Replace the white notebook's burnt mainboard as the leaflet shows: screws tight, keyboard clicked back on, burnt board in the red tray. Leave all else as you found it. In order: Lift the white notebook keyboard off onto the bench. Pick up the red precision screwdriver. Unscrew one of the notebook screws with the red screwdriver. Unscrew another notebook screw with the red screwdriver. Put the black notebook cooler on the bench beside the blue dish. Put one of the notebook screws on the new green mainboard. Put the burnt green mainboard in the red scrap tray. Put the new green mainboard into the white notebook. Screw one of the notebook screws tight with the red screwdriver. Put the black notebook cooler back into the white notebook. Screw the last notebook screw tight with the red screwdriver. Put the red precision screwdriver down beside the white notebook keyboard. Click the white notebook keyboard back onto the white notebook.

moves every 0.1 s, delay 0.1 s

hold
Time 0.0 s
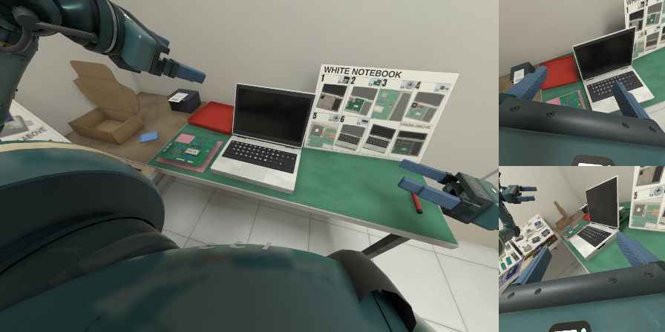C547 R580567309425507566564531570110e603597208 L463528350543550576571533438110e383546296 E530547

E491500
E473499
E456499
E453498
hold
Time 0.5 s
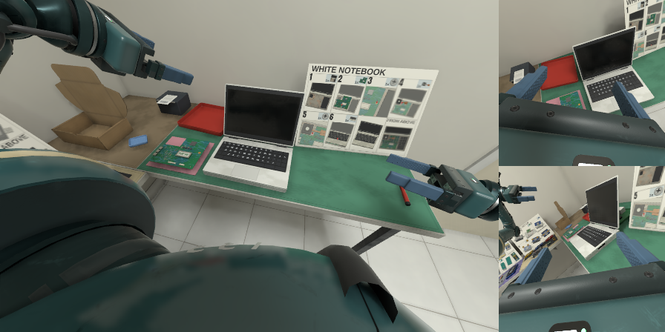C547 R573567315420507559558531575110e604597217 L454528347536550579576533444110e378546286 E526547

hold
hold
hold
hold
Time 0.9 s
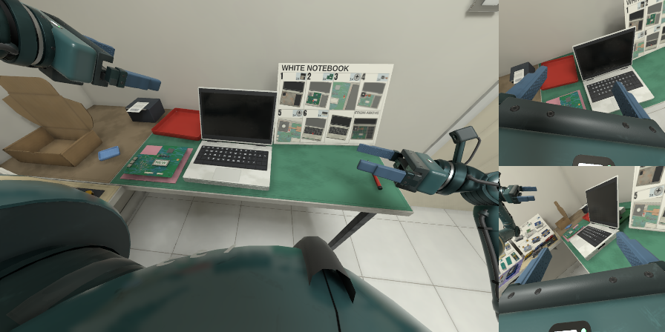C547 R563567323414507550549531581110e605597229 L441528341527550582582533453110e372546272 E519547

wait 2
R500499500 L500499500
R500494500e500494500 L500494500e500494500
R500485500e500485500 L500485500e500485500
R500478500e500478500 L500478500e500478501
R500473500e501476501 L500473500e500475502
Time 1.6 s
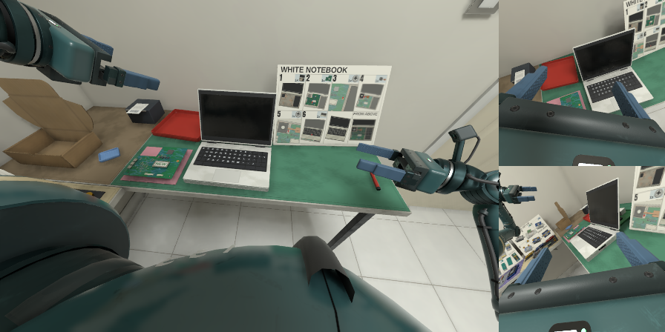C547 R563567323413507550549532581110e605596229 L441527341527550582582533453110e372544272 E519547

R500473500e502476501 L500473500e500475502
R500475500e501477501 L500475500e500476501
R500479500e500479500 L500479500e500479500
R500480500e500480500 L500480500e500480500
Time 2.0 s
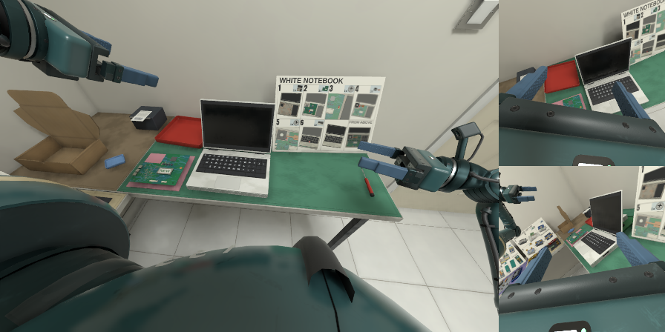C547 R563565323414507550549531581110e606596229 L441526341527550582582533453110e372545273 E519547

R500481500e500480499 L500481500e500481499
R500486500e498481498 L500486500e499483496
Re497489498
R500499500
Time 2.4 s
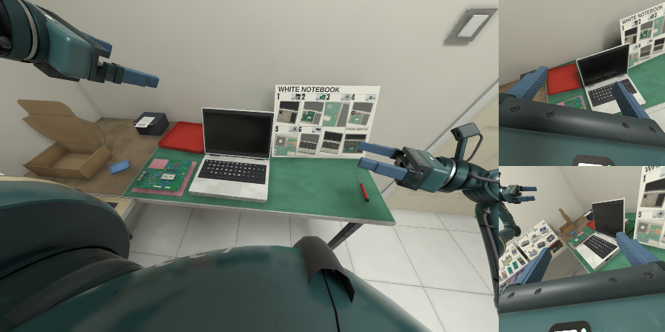C547 R563566323413507550549531581110e605596229 L441527341527550582582533453110e372545272 E519547

hold
hold
hold
L500499500
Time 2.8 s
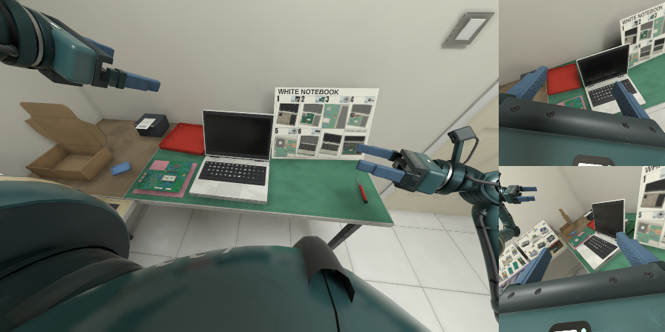C547 R563567323413507550549532581110e605597229 L441528341527550582582533453110e372546271 E519547

B502497502
B505491506
B509484510
B513478513
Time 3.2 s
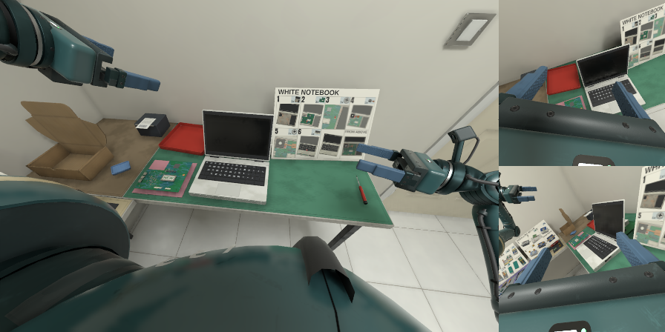C547 R563567323414507550549531581110e604597228 L441528341527550582582533453110e372546272 E519547

B517473516
B519470518
B521467521
B522465522
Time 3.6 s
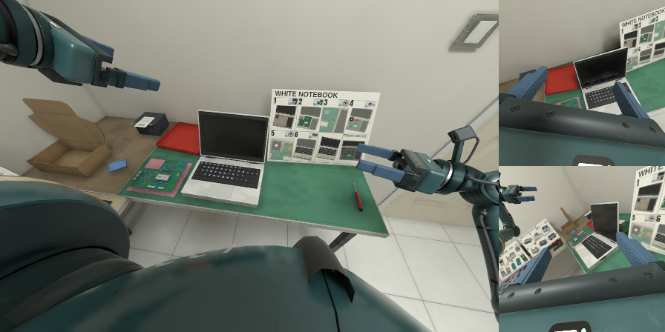C547 R563567323413507550549531581110e603597227 L441528341527550582582533453110e371546272 E519547

B523463523
B522464522
B521465522
B520468520
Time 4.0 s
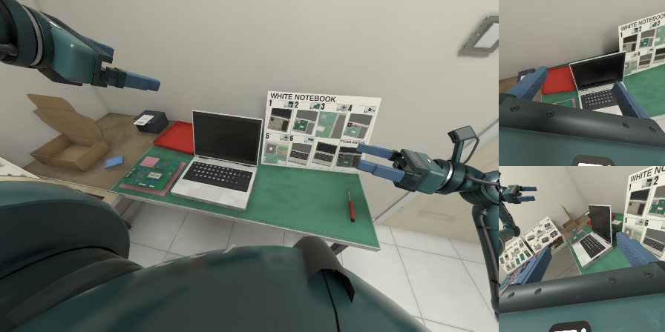C547 R563567323413507550549531581110e605597229 L441528341527550582582533453110e372546271 E519547

B518471518
B516475515
B512480513
B509485509
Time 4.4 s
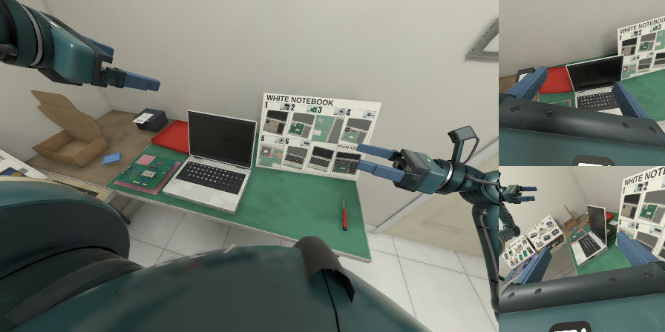C547 R563567323413507550549531581110e603597228 L441528341527550582582533453110e371546272 E519547

B505492505
hold
hold
hold
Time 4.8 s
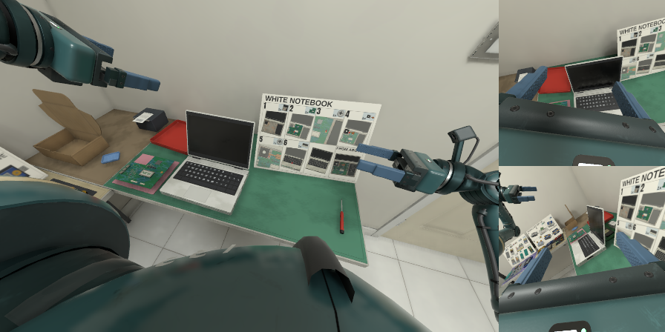C547 R563567323413507550549532581110e605597229 L441528341527550582582533453110e372546271 E519547

hold
hold
hold
R488503497498498494493 L497510503498504503494
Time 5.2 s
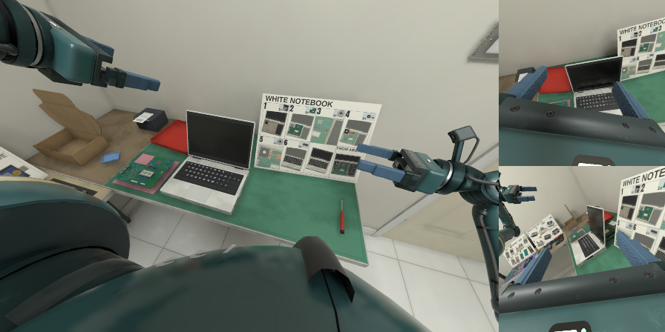C547 R563567323413507550549531581110e605597229 L441528341527550582582533453110e372546271 E519547

R474507494496496487481 L495521506495508506482
R459511490495494479500 L491533509492513510500
R451514488494492474483 L489541511490516512481
R448515486493491472500e507481535 L487546512488518514500
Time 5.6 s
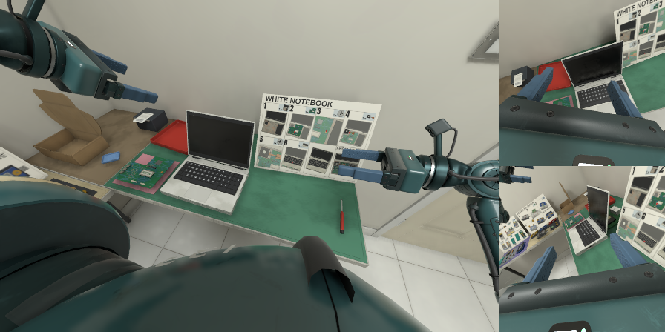C547 R553570321414524544550527582091e608593231 L439536343531557576573536443092e372549269 E519547

R448515486492491471484e499481546 L486548512488519515482
R448515486492491471500 L486547512488520515500
R449514486492492471484 L485547512488520515483
R449514486493492470500 L485548512488519515500
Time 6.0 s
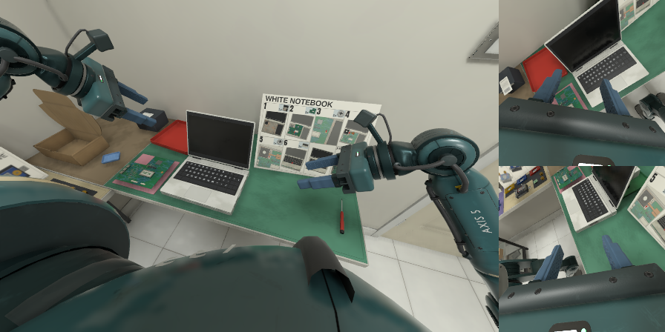C547 R528577314430566527547514587062e608586249 L432558349536577552543536417061e372549268 E519547

R451514488493491471481 L485547511488519514483
R452517495492491471500 L484547511488519515500
R456522506492491472481e447462555 L483546512488519515483
R465527520494492476500e452466541 L483546512489519515500
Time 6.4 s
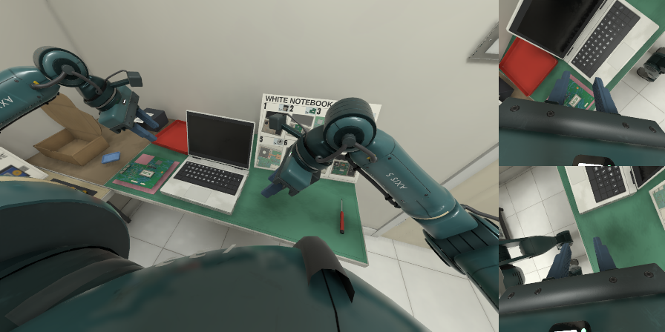C547 R508584311461591512540504592034e592574275 L426578353530591528512526404035e373544274 E519547

R476531532495494481486 L483545512489520515483
R485534540496496486500e475491511 L483545512489520515500e517470535
R490535543497497490493e465492511 L484544512489518514492e523465538
R492537539498497493500e468498506 L486543510492514511500e525467535
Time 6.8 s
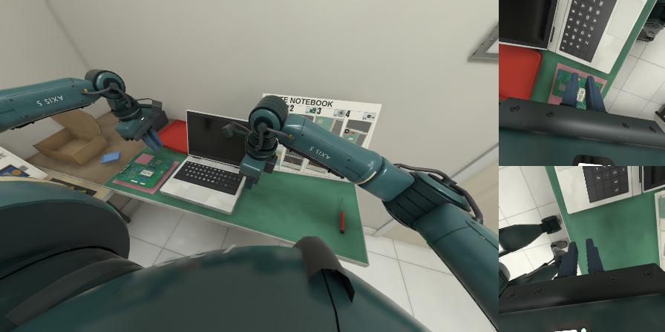C547 R499595322485599504533501594016e573563288 L421594357518598508484511402014e377534287 E519547

R493539530499498495500e472504502 L491543505494509507500e523478529
R496536517500499498500 L497533501e515490518
R497528506 L500522500500501501500e510496512
R499516501 L501511500e503501504
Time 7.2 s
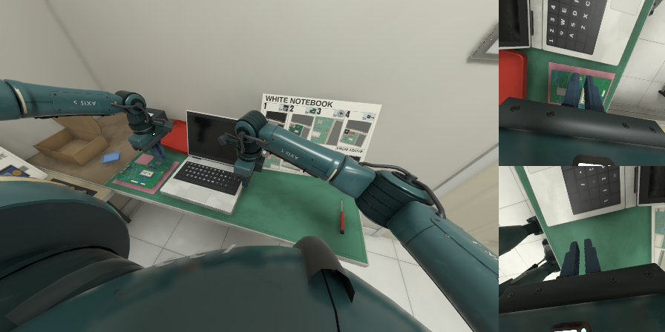C547 R496610334494600502531500595010e561563290 L416611360507600497469500405010e386524299 E519547

Le500500500
hold
hold
R499509502502500506500 L501508500
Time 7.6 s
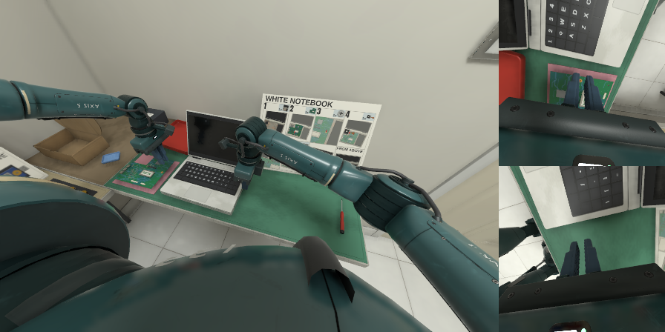C547 R496614334493600502531500595010e561565289 L416614360507600498469500405010e387524300 E519547

R498519504504500513500 L500518500e508498509
R498531506507500521500 L500528501e513498514
R497535506508500525500 L500531501e517499518
R497534505507500522500 L500531500e517502518
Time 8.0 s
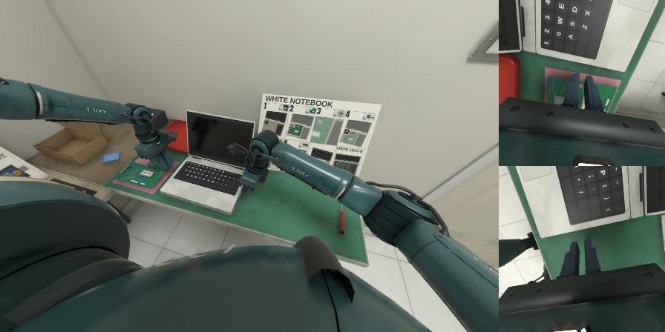C547 R495623336473596509530500595010e567572286 L416622360507600498469500405010e390523304 E519547

R496527505505500515500 L502524501e515502515
R494517504503500507500 L504516500e510503510
R493510503 L505510498e506502506
R494503502 Le502500502
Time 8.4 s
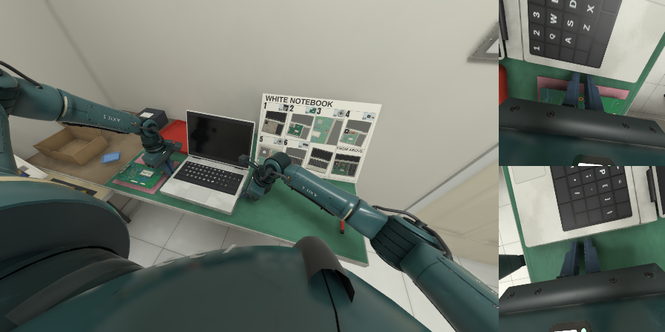C547 R493633338456589514530500595010e573583278 L417631360506600498470500405010e396524310 E519547

L501501499
hold
R500500500500500501500
hold
hold
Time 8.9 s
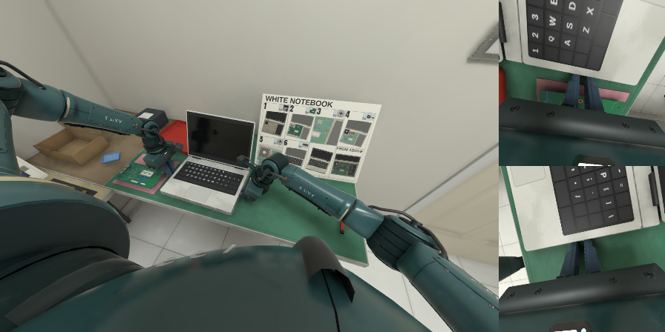C547 R492634338455588514530500595010e571583278 L418632360506600498470500405010e397524310 E519547

L501500500
R498500501 L503500499
R496500501 L505500499
R496500501 L506500498
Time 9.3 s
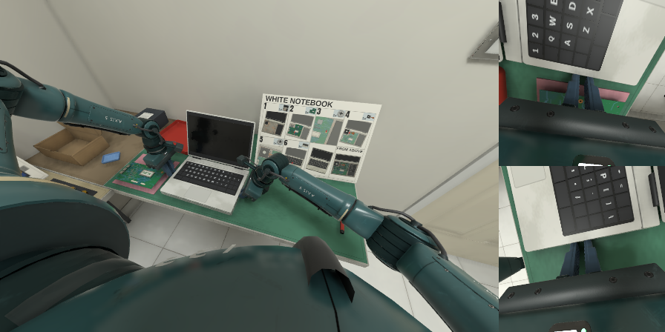C547 R492634338455588514530500595010e571583278 L418632360506600498470500405010e397524310 E519547

R496499501500500500500 L507500498
R495499501 L507502497499500498500
hold
hold
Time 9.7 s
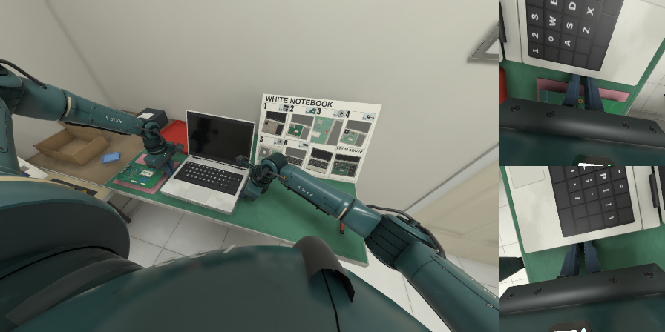C547 R492634339456589514530500595010e570583279 L418632360505600499470500405010e397524311 E519547

R496499501503500500500 L507501498
R496499501506500499500
R496500501508500499500
R496499501507500499500
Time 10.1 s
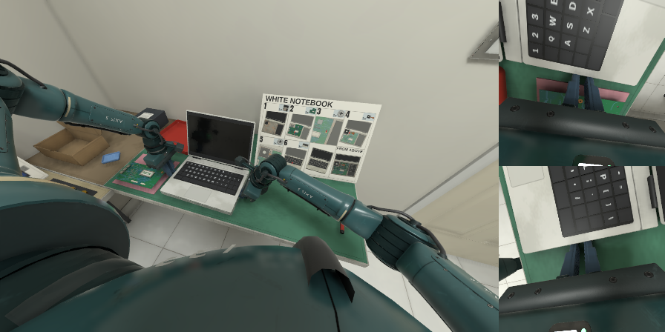C547 R492634339458589518530495595011e571583278 L418632360505600498470500405010e397524311 E519547

R495500500506499500500
R495500500504499500500
hold
hold
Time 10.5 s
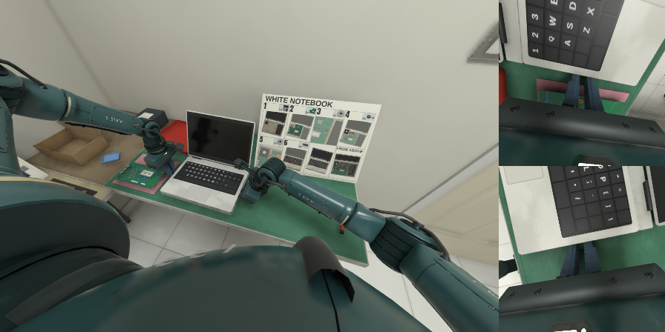C547 R492634339459588524530488594010e572584277 L418632360505600499470500405010e397524311 E519547

R501500498499499498500 L503501499
R505500496497500495500 L500500499499501499500
R506499496493500489500 L499500499
R504497498489501484500
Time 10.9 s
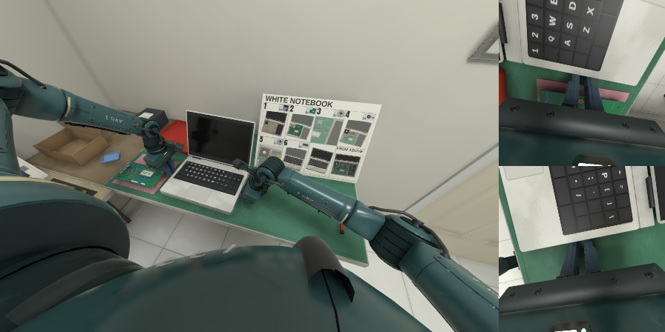C547 R493634338464591522530489595010e572583278 L418632360506600498469500405010e397524311 E519547

R501495499487501481500 L500500500
R501495498488501482500
R500496499491500487500
R498498500494500491500
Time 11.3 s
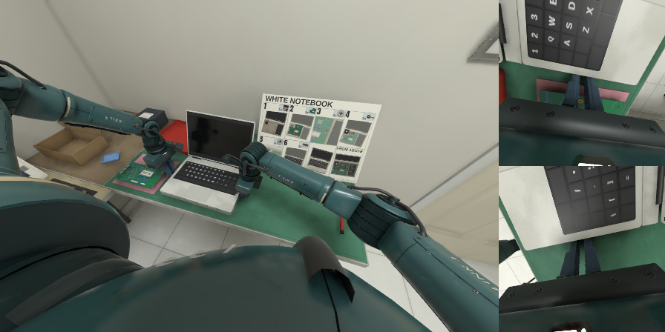C547 R494632337488599506529498596010e560574285 L418632360506600498469500405010e397524310 E519547

hold
hold
hold
R500499500500500500500
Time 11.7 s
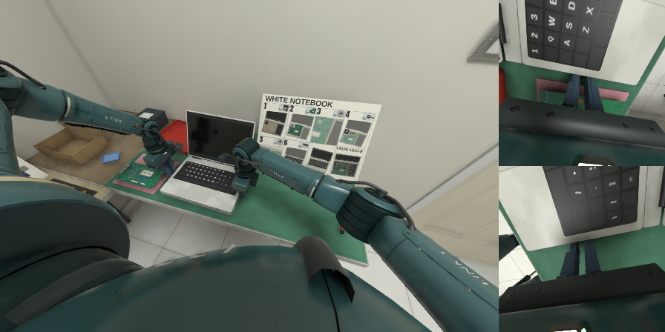C547 R493631337494600503529499596010e554571287 L418632360506600498469500405010e397524310 E519547

hold
R499500501
R497501502 L503500500
R494500502 L505500499
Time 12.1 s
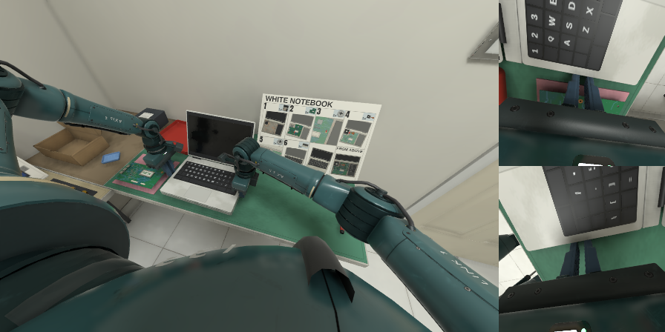C547 R493631338494600503529499596010e554571287 L418632360506600498469500405010e397524310 E519547

R492500502 L508500498
R491500502 L509501497500500499500
R490500502 L510501496
L511501496
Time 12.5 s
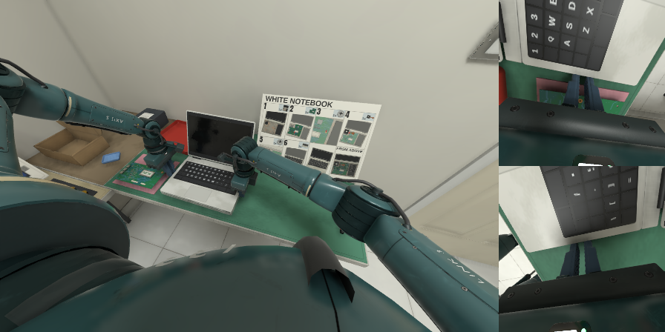C547 R493631338496600502530500595010e552571287 L418632360504600499470500405010e397524311 E519547

R489500502 L511501497
hold
hold
R489492501 L511492497
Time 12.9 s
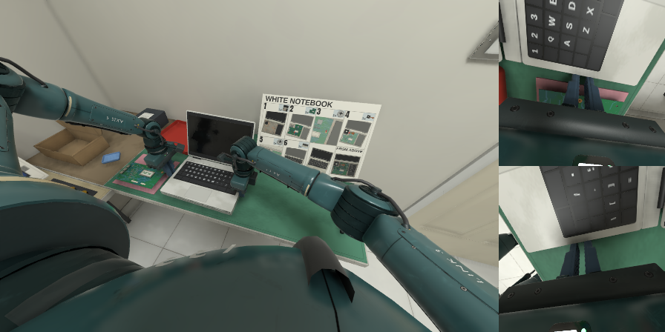C547 R493631338497600501530500595010e551570288 L418632360504600499470500404010e398523311 E519547

R489484501 L511485497499501497500
R489480501 L511481497
R488482501 L510484497
R488488501 L509490497
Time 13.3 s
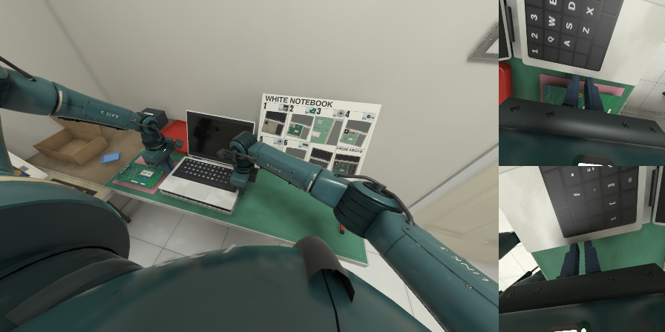C547 R493626338497600501530500595010e552569288 L418626360503600499470500405010e396521309 E519547

L510496497
hold
hold
Le496505498
Le491511495
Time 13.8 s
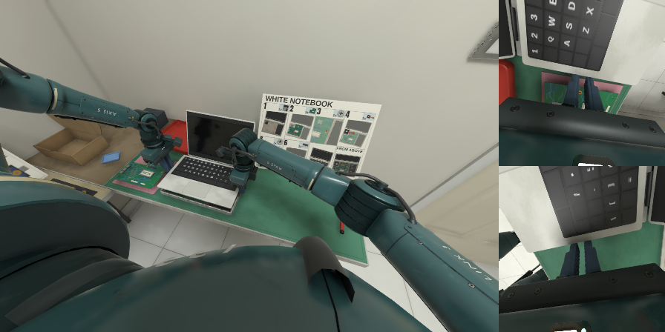C547 R493625338497600501530500595010e552568288 L418625360503600499470500405010e396520308 E519547

Le488516493
Le488518493
L511499497e489515492
Le492515495
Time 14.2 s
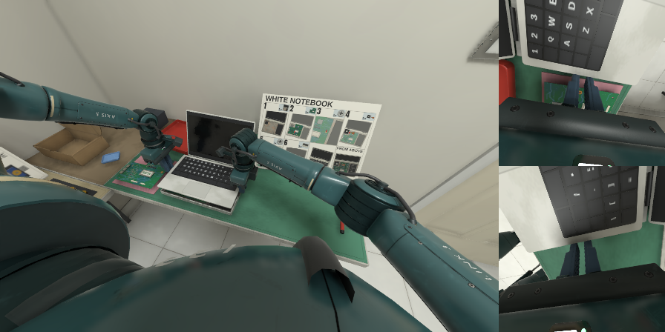C547 R493625338497600501530500595010e552568288 L418625360503600499470500405010e392525306 E519547

hold
hold
hold
hold
B500496500
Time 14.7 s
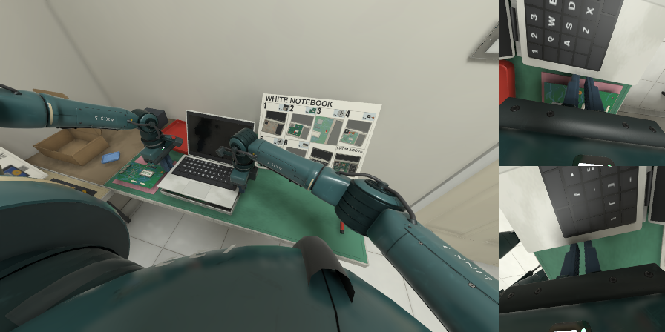C547 R493625338497600501530499595010e552568288 L418625360503600498470499404010e390528304 E519547

B501489501
B501482501
B502475502
B502470502
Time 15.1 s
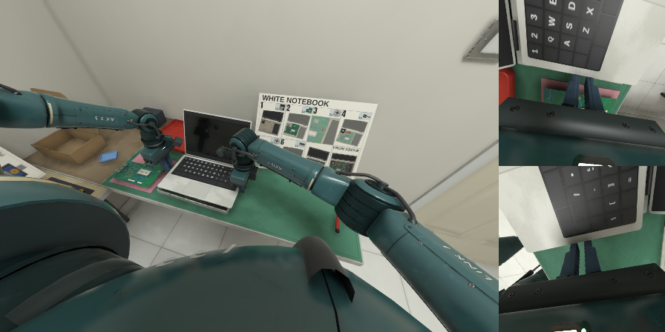C547 R493625338497600501530499595010e553568288 L418625360503600498470499404010e390528304 E519547

B503467502
B503465502
B503465502
B502467503
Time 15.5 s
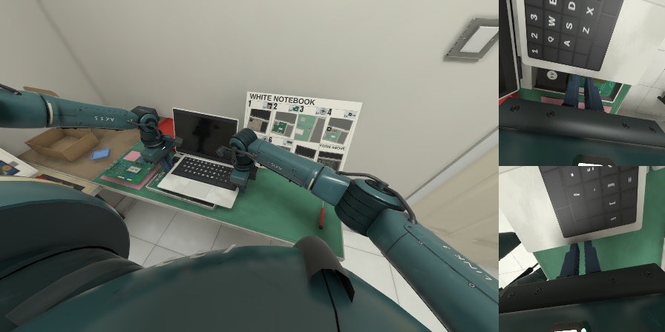C547 R493625338497600501530499595010e552568289 L418625360503600498471500404010e390528304 E519547

B502471502
B502475502
B502482501
B501489501
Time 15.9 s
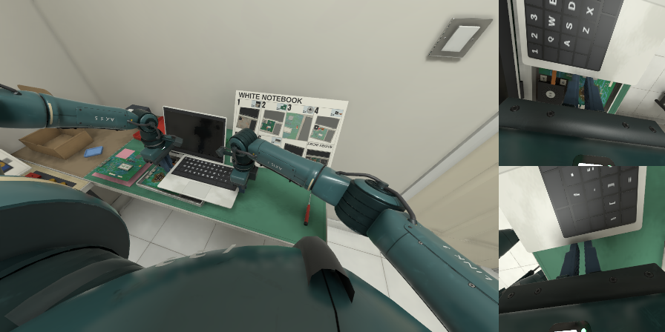C547 R493625338497600501530499595010e551568289 L418625360503600499471499404010e389528305 E519547

hold
hold
hold
hold
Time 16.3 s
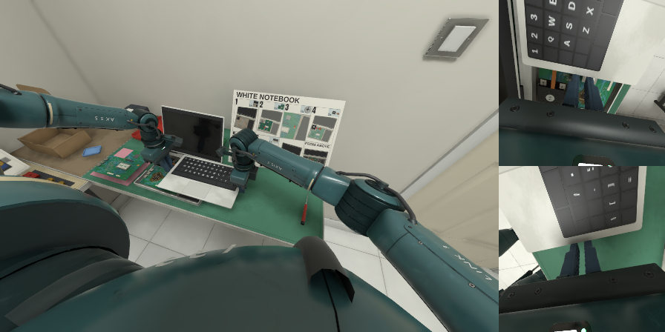C547 R493625338497600501530499595010e553568288 L418625360503600499471500404010e390528304 E519547

hold
R494496495501500504500 L517499493
R502496489 L525499489499502497500e506490504
R509497484501501504500 L532498485499503497500e511484508
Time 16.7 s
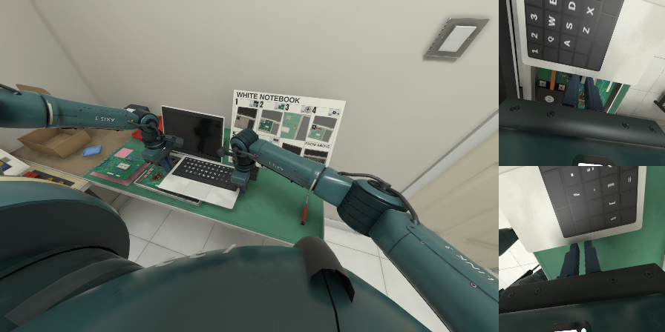C547 R495625337498600501531499595010e554568288 L420625358503600498470499404010e390528304 E519547

R513498481 L536498483500503497500e515479510
R516498478502501504500 L539499480499503496500e517481511
R518497477502502504500 L540499479499503496500e515485509
R519497478501502504500 L540499479499503497500
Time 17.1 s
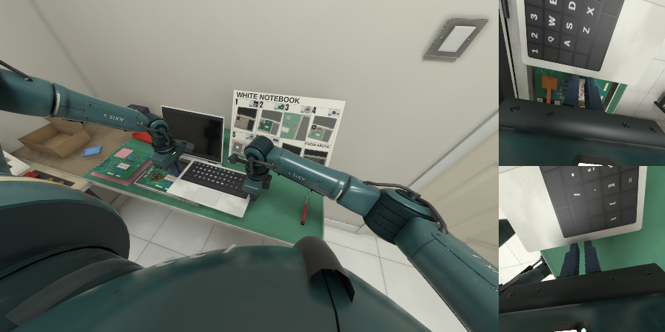C547 R505625329497600502533499594010e567571286 L431625353503600498467500405010e395521308 E519547

R519497478501501504500 L540499479499503497500
R519498478501501504500 L540499479499503496500
R519498479501502504500 L540499479499504496500
R519497479 L540499479
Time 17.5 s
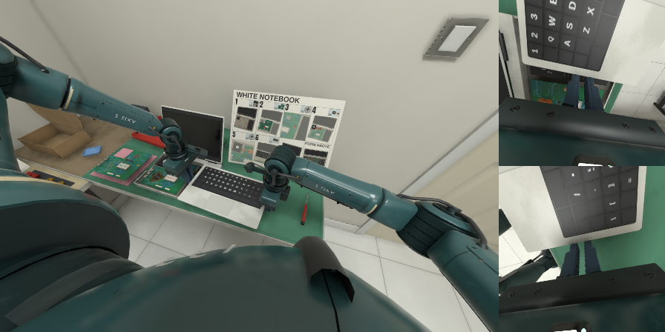C547 R517625320497600502536499593010e582574281 L444625346503600498464500407010e402516312 E519547

R519497479501501503500 L540499479499503497500
R519498479501502503500 L540499479499503497500
R519499479 L539499479499504496500e518501510
R516502482502501504500 L536503480499503496500e516506510
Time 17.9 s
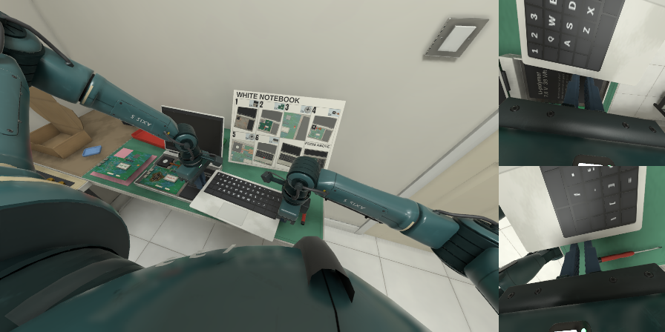C547 R528625310497600502539499592010e594575273 L456625339503600498461499408010e410513317 E519547

R513507485502501503500 L532509482499503496500e517507511
R504514492 L523515488e516509510
R497517498 L515518493
R492515502 L511516495e512507507
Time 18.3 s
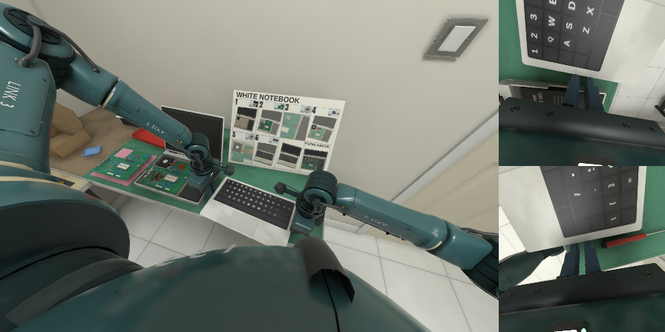C547 R535629305497600503541499591010e602576266 L464629335503600498459499409010e417515321 E519547

R491510503 L510511496e516500506
R491508503 L509508496e518497505
R491507503 L509507496e518498505
R491503503 L509504497
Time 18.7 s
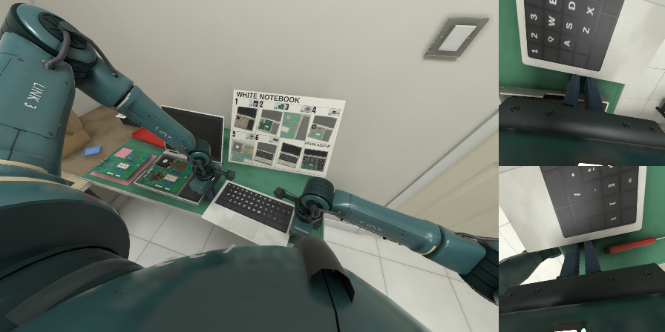C547 R536634304498600502541499591010e602578265 L464635335503600498459499409010e424516324 E519547

hold
hold
R495499500 L504500498
R500499498 L500500501
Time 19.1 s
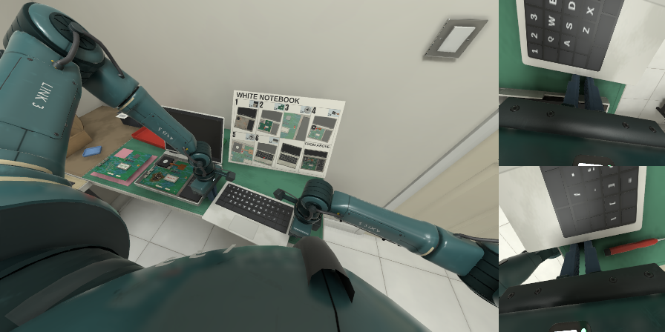C547 R536635305497600502541499591010e602579264 L464636335503600498459500409010e427516325 E519547

R505499497501500503500 L495500502e484505496
R509498497 L492499504e481504495
R507494497 L493494503e485502495
R504488498 L496489502
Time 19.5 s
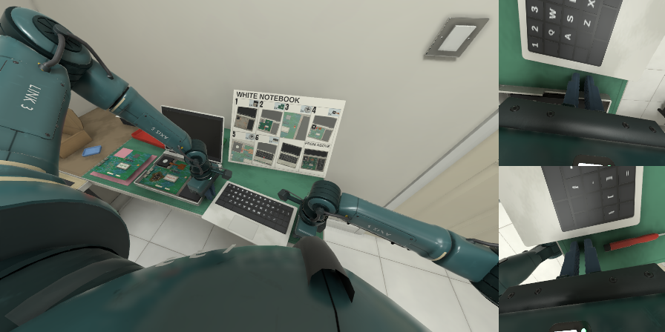C547 R538634303494600504541499591010e605578262 L462635336506600497459500409010e422517323 E519547

R501483499 L498483500
R500479500 L498478500
R498480501 L499473500
R495483503500499500500 L497472498501497499504
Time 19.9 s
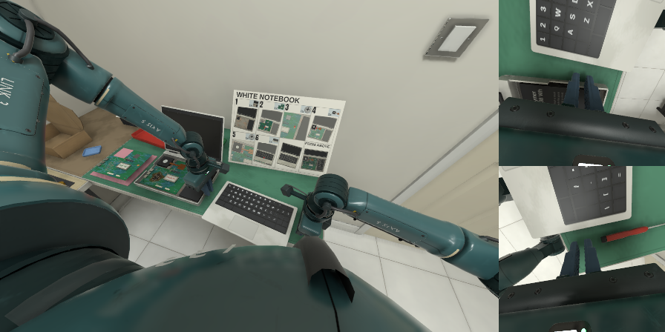C547 R538628303494600504541499591010e606575262 L462629336506600497458500409010e417513320 E519547

R492480505500496499500 L491472494502484494500
R493475506501492497500 L484474490503470487505
R500474505503484494500 L480479488505461483500
R508477504504476491503 L479485488505459482505
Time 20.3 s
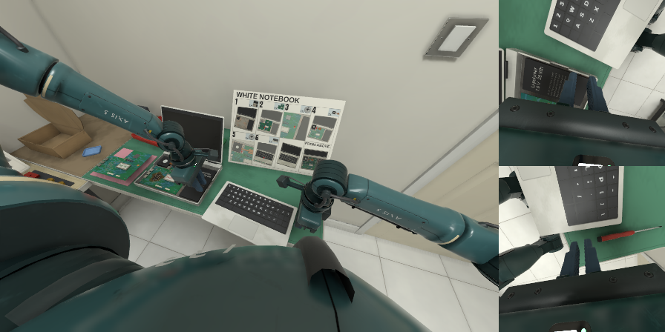C547 R536618305497600504533497594010e605572267 L457616333518598504486507401019e404507310 E519547

R514482504505473490500 L481488489505460483500e454507451
R514485504505474490504 L483490490504463483504e467503456
R514487503504476491500 L486491493504465485500e474505461
R513488503504478491500 L489493496503466486500e473517462
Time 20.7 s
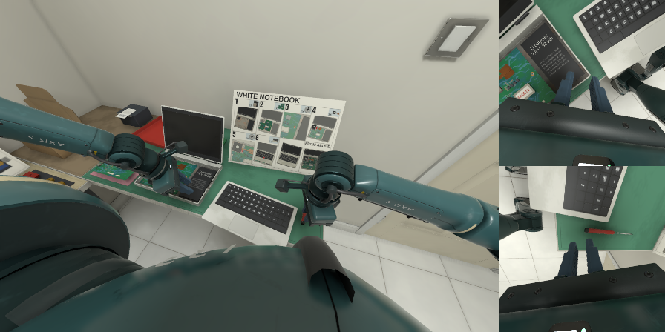C547 R541610307508599512495488599015e606564270 L450611328534590525542509410028e385509290 E519547

R512489503504478491500 L494496499503468486503e476527467
R513487503504476491500 L514502506503473488500
R515485504504473490504 L536508512502478490500
R516484505505471489500 L551509511500484493500
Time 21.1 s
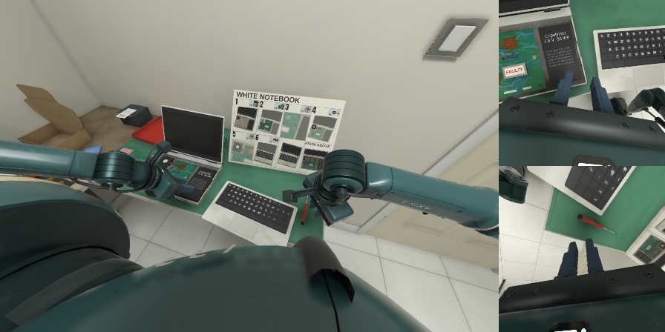C547 R546605308514597522461485591019e609557271 L453610329536583543576501435031e376520278 E519547

R515484505505471489500 L556507505499490496500e517605522
R515484503505472489500 L559503497499494498500
R515484504505471489503 L559501492499496498500
R514485504504471489500 L555499488499496498500
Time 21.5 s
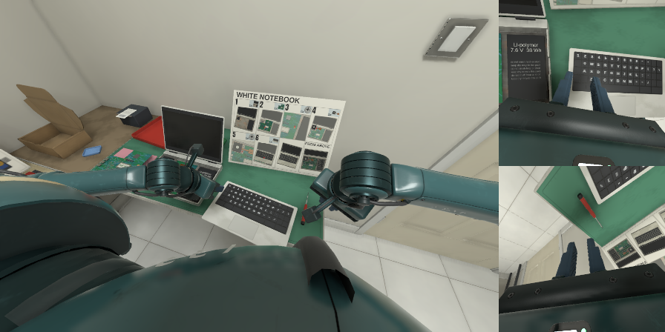C547 R553598310518592535426489566022e614550267 L477612330535581547584496445031e381562286 E519547

R514483504505471489500 L554497487499495498503
R514483504505471490500 L554499491498495498500
R514484504505471490503 L554503497498495497500e562535518
R513484504505470489500 L555506500499495497500
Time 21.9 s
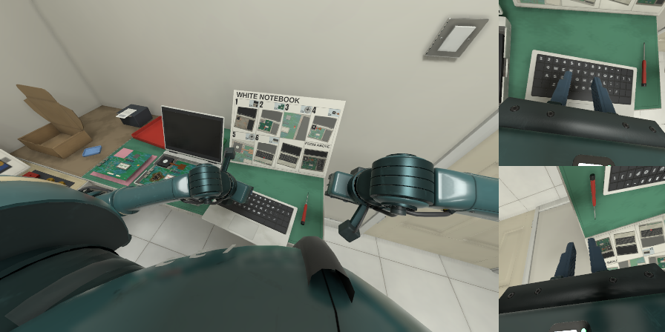C547 R559591312514586548404499529025e620543260 L499612326534581547587492451034e405588295 E519547

R512484504505470489500 L555506501499496498500
R512483504505471489500 L556505500499496498500e556506518
R512484503505471489503 L556505501499496497500e552493524
R512484503506471489500 L555505502499495497500e550488522
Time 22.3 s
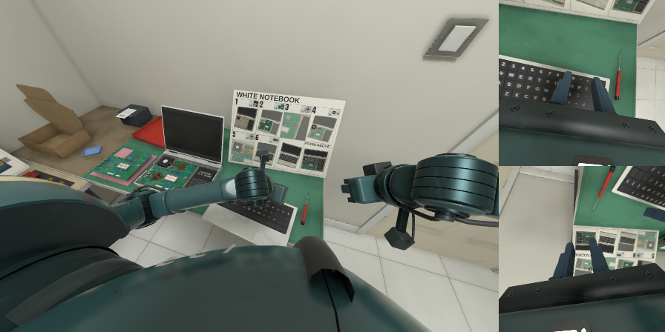C547 R564584313505581558402515488028e627538248 L523614327533581548589489457034e430596302 E519547

R512484503505471490500 L555505502498495497500e551489515
R510485503505474491500 L552508501499496497500e547489510
R508488503504478492500 L545514501499497497500e538491506
R507491502503483493500 L529519501499498498500e523493504
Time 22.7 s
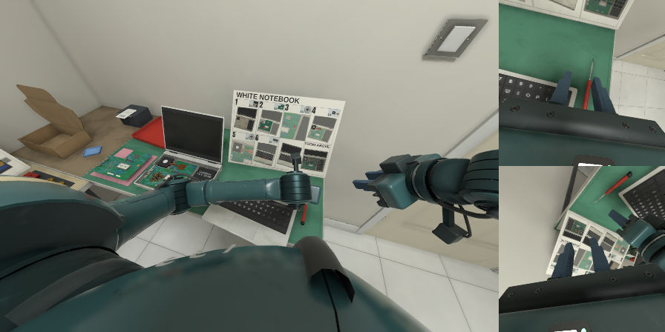C547 R568578315492577563417530453028e631535234 L545617327533581549592485463034e451591309 E519547

R506493501503487495503 L511521501e506496503
R502495500502492497500 L501515501e497498502
L499508500
L499502500
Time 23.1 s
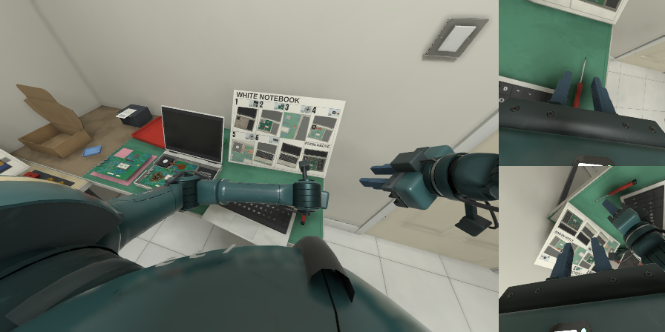C547 R570575315487576564427536442031e633535228 L550623327533581549592484464034e457589310 E519547

R501501500
hold
hold
R500500500
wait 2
L502503498500500500494
L503507496500501500484e502499501
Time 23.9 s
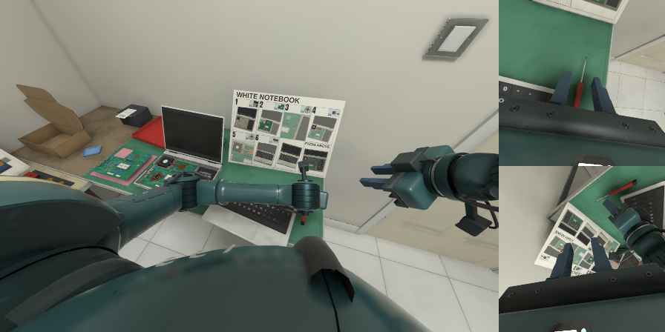C547 R570576315487576564427536442031e633535228 L550624327533581548592484464034e456589310 E519547

L504513494e502497503
L504518494500501500500e502496503
L503519495500501500500e502497502
L501516498e501497502
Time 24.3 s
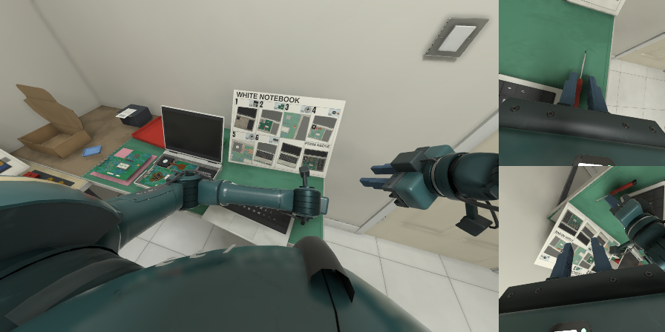C547 R570575315487576564427536442031e633534228 L551629325534581548592484463018e458588311 E519547

L500509500e500498502
hold
hold
L500502500500500500482
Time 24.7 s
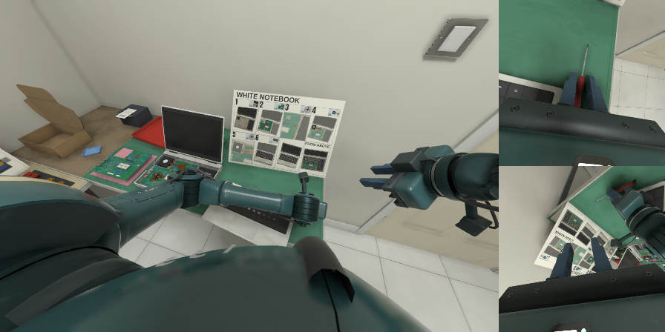C547 R570575315487576564427536442031e633535228 L552633325534581548591484463018e458588312 E519547

hold
hold
L501501500
hold
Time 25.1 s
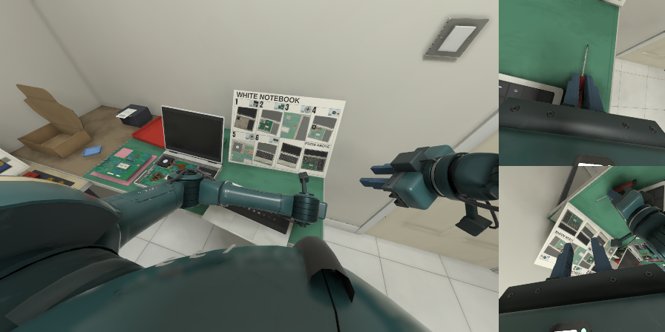C547 R570575315487576564427536442031e633535228 L552633325534581548591484463010e458588312 E519547

hold
L500489500e501491507
L499476501498499499500e502480515
L495464504492493497500e498470522
R498501500 L490461507483486494500e492475518
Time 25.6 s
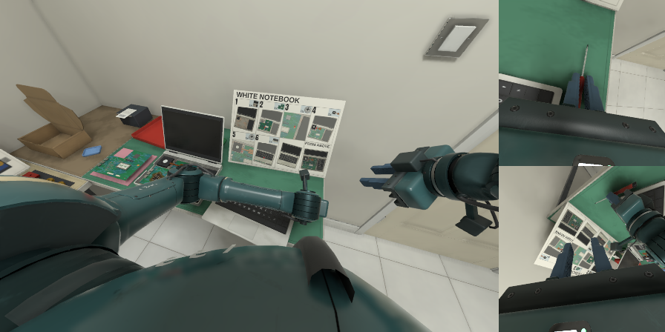C547 R570575315487576564427536442031e633535228 L552628325534581548591483463010e458584314 E519547

R489504502 L485465510476480492500
R477508504 L482474511471476490500
R464512506 L481479512469475489500
R456515508 L481479513469475489500
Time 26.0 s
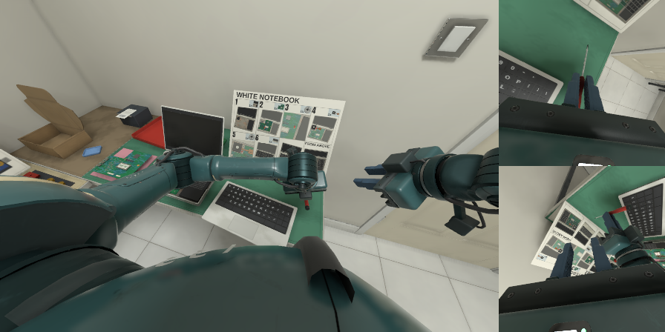C547 R566577316487576564427536442031e632535233 L546615328533589530594466495010e453578319 E519547

R453516508 L483479512470476490500
R455516508 L485481510473477490500
R463513506 L488484508478482492500
R475509504499500500500 L491489506485488495500
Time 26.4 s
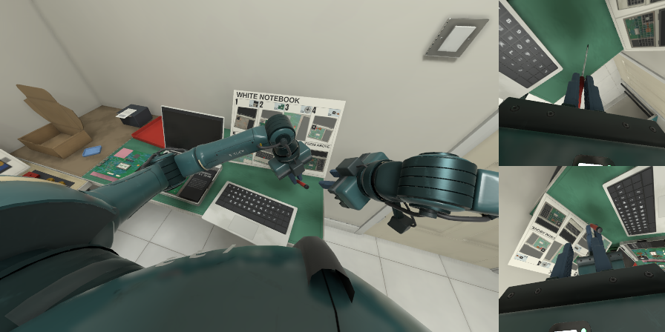C547 R547584319487576564427537442031e624538254 L539606333542591503581461543010e445580318 E519547

R488504502 L496494503492494498500
hold
L501500500500499500500
hold
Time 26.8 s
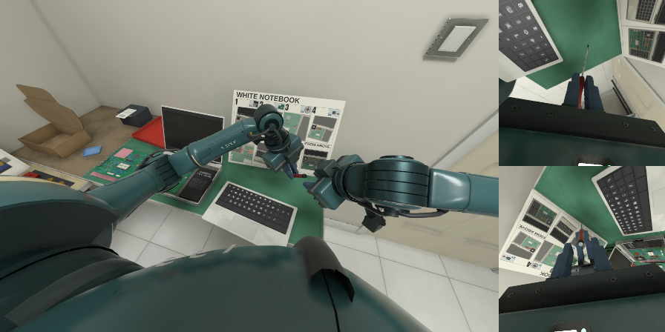C547 R540586320487576564427536442031e619540262 L536603335546589495574465558010e443580318 E519547

L500500500
R499501501
R498506509
R496512519501499501500
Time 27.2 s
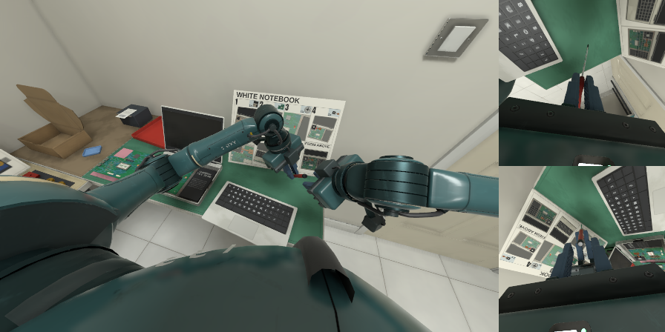C547 R540586320487576564427536442031e619540262 L536603335546589495574465558010e443580318 E519547

R495519524
R495523525
R495522520
R497516515
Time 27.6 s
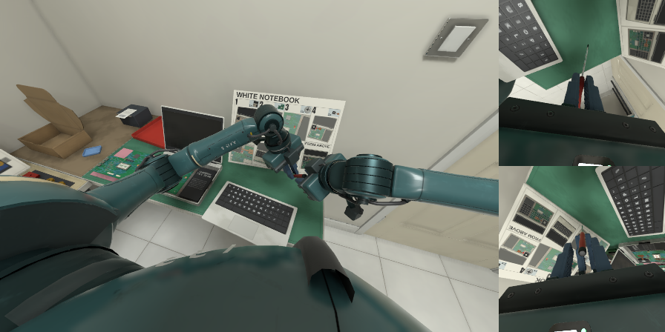C547 R538595330486576564427536441031e616544266 L536603335546589495574465558010e443580318 E519547

R498509508500500501500
hold
hold
hold
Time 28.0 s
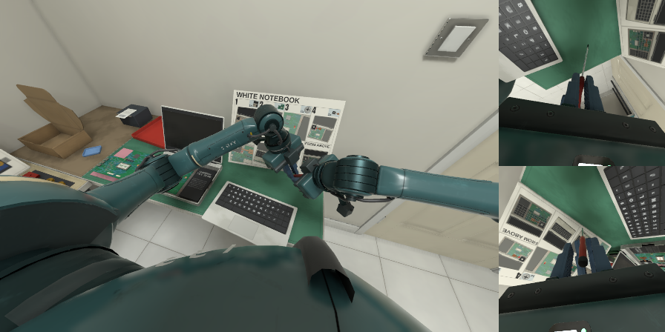C547 R537598333485576564427535441031e614547268 L536603335546589495574465558010e443580318 E519547

R500500500500500500469
hold
hold
hold
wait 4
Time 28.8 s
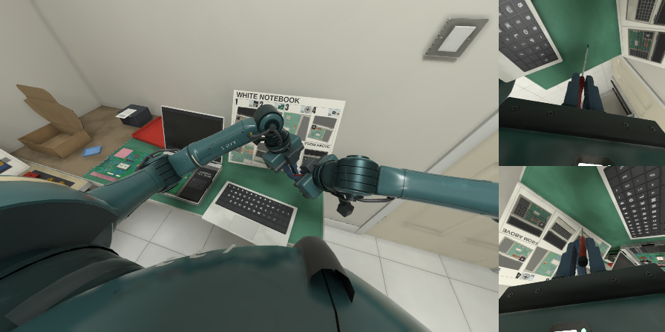C547 R537598333485576564427535441015e614547268 L536603335546589495574465558010e443580318 E519547

hold
hold
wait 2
L500500500500501500516
hold
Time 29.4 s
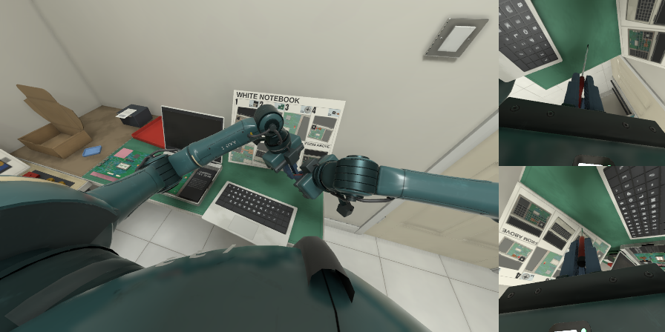C547 R537598333485576564427535441011e614547268 L536603335546589495574465558011e443580318 E519547

L500500500500500500500
hold
L498497500
L495491500
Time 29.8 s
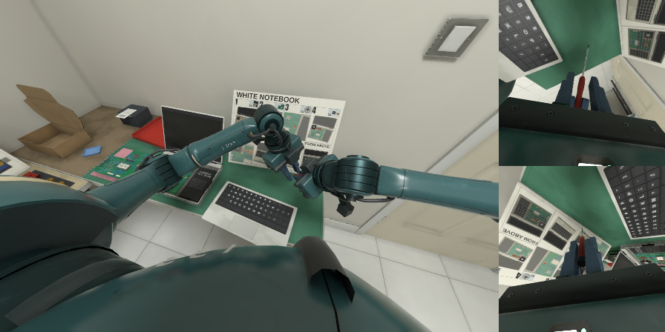C547 R537598333485576564427535441011e614547268 L536603335546589495574465558026e443580318 E519547

L491482501
L487474501
R502499499499505503500 L485475502
R504499497496514509500 L487485503
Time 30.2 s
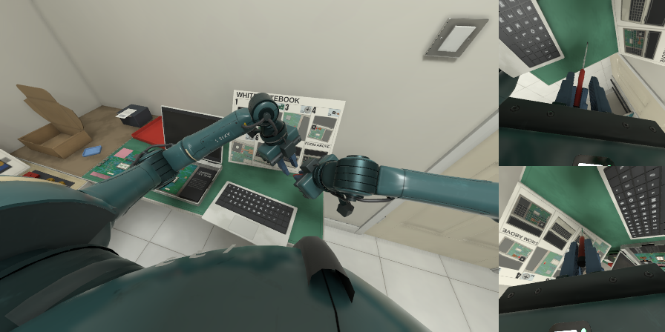C547 R537598333485576564427535442011e614547268 L532595336546589495574465558026e440578319 E519547

R506498495493526516500 L487492504
R507498493491536522500 L485493504
R508497491490542526500 L480492504501501499500
R509497491489544528500 L476492505503504499500
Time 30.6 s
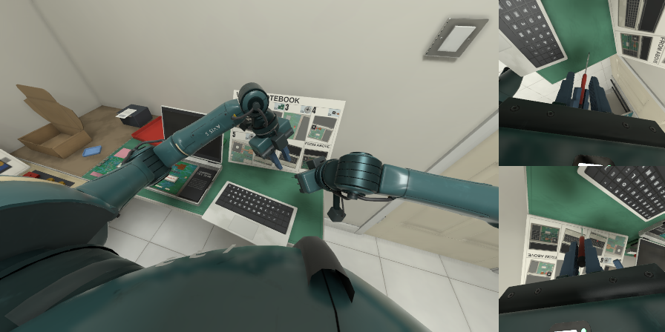C547 R540597330491579561404508475011e614551267 L526591337546589495574465558026e436576320 E519547

R509497491489544528500 L474495503506509498500
R509498491488546529500 L473499501510516497500
R508498490489546528500 L475503498513521496500
R508497490489546528500 L477506497515523495500
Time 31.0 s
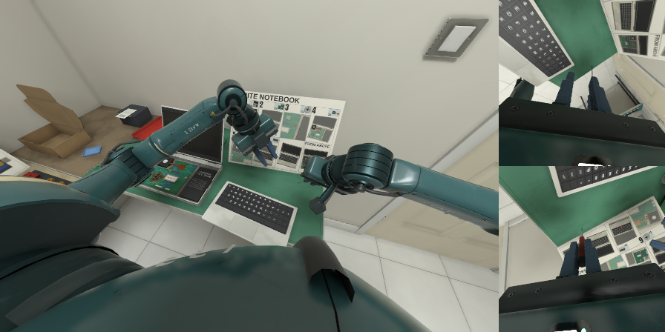C547 R544596327493585552413469539011e614557264 L515589338549587497580456541026e425575318 E519547

R508497490490547527500 L479507496516523494500
R508497491491547525500 L480507495516523494500
R508497491491549522500 L481507495516524495497
R509497491491550521500 L481508494516524495500
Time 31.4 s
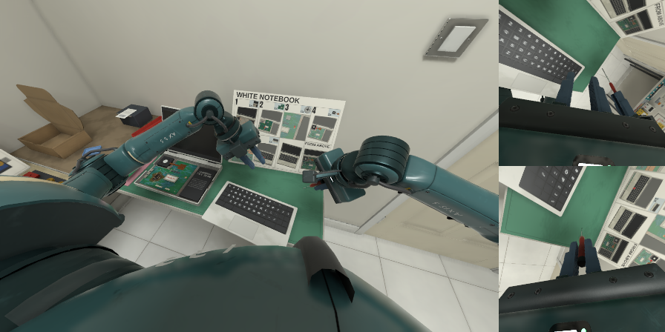C547 R547595323493589545463455581011e614563261 L507592337555583500583445507026e412575311 E519547

R509497492491550519500 L481508495515523495500
R509498491491551518500 L480507494515524495500
R509498491491551517500 L480507494516524495500
R509498490491552517500e500498501 L480507494516524494500
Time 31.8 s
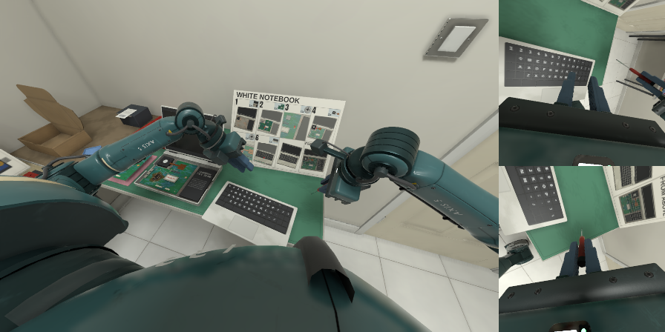C547 R551594319497593536548470582011e612568261 L498595334562578499572442462023e400573304 E519547

R508497490491552517500e507486500 L480507494515524494500
R508496490492551516500e510483498 L481507494515524495500
R508497491492552515500e510484497 L481507494516523495500
R508497491493553513500e508485498 L480507494516523494500
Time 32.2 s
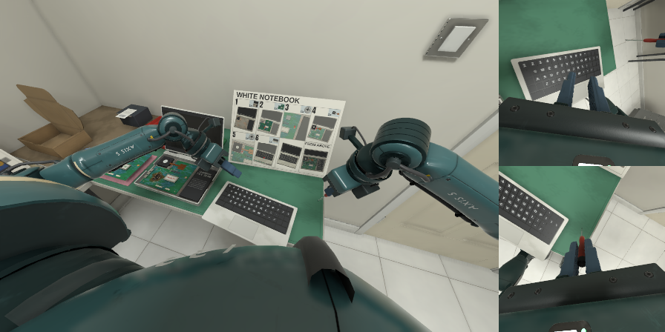C547 R554592314498596527596494528011e614565260 L490598332567574495549450428023e390569295 E519547

R509496491494553510500e507484499 L480507494515524494497
R509497490494554508500e508482499 L479508494516525494500
R509497490494554507500e507479500 L480508493516524495500
R509497490494554506500e505481500 L480507493516523495500e491493488
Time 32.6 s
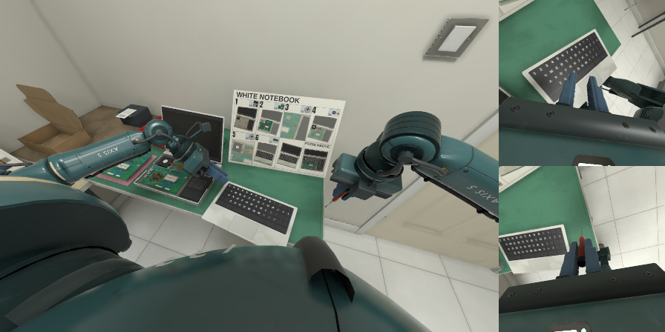C547 R558591311501598519588508454011e617558259 L481601329571569489518467407020e384564289 E519547

R509496490494554505500e504484500 L480507494515523495500
R509497490493555505500e505481499 L481507494514522495500
R508497491494553505500e505487497 L484506495512519495500
R508497491494551505500 L486505495510516496500
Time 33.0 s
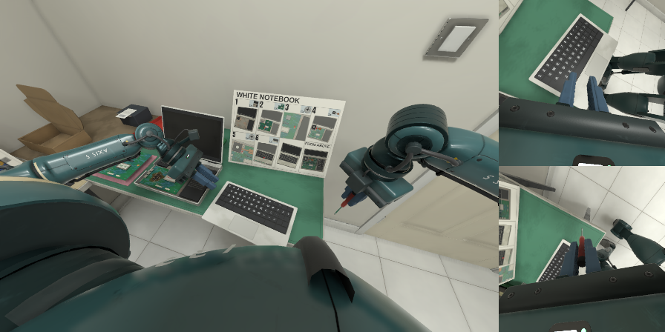C547 R561590307504599510538507408011e620551259 L474604327572568483490486402020e380561284 E519547

R506497492495545504500 L489504496508513497500
R504498494496534503500 L492503497506510498500
R502499496498520502500 L495502499504506499500
R501499498499509501500 L497501499502503499500
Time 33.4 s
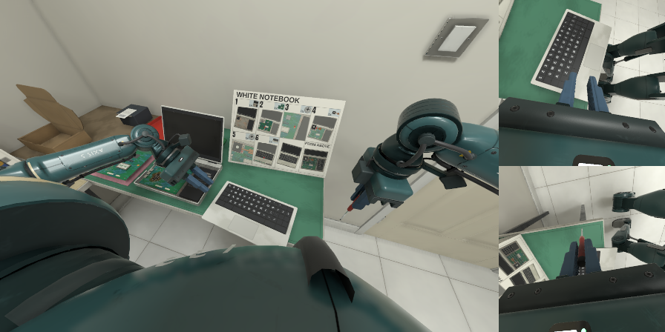C547 R564589304501600501476501403011e621550257 L469605325571567478471499404020e379560283 E519547

hold
hold
R500500501
B500501500
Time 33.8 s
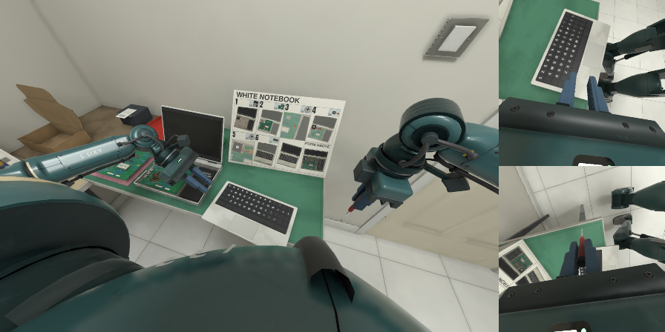C547 R564588303501600500468500405011e621550257 L468606325571566477469501405020e379560282 E519547

B500503500
B499506500
B499509500
B499513500
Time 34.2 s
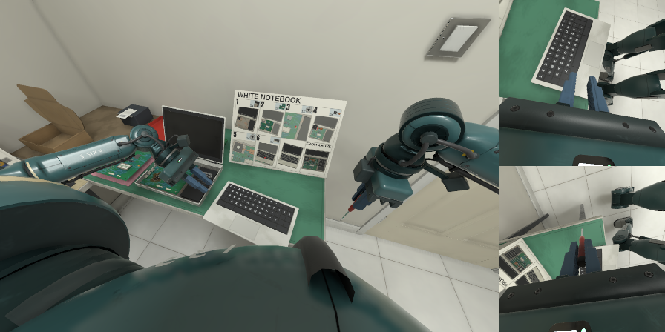C547 R564588303501600500468500405011e622550257 L468606325571567477469501405020e379560282 E519547

B499516500
B498519500
B498521500
B498524499
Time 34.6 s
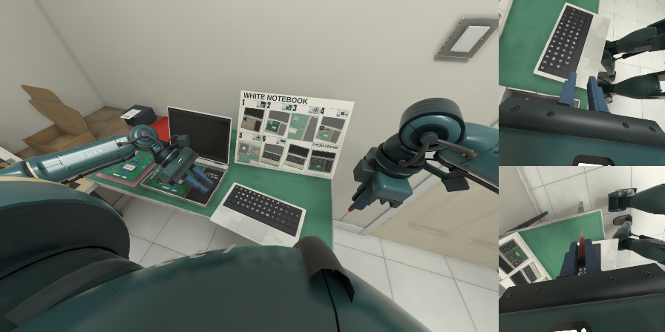C547 R564588303501600500468500405011e622550257 L468606325571567477469501405020e380560282 E519547

B497527499
B497530499
B497531500
B497533500
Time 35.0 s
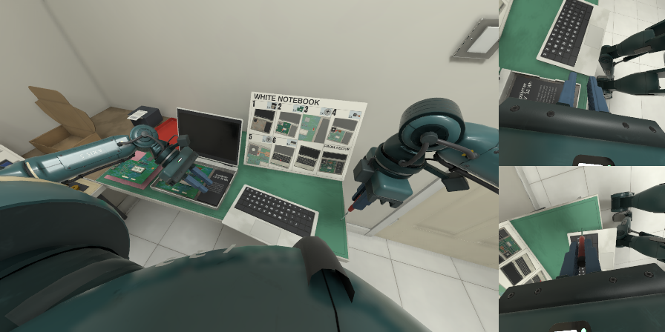C547 R564588303501600500468500405011e623550257 L468606325571567477469501405020e380560282 E519547

B497535500
B497537499
B496538499
B496540500
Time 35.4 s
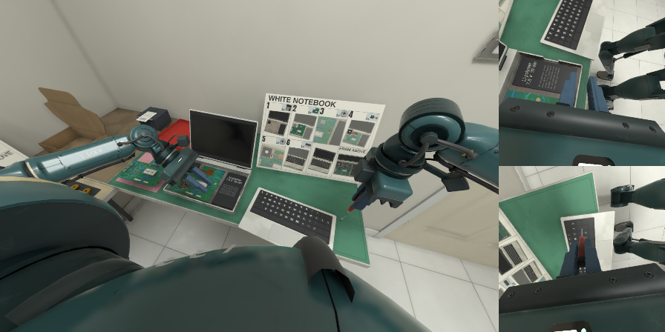C547 R564588303501600500468500405011e623550257 L468606325571567477469501405020e381560282 E519547

B496540500
B496541500
B496541499
B496541499
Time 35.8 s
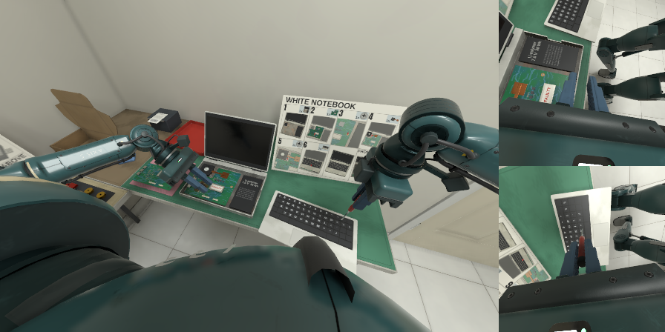C547 R564588303501600500468500405011e623550256 L468606325571567477469501405020e381560282 E519547

B496541499
B496540500
B496540500
B497539500
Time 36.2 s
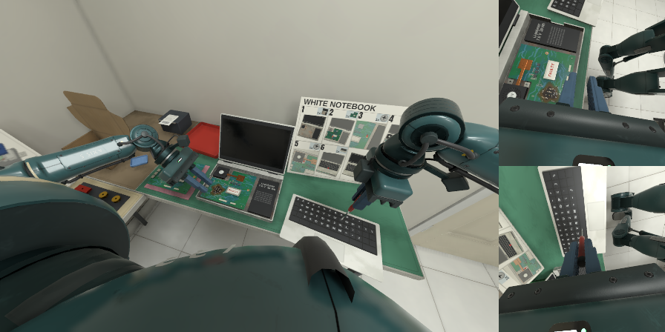C547 R564588303501600500468500405011e623550257 L468606325571566477469501405020e381560282 E519547

B497538499
B497537499
B496535500
B497533500
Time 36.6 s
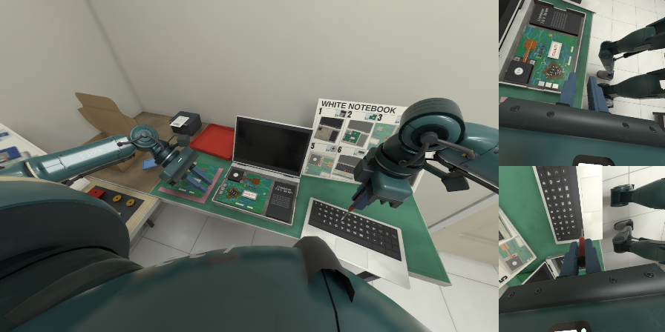C547 R564588303501600500468500405011e623550257 L468606325571566477469501405020e381560282 E519547

B497531500
B497528499
B497526499
B498523500
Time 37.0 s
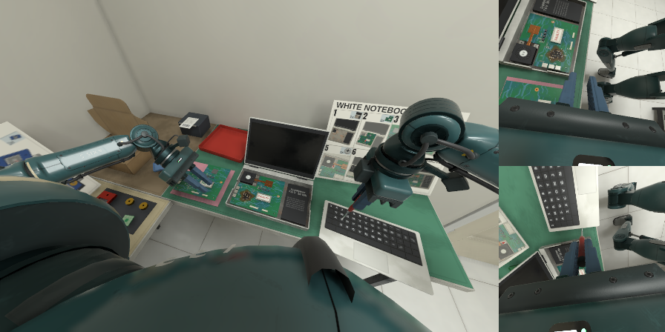C547 R564588303501600500468500405011e623550257 L469606325571566477469501405020e380560282 E519547

B498521500
B499518500
B499515500
B499511500
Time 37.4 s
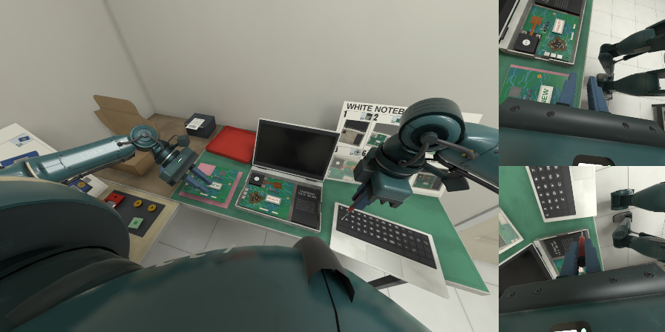C547 R564588303501600500468500405011e621550257 L469606325571566477469501405020e379560282 E519547

B499508500
B499505500
hold
hold
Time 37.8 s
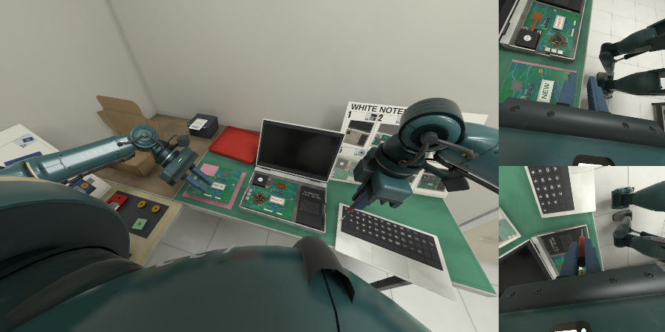C547 R564588303501600500468500405011e621550257 L469606325571566477469501405020e379560282 E519547

hold
R493504509
R485509519
R476514530
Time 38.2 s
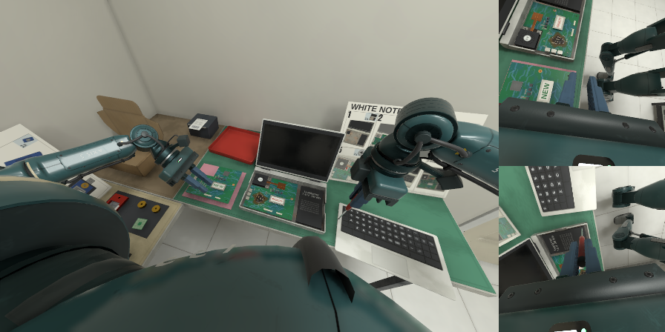C547 R562589306500600500468500405011e620550258 L468606325571567477469501405020e379560283 E519547

R471517537
R468518540
R467519542501500501500
R467519541
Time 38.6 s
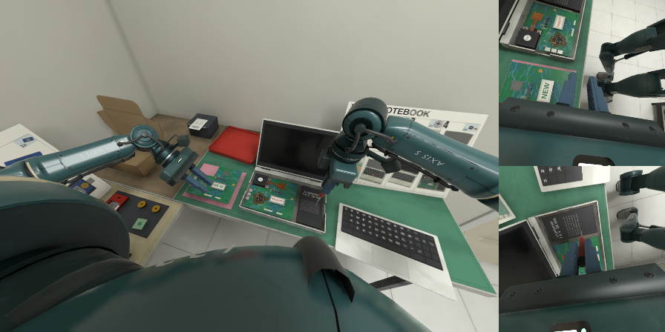C547 R550596321501600499468500405011e609554271 L468606325571567477469501405020e379560283 E519547

R470519537
R479519525
R490518513
R498512504
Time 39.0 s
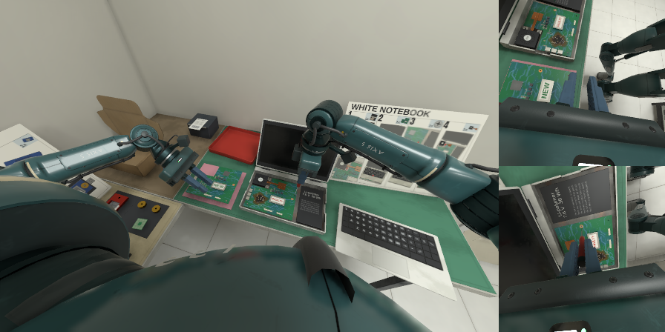C547 R540604333500600500468500405011e595556281 L469606325571567477469501405020e379560282 E519547

hold
hold
R500500500
R500501500
R500504500
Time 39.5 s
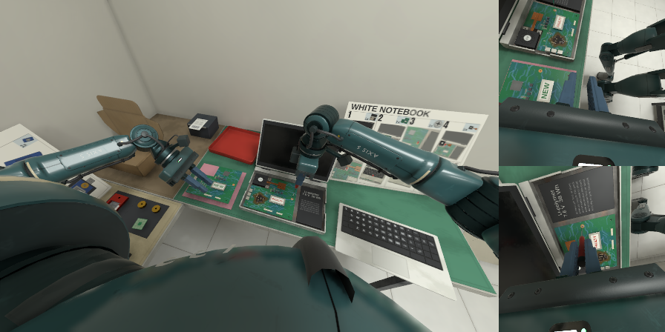C547 R539606334500600500469500405011e594558282 L468606325571566477469501405020e379560282 E519547

R499508500
hold
hold
R500500500
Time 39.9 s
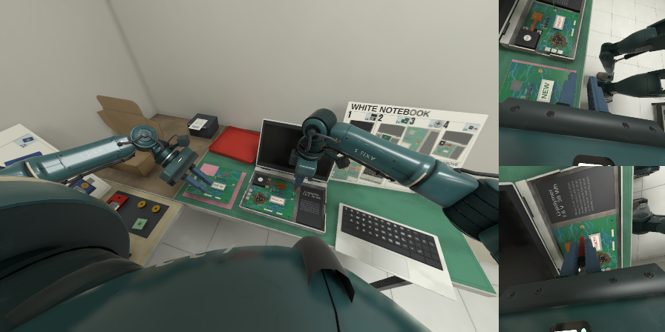C547 R539609334500600500469500405011e593559282 L468606325571566477469501405020e379560282 E519547

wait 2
R500502500
R500504500
R500505500
R500500500
hold
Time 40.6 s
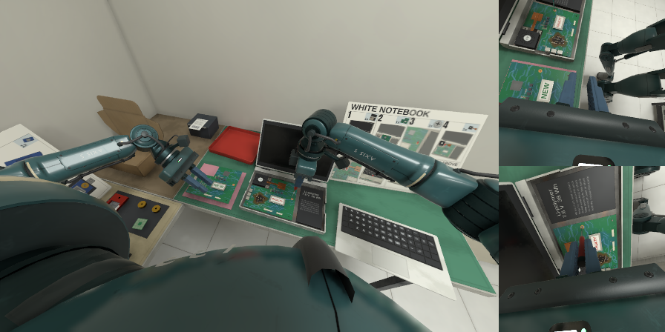C547 R539609334500600500469500405011e593559282 L468606325571567477469501405020e379560283 E519547

hold
hold
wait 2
R500503500
R500506499
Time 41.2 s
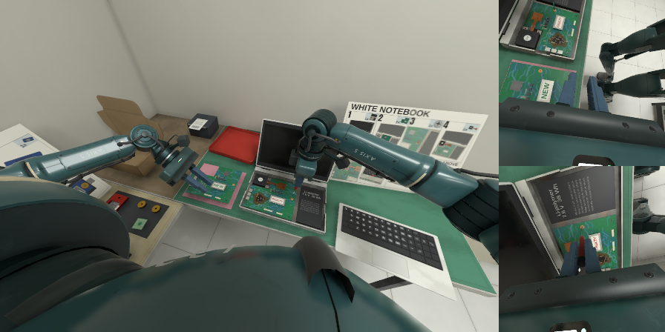C547 R539609334500600500469500405011e593559281 L468606325571566477469501405020e379560282 E519547

hold
hold
hold
R501507500499498501500
R501508500499493501500
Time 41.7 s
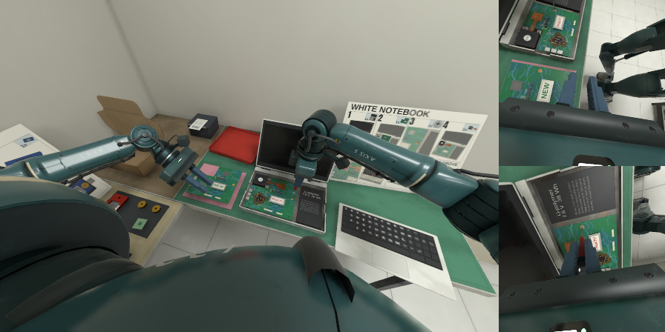C547 R539609334500600501469501405011e594559282 L468606325571567477469501405020e379560283 E519547

R500508500499477500500
R500508500500459500500
R500508500500448500500
R501508499500444500500
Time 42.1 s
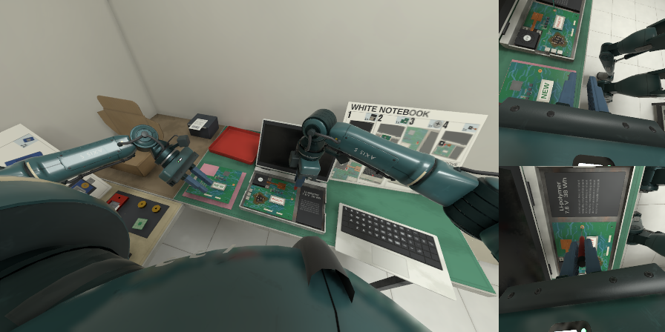C547 R539609334500600500499500400011e594558282 L469606325571566477469501405020e379560283 E519547

R500508499501443500500
R501508499501443500500
R501508500500443500500
R501509500500443500500
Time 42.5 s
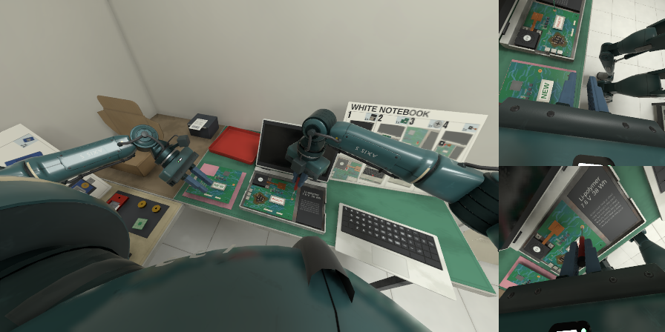C547 R539609334500600500571500430011e594555283 L469606325571566477469501405020e379560283 E519547

R500509500501443500500
R500509499501443500500
R500509499501443500500
R501509499501443500500
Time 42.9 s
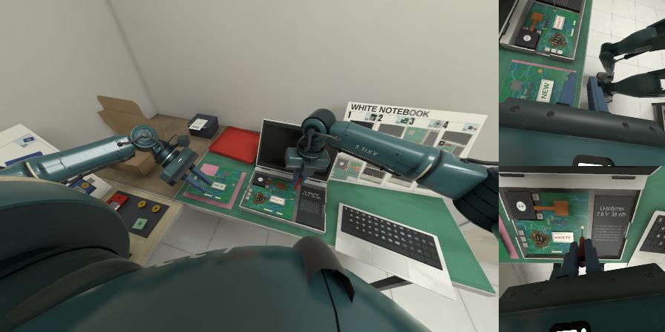C547 R539609334500600500600500503011e594553283 L469606325571566477469501405020e379560283 E519547

R501509499500443500500
R501509500500443500500
R501509500500443500500
R501509499501443500500
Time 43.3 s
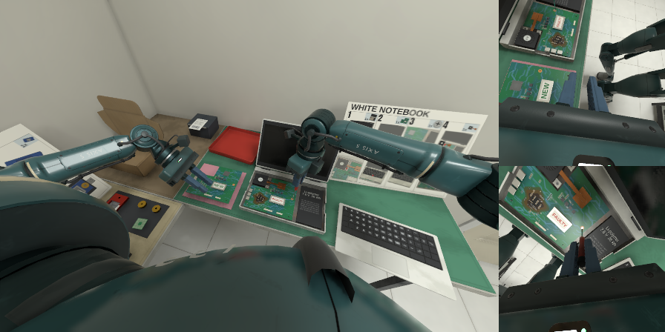C547 R539609334500600500567500574011e594551283 L469606325571566477469501405020e379560283 E519547

R501509499501442500500
R501509499501443500500
R501509500501443500500
R501509500501443500500
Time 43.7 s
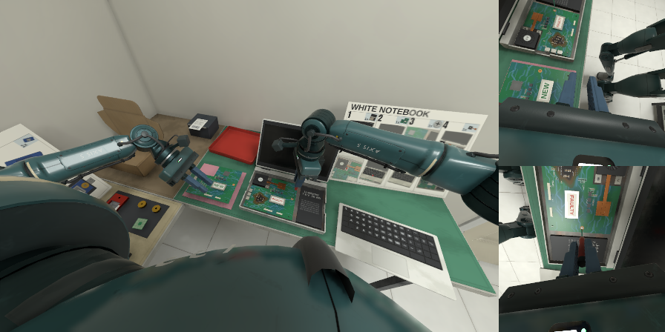C547 R539609334500600500502500600011e595549284 L469606325571566477469501405020e379560283 E519547

R501509500501443500500
R501509500501443500500
R501509500501443501500
R501509500501443501500
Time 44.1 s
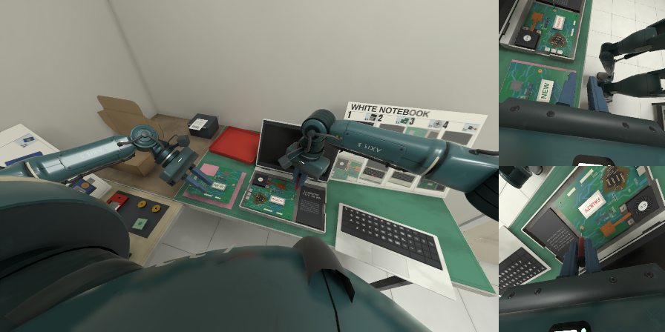C547 R539609334500600500423500564011e595548284 L469606325571566477469501405020e379560283 E519547

R501509500501443501500
R500509500501443501500
R500509500500443501500
R500508500500446501500
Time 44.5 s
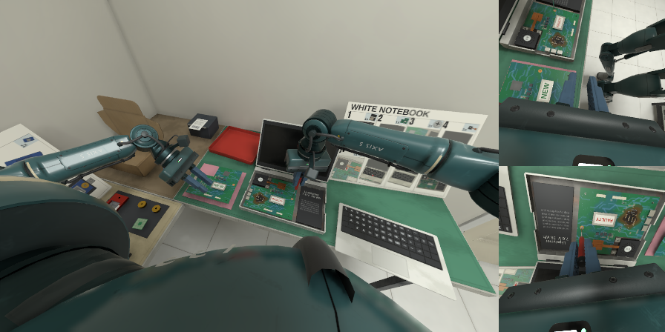C547 R539609334500600500400500499011e595546284 L469605325571566477469501405020e379560283 E519547

R500502500500466500500
R500496500500489500500
R499494499500520500500
R499495500500543500500
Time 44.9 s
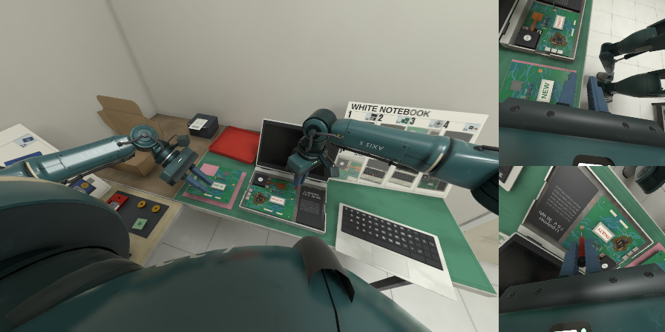C547 R539608334500600500418500443011e595545283 L468606325571566477469501405020e379560282 E519547

R500499500499555500500
R500500500499557500500
R500500500499557500500
R499500500500558500500
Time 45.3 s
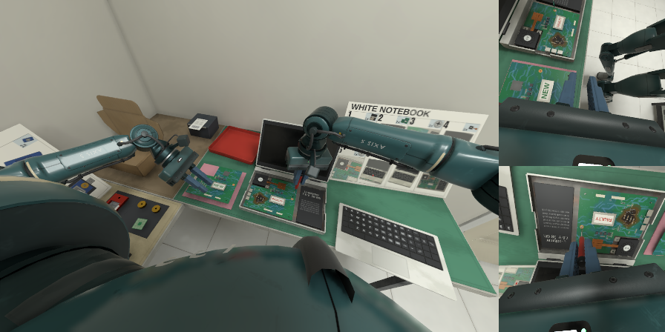C547 R539607334500600500400500499011e595546283 L468605325571566477469501405020e379560282 E519547

R499500500500558499500
R499500500499558499500
R500500500499558500500
R500501501500557500500
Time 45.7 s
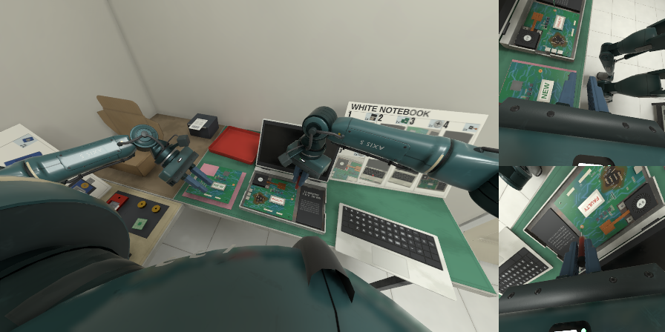C547 R539607334500600500440500580011e595547283 L468605325571567477469501405020e379560283 E519547

R500501501500558500500
R500500500499558500500
R501500500499558500500
R501500501499557499500
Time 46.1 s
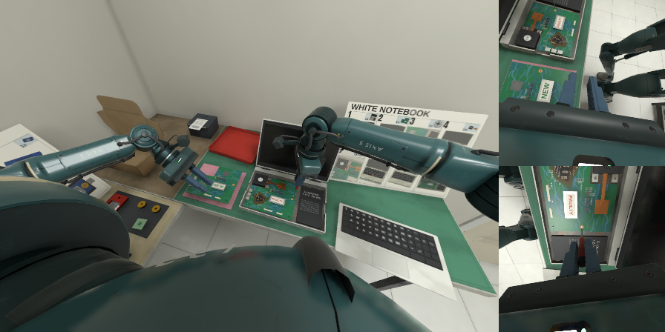C547 R539607334500600500518500598011e595548283 L468606325571566477469501405020e379560282 E519547

R500500501499557499500
R499500500500558499500
R500500500500558500500
R501500500500557500500
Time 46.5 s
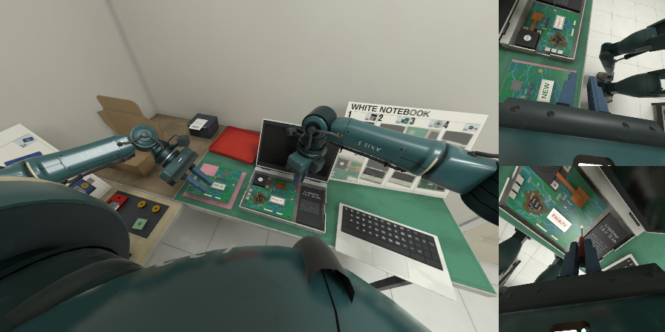C547 R539607334501600500584499554011e594550283 L468606325571566477469501405020e379560282 E519547

R501500500499558500500
R500500500499558500500e500501500
R500500500499557499500
R501500500499557499500
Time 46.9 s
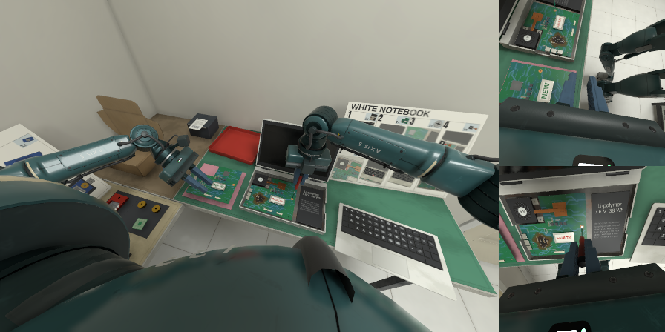C547 R539607334500600500597500474011e595551283 L468606325571566477469501405020e379560282 E519547

R500500500499557500500
R500500499499558500500
R500500499500558500500
R500500500500558499500
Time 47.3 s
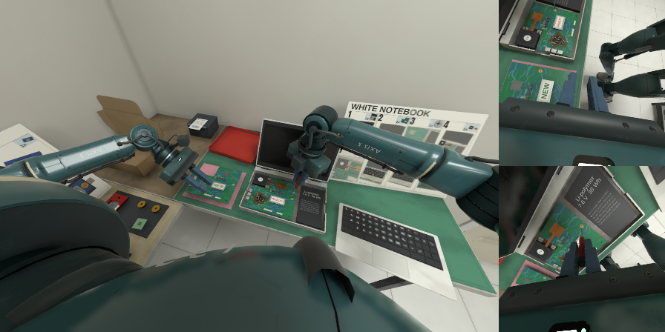C547 R539607334500600499547499412011e594552283 L468605325571566477469501405020e379560282 E519547

R500500500499558499500
R500500500499554500500
R500500500500535500500
R500500500500514500500
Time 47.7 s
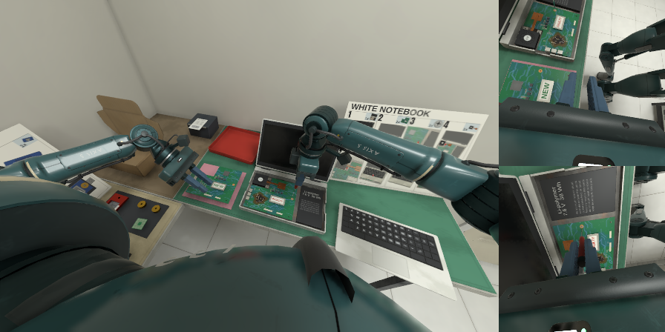C547 R539607334500600500468500405011e594555282 L468605325571566477469501405020e379560282 E519547

hold
hold
R500503499
R501506499
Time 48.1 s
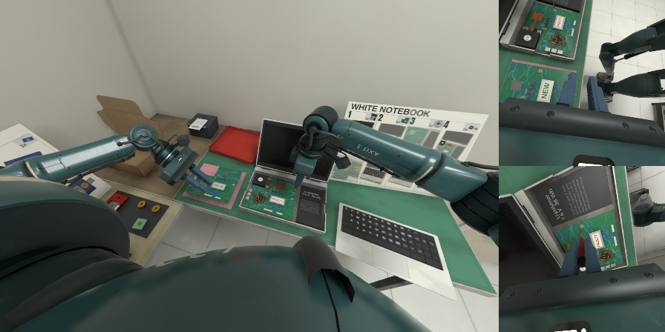C547 R539607334500600500456500410011e594555282 L468605325571566477469501405020e379560282 E519547

R501508499500498500500
R500507500500493500500
R500505500500476500500
R500505500500458500500
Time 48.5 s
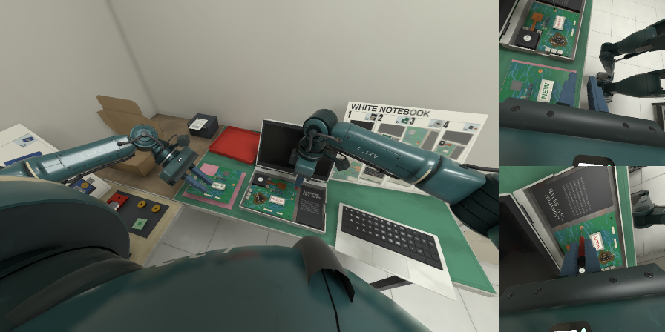C547 R539609334500600500458500409011e594556282 L468605325571567477469501405020e379560283 E519547

R500505500500447501500
R501505500500443501500
R500505500500442501500
R500505500501442500500
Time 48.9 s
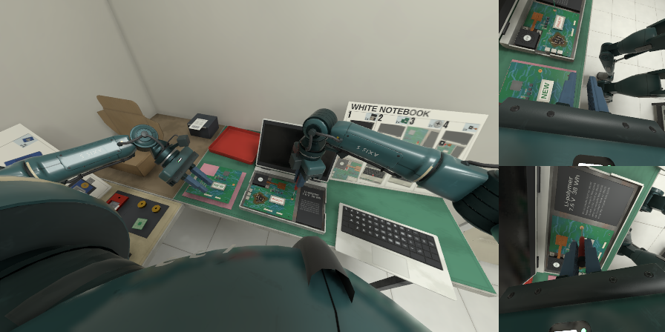C547 R539609334500600500527500404011e595554282 L468605325571567477469501405020e379560283 E519547

R500505500501441500500
R500506500501441500500
R500506500500442500500
R500506500500441500500
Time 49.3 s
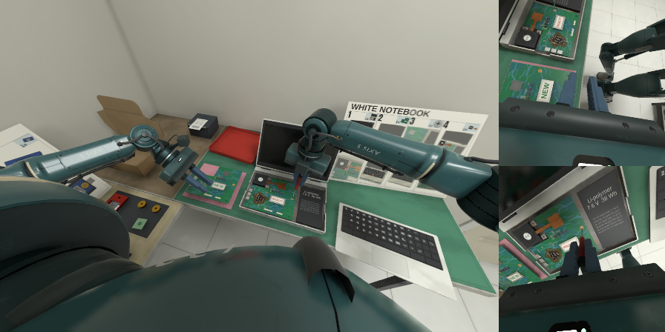C547 R539609334500600500584500445011e595552283 L469605325571566477469501405020e379560283 E519547

R500506500500441500500
R500506500501442500500
R500506500501442500500
R500506500501441500500
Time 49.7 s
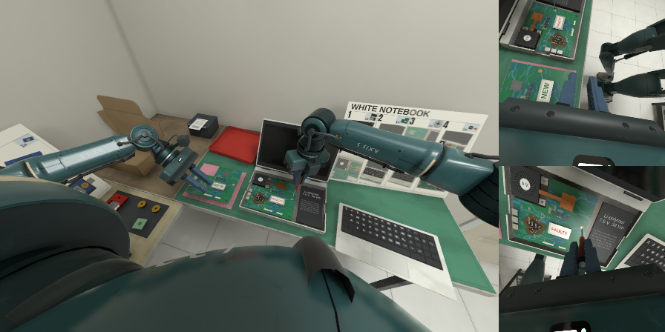C547 R539609334500600500597500525011e594550284 L469605325571566477469501405020e379560283 E519547

R500506500501441500500
R500506499501441500500
R501506499500441500500
R501506500500441500500
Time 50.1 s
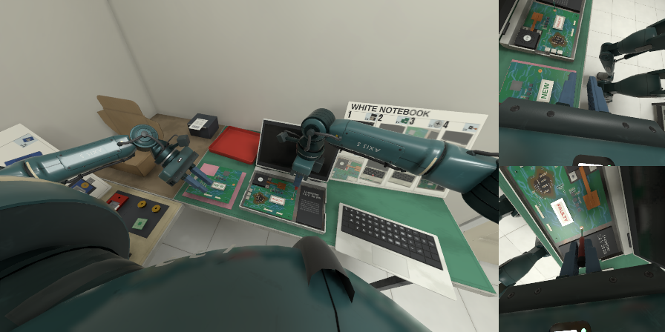C547 R539609334500600501538499593011e594548284 L469605325571566477469501405020e379560283 E519547

R501506500500442500500
R501506499501442500500
R501506499501442500500
R501506500501442500500
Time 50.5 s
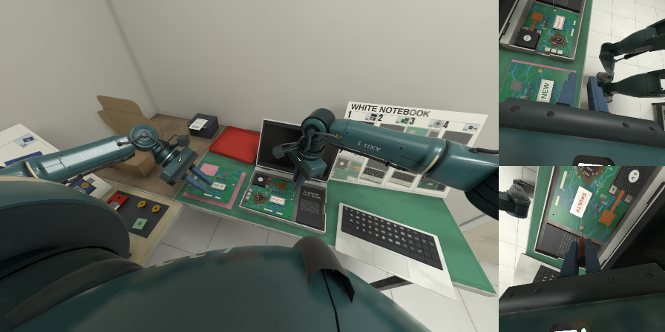C547 R539609334500600500457500590011e595547284 L469605325571566477469501405020e379560283 E519547

R501506500500442500500
R501506500501441501500
R501506499501441501500
R501506499501442501500
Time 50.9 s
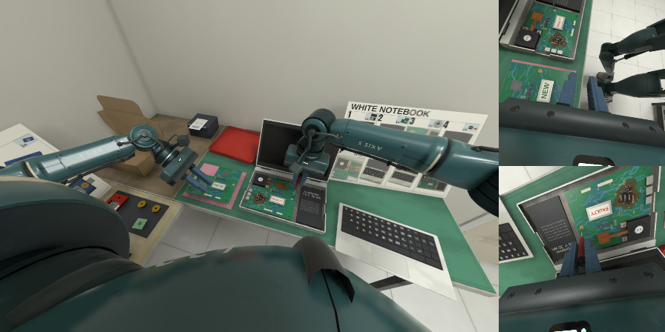C547 R539609334500600500404500529011e595546284 L469605325571566477469501405020e379560283 E519547

R500506500501442500500
R500505500501445500500
R500500500500464500500
R500495500500489501500
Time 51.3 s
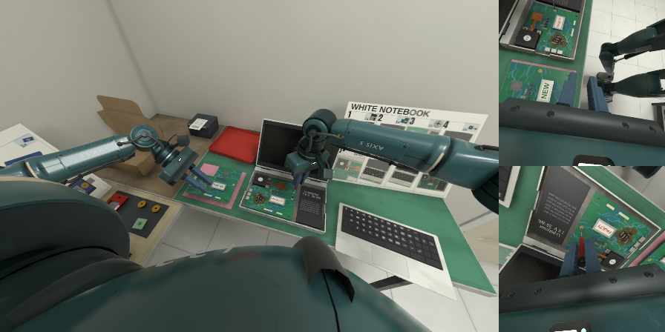C547 R539609334500600500409500459011e595545284 L468605325571566477469501405020e379560283 E519547

R500494500500520500500
R499496500499544500500
R499499500499555500500
R499500500499556500500
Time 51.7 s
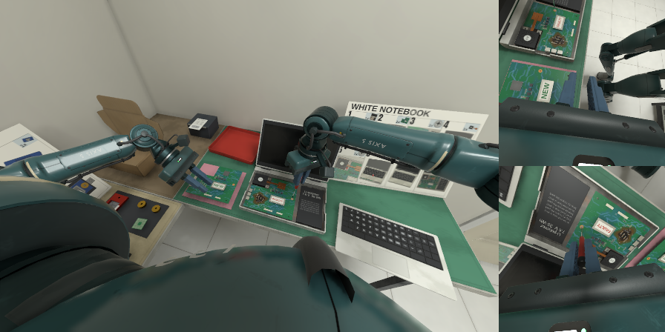C547 R539607334500600500405500469011e595545284 L468605325571566477469501405020e379559283 E519547

R500500500499557499500e499497501
R500501501499558499500
R500500501500558499500
R500500501500557500500
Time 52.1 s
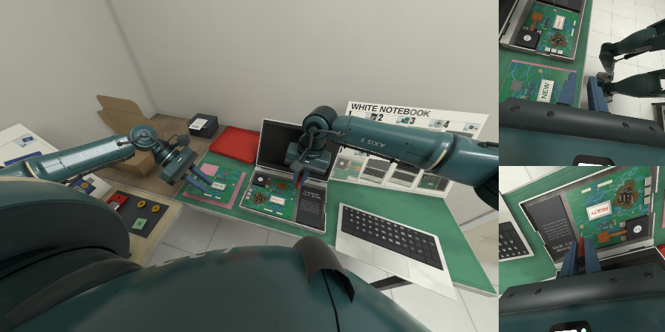C547 R539607334500600500412500548011e595544284 L468605325571566477469501405020e379559283 E519547

R500500501500558500500
R501500501499558500500
R500500500499557500500
R501500500499558500500
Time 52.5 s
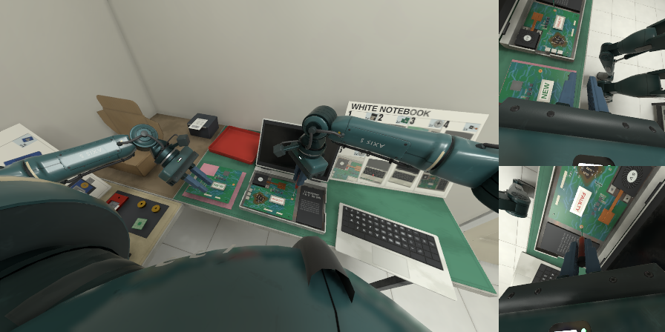C547 R539607334500600500476500597011e595545284 L468605325571566477469501405020e379559283 E519547

R501500500500558499500
R501500501500558499500
R500500501499557500500
R500500500499558500500
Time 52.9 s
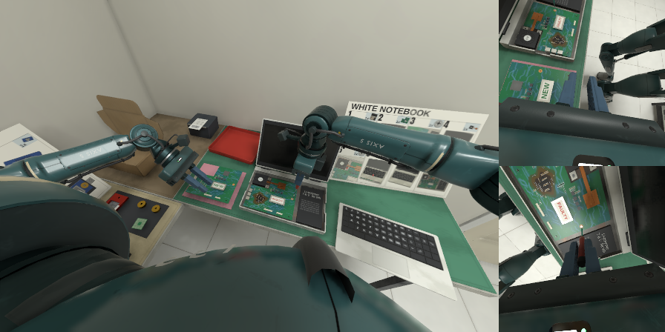C547 R539607334501600500555499584011e595546284 L468605325571567477469501405020e379559283 E519547

R501500499499558499500
R501500499500557499500
R500500500500558500500
R500500500499557500500
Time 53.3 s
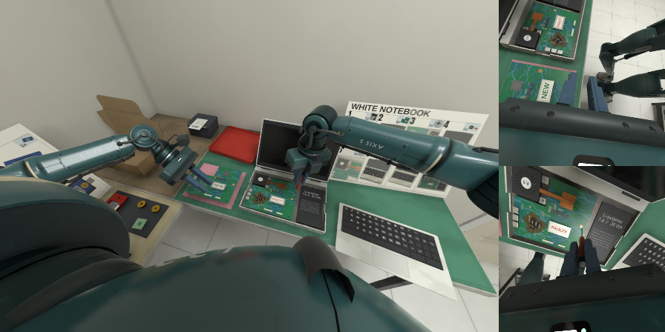C547 R539607334501600500599499516011e595547283 L468605325571566477469501405020e379559283 E519547

R501500500499558500500
R500500499499558499500
R500500499499557499500
R499500499499558500500
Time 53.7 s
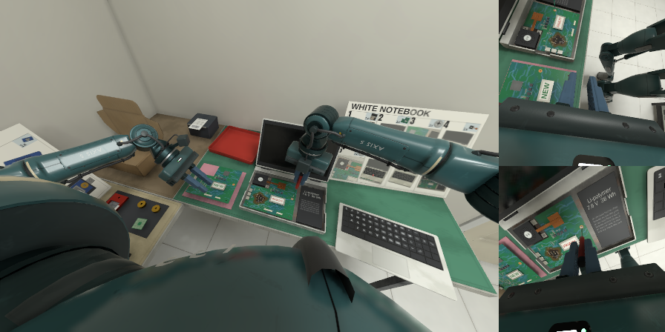C547 R540607334500600500585500447011e595549283 L468605325571566477469501405020e379559282 E519547

R500500500500558500500
R500500499500558499500
R500500500499558499500
R499500500499554500500
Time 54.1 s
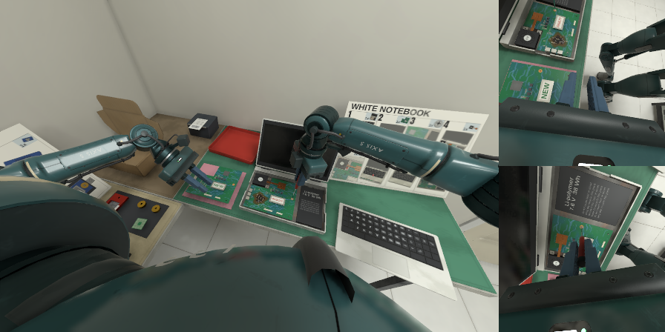C547 R539607334500600500518500402011e595550283 L468605325571566477469501405020e379559282 E519547

R500500500499535500500
R500500499500513500500
hold
hold
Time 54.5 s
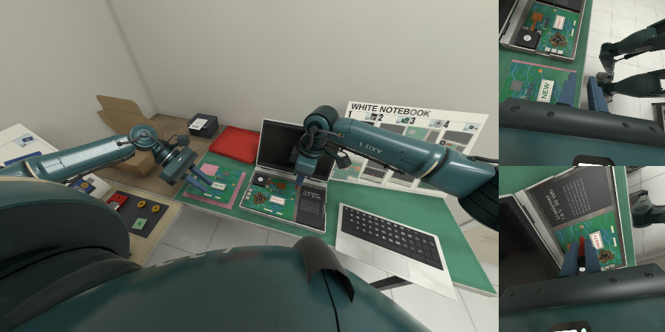C547 R539607333500600500457500410011e595552282 L468605325571566477469501405020e379559282 E519547

R500503501500500500500
R500506501
R500508501500498500500
R500507500500493500500
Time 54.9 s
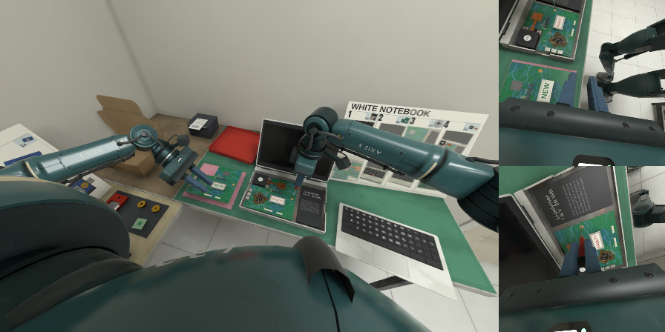C547 R539608334500600500457500410011e595552282 L468605325571566477469501405020e379559283 E519547

R500505500500476500500
R500505500501458500500
R500505500500447501500
R501505500500443501500
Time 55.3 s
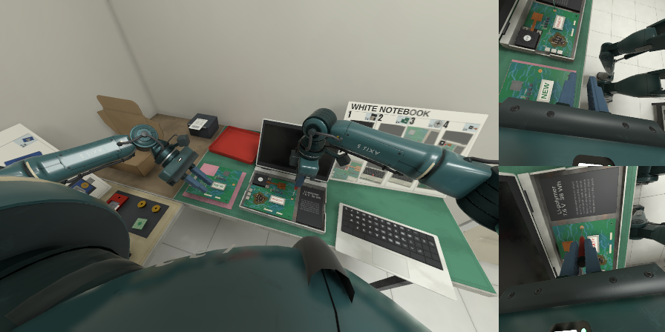C547 R539609334500600500488500401011e595552283 L468605325571567477469501405020e379560283 E519547

R500505500500442501500
R500505500501442500500
R500506500501441500500
R500506500501442500500
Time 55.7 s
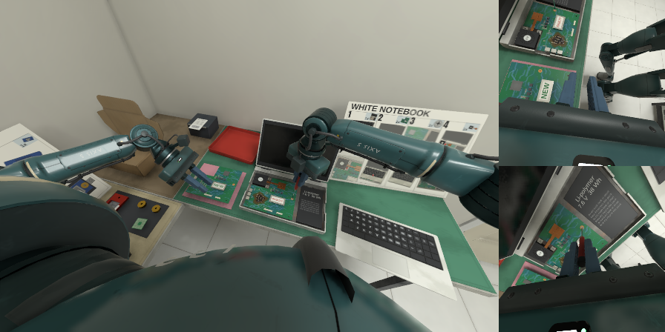C547 R539608334500600499564500423011e594550283 L468605325571566477469501405020e379560283 E519547

R500506500501442500500
R500506500501441500500
R500506500501442501500
R500506500500441501500
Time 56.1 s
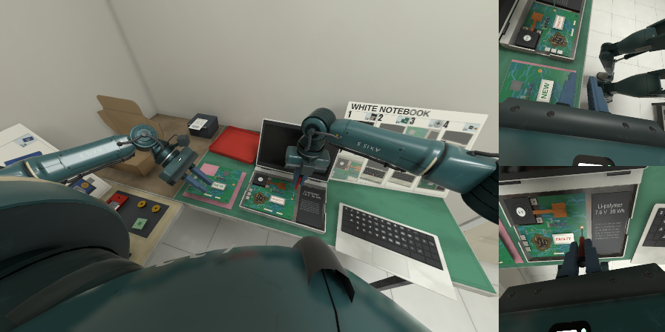C547 R539608334501600500600499494011e594549284 L469605325571566477469501405020e379560283 E519547

R500506500500442500500
R500506500501442500500
R501506499501441501500
R501506499501442501500
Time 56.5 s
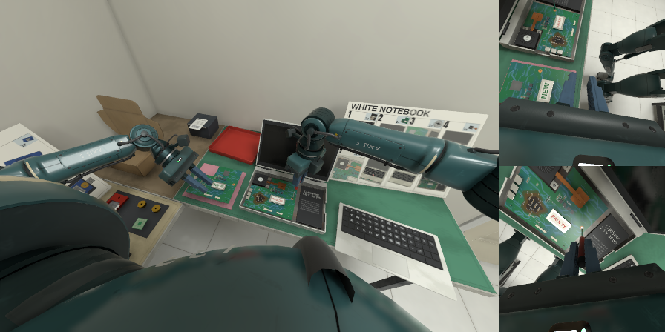C547 R539608335501600500571500570011e594547284 L469605325571566477469501405020e379560283 E519547

R501506499501441500500
R501506499501441500500
R501506500500442500500
R501506500500442500500
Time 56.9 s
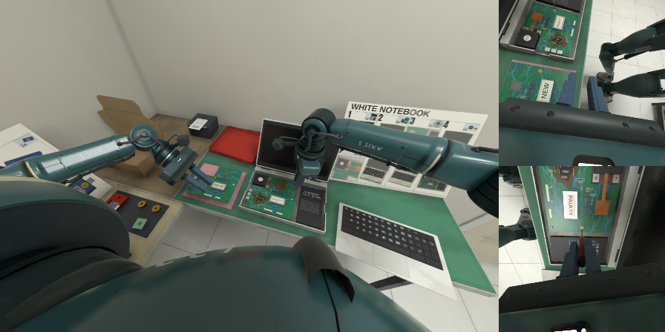C547 R539608334500600501496499600011e595546284 L469605325571566477469501405020e379560283 E519547

R501506500501442500500
R501506499501442501500
R501506500501442501500
R501506500501441500500
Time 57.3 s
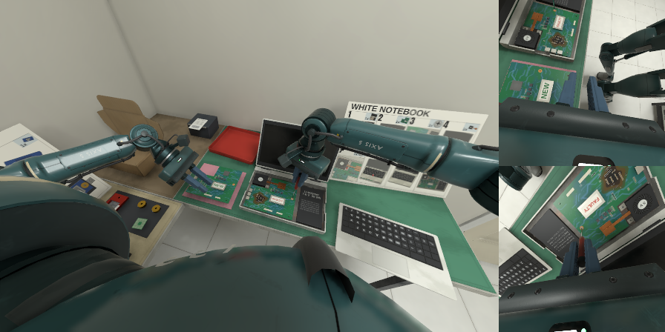C547 R539608334500600500424500565011e595546284 L469605325571566477469501405020e379560283 E519547

R501506500501441500500
R501506500501441501500e502497499
R501506500501442501500
R501505500501445501500
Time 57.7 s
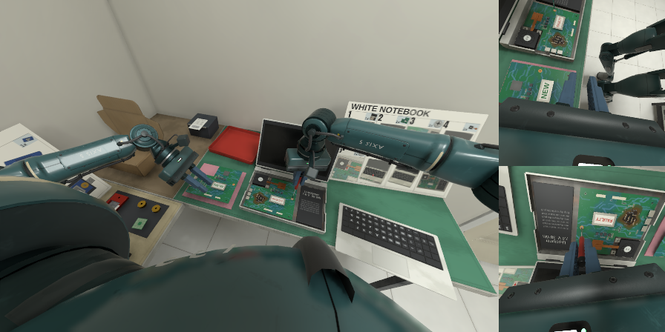C547 R539608334500600500401500488011e595544284 L468605325571566477469501405020e379559283 E519547

R500500500500464500500
R500495500500489500500
R500494500500520500500
R500496499499544500500
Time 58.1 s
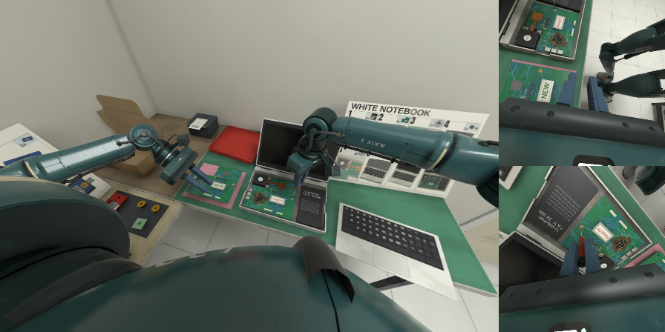C547 R539607334500600500419500441011e595543284 L468605325571566477469501405020e379559282 E519547

R500500499499555500500
R499500500499557500500
R499500500499558499500
R500500501499558499500
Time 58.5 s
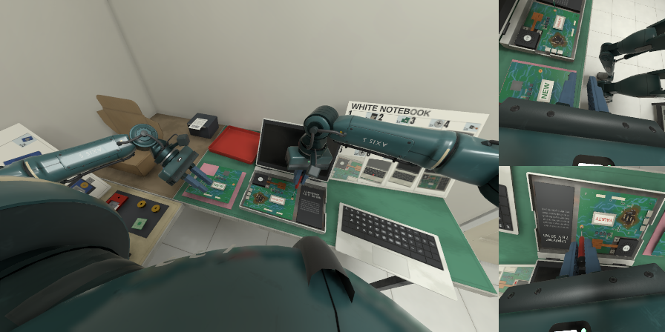C547 R539607334500600500400500497011e595543283 L468605325571566477469501405020e379559282 E519547

R500500501500558500500
R500500501500557500500
R500500500499557500500
R500500500499557500500
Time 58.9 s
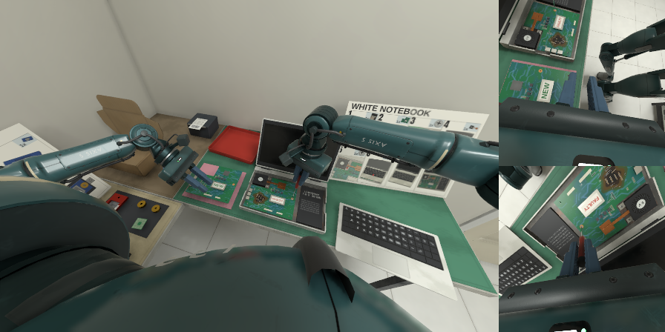C547 R539607334500600501439499579011e595544284 L468605325571567477469501405020e379559283 E519547

R500500501499558499500
R500500501499558499500
R500500500500558499500
R501500500500557499500
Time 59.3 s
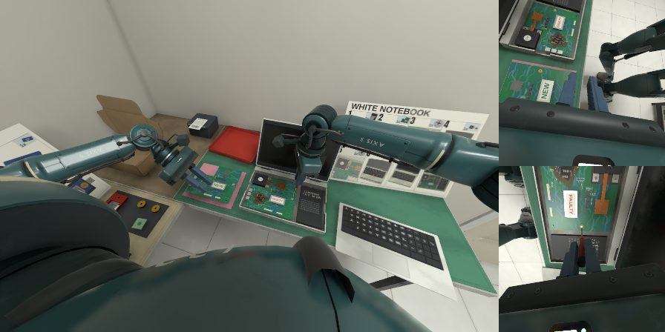C547 R539606334500600500516500599011e594545284 L468605325571566477469501405020e379559283 E519547

R501500500500558500500
R500500501499558500500
R500500500499558500500
R500500500499558499500
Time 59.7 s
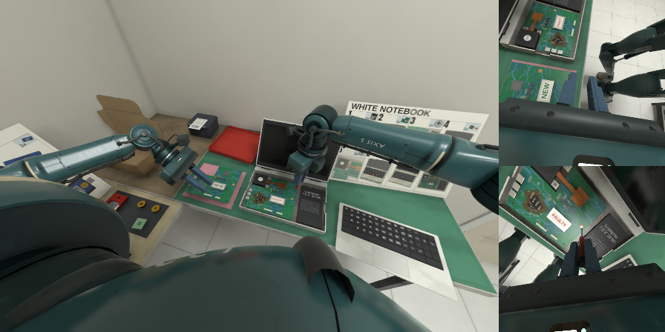C547 R539606334500600500584500555011e595546284 L468605325571566477469501405020e379559283 E519547

R501500500500558499500
R501500500500558499500
R501500499499557500500
R500500499499558500500
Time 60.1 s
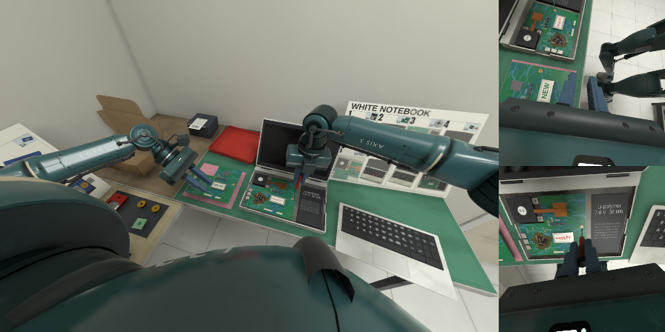C547 R539606334501600500597499476011e595547283 L468605325571566477469501405020e379559283 E519547

R500500500499558500500
R500500500499558499500
R500500500499558499500e499501500
R499500499500558499500
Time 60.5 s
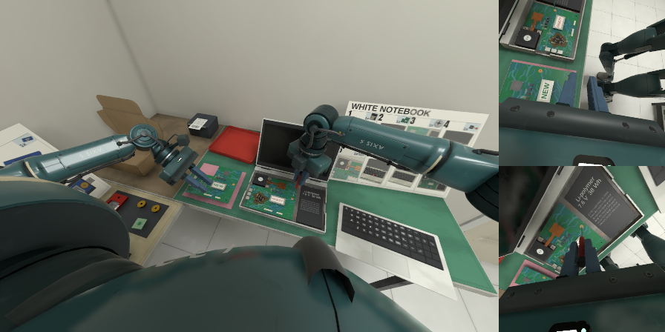C547 R539607334500600499548499412011e595548283 L468605325571566477469501405020e379559283 E519547

R500500499500558500500
R500501499499553500500
R500500500499535500500
R499500500500514500500
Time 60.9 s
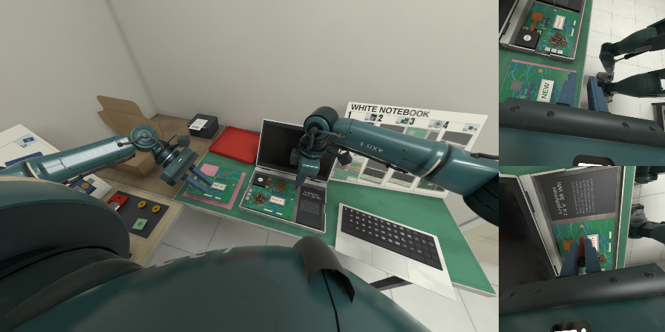C547 R539607334500600500469499405011e595550283 L468606325571567477469501405020e379560282 E519547

hold
hold
R500503501
R500505501
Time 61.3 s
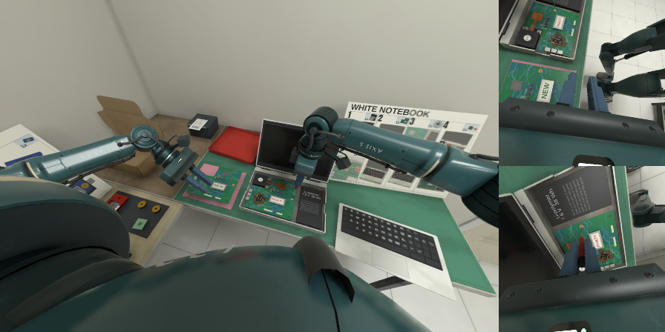C547 R539607334500600500458500409011e595550283 L468606325571566477469501405020e379560282 E519547

R499507501500498500500
R500507500500493500500
R500505500500476500500
R500505500500458500500
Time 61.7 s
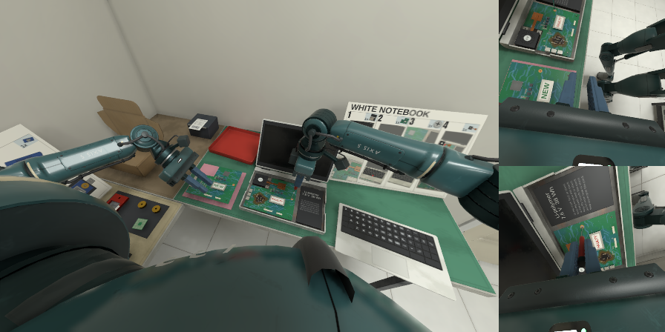C547 R539609334500600500461500408011e595551283 L468606325571567477469501405020e379560283 E519547

R500505500500447500500
R501505499501444500500
R501506500501442501500
R501506500501442501500
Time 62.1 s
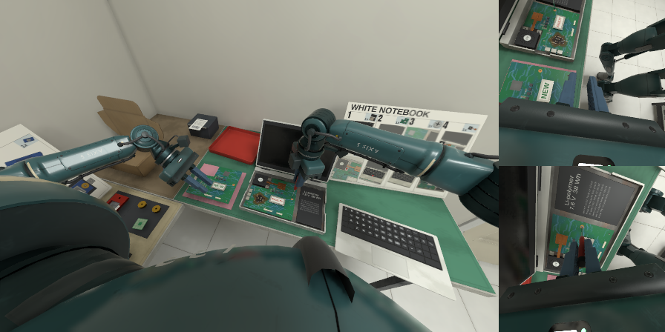C547 R539609334500600500528500404011e594550283 L469606325571567477469501405020e379560283 E519547

R501506500501441500500
R501506500501441500500
R500506500501442500500
R500506500501441500500
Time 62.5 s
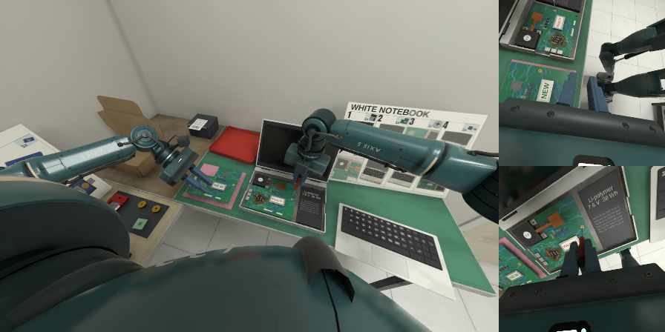C547 R539609334500600499590500455011e594549284 L469606325571566477469501405020e379560283 E519547

R500506500501441500500
R501506500501442500500
R501506500501442501500
R501506500501441501500
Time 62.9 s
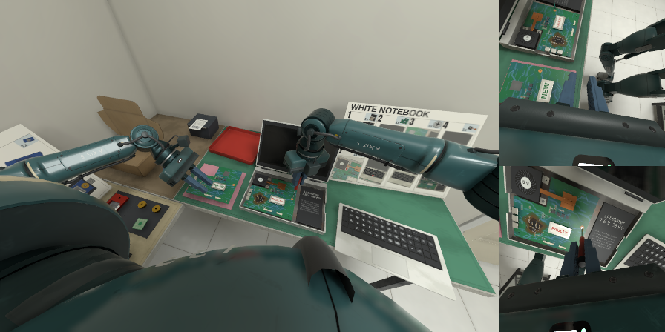C547 R539609334501600500593500536011e594547284 L469606325571566477469501405020e379560283 E519547

R500506500501441500500
R500506499501442500500
R501506499501442500500e501496500
R501506500501442500500
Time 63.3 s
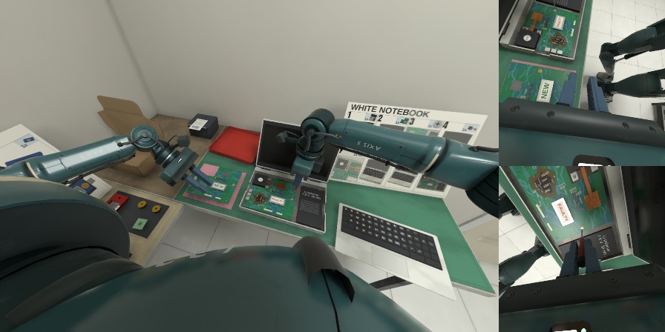C547 R538609334500600500536500593011e594546284 L469606325571566477469501405020e379560283 E519547

R501506500501442500500
R501506500501442500500
R502506500501441501500
R502506500501441501500
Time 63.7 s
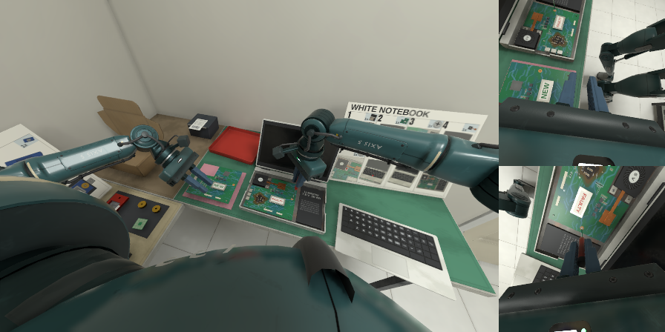C547 R538609334500600500456500590011e594545284 L469606325571566477469501405020e379560283 E519547

R501506501501442500500
R501506501502442500500
R501506501502441501500
R501506500501441501500
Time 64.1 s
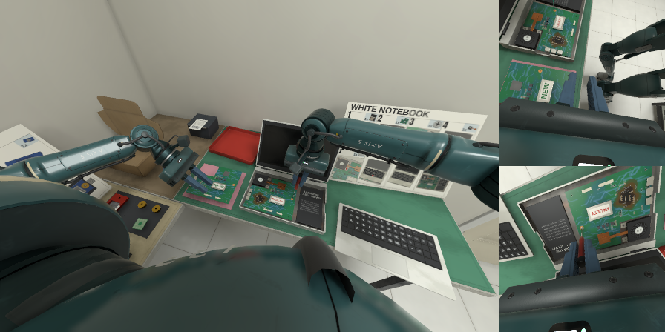C547 R539609334500600500404500529011e594544284 L469606325571566477469501405020e379560283 E519547

R500506500501442501500
R500505500501445501500
R500500500500464501500
R500495500500490501500
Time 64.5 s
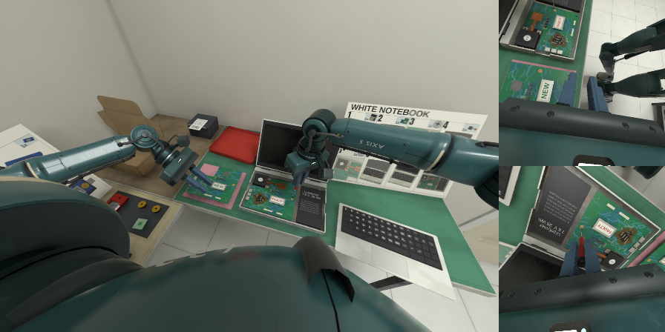C547 R539609334500600500414500450011e595544284 L469606325571566477469501405020e379560283 E519547

R500494500500520500500
R500496499499544500500
R499499499499555500500
R500500500499557499500
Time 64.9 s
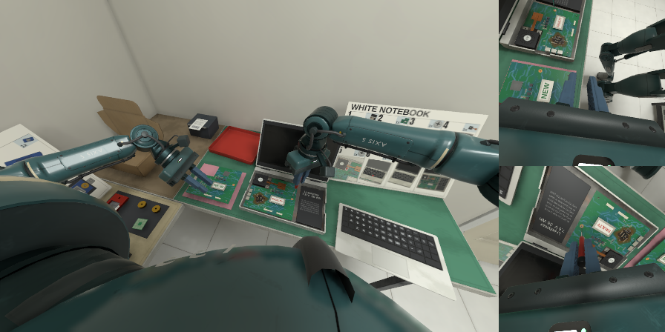C547 R539607334500600500409500458011e595543284 L468606325571566477469501405020e379560283 E519547

R500500500499557499500
R499501500499557500500e499497501
R500501501500557500500
R500500501500558500500
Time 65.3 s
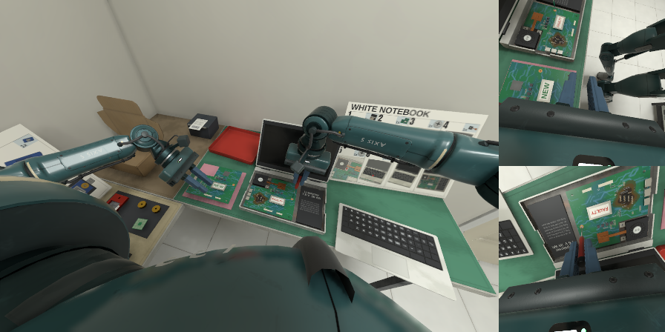C547 R539607334500600500411500546011e595543284 L468606325571567477469501405020e379560282 E519547

R500499501499558500500
R500500500499558500500
R500500500499557499500
R500500500499558499500
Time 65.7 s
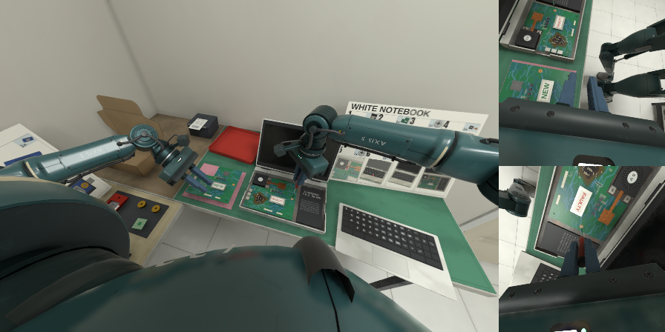C547 R539607334500600500465500594011e595542284 L468605325571566477469501405020e379559283 E519547

R500500500499558499500
R500500500500558500500
R500500500500558500500
R501500500500557500500
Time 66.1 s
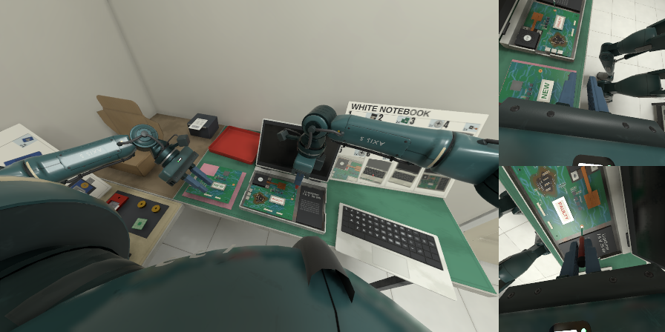C547 R539607334500600500554500584011e594543284 L468605325571566477469501405020e379560282 E519547

R501500501499558499500
R500500501499558499500
R500500500499558499500
R500500499500557500500
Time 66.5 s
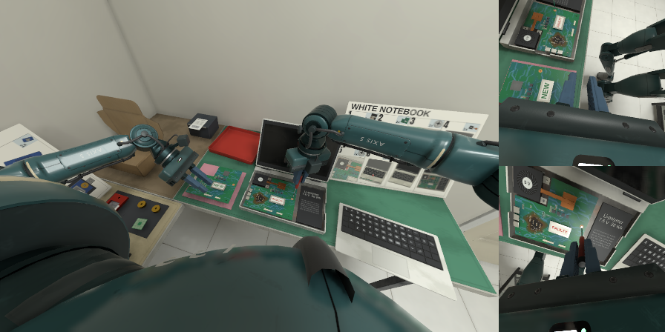C547 R539607334500600500599500517011e594544284 L468605325571566477469501405020e379560282 E519547

R501500499500558500500
R500500500499557500500
R500500500499558500500
R500500500499558499500
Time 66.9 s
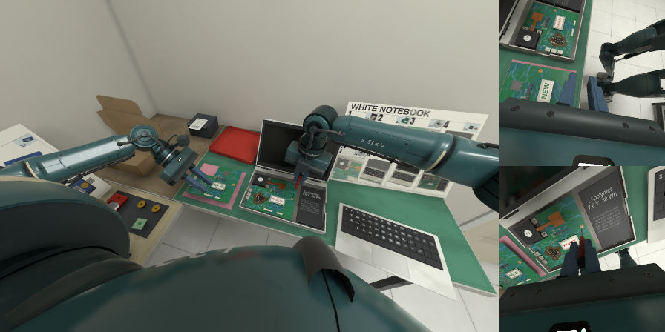C547 R539607334500600500580500440011e595545284 L468605325571566477469501405020e379560283 E519547

R500500499499557499500
R500500500499558500500
R500500500499558500500
R500500500499553500500
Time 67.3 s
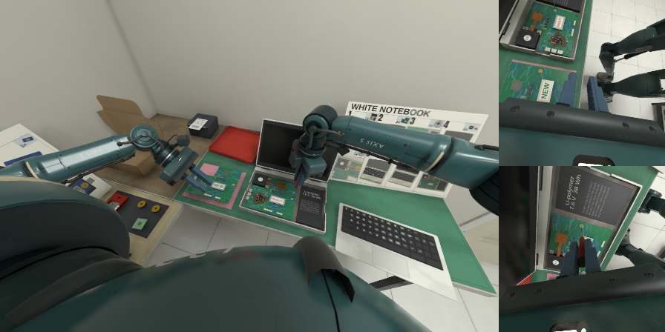C547 R539607334500600500508500400011e595546283 L468605325571566477469501405020e379560282 E519547

R500500500500534500500
R500500500500514500500
hold
hold
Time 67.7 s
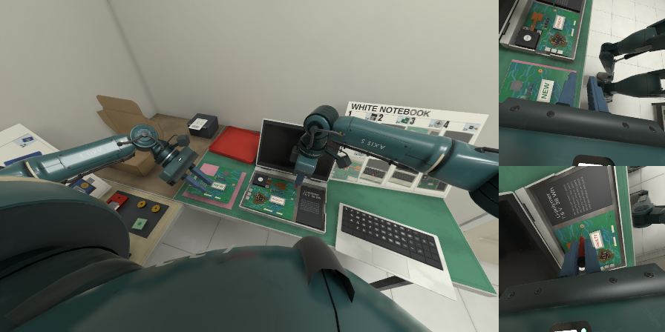C547 R539607334499600500459500409011e595547283 L468605325571566477469501405020e379560283 E519547

R500503499500500500500
R500506499
R500508500500498500500
R500507500500493500500
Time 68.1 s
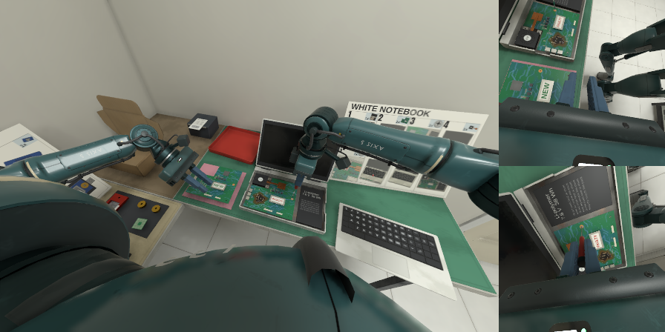C547 R539608334499600500458499409011e595547283 L468605325571566477469501405020e379560283 E519547

R500505500500476500500
R501505500501459500500
R501505500501447500500
R501505500501443500500
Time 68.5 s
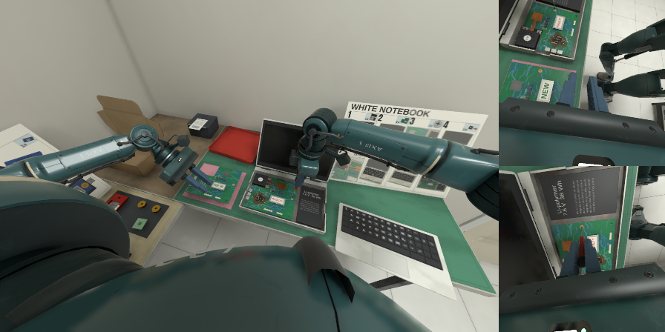C547 R539608334500600500489500401011e595547284 L468605325571567477469501405020e379560283 E519547

R501505500501441500500
R501505501501442500500
R501505501501442500500
R501506501501442500500
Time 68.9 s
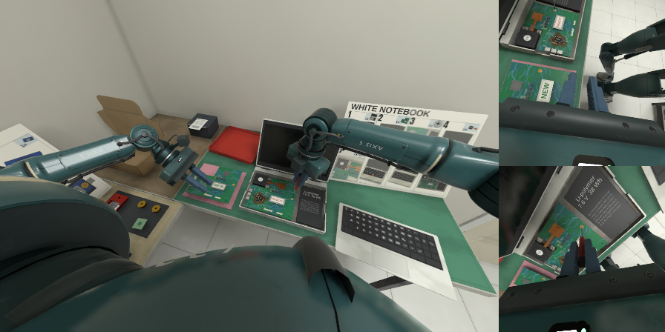C547 R539608334500600500565500424011e595547284 L469605325571566477469501405020e379560283 E519547

R500506501501442500500
R500506501501442500500
R500506500501441500500e499497501
R501506500501441501500e501495500
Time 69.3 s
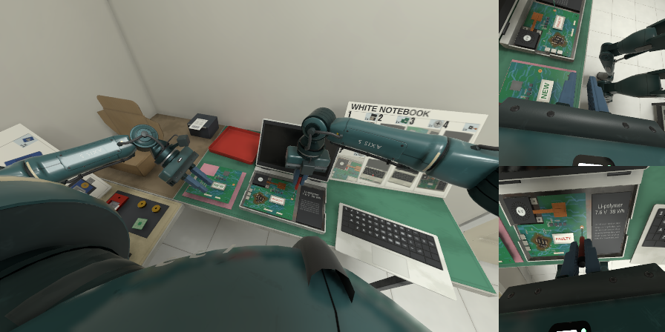C547 R539608335500600499600500495011e594546284 L469605325571566477469501405020e379560283 E519547

R501506500501442501500e502498499
R500506500501442500500
R500506500501441500500
R501506500501441500500
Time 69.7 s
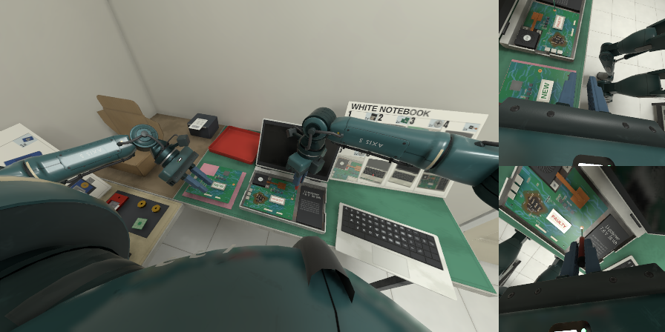C547 R539608335500600500571500570011e594544284 L469605325571566477469501405020e379559283 E519547

R501505500501441500500
R501505500501442500500
R501505500501442500500
R501505500501442500500
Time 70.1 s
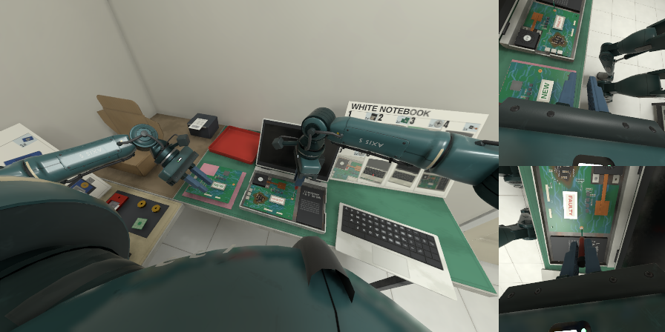C547 R539608334500600500496500600011e594543284 L469605325571566477469501405020e379559283 E519547

R501505500501442500500
R501505500501442500500
R501505500501442500500
R501505500501441501500
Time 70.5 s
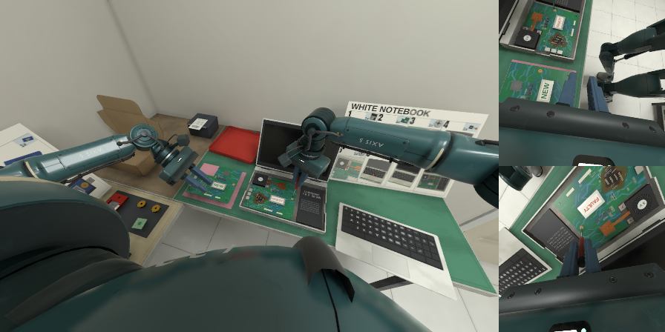C547 R539608334500600500424500565011e594543284 L469605325571566477469501405020e379559283 E519547

R501505500501441501500
R501505500501445501500
R500505500501465501500
R500505500500486500500
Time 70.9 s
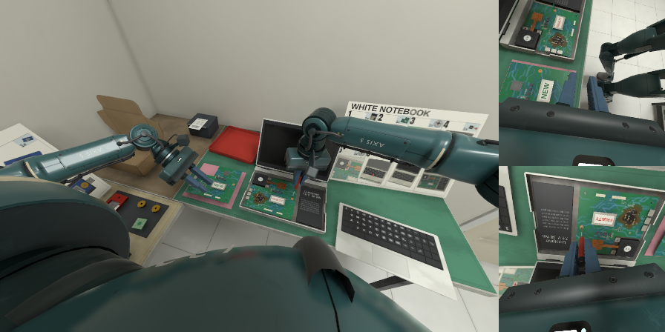C547 R539608334500600500401500490011e595543284 L468605325571566477469501405020e379559283 E519547

R500505500500497500500
hold
hold
R500501499
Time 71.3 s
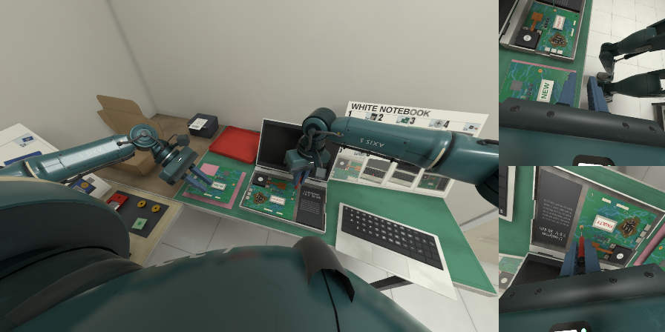C547 R539608334500600500403500477010e595543284 L468605325571566477469501405020e379559283 E519547

R500496499500502500500e501493500
R500492500500516500500
R500490501500532500500
R500491500499545500500
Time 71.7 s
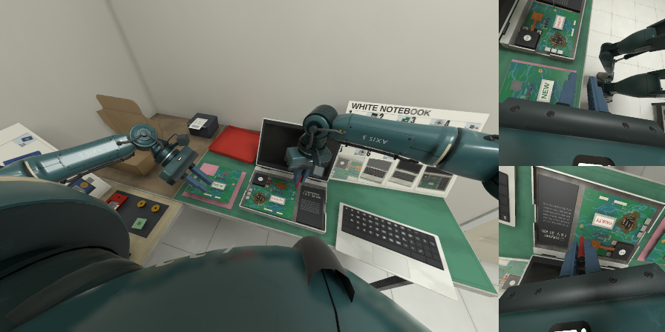C547 R539606334500600500400500492010e595541284 L468605325571566477469501405020e379559283 E519547

R500491500499551500500
R498492502499554499500
R496494503500555499500
R493496505500554499500
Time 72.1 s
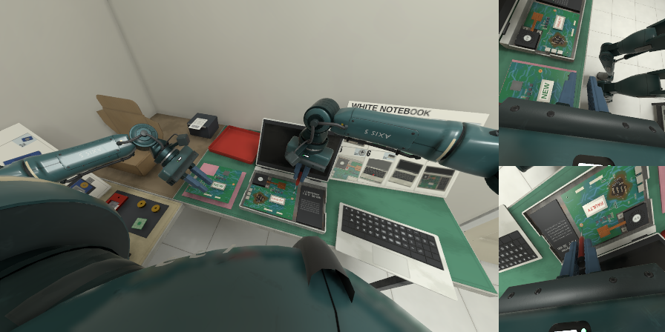C547 R539603334500600500415500553010e594539284 L468605325571567477469501405020e379559283 E519547

R491498506500554500500
R489499506500554500500
R490500507500554500500
R489500507500555500500
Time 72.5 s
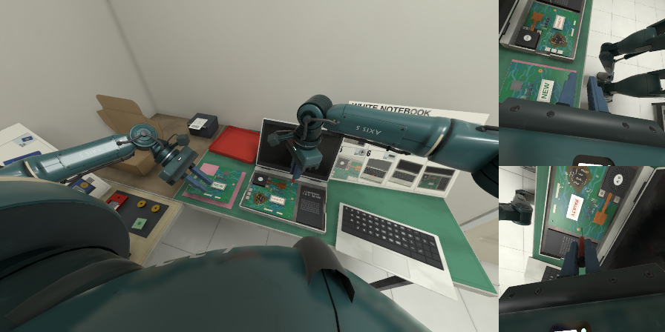C547 R534601337500600500486500599010e591539286 L468605325571567477469501405020e379559283 E519547

R489501507499555500500
R489500507499555500500
R490500507500555499500
R490500507500555499500
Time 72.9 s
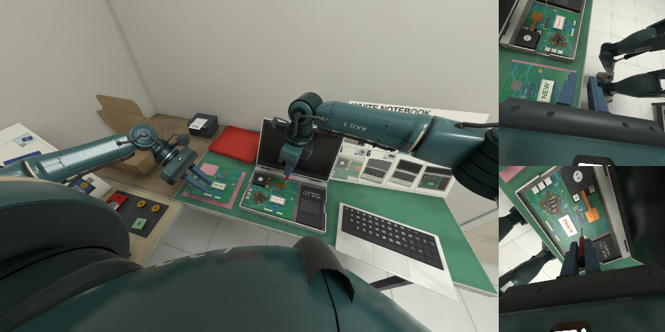C547 R530602340500600500560500580010e586539288 L468605325571567477469501405020e379559283 E519547

R489500506500554499500
R489500507499555500500
R489500507499554500500
R490500507500555500500
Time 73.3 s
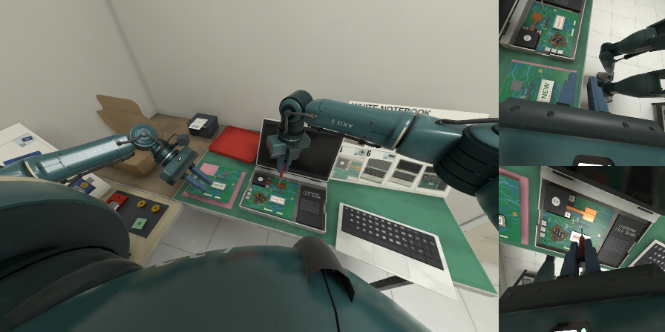C547 R526602342500600500599500514010e581539290 L468605325571567477469501405020e379559283 E519547

R489500506500555499500
R489500507500555499500
R489500507499555500500
R490500507499554500500
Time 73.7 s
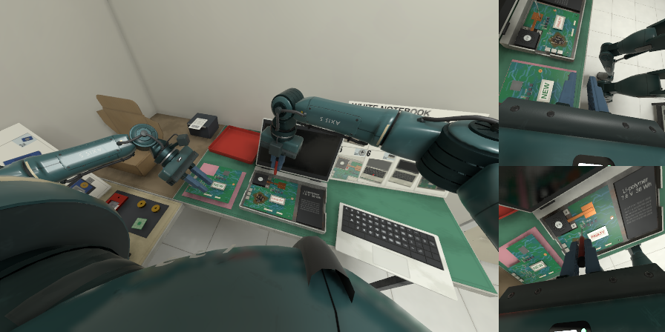C547 R521602345501600500580499440010e575540292 L468605325571566477469501405020e379559283 E519547

R491501506500554500500
R492504504500554499500
R495507503500554500500
R498509502499548500500
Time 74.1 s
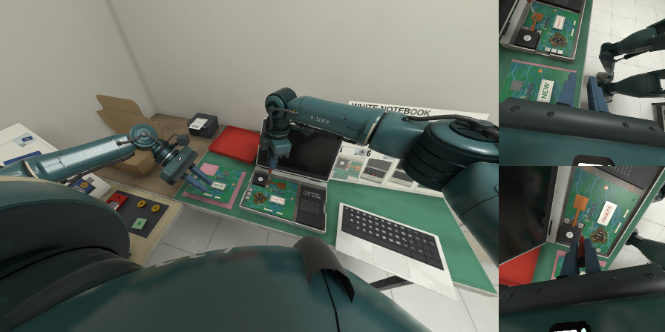C547 R517603347500600500515500401010e570540293 L468605325571566477469501405020e379559283 E519547

R500508501499539500500
R499505500500522500500
R500502500500509500500
hold
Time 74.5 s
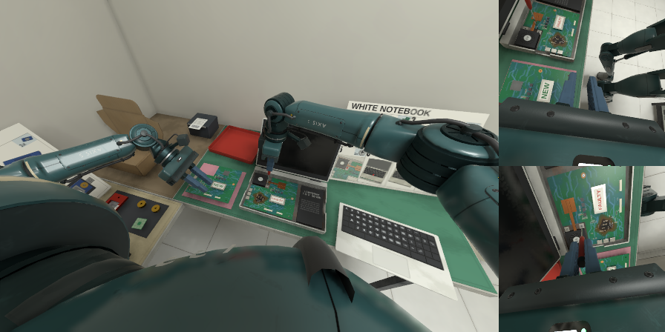C547 R517605348500600500469500405010e569542293 L468605325571566477469501405020e379559283 E519547

hold
R499503500
R499507500
R499508500
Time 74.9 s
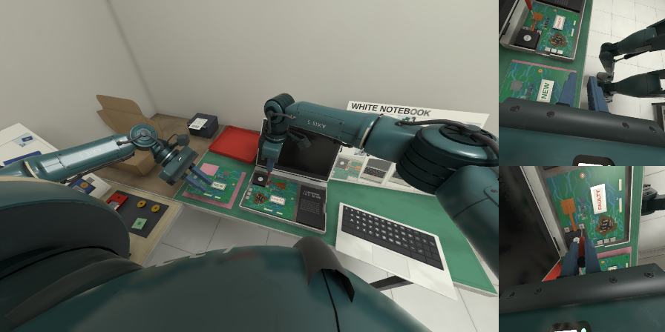C547 R517606348500600500469499405010e569542293 L468605325571566477469501405020e379559283 E519547

R500506500
R500507500500498500500
R500508500500493500500
R500508500500477500500
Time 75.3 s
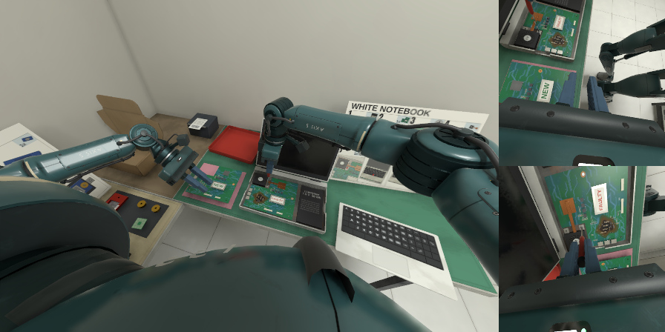C547 R517608348500600500470499405010e568543293 L468605325571567477469501405020e379559283 E519547

R500509500501460500500
R501508500501448500500
R501508500501444500500
R501508500500444500500
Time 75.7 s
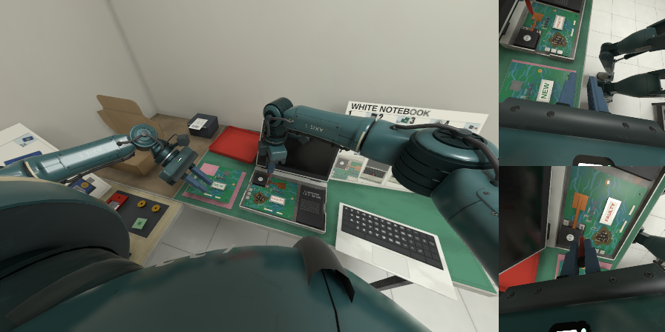C547 R517608348499600500528500404010e568544294 L468605325571567477469501405020e379559283 E519547

R501508501501443500500
R501508501501443500500
R501508501501444500500
R501508501501444500500
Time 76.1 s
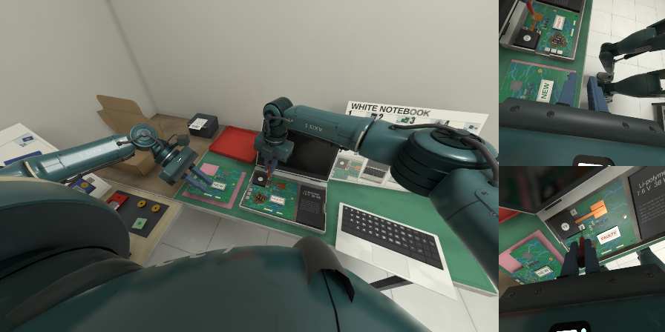C547 R517608348500600499588500453010e568544294 L468605325571566477469501405020e379559283 E519547

R501508501501444501500
R500508500501444501500
R500508500501444501500
R500508500501443500500
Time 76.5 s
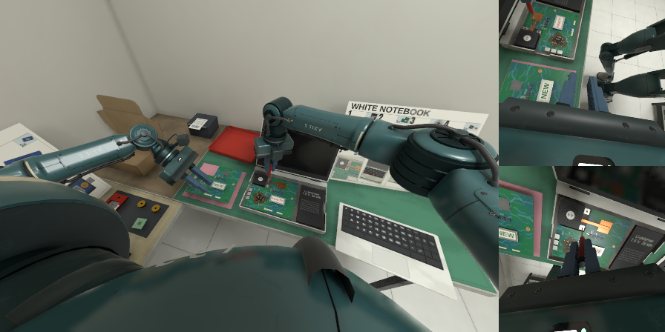C547 R517608348500600500595500531010e567544294 L468605325571567477469501405020e379559283 E519547

R500508500501444500500
R500508500501444501500
R501508500501443501500
R501508500501443501500
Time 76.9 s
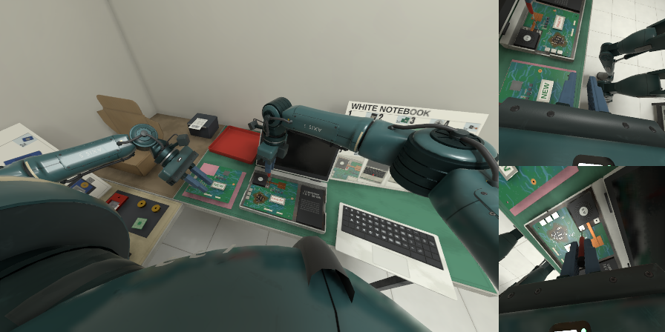C547 R517608348500600500545500590010e567544294 L468605325571567477469501405020e379559283 E519547

R500508500501443500500
R500508501501444500500
R501508501501443500500
R501508500501444501500
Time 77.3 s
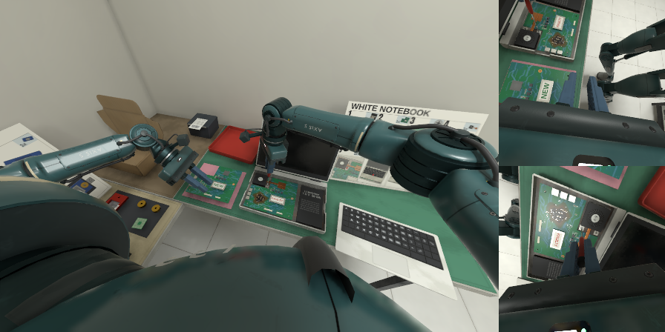C547 R516608348500600500466500594010e568544294 L468605325571567477469501405020e379559283 E519547

R501508500501444501500
R501508501501443500500
R501508501501443500500
R500508500502443500500
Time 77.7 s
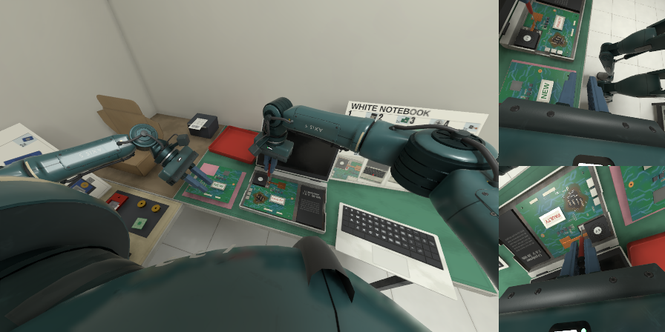C547 R517608348500600500409500542010e568544294 L468605325571567477469501405020e379559283 E519547

R500508500502443501500
R500508501501443501500
R500507501500447501500
R500501500500466501500
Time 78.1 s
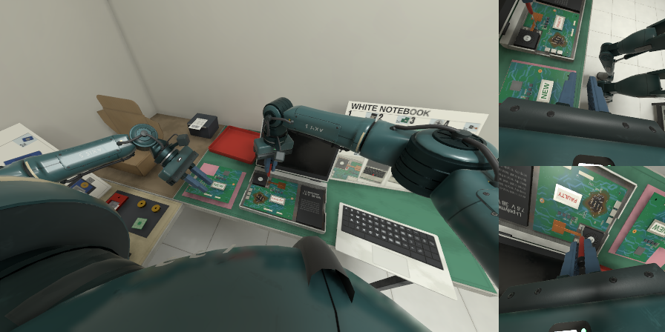C547 R517608348500600500404500473010e568544294 L468605325571567477469501405020e379559283 E519547

R500495499500490500500
R500494500500520500500
R500495500500543500500
R500499500500555500500
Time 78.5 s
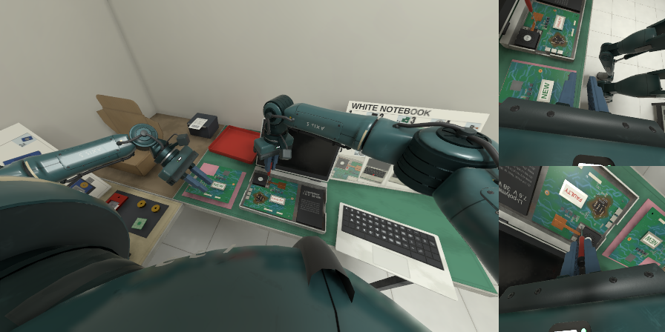C547 R517607348500600500407500464010e569543293 L468605325571566477469501405020e379559283 E519547

R499500501499558500500
R499500501499558499500
R500500500499558499500
R500500500499557500500
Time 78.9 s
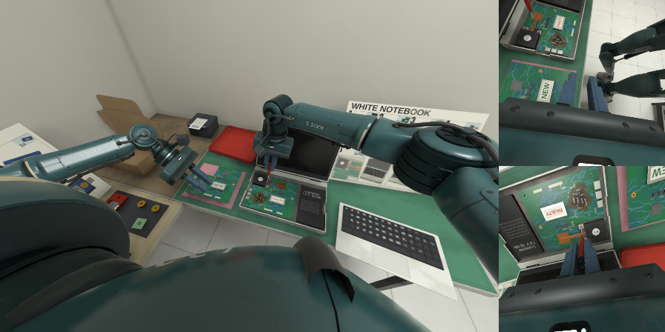C547 R516606348500600500410500544010e568543293 L468605325571567477469501405020e379559283 E519547

R500500501500557500500
R500500501500558500500
R500500500499558499500
R501500500499557500500
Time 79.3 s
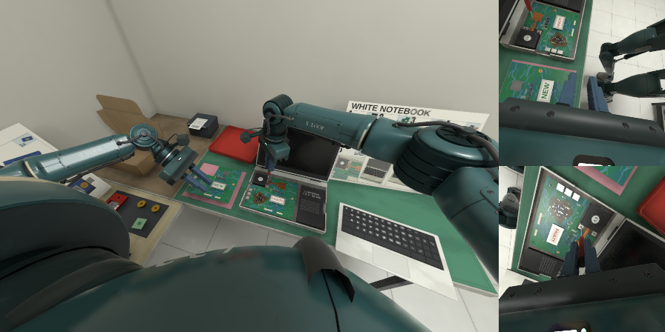C547 R517606348500600501471499596010e568543293 L468605325571566477469501405020e379559283 E519547

R500500500499558500500
R501500500500558499500
R500500500499558499500
R500501500499558499500
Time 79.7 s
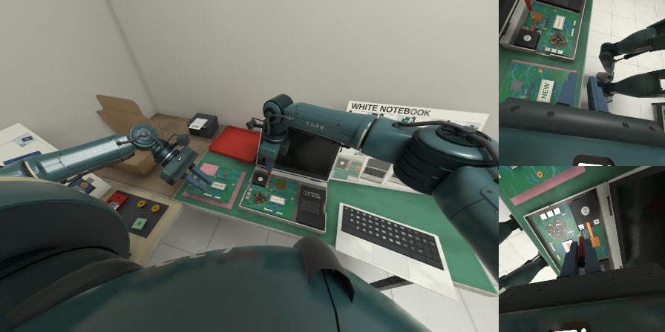C547 R517606348500600500542500591010e568542293 L468605325571566477469501405020e379559283 E519547

R500501500499557500500
R501500500500557500500
R501500500500558499500
R500500499499557499500e499495500
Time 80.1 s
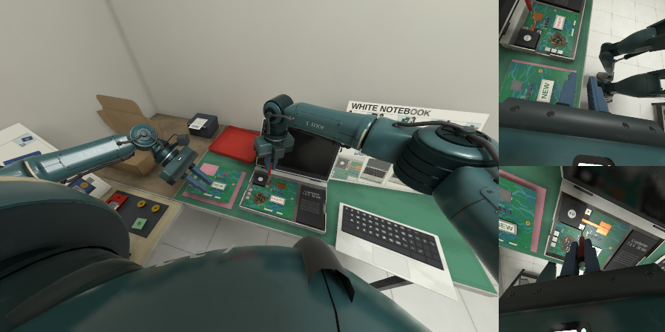C547 R517606348500600500598500521010e568542293 L468605325571566477469501405020e379559283 E519547

R500500499499558500500
R500500500499558500500
R500500500499558499500
R500500500499558499500
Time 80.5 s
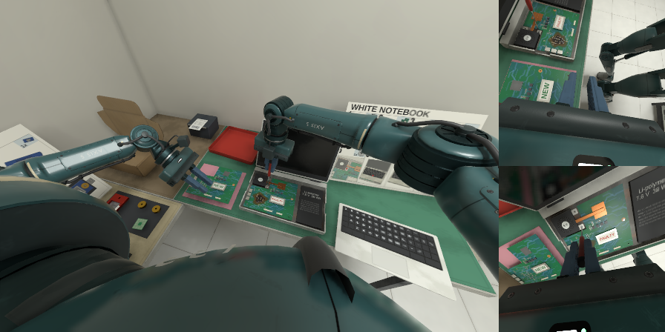C547 R517608348500600499581500442010e568542293 L468606325571567477469501405020e379560283 E519547

R500499499500557499500
R500500499500558500500
R500500500499558500500
R500500500499558500500
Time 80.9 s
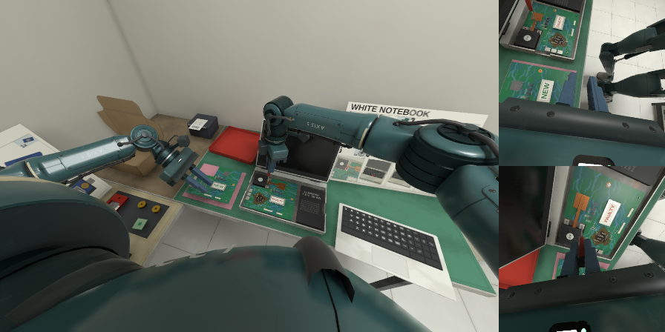C547 R517607348500600500512500401010e568542293 L468606325571566477469501405020e379560283 E519547

R499500499499554499500
R500500500499534499500
R500500500499514500500
hold
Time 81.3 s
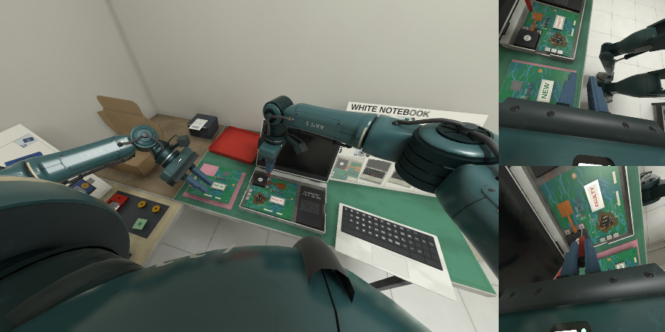C547 R517607348500600499453500412010e568541293 L468606325571566477469501405020e379560283 E519547

hold
R500503500
R500506500
R500508500501498500500
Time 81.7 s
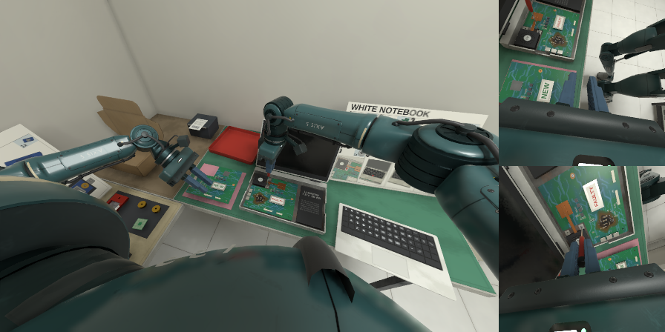C547 R517608348500600499452499412010e568542293 L468606325571566477469501405020e379560283 E519547

R500507500501493500500
R501505500500476500500
R501505501500459500500
R501505501501447500500
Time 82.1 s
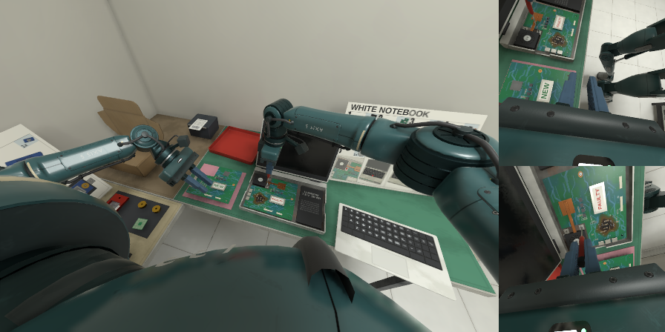C547 R517609348500600500473499404010e568542294 L468606325571567477469501405020e379560283 E519547

R501505500501444500500
R501505501501442501500
R501505501501441500500
R501505501501442500500
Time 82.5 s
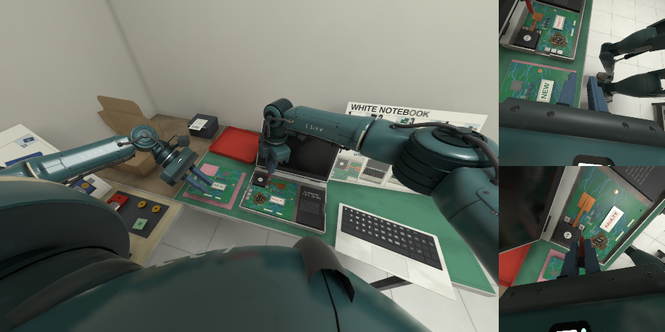C547 R517609348499600499550499413010e568543294 L468606325571566477469501405020e379560283 E519547

R501505501501442500500
R501505501501442501500
R500505501501442501500
R500505501502441500500
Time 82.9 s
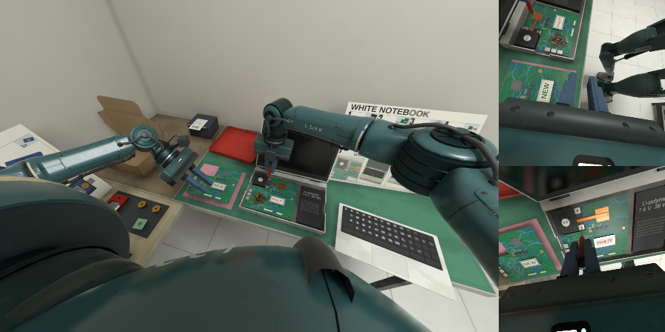C547 R517609348500600499598500478010e567543294 L469606325571566477469501405020e379560283 E519547

R500505501502441500500
R500505501501441501500
R501505501501443501500
R500505501501442501500
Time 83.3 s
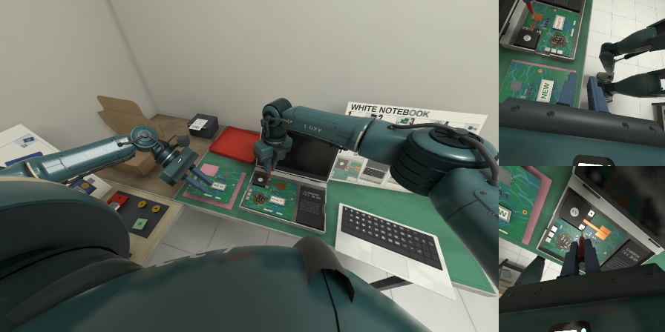C547 R517609348501600499582500557010e567543294 L468606325571567477469501405020e379560283 E519547

R500505501501442501500
R500505501501442501500
R500505501501441501500
R500505500501441501500
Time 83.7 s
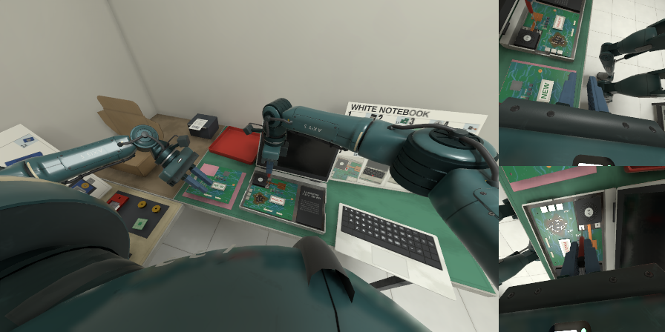C547 R517609348500600500514500599010e567544294 L468606325571567477469501405020e379560283 E519547

R500505500501442501500
R500505500501442501500
R500505500501441501500
R500505500501442501500
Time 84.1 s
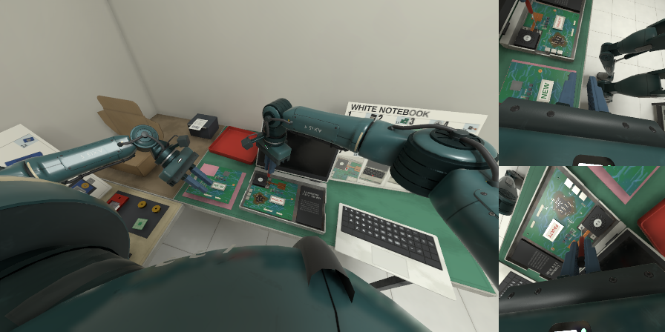C547 R517609348500600500436500577010e568544294 L468606325571567477469501405020e379560283 E519547

R500505500501442501500
R500505500501441501500
R500505500501441501500
R500505500501442501500
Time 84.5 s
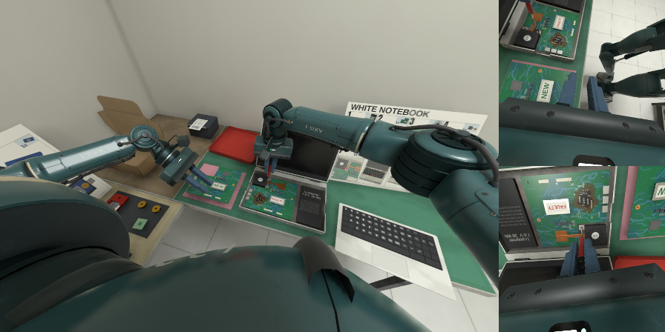C547 R517609348500600500400500506010e568544294 L468606325571567477469501405020e379560283 E519547

R500504501501445501500
R500500501501464501500
R500495501501490500500
R500494500500520500500
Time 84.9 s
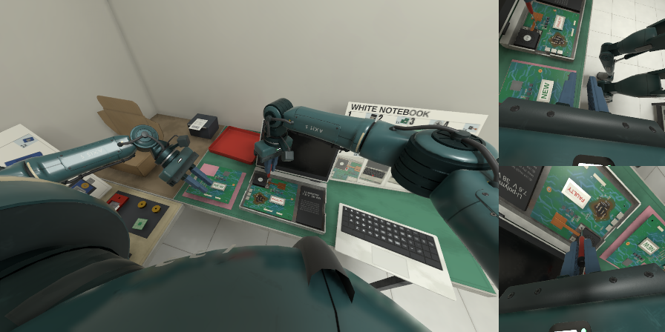C547 R517609348499600500415499447010e568544293 L468606325571566477469501405020e379560282 E519547

R500496500499543500500
R500499500499555500500
R500500501499557499500
R500500501499558499500
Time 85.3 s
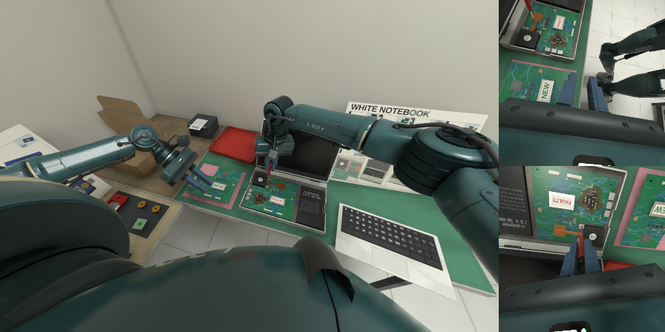C547 R517607348499600500400499505010e569543293 L468606325571566477469501405020e379560282 E519547

R499500500500558499500
R499500500500557500500
R500500500500558500500
R501500501499557500500
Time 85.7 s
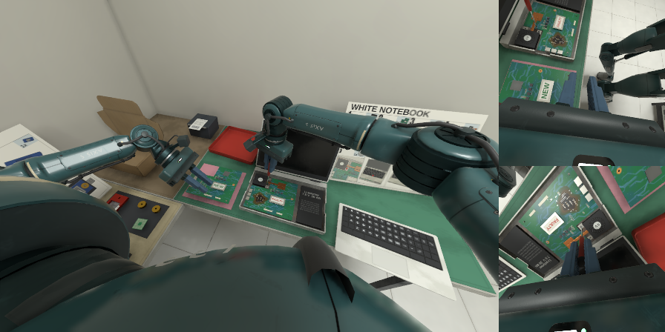C547 R517607348500600501436499577010e568543293 L468606325571567477469501405020e379560283 E519547

R500500501499557499500
R500500500499558499500
R500500500500558500500
R501500500500558500500
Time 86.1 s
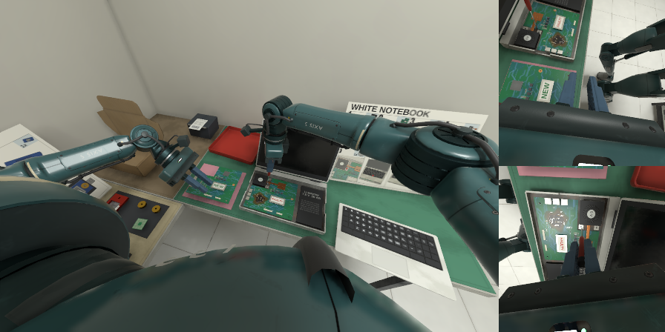C547 R517607348501600500513500599010e568543293 L468606325571566477469501405020e379560282 E519547

R501500500499558500500
R501500500499558499500
R500500500499558499500
R500500499499557499500
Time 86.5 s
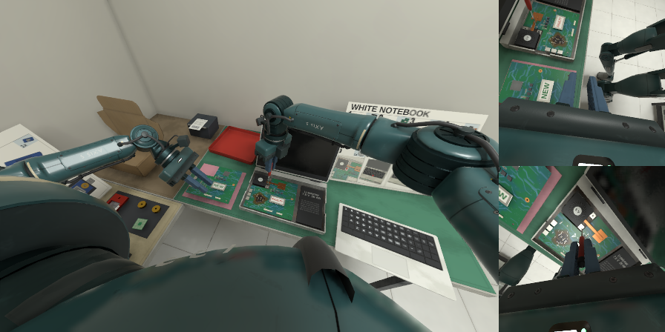C547 R517607348501600500582500557010e568543293 L468606325571566477469501405020e379560282 E519547

R500500499499557500500
R501500500500558500500e502496500
R501500500500558499500
R500500500499558499500
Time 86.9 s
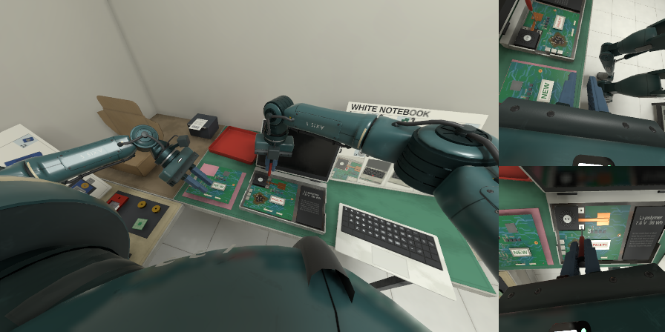C547 R517607348500600500598500479010e568542293 L468606325571566477469501405020e379560282 E519547

R499500499499558500500
R500500499499558500500
R500500499499557499500
R500500500499558499500
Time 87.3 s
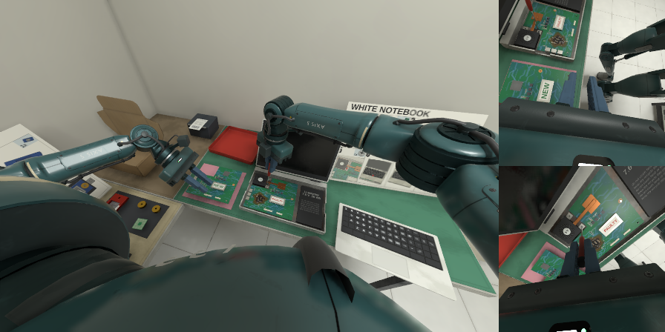C547 R517607348500600500559500419010e568541293 L468606325571566477469501405020e379560282 E519547

R499500500499557499500
R500500500499558500500
R500500499500554500500
R500500499500535500500
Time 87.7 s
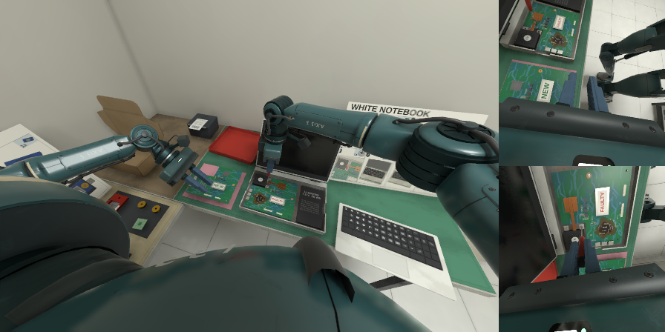C547 R517607348500600500470499405010e568541293 L468606325571566477469501405020e379560282 E519547

R499500500500513500500
hold
hold
R500503500500500500500
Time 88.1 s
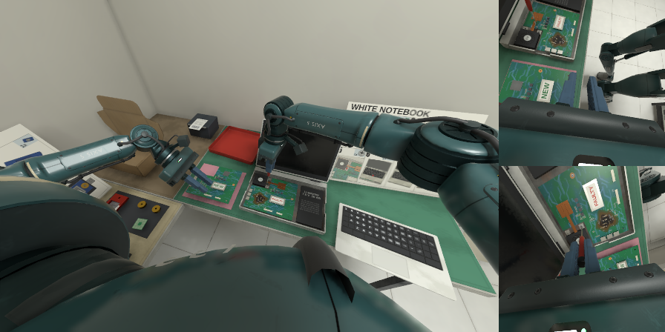C547 R517607348499600500451500413010e568540293 L468606325571566477469501405020e379560282 E519547

R500506500
R500507500500498500500
R500507500500493500500
R500505500500476500500
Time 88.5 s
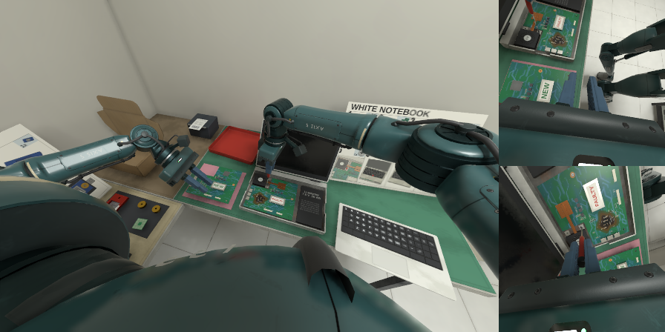C547 R517609348499600500453500412010e568541294 L468606325571567477469501405020e379560283 E519547

R500506501500459500500
R501506501501447500500
R501506500501443501500
R501506501501441501500
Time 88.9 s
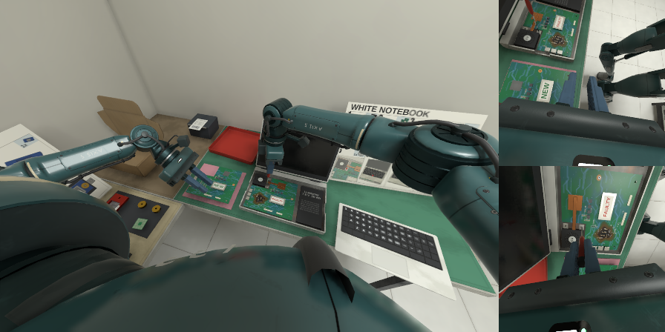C547 R517609348500600499510499401010e567542294 L469606325571567477469501405020e379560283 E519547

R501505501501441500500
R501505501501441500500
R501505501501442501500
R501505501501441501500
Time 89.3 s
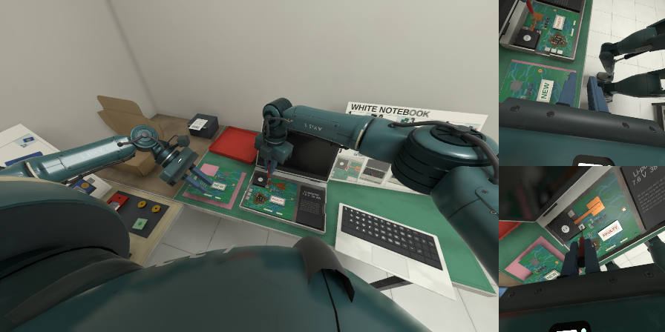C547 R517609348500600499581499441010e567542294 L469606325571566477469501405020e379560283 E519547

R501505501502442501500
R500505501502442501500
R500505502502442501500
R500505501501442501500
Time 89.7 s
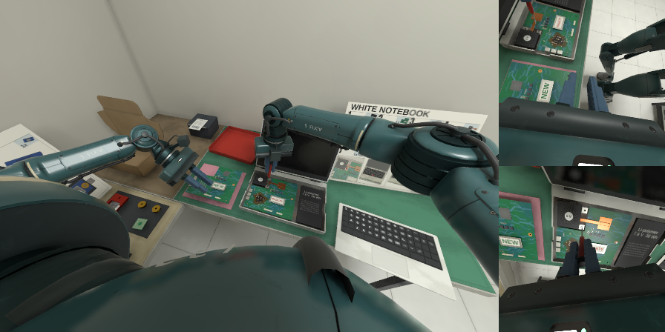C547 R517609348500600499598500519010e567543294 L468606325571567477469501405020e379560283 E519547

R500505501501441501500
R500505501501442501500
R500505501502442501500
R500505501502442501500
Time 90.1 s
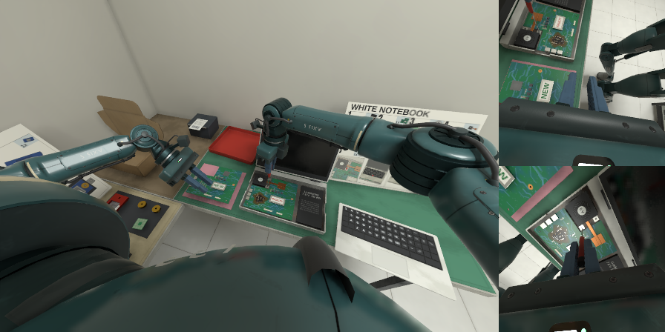C547 R517609348500600499552500585010e567543294 L468606325571567477469501405020e379560283 E519547

R500505501501442501500
R500505501501442501500
R500505500501441501500
R500505500502441501500
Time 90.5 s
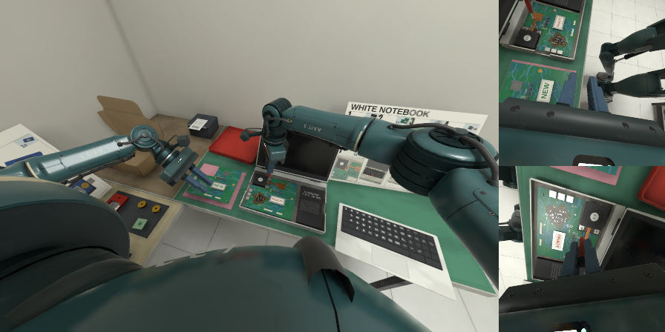C547 R517609348500600500473501596010e567543294 L468606325571567477469501405020e379560283 E519547

R500505501502442501500
R500505501501442501500
R500505501501442501500
R500505500501441501500
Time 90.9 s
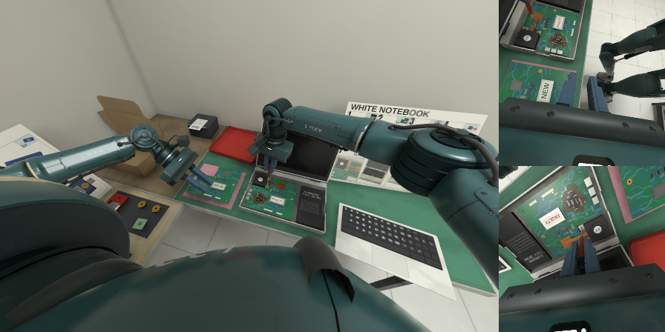C547 R517609348500600499411500545010e568544294 L468606325571567477469501405020e379560283 E519547

R500505500502442501500
R501505501502442501500
R501504501501445501500
R500500501500464501500
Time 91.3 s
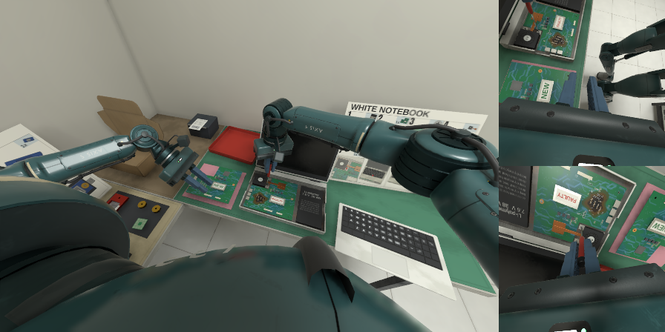C547 R517609348500600500406500465010e568544294 L468606325571567477469501405020e379560283 E519547

R500495500500489500500
R500494500500520500500
R500495500500544499500
R500499500500555499500
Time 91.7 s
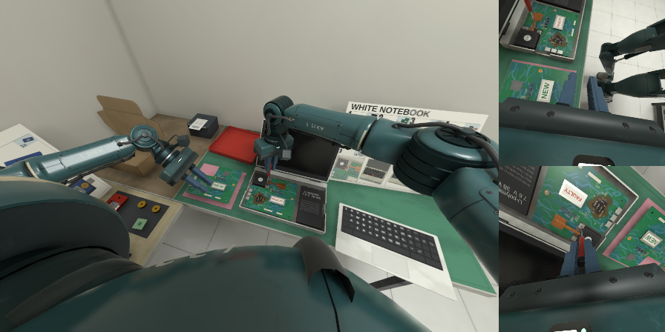C547 R517607348499600500406499465010e568543293 L468606325571566477469501405020e379560283 E519547

R499500500499557500500
R500500501499558500500
R500500501499558500500
R500500500500557499500
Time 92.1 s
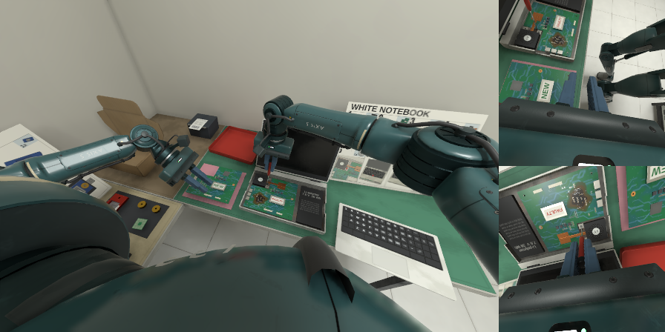C547 R517607348500600500406500535010e568543293 L468606325571567477469501405020e379560283 E519547

R500500500500557499500
R500500501499558500500
R500500501499557500500
R500501500499557500500
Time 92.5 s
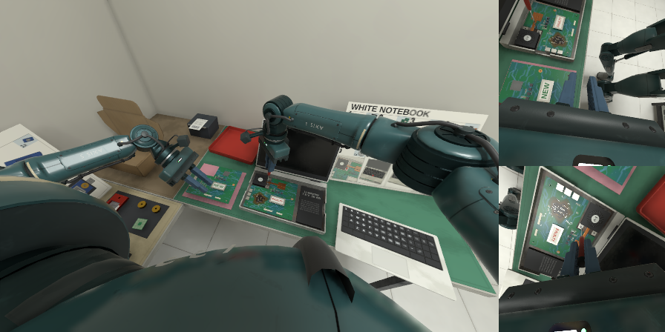C547 R517607348500600500472500596010e568542293 L468606325571567477469501405020e379560282 E519547

R500500500500558499500
R501500500500558499500e499495501
R501500500499557499500
R500500500499558500500
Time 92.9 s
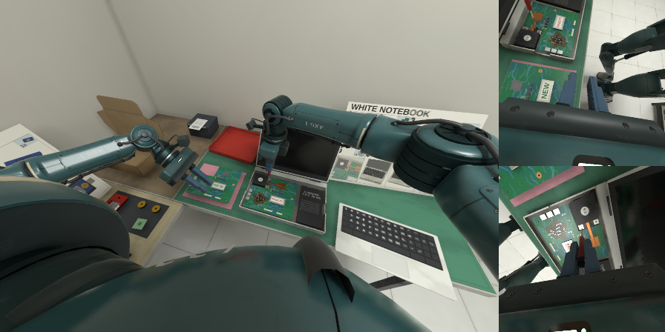C547 R517607348501600500552499586010e568542294 L468606325571566477469501405020e379560282 E519547

R500500499499558500500
R501500500500558499500
R501500500499557499500
R500500500499558499500
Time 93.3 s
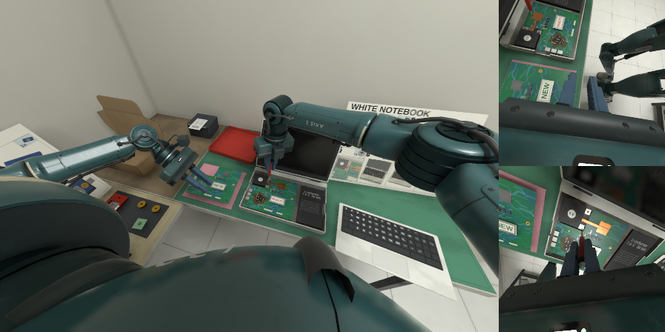C547 R517607348501600500598499519010e568541294 L468605325571566477469501405020e379560283 E519547

R500500499499557500500
R500500499500558499500
R501500500500557499500
R500500500499558499500
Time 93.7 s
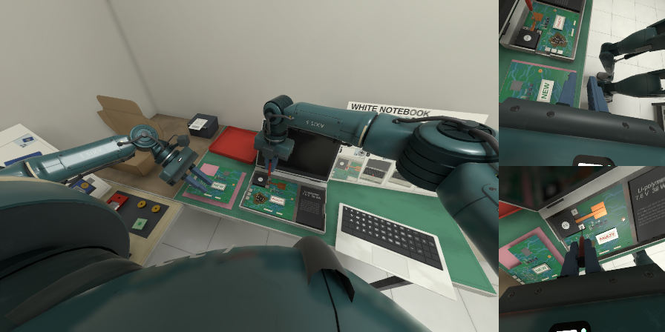C547 R517607348500600500581500441010e568540294 L468605325571567477469501405020e379560283 E519547

R500500499499557500500
R499500499499558500500
R500500500500558499500
R500500500499558499500
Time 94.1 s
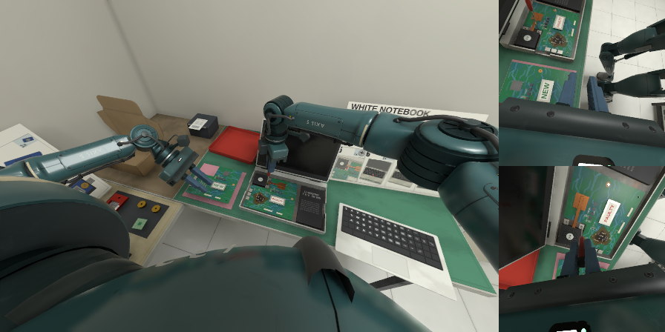C547 R517607348500600499512499401010e568540294 L468605325571567477469501405020e379560283 E519547

R499500500499554500500
R499500500500536500500
R500500500500514500500
hold
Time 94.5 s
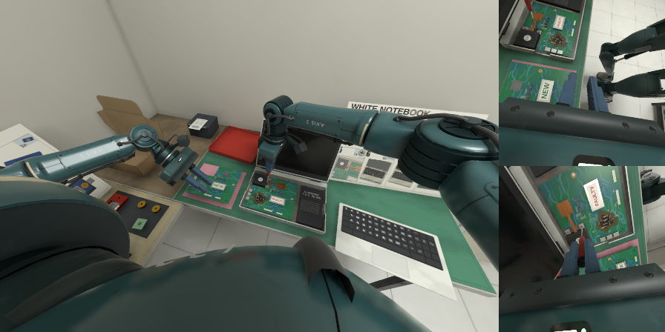C547 R517607348500600500452500412010e568539294 L468605325571566477469501405020e379560282 E519547

hold
R500503500
R500505500
R500507500500498500500
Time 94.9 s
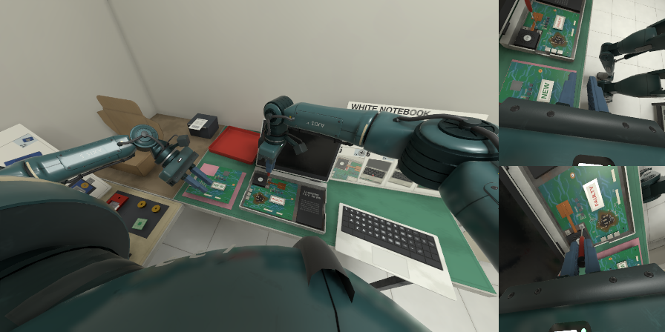C547 R517608348499600500451499413010e568539294 L468605325571566477469501405020e379560283 E519547

R500507500500493500500
R500505500500476500500
R500506500501458500500
R501506500501447500500
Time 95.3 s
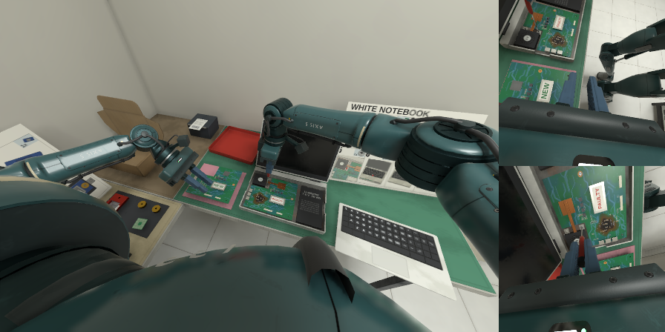C547 R517609348500600500464499407010e567540294 L468605325571567477469501405020e379560283 E519547

R501505500501443501500
R501505501501442501500
R501505501501442500500
R501505501501441500500
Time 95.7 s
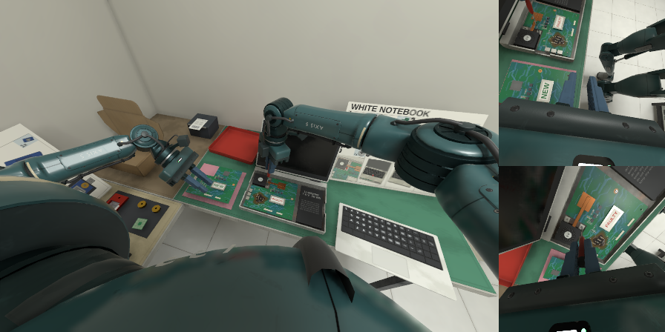C547 R517609348499600499550500413010e568541294 L468605325571566477469501405020e379560283 E519547

R501505501501441500500
R501505501501442500500
R501505501502442500500
R501505501502442501500
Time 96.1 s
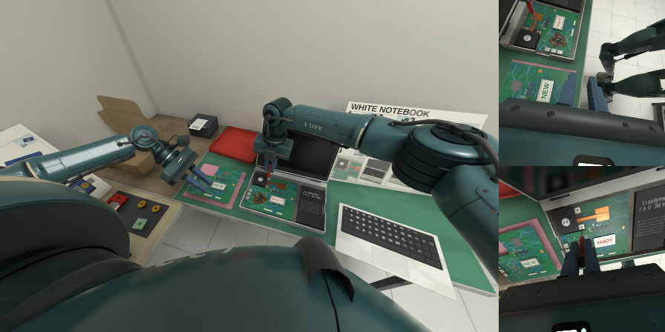C547 R517609348500600499595500468010e567542294 L468605325571566477469501405020e379560283 E519547

R501505501501442501500
R500505502501442500500
R500505501502442500500
R500505501502441501500
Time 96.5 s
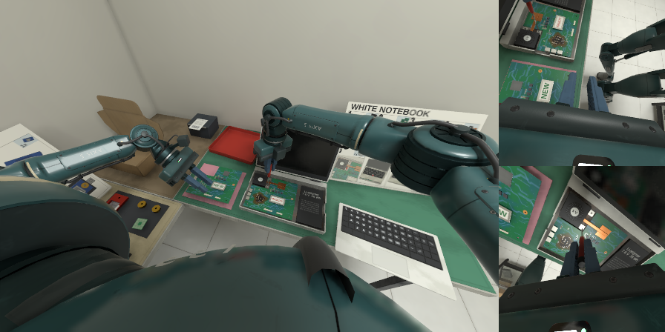C547 R517609348501600499582500557010e567542294 L468605325571567477469501405020e379560283 E519547

R500505501501442501500
R500505501501442501500
R500505501501442501500
R500505501501441501500
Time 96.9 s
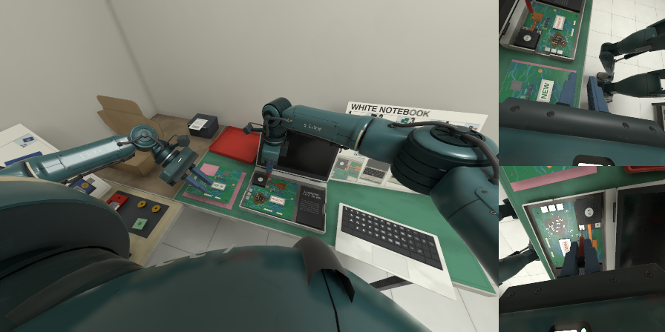C547 R517608348501600500514500599010e567543294 L469605325571566477469501405020e379560283 E519547

R500505501502441501500
R500505501502442501500
R500505501501442501500
R500505501501441501500
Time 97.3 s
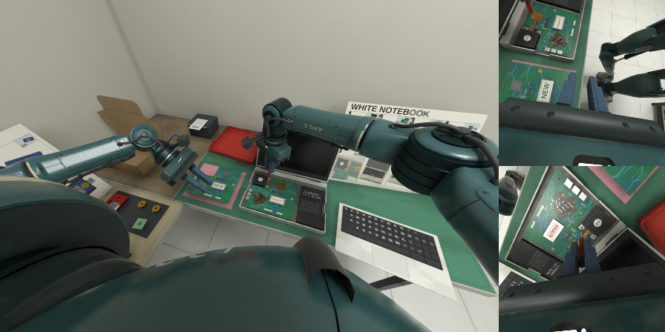C547 R517608348500600500445500584010e568543294 L468605325571567477469501405020e379560283 E519547

R500505500501441501500
R500505500502442501500
R500505500501441501500
R500505501501441501500
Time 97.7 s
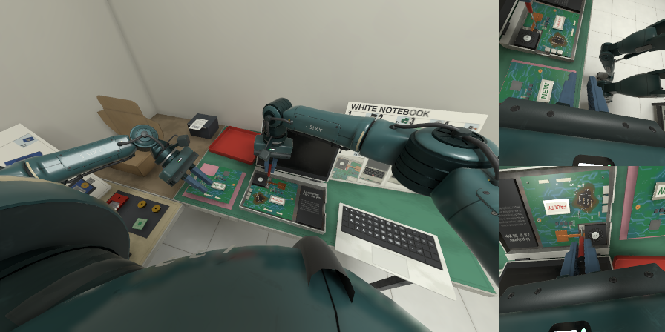C547 R517608348500600500401500516010e568543294 L468605325571567477469501405020e379560283 E519547

R500504501501445501500
R500499500501465501500
R500495500501490501500
R500494501500520500500
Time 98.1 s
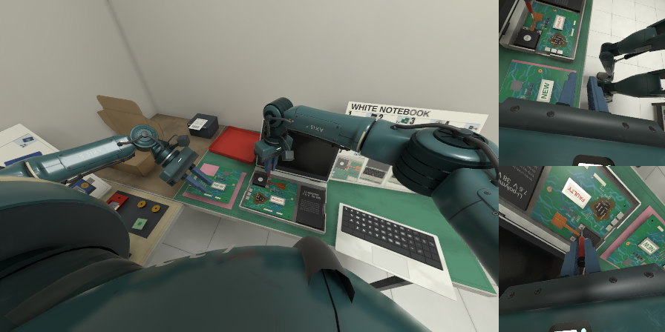C547 R517608348500600500415500447010e568543293 L468605325571566477469501405020e379560282 E519547

R500496500499544499500
R499499500499555499500
R499500500499557500500
R500500501500558500500
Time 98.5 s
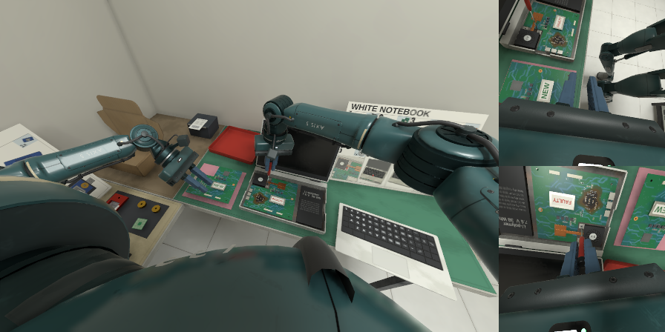C547 R517607348500600500400500504010e568542293 L468605325571566477469501405020e379560282 E519547

R500500501500558500500
R500500500499557499500
R500500500499558500500e497496502
R500500500499558500500
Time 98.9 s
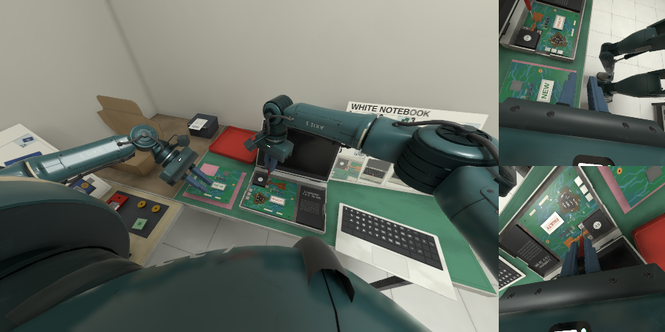C547 R517607348500600500436500577010e568542293 L468605325571567477469501405020e379560282 E519547

R500500501500558500500
R501501500499558499500
R501500500499558499500
R500500500499557499500
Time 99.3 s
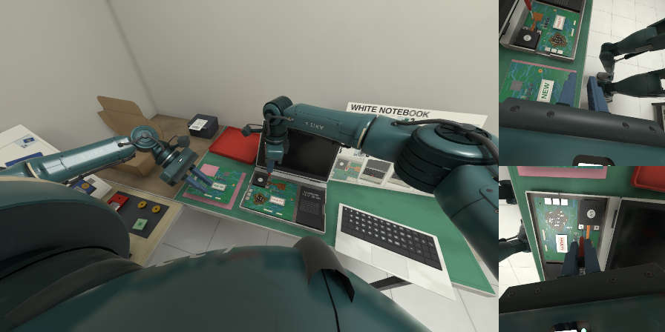C547 R517608348500600500513500599010e568542293 L468606325571567477469501405020e379560282 E519547

R500500500500558499500
R500500500500557499500
R501500500500557500500
R501500500499558500500
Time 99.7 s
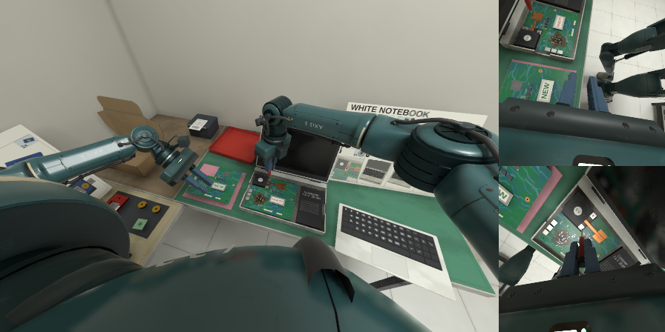C547 R517607348501600500582499558010e567541294 L468606325571566477469501405020e379560282 E519547

R501500500499558500500
R500500500499557499500
R500500499499558499500
R500500499499558499500
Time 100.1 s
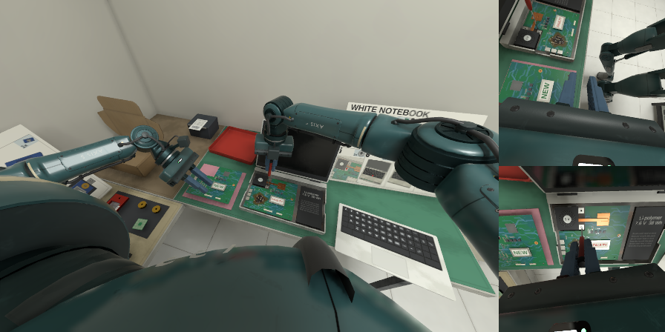C547 R517607348500600500599500489010e568541294 L468606325571566477469501405020e379560282 E519547

R500500500500558500500
R500500500500558500500
R500500499499558499500
R500500499499557499500
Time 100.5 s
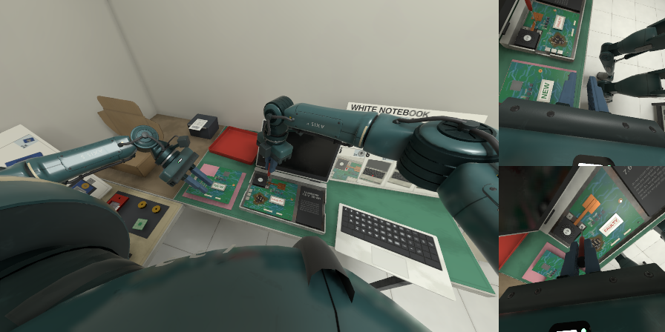C547 R517608348500600500550500414010e568540294 L468606325571567477469501405020e379560282 E519547

R499500500499558499500
R500500500499557500500
R500499500499553500500
R500499500500534500500
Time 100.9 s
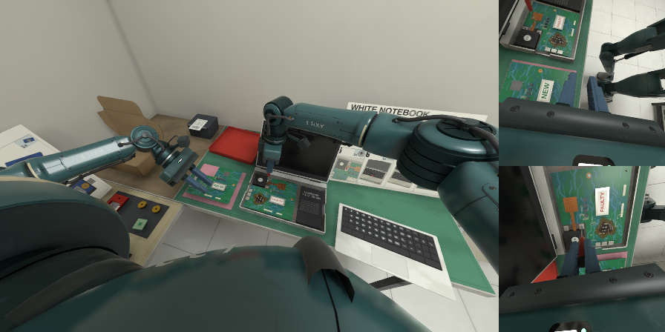C547 R517608348500600499480499402010e568540294 L468606325571566477469501405020e379560282 E519547

R499500500500514500500
hold
hold
R500503499500500500500
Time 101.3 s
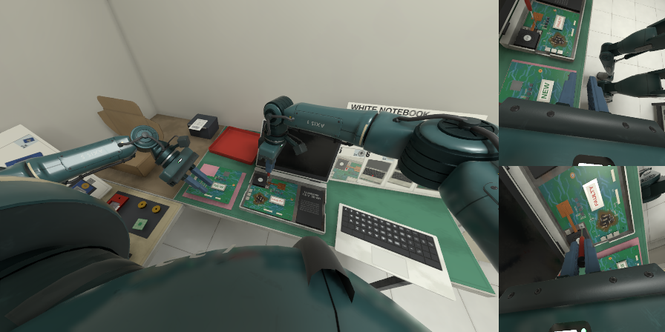C547 R517607348499600500451499413010e568539294 L468606325571566477469501405020e379560282 E519547

R500506499
R501507499500498500500
R501506500500493500500
R500506500500476500500
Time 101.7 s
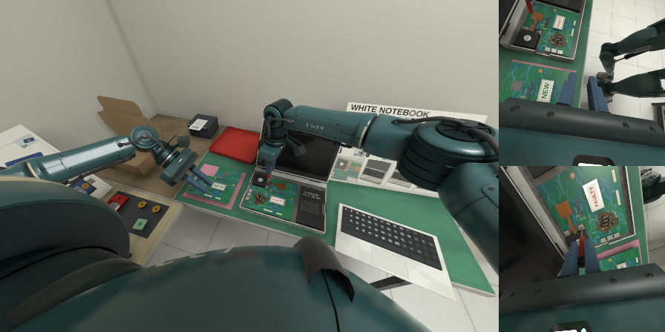C547 R517609348499600500453499412010e568540294 L468606325571566477469501405020e379560283 E519547

R500506501501459500500
R501506501501448500500
R501505501501443501500
R501505501501441500500
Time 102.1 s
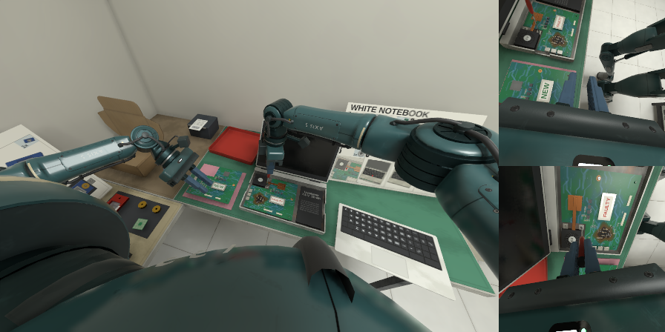C547 R517609348500600499510499401010e567541294 L468606325571567477469501405020e379560283 E519547

R500505501501442500500
R500505501501442500500
R500505501501442501500
R500505501501442501500
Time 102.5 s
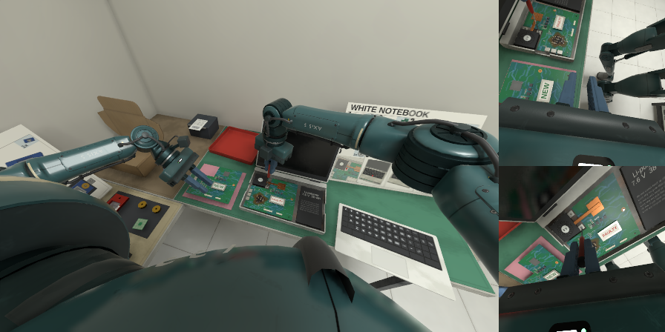C547 R517609348501600499580499440010e567542294 L469606325571566477469501405020e379560283 E519547

R500505501501441501500
R500505501501442501500
R500505501501441501500
R500505501501441501500
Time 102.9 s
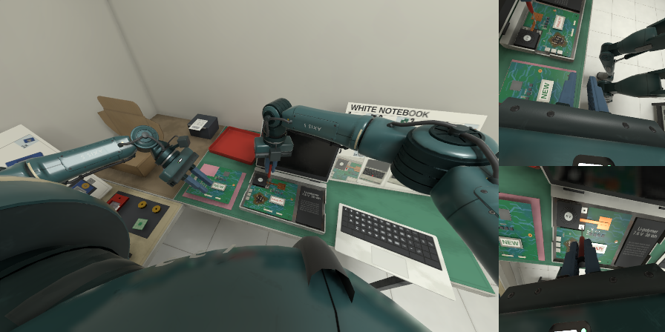C547 R517609348501600499600499508010e567542294 L469606325571567477469501405020e379560283 E519547

R500505501501442501500
R500505501501442501500
R500505500501442501500
R500505500501441501500
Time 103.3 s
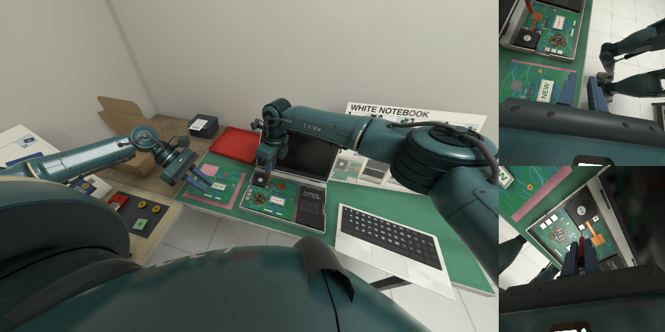C547 R517609348501600499553500585010e567543294 L468606325571567477469501405020e379560283 E519547

R500505500501442501500
R500505500501442501500
R500505500501442501500
R500505500501441501500
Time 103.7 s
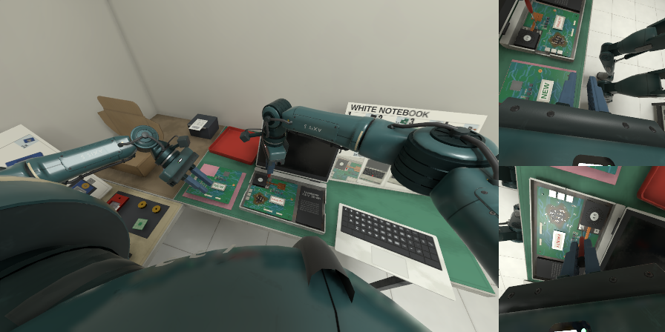C547 R517609348501600500474500596010e567543294 L468606325571567477469501405020e379560283 E519547

R500505500501441501500
R500505500501442501500
R500505500501442501500
R500505500500441501500
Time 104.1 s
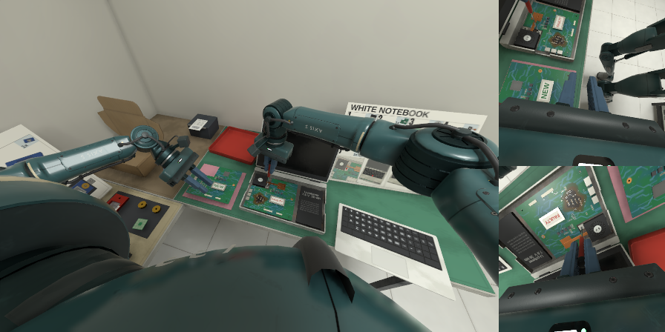C547 R517609348500600500416500555010e568543294 L468606325571567477469501405020e379560283 E519547

R500505500500446500500
R500505500501465500500
R500505500501485500500
R500505500
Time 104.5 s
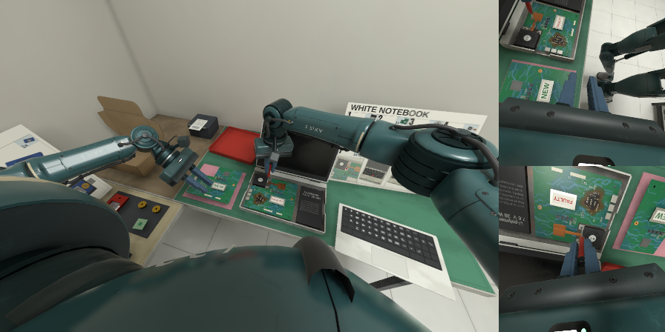C547 R517609348500600500401500486010e568544294 L469606325571567477469501405020e379560283 E519547

hold
R500504500
R500500500
R500494500
R500484501502503501500
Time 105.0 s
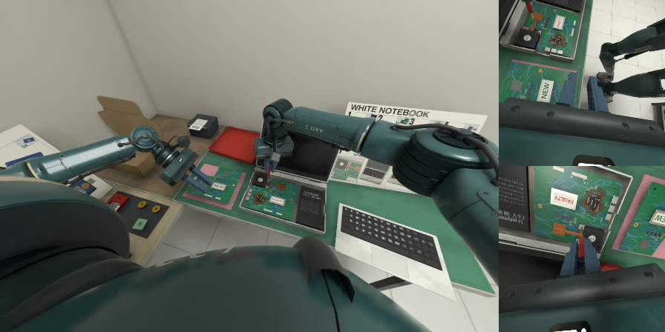C547 R517609348500600500401500485010e568543293 L468606325571566477469501405020e379560282 E519547

R502476500504506502500 L501500501
R511474492506509503500 L510502505500500501500
R522476483508511504500 L520505509501500503500
R532483475509511505500e556483479 L533507515502499504500
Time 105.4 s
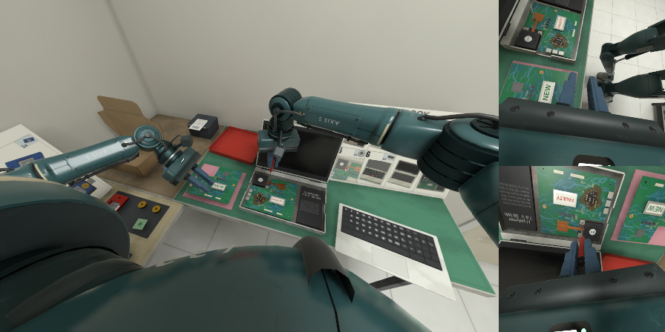C547 R520599346497600508400497494010e575539292 L471607326571567477468501405020e380562283 E519547

R536490470508511505500e558487472 L541509519502499505500
R539494467507511505500 L546510522501499506500
R540494467507511505500 L548509523502499506500
R541495467507511505500 L549510522502499506500
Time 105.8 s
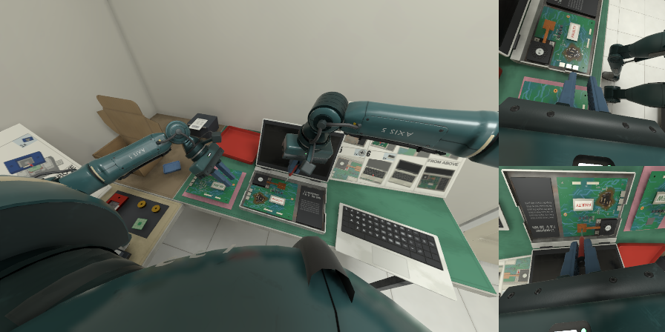C547 R535594334492597521401490509010e598533282 L488609334565573478469500405020e394576294 E519547

R539495468507510505500 L547510522502499506500
R539495468507510505500 L547510523502499506500
R539494468508511505500 L547510522502499505500
R538494470507511505500 L544513521502499505500
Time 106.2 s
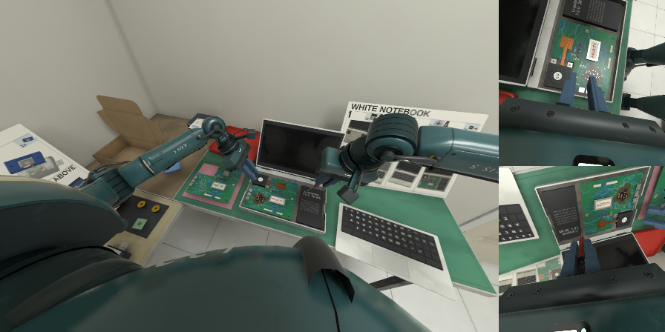C547 R551592321488594533405480522010e618533263 L509613343559578480469499405020e414582307 E519547

R534495473506509504500 L537516517502500504500
R526496479505507503500 L523519511502500503500
R518497485504505502500 L508520505
R509499492 L500513501
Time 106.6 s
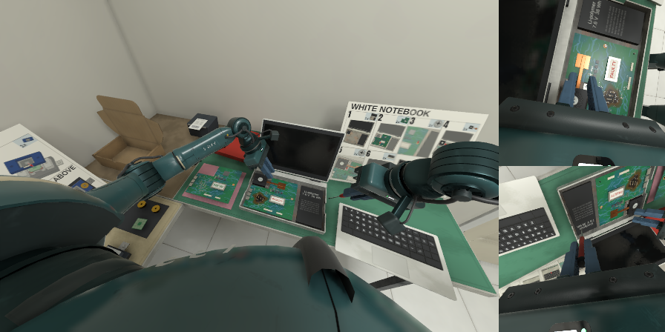C547 R563590311488590542409473531010e629535241 L521619349554582482469499405020e431583314 E519547

hold
hold
hold
L504509498
L508517496500501500500
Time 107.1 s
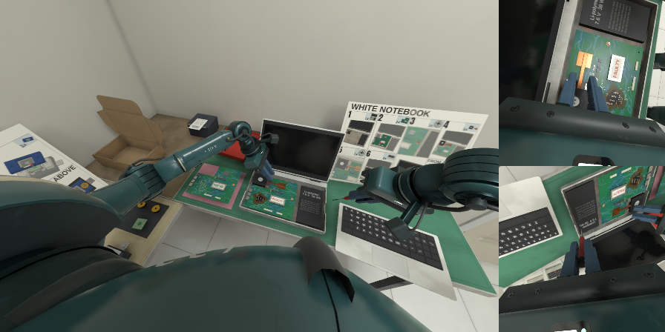C547 R566590309488589544410472532010e631535237 L522622349554582482469500405020e432584313 E519547

L507521496
L503517499500501500500
L500510500
L500503500
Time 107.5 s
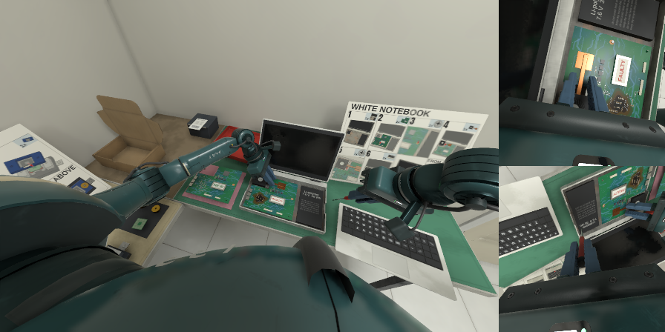C547 R566590309488589544410472532010e631535237 L524629348554582482468500405020e434586312 E519547

L500500500
L500500500500500500480
hold
hold
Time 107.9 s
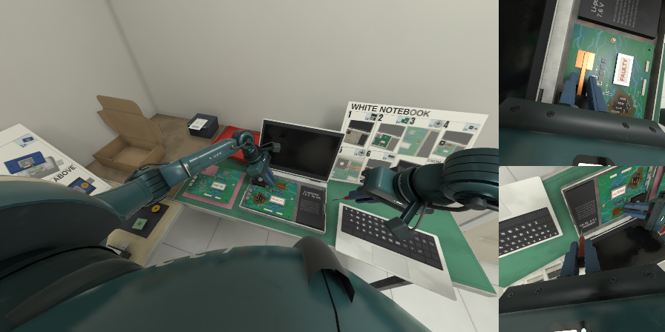C547 R566590309488589544410472532010e631535237 L524630348554582481468500405014e434586312 E519547

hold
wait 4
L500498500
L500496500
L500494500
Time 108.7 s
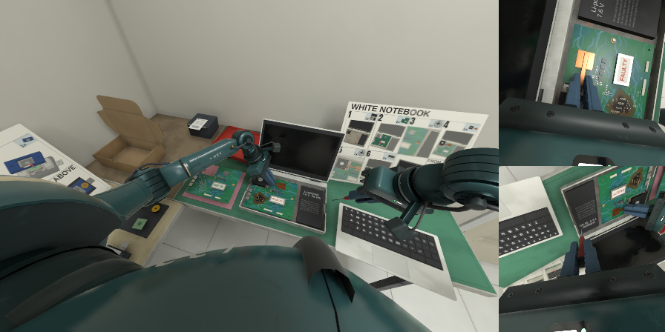C547 R566590309488589544410472532010e631535237 L524630348554582481468500405007e434586312 E519547

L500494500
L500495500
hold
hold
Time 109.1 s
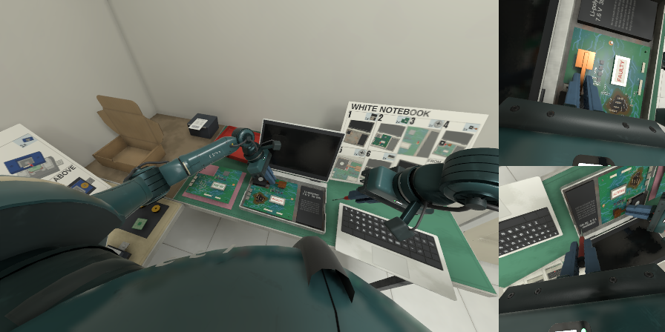C547 R566590309488589544410472532010e631535237 L524628348554582482468500405008e434586313 E519547

hold
hold
L500501500500500500519
hold
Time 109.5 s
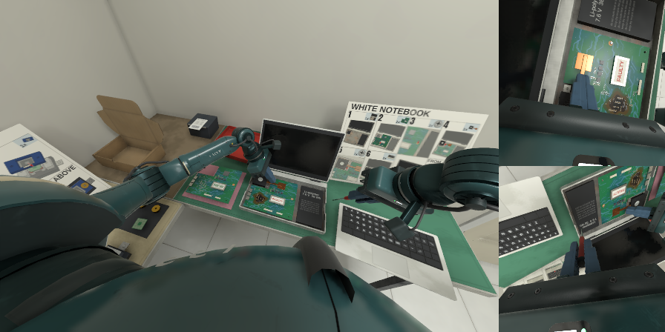C547 R566590309488589544410472532010e631535237 L524628348554582482468500405000e434586313 E519547

L500500500
hold
hold
hold
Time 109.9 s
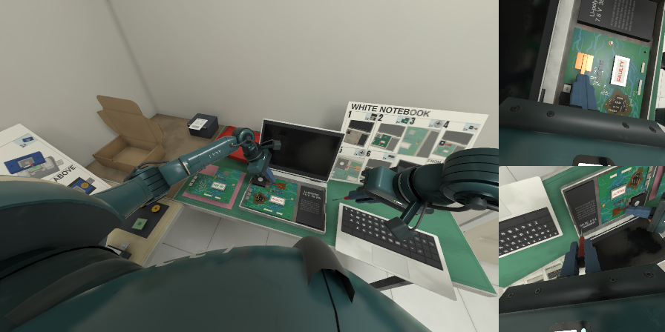C547 R566590309488589544410472532010e631535237 L524628348554582481468500405000e434586313 E519547

hold
hold
hold
L500503500
L500505500
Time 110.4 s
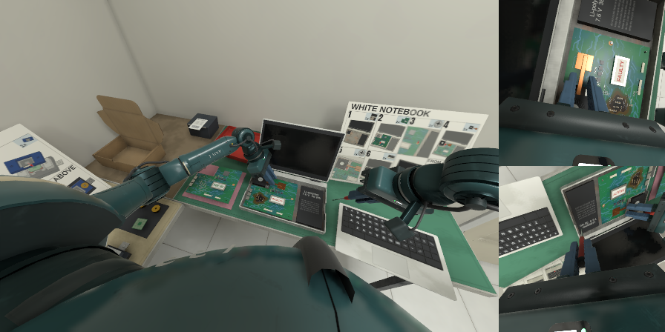C547 R566590309488589544410472532010e631535237 L524628348554582482468500405019e434586313 E519547

L500507500
L500506500
L500504500
hold
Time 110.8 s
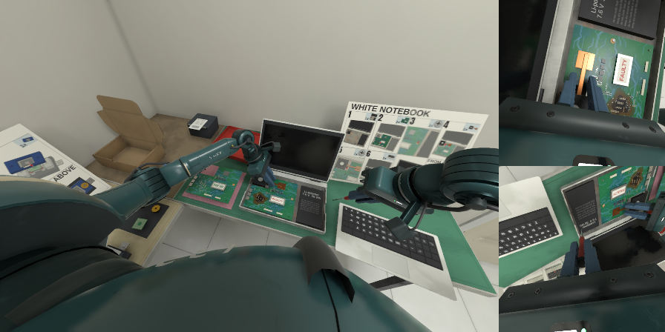C547 R566590309488589544410472532010e631535237 L524630348554582481468500405019e434586312 E519547

hold
L500500500500500500481
hold
hold
hold
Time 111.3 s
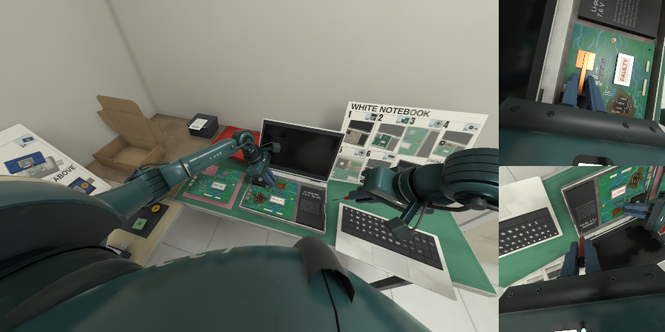C547 R566590309488589544410472532010e631535237 L524631348554582482468500405009e434586312 E519547

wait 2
L500499500
L500497500
L500494500
L500493500
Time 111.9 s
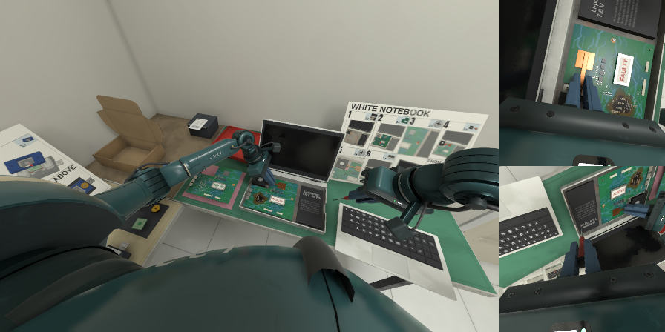C547 R566590309488589544410472532010e631535237 L524630348554582481468500405007e434586312 E519547

L500500500
hold
hold
hold
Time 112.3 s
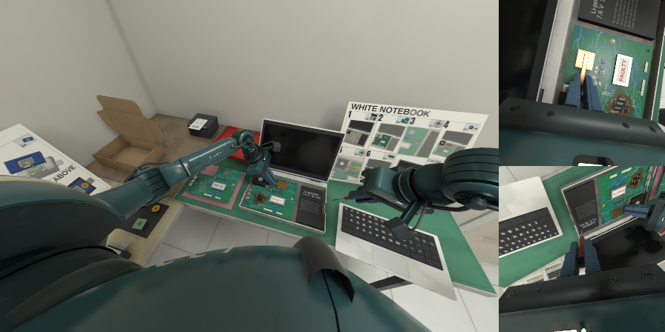C547 R566590309488589544410472532010e631535237 L524630348554582482468500405007e434586312 E519547

hold
hold
L500501500
hold
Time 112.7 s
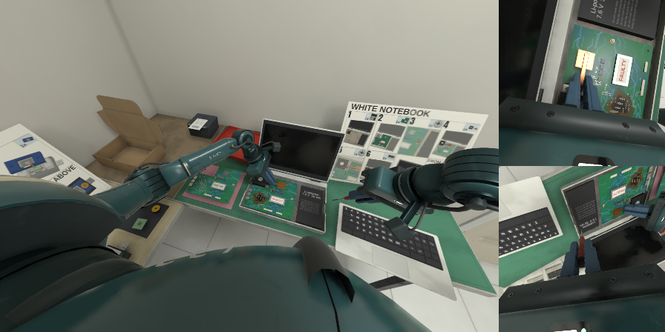C547 R566590309488589544410472532010e631535237 L524630348554582482468500405007e434586312 E519547

L499502500
L499503500
hold
hold
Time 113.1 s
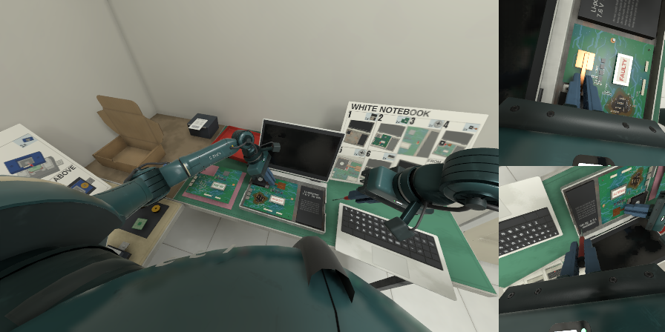C547 R566590309488589544410472532010e631535237 L524630348554582481468500405007e434586312 E519547

L500501500500500500500
hold
L500501499500500500512
hold
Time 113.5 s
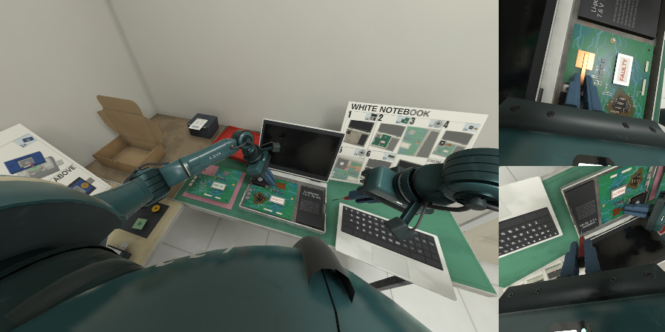C547 R566590309488589544410472532010e631535237 L524630348554582481468500405007e434586312 E519547

L500501500
hold
L500497501
L500491500
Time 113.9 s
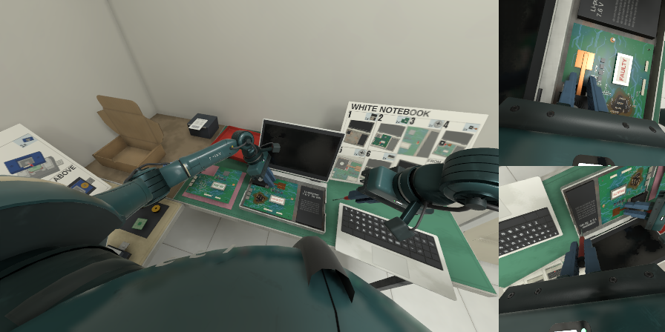C547 R566590309488589544410472532010e631535237 L524631348554582481468500405019e434586312 E519547

R498500502499505502500 L499487500
R494501505497514505500 L497488499
R490503509495526509500 L494488499
R486504513493536513500 L491486499
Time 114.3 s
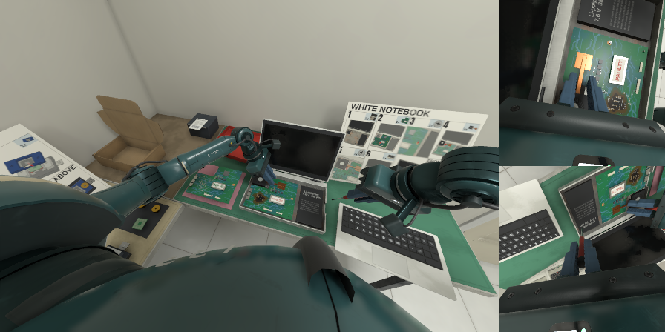C547 R565590310488589544412470537010e630536240 L524627348554582482468500405019e433585313 E519547

R483505514492542516500 L488484498
R481505515491546518500e485505535 L485482495500500499500
R481505515491547518500e482504533 L480485491499500498500
R481504515491546517500 L477490488499500498500
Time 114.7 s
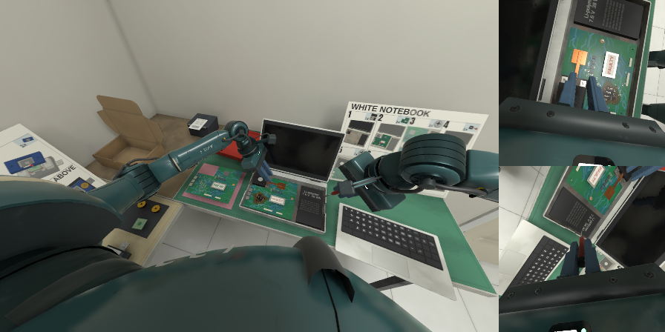C547 R558592316493592538458462583010e625538253 L519620347555582482468500405019e427583313 E519547

R481505515491546516500 L476494487499500498500
R480504516492547516500 L476496486499500497500
R480505516493548514500 L475497486498500497500
R481505516493548513500 L475497485498500497500
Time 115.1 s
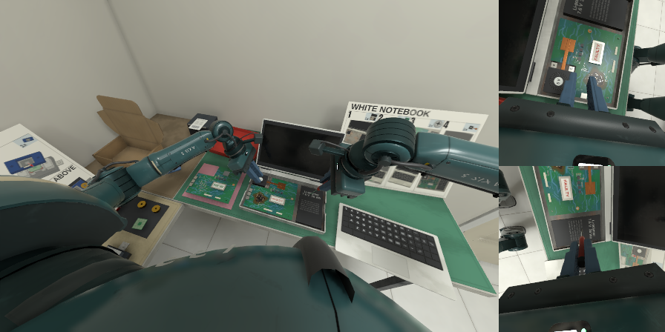C547 R550594322493595531528472592010e617541264 L509617342558579481468500405019e416583308 E519547

R481505516493549512500 L475496486499500497500
R482504515493549511500 L476496485499500497500
R481504515493549510500e475505522 L475496485499500497500
R481504516493549510500 L475497486499500497500
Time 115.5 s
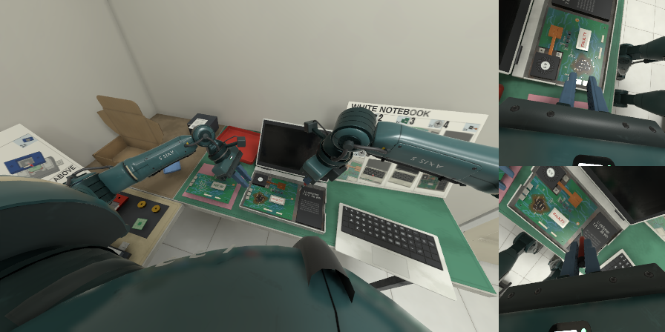C547 R542596328496597525584490553010e608545274 L498615336561577480469500405019e404581301 E519547

R481504516493549509500 L475497486499501497500
R481505516493549509500 L476497486498501497500
R481505516494550508500 L476496485498500497500
R480504516495550507500 L475497485499500497500e476485480
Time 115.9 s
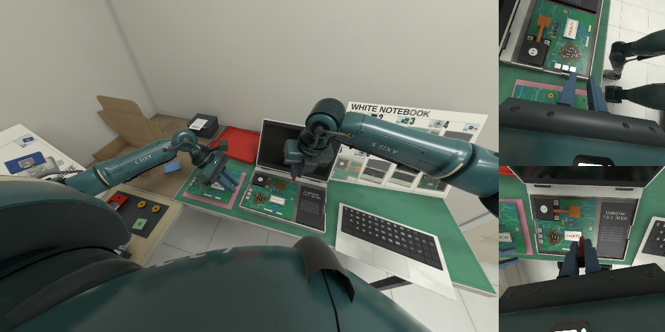C547 R534598335498599517599505486010e597548282 L488614330564573479469500405019e393576294 E519547

R480504515495550505500 L475496486499500497500
R481504516494550504500 L475497486498500497500
R481504516494550503500 L476496486499500497500
R481504516495551503500 L478497486499500497500
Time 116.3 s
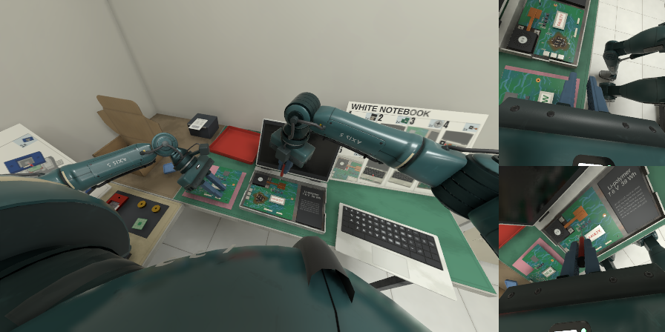C547 R526600341499599510565508424010e585551288 L477612324568570478469500405019e384568286 E519547

R482506514495549503500 L481497488499501498500
R485508512495547502500 L484498491499501498500
R490510508496540501500 L488498493
R496510503498530500500 L490498494499500499500
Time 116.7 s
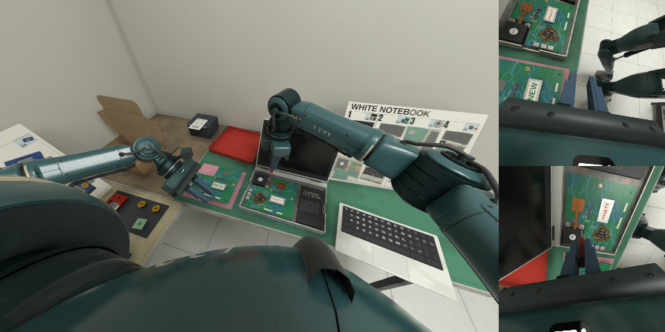C547 R518602347500600502499502400010e571552292 L469611319570568477469500405019e377556281 E519547

R500508501499518500500 L494498496499500499500
R500504500499508500500
hold
hold
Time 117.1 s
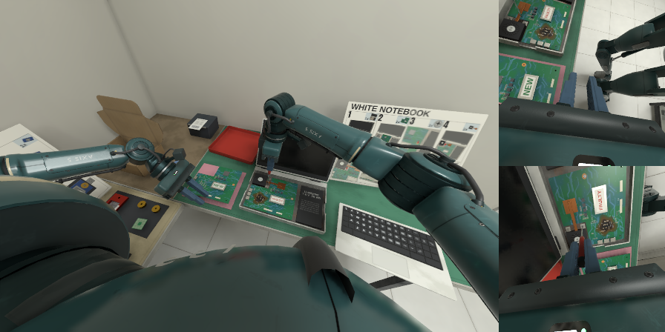C547 R517605348500600500470500405010e568554292 L466611318571567477469500405019e376549281 E519547

hold
R500504500
R500508499
R500508499
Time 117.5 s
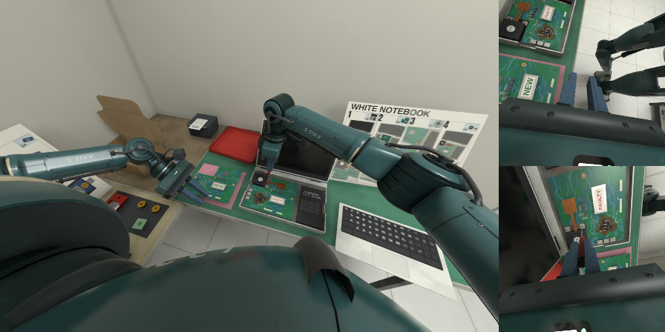C547 R517606347500600500470500405010e568554292 L466611318571567477469500405019e376550281 E519547

R500505500
R500505500500498501500
R500506500500493501500
R500505500500477500500
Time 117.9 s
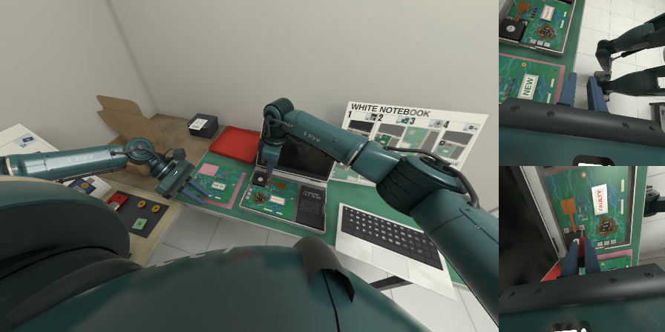C547 R517609347500600500472500404010e568556292 L466611318571567477469500405019e376550281 E519547

R500505501500460500500
R500505501500449500500
R501505500501445500500
R500505500501444500500
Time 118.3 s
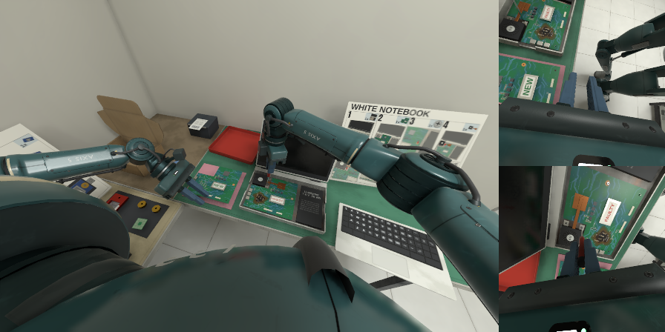C547 R517609348500600500528500404010e568554292 L466611318571567477469500405019e376550281 E519547

R500505500501445500500
R500505501501445500500
R500505501501443500500
R500505501500444500500
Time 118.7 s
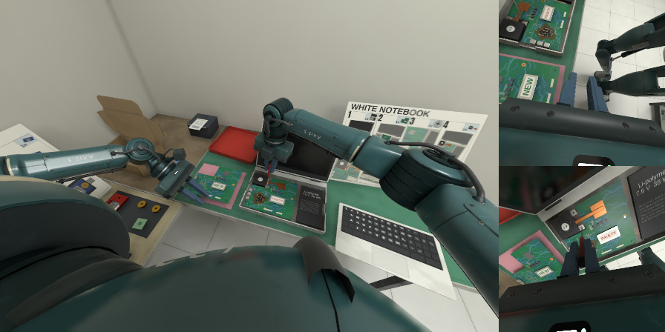C547 R517609348500600500588500452010e568552292 L466611318571567477469500405019e376550281 E519547

R500505500501443500500
R500505500501444501500
R500505500501444501500
R500505500500443501500
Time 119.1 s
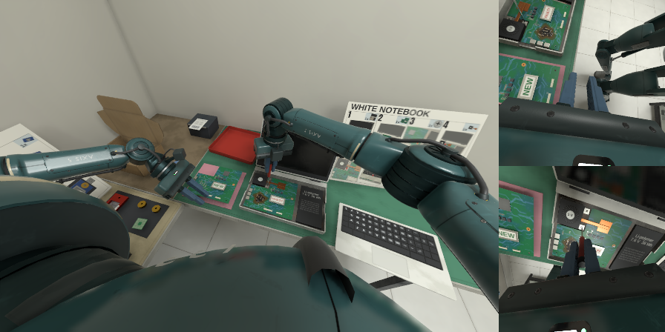C547 R517609348500600500596500530010e568551293 L466611318571567477469500405019e376550281 E519547

R499505500501443500500
R499505500501445500500
R499505500501444500500
R500505500500444501500
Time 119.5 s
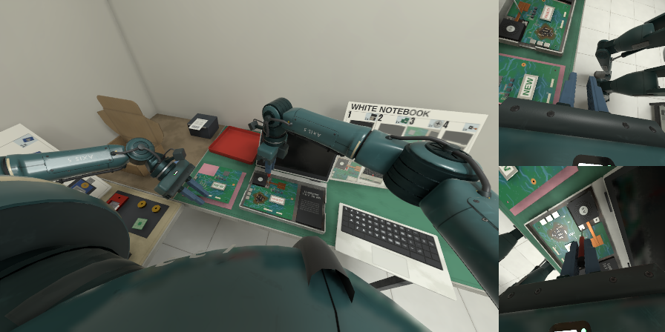C547 R517608348501600500545499589010e568549293 L466611318571567477469500405019e376550281 E519547

R500505500500444501500
R500505499500444501500
R499505499501444501500
R500505499501444501500
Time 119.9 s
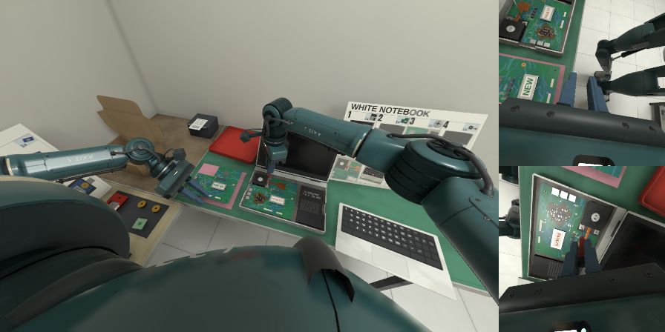C547 R517608348500600500468500595010e568548293 L466611318571567477469500405019e376550281 E519547

R500505499500443501500
R500505499500443500500
R500505499500444500500
R500505499500444500500
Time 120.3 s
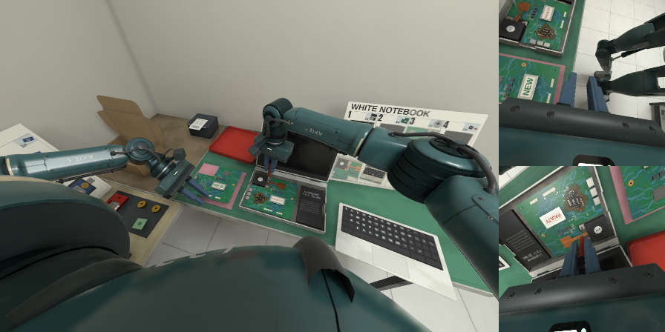C547 R517608348500600501410500543010e569547293 L466611318571567477469500405019e376550281 E519547

R500505499500444501500
R500505499500443501500
R500505499500447501500
R500505499500465500500
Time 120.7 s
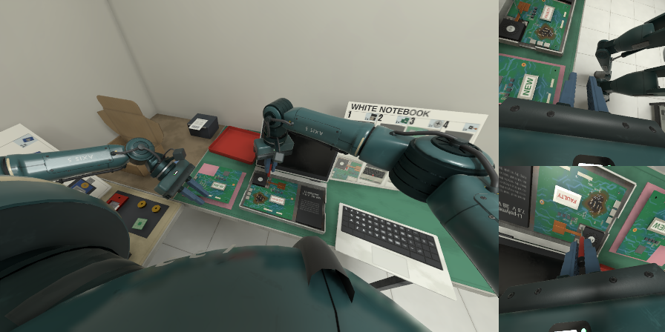C547 R517608348500600501406500466010e569547293 L466611318571567477469500405019e376550281 E519547

hold
R500505499499497500500
hold
hold
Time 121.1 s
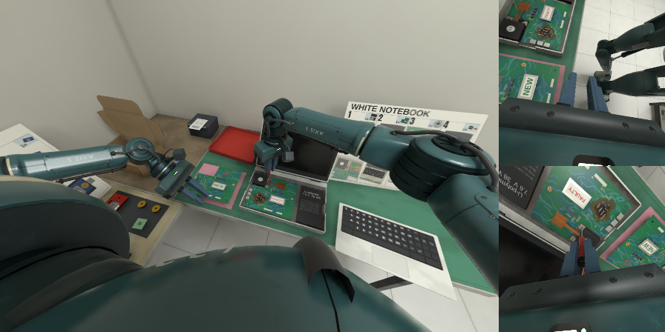C547 R517608348500600501415501447010e569546293 L466611318571567477469500405019e376550281 E519547

R500500499
R500494499499501500500 L501501501
R500484500502504501500 L508501505500500501500
R502476500505509502500 L518502510501500502500
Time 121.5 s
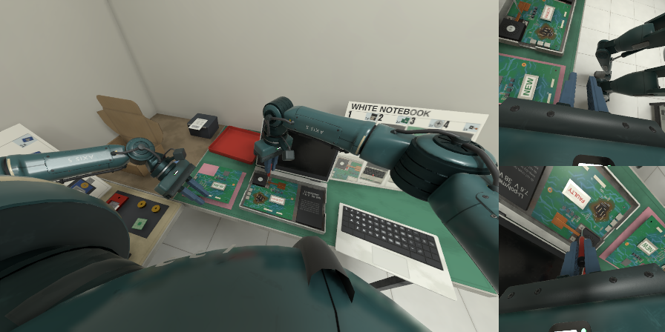C547 R517607347500600500415500448010e569546293 L467611318571567477469500405019e376550281 E519547

R511474493507515503500 L529503516502500503500
R522476484507519505500 L537504520502499504500
R532483475507519507500e556498479 L543504523502499505500
R537490470507519508500 L545504524502500505500
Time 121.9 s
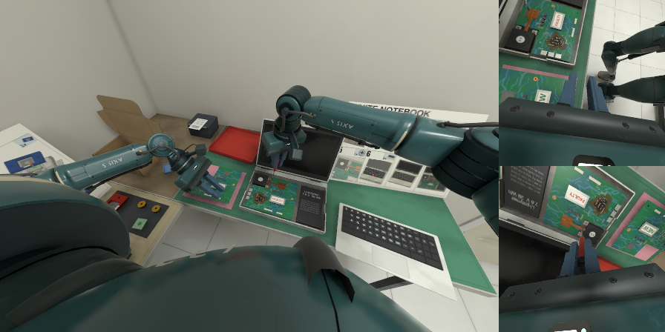C547 R523597343496599512405500468010e581541290 L480612325568570478469500405019e383568286 E519547

R539495468506519507500 L545504524502500505500
R539494467506519507500 L544503524502500505500
R539495467506518507500 L544503524502500505500
R539495468506518507500 L544504524502499505500
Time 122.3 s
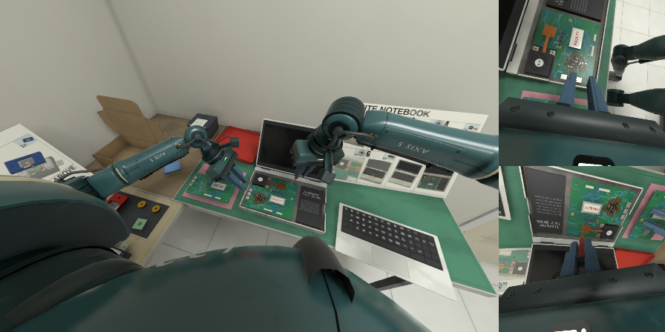C547 R539594330490597524401491493010e605542277 L498613334562575479468500405019e402581299 E519547

R540495468506519507500 L545504524502499504500
R539494469507519507500 L544504524502500504500
R537495470506517507500 L540507522502500504500
R534495473505515506500 L533511518502500504500
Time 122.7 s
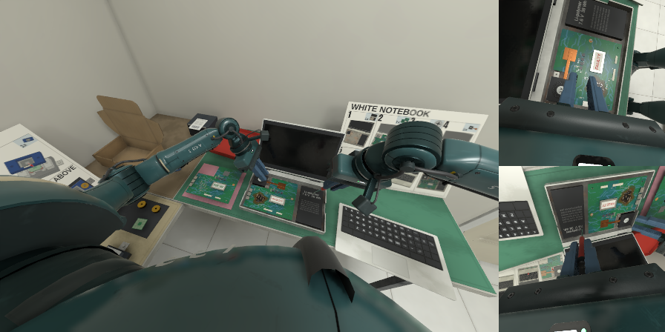C547 R553592319488593535403481516010e622543257 L515615343557579480468500405019e422583311 E519547

R526496479504512505500 L519516511
R518497485503509503500 L506517504
R509498493502505502500 L499513501
hold
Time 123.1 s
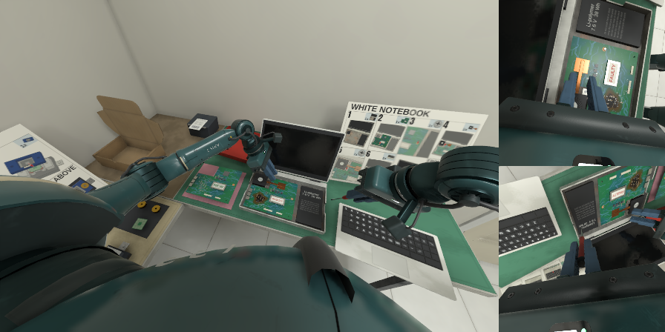C547 R566590309488589544410472532010e630544238 L524621348554582481468500405019e433583314 E519547

L500501500
hold
L500502500
L500510500
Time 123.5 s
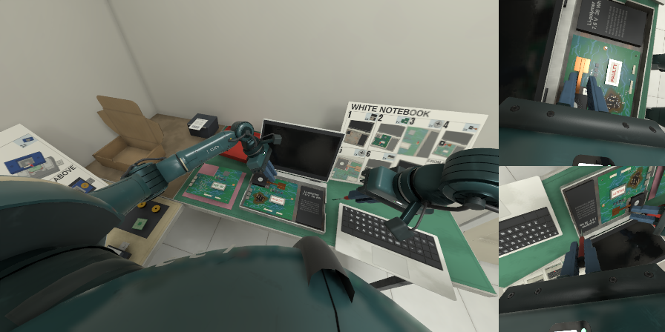C547 R566590309488589544410471532010e631544237 L524622348555582482468500405019e433584314 E519547

L500520500
L500523500
L500519500
L500511500500501500500
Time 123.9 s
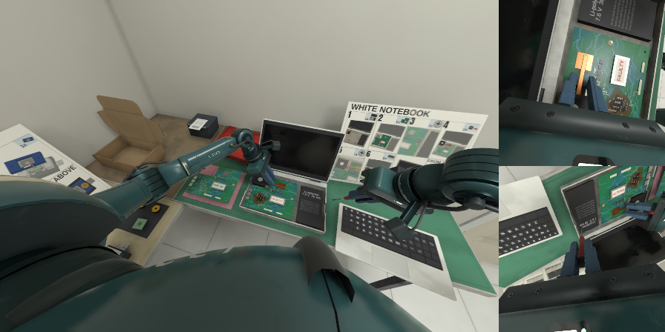C547 R566590309488589544410471532010e631544237 L524629348555582481468500405019e434586312 E519547

hold
L500501500500500500481
hold
hold
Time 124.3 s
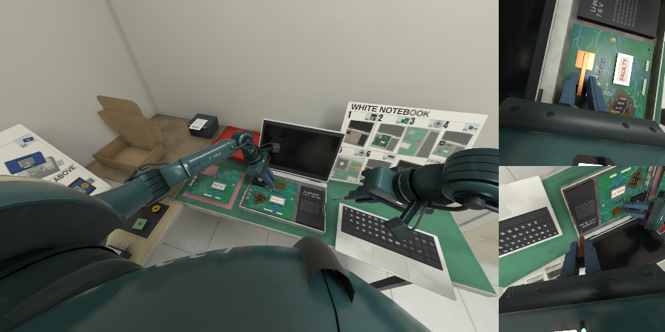C547 R566590309488589544410471532010e631544237 L524631348555582481467500405014e434586312 E519547

hold
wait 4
L499500499
L499497499
L500495500
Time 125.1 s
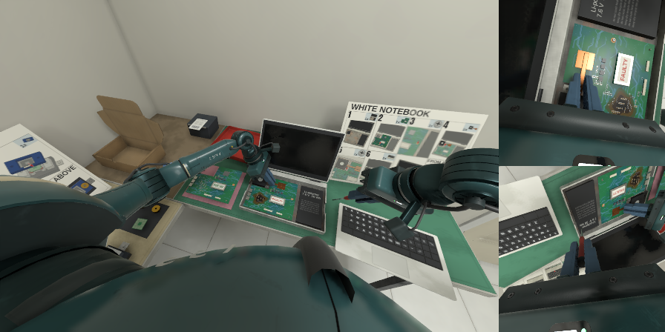C547 R566590309488589544410471532010e631544237 L524631348555582481467500405007e434587312 E519547

L500500500
hold
hold
hold
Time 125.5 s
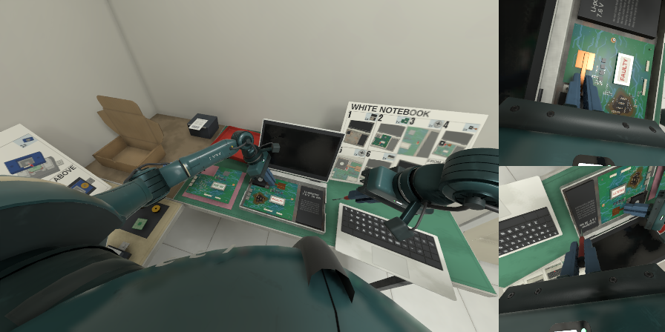C547 R566590309488589544410471532010e631544237 L524631348555582481467500405007e434586312 E519547

hold
hold
hold
hold
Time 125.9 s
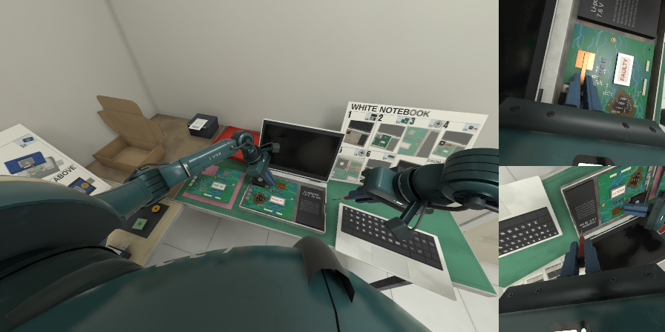C547 R566590309488589544410471532010e631544237 L524631348555582481467500405007e434586312 E519547

L500498500
hold
L500498500
hold
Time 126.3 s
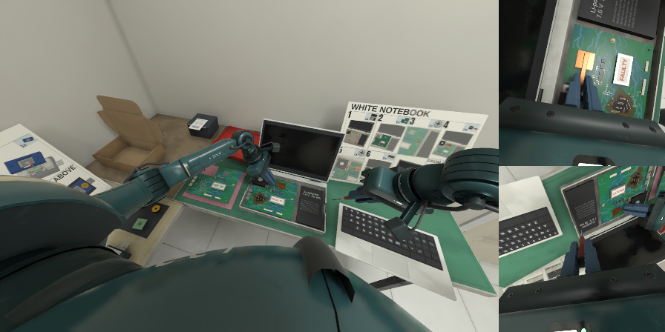C547 R566590309488589544410471532010e631544237 L524630348555582481467500405007e434586312 E519547

L500499500
hold
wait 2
L500499500
L500497500
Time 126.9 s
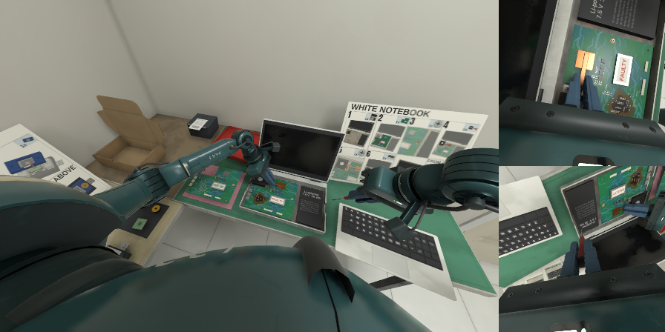C547 R566590309488589544410471532010e631544237 L524630348555582481467500405007e434586312 E519547

L500495500
L500494500
L500496500
hold
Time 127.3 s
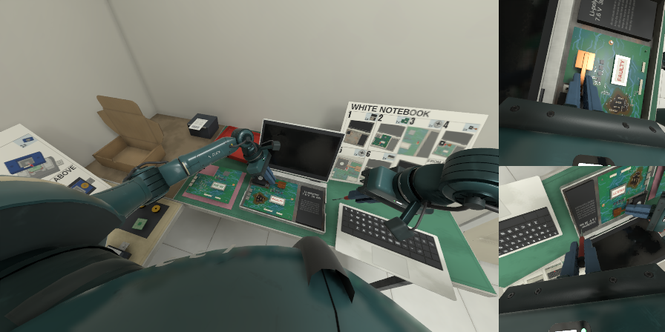C547 R566590309488589544410471532010e631544237 L524628348555582481467500405007e434586312 E519547

hold
hold
L499489500
L495479500500499500500
L479479501500494500500
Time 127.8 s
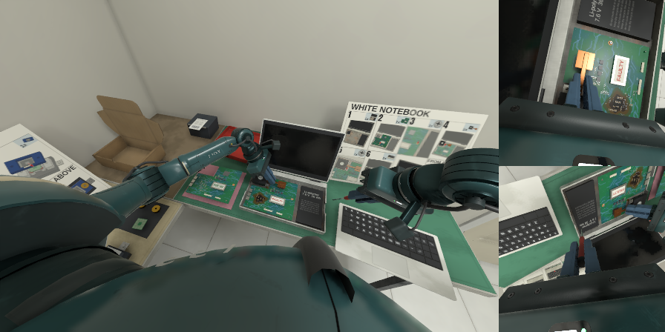C547 R566590309488589544410471532010e631544237 L524627348555582481467500405007e433585313 E519547

L461488502500490500500
L449495503500487500500
L447498503500486500500
L447499503500486500500
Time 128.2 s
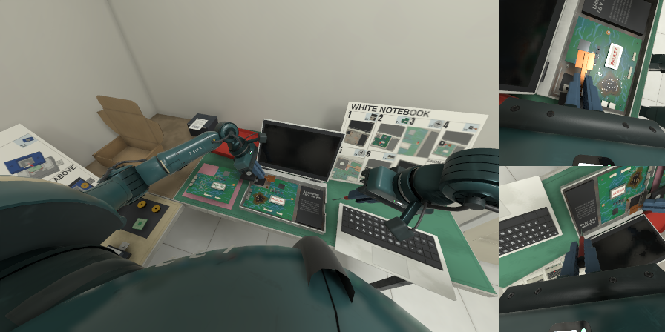C547 R566590309488589544410471532010e631544237 L510621349557582489480500402007e419583309 E519547

L446500503500486500500
L446500503500486500500
L447500503500486500500
L446499504500486500500
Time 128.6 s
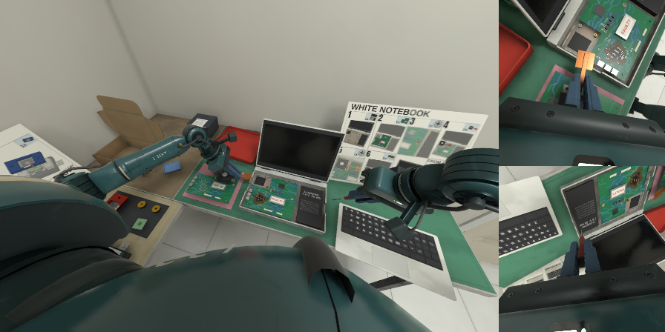C547 R566590309488589544410471532010e631544237 L488621350558582501501500400007e400578299 E519547

L445499504500486501500e465475474
L446499503500487501500
L447500503500487500500
L447500504500486500500
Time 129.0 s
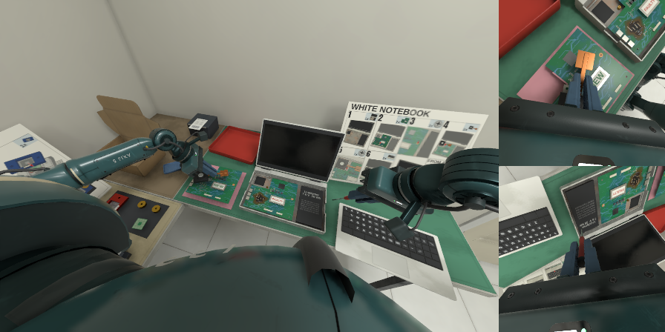C547 R566590309488589544410471532010e631544237 L465621352556582512521500402007e384567288 E519547

L446500504500486500500
L447502503500488500500
L448504503500490500500
L450507503500491500500
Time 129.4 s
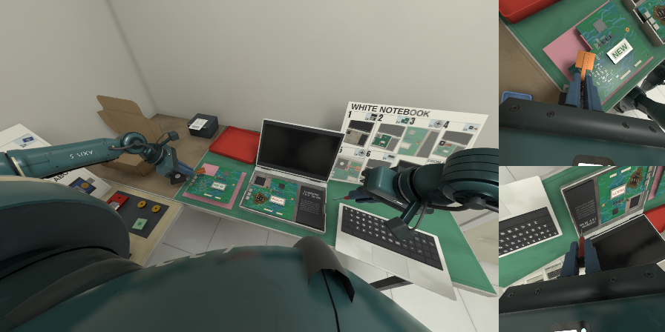C547 R566590309488589544410471532010e631544237 L445621353553582522538500407007e376547282 E519547

L455510503500492500500
L471515502500494500500
L489518500
L499513499
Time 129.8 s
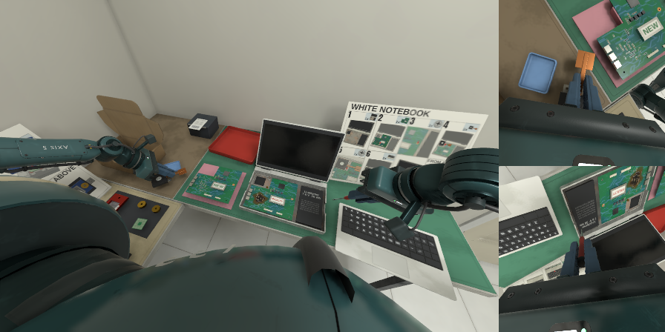C547 R566590309488589544410471532010e631544237 L424626354550582529550500413007e375535282 E519547

hold
L500500500
hold
hold
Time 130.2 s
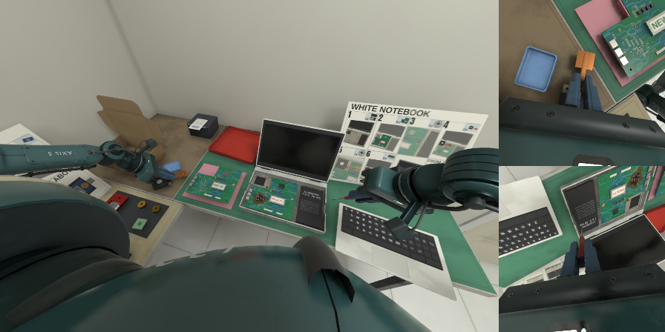C547 R566590309488589544410471532010e631544237 L424629354550582529550500414007e375539281 E519547

L500502500
L500504500
L500506500
L500506500
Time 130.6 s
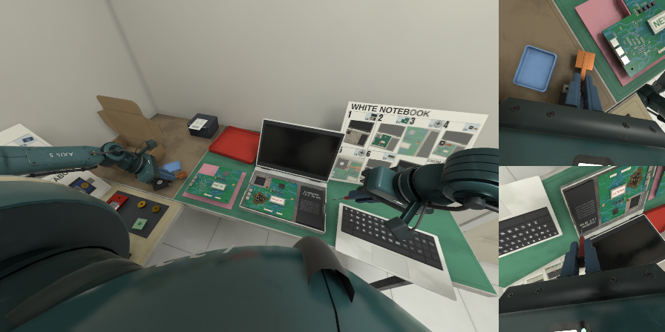C547 R566590309488589544410471532010e631544237 L424630354550582529550500414007e375540281 E519547

L500506500
L500505500
L500505500
L500505500
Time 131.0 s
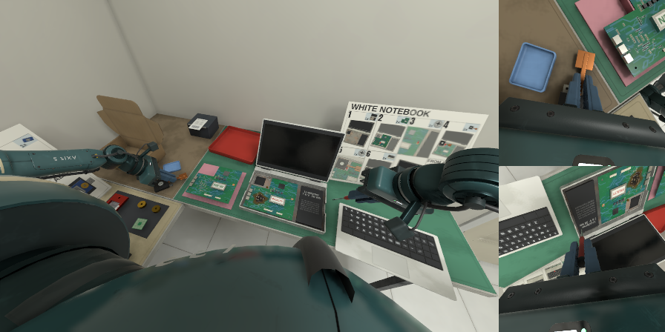C547 R566590309488589544410471532010e631544237 L424632354550582529550500414007e375543281 E519547

L500504500
L500500500
hold
hold
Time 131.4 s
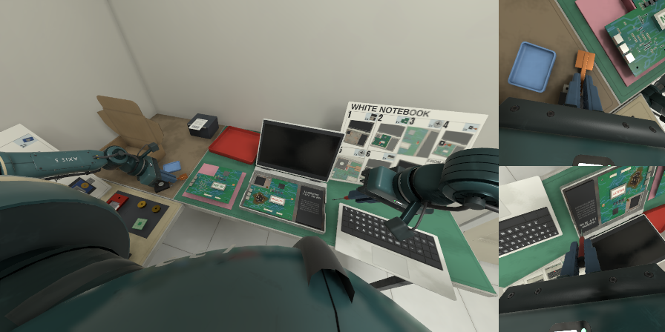C547 R566590309488589544410471532010e631544237 L424633354550582529550500414007e375544281 E519547

hold
hold
hold
L500500500500500500512
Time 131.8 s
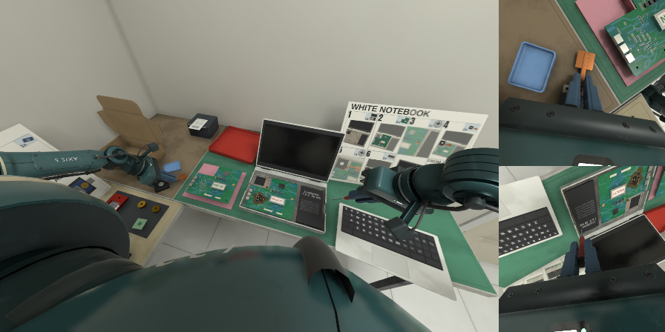C547 R566590309488589544410471532010e631544237 L424633354550582529550500414007e375544281 E519547

hold
hold
hold
hold
L500496500
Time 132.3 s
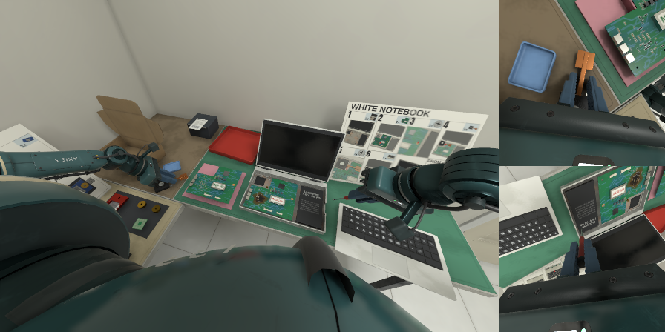C547 R566590309488589544410471532010e631544237 L424633354550582529550500414019e375544281 E519547

L500490500
L501482500
L503477499
L516478496498497502500
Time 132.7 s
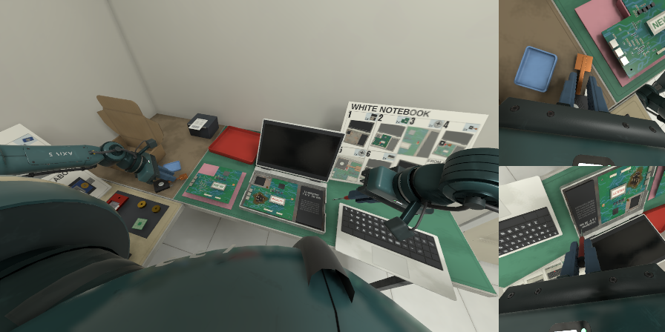C547 R566590309488589544410471532010e631544237 L424628354550582529550500414019e375539281 E519547

L532484493496494503500
L542492490495493504500
L541498490495493504500
L540501491495491505500
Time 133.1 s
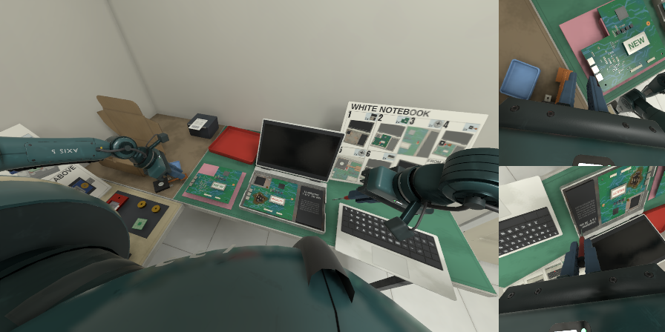C547 R566590309488589544410471532010e631544237 L437622351544585527556497417019e375536282 E519547

L543501492495490505500
L548501491495490505500
L550501490494490505500
L551501489494490505500
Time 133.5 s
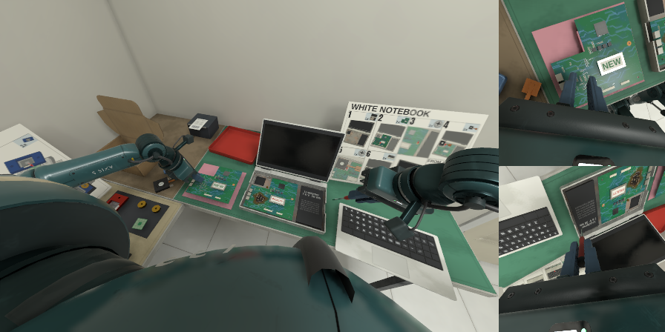C547 R566590309488589544410472532010e631544237 L457622347535590525566495425019e380563282 E519547

L551500489494490505500
L550500488494490505497
L550501488494490505500
L551501488494490505500
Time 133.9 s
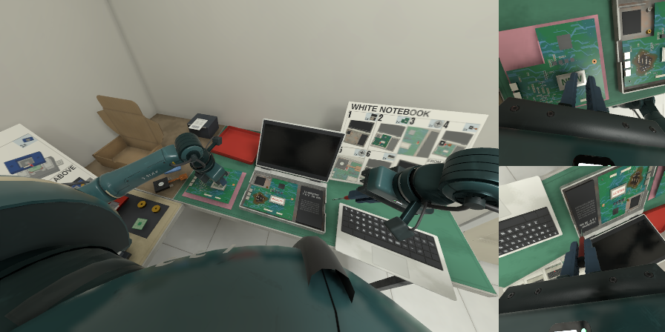C547 R566590309488589544410472532010e631544237 L475622343526594522575494434016e397583292 E519547

L551501488494491505500
L552500488494491505500e557511525
L551500488494491505500e552498528
L551500488494491505500e549487531
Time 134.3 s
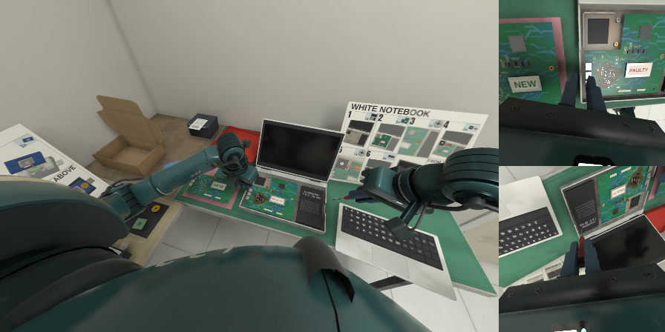C547 R566590309488589544410472532010e631544237 L500622337515598515585495447016e420591302 E519547

L551500488494491505500e549481529
L551500488494490504500e552482523
L551500488494490504500e553482517
L551500488494491504500e555485509
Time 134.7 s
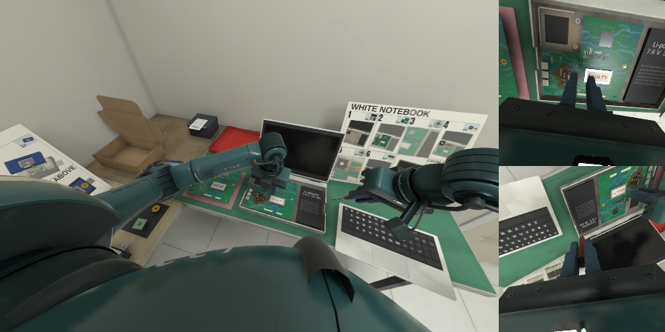C547 R566590309488589544410472532010e631544237 L521622332506600508591497459016e441585314 E519547

L548501490494492504500
L538506491495493503500
L521513495
L506514499
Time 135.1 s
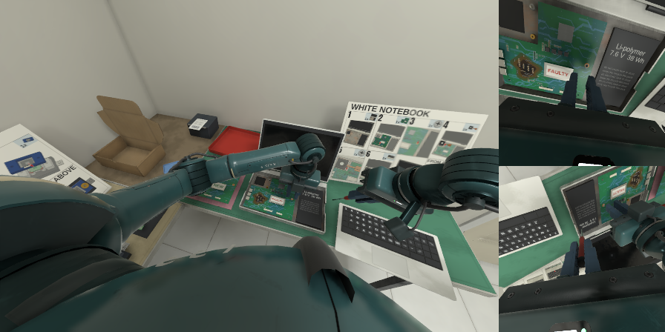C547 R566590309488589544410471532010e630544237 L538624328500600500595500469016e463580316 E519547

L500509500
hold
hold
L501507503
L502514505
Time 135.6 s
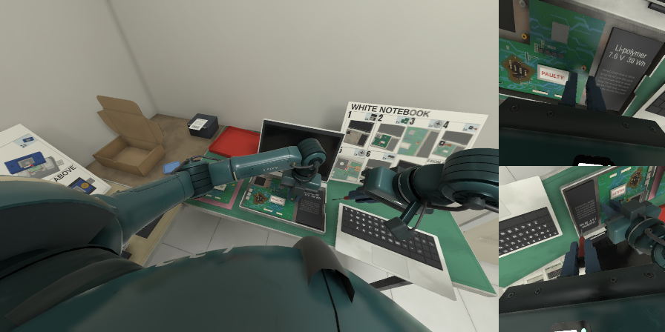C547 R566590309488589544410471532010e631544237 L539627328500600500595500469016e465581315 E519547

L502515504
L501510502
L500505501
hold
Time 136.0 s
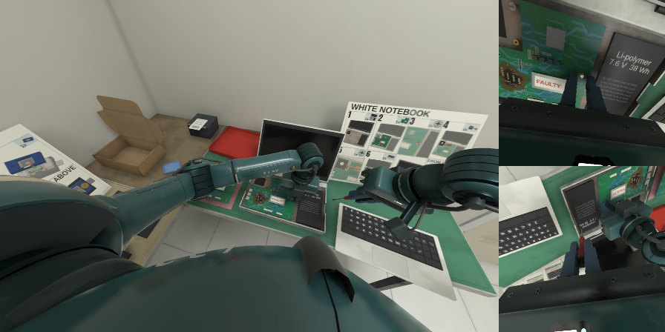C547 R566590309488589544410471532010e631544237 L540632329500600500595500469016e465582314 E519547

L500501500500500500484
hold
hold
hold
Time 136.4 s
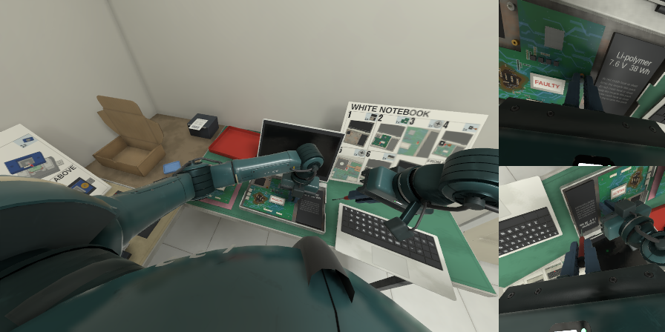C547 R566590309488589544410471532010e631544237 L540632330500600500595500469005e465582314 E519547

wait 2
L500500500
L500498500
L500496500
L500494500
hold
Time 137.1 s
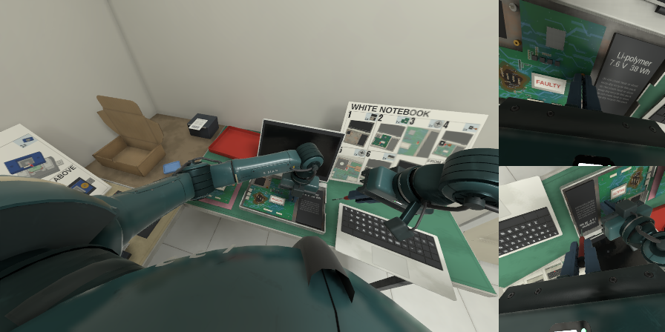C547 R566590309488589544410471532010e631544237 L540632330500600500595500469004e465582314 E519547

L500498500
hold
hold
L499488500
L495478501
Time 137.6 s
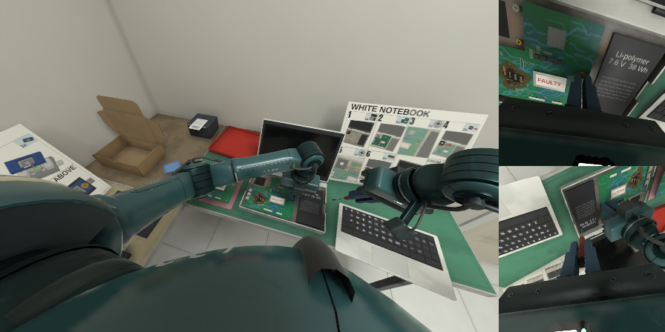C547 R566590309488589544410471532010e631544237 L540630330500600500595500469004e465582314 E519547

L479480506
L460489510
L449496513
L447499514
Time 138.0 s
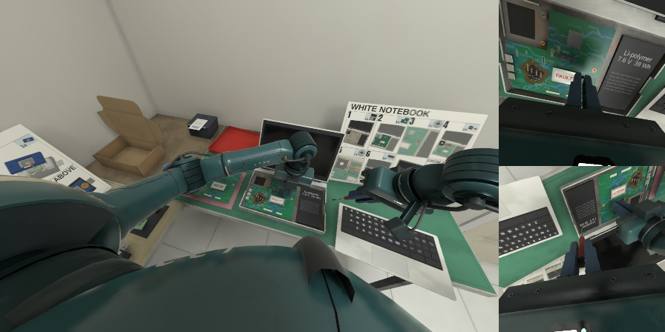C547 R566590309488589544410471532010e631544237 L531623332500600501595500469004e457580317 E519547

L446500514499500501500e452502499
L446500514
L446500513
L447500513
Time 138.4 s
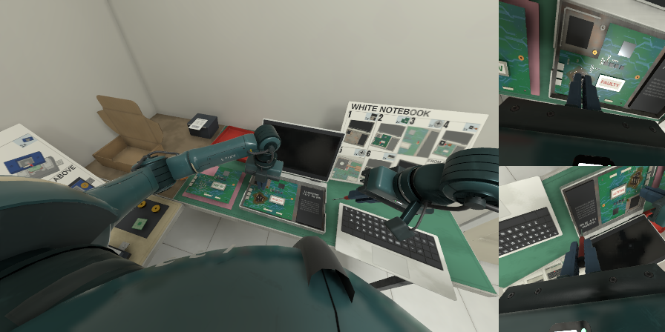C547 R566590309488589544410471532010e631544237 L509623338500600500595500469004e436580317 E519547

L449500513
L453501512
L466504509
L481509505
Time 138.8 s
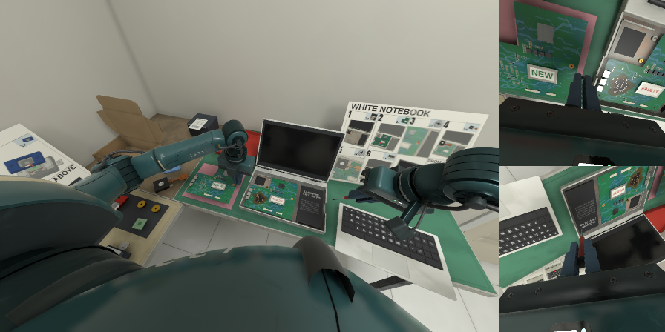C547 R566590309488589544410471532010e631544237 L488623343500600500595500469004e418577313 E519547

L492507503
hold
hold
hold
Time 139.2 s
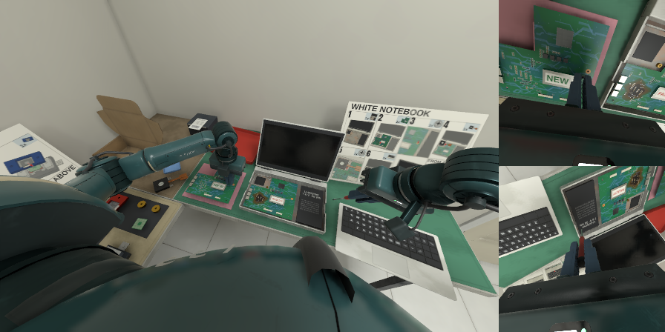C547 R566590309488589544410471532010e631544237 L482626344500600500595500469004e414576312 E519547

L504505499
L507509499
L507510499
L504507500
L502504500
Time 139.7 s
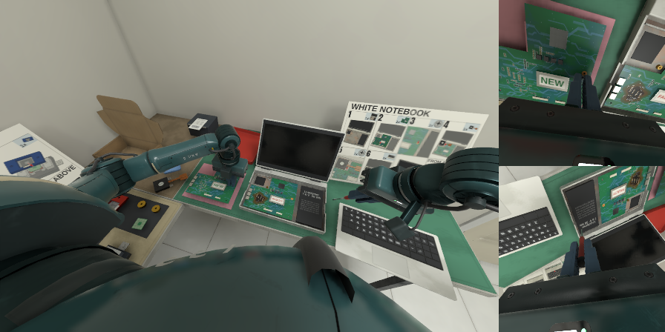C547 R566590309488589544410471532010e631544237 L484628344500600500595500469004e416578312 E519547

hold
hold
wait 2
L500501501
hold
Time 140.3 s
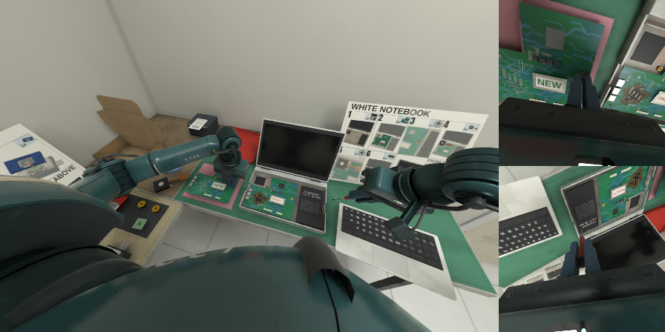C547 R566590309488589544410471532010e631544237 L485629344500600500595500469004e416578312 E519547

L501502500
hold
L500502500
L500500500
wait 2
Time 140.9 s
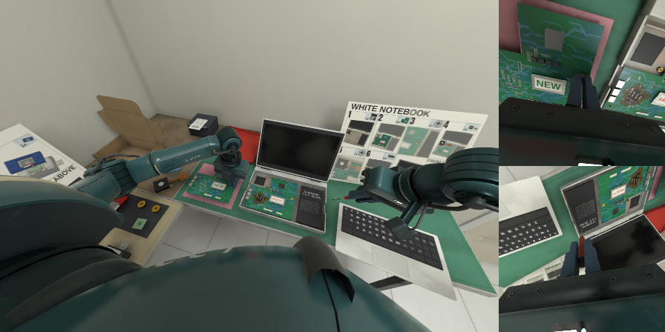C547 R566590309488589544410471532010e631544237 L485630344500600500595500469004e417578312 E519547

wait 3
L499493497
L498488495
L498489496
hold
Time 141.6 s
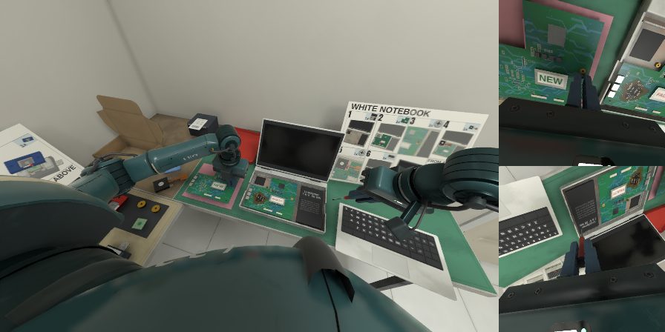C547 R566590309488589544410471532010e631544237 L485627343500600500595500469004e416578312 E519547

L500500500
hold
hold
L500503502
L501507504
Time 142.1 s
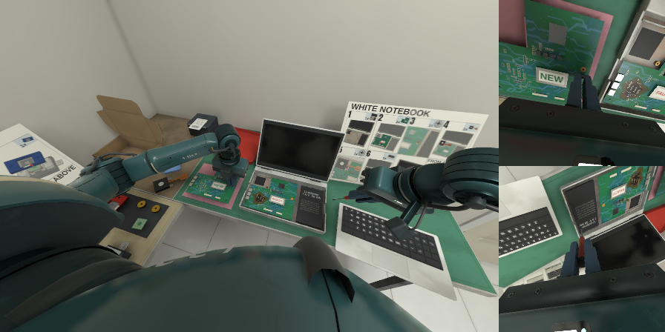C547 R566590309488589544410471532010e631544237 L485626343500600500595500469004e415577312 E519547

L501508504
L501506502
L500503501
hold
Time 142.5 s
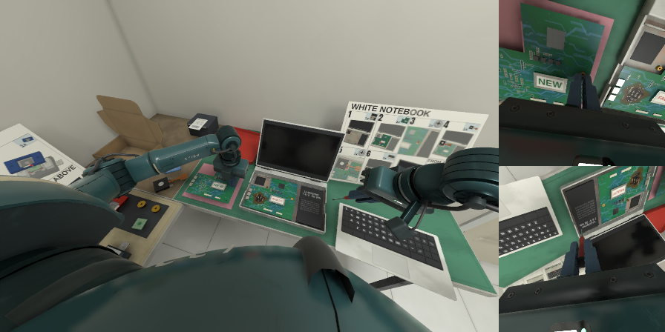C547 R566590309488589544410471532010e631544237 L485629344500600500595500469004e416578312 E519547

hold
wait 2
L500501501
hold
L501502500
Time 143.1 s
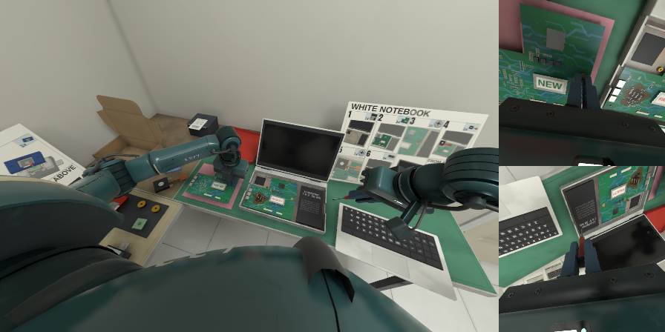C547 R566590309488589544410471532010e631544237 L485629344500600500595500469004e416578312 E519547

hold
L500502500
hold
L500502500
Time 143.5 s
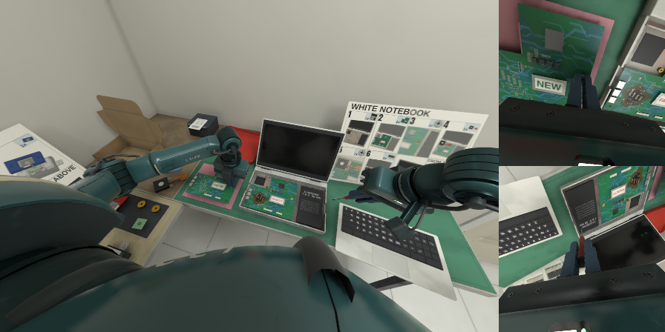C547 R566590309488589544410471532010e631544237 L485630345500600500595500469004e417578312 E519547

hold
L500500500
hold
hold
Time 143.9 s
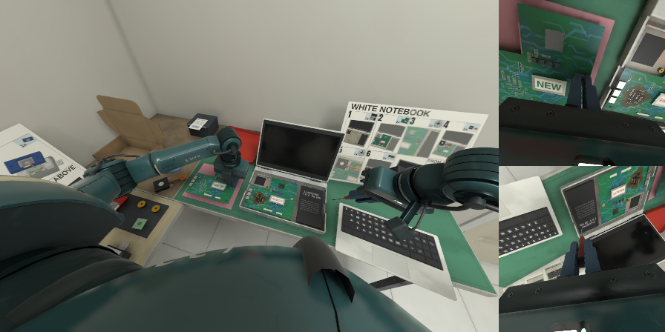C547 R566590309488589544410471532010e631544237 L485630345500600500595500469004e417578312 E519547

hold
hold
hold
L500500500500500500511
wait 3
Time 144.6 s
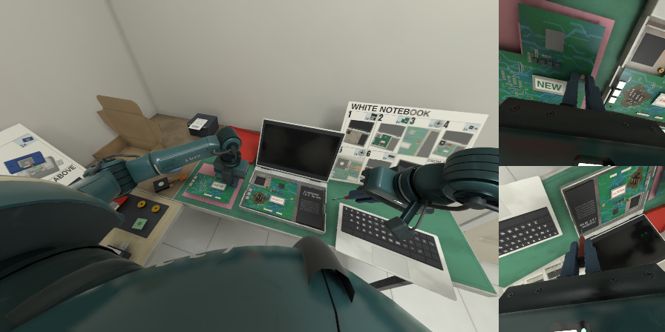C547 R566590309488589544410471532010e631544237 L485630345500600500595500469015e416578312 E519547

hold
L500496500
L500490500
L500482500
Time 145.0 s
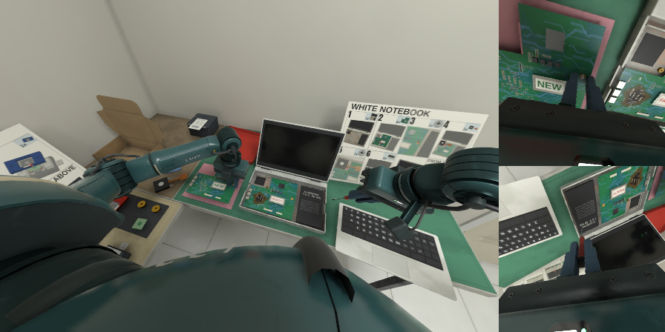C547 R566590309488589544410471532010e631544237 L485630344500600500595500469015e416578312 E519547

L502476499501500500512
L515477495506501499500
L533482491512501496525
L546490486517501494500
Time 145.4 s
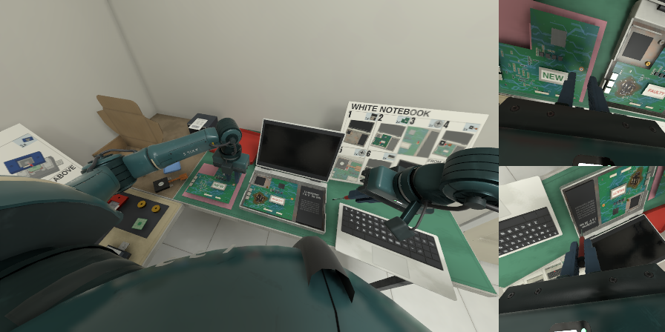C547 R566590309488589544410472532010e631544237 L487621344501600504595500469026e417576313 E519547

L552494485519501494520
L554496483520502493500
L554496484520501493516e535506506
L552498484519501493500e536495511
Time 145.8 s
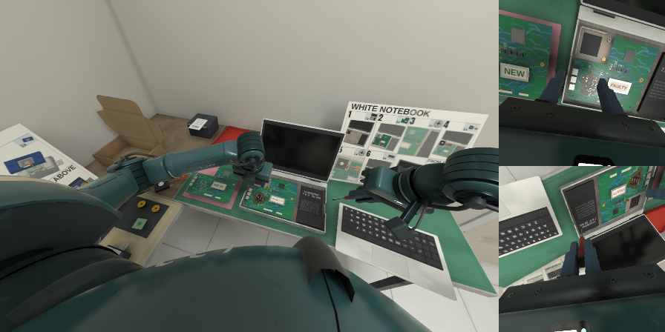C547 R566590309488589544410472532010e631544237 L507618338509595529595501468055e428580315 E519547

L548500486518501493500e537486514
L533508490512501495500e526490509
L515516495506501498500
L503516499
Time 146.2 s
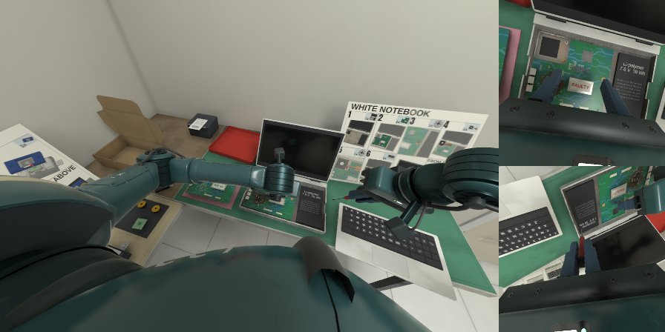C547 R566590309488589544410471532010e631544237 L526618332517584551594500467067e442577320 E519547

hold
hold
hold
L499510500
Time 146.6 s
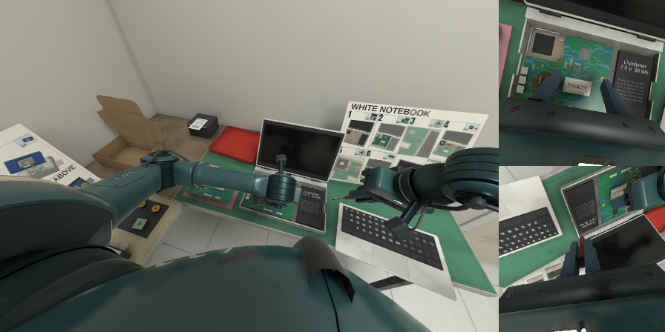C547 R566590309488589544410471532010e631544237 L527622332518584552594501466067e443579319 E519547

L498520500
L498522500
L499517500
L500510500
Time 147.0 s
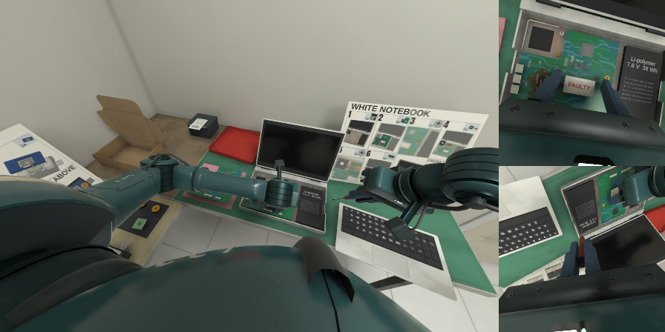C547 R566590309488589544410471532010e631544237 L527628332518584552594501467067e442581317 E519547

hold
hold
L500500500500500500460
L500500500500500500460
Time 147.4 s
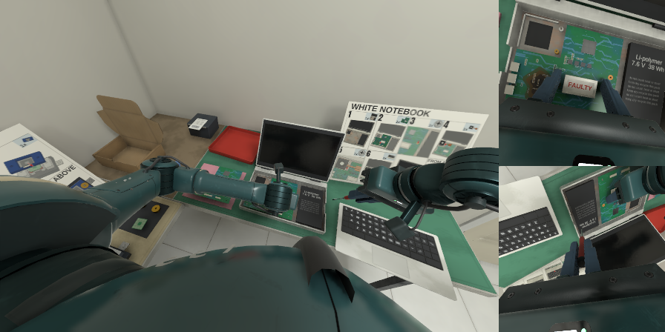C547 R566590309488589544410471532010e631544237 L527631332518584552594501466067e442582317 E519547

L500500500500500500460
L500500500500500500460
L500500500500500500490
L500500500500500500490
L500500500500500500490
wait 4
L500499500
L500496500
L500494500
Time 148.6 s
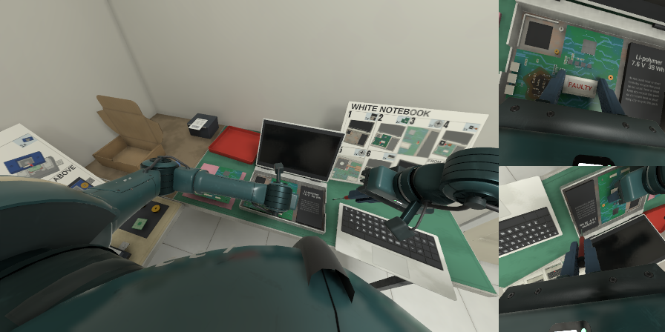C547 R566590309488589544410471532010e631544237 L527631332518584552594501466054e442582317 E519547

L500493500
L500493500
L500493500
L500495500
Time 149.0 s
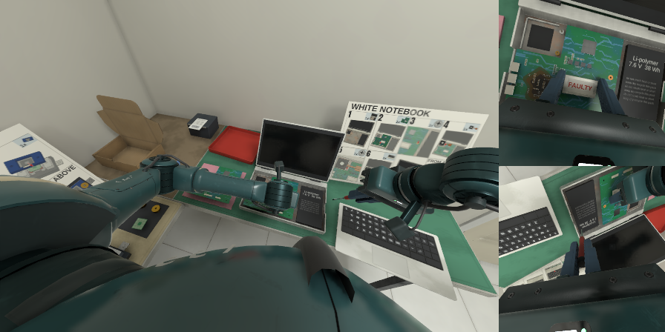C547 R566590309488589544410471532010e631544237 L527628332518584552594501466054e442581317 E519547

L500497500
hold
hold
hold
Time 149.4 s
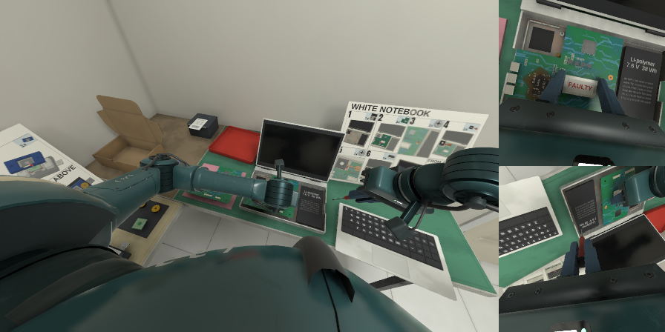C547 R566590309488589544410471532010e631544237 L527627332518584552594501466054e442580318 E519547

L499488500
L496477502
L479476508
L461485514
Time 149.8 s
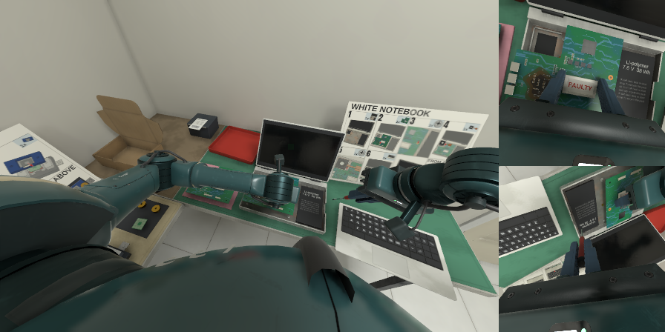C547 R566590309488589544410471532010e631544237 L525621332518584552594500466054e441579319 E519547

L449492518500501500500
L447495519e442481493
L446497519500501500500e443477489
L447497519500501501500
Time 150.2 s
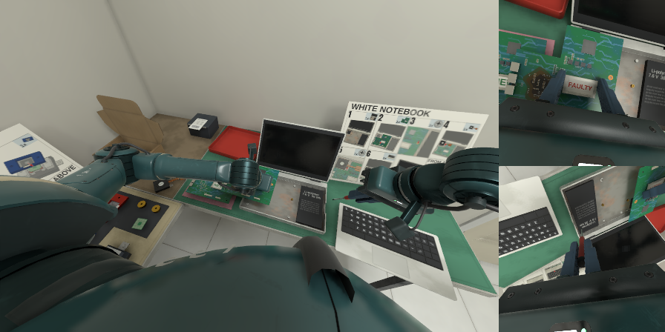C547 R566590309488589544410471532010e631544237 L508618339519584552594500466054e421573317 E519547

L448498521500501501500
L451498526
L459498535500501500500
L470499545
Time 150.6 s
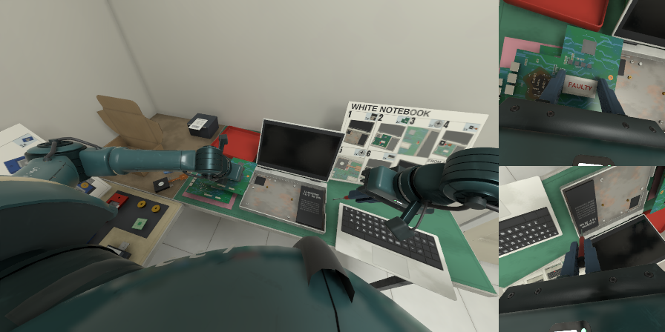C547 R566590309488589544410471532010e631544237 L484617349519584551593501464054e401563310 E519547

L486501552500501500500
L501502554
L511502555500501500500e526501520
L515502555
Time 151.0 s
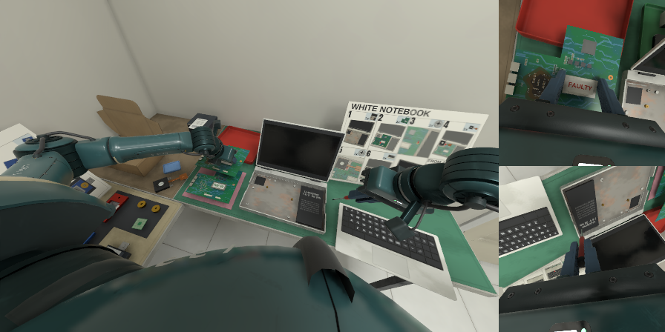C547 R566590309488589544410472532010e631544237 L480618371520584551593500463054e399560310 E519547

L517503555501501501500
L517504554501502501500
L517502553
L515503548
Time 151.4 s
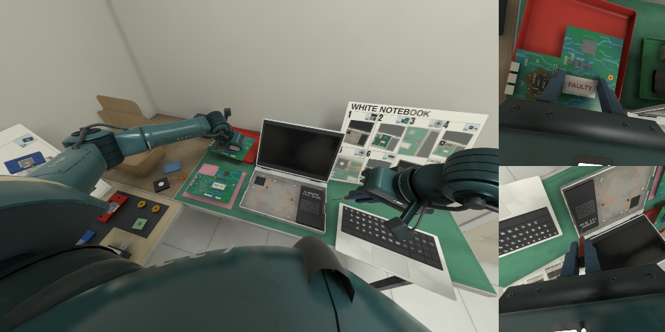C547 R566590309488589544410472532010e631544237 L486620394521584550592501461054e413562319 E519547

L512507534
L507511518
L503508507
L502503501500501500500
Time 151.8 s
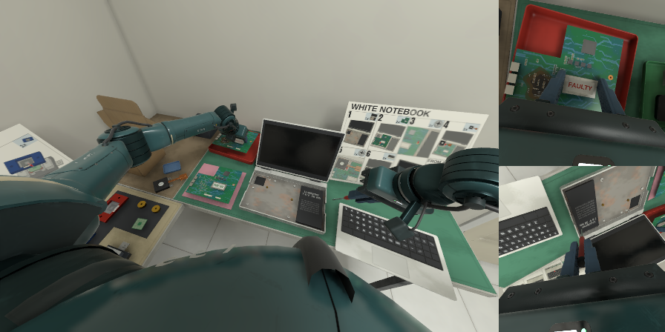C547 R566590309488589544410471532010e631544237 L490623406521584551592501461054e427563323 E519547

hold
hold
L500500500
L500502501
L500504502
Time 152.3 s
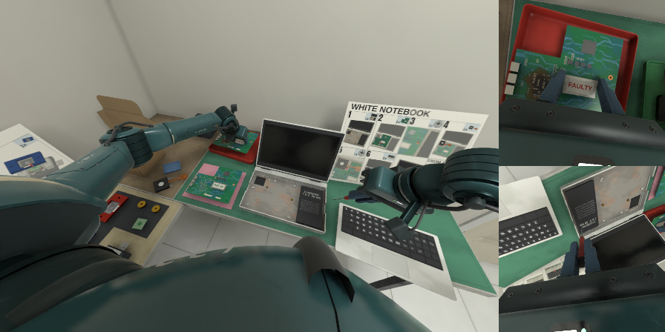C547 R566590309488589544410471532010e631544237 L490623407521584551592501460054e428564323 E519547

L500505502500501500500
L501505502
L501505501501501500500
L501506500
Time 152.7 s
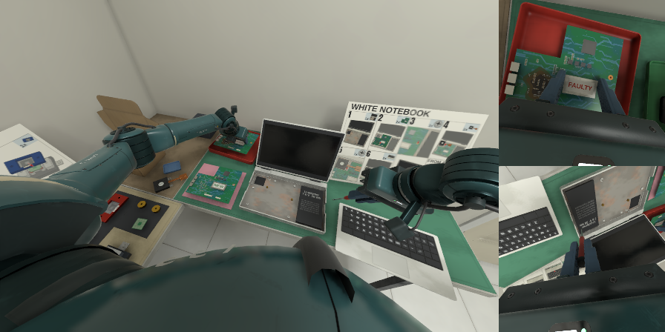C547 R566590309488589544410471532010e631544237 L490625407522584550591501459054e429564324 E519547

L500506500
L500505500
L500505500
L499506500
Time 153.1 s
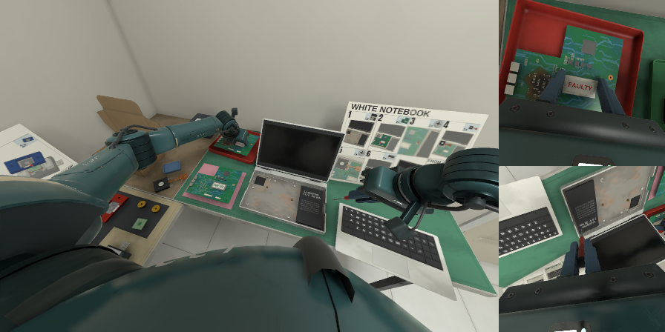C547 R566590309488589544410471532010e631544237 L490628407522583551591501459054e430565323 E519547

L499506500
L500505500
L501505500
L500506500
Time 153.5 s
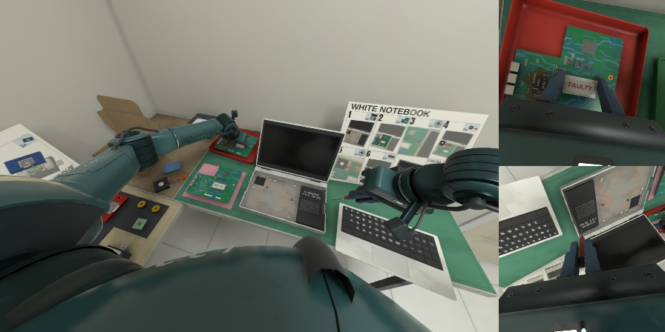C547 R566590309488589544410471532010e631544237 L490631408522583551591501459054e430566323 E519547

L500506500
L500505500
L500505500
L500507500
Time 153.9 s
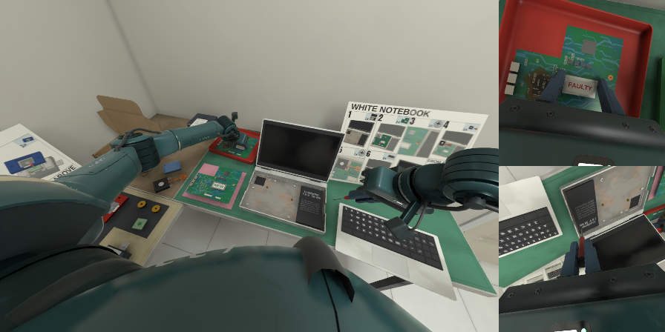C547 R566590309488589544410471532010e631544237 L490632408522583551591501459054e431567323 E519547

L500500500
hold
hold
hold
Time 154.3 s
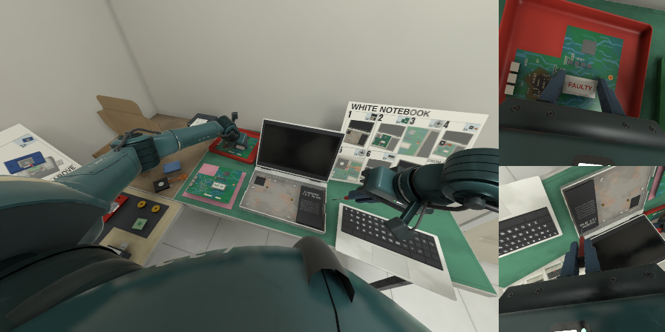C547 R566590309488589544410471532010e631544237 L490632408522583551591501459054e431567323 E519547

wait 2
L499500500500500501513
hold
L500500500
hold
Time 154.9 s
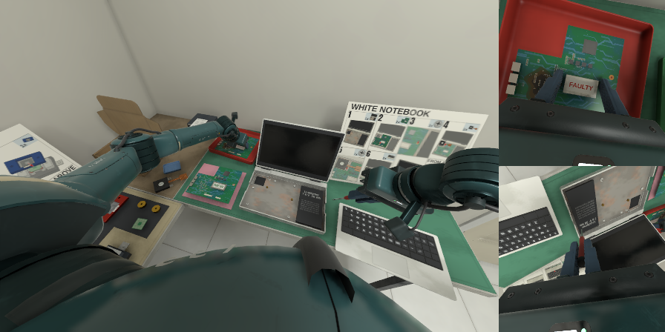C547 R566590309488589544410471532010e631544237 L490632408522583551591502459067e431567323 E519547

L501499500
L500494500
L500488500
L499480500
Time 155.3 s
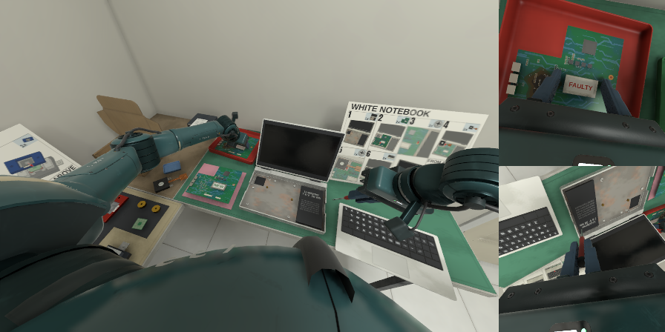C547 R566590309488589544410471532010e631544237 L490632408522583551591502459067e431567323 E519547

L499476494
L494476479500499500500
L489481464499498500500
L486488454499498500500
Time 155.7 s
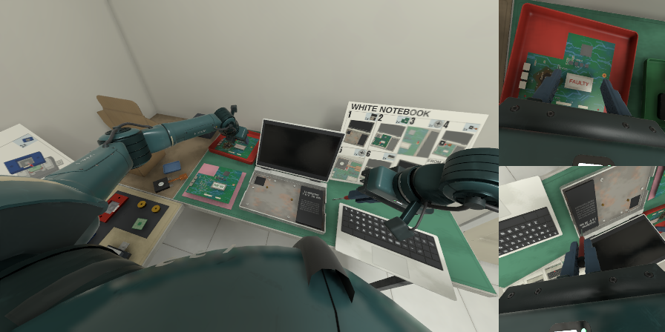C547 R566590309488589544410471532010e631544237 L489623404521583551591502459067e425564323 E519547

L486493450499498500500
L485495448499497500500
L485495447499497499500
L485495448500497499500
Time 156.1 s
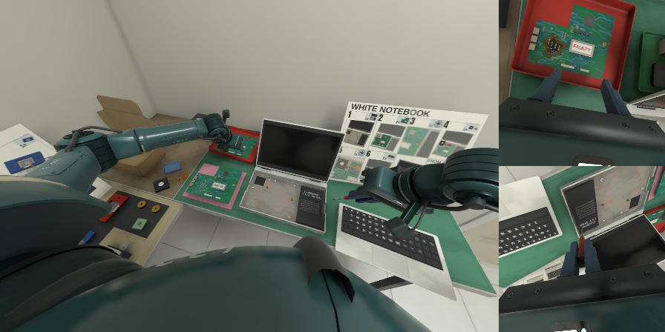C547 R566590309488589544410471532010e631544237 L484619387520584551592501462067e408562316 E519547

L485496448500497500500
L485496448e475491482
L486496449499498500500e477490483
L486499453499497500500e481492484
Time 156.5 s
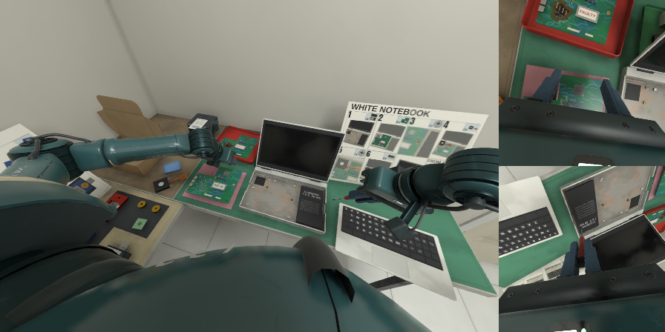C547 R566590309488589544410471532010e631544237 L477616362518583552594501466067e396560307 E519547

L489505460
L493514476
L497517492
L500512500
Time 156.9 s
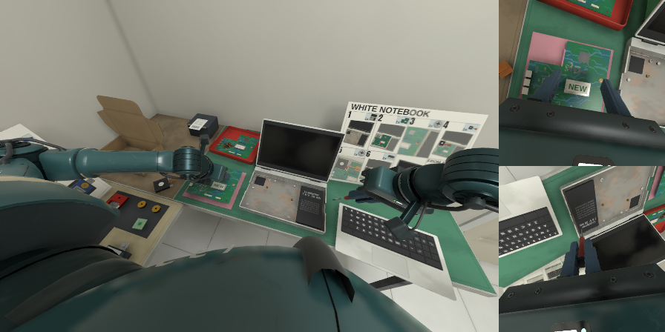C547 R566590309488589544410471532010e631544237 L473618346517584552595501468067e390558302 E519547

hold
hold
hold
L500510499
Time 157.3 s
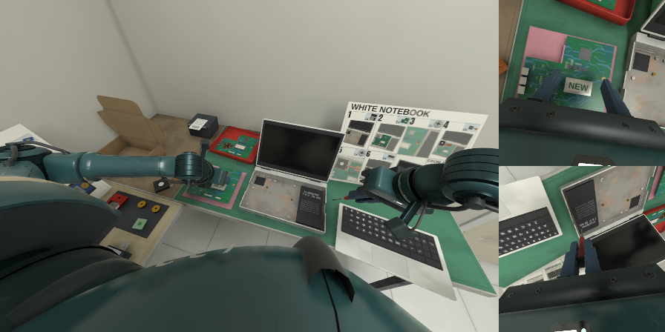C547 R566590309488589544410471532010e631544237 L473621346517584552595500468067e390559301 E519547

L500519499500499500500
L500521499
L500516500
L499510500
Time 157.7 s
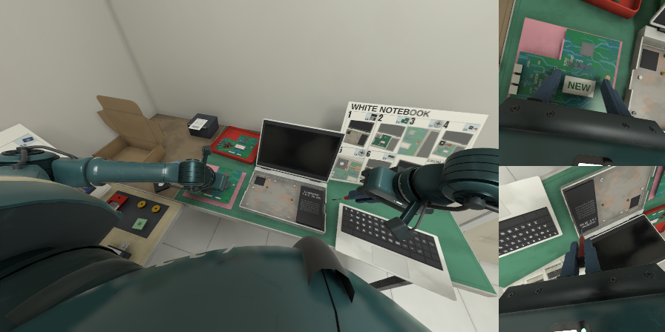C547 R566590309488589544410471532010e631544237 L473627346516584552595500469067e391562301 E519547

L500504500
hold
hold
L500500500500500500460
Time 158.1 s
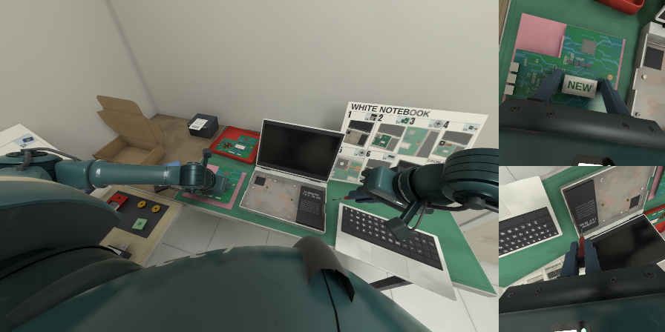C547 R566590309488589544410471532010e631544237 L473629346516584552595500469067e392563301 E519547

L500500500500500500460
L500500500500500500460
L500500500500500500460
L500500500500500500490
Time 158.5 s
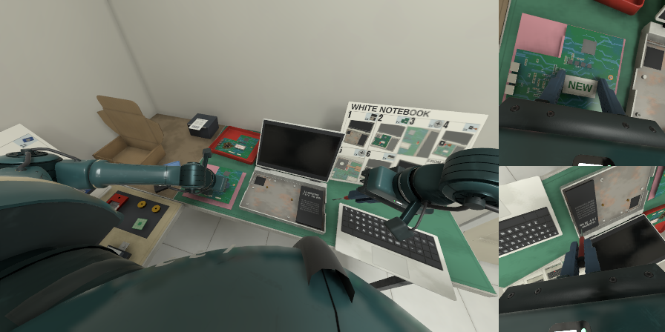C547 R566590309488589544410471532010e631544237 L473629346516584552595500469055e392563301 E519547

L500500500500500500490
L500500500500500500490
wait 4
L501488500
L505478499
L521479495
L538489490
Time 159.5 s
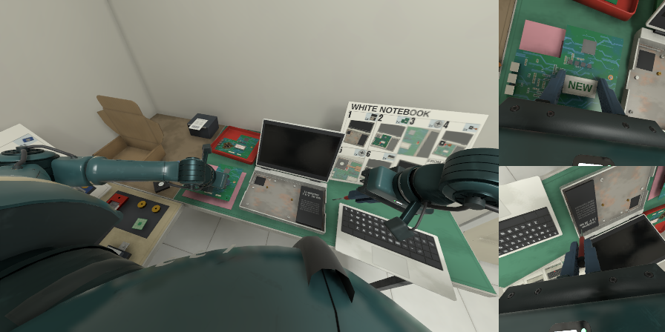C547 R566590309488589544410471532010e631544237 L474624346516584552595501469054e392562302 E519547

L550495487500501500500e541521526
L553499487
L554501486500501500500
L553502485500501500500
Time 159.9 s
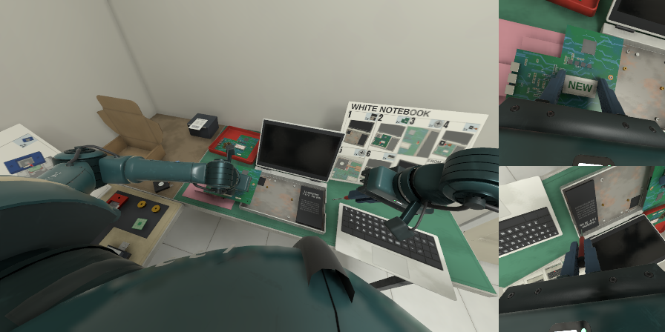C547 R566590309488589544410472532010e631544237 L491622341517584552595501468054e406569311 E519547

L553501485
L553501486500502500500e554513511
L551502486
L545503488
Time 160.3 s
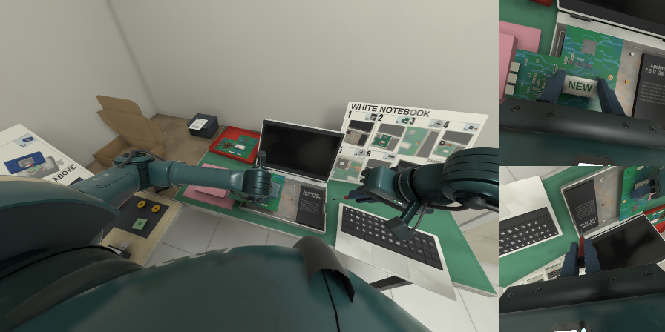C547 R566590309488589544410472532010e631544237 L516622334517584551594501467054e429578317 E519547

L529510492
L513515496e513502500
L503512499e503498501
hold
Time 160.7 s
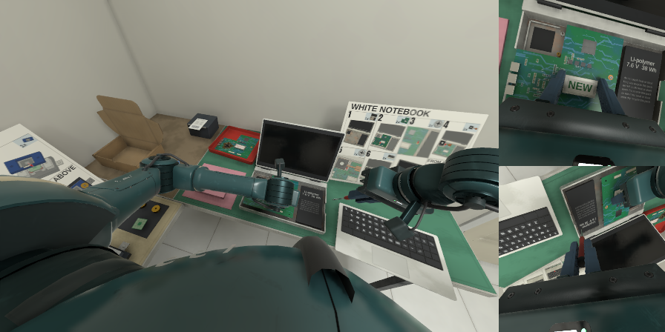C547 R566590309488589544410471532010e631544237 L527627331517584551594501466054e442581317 E519547

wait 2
L499500500
L499501500
L499503500
L500504500500500501500
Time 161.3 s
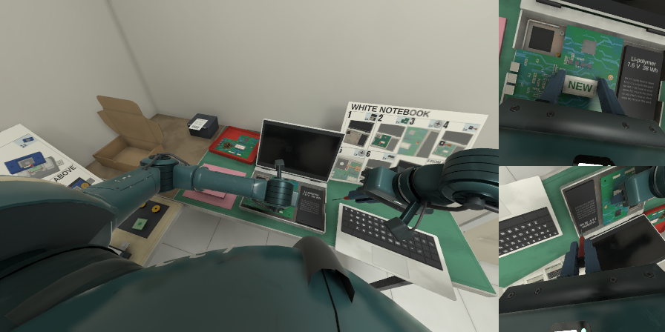C547 R566590309488589544410471532010e631544237 L527628331518584551594501466054e442580318 E519547

L500503500
L500503499
L500503499
L500503500
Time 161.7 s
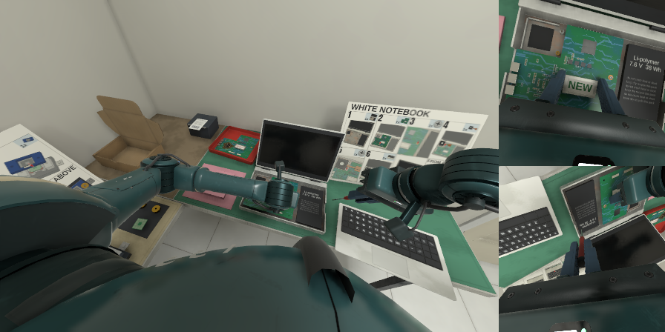C547 R566590309488589544410471532010e631544237 L527629331517584551594502466054e442581317 E519547

L500502500
L500502500
L500503500
L499503500
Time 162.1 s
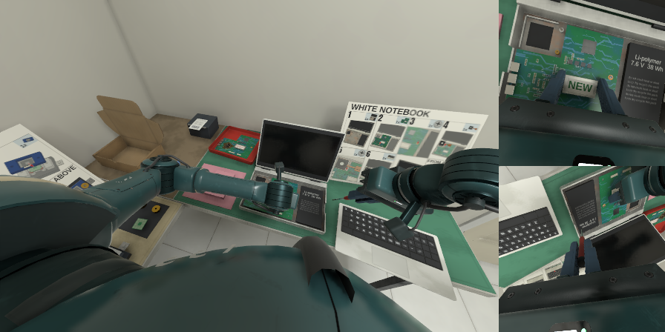C547 R566590309488589544410471532010e631544237 L527630331517584551594501466054e442581317 E519547

L499502500
L499502500
hold
L500500500500500500500
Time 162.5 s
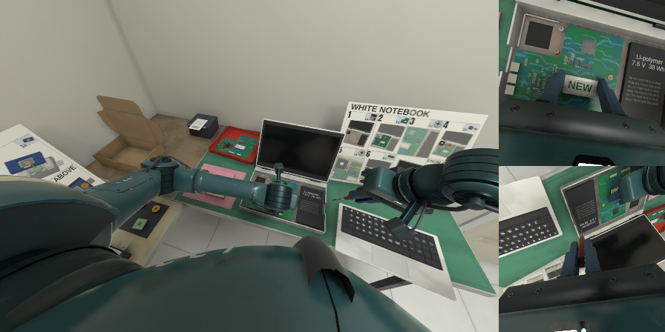C547 R566590309488589544410471532010e631544237 L527631332518584551594501466054e442582317 E519547

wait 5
L500500500500500501513
hold
hold
hold
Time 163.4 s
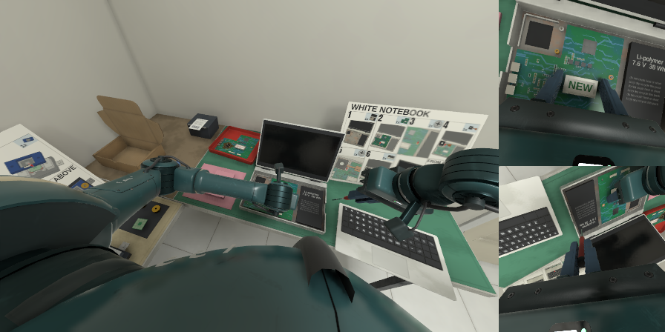C547 R566590309488589544410471532010e631544237 L527631332517584551594501466066e442582317 E519547

hold
L500496500
L500490500500500500493
L499482500
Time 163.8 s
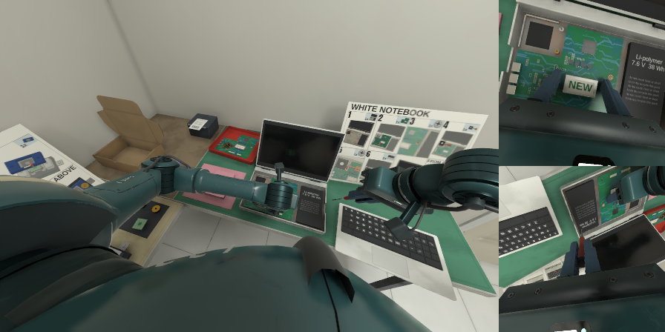C547 R566590309488589544410471532010e631544237 L527630331517584551594501466066e442581317 E519547

L499476500500500500490
L489476503500503500500
L474479506500506500496
L459486509500508500500
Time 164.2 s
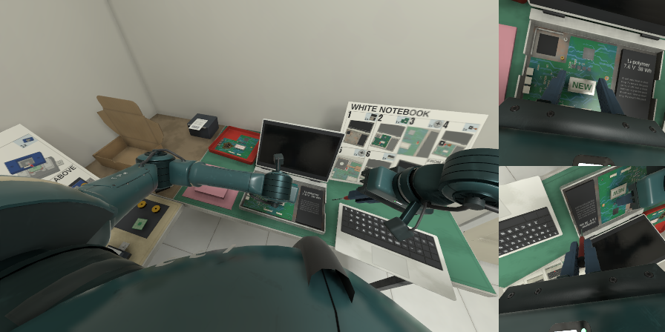C547 R566590309488589544410471532010e630544237 L523621332518584551593502464048e440578319 E519547

L452494511500509499497
L449499511500510500500
L449500511500510500496
L449500511500510500500e440471478
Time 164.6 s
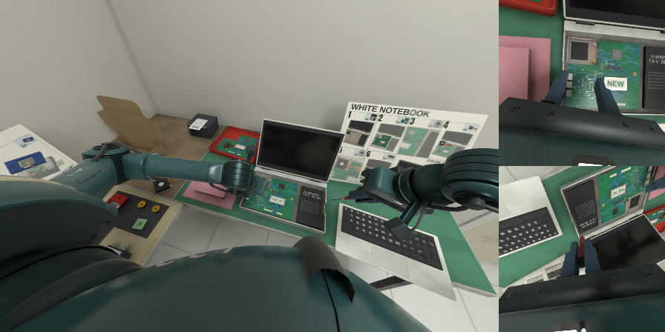C547 R566590309488589544410471532010e631544237 L504618337526584548587501452041e417571316 E519547

L448500512500510500496
L448499511500510500500
L449500511500510499496
L449500511500510499500
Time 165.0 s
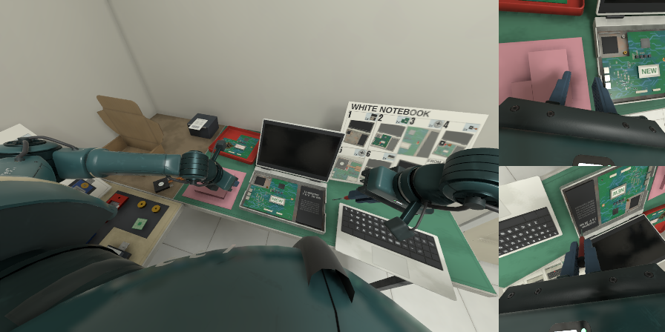C547 R566590309488589544410471532010e631544237 L482618341533583544580501439033e393559305 E519547

L449500511500510500497
R494503505498495498500 L449500510500511500500
R486506512495489496500 L448500510500511500496
R476510521492481493500 L448500511500511500500
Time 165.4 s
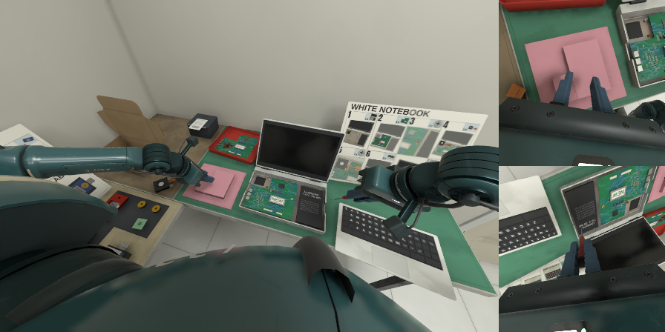C547 R564591311487590542408473529010e630544238 L461618346540583539570500428026e379546290 E519547

R469513528489475490500 L448500511500511500496
R465516532487471488500 L449500511500511500500
R464516534487470488500 L449500510500510499497
R465515533488470489500 L453502509500510499500
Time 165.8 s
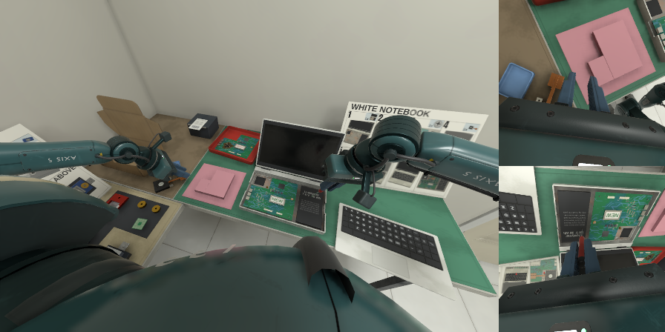C547 R551596322489597521401490496010e619544261 L439618351545583534559501419019e374538279 E519547

R467514531489471490500 L457505508500510499500
R475516523490476492500 L471511506500507499500
R487518512492482495500 L487516503
R497514503496489498500 L498514500
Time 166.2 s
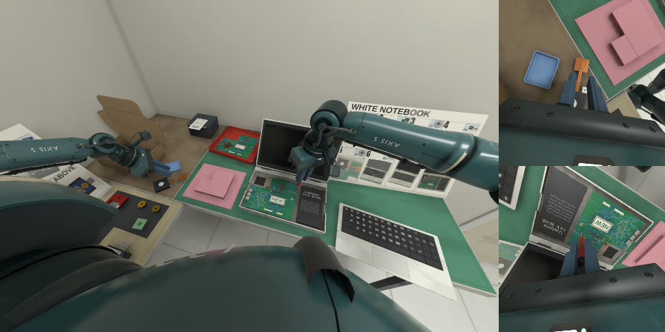C547 R539603333498600502408499461010e599544281 L424621354550582529550500413019e373537276 E519547

L501507499
hold
hold
R500504502
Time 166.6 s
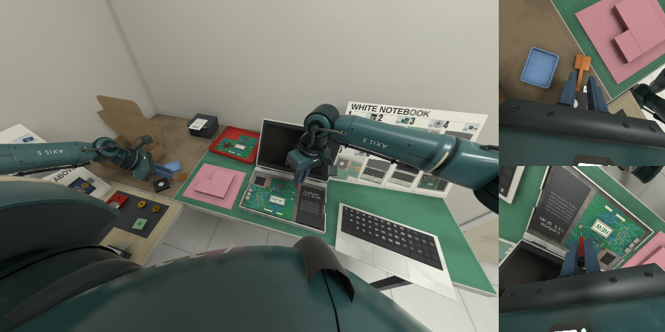C547 R539605333499600500411499454010e596546283 L424624354550582529550500413019e374538278 E519547

R501508503
R501508502
R500505501
R500505500500502499500
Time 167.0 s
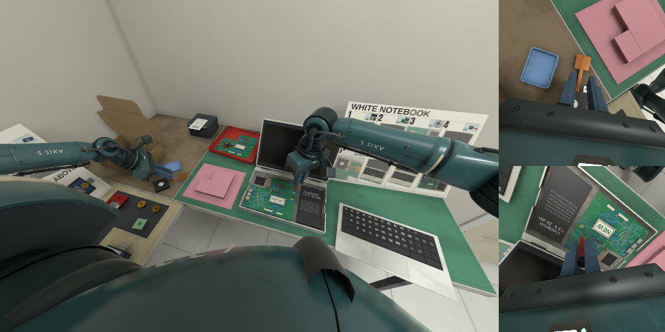C547 R539608334499600500411499455010e595547283 L424624354550582529550500413019e374538278 E519547

R500506499500507499500
R500504499499523500500
R500504500499540500500
R500504500499552500500
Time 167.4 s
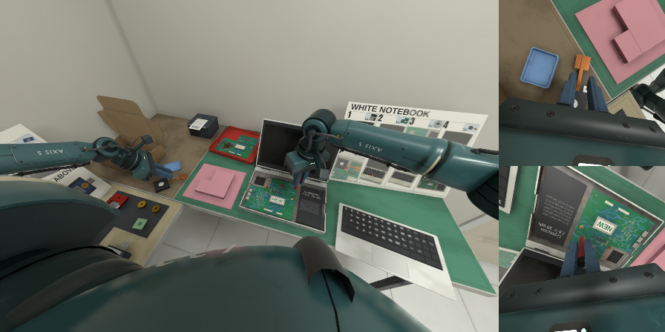C547 R539609334500600500403500475010e595547283 L424624354550582529550500413019e374538278 E519547

R499505500499555500500
R499504500499556500500
R499504500499557500500
R499504500500556501500
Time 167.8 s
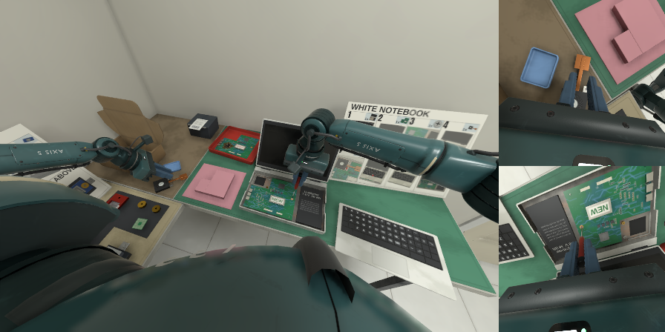C547 R539609334501600500409501541010e594548284 L424624354550582529550500413019e374538278 E519547

R499504500500556501500
R500504500500557501500
R500504501500557501500
R499504501500556501500
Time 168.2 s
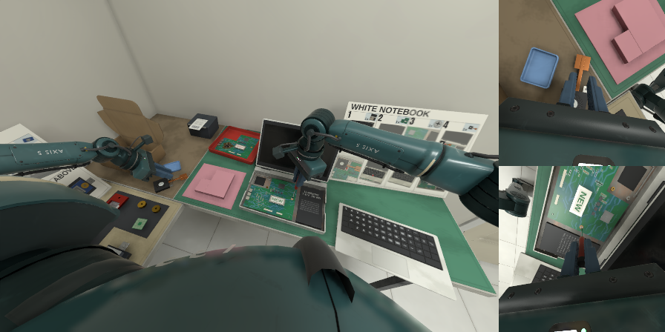C547 R539609334501600500476500597010e594550284 L424624354550582529550500413019e374538278 E519547

R499504501500556501500
R500504501500557500500
R500504501500556500500
R500504501500557500500
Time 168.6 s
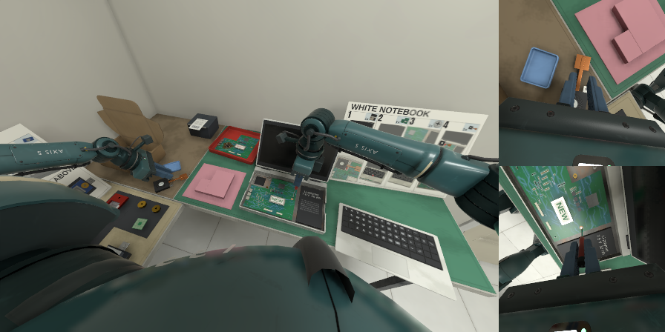C547 R539609335501600500552500585010e594552283 L424624354550582529550500413019e374538278 E519547

R500504500500557501500
R501504500500556501500
R500504500500556500500
R500504500500557500500
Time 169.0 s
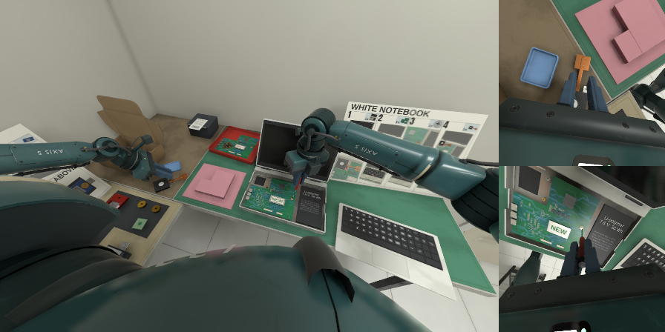C547 R539609335500600500597500522010e594554283 L424624354550582529550500413019e374538278 E519547

R500504500500557500500
R500504500500557501500
R500504500500556501500
R500504500500557500500
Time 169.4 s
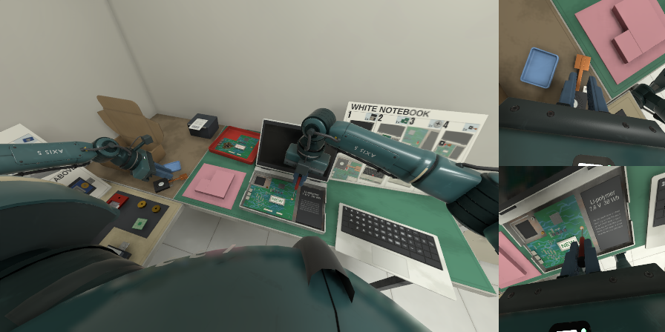C547 R539609334501600500583499445010e593556283 L424624354550582529550500413019e374538278 E519547

R500504500500556500500
R500504500500557500500
R500504500500557501500
R500504500500557500500
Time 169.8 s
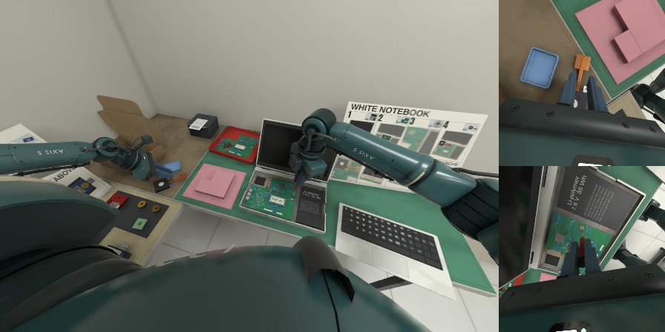C547 R539609334501600499519499402010e593559282 L424624354550582529550500413019e374538278 E519547

R499503501500553500500
R499498501501534500500
R500493500501510501500
R501492500500480500500
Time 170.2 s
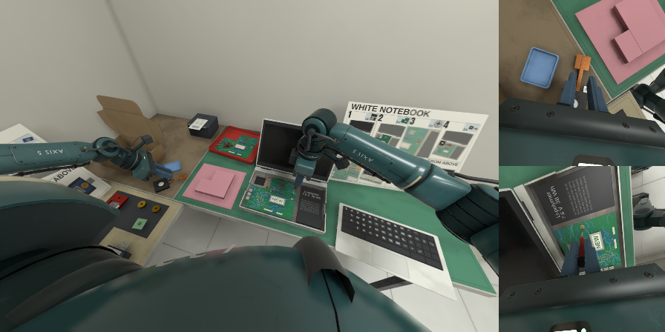C547 R539608334500600500461500408010e592561281 L424624354550582529550500413019e374538278 E519547

R501496500500456500500
R500500501500444500500
R500500501501443500500
R500500501501443500500
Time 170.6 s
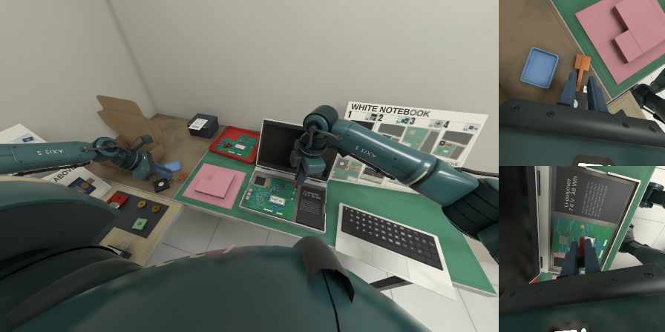C547 R539607334500600499521499402010e593559282 L424624354550582529550500413019e374538278 E519547

R500500500501443501500
R500500500500442501500
R499500501501443500500
R499500501501442500500
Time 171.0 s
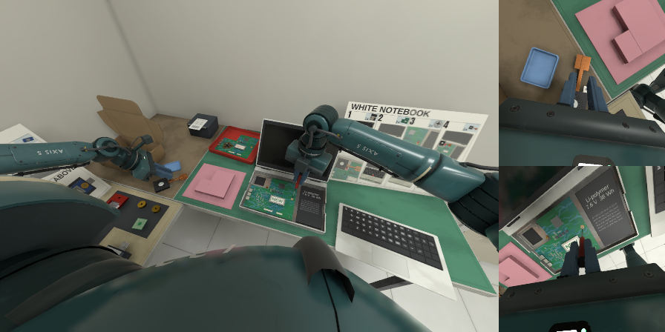C547 R539607334500600500586500449010e594556282 L424624354549582529550500413019e374538278 E519547

R499500500501442500500
R500500500500442500500
R500500499500443500500
R499500500500442501500
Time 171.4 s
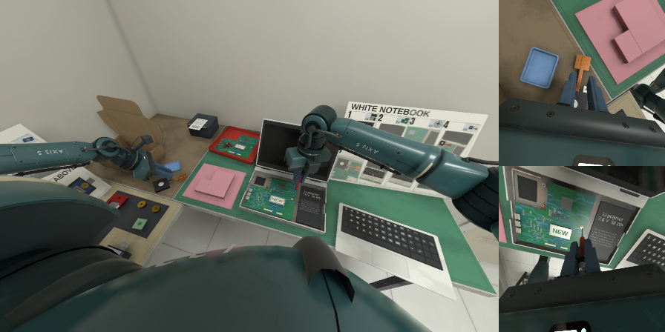C547 R539607335501600500596499528010e594553283 L424624354550582529550500413019e374538278 E519547

R499500500501442501500
R500500500501443501500
R500500499501442500500
R500500499501442500500
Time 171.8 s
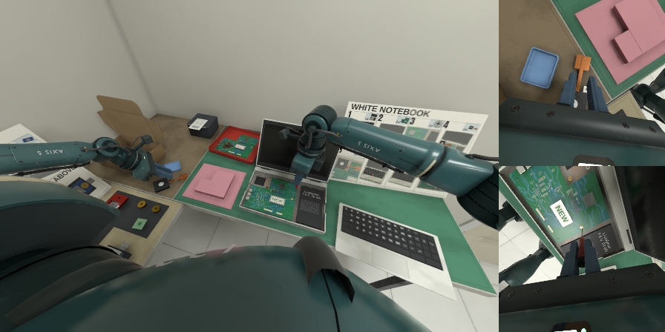C547 R539607334500600500544500590010e594551283 L424624354550582529550500413019e374538278 E519547

R499500499500442500500
R500500500500442500500
R500500500500442501500
R500500499501443501500
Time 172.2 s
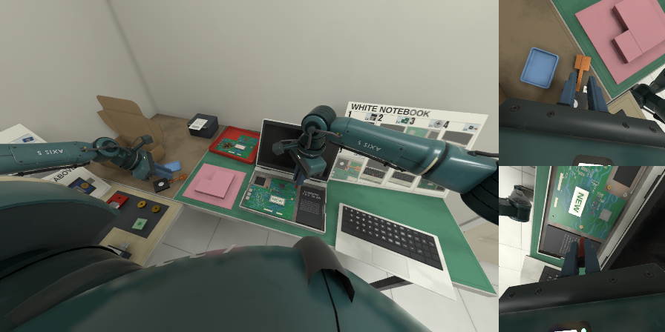C547 R538607334500600500464500593010e594549283 L424624354550582529550500413019e374538278 E519547

R500500499501443501500
R500500499501442500500
R501500500501442500500
R501500500501441500500
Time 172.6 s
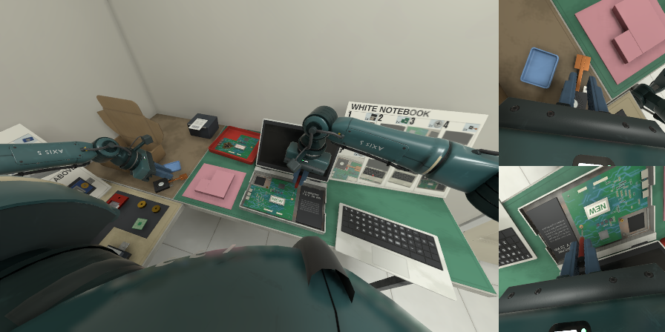C547 R539607334500600500407500537010e595548283 L424624354550582529550500413019e374538278 E519547

R501500500500441500500
R500500500500442500500
R500500500500446500500
R500500500501465500500
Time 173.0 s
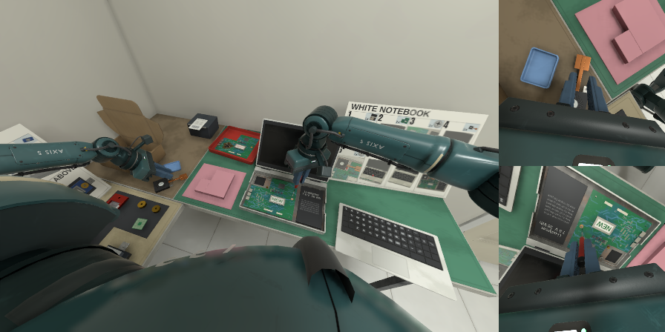C547 R539607334500600500406500465010e595547283 L424624354550582529550500413019e374538278 E519547

hold
R501500500500498500500
hold
hold
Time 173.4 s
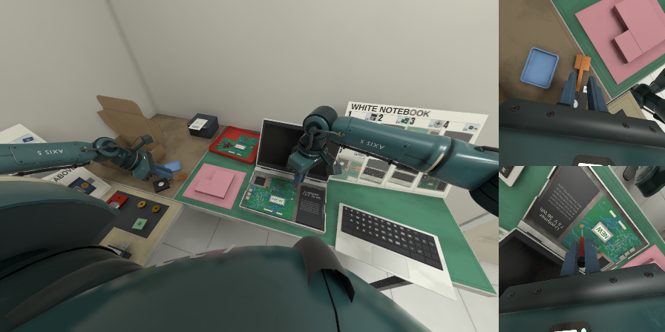C547 R539607334500600500421500438010e595546283 L424624354550582529550500413019e374538278 E519547

R500502499
R500505499
R501508499500502500500
R500507500500507500500
R500504500500524500500
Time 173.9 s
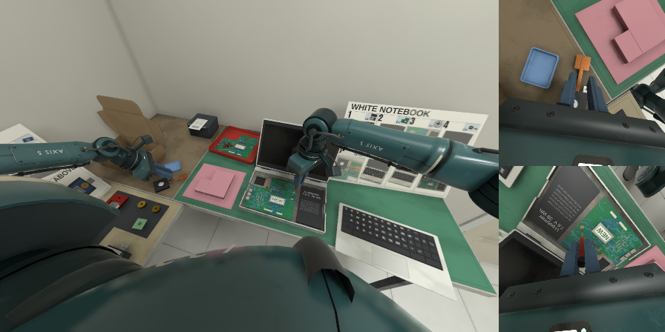C547 R539609334500600500421500439010e595547283 L424624354550582529550500413019e374538278 E519547

R499504500500541500500
R499504500499553500500
R499504500499557500500
R499504500500559500500
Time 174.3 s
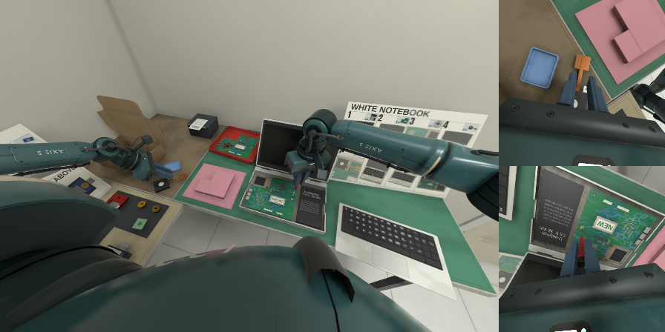C547 R539609334500600500401500485010e595548283 L424624354550582529550500413019e374538278 E519547

R499504500500559500500
R499504501499559500500
R499504501499558500500
R500504501500559500500
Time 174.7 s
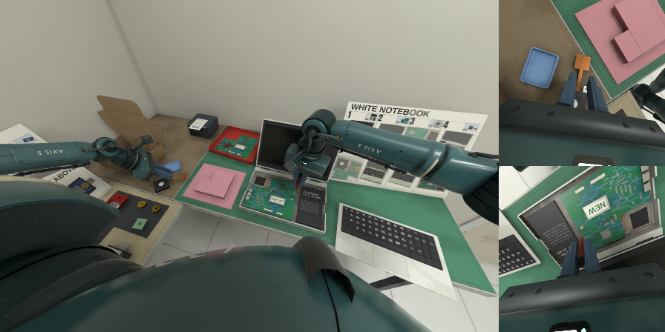C547 R539609334500600500422500562010e595549283 L424624354550582529550500413019e374538278 E519547

R500504501500558500500
R500504501500558500500
R500504501499559500500
R500504501500559500500
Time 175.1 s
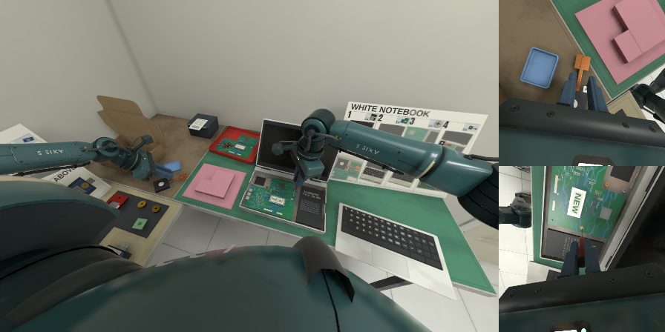C547 R538609334500600500493500600010e594551283 L424624354550582529550500413019e374538278 E519547

R501504501500558500500
R501504501500558500500
R501504501499558500500
R501504501499559500500
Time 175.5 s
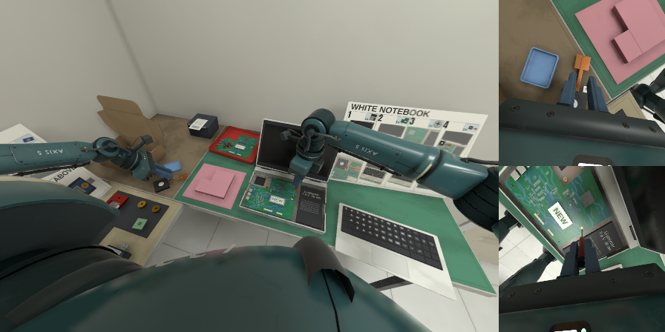C547 R539609334500600500569500573010e594553283 L424624354550582529550500413019e374538278 E519547

R501504501500558499500
R501504500500559499500
R501504500500559500500
R501504500500559500500
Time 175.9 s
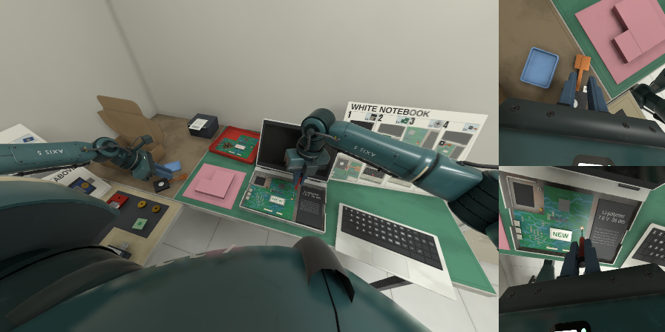C547 R539609335501600500600499498010e593555283 L424624354550582529550500413019e374538278 E519547

R501504500500559500500
R501504500500558500500
R501504500500558500500
R501504500500559500500
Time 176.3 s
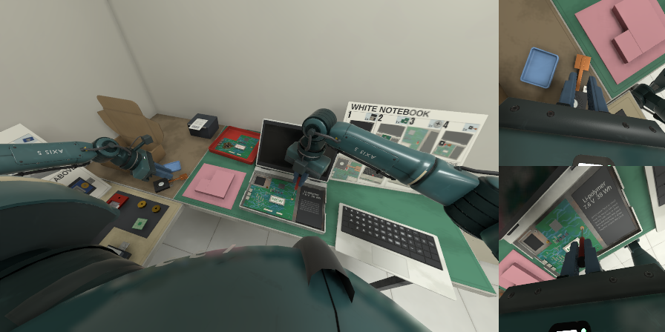C547 R539609334500600500566500425010e593558282 L424624354550582529550500413019e374538278 E519547

R500504500500558500500
R500504500500558500500
R500503500500555500500
R500498500500536500500e497509498
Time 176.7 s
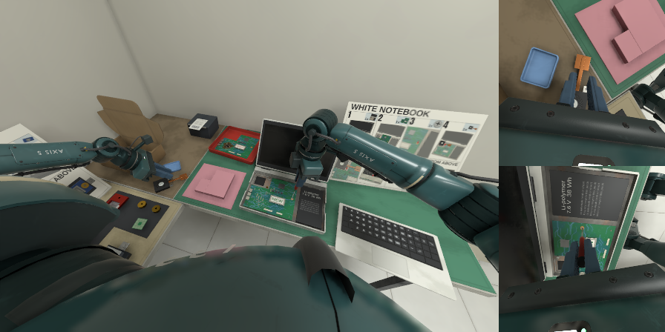C547 R539609334500600500489500401010e593561281 L424624354550582529550500413019e374538278 E519547

R500493500500510500500
R500492501500480500500
R500496501501457500500
R500500501501445500500
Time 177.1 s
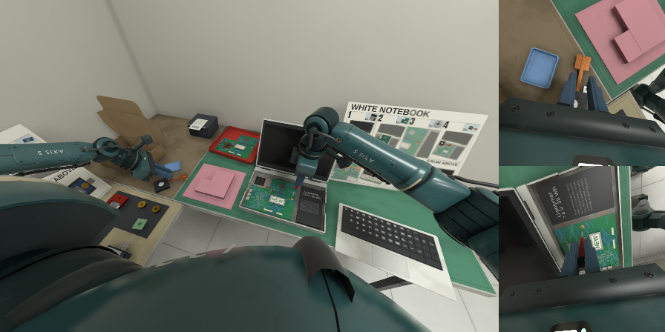C547 R539608334500600500464500407010e592563281 L424624354550582529550500413019e374538278 E519547

R500500501501442500500
R500499501500442500500
R499500501500443500500
R499500501501443500500
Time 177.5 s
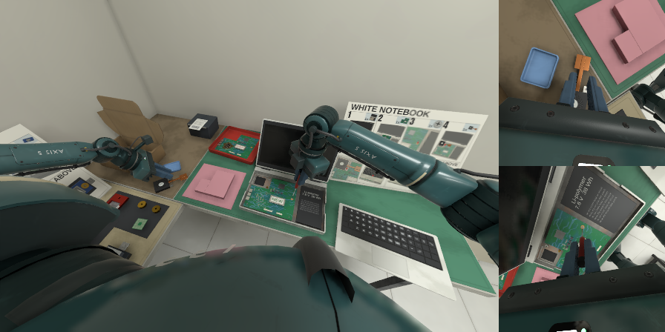C547 R539607334500600500548500413010e593559282 L424624354550582529550500413019e374538278 E519547

R499500500501442500500
R499500500501443500500
R499500500500442501500
R499500500500442501500
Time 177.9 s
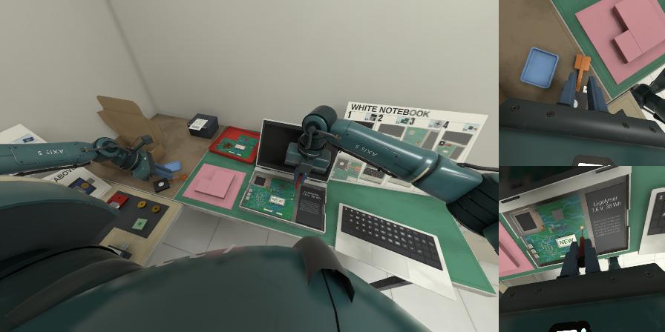C547 R539607335501600500597500476010e593556282 L424624354550582529550500413019e374538278 E519547

R500500500501442500500
R499500499501442500500
R499500499500443500500
R499500499500443501500
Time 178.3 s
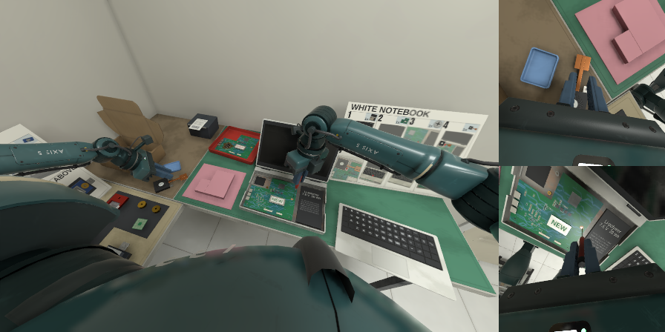C547 R539607334500600500583499556010e594553283 L424624354550582529550500413019e374538278 E519547

R500500499501443501500
R500500499501442500500
R500500499501443500500
R500500499500442500500
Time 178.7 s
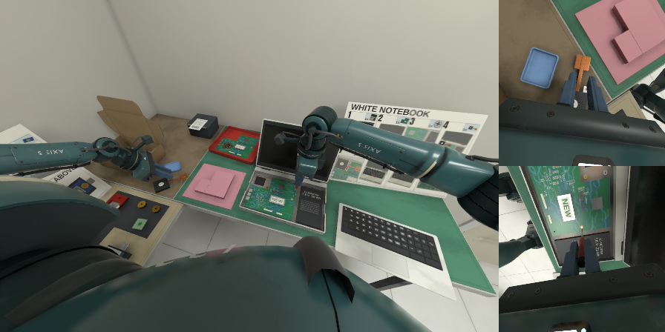C547 R539607334500600501516499599010e594551283 L424624354550582529550500413019e374538278 E519547

R501500499500442500500
R500500500500442501500
R500500499501442501500
R501500499501442500500
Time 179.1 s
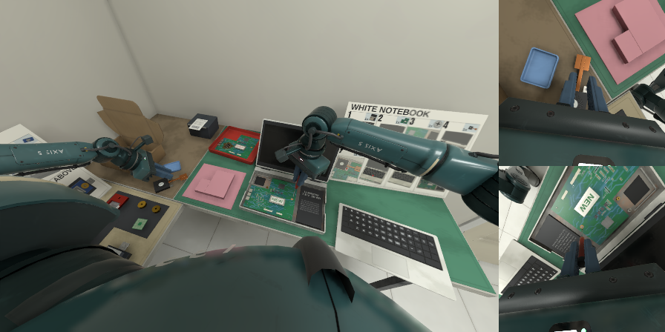C547 R538607334500600500438500578010e595549283 L424624354550582529550500413019e374538278 E519547

R501500499501442500500
R500500500500442500500
R501500500500442500500
R501500500501443500500
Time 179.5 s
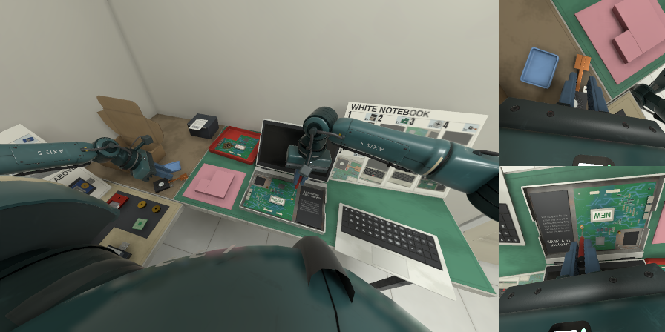C547 R539607333500600500400500506010e595548283 L424624354550582529550500413019e374538278 E519547

R501500500501446501500
R500500500500465500500
R500500500500486500500
hold
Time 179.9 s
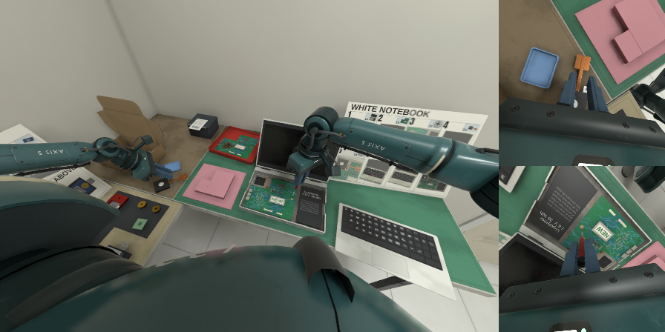C547 R539607334500600500420500441010e595547283 L424624354550582529550500413019e374538278 E519547

hold
R500503500
R500506500
R500507500500502500500
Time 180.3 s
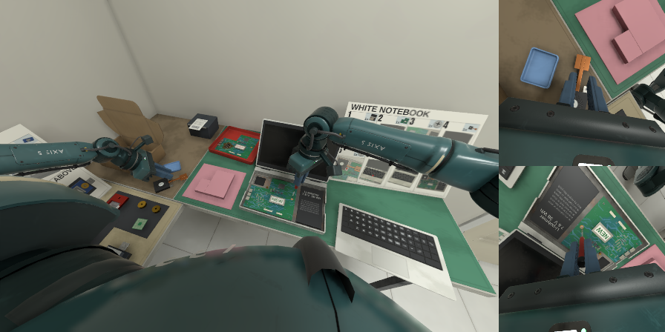C547 R539607334500600500421500439010e595547283 L424624354550582529550500413019e374538278 E519547

R500507500500507500500
R500504500500524500500
R499504500499541500500
R499504500499552500500
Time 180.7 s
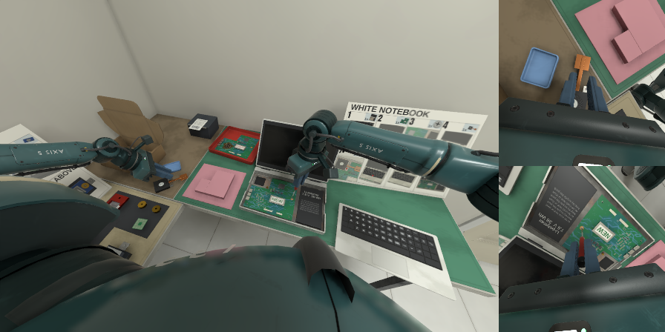C547 R539609334500600500413500452010e595548283 L424624354550582529550500413019e374538278 E519547

R499504500499557499500
R499504500499558500500
R500504501499558500500
R500504501500558500500
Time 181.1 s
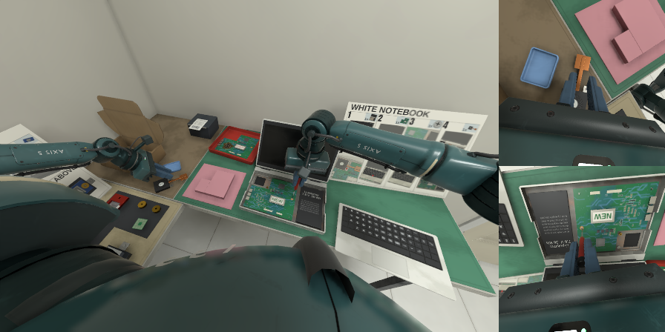C547 R539609334500600500404500526010e595549283 L424624354550582529550500413019e374538278 E519547

R500504501500559500500
R500504501500559500500
R500504501499559500500
R500504501499559500500
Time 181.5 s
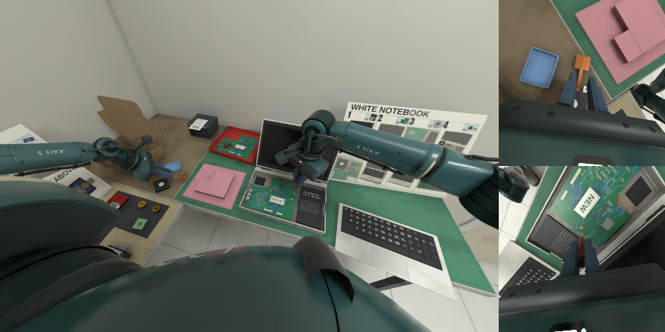C547 R538609334500600500454500589010e595551283 L424624354550582529550500413019e374538278 E519547

R501504501499559500500
R501504501500558500500
R501504501499558500500
R501504501499559500500
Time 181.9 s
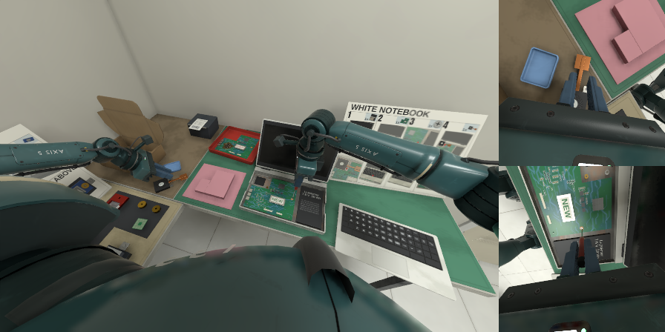C547 R539609334500600500534500594010e594553283 L424624354550582529550500413019e374538278 E519547

R501504501499558500500
R501504500500558499500
R501504500500559499500e499510498
R501504500500559500500e499513497
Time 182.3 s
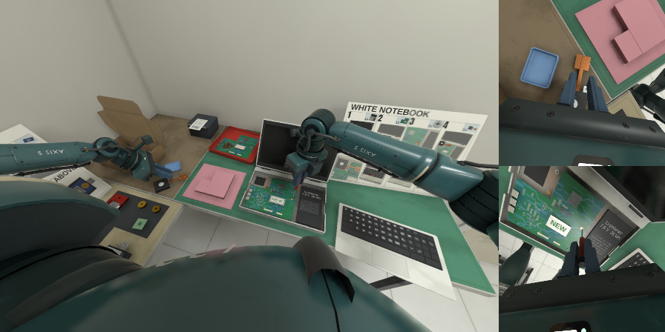C547 R539609335500600500592500539010e594555283 L424624354550582529550500413019e374538278 E519547

R501504500500558500500
R501504500500559500500
R501504500500558500500
R501504500500558500500
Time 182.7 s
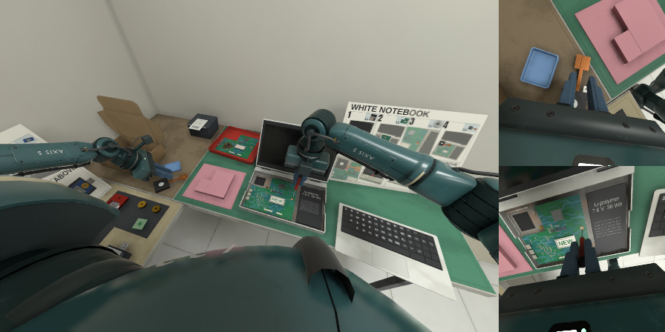C547 R539609334501600500595499468010e593559282 L424624354550582529550500413019e374538278 E519547

R501504500500559500500
R501504500500558500500
R500504500500559500500
R500504500500558500500
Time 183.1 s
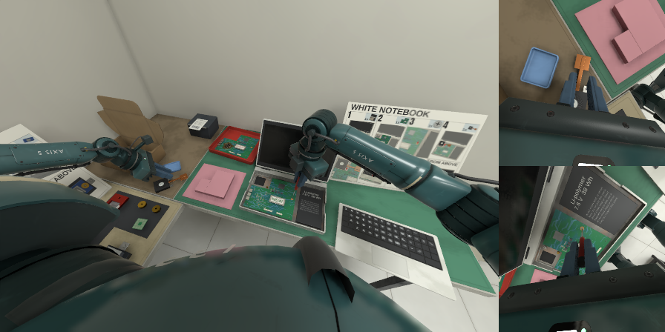C547 R540609334500600500540499408010e593562281 L424624354550582529550500413019e374538278 E519547

R499502500500555500500
R500497500500536500500
R500492501500511501500
R500492501501480501500
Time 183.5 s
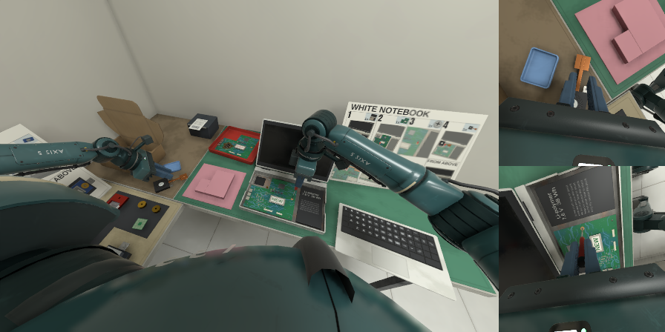C547 R539609334501600499461500408010e591565280 L424624354550582529550500413019e374538278 E519547

R500496501501456500500
R500500501500445500500
R500500501500443500500
R500500500501442500500
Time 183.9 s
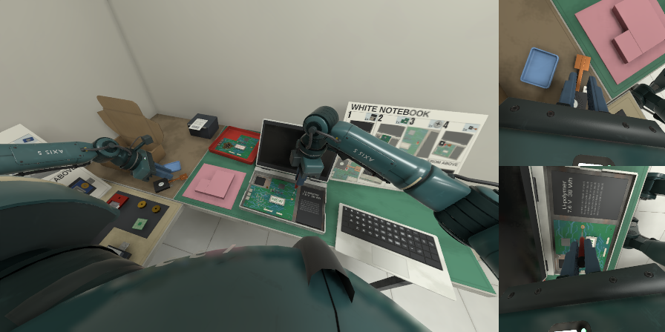C547 R539607334500600500509500400010e592562281 L424624354550582529550500413019e374538278 E519547

R499499501501442500500
R499500501501443500500
R499500501500443500500
R499500500500442501500
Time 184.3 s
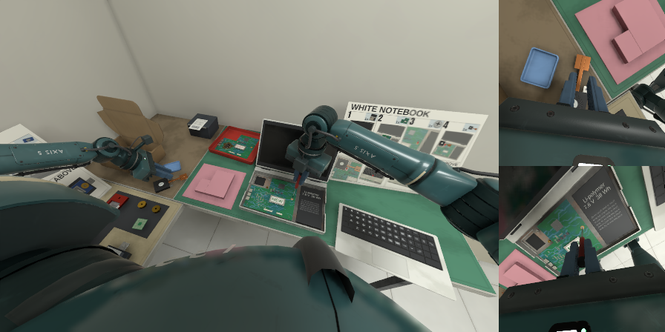C547 R539607335501600500579500439010e593558282 L424624354550582529550500413019e374538278 E519547

R499500500501442501500
R499500500501442501500
R500500499501443500500
R500500499501442500500
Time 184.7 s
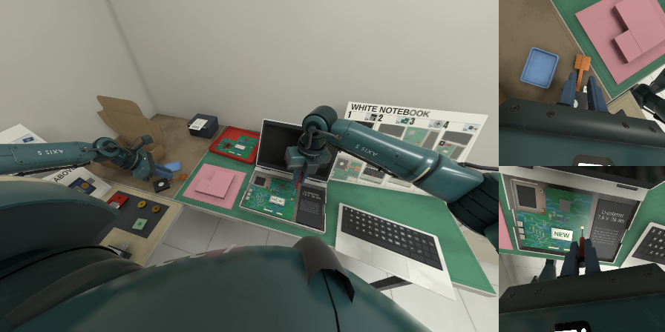C547 R539607335500600500598500517010e594555282 L424624354549582529550500413019e374538278 E519547

R499500499501442500500
R499500499500442500500
R499500499500443500500
R500500500500442500500
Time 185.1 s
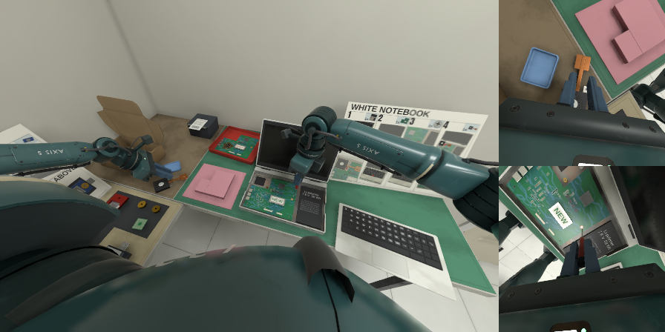C547 R538607334500600500554500584010e594553283 L424624354550582529550500413019e374538278 E519547

R500500499501442501500
R500500499501443501500
R501500499501442500500
R500500499500442500500
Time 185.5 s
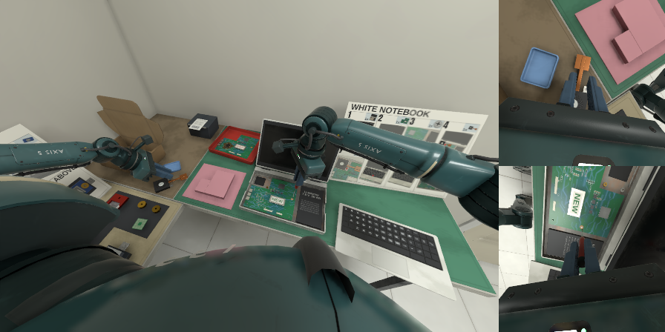C547 R539607334500600501474499597010e595551283 L424624354550582529550500413019e374538278 E519547

R500500499500443500500
R501500499500443500500
R501500500501442500500
R501500500501442501500
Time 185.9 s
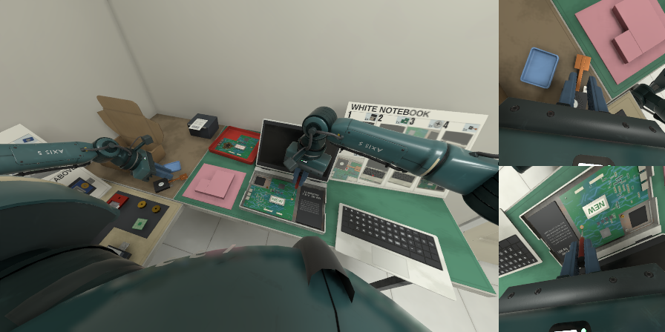C547 R539607334500600500411500546010e595549283 L424624354550582529550500413019e374538278 E519547

R501500500500442501500
R501500500500443500500
R500500500501447500500
R500500500501465500500
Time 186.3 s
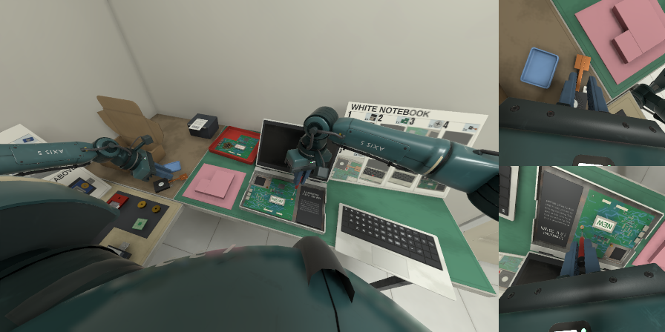C547 R539607334500600500406500466010e595548283 L424624354550582529550500413019e374538278 E519547

R501500500500486500500
hold
hold
R499502500
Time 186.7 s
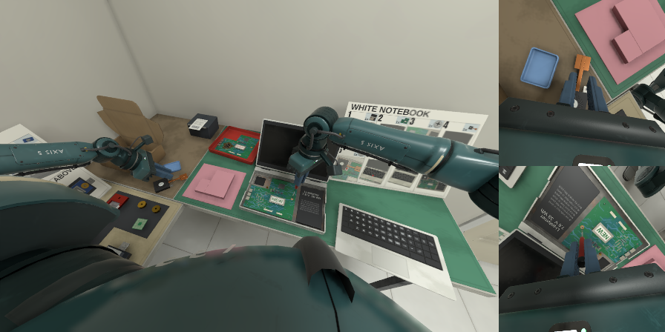C547 R539607334500600500421500439010e595547283 L424624354550582529550500413019e374538278 E519547

R499505500
R500508500500502500500
R500507500500507500500
R500504500500524500500
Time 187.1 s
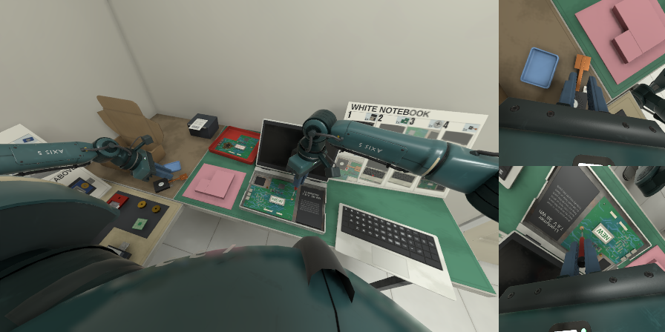C547 R539609334500600500420500439010e595548283 L424624354550582529550500413019e374538278 E519547

R500504500500542500500
R500504500500553500500
R499504500499556500500
R499504501499558500500
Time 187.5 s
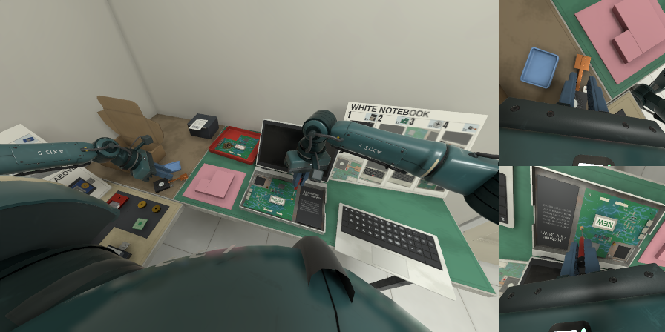C547 R539609334500600500401500485010e595549283 L424624354550582529550500413019e374538278 E519547

R499504501499558499500
R500504501500559500500
R500504501500559500500
R500504501500559500500
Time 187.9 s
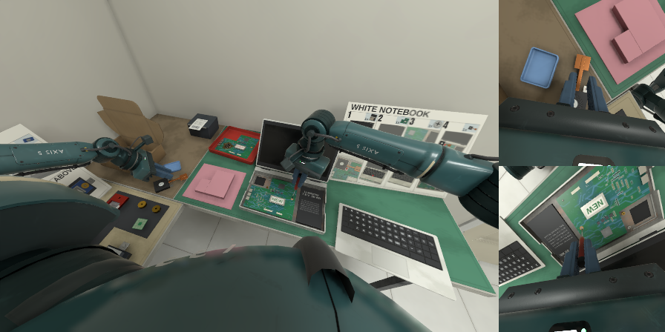C547 R539609334500600500429500570010e594551283 L424624354550582529550500413019e374538278 E519547

R500504501499559500500
R501504501500559500500
R501504501500558500500e499511498
R501504501499558500500
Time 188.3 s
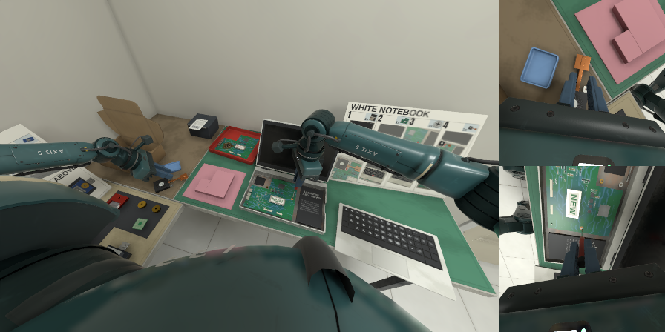C547 R538609334500600500504500600010e594552283 L424624354550582529550500413019e374538278 E519547

R501504501499559500500
R501504501500558500500
R501504501500559499500
R501504501499558500500
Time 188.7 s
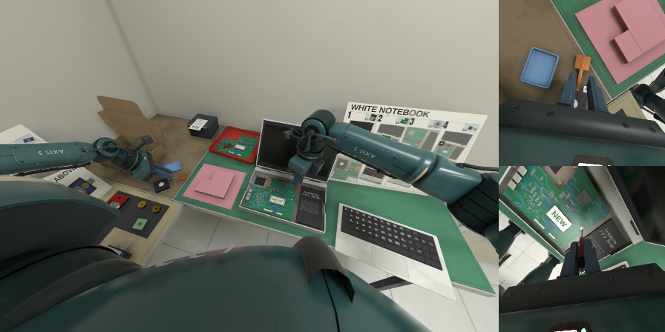C547 R539609335500600500576500565010e594556283 L424624354550582529550500413019e374538278 E519547

R501504501500559500500
R501504500500558500500
R501504500500559500500
R501504500500559500500
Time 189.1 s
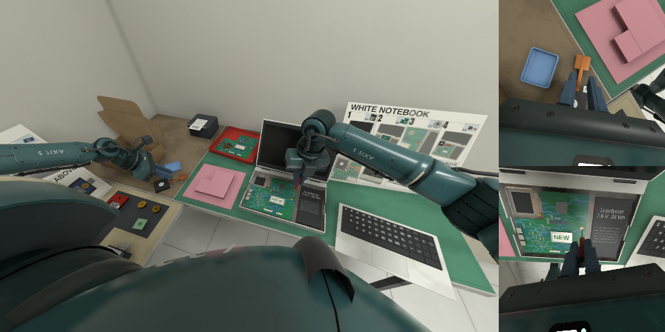C547 R539610335500600500599500487010e593558282 L424624354550582529550500413019e374538278 E519547

R501504500500558500500
R501504500500558500500
R501504500500558500500
R500504500500558500500
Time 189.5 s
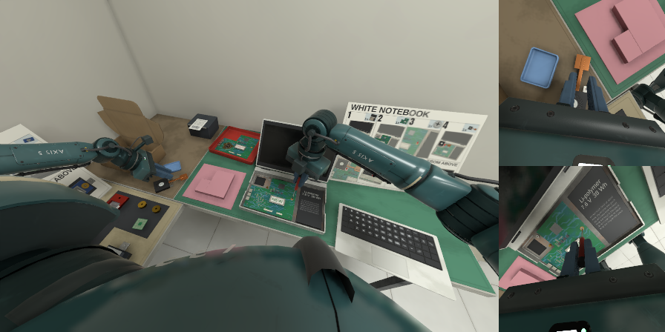C547 R540610334500600500558500419010e593562281 L424624354550582529550500413019e374538278 E519547

R500503500500559500500
R500503500500558500500
R500502500500555500500
R499497500500536500500
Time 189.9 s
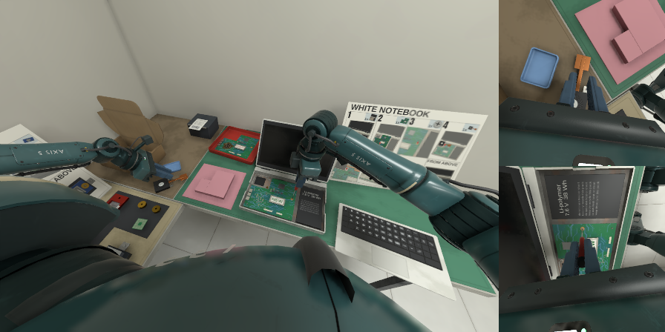C547 R540610334500600499479499402010e592565280 L424624354550582529550500413019e374538278 E519547

R499492501500510500500e498502500
R500492501501479500500
R500496500501456500500
R501499501500445500500
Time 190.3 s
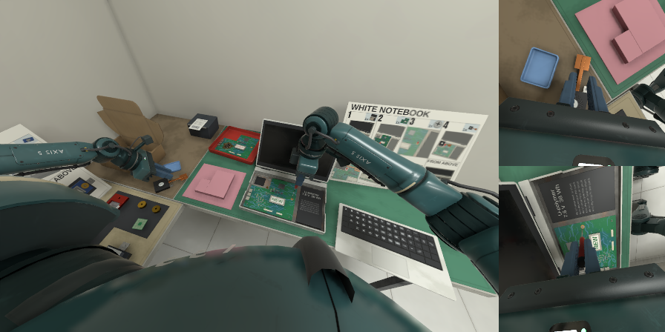C547 R539607334500600500479500402010e591566280 L424624354550582529550500413019e374538278 E519547

R501500501500443500500
R500500501500443501500
R499500501501443501500
R499501500501443500500
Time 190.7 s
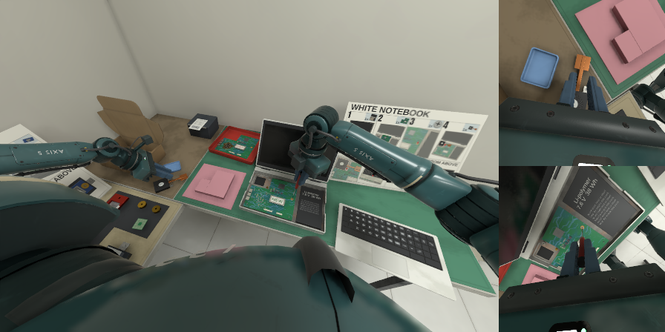C547 R540607334500600499549499413010e592562281 L424624354550582529550500413019e374538278 E519547

R499500500501442500500
R499500500501442500500
R499500501501443500500
R499500500500443500500
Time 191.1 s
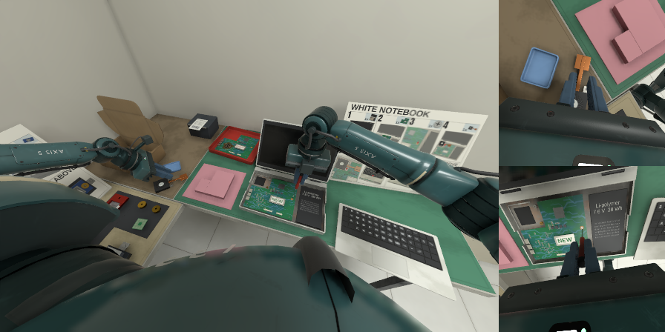C547 R539608334500600500599500486010e593558282 L424624354550582529550500413019e374538278 E519547

R499500500500442500500
R499499500500442501500
R499500499501442501500
R500500499501442501500
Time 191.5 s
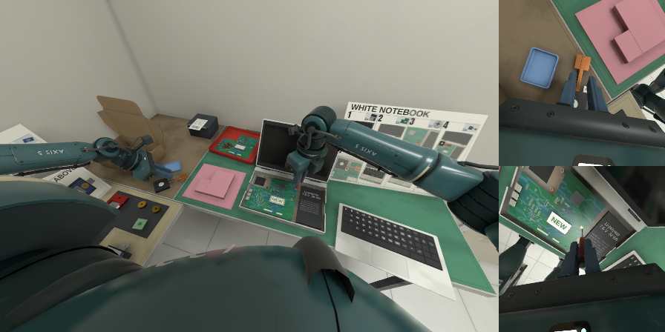C547 R539607334500600500577500564010e593555283 L424624354550582529550500413019e374538278 E519547

R500500499501443500500
R500500500500443500500
R499500499500443500500
R499500499501442500500
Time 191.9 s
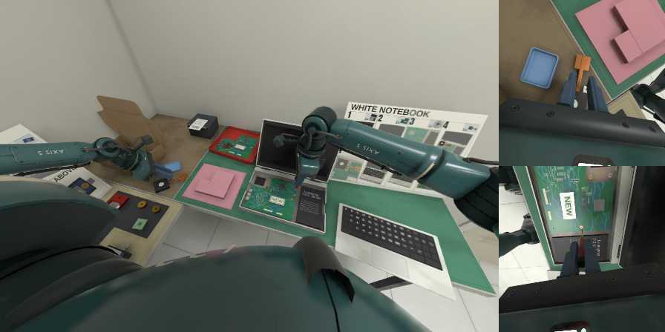C547 R539607334500600500506500600010e594553283 L424624354550582529550500413019e374538278 E519547

R500500499501442501500
R501500499500442500500
R501500499500443500500
R500500499501442500500
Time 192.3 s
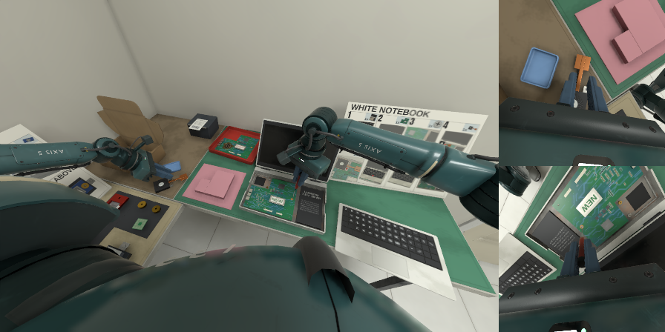C547 R539608334500600500438500578010e595551283 L424624354550582529550500413019e374538278 E519547

R501500500501443501500
R501500500500443500500
R501500500500442500500
R500500499501441500500
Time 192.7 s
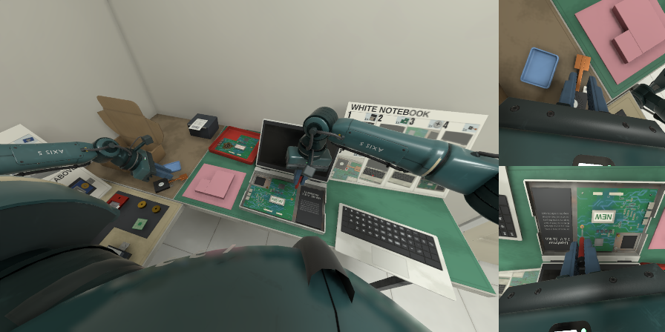C547 R539607334500600500400500497010e595549283 L424624354550582529550500413019e374538278 E519547

R501500500501446501500
R501500500500465500500
R500500500500486500500
hold
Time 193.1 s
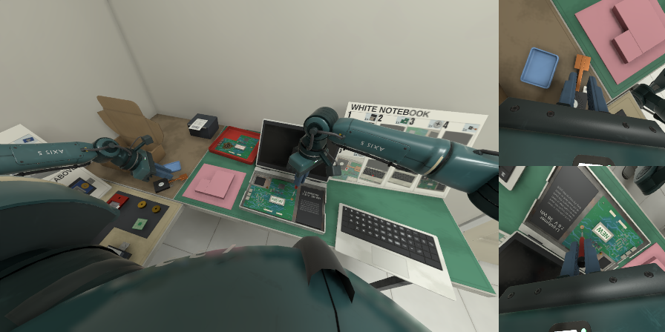C547 R539608334500600500419500441010e595548283 L424624354550582529550500413019e374538278 E519547

hold
R501503500
R501506501
R500507500500502500500
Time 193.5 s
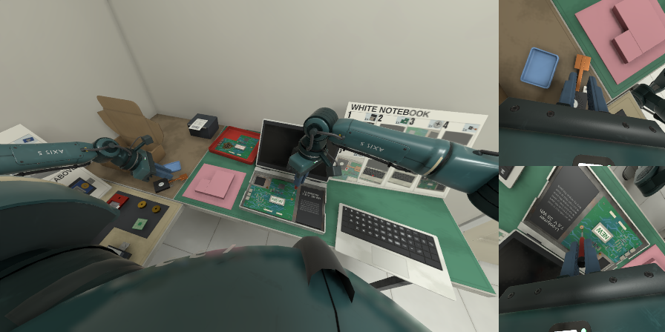C547 R539608334500600500421500439010e595548283 L424624354550582529550500413019e374538278 E519547

R499506500500507500500
R499504500500524499500
R499504500499542500500
R499504500499553500500
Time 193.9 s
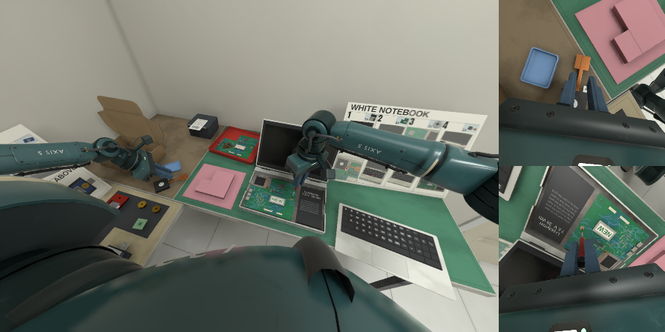C547 R539609334500600500413500451010e595549283 L424624354550582529550500413019e374538278 E519547

R499504500500557500500
R499504500500558500500
R499504500500559500500
R500504501499559500500
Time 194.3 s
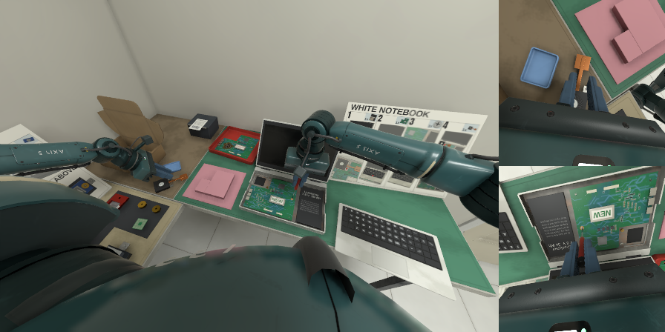C547 R539609334500600500407500536010e595550283 L424624354550582529550500413019e374538278 E519547

R500504501499559500500
R500504501500558500500e500510498
R500504501500558500500e500510498
R500504501500558500500e499511498
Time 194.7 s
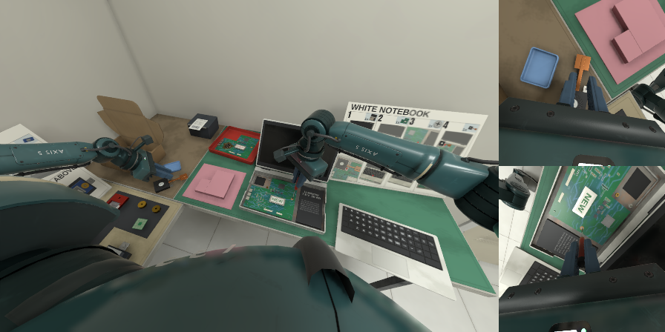C547 R538609334500600500464500593010e594552283 L424624354550582529550500413019e374538278 E519547

R500504501500558500500e499509498
R500504501500558500500
R500504501500559500500
R501505501500559500500
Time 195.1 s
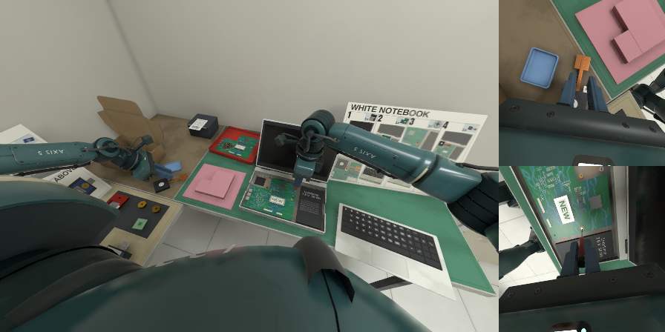C547 R538610334500600500544500590010e594556283 L424624354550582529550500413019e374538278 E519547

R501505501500558500500
R501505501500558500500
R501506501500558500500
R501506501500559500500
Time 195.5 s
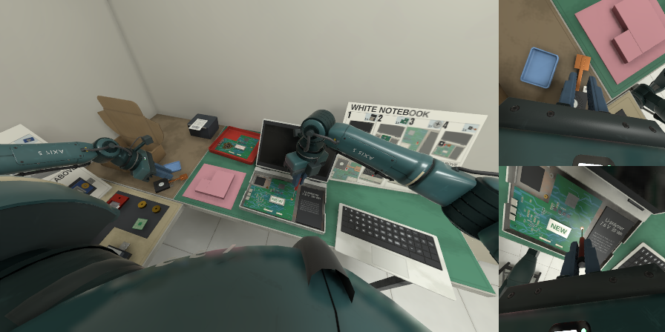C547 R539610334500600500596500528010e593558282 L424624354550582529550500413019e374538278 E519547

R501506501500559500500
R501506500499559500500
R501506500500559500500
R500506500500558500500
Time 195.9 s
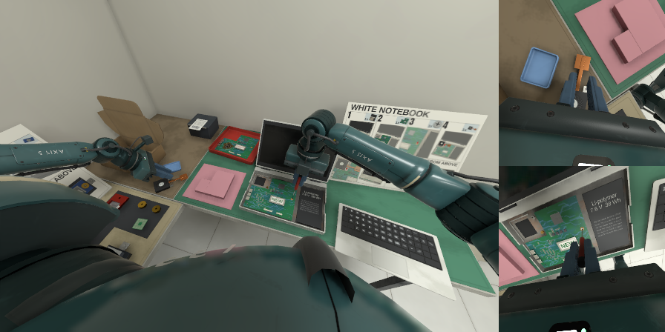C547 R539610335500600500586500449010e592561282 L424624354550582529550500413019e374538278 E519547

R500505499499559500500
R500505499499559501500
R500505499500559501500e497516495
R500505499500559501500
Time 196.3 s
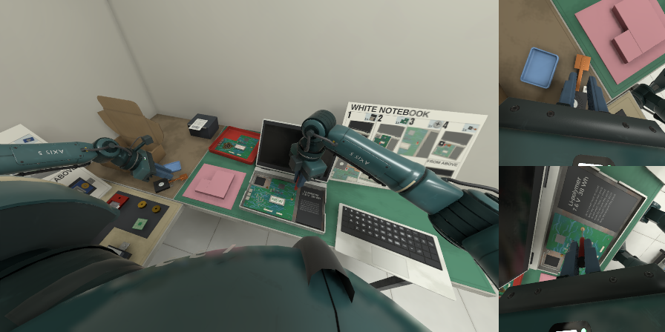C547 R540610334501600500520499402010e591565281 L424624354550582529550500413019e374538278 E519547

R499505500500556500500
R499505500500535501500
R499505501501514501500
hold
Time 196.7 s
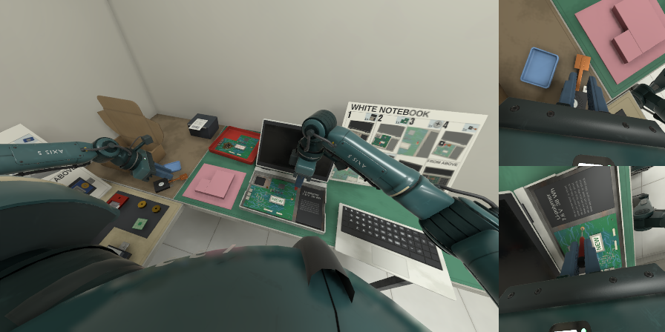C547 R540610334500600499460499408010e589569280 L424624354550582529550500413019e374538278 E519547

hold
R500499500
R499494500
R499493500
hold
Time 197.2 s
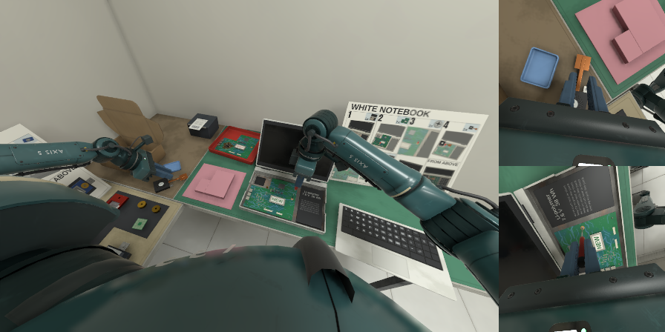C547 R539609334500600500459500409010e590569279 L424624354550582529550500413019e374538278 E519547

R500499499
hold
R500500500500497500500
R500500501500478500500
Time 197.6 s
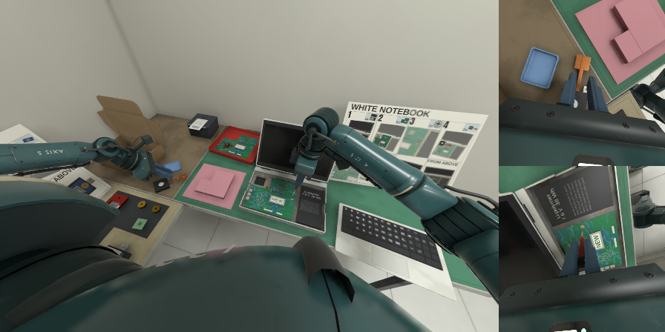C547 R539608333500600500459500409010e590569279 L424624354550582529550500413019e374538278 E519547

R499500501500457500500
R499500501500447500500
R500501501501445500500
R501501501501445500500
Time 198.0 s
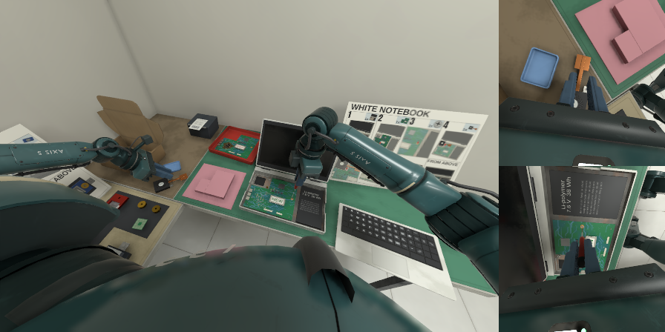C547 R539608334500600500498500400010e591566280 L424624354550582529550500413019e374538278 E519547

R500500500501448500500
R500500500500467500500
R500500500500487500500
hold
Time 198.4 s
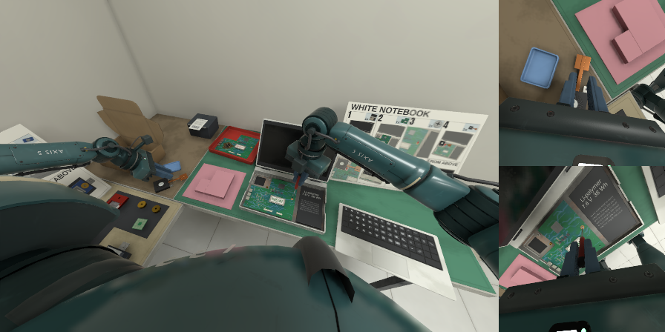C547 R539608334500600500568500427010e592562281 L424624354550582529550500413019e374538278 E519547

hold
R500503500
R500506499
R500509499500502500500
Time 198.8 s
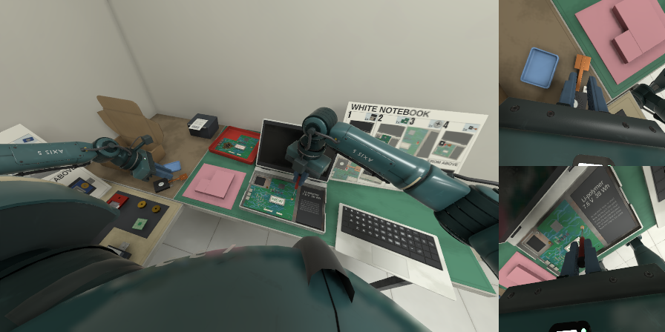C547 R539608334500600500570500429010e592562281 L424624354550582529550500413019e374538278 E519547

R500509499500507500500
R500509500499523500500
R500509500499540500500
R500509499499552500500
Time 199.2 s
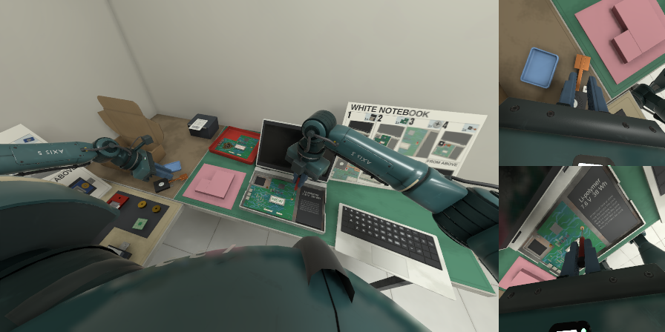C547 R539610334500600500559500420010e592564281 L424624354550582529550500413019e374538278 E519547

R500509499499555501500
R499508499499557501500
R499507500500553500500
R499507500500535500500
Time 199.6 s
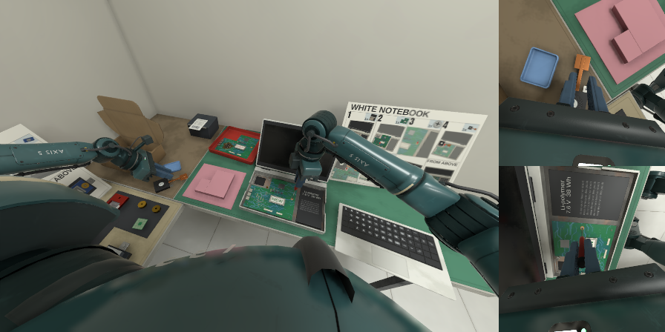C547 R539610334500600500499500400010e591567280 L424624354550582529550500413019e374538278 E519547

R500507500500515501500
hold
hold
R499501500
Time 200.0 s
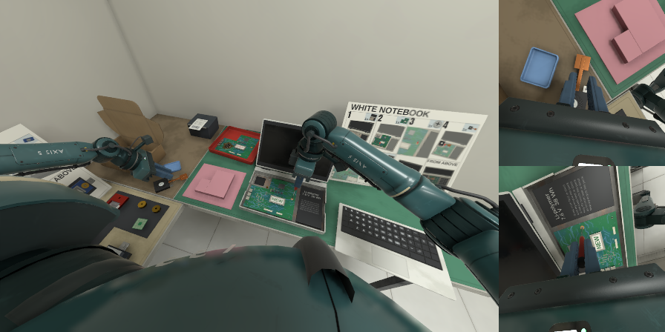C547 R539610334500600500459500409010e590569280 L424624354550582529550500413019e374538278 E519547

R499495500
R499494500
hold
hold
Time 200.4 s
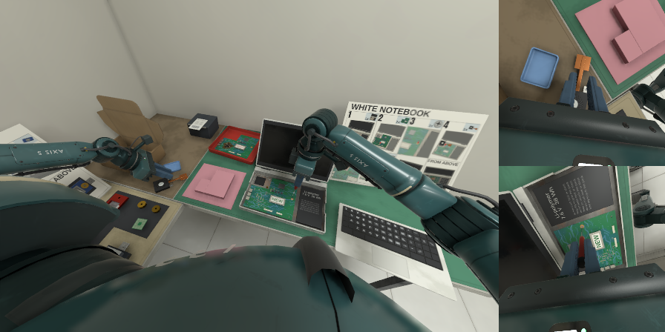C547 R539608334499600500459500409010e590568280 L424624354550582529550500413019e374538278 E519547

hold
R500495500e498501501
R500489500 L500502500
R500483501503496500500 L501510501500501500500
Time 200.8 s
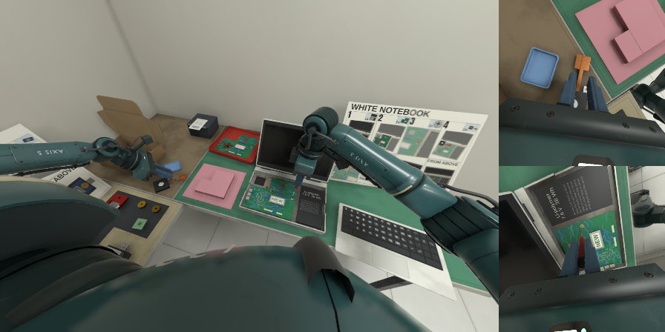C547 R539607334499600500459500409010e590568280 L424624354550582529550500413019e374538278 E519547

R501478500507491501500 L503518502
R508474494511485501500 L503521502500501500500
R517474486513481501500 L501517500
R526481477514481500500 L500510500
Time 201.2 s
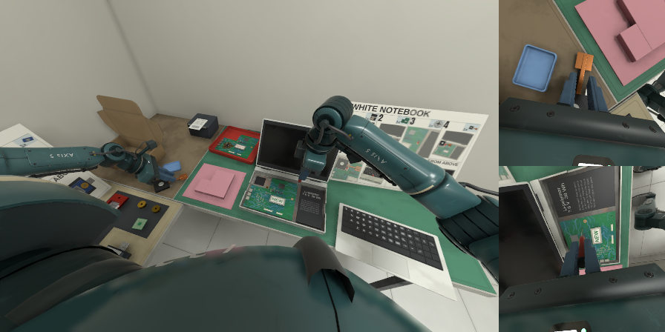C547 R541597332498599511473510404010e594566278 L425631354550582528549500413019e375541281 E519547

R532489470514482499500
R534494467514483498500
R533494468513484498500
R531494470512485498500
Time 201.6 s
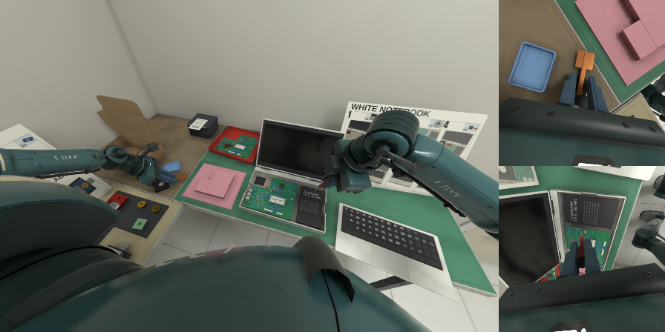C547 R554592320493595531499531405010e612565263 L425633354550582528549500413019e375542282 E519547

R528494473511486499500
R522495478508489499500
R514497485506493499500
R507499493503496499500
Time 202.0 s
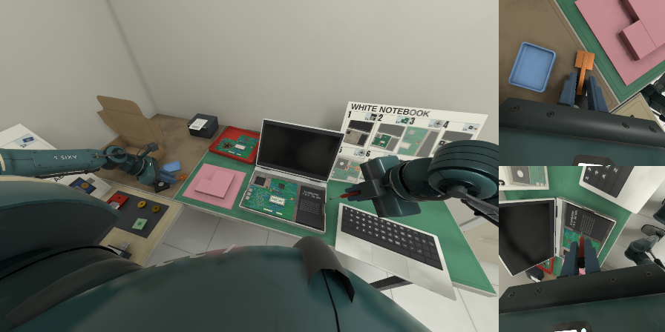C547 R564590311489590542515543411010e625563242 L425633354550582528549500413019e375542282 E519547

L500500500500500500481
hold
hold
hold
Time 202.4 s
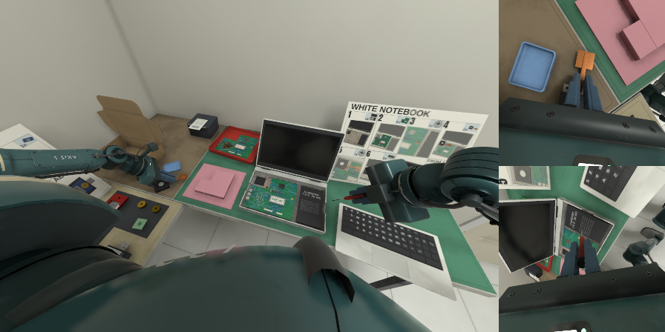C547 R566590309488589544518545413010e627562237 L425633354550582528549500413008e375542282 E519547

hold
hold
L500498500
L500489500
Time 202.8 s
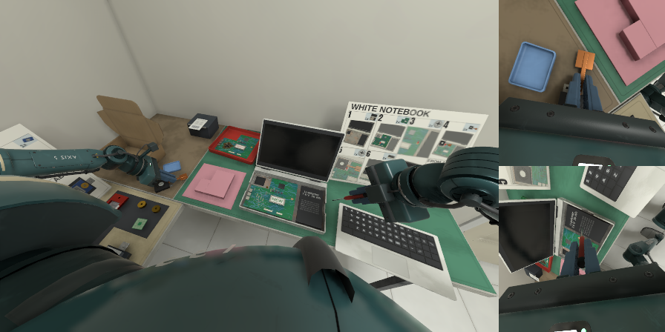C547 R566590309488589544518545413010e627562237 L425633354550582528549500413007e375542282 E519547

L503479500500501500500
L517477499500504501500
L534481498500508500500
L546490497500511500500
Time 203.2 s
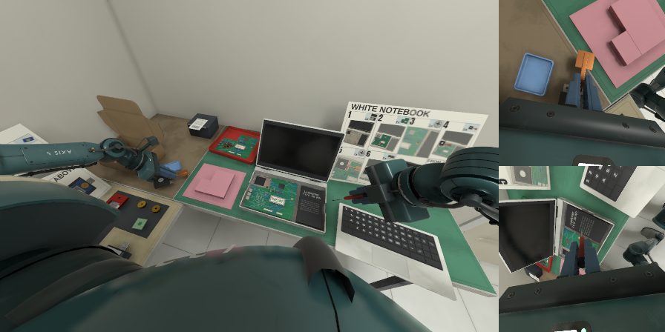C547 R566590309488589544518545413010e627562237 L429625354551582526545501411007e374540280 E519547

L552497497500513500500
L554501497500514500500e513514526
L554501497500513500500e516513528
L555500497500513500500
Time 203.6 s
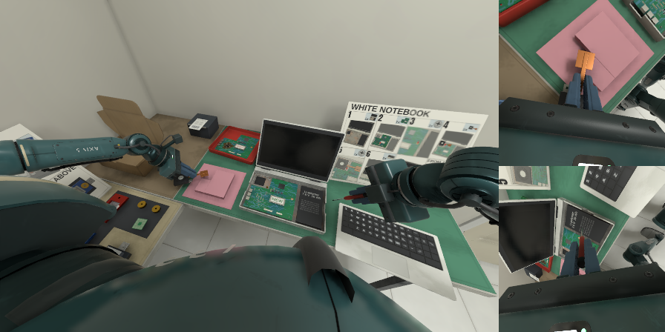C547 R566590309488589544518545413010e627562237 L451624353555582517528501404007e378544287 E519547

L554501496500513500500
L554500497500513500500
L553501497500513500500
L553501496500513500500
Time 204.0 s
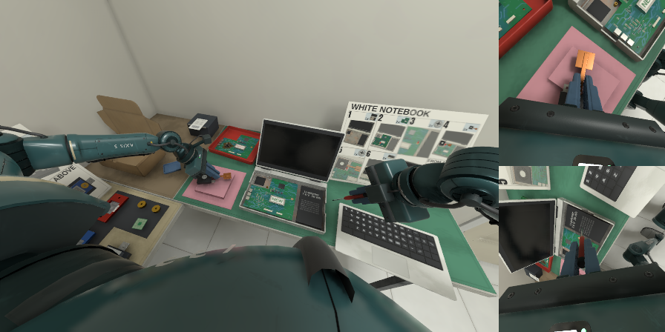C547 R566590309488589544518545413010e627562237 L473623351557582506510501400007e387550300 E519547

L553501496500513500500
L554500497500514500500
L554500497500513500500e541508528
L553501497500513500500
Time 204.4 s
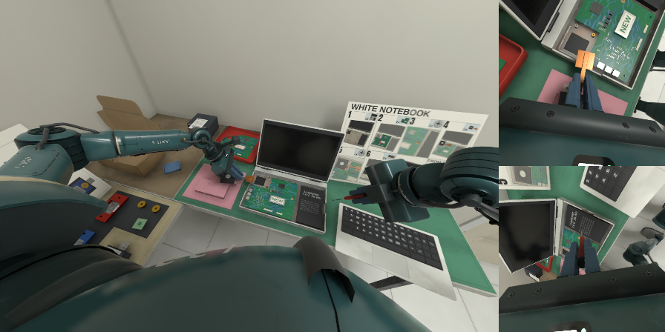C547 R566590309488589544518545413010e627562237 L496624350557582494490500401007e401557312 E519547

L552501497501513500500
L550501497501513500500
L544501497500511500500
L532505498500508500500
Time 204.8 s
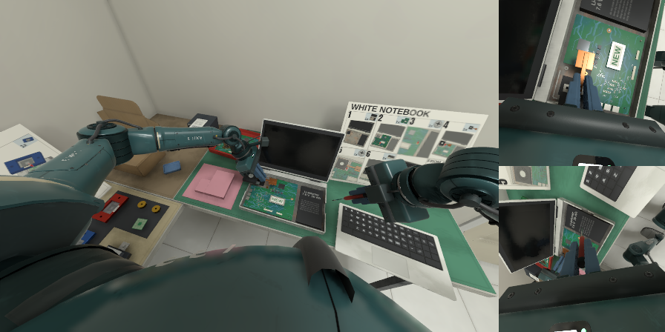C547 R566590309488589544518545413010e627562237 L517624348555582484471501404007e419560322 E519547

L517509499
L506508499500501500500
hold
hold
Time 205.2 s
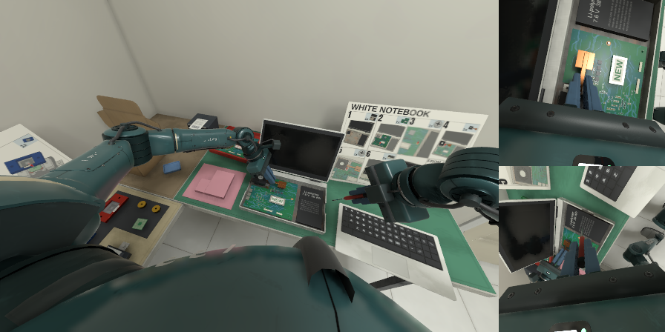C547 R566590309488589544518545413010e627562237 L524627348554582481466501406007e429563324 E519547

hold
L500500501
L500500502501499500500
L500501502
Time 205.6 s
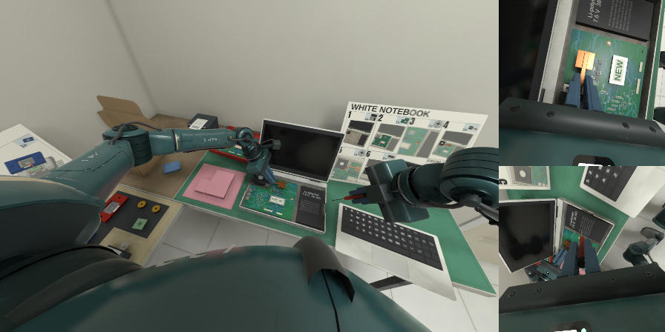C547 R566590309488589544518545413010e627562237 L524627348554582481466501406007e429563324 E519547

L499502501
L500503500
L500503500
L500504500
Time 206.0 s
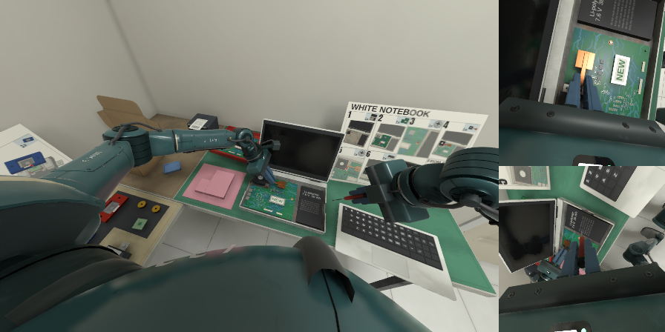C547 R566590309488589544518545413010e627562237 L524628348554582482467501406007e429563324 E519547

L500503500
L500503499
L500503500
L500503500
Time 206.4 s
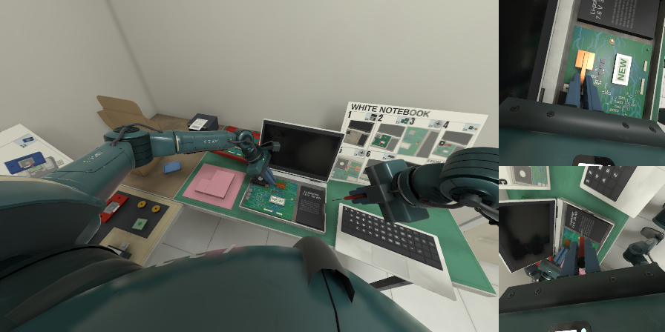C547 R566590309488589544518545413010e627562237 L524629348554582482467501406007e429564324 E519547

L500503500
L500503500
hold
hold
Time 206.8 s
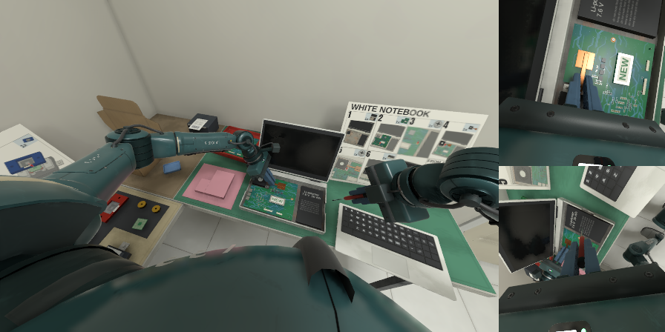C547 R566590309488589544518545413010e627562237 L524631348554582482467501406007e429564324 E519547

L500500500500500500512
hold
hold
hold
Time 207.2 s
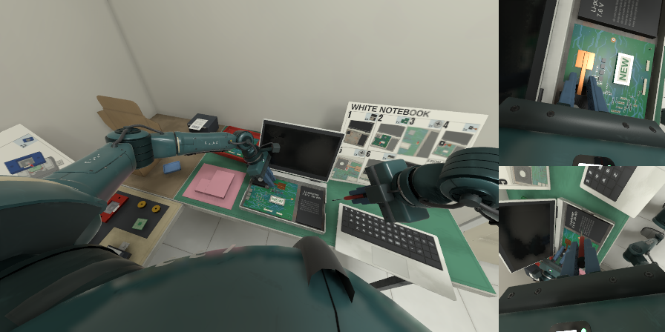C547 R566590309488589544518545413010e627562237 L524631348554582482467501406019e429565324 E519547

L500499500
L500494500
R500500500500498500500 L499489500
R496501503500490496500 L497488500
R492502506501481492500 L496489499
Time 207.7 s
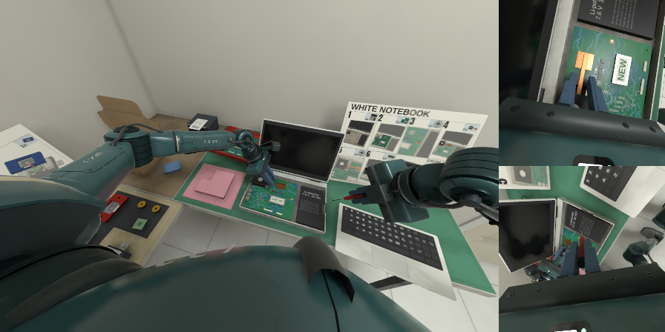C547 R566590309488589544519545413010e627562237 L524628348554582482467501406019e429563324 E519547

R487503510501469487500 L494488499
R484504513502461484500 L491486499
R482504514502456482500 L488484497
R482505514502454481500e489493529 L485484495
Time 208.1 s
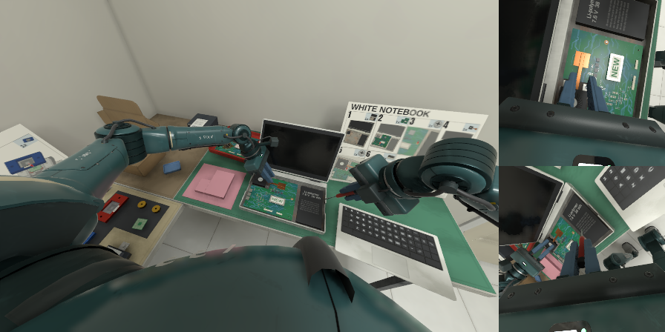C547 R561591313486591539559539429010e624562245 L521623348554582483467502406019e425561324 E519547

R483505514502454481500e488491529 L482486492499500498500
R483505515502454481500e487491529 L479490489
R482504515502453482500 L477495487499500498500
R482504515503453483500 L477496487499500497500
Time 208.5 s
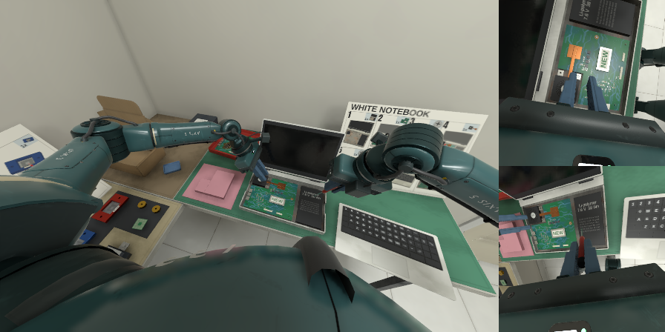C547 R554593318487594533595521476010e619559257 L515618345555581482467501405019e416558321 E519547

R482504514502452484500 L476497486498500497500
R482505514502452485500 L477497486498500497500
R482505515501452486500 L477497486499500497500
R482504515501452488500 L477497486499500497500
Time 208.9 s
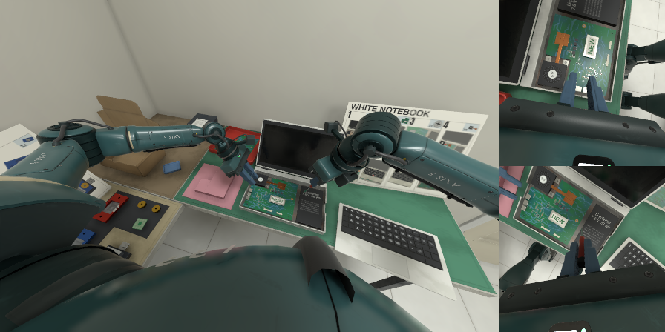C547 R547595324490596528591497542010e612556267 L505616340558579481468501405019e405557315 E519547

R482504514500451489500 L477497487499500497500
R483504514500451488500 L477497487499500497500
R482505515501451488500 L477497486498500497500
R482505514501451489500 L477496486
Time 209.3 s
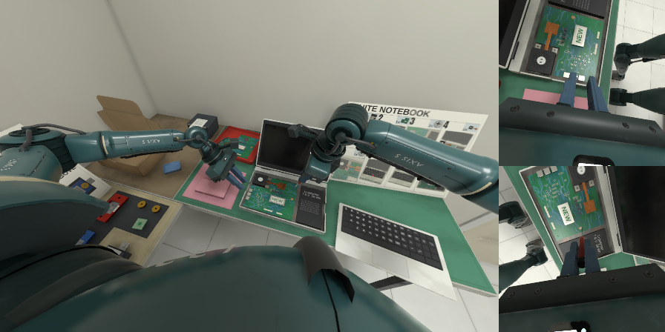C547 R538597331491598520532484593010e604552276 L494615334562576480468502405019e395555308 E519547

R483504514500451490500 L477497487499500498500
R483504515500450491500 L476497487499500497500
R482504515500450492500 L477497486498500497500
R482505515499450493500 L477496486498500497500
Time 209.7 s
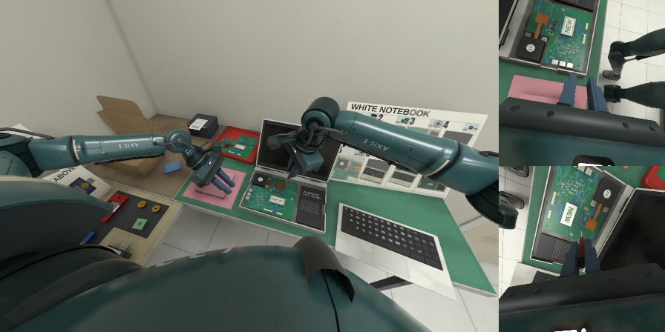C547 R531599337494599514461485591010e594549283 L484613328565573480469501405019e387552300 E519547

R482504515499450494500 L477497487499500497500
R482504514498450495500 L478497487499501497500
R482504514498450495500 L479497488499501498500
R483505514498450495500 L481497489499500498500
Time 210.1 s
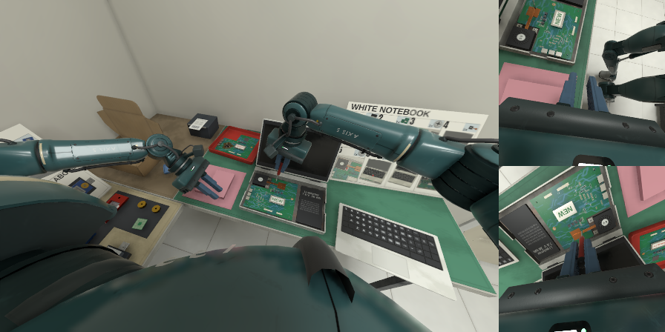C547 R524601342495600509414492551010e583547289 L476612323568570479469501405019e380547291 E519547

R486507512499452496500 L484498491499500498500
R490509509499455497500 L488498492499500498500
R494510505498464498500 L491499494
R498509502498476499500 L493499496
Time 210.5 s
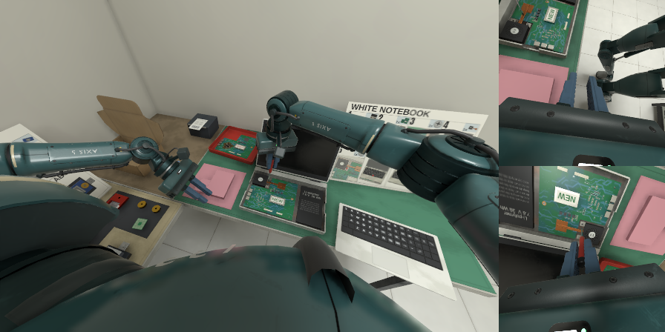C547 R517604348499600502403499476010e571546293 L468611319570568478469501405019e377543285 E519547

R500506500499487500500 L496499497
L498500499
hold
hold
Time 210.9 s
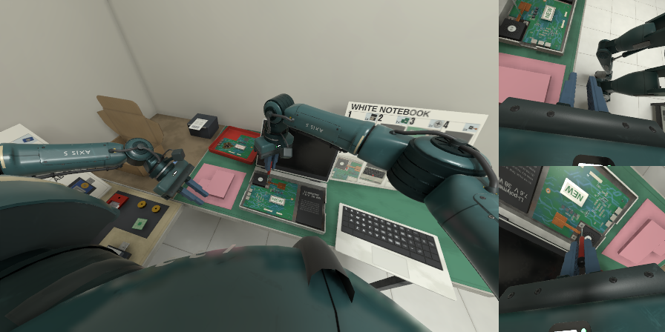C547 R517606348499600500411499454010e568547293 L466611317570567478469501405019e376542283 E519547

R500503499
R499506498
R499507498
R500505500
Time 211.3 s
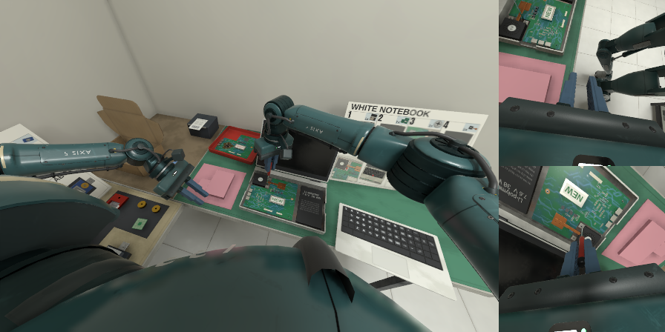C547 R517608348499600500411499455010e568548293 L466611317570567477469501405019e376542283 E519547

R500505500
R500506500
hold
hold
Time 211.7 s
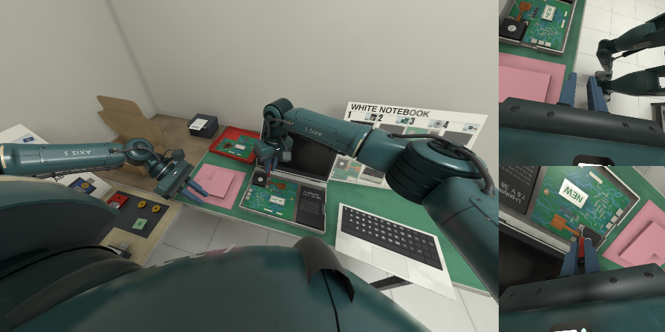C547 R517609348499600500411499455010e568548293 L466611318570567478469501405019e376542284 E519547

R500506500500502500500
R500505500500507500500
R500505500500523500500
R500505500500541500500
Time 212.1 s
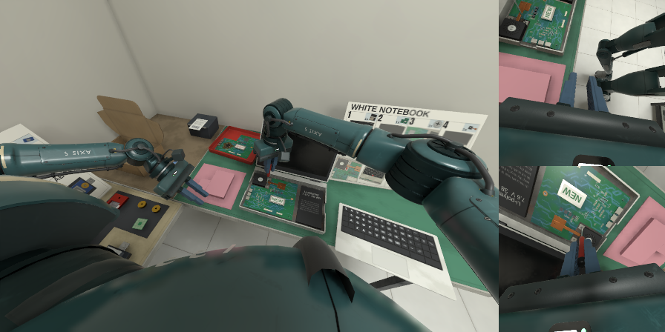C547 R517609348500600500409500458010e568548293 L466611318570567478469501405019e376542284 E519547

R500505500499553500500
R500505501499556500500
R500505501499557500500
R500505500499557500500
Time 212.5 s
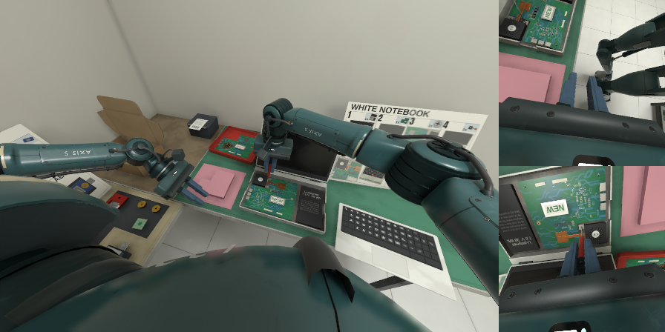C547 R517609348500600500406500533010e568549293 L466611318570567477469501405019e376542284 E519547

R500505500499558500500
R500505500499558500500
R500505500499558500500e499508499
R500505500500558500500e500509499
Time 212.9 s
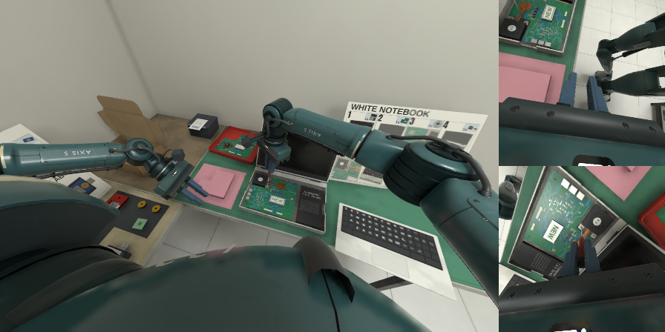C547 R517609348500600500450500587010e568549293 L466611318570567477469501405019e376542284 E519547

R500505500500557500500
R500505500500557500500
R500505501499558500500
R500505501499558500500
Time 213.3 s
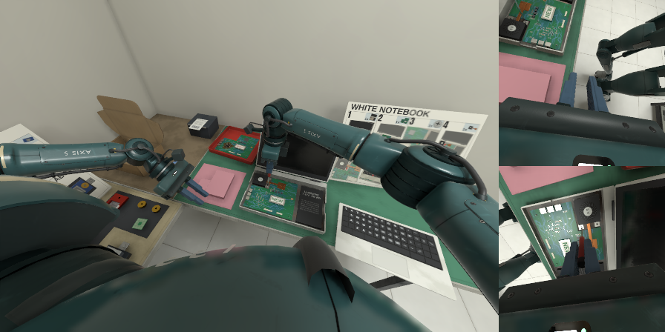C547 R517609348501600500538500592010e568551293 L466611318570567477469501405019e376542284 E519547

R500505500500558500500
R500505500501557500500
R500505500500558500500
R500505501500557501500
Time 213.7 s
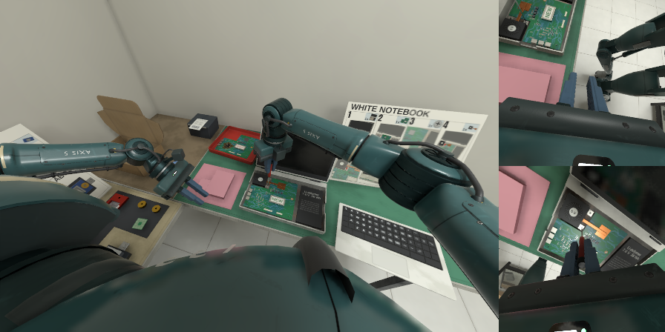C547 R517609348501600500593499536010e567552293 L466611318570567478469501405019e376542284 E519547

R500505500500558500500
R500505500500558500500
R500505500500557500500e499511498
R500505501500558500500
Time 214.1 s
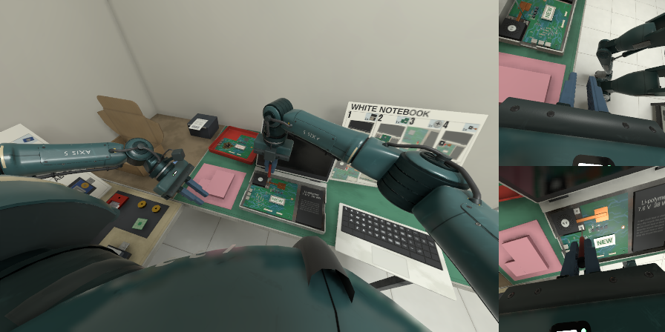C547 R517609348501600500590499457010e568554292 L466611318570567478469501405019e376542284 E519547

R499505501500558500500
R499504501500557500500
R500504501500558500500
R500504501500558501500
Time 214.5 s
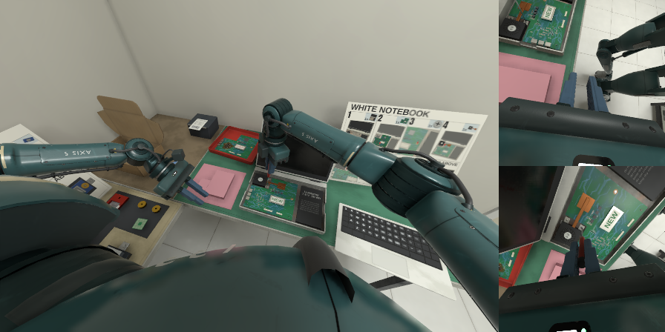C547 R517609348501600499540499408010e567557292 L466611318570567478469501405019e376542284 E519547

R500504501500558501500
R500503500500553500500
R499498500500535500500
R499494500500511500500
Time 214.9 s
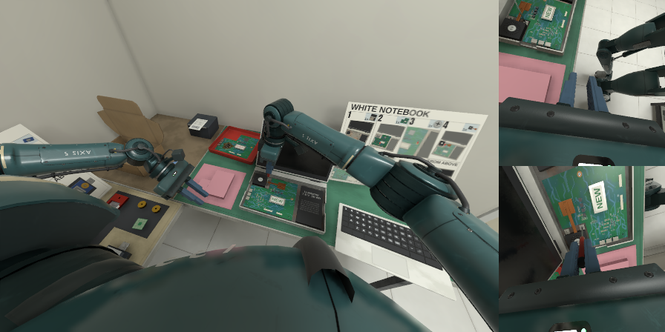C547 R517609348500600500462500407010e567559291 L466611318570567477469501405019e376542284 E519547

R500493500500480500500
R501496500501456500500
R501499500501445500500
R501500500500443500500 L500500500
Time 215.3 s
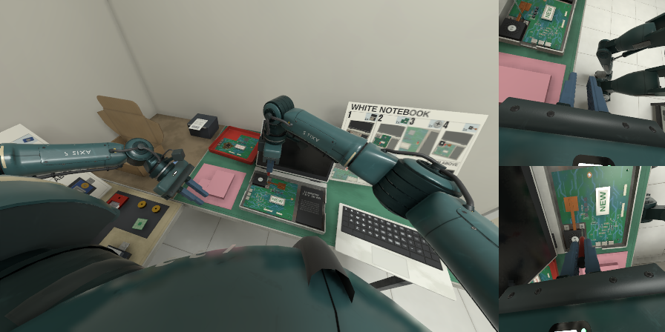C547 R517607347500600500491500400010e567557291 L466611317570567477469501405019e376542284 E519547

R500500501500443500500
R500500501501443501500
R500500500501442501500
R500500500501442500500
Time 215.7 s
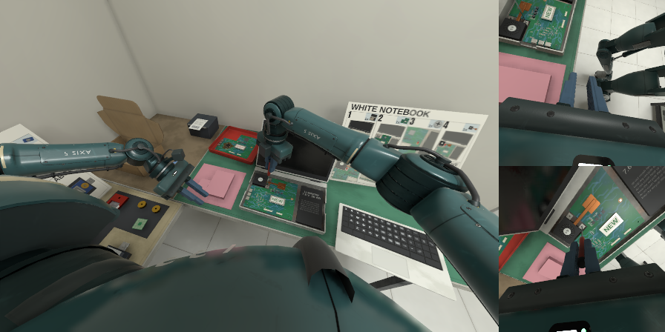C547 R517607348500600500558500418010e568555292 L466611317570567477469501405019e376542283 E519547

R500500500501442500500
R500500500501442500500
R500500501501443500500
R500500501501443500500
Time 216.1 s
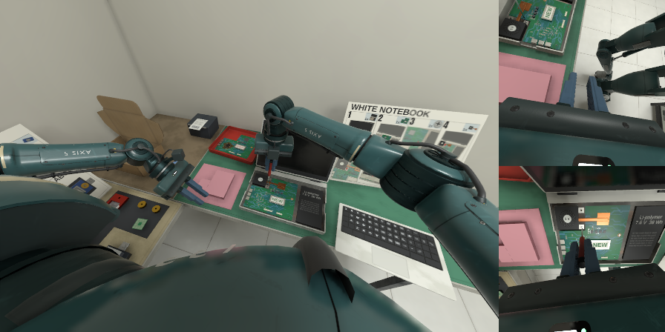C547 R517607348500600500600500498010e568552292 L466611317570567477469501405019e376542283 E519547

R499500500500442500500
R500500500500442500500
R500500500500442501500e500500500
R499500500501443501500
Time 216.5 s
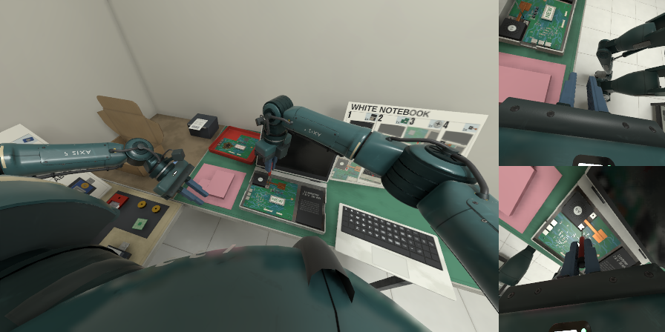C547 R517607348501600500568500573010e568551292 L466611317570567477469501405019e376542283 E519547

R499501500501443500500
R499500500501442500500
R500500500500443500500
R500500500500442500500
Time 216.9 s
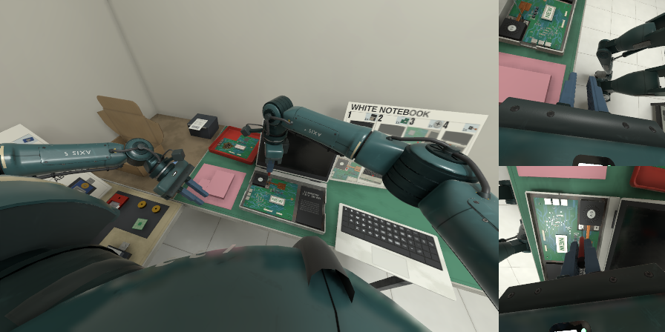C547 R517607348500600501504499600010e568550293 L466611317570567477469501405019e376542284 E519547

R500500499500443501500
R500500499501442501500
R500500499501443500500
R500500500501443500500
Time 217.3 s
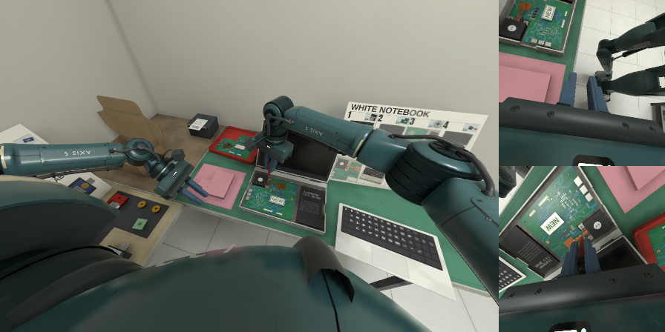C547 R517607348500600500422499563010e569549293 L466611317570567477469501405019e376542284 E519547

R500500500500442500500
R500500500500442500500
R500500499501443500500
R500500499501446501500
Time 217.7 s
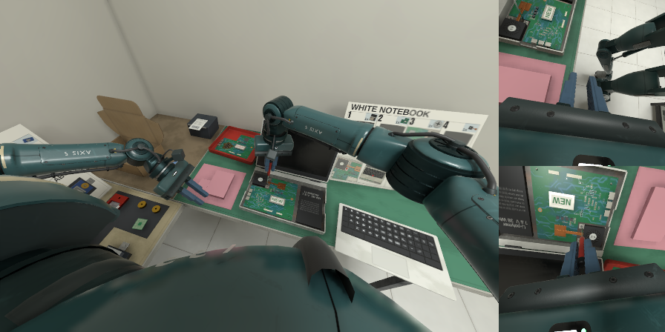C547 R517607348500600500401500485010e568548293 L466611317570567477469501405019e376542284 E519547

R501500500500465500500
R500500500500487500500
hold
R500500500
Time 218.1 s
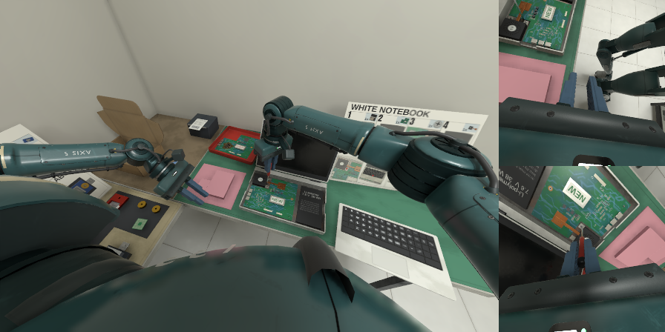C547 R517607347500600500415500447010e569547293 L466611317570567477469501405019e376542283 E519547

R500500500500500500500
R501503500
R501506500
R501507500500502500500
R500506500500507500500
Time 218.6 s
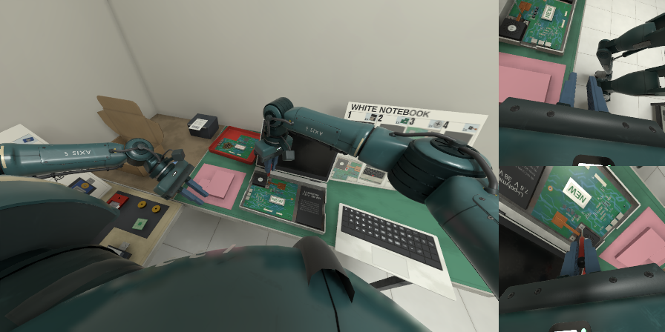C547 R517609347500600500416500447010e569548293 L466611317570567477469501405019e376542284 E519547

R500505500500523500500
R500505500499541500500
R500505500499553500500
R499505500499557500500e499509499
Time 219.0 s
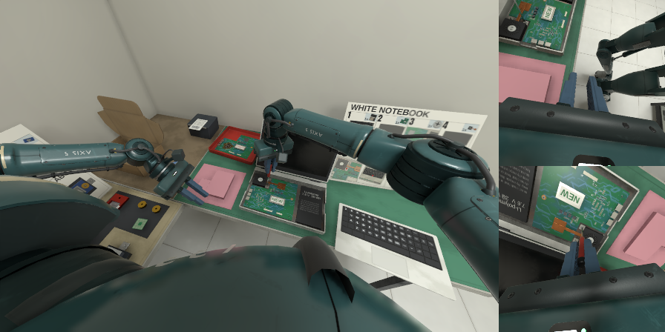C547 R517609348500600500403500475010e569548293 L466611318570567478469501405019e376542284 E519547

R499505500499558500500
R500505500499559500500
R500505500500558500500
R500505500500558500500
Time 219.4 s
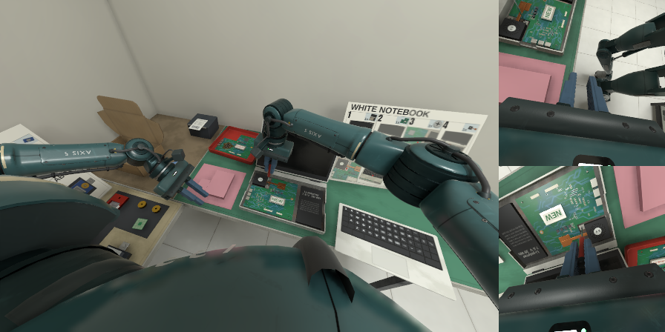C547 R517609348500600500415500553010e568550293 L466611317570567477469501405019e376542284 E519547

R500505501499558500500
R500505501499559500500
R500505501500558500500
R500505501500558500500
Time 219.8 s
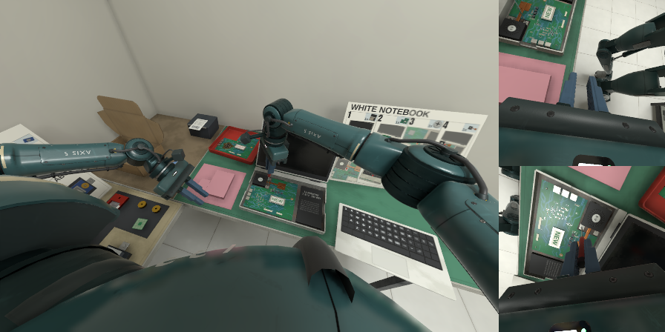C547 R517609348500600500471500596010e568551293 L466611318570567477469501405019e376542284 E519547

R500505501500559500500
R500505501500559500500
R500505501500558499500
R500505501500558500500
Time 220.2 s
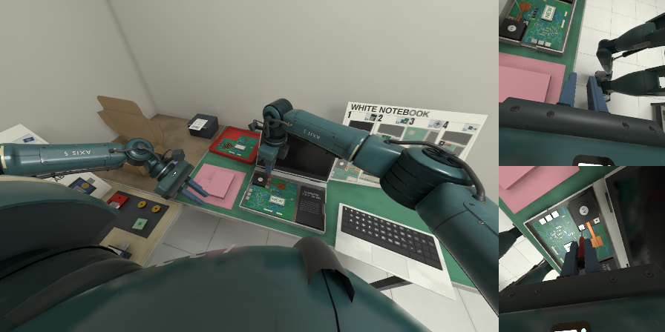C547 R517609348500600500560500580010e568552293 L466611318570567478469501405019e376542284 E519547

R500505501500559500500e500509498
R501505501500558500500e500510498
R501505501500559500500
R501505501500558500500
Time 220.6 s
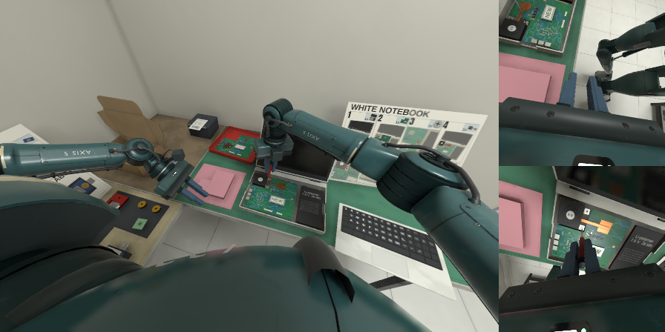C547 R517609348500600500599500511010e567554292 L466611318570567477469501405019e376542284 E519547

R500504500500558500500
R500504500499558499500
R500504500499558500500
R500504500500559500500
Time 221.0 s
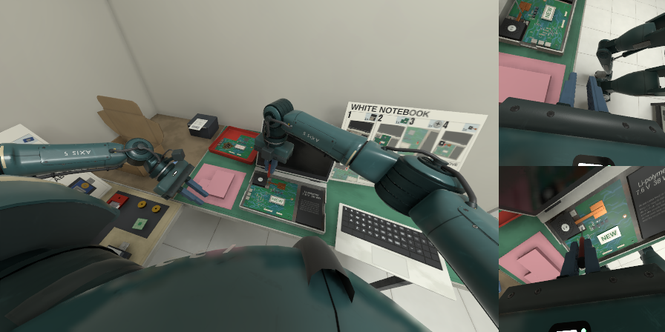C547 R517609348500600500576500434010e567556292 L466611317570567477469501405019e376542284 E519547

R500504500500558500500
R500504501500559500500
R500504501500558500500
R500503500500554500500e498511497
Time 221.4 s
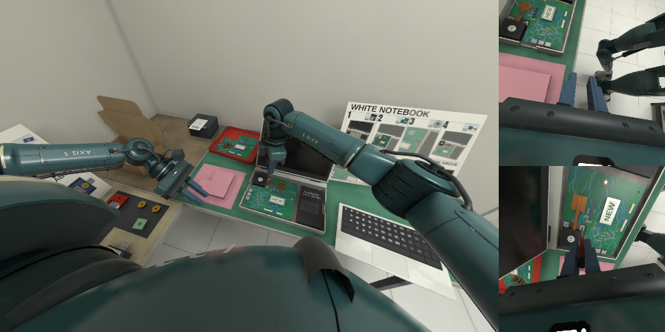C547 R517609348500600500513500401010e567558291 L466611318570567477469501405019e376542284 E519547

R500498500500535500500
R500493500500511501500
R500493500500480500500
R500497500500456500500
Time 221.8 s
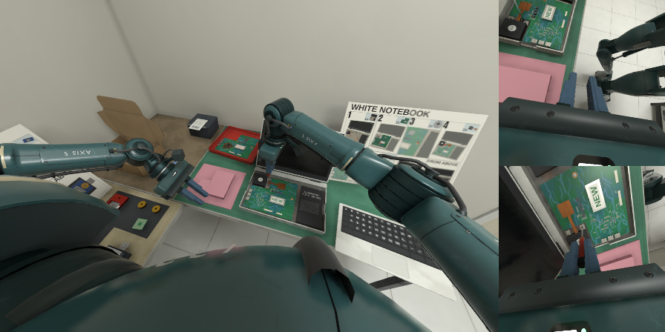C547 R517609347500600500454500411010e567560290 L466611317570567477469501405019e376542283 E519547

R500500501501445500500
R500500501501443500500
R500500500501443500500
R499500500500443500500
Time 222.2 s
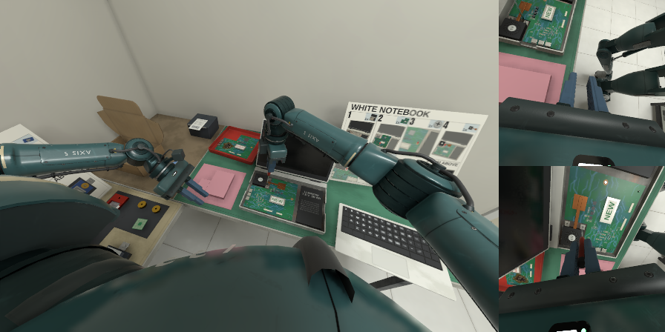C547 R517608348500600500523500403010e567557291 L466611317570567477469501405019e376542284 E519547

R500500500500443500500
R499500500500442501500
R500500500501442501500
R500499501501442501500
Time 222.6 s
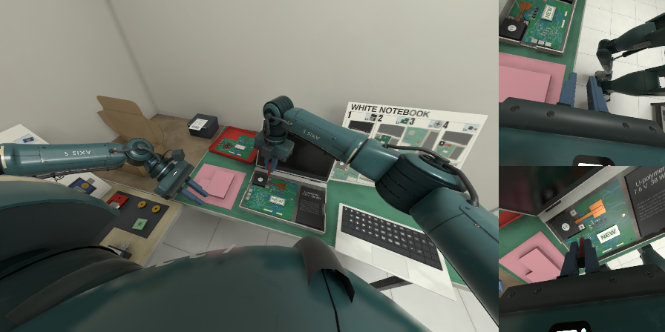C547 R517608348500600499587499450010e567554292 L466611317570567477469501405019e376542284 E519547

R500500500501442500500
R499500500501442500500
R499500500501442500500
R499500500501442501500
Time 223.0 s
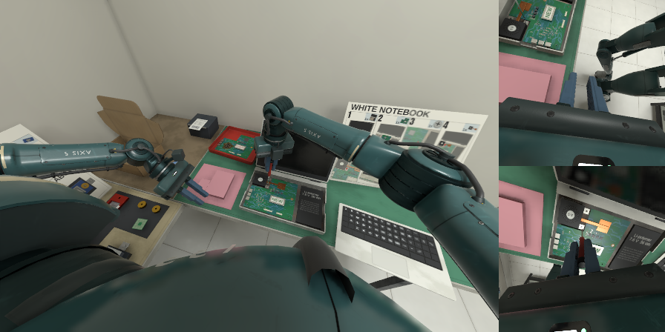C547 R517608348500600500595500530010e568552292 L466611317570567477469501405019e376542284 E519547

R500500499500442501500
R500500499500442500500
R500500500501442500500
R499500500501442500500
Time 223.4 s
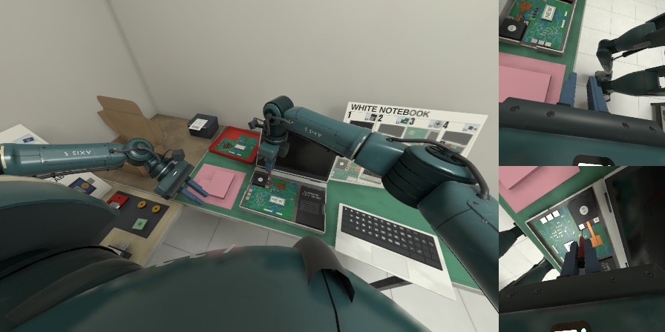C547 R517607348500600500542500591010e568551292 L466611317570567477469501405019e376542284 E519547

R500500500501442500500
R500500499500442501500
R501500499500443501500
R501500499501442500500
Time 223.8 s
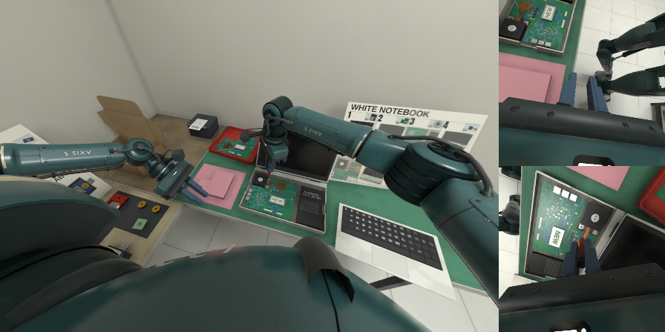C547 R517607348500600500461500592010e568549293 L466611317570567477469501405019e376542284 E519547

R500500500501443500500e500501500
R500500500501442500500
R500500500500442500500
R501500500500442500500
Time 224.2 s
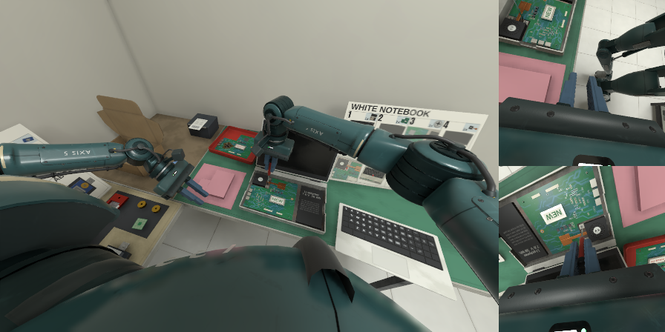C547 R517607348500600500410500544010e569549293 L466611317570567477469501405019e376542283 E519547

R500500500500443501500
R500500500501446501500
R501500500501466500500
R501500500500486500500
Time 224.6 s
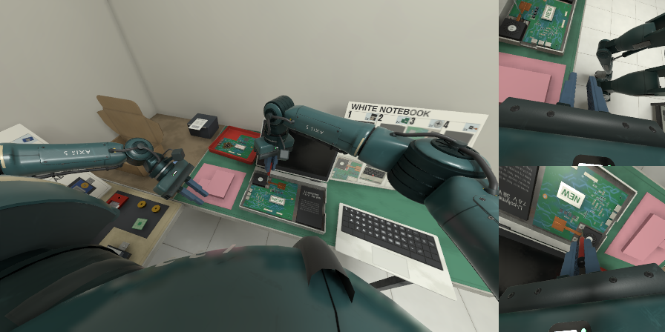C547 R517607347499600500411499455010e569548293 L466611317570567477469501405019e376542283 E519547

R500500500
R500500500500500500500
hold
R500503499
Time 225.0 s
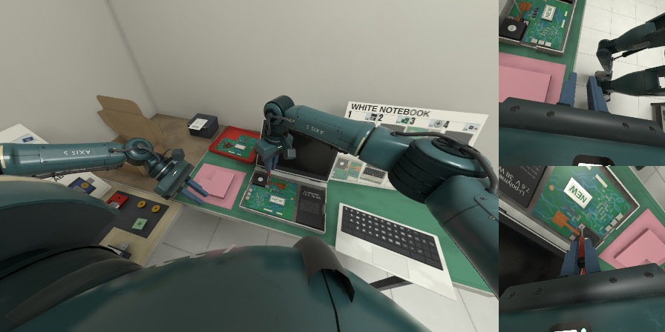C547 R517607347500600500417500445010e569547293 L466611317570567477469501405019e376542283 E519547

R500506499
R500508499500502500500
R500506500500507500500
R500505500500524500500
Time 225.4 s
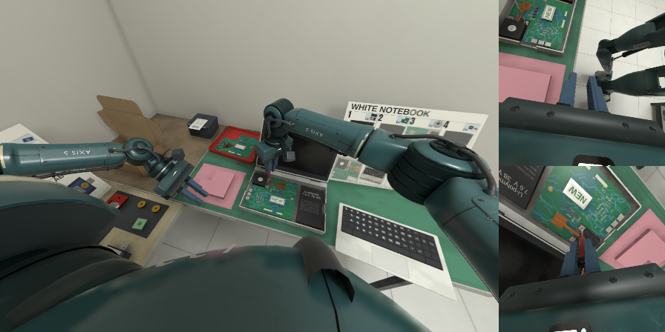C547 R517609347500600500415500447010e569548293 L466611317570567477469501405019e376542284 E519547

R499505500499542500500
R499505500499553500500
R499505501499557500500
R500505501499559500500
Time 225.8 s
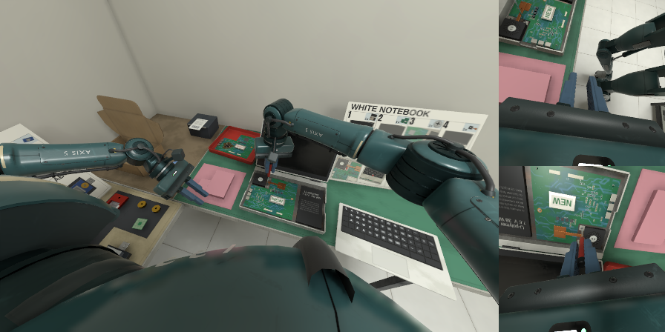C547 R517609347500600500400500503010e569549293 L466611318570567477469501405019e376542284 E519547

R500505501499559500500
R500505501500558499500e499507499
R500505501500559499500e499507499
R500505501500559499500e498508499
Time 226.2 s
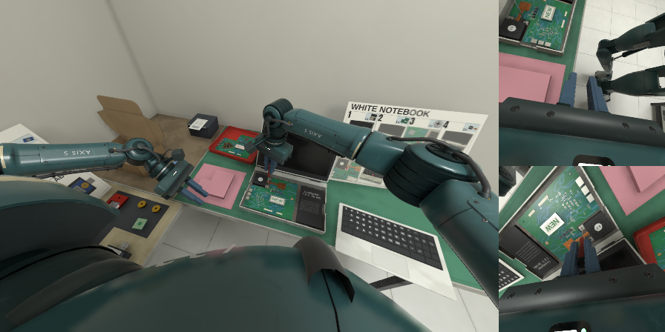C547 R517609348500600500435500576010e568550293 L466611318570567477469501405019e376542284 E519547

R500505501499559500500e499506499
R501505501499558500500e500504499
R501505501500558500500e499506500
R500505501500558499500
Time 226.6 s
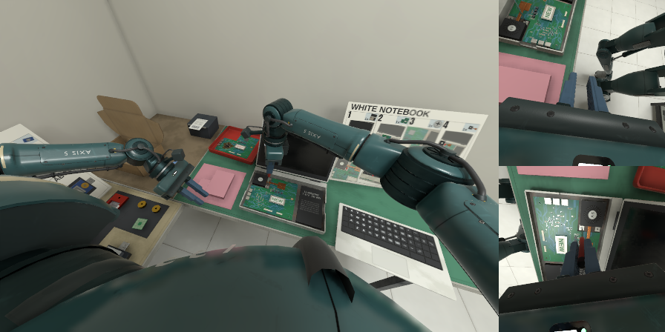C547 R517609348500600500502500600010e568551293 L466611318570567477469501405019e376542284 E519547

R500505501499558499500
R501505501499558500500
R501505500500559500500
R501505500500559500500
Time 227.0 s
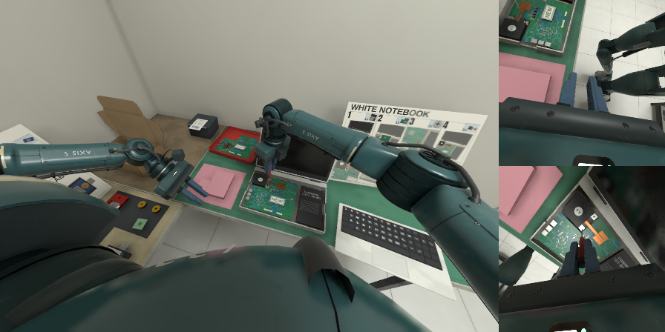C547 R517609348500600500581500559010e567553292 L466611318570567477469501405019e376542284 E519547

R501505500499559500500
R501505500499559500500
R500504500499559499500
R500504500500559499500
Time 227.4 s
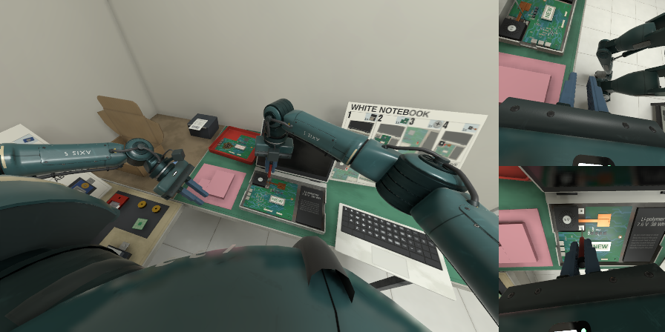C547 R517609348500600500599500490010e567555292 L466611318570567477469501405019e376542284 E519547

R500504500500558500500
R501504500500558500500e500511497
R500504500500559500500
R500504500500558500500
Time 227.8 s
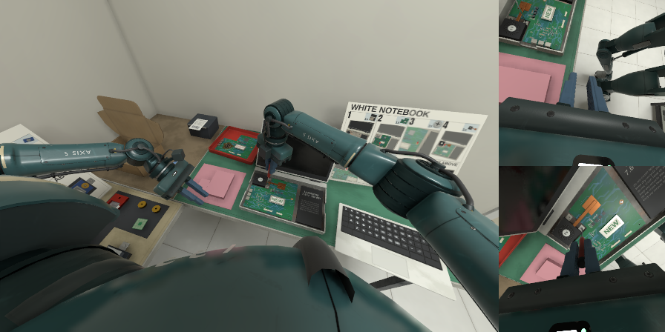C547 R517610348500600499551499414010e567557291 L466611318570567477469501405019e376542284 E519547

R500504500500559500500
R500504501500559500500
R499503501500555500500
R500498501500535500500
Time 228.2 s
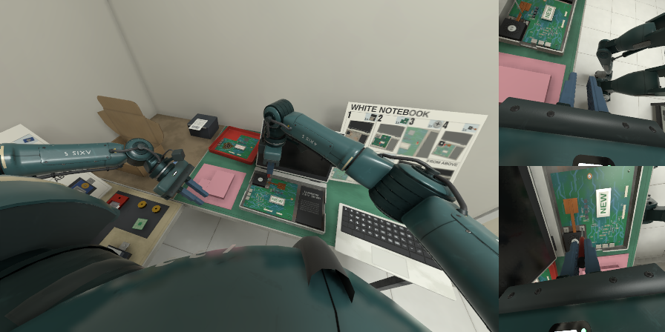C547 R517610347500600499471500404010e566560291 L466611318570567478469501405019e376542284 E519547

R500493500500511501500
R500492501501480501500
R500496500501456500500
R500500500501445500500
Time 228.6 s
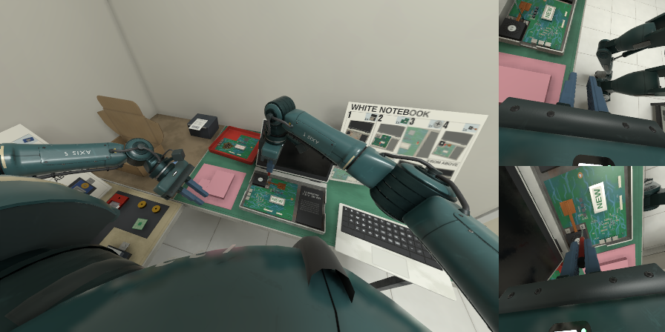C547 R517608347500600500471500404010e567560291 L466611317570567477469501405019e376542284 E519547

R500500501501443500500
R500500501500442500500
R499500501500442500500
R499500501501443500500
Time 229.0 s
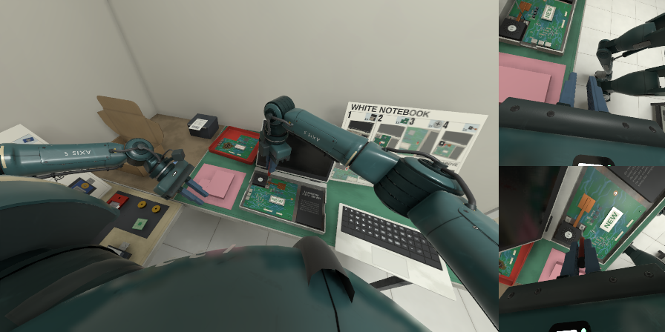C547 R517608348500600499550499414010e567557291 L466611317570567477469501405019e376542284 E519547

R500500500501443500500
R500500500501442500500
R499500500500442501500
R499500500500442501500
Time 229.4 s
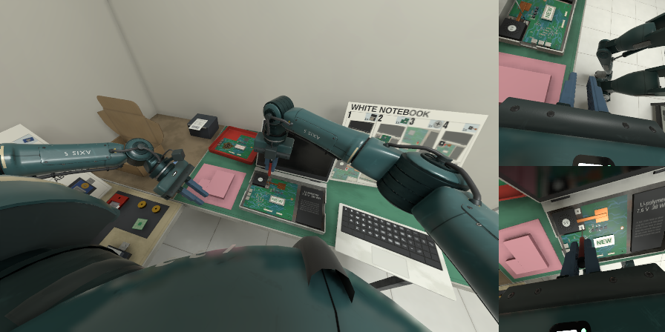C547 R517608348501600500595500468010e568554292 L466611317570567477469501405019e376542284 E519547

R499500500501443500500
R500500500501443500500e501498500
R500500500501442500500
R499500500500442501500
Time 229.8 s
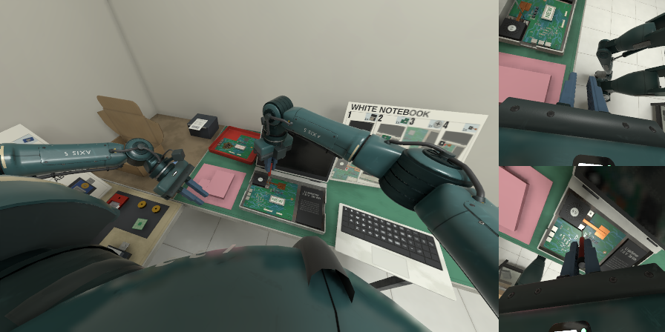C547 R517608348501600500588499548010e568552292 L466611317570567477469501405019e376542284 E519547

R499500499500442501500
R499500499501443500500
R500500499501442500500
R500500499501443500500
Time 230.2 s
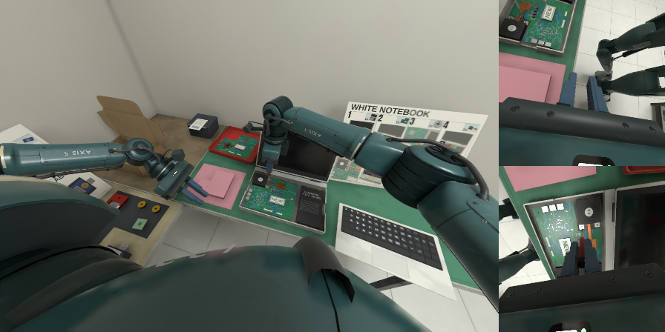C547 R516607348500600501514499599010e568551292 L466611317570567477469501405019e376542283 E519547

R501500500500442500500
R500500500500442500500
R500500499500443501500
R500500499501442501500
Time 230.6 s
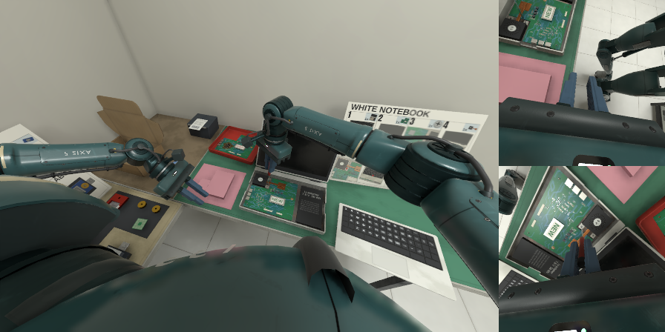C547 R517607347500600500437500577010e568549293 L466611317570567477469501405019e376542283 E519547

R501500499501442500500
R500500500501442500500
R501500500500443500500
R501500500500442500500
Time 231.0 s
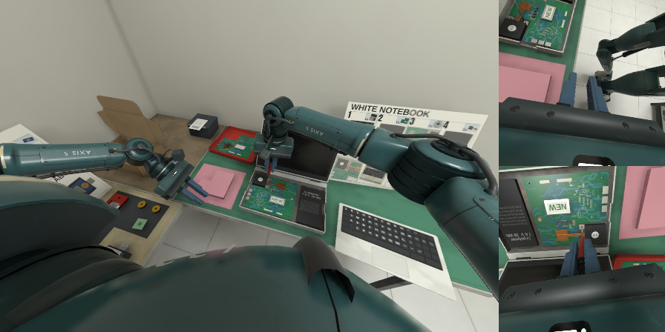C547 R517607347500600500400500505010e569548293 L466611317570567477469501405019e376542284 E519547

R501500500500446500500
R500500500500465500500
R500500500500486500500
hold
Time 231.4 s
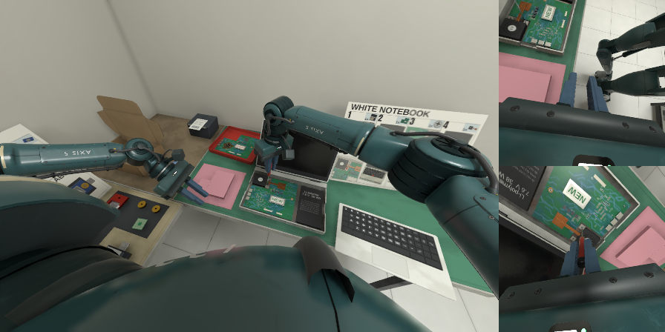C547 R517607347500600500415500448010e569547293 L466611317570567477469501405019e376542284 E519547

hold
R500503500
R500506500
R500508500500502500500
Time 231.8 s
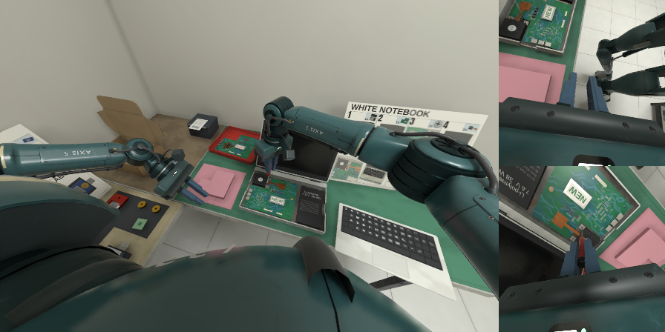C547 R517608347500600500416500446010e569547293 L466611317570567477469501405019e376542284 E519547

R500506500500507500500
R500505500500523500500e500507499
R499505500500541500500
R499505500500553500500
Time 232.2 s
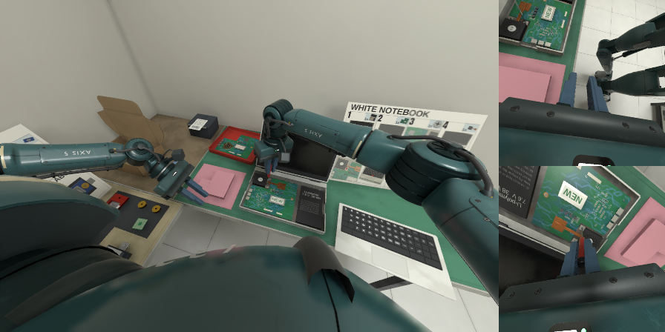C547 R517609347500600500406500466010e569549293 L466611318570567478469501405019e376542284 E519547

R499505500500558500500
R500505501500558500500
R500505501500558500500
R500505501500559500500
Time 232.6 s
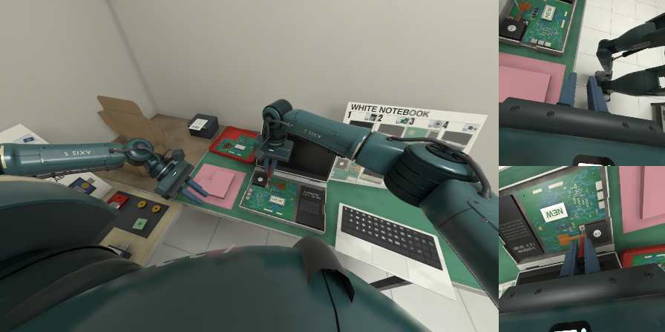C547 R517609347500600500410500544010e568550293 L466611318570567477469501405019e376542284 E519547

R500505501500558500500
R500505501499558500500
R500505502499558500500
R500505501500559500500e499509499
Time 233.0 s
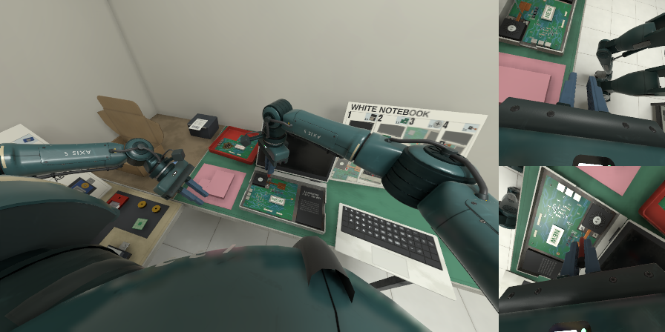C547 R516609348500600500471500596010e568551293 L466611318570567477469501405019e376542284 E519547

R501505501500559499500
R501505501500559500500
R501505501499559500500
R501505501500558500500
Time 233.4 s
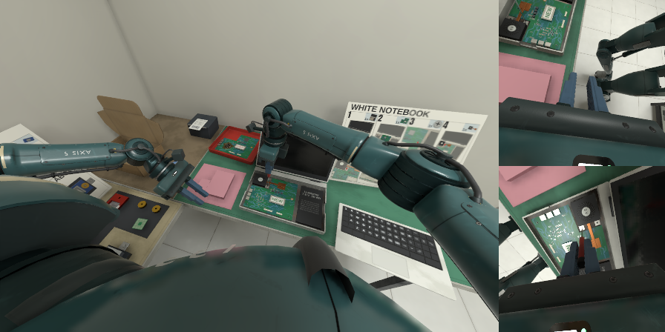C547 R517609348500600500552500586010e568553292 L466611318570567477469501405019e376542284 E519547

R501505501500558499500
R501505501499558499500
R501505501499559500500
R501504500500558500500
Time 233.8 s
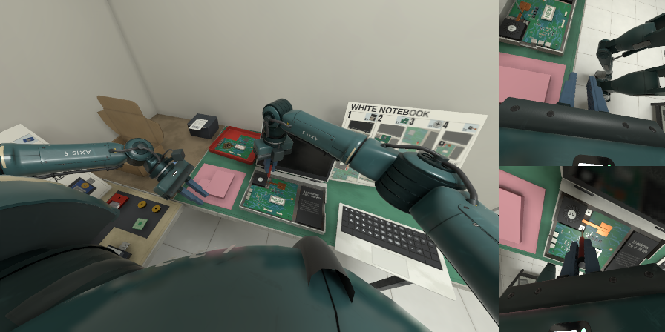C547 R517609348500600499598500521010e567554292 L466611318570567477469501405019e376542284 E519547

R501504500500559500500
R501504500500559500500e500510498
R501504500500559500500
R500504500500558500500
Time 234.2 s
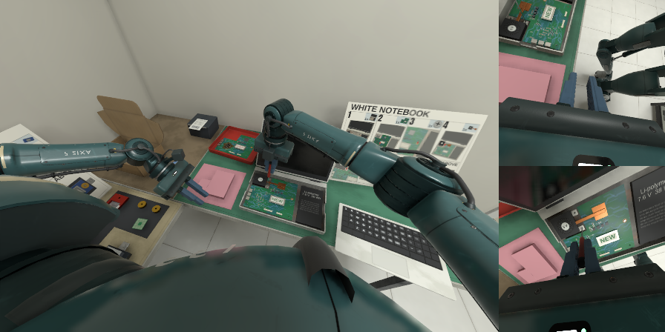C547 R517609348500600500581500442010e567556292 L466611318570567477469501405019e376542284 E519547

R500504500499559500500
R500504500499558500500
R500504500500558500500
R500504500500559500500
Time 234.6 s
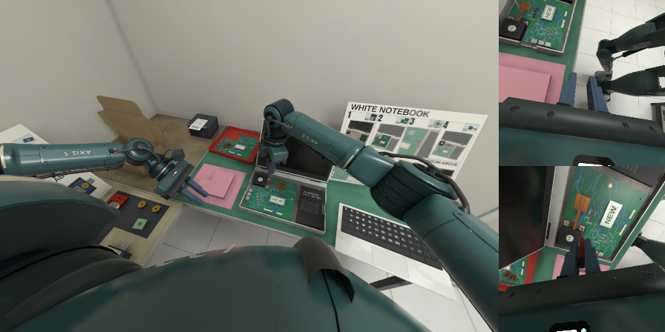C547 R517610348500600499513499401010e567559291 L466611318570567477469501405019e376542284 E519547

R500503500500555500500
R500498501500535500500
R500493501500511500500
R500493501500480500500
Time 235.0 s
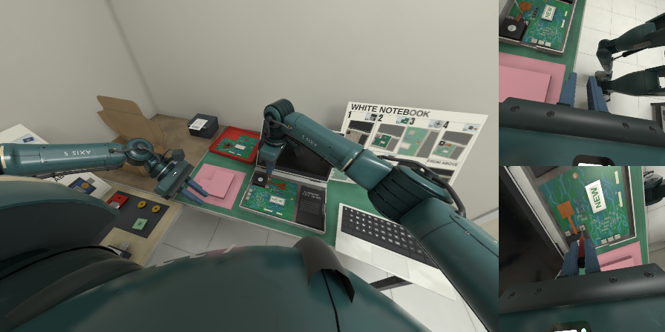C547 R517609347500600500453500412010e566561290 L466611317570567477469501405019e376542283 E519547

R500496500501457500500
R500500500501445500500
R500500501501443501500
R500500501500443500500
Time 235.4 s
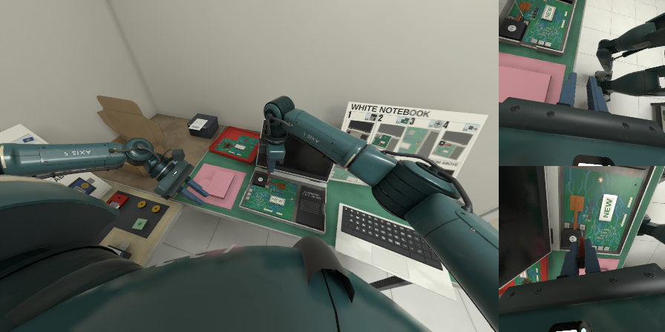C547 R517608348500600500512500401010e567558291 L466611317570567477469501405019e376542283 E519547

R500500500500442500500e499497501
R499500500501443500500
R499500500501443500500
R500500501501443500500
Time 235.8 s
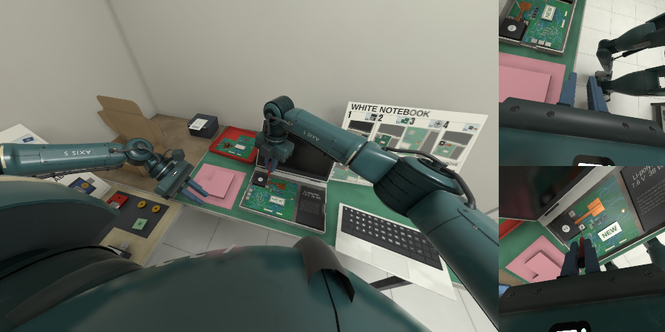C547 R517608348500600500581500441010e567556291 L466611317570567477469501405019e376542283 E519547

R499500500500442501500
R500500500500442501500
R499500500501442500500
R499500500501442500500
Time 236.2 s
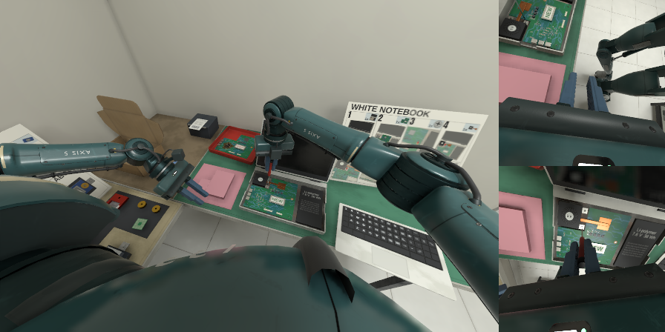C547 R517607348500600500598500520010e567554292 L466611317570567477469501405019e376542283 E519547

R499500499501442500500
R500500500501442501500
R500500500500442501500
R500500499500442500500
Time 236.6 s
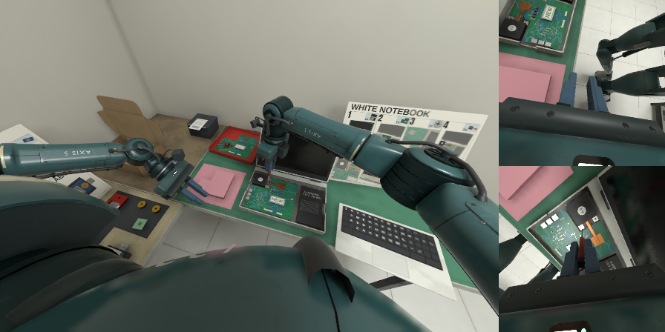C547 R517607348500600500551500586010e568552292 L466611317570567477469501405019e376542283 E519547

R499500499501443500500
R499500499501442500500
R500500500500442500500
R500500500500442500500
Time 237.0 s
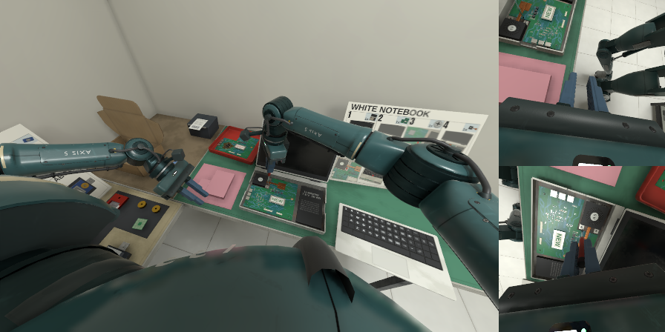C547 R516608348500600501482499598010e568550293 L466611317570567477469501405019e376542284 E519547

R500500499500442501500
R501500499501443501500
R501500499501443501500
R501500500501443500500
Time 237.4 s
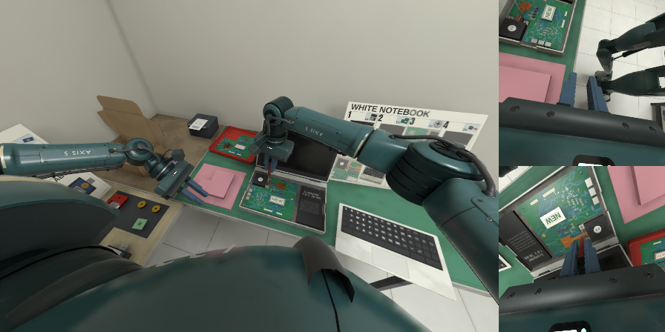C547 R517608347500600500410499544010e569549293 L466611317570567477469501405019e376542283 E519547

R501500500501442500500
R501500500501442500500
R501500500500446500500
R500500500500465500500
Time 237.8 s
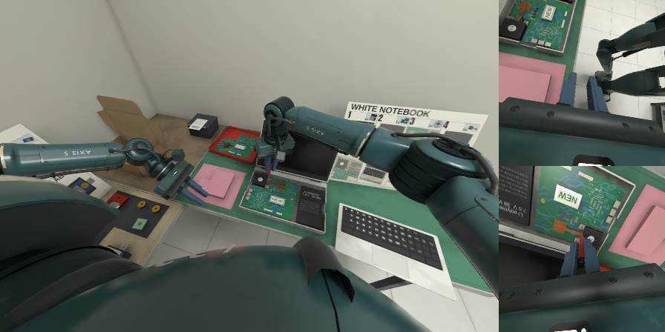C547 R517608347500600500407500464010e569548293 L466611317570567477469501405019e376542283 E519547

R500500500500486500500
hold
hold
R500503500
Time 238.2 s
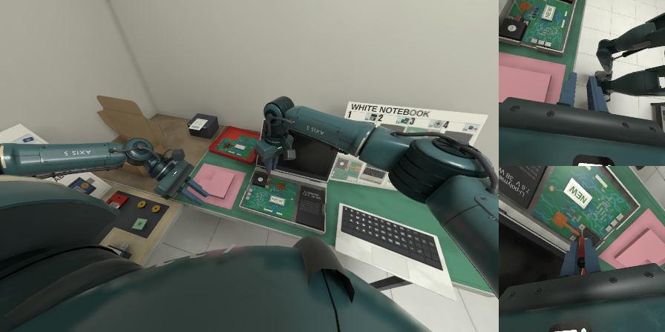C547 R517608347500600500416500445010e569547293 L466611317570567477469501405019e376542283 E519547

R500506500
R500507500500502500500
R499506500500507500500e499507499
R499505500500523500500
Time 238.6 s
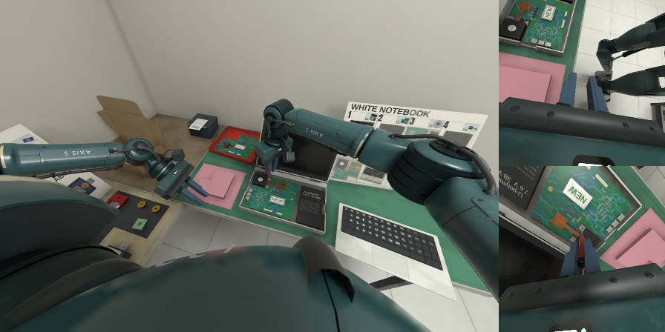C547 R517609347500600500415500447010e569548293 L466611317570567477469501405019e376542284 E519547

R499505500500539500500
R499505500500550500500
R499505500500554500500
R500505501499555500500
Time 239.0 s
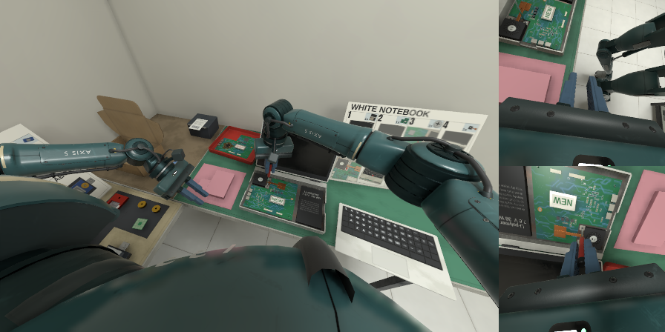C547 R517609347500600500400500501010e569550293 L466611318570567478469501405019e376542284 E519547

R500505501499555500500
R500505501500556500500
R500505501500556500500
R500505501500555500500
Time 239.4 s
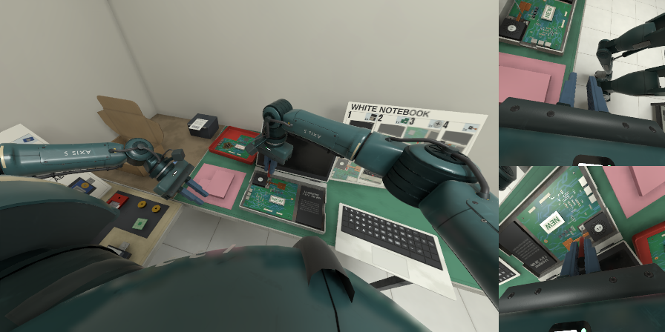C547 R517609347500600500430500571010e568550293 L466611318570567477469501405019e376542284 E519547

R500505501500555500500e499509499
R500505501500555499500
R500505501500556499500
R501505501500556500500
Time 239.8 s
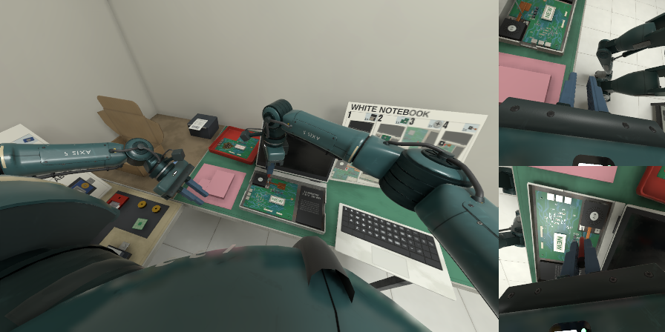C547 R516609348500600500500500600010e568552292 L466611318570567478469501405019e376542284 E519547

R501505501500556500500
R501506501499556500500
R501506501499556499500
R501506501500556499500
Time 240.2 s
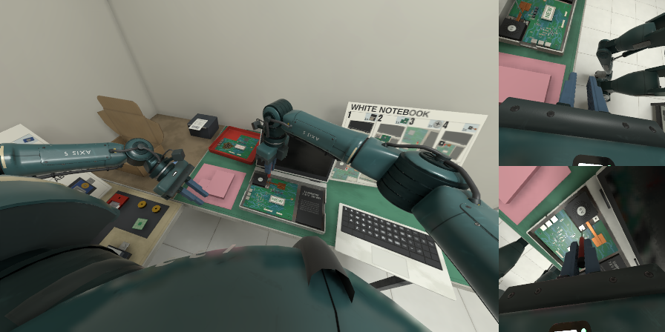C547 R517610348500600500572500570010e567554292 L466611318570567478469501405019e376542284 E519547

R501507501500555500500
R501507500500555500500
R501507500499556500500
R501507500499556500500e499512497
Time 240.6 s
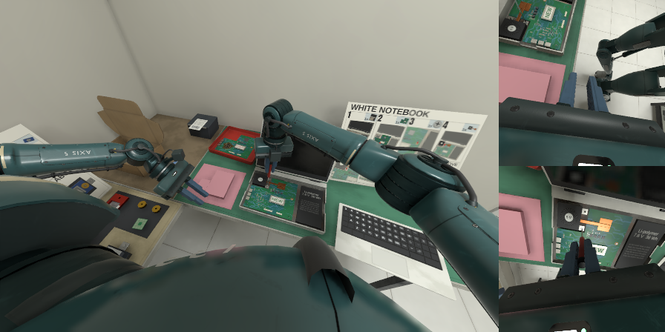C547 R517610348500600500600500499010e567555292 L466611318570567478469501405019e376542284 E519547

R501506500499556500500
R501506499499556500500
R501506499499556500500
R500506499499556500500
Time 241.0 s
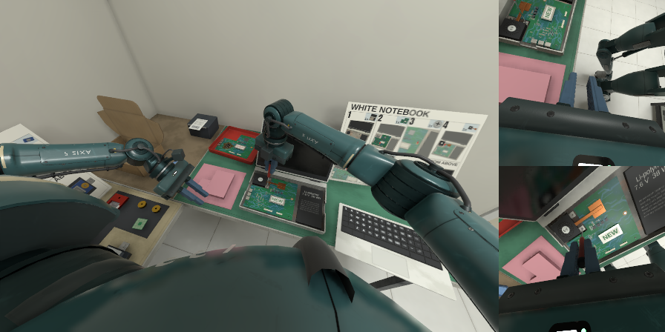C547 R517610348500600500570500428010e567558291 L466611318570567477469501405019e376542284 E519547

R500506499499556500500
R500506500499556500500
R500506500499552500500
R500506500500535500500
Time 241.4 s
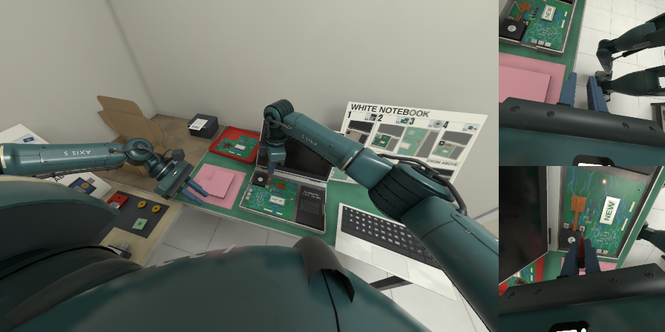C547 R517610348500600500509500400010e566560291 L466611318570567478469501405019e376542284 E519547

hold
hold
R500506501500501501500
hold
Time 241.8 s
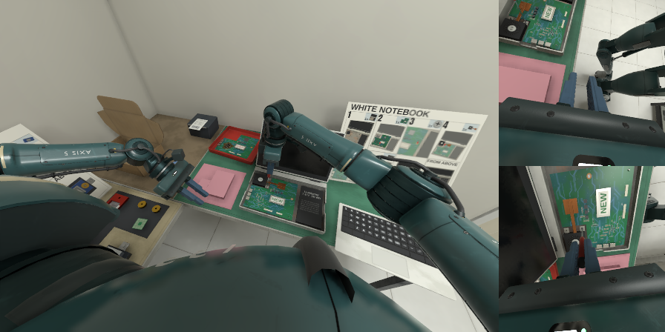C547 R517610348500600499479500402010e566561291 L466611318570567478469501405019e376542284 E519547

R499505501
R499499500
R500494499
R500493499
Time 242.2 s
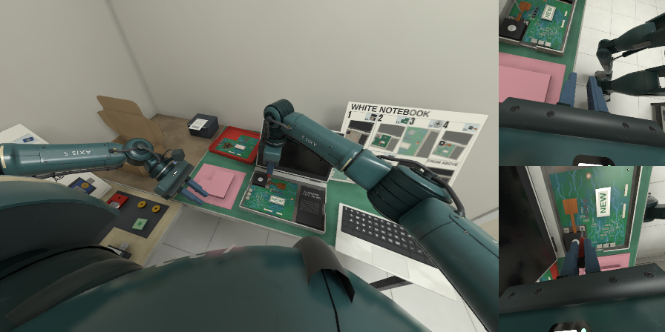C547 R517609347500600499478499402010e566561290 L466611317570567477469501405019e376542283 E519547

hold
hold
hold
R499500500501478500500
R499500500501455500500
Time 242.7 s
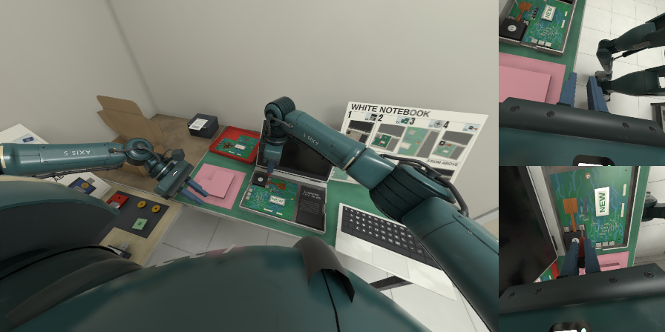C547 R517608347500600500478499403010e567560290 L466611317570567477469501405019e376542283 E519547

R499500500501444500500
R500500501500444500500
R500500501500444500500
R499500500501448500500
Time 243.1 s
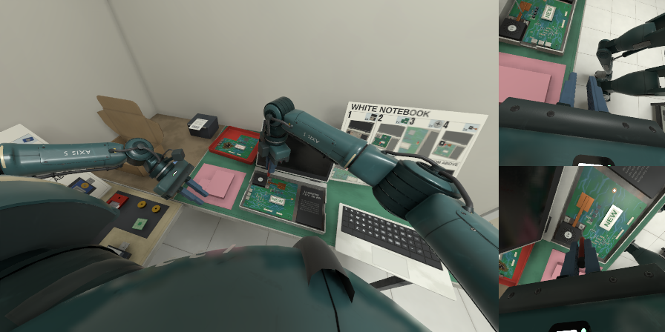C547 R517608347500600500547500412010e567558291 L466611317570567477469501405019e376542283 E519547

R499500500501466500500
hold
hold
R500500500500500500500
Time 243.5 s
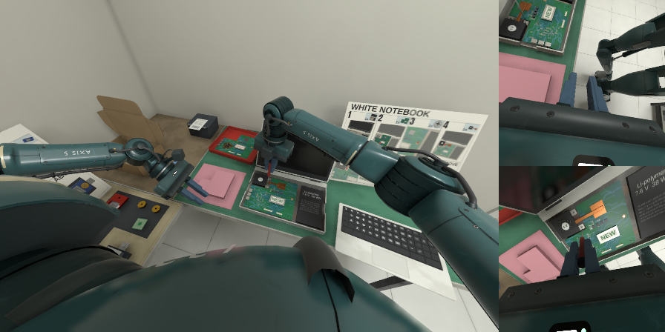C547 R517608347500600500583500444010e567556292 L466611317570567477469501405019e376542284 E519547

hold
R500501500
R500504500
R500507501
R500509501500502500500
R500509500500507500500
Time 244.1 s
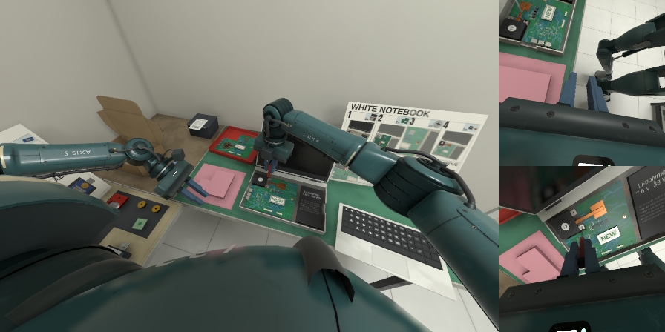C547 R517609348500600500583500444010e567556291 L466611317570567477469501405019e376542283 E519547

R500509500500523500500
R500509500499541500500e499511496
R500509500499552501500e498513497
R500509500500556501500e500514496
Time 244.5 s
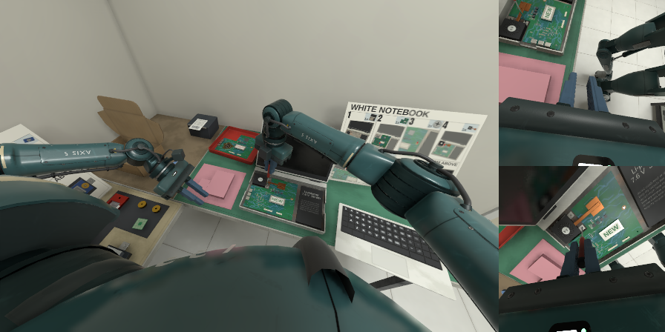C547 R517610348501600500563499422010e566558292 L466611318570567478469501405019e376542284 E519547

R501509500500556501500
R501509500499553500500
R501509500499535500500
R501507500500515500500
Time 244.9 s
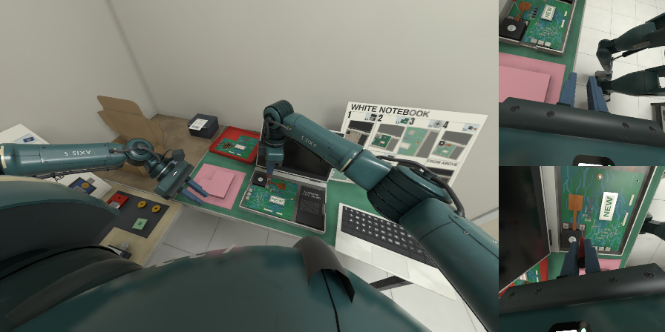C547 R517610348499600500491500400010e566561290 L466611318570567477469501405019e376542284 E519547

hold
hold
R500500500
R499493500
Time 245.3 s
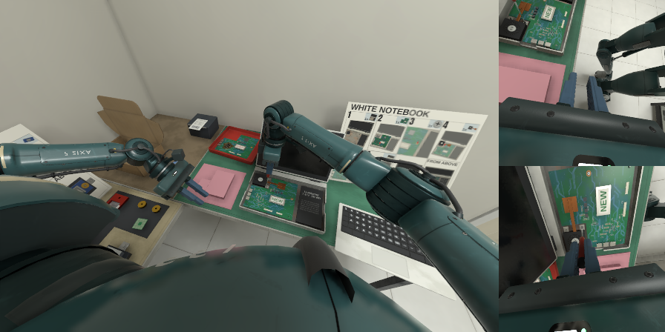C547 R517610348499600500478500402010e566562290 L466611318570567478469501405019e376542284 E519547

R499492500
hold
hold
hold
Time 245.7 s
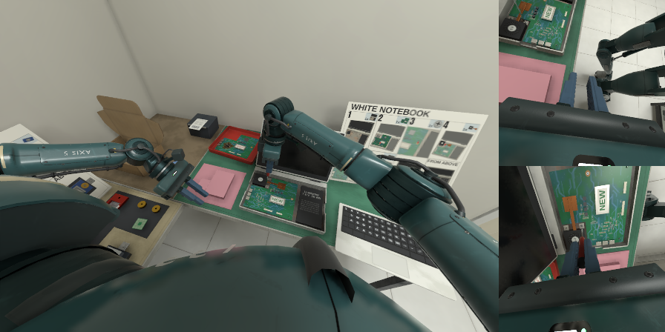C547 R516608347499600500478500402010e566561290 L466611317570567477469501405019e376542284 E519547

R500497500501489499500
R500494501503476498500
R500491501505462498500
R500490501506454498500
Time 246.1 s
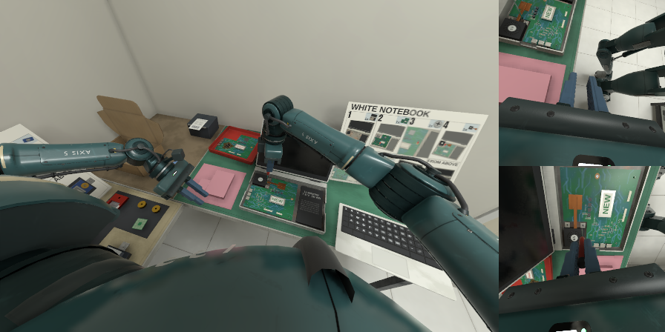C547 R516606348501600503500503400010e566559291 L466611317570567477469501405019e376542283 E519547

R500489502507449497500
R500488502507447497500
R500489501507446497500
R501490499507446496500
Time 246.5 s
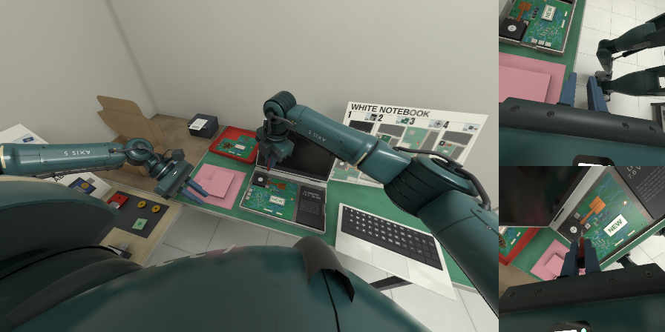C547 R516602348499599512567509427010e571556291 L466611317570567477469501405019e376542283 E519547

R503493497507447494500
R506496496508447493500
R508499494508448491500
R509500493508449488500
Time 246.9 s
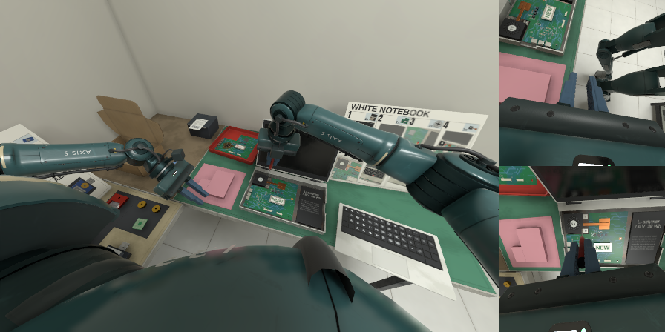C547 R518599347496598521600505495010e578552290 L466611317570567477469501405019e376542283 E519547

R509500493509448485500
R509500494509449484500 L501499500499498500500
R510499493509450483500 L509496503494491502500
R510500493509450483500 L518492507488483504503
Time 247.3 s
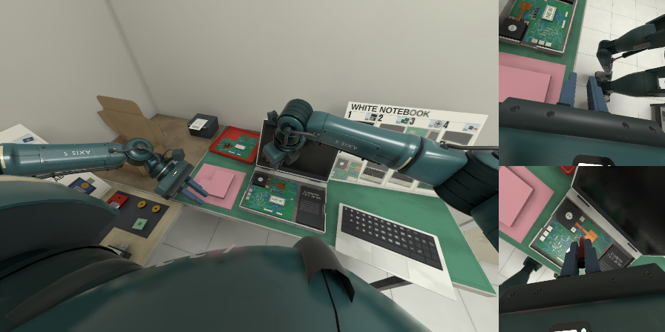C547 R522599345498595531576481562010e586549288 L466611317571567478471499404019e376542283 E519547

R508500494509452484500 L527489510483475506500
R507500494508455485500 L531486512479469507500
R507499494507458485500 L533485513477466508500
R507500494507460486500 L532486512477467508500e513505522
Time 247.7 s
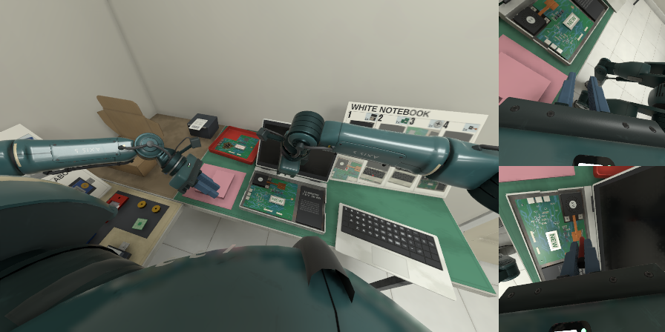C547 R525599342496591541515460591010e593545285 L478605322571569486508473404022e378544288 E519547

R506500495507461485500 L532486512478467508504
R506500494507461484500 L531485513478466508500
R506499494507462482500 L531486512477466507500
R507500494508462480500 L532485512477465507500
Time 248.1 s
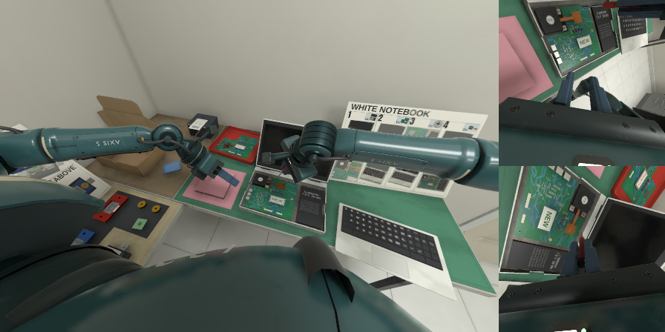C547 R528599340493589546463455581010e599540282 L489600326568574494547451427026e384546297 E519547

R508500494509461478500 L534485512476464508500
R509500494509459476500 L536484513474462509504
R509499494510458475500 L537484513473460509500e543494536
R508499493511457473500e505478494 L538483513472459509500e548490534
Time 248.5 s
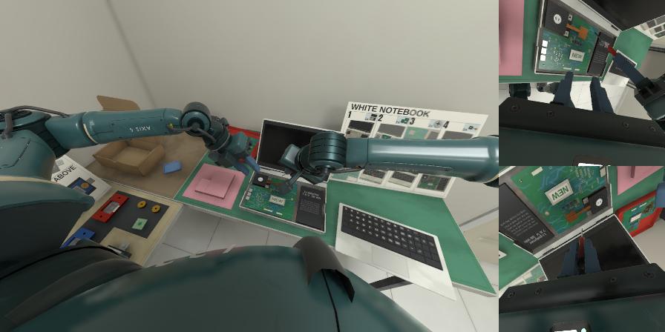C547 R531598338493584553410471533010e602535279 L505593332558581500580442487030e397548311 E519547

R508499493512456472500e505477493 L541484512472458509500e553489531
R508499493511456472500e505477492 L542491509475463508500
R508500493510458473500e506480491 L541506503483475506500
R507499493510462476500e505481491 L536517499490486503500
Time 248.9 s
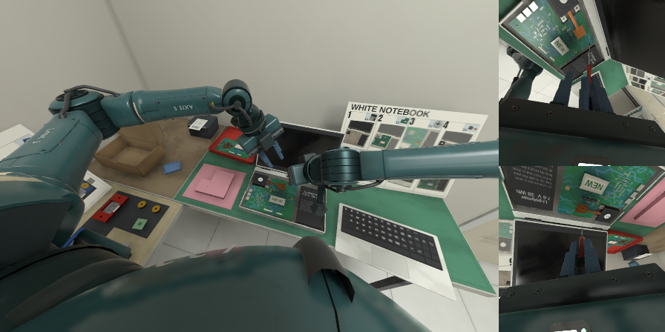C547 R534598335490579560403505478010e604526276 L520588336549587497579457545030e418544325 E519547

R505500495508471482500e503484493 L526519497496494501500
R502500497504481488500e501489496 L515515498
L506507499
R500500499501498499500
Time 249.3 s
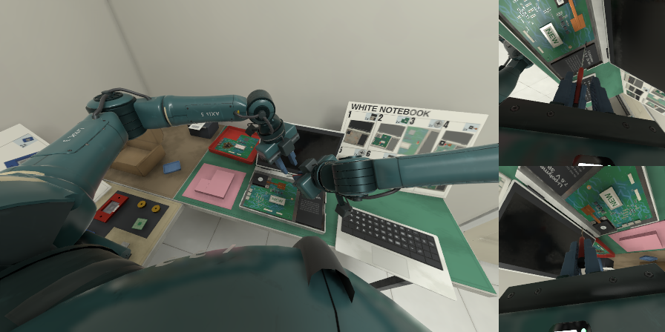C547 R537598333485576563427535441010e606519273 L532595335546588495573465558030e430546328 E519547

R500500500501500500500
L500500500
hold
B500497500
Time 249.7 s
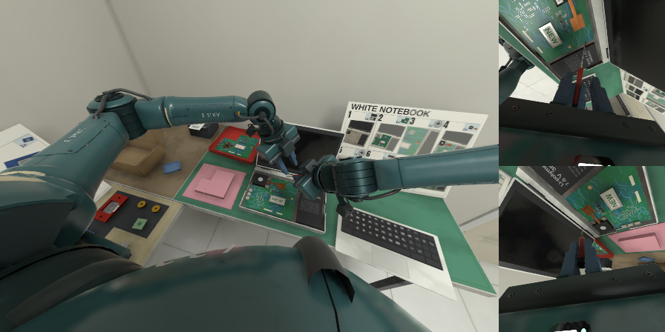C547 R537598333485576564428535441010e606519273 L532595335547588495573464558030e430547328 E519547

B501493500
B502488500
B502484500
B503481500
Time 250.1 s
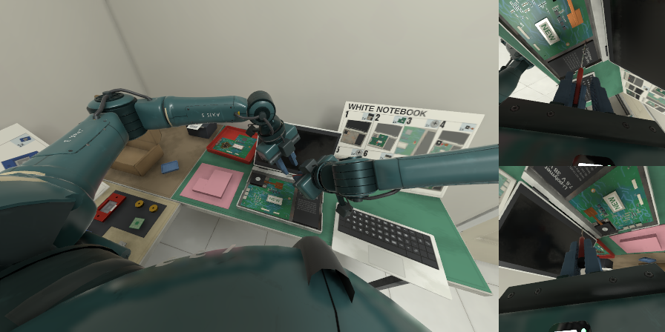C547 R537598333485576564428535441010e605519273 L532595335547588495573464558030e430547328 E519547

B503477500
B504474500
B504471500
B504468500
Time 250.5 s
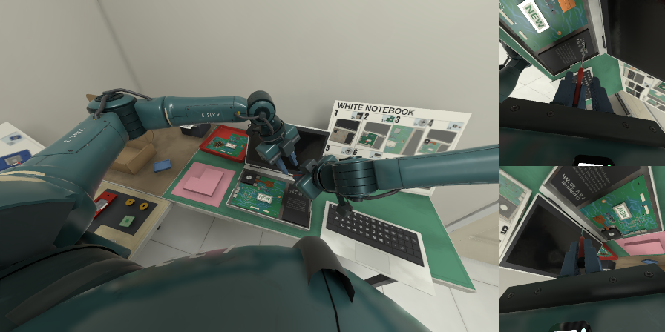C547 R537598333485576564428535441010e604519274 L532595335547588495573464558030e429547328 E519547

B504465500
B505463500
B505462500
B505461501
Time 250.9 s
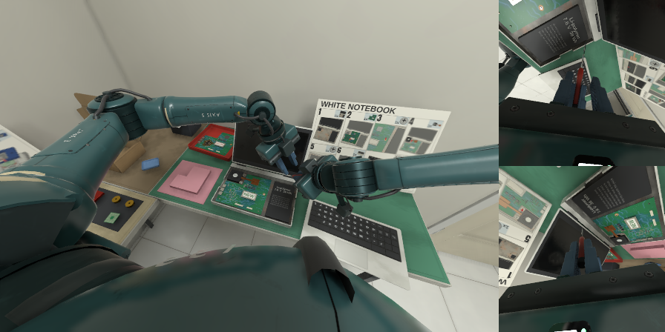C547 R537598333485575564428535441010e604519274 L532595335547588495573464558030e428547329 E519547

B506460501
B506460500
B505460500
B505460500
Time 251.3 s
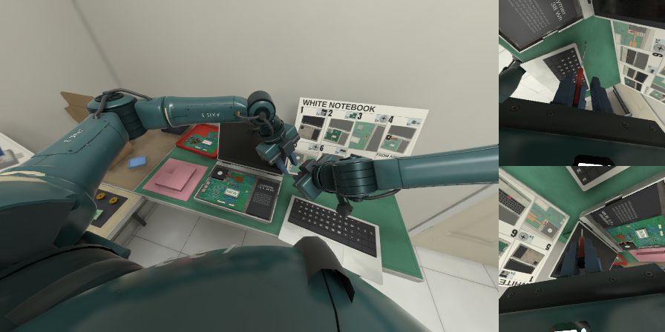C547 R537598333485576564428535441010e604519274 L532595335547588495573464558030e428547328 E519547

B505462500
B505464500
R500500500 B505466500
B504468500
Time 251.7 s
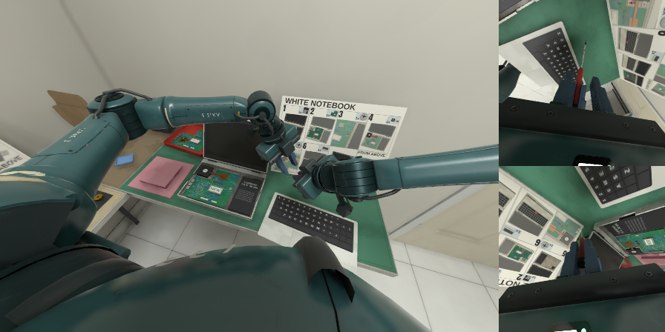C547 R537598333485576564428535441010e606519273 L532595335547588495573464558030e430547328 E519547

B504471500
B503474500
B503477500
B503481500
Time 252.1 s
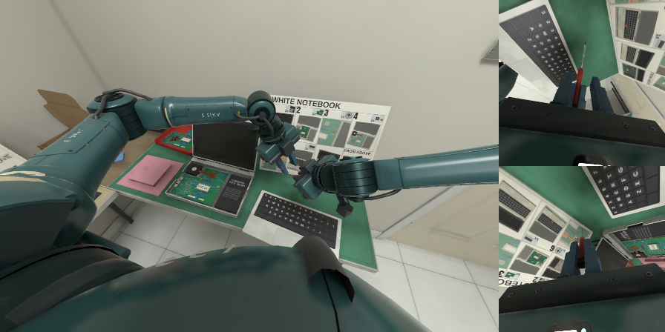C547 R537598333485576564428535441010e605519273 L532595335547588495573464558030e429547328 E519547

B502485500
B501490500
B501493500
hold
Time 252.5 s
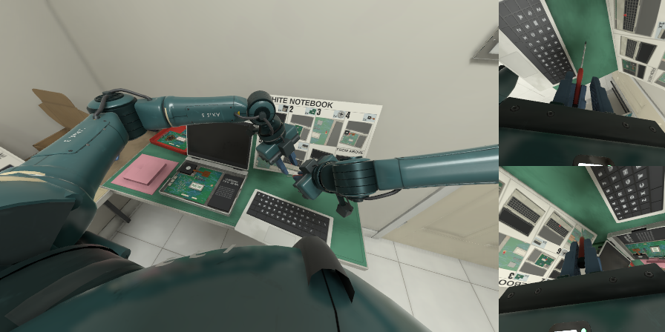C547 R537598333485575564428535441010e606519273 L532595335547588495573464558030e430547328 E519547

hold
hold
hold
hold
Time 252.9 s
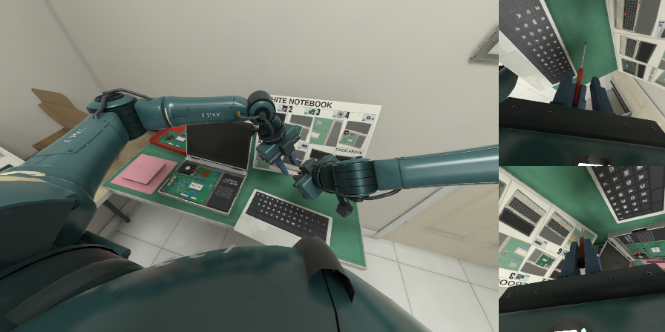C547 R537598333485576564428535441010e606519273 L532595335547588495573464558030e431547328 E519547

L501501500
L504508499
L507516498
L508519498
L507517499
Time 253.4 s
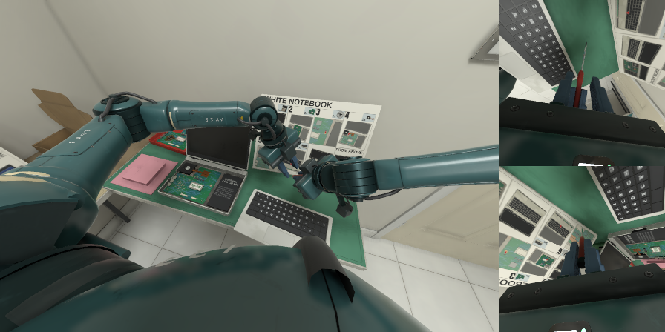C547 R537598333485576564428535441010e606519273 L534599335547588495573464558030e432548328 E519547

L505509500
L502504500
hold
L500500499500500500470
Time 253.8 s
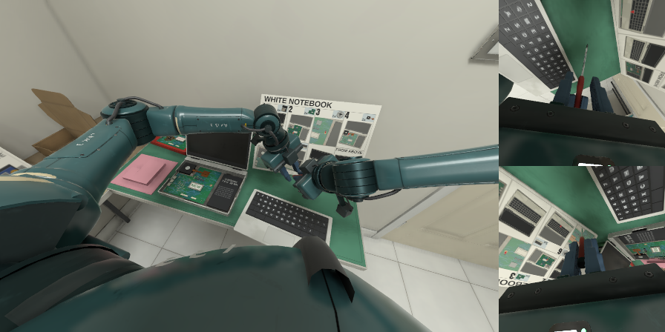C547 R537598333485576564428535441010e606519273 L536603334547588495573464558030e434551328 E519547

hold
hold
hold
hold
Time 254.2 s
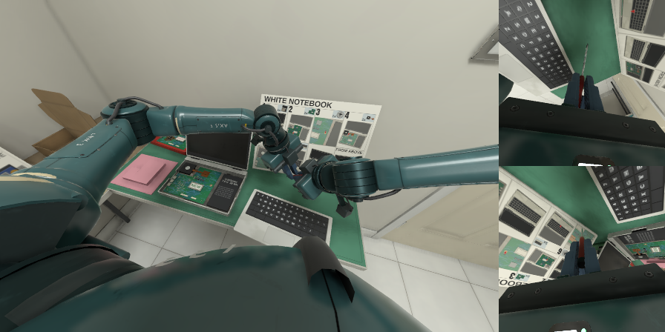C547 R537598333485576564428535441010e606519273 L536603334547588495573464558009e434551328 E519547

hold
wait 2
R500500500500500500518
hold
hold
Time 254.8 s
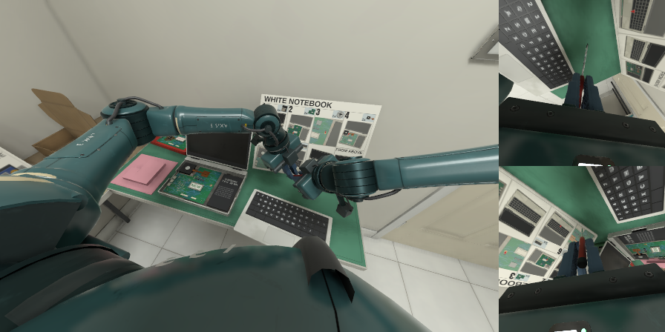C547 R537598333485576564428535441020e606519273 L536603334547588495573464558009e434551328 E519547

hold
R501496497
R502489491
R504480483
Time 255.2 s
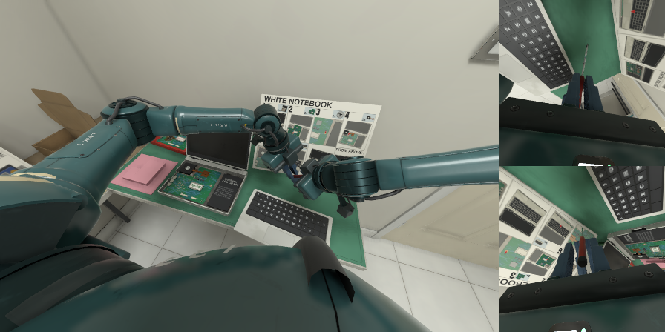C547 R537597332485576564428535441028e606519273 L536603334547588495573464558009e434551328 E519547

R505474477
R509477478498504504497
R515488485494512510500
R524497489489521518493
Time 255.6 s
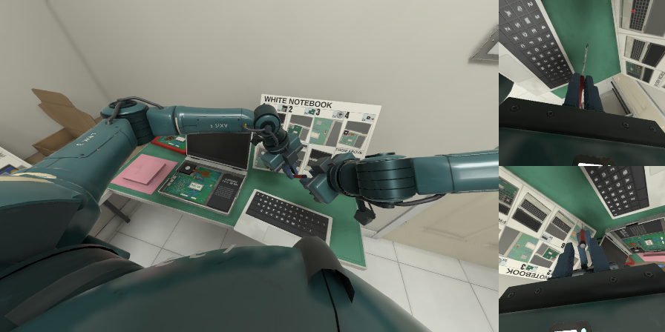C547 R540588324484576563424531443025e611513266 L536603334547588495573464558009e434551328 E519547

R532500488485530526500
R536500486483534531496
R539499485481537533500e528514450
R539498486481537533495
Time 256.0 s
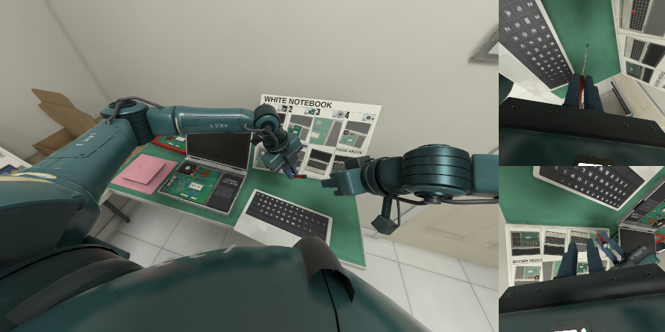C547 R554587318479582553403488479016e623518251 L536603334547588495573464558009e434551328 E519547

R538498486481537533500
R538502483480537531500 L505502498503503501500
R539507479478538528500 L515505494509507503500
R538512475475538525500 L526510489516512506500
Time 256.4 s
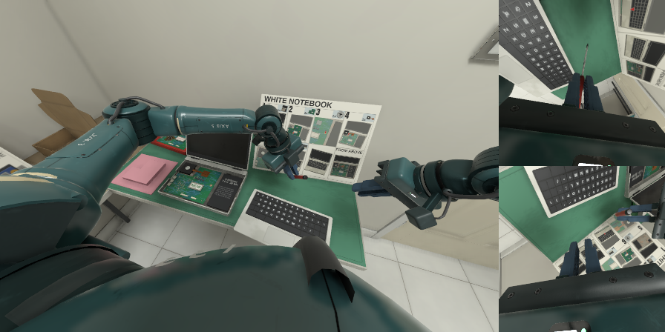C547 R570588312466583545423448538011e631525230 L537603334546589497575463555009e435551328 E519547

R539516471473538523500 L537514485522517508500
R539518469471538522503 L544516482525520509500
R538518469471538521500 L546516481527521509500e566492493
R537517470471538521496 L547516481528522509500e567492487
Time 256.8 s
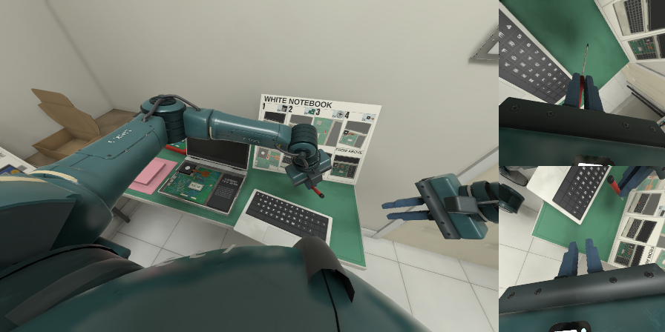C547 R584593301460585534469453583014e633532214 L550608328538592512588460527009e454549329 E519547

R536516471473536521500 L548515481528522509500e567493480
R531514476476531518500 L547516481526522509500e564498474
R523511482482523513500 L545517482525521509500e558504469
R513507489489514508500 L535523486520516507500e544511471
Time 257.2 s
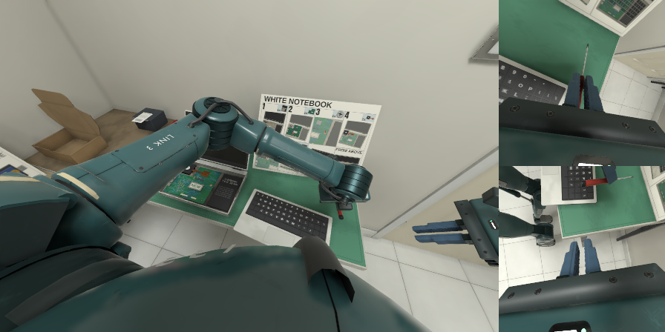C547 R600600289449583523531493595010e632537203 L572616319533586539594473478009e481546322 E519547

R506502496 L520529491512509504500e527516478
R501500500499501500500 L508531497505504502500
L501528500
L499520500
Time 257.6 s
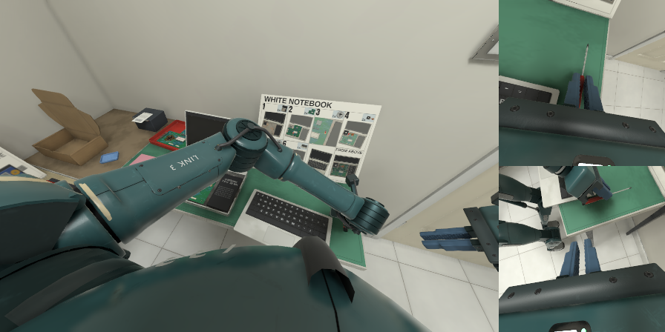C547 R603602286447582522539500592010e632538201 L580627316534581548592483464009e495552312 E519547

L499510500
R500500500
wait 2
L500501500
L500503500
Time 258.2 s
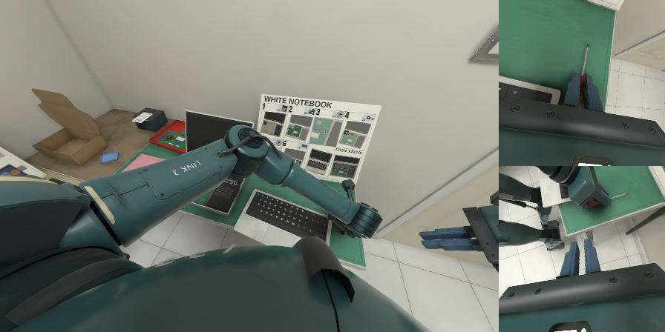C547 R603602287447582522539500592010e632538201 L580631316534581548592483464009e495555311 E519547

L500505500
L500505500
L500505500
L500500500
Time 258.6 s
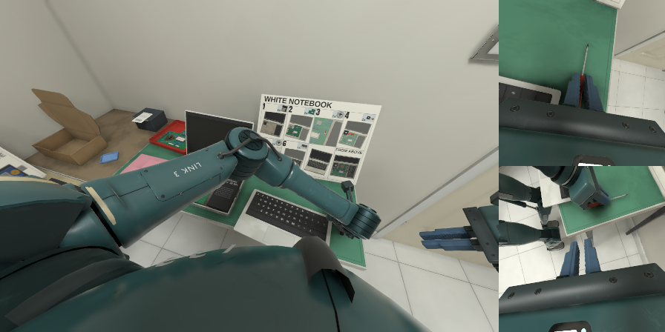C547 R603602287447582522539500592010e632538201 L580633316534581548592483464009e495556311 E519547

hold
hold
hold
hold
hold
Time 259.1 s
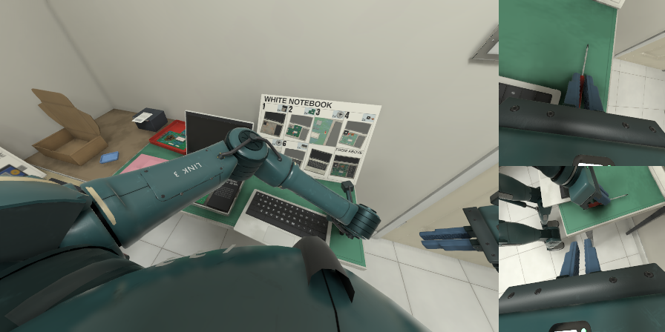C547 R603602287447582522539500592010e632538201 L580633316534581548592483464009e495557311 E519547

L500500500500500500510
L500500500500500500509
hold
hold
hold
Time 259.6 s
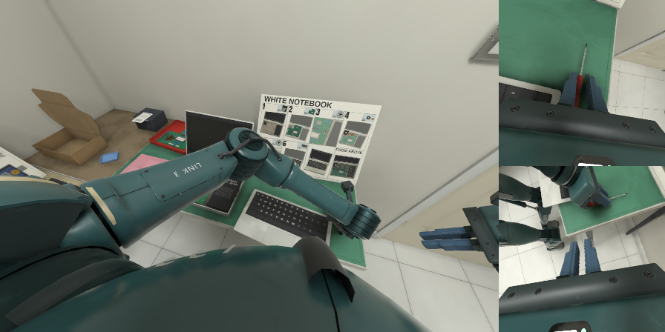C547 R603602287447582522539500592010e632538201 L580633316534581548592483464018e495557311 E519547

L500495500
L500488500
L500481500
L500479500
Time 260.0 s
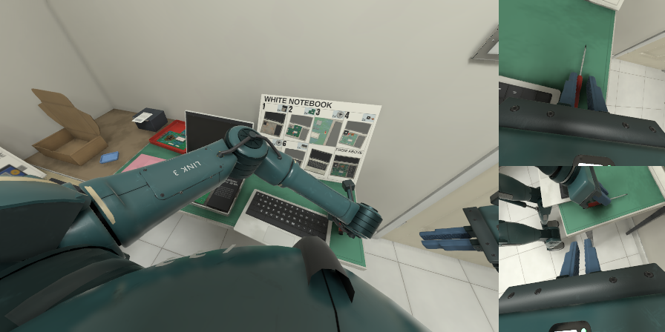C547 R603602287447582522539500592010e632538201 L580631316534581548592483464018e495555311 E519547

L493482501500504501500
L482489502500510503500
L469494504500516506500
L458495505499522509497
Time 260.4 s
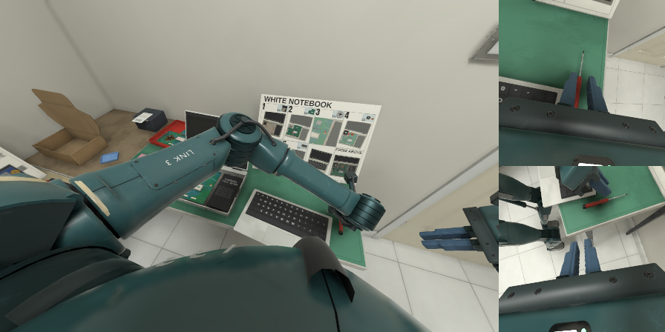C547 R603602287447582522539500592010e632538201 L576623316536581546589485458018e491550316 E519547

L450494506498526511500e456470526
L447494506498527511500
L447494506499527512500
L446494506499528512500
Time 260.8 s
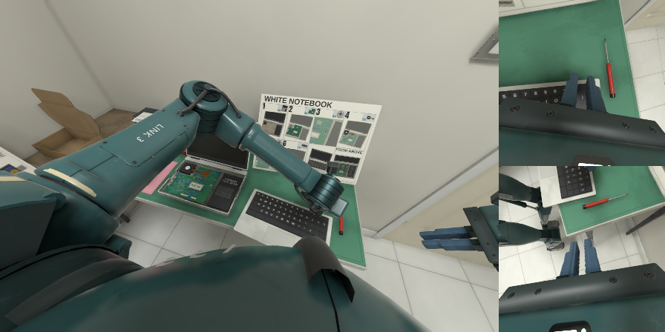C547 R603602287447582522539500592010e632538201 L557621318538587532571495430015e473539326 E519547

R494502501499500498500 L446493506498528512500e456468507
R485505503497500494500 L445494505498528512497e458467503
R473509505495500489500 L444494506498528512500
R463512508494500485500 L443494507498529512500e453484499
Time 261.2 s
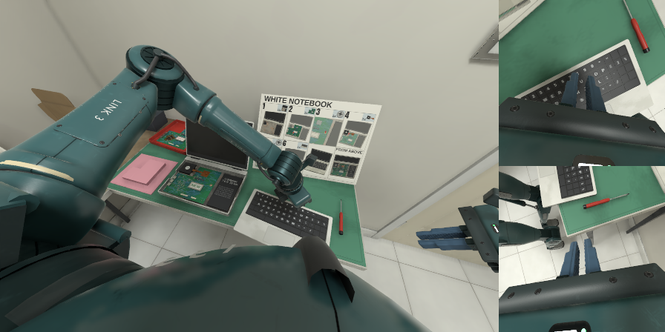C547 R601602287449583522539500592010e632537203 L538618321534592519543502410014e454527329 E519547

R457514508493500483500e504490545 L444494507498528511500e451493497
R455514508492500482500 L443494507499528512500e453497495
R455514508491500482500 L444494507499528512500e456499492
R456514509492500482500 L444494507498528512503e454504490
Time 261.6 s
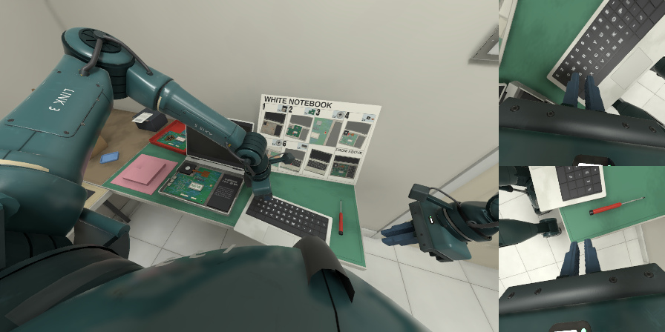C547 R583608290472595512539500592010e633533221 L511616324522597504498505400012e435522328 E519547

R464522507494500486500 L451504507498524510500e465511492
R475531505496501491500 L463520505499518508496e479521497
R486534503497501495500 L478529503500511506500e493524501
R494528501 L492528501500505503500
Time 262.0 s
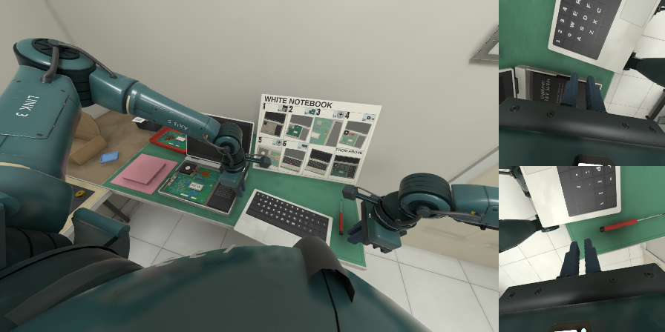C547 R568617294492600504539500592010e626530250 L492618326509600497465501406011e420527325 E519547

R499516500 L499518500
R500506500
hold
hold
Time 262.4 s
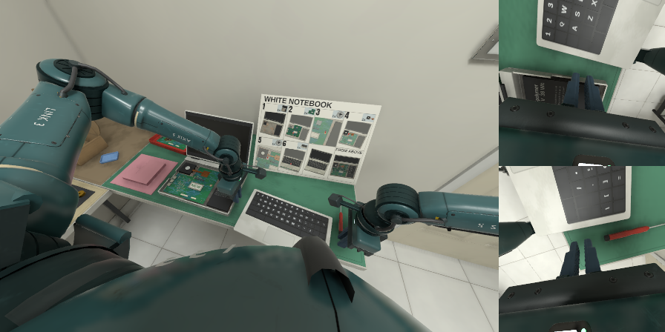C547 R566625294494600502539500592010e623534255 L490625327507600497460500408011e420532326 E519547

R501501500 L500501500
R500508501500501500500 L502508498500501500500
R499516501500502500500 L505516496500502500500
R499520501500502500500 L506520496
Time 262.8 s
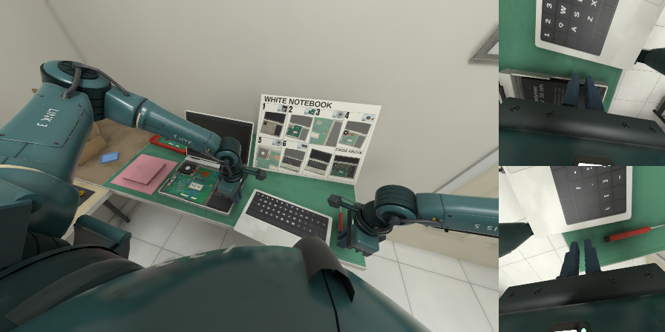C547 R566627294494600502540500592010e623534255 L490627326507600497460500409011e421533326 E519547

R498520501 L506520496500501500500
R497516502500501500500 L505516497
R495510502 L505510497
R496504502 L503505499
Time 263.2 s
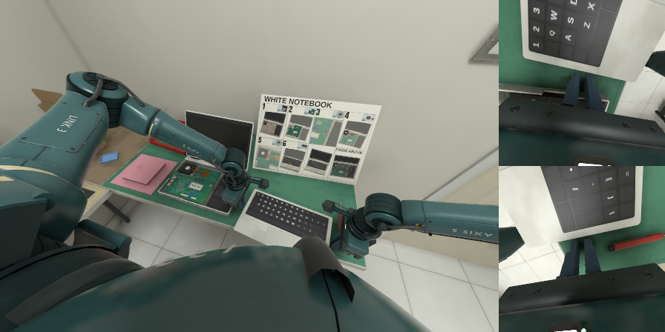C547 R565635295494600502542501591010e622539258 L493635324506600497458499409011e425537327 E519547

hold
L501501500
hold
L501501499
R495502502 L503502498
R493502503 L505502497
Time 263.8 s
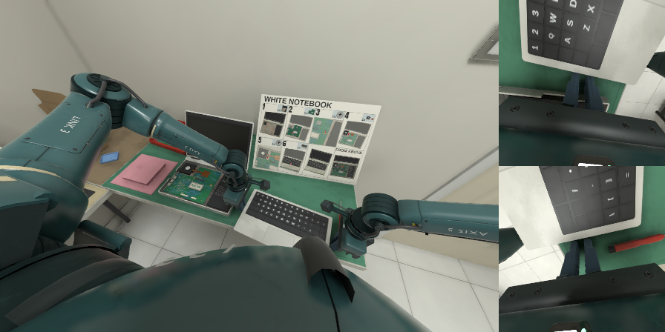C547 R565635295495600502542500591010e621540259 L493635324506600497458500409011e426538328 E519547

R493502503 L507502497
R494502503 L506502497
R492503503 L508502497
L508502496
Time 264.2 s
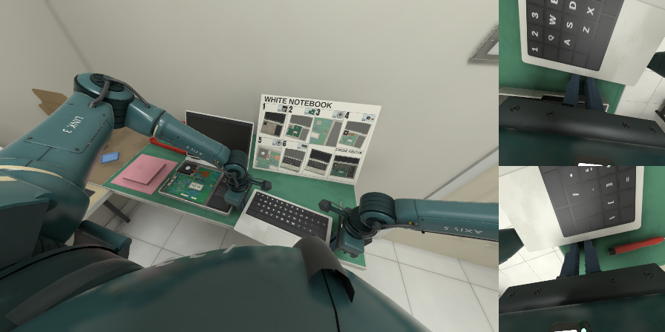C547 R564635296496600502542500591010e620540260 L494635324505600497459500409011e428538328 E519547

R491503504 L509502496
hold
hold
R491497504 L510496496
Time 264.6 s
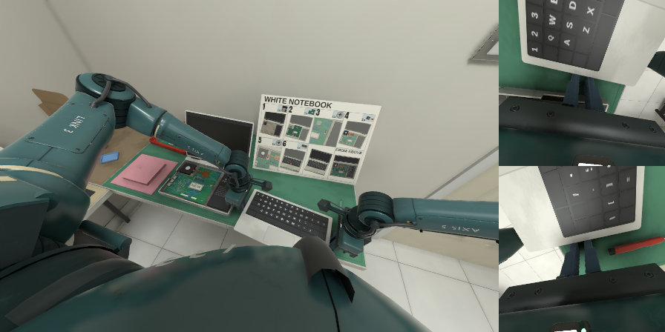C547 R564635296497600501542500591010e620540261 L494635324504600498459500409011e428538329 E519547

R491490504 L510490496
R491484504 L510483496
R490480504 L509480496
R491482504 L509482496
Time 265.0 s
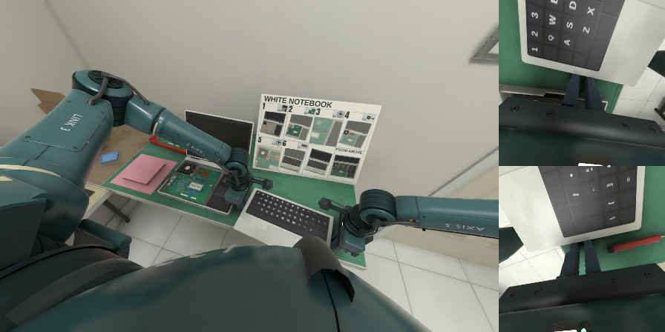C547 R564632295497600501542501591010e620538260 L494632324503600498459499409011e428536328 E519547

R491485505 L510486495
R491491504 L510491495
hold
hold
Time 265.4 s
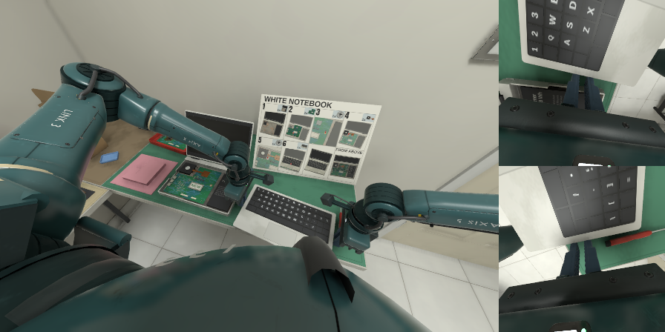C547 R564627295497600501542501591010e621536259 L494627324503600498459499409011e426534328 E519547

hold
R483497509 L501498499
R474496514502499504500 L492498503
R466496519 L483498507
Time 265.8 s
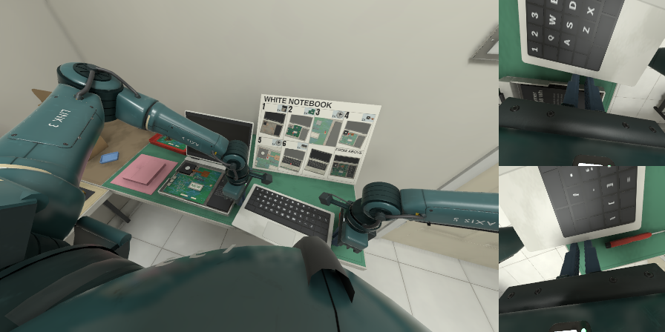C547 R562628297497600501542501591010e620536260 L491627325503600498459499409011e425534327 E519547

R462496521502498503500 L479497509499499496500
R459497522e475502529 L476497511e465504486
R458497523503498504500e473502528 L474497511499499496500e466506484
R457496523503498504500 L474498511498499496500
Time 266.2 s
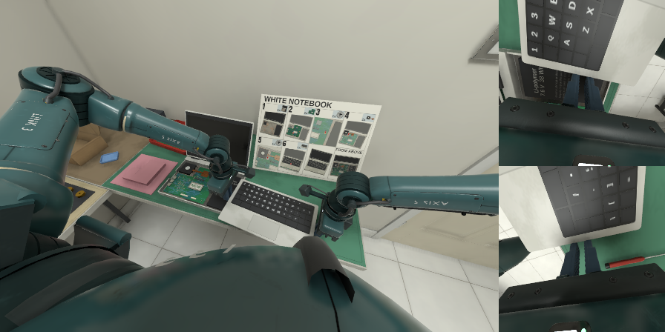C547 R550627303497600500540501591010e612537270 L479627331504600498460500408011e414534323 E519547

R458496523 L474498512498499496500
R457496523502498504500 L474498512499499497500
R457496523 L473498512499499497500
R457496523502498504500 L473497512499499497500e475507481
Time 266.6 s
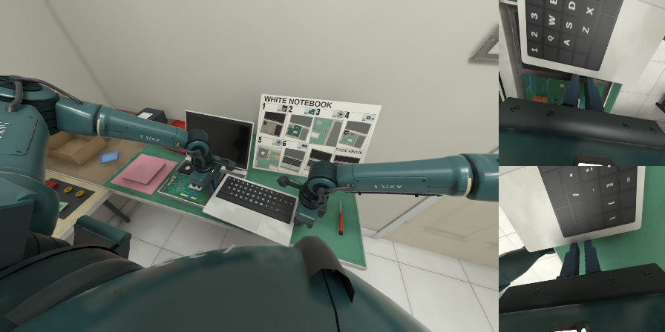C547 R537627311497600501538500592010e601539280 L465627337504600498462500408011e402535316 E519547

R457496523 L474498511499499496500
R457496523502498503500 L474498511499499496500
R457496523 L474498512499499497500
R457496523502499504500 L474498512499499497500
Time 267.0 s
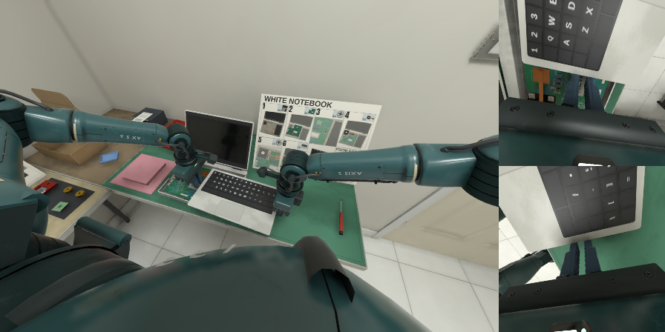C547 R523626319498600501536500593010e588541287 L451626343505600498464500407011e392537308 E519547

R457497522502499504500 L474498512499499497500
R457496522502498504500 L474498512
R457496522 L474498512499499496500
R456496522502499504500 L474498512
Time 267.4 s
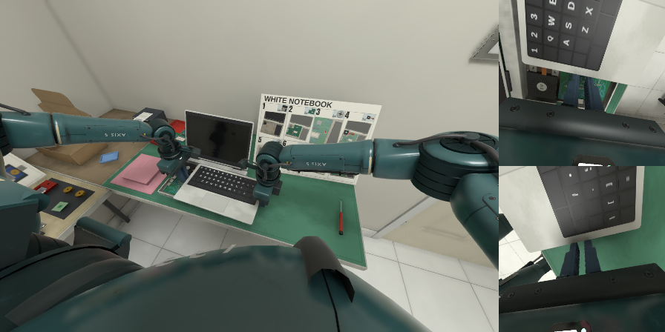C547 R509626327497600501534500594010e574544292 L437626350505600498466500406011e387538302 E519547

R457497521502499504500 L475498512499499497500
R459496519502498504500 L477499511
R462497517 L481499510499500497500
R470500513 L489501506
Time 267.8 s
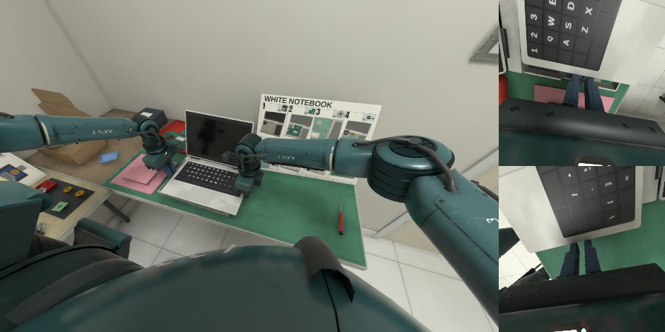C547 R496626335497600501532500595010e559547294 L423626356505600498468500405011e384538298 E519547

R477503508 L497504503
R484502504 L504503500
L508501499499501497500
hold
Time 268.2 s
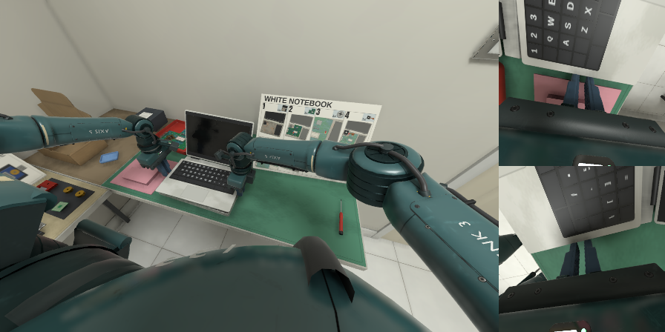C547 R491627337497600501532500595010e551550293 L418627358505600498469500405011e384539298 E519547

R490497501501499503500
hold
L510498497
R490498500 L510498498
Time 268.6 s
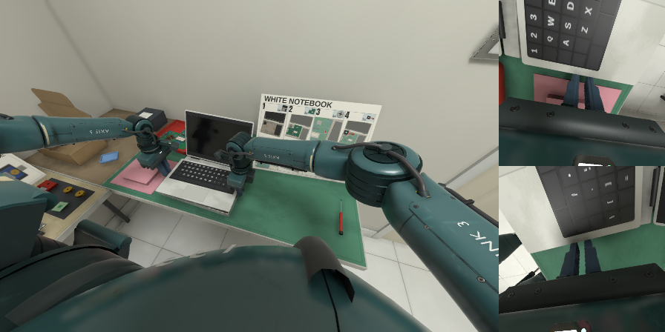C547 R491627337498600501532500595010e550550293 L418628358505600498469500405011e384539298 E519547

R490499500501502504500 L511500501499502497500e503497505
R490501501501503504500 L512502503499503496500e506497508
R490503501 L512503503499504496500
R490503500502501503500 L511504501
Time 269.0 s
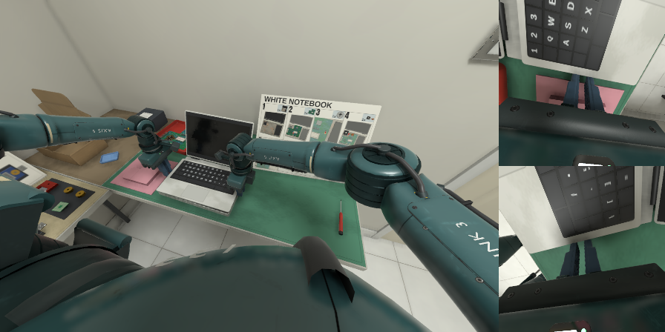C547 R491628338497600501534500594010e550551293 L418629359505600498467500405011e385539299 E519547

R490503500 L511504499500502497500
R490502501 L510504499
R490501501 L510502498
hold
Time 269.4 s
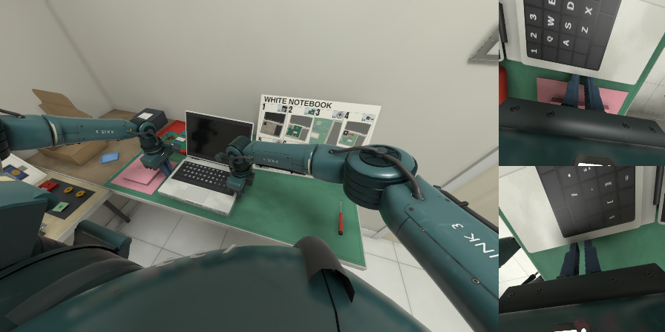C547 R491630338498600502534499594010e549551293 L418631360505600499466501406011e386539301 E519547

R491502501
hold
R491502501500500504500
L511501498497502498500
R492503502499501505500 L512501499496502498500
R492504502 L512502499497501498500
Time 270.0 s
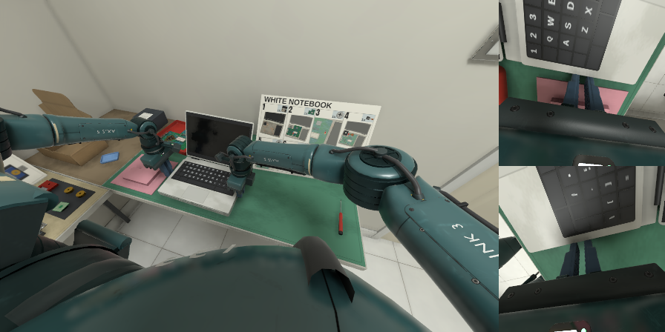C547 R491630338497600501534500594011e550552293 L418631360504600498466499406011e386539301 E519547

R492505502 L512503498
hold
hold
hold
R492504502499500503500 L512502499497501497500
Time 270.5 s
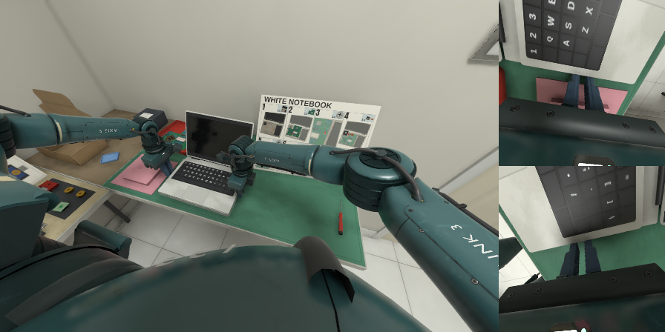C547 R491630338495600500535502594011e550553293 L418631360503600497466498406011e387539303 E519547

R493504502498500504500 L513502499496501498500
R493505502 L513503499
R493506502500500503500 L513504499498502497500
L512505499
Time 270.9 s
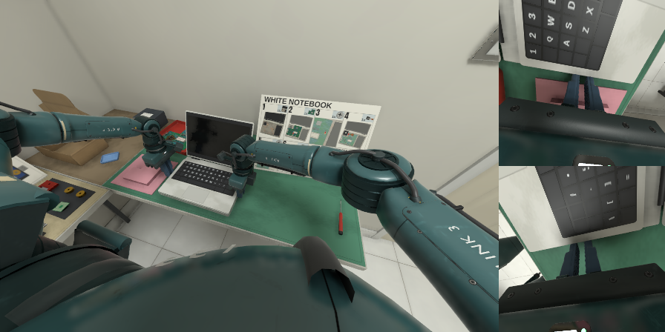C547 R491631338494600497534505594011e549554293 L419631360502600494466495406011e388539304 E519547

hold
R493502502
R493502502501501502500
hold
hold
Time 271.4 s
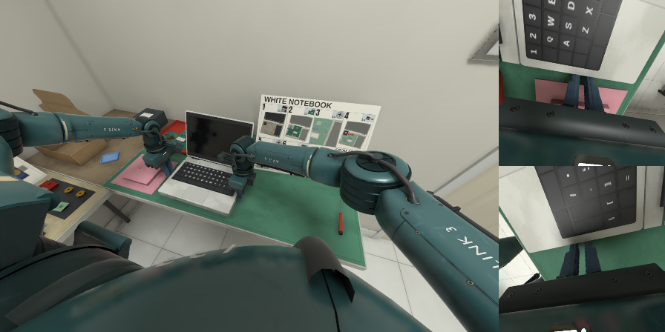C547 R491632338494600497534505594011e549554293 L418631360502600494466495406010e389540304 E519547

R494501503 L513500499
R494500504501500503500 L514499499498500497500
R494501504 L514500499
R494502503 L514502499
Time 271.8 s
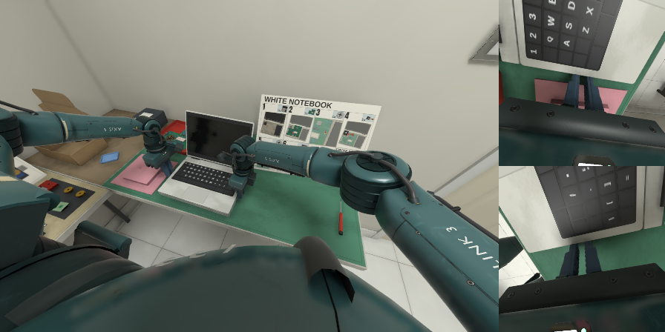C547 R491631338493600496534506594011e549554293 L419631360501600493467493406010e389539304 E519547

R494503503
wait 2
R492503502
R490503502 L513503498
R489503502 L514503497
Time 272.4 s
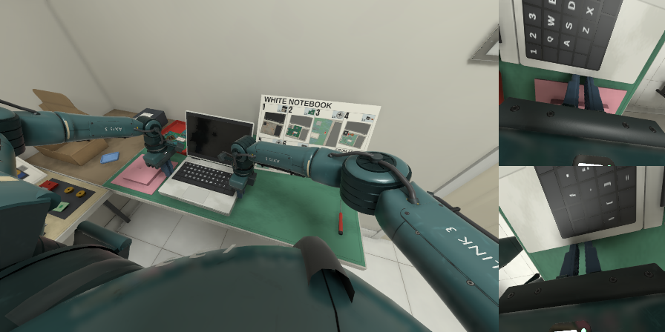C547 R491632338493600496534506594011e549554293 L419631360501600493467493406010e389540305 E519547

R487503503 L515504496
L516504496
R486503503 L517504496
hold
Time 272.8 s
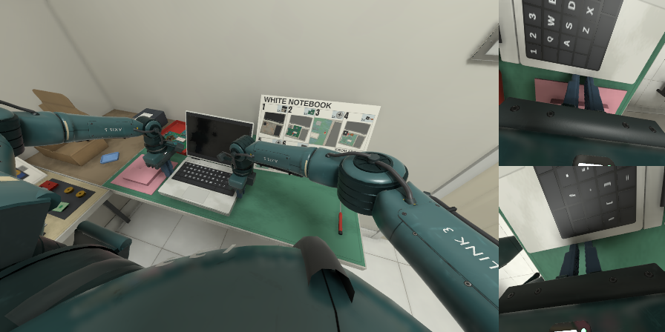C547 R491632338494600496534506594011e548555293 L418631360500600493467494406010e389540305 E519547

hold
R486502503 L517503496
R486500503 L517502496
R486499503 L517501496
R486497503 L517500496499502495500
R486496503503501504500 L517499496
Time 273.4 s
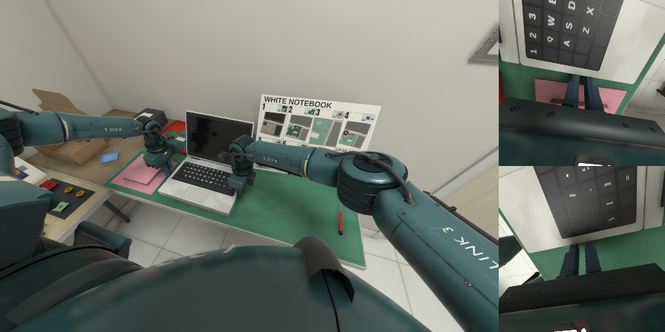C547 R491631338495600496534506594011e548554293 L419631360500600493467494406010e389539304 E519547

R486495503 L517498496500501494500
hold
R485494502503500505500 L517497496
L516497496499502495500
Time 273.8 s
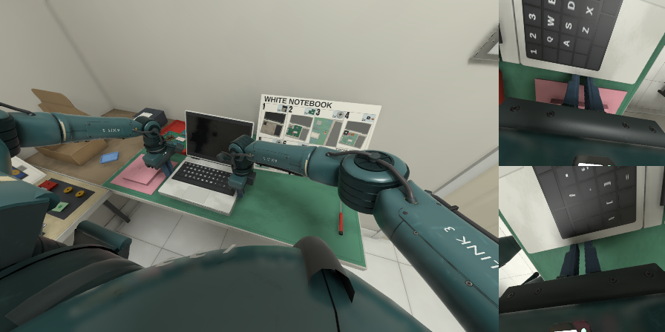C547 R492631338496600497535505594011e548554292 L419631360501600495467495406010e388539303 E519547

hold
hold
R486497501 L515500497
R487498500 L513501497
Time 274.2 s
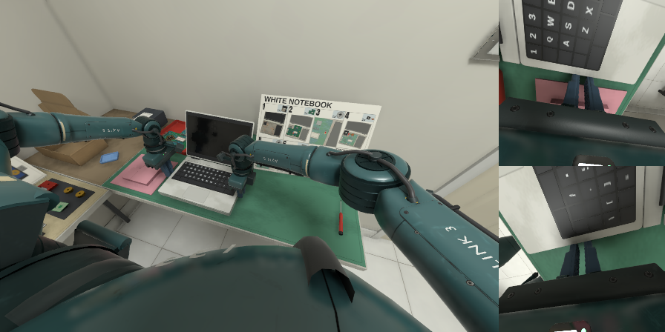C547 R492631338496600497534504594010e548554292 L419631360501600495467495406010e388539303 E519547

R491499499 L509502499
R496498497 L504501500
R502497496 L499500502
R506495495 L494498503
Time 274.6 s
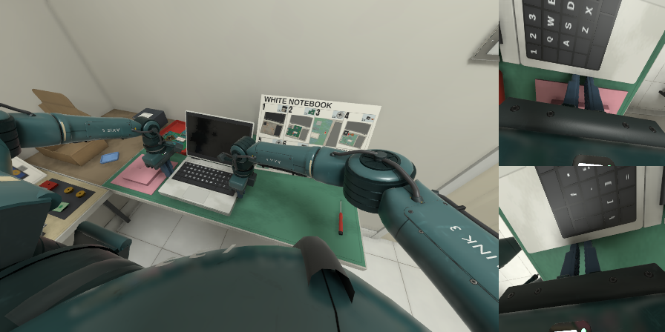C547 R491631337493600499534503594010e550554293 L419631360503600494466496406010e388540303 E519547

R509491497 L492492502
R506486498 L495486501
R503479500 L498479501
R501474500 L500474500
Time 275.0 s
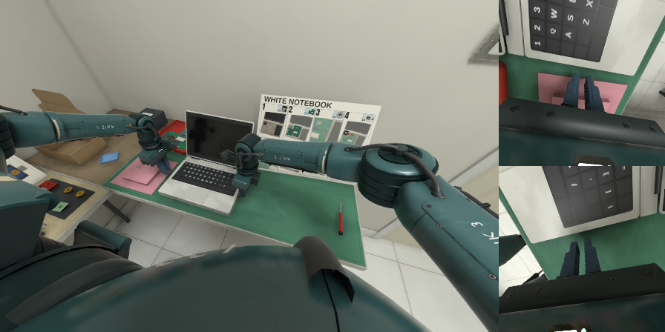C547 R494627336492600499534504594010e556551293 L416627361505600494465496406011e387539302 E519547

R500472500 L500472500
R500472499500500501512 L500473499499500499512
R498472494502500506500 L497473495498499493500
R498473488505500511523 L495473490497499488520
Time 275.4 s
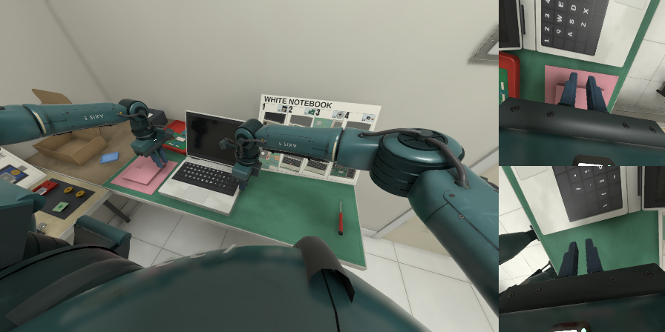C547 R494615336490600500534504594018e559544294 L416616361506600493465496406021e384537299 E519547

R497477484506500514500e538488495 L493478487496499484500
R496484484506499516520e537493493 L493485488496499483520
R495488483507499517500e537501491 L491489487495499482500e491503485
R496489483507499517519e535507489 L491489487495499482519
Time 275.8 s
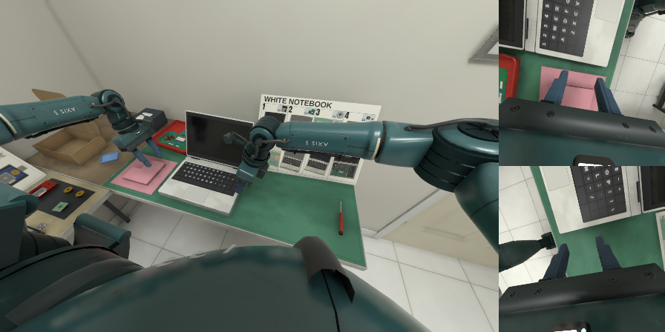C547 R493607331473596507533502594046e573539293 L414608357526596489466499406046e379537291 E519547

R496487483506499516500 L493488488496499483500
R497490484506499515510 L493491488496499485510
R497492488505500512500 L494492491497499488500
R498494492503500508500 L496494494498499491500
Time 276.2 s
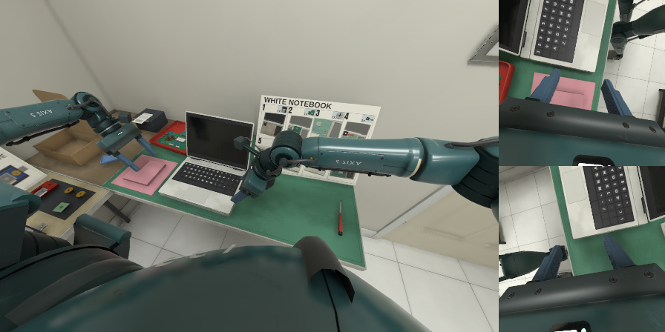C547 R491603323449585516531500595070e587543288 L410604351550585484468501405070e377538286 E519547

R499497496 L498497497
hold
R500500500
L500500500500500500500
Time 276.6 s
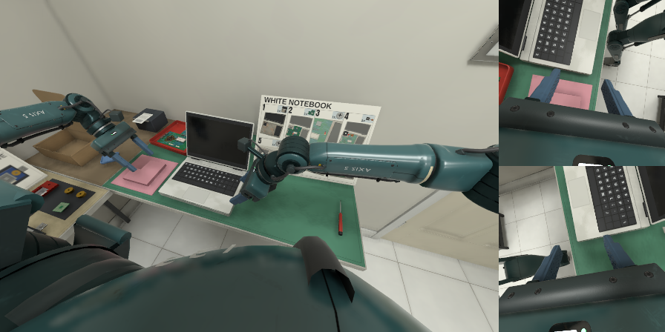C547 R491602321445582518531500595070e591544286 L409602350555582483468502405070e377539285 E519547

hold
hold
hold
hold
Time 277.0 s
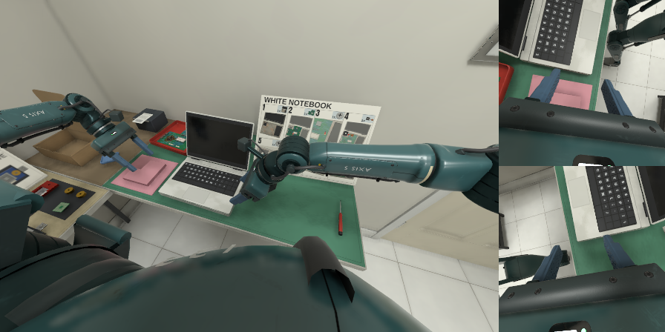C547 R491602321445582518531500595070e590544286 L409602350555582483468502405070e376539285 E519547

hold
hold
hold
hold
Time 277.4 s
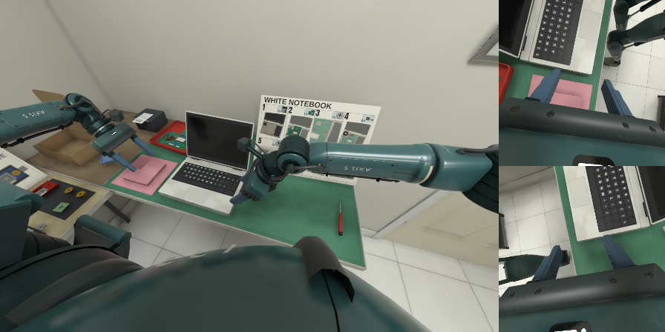C547 R491602321446582518531500595070e590544286 L409602350555582483468502405070e376539285 E519547

done
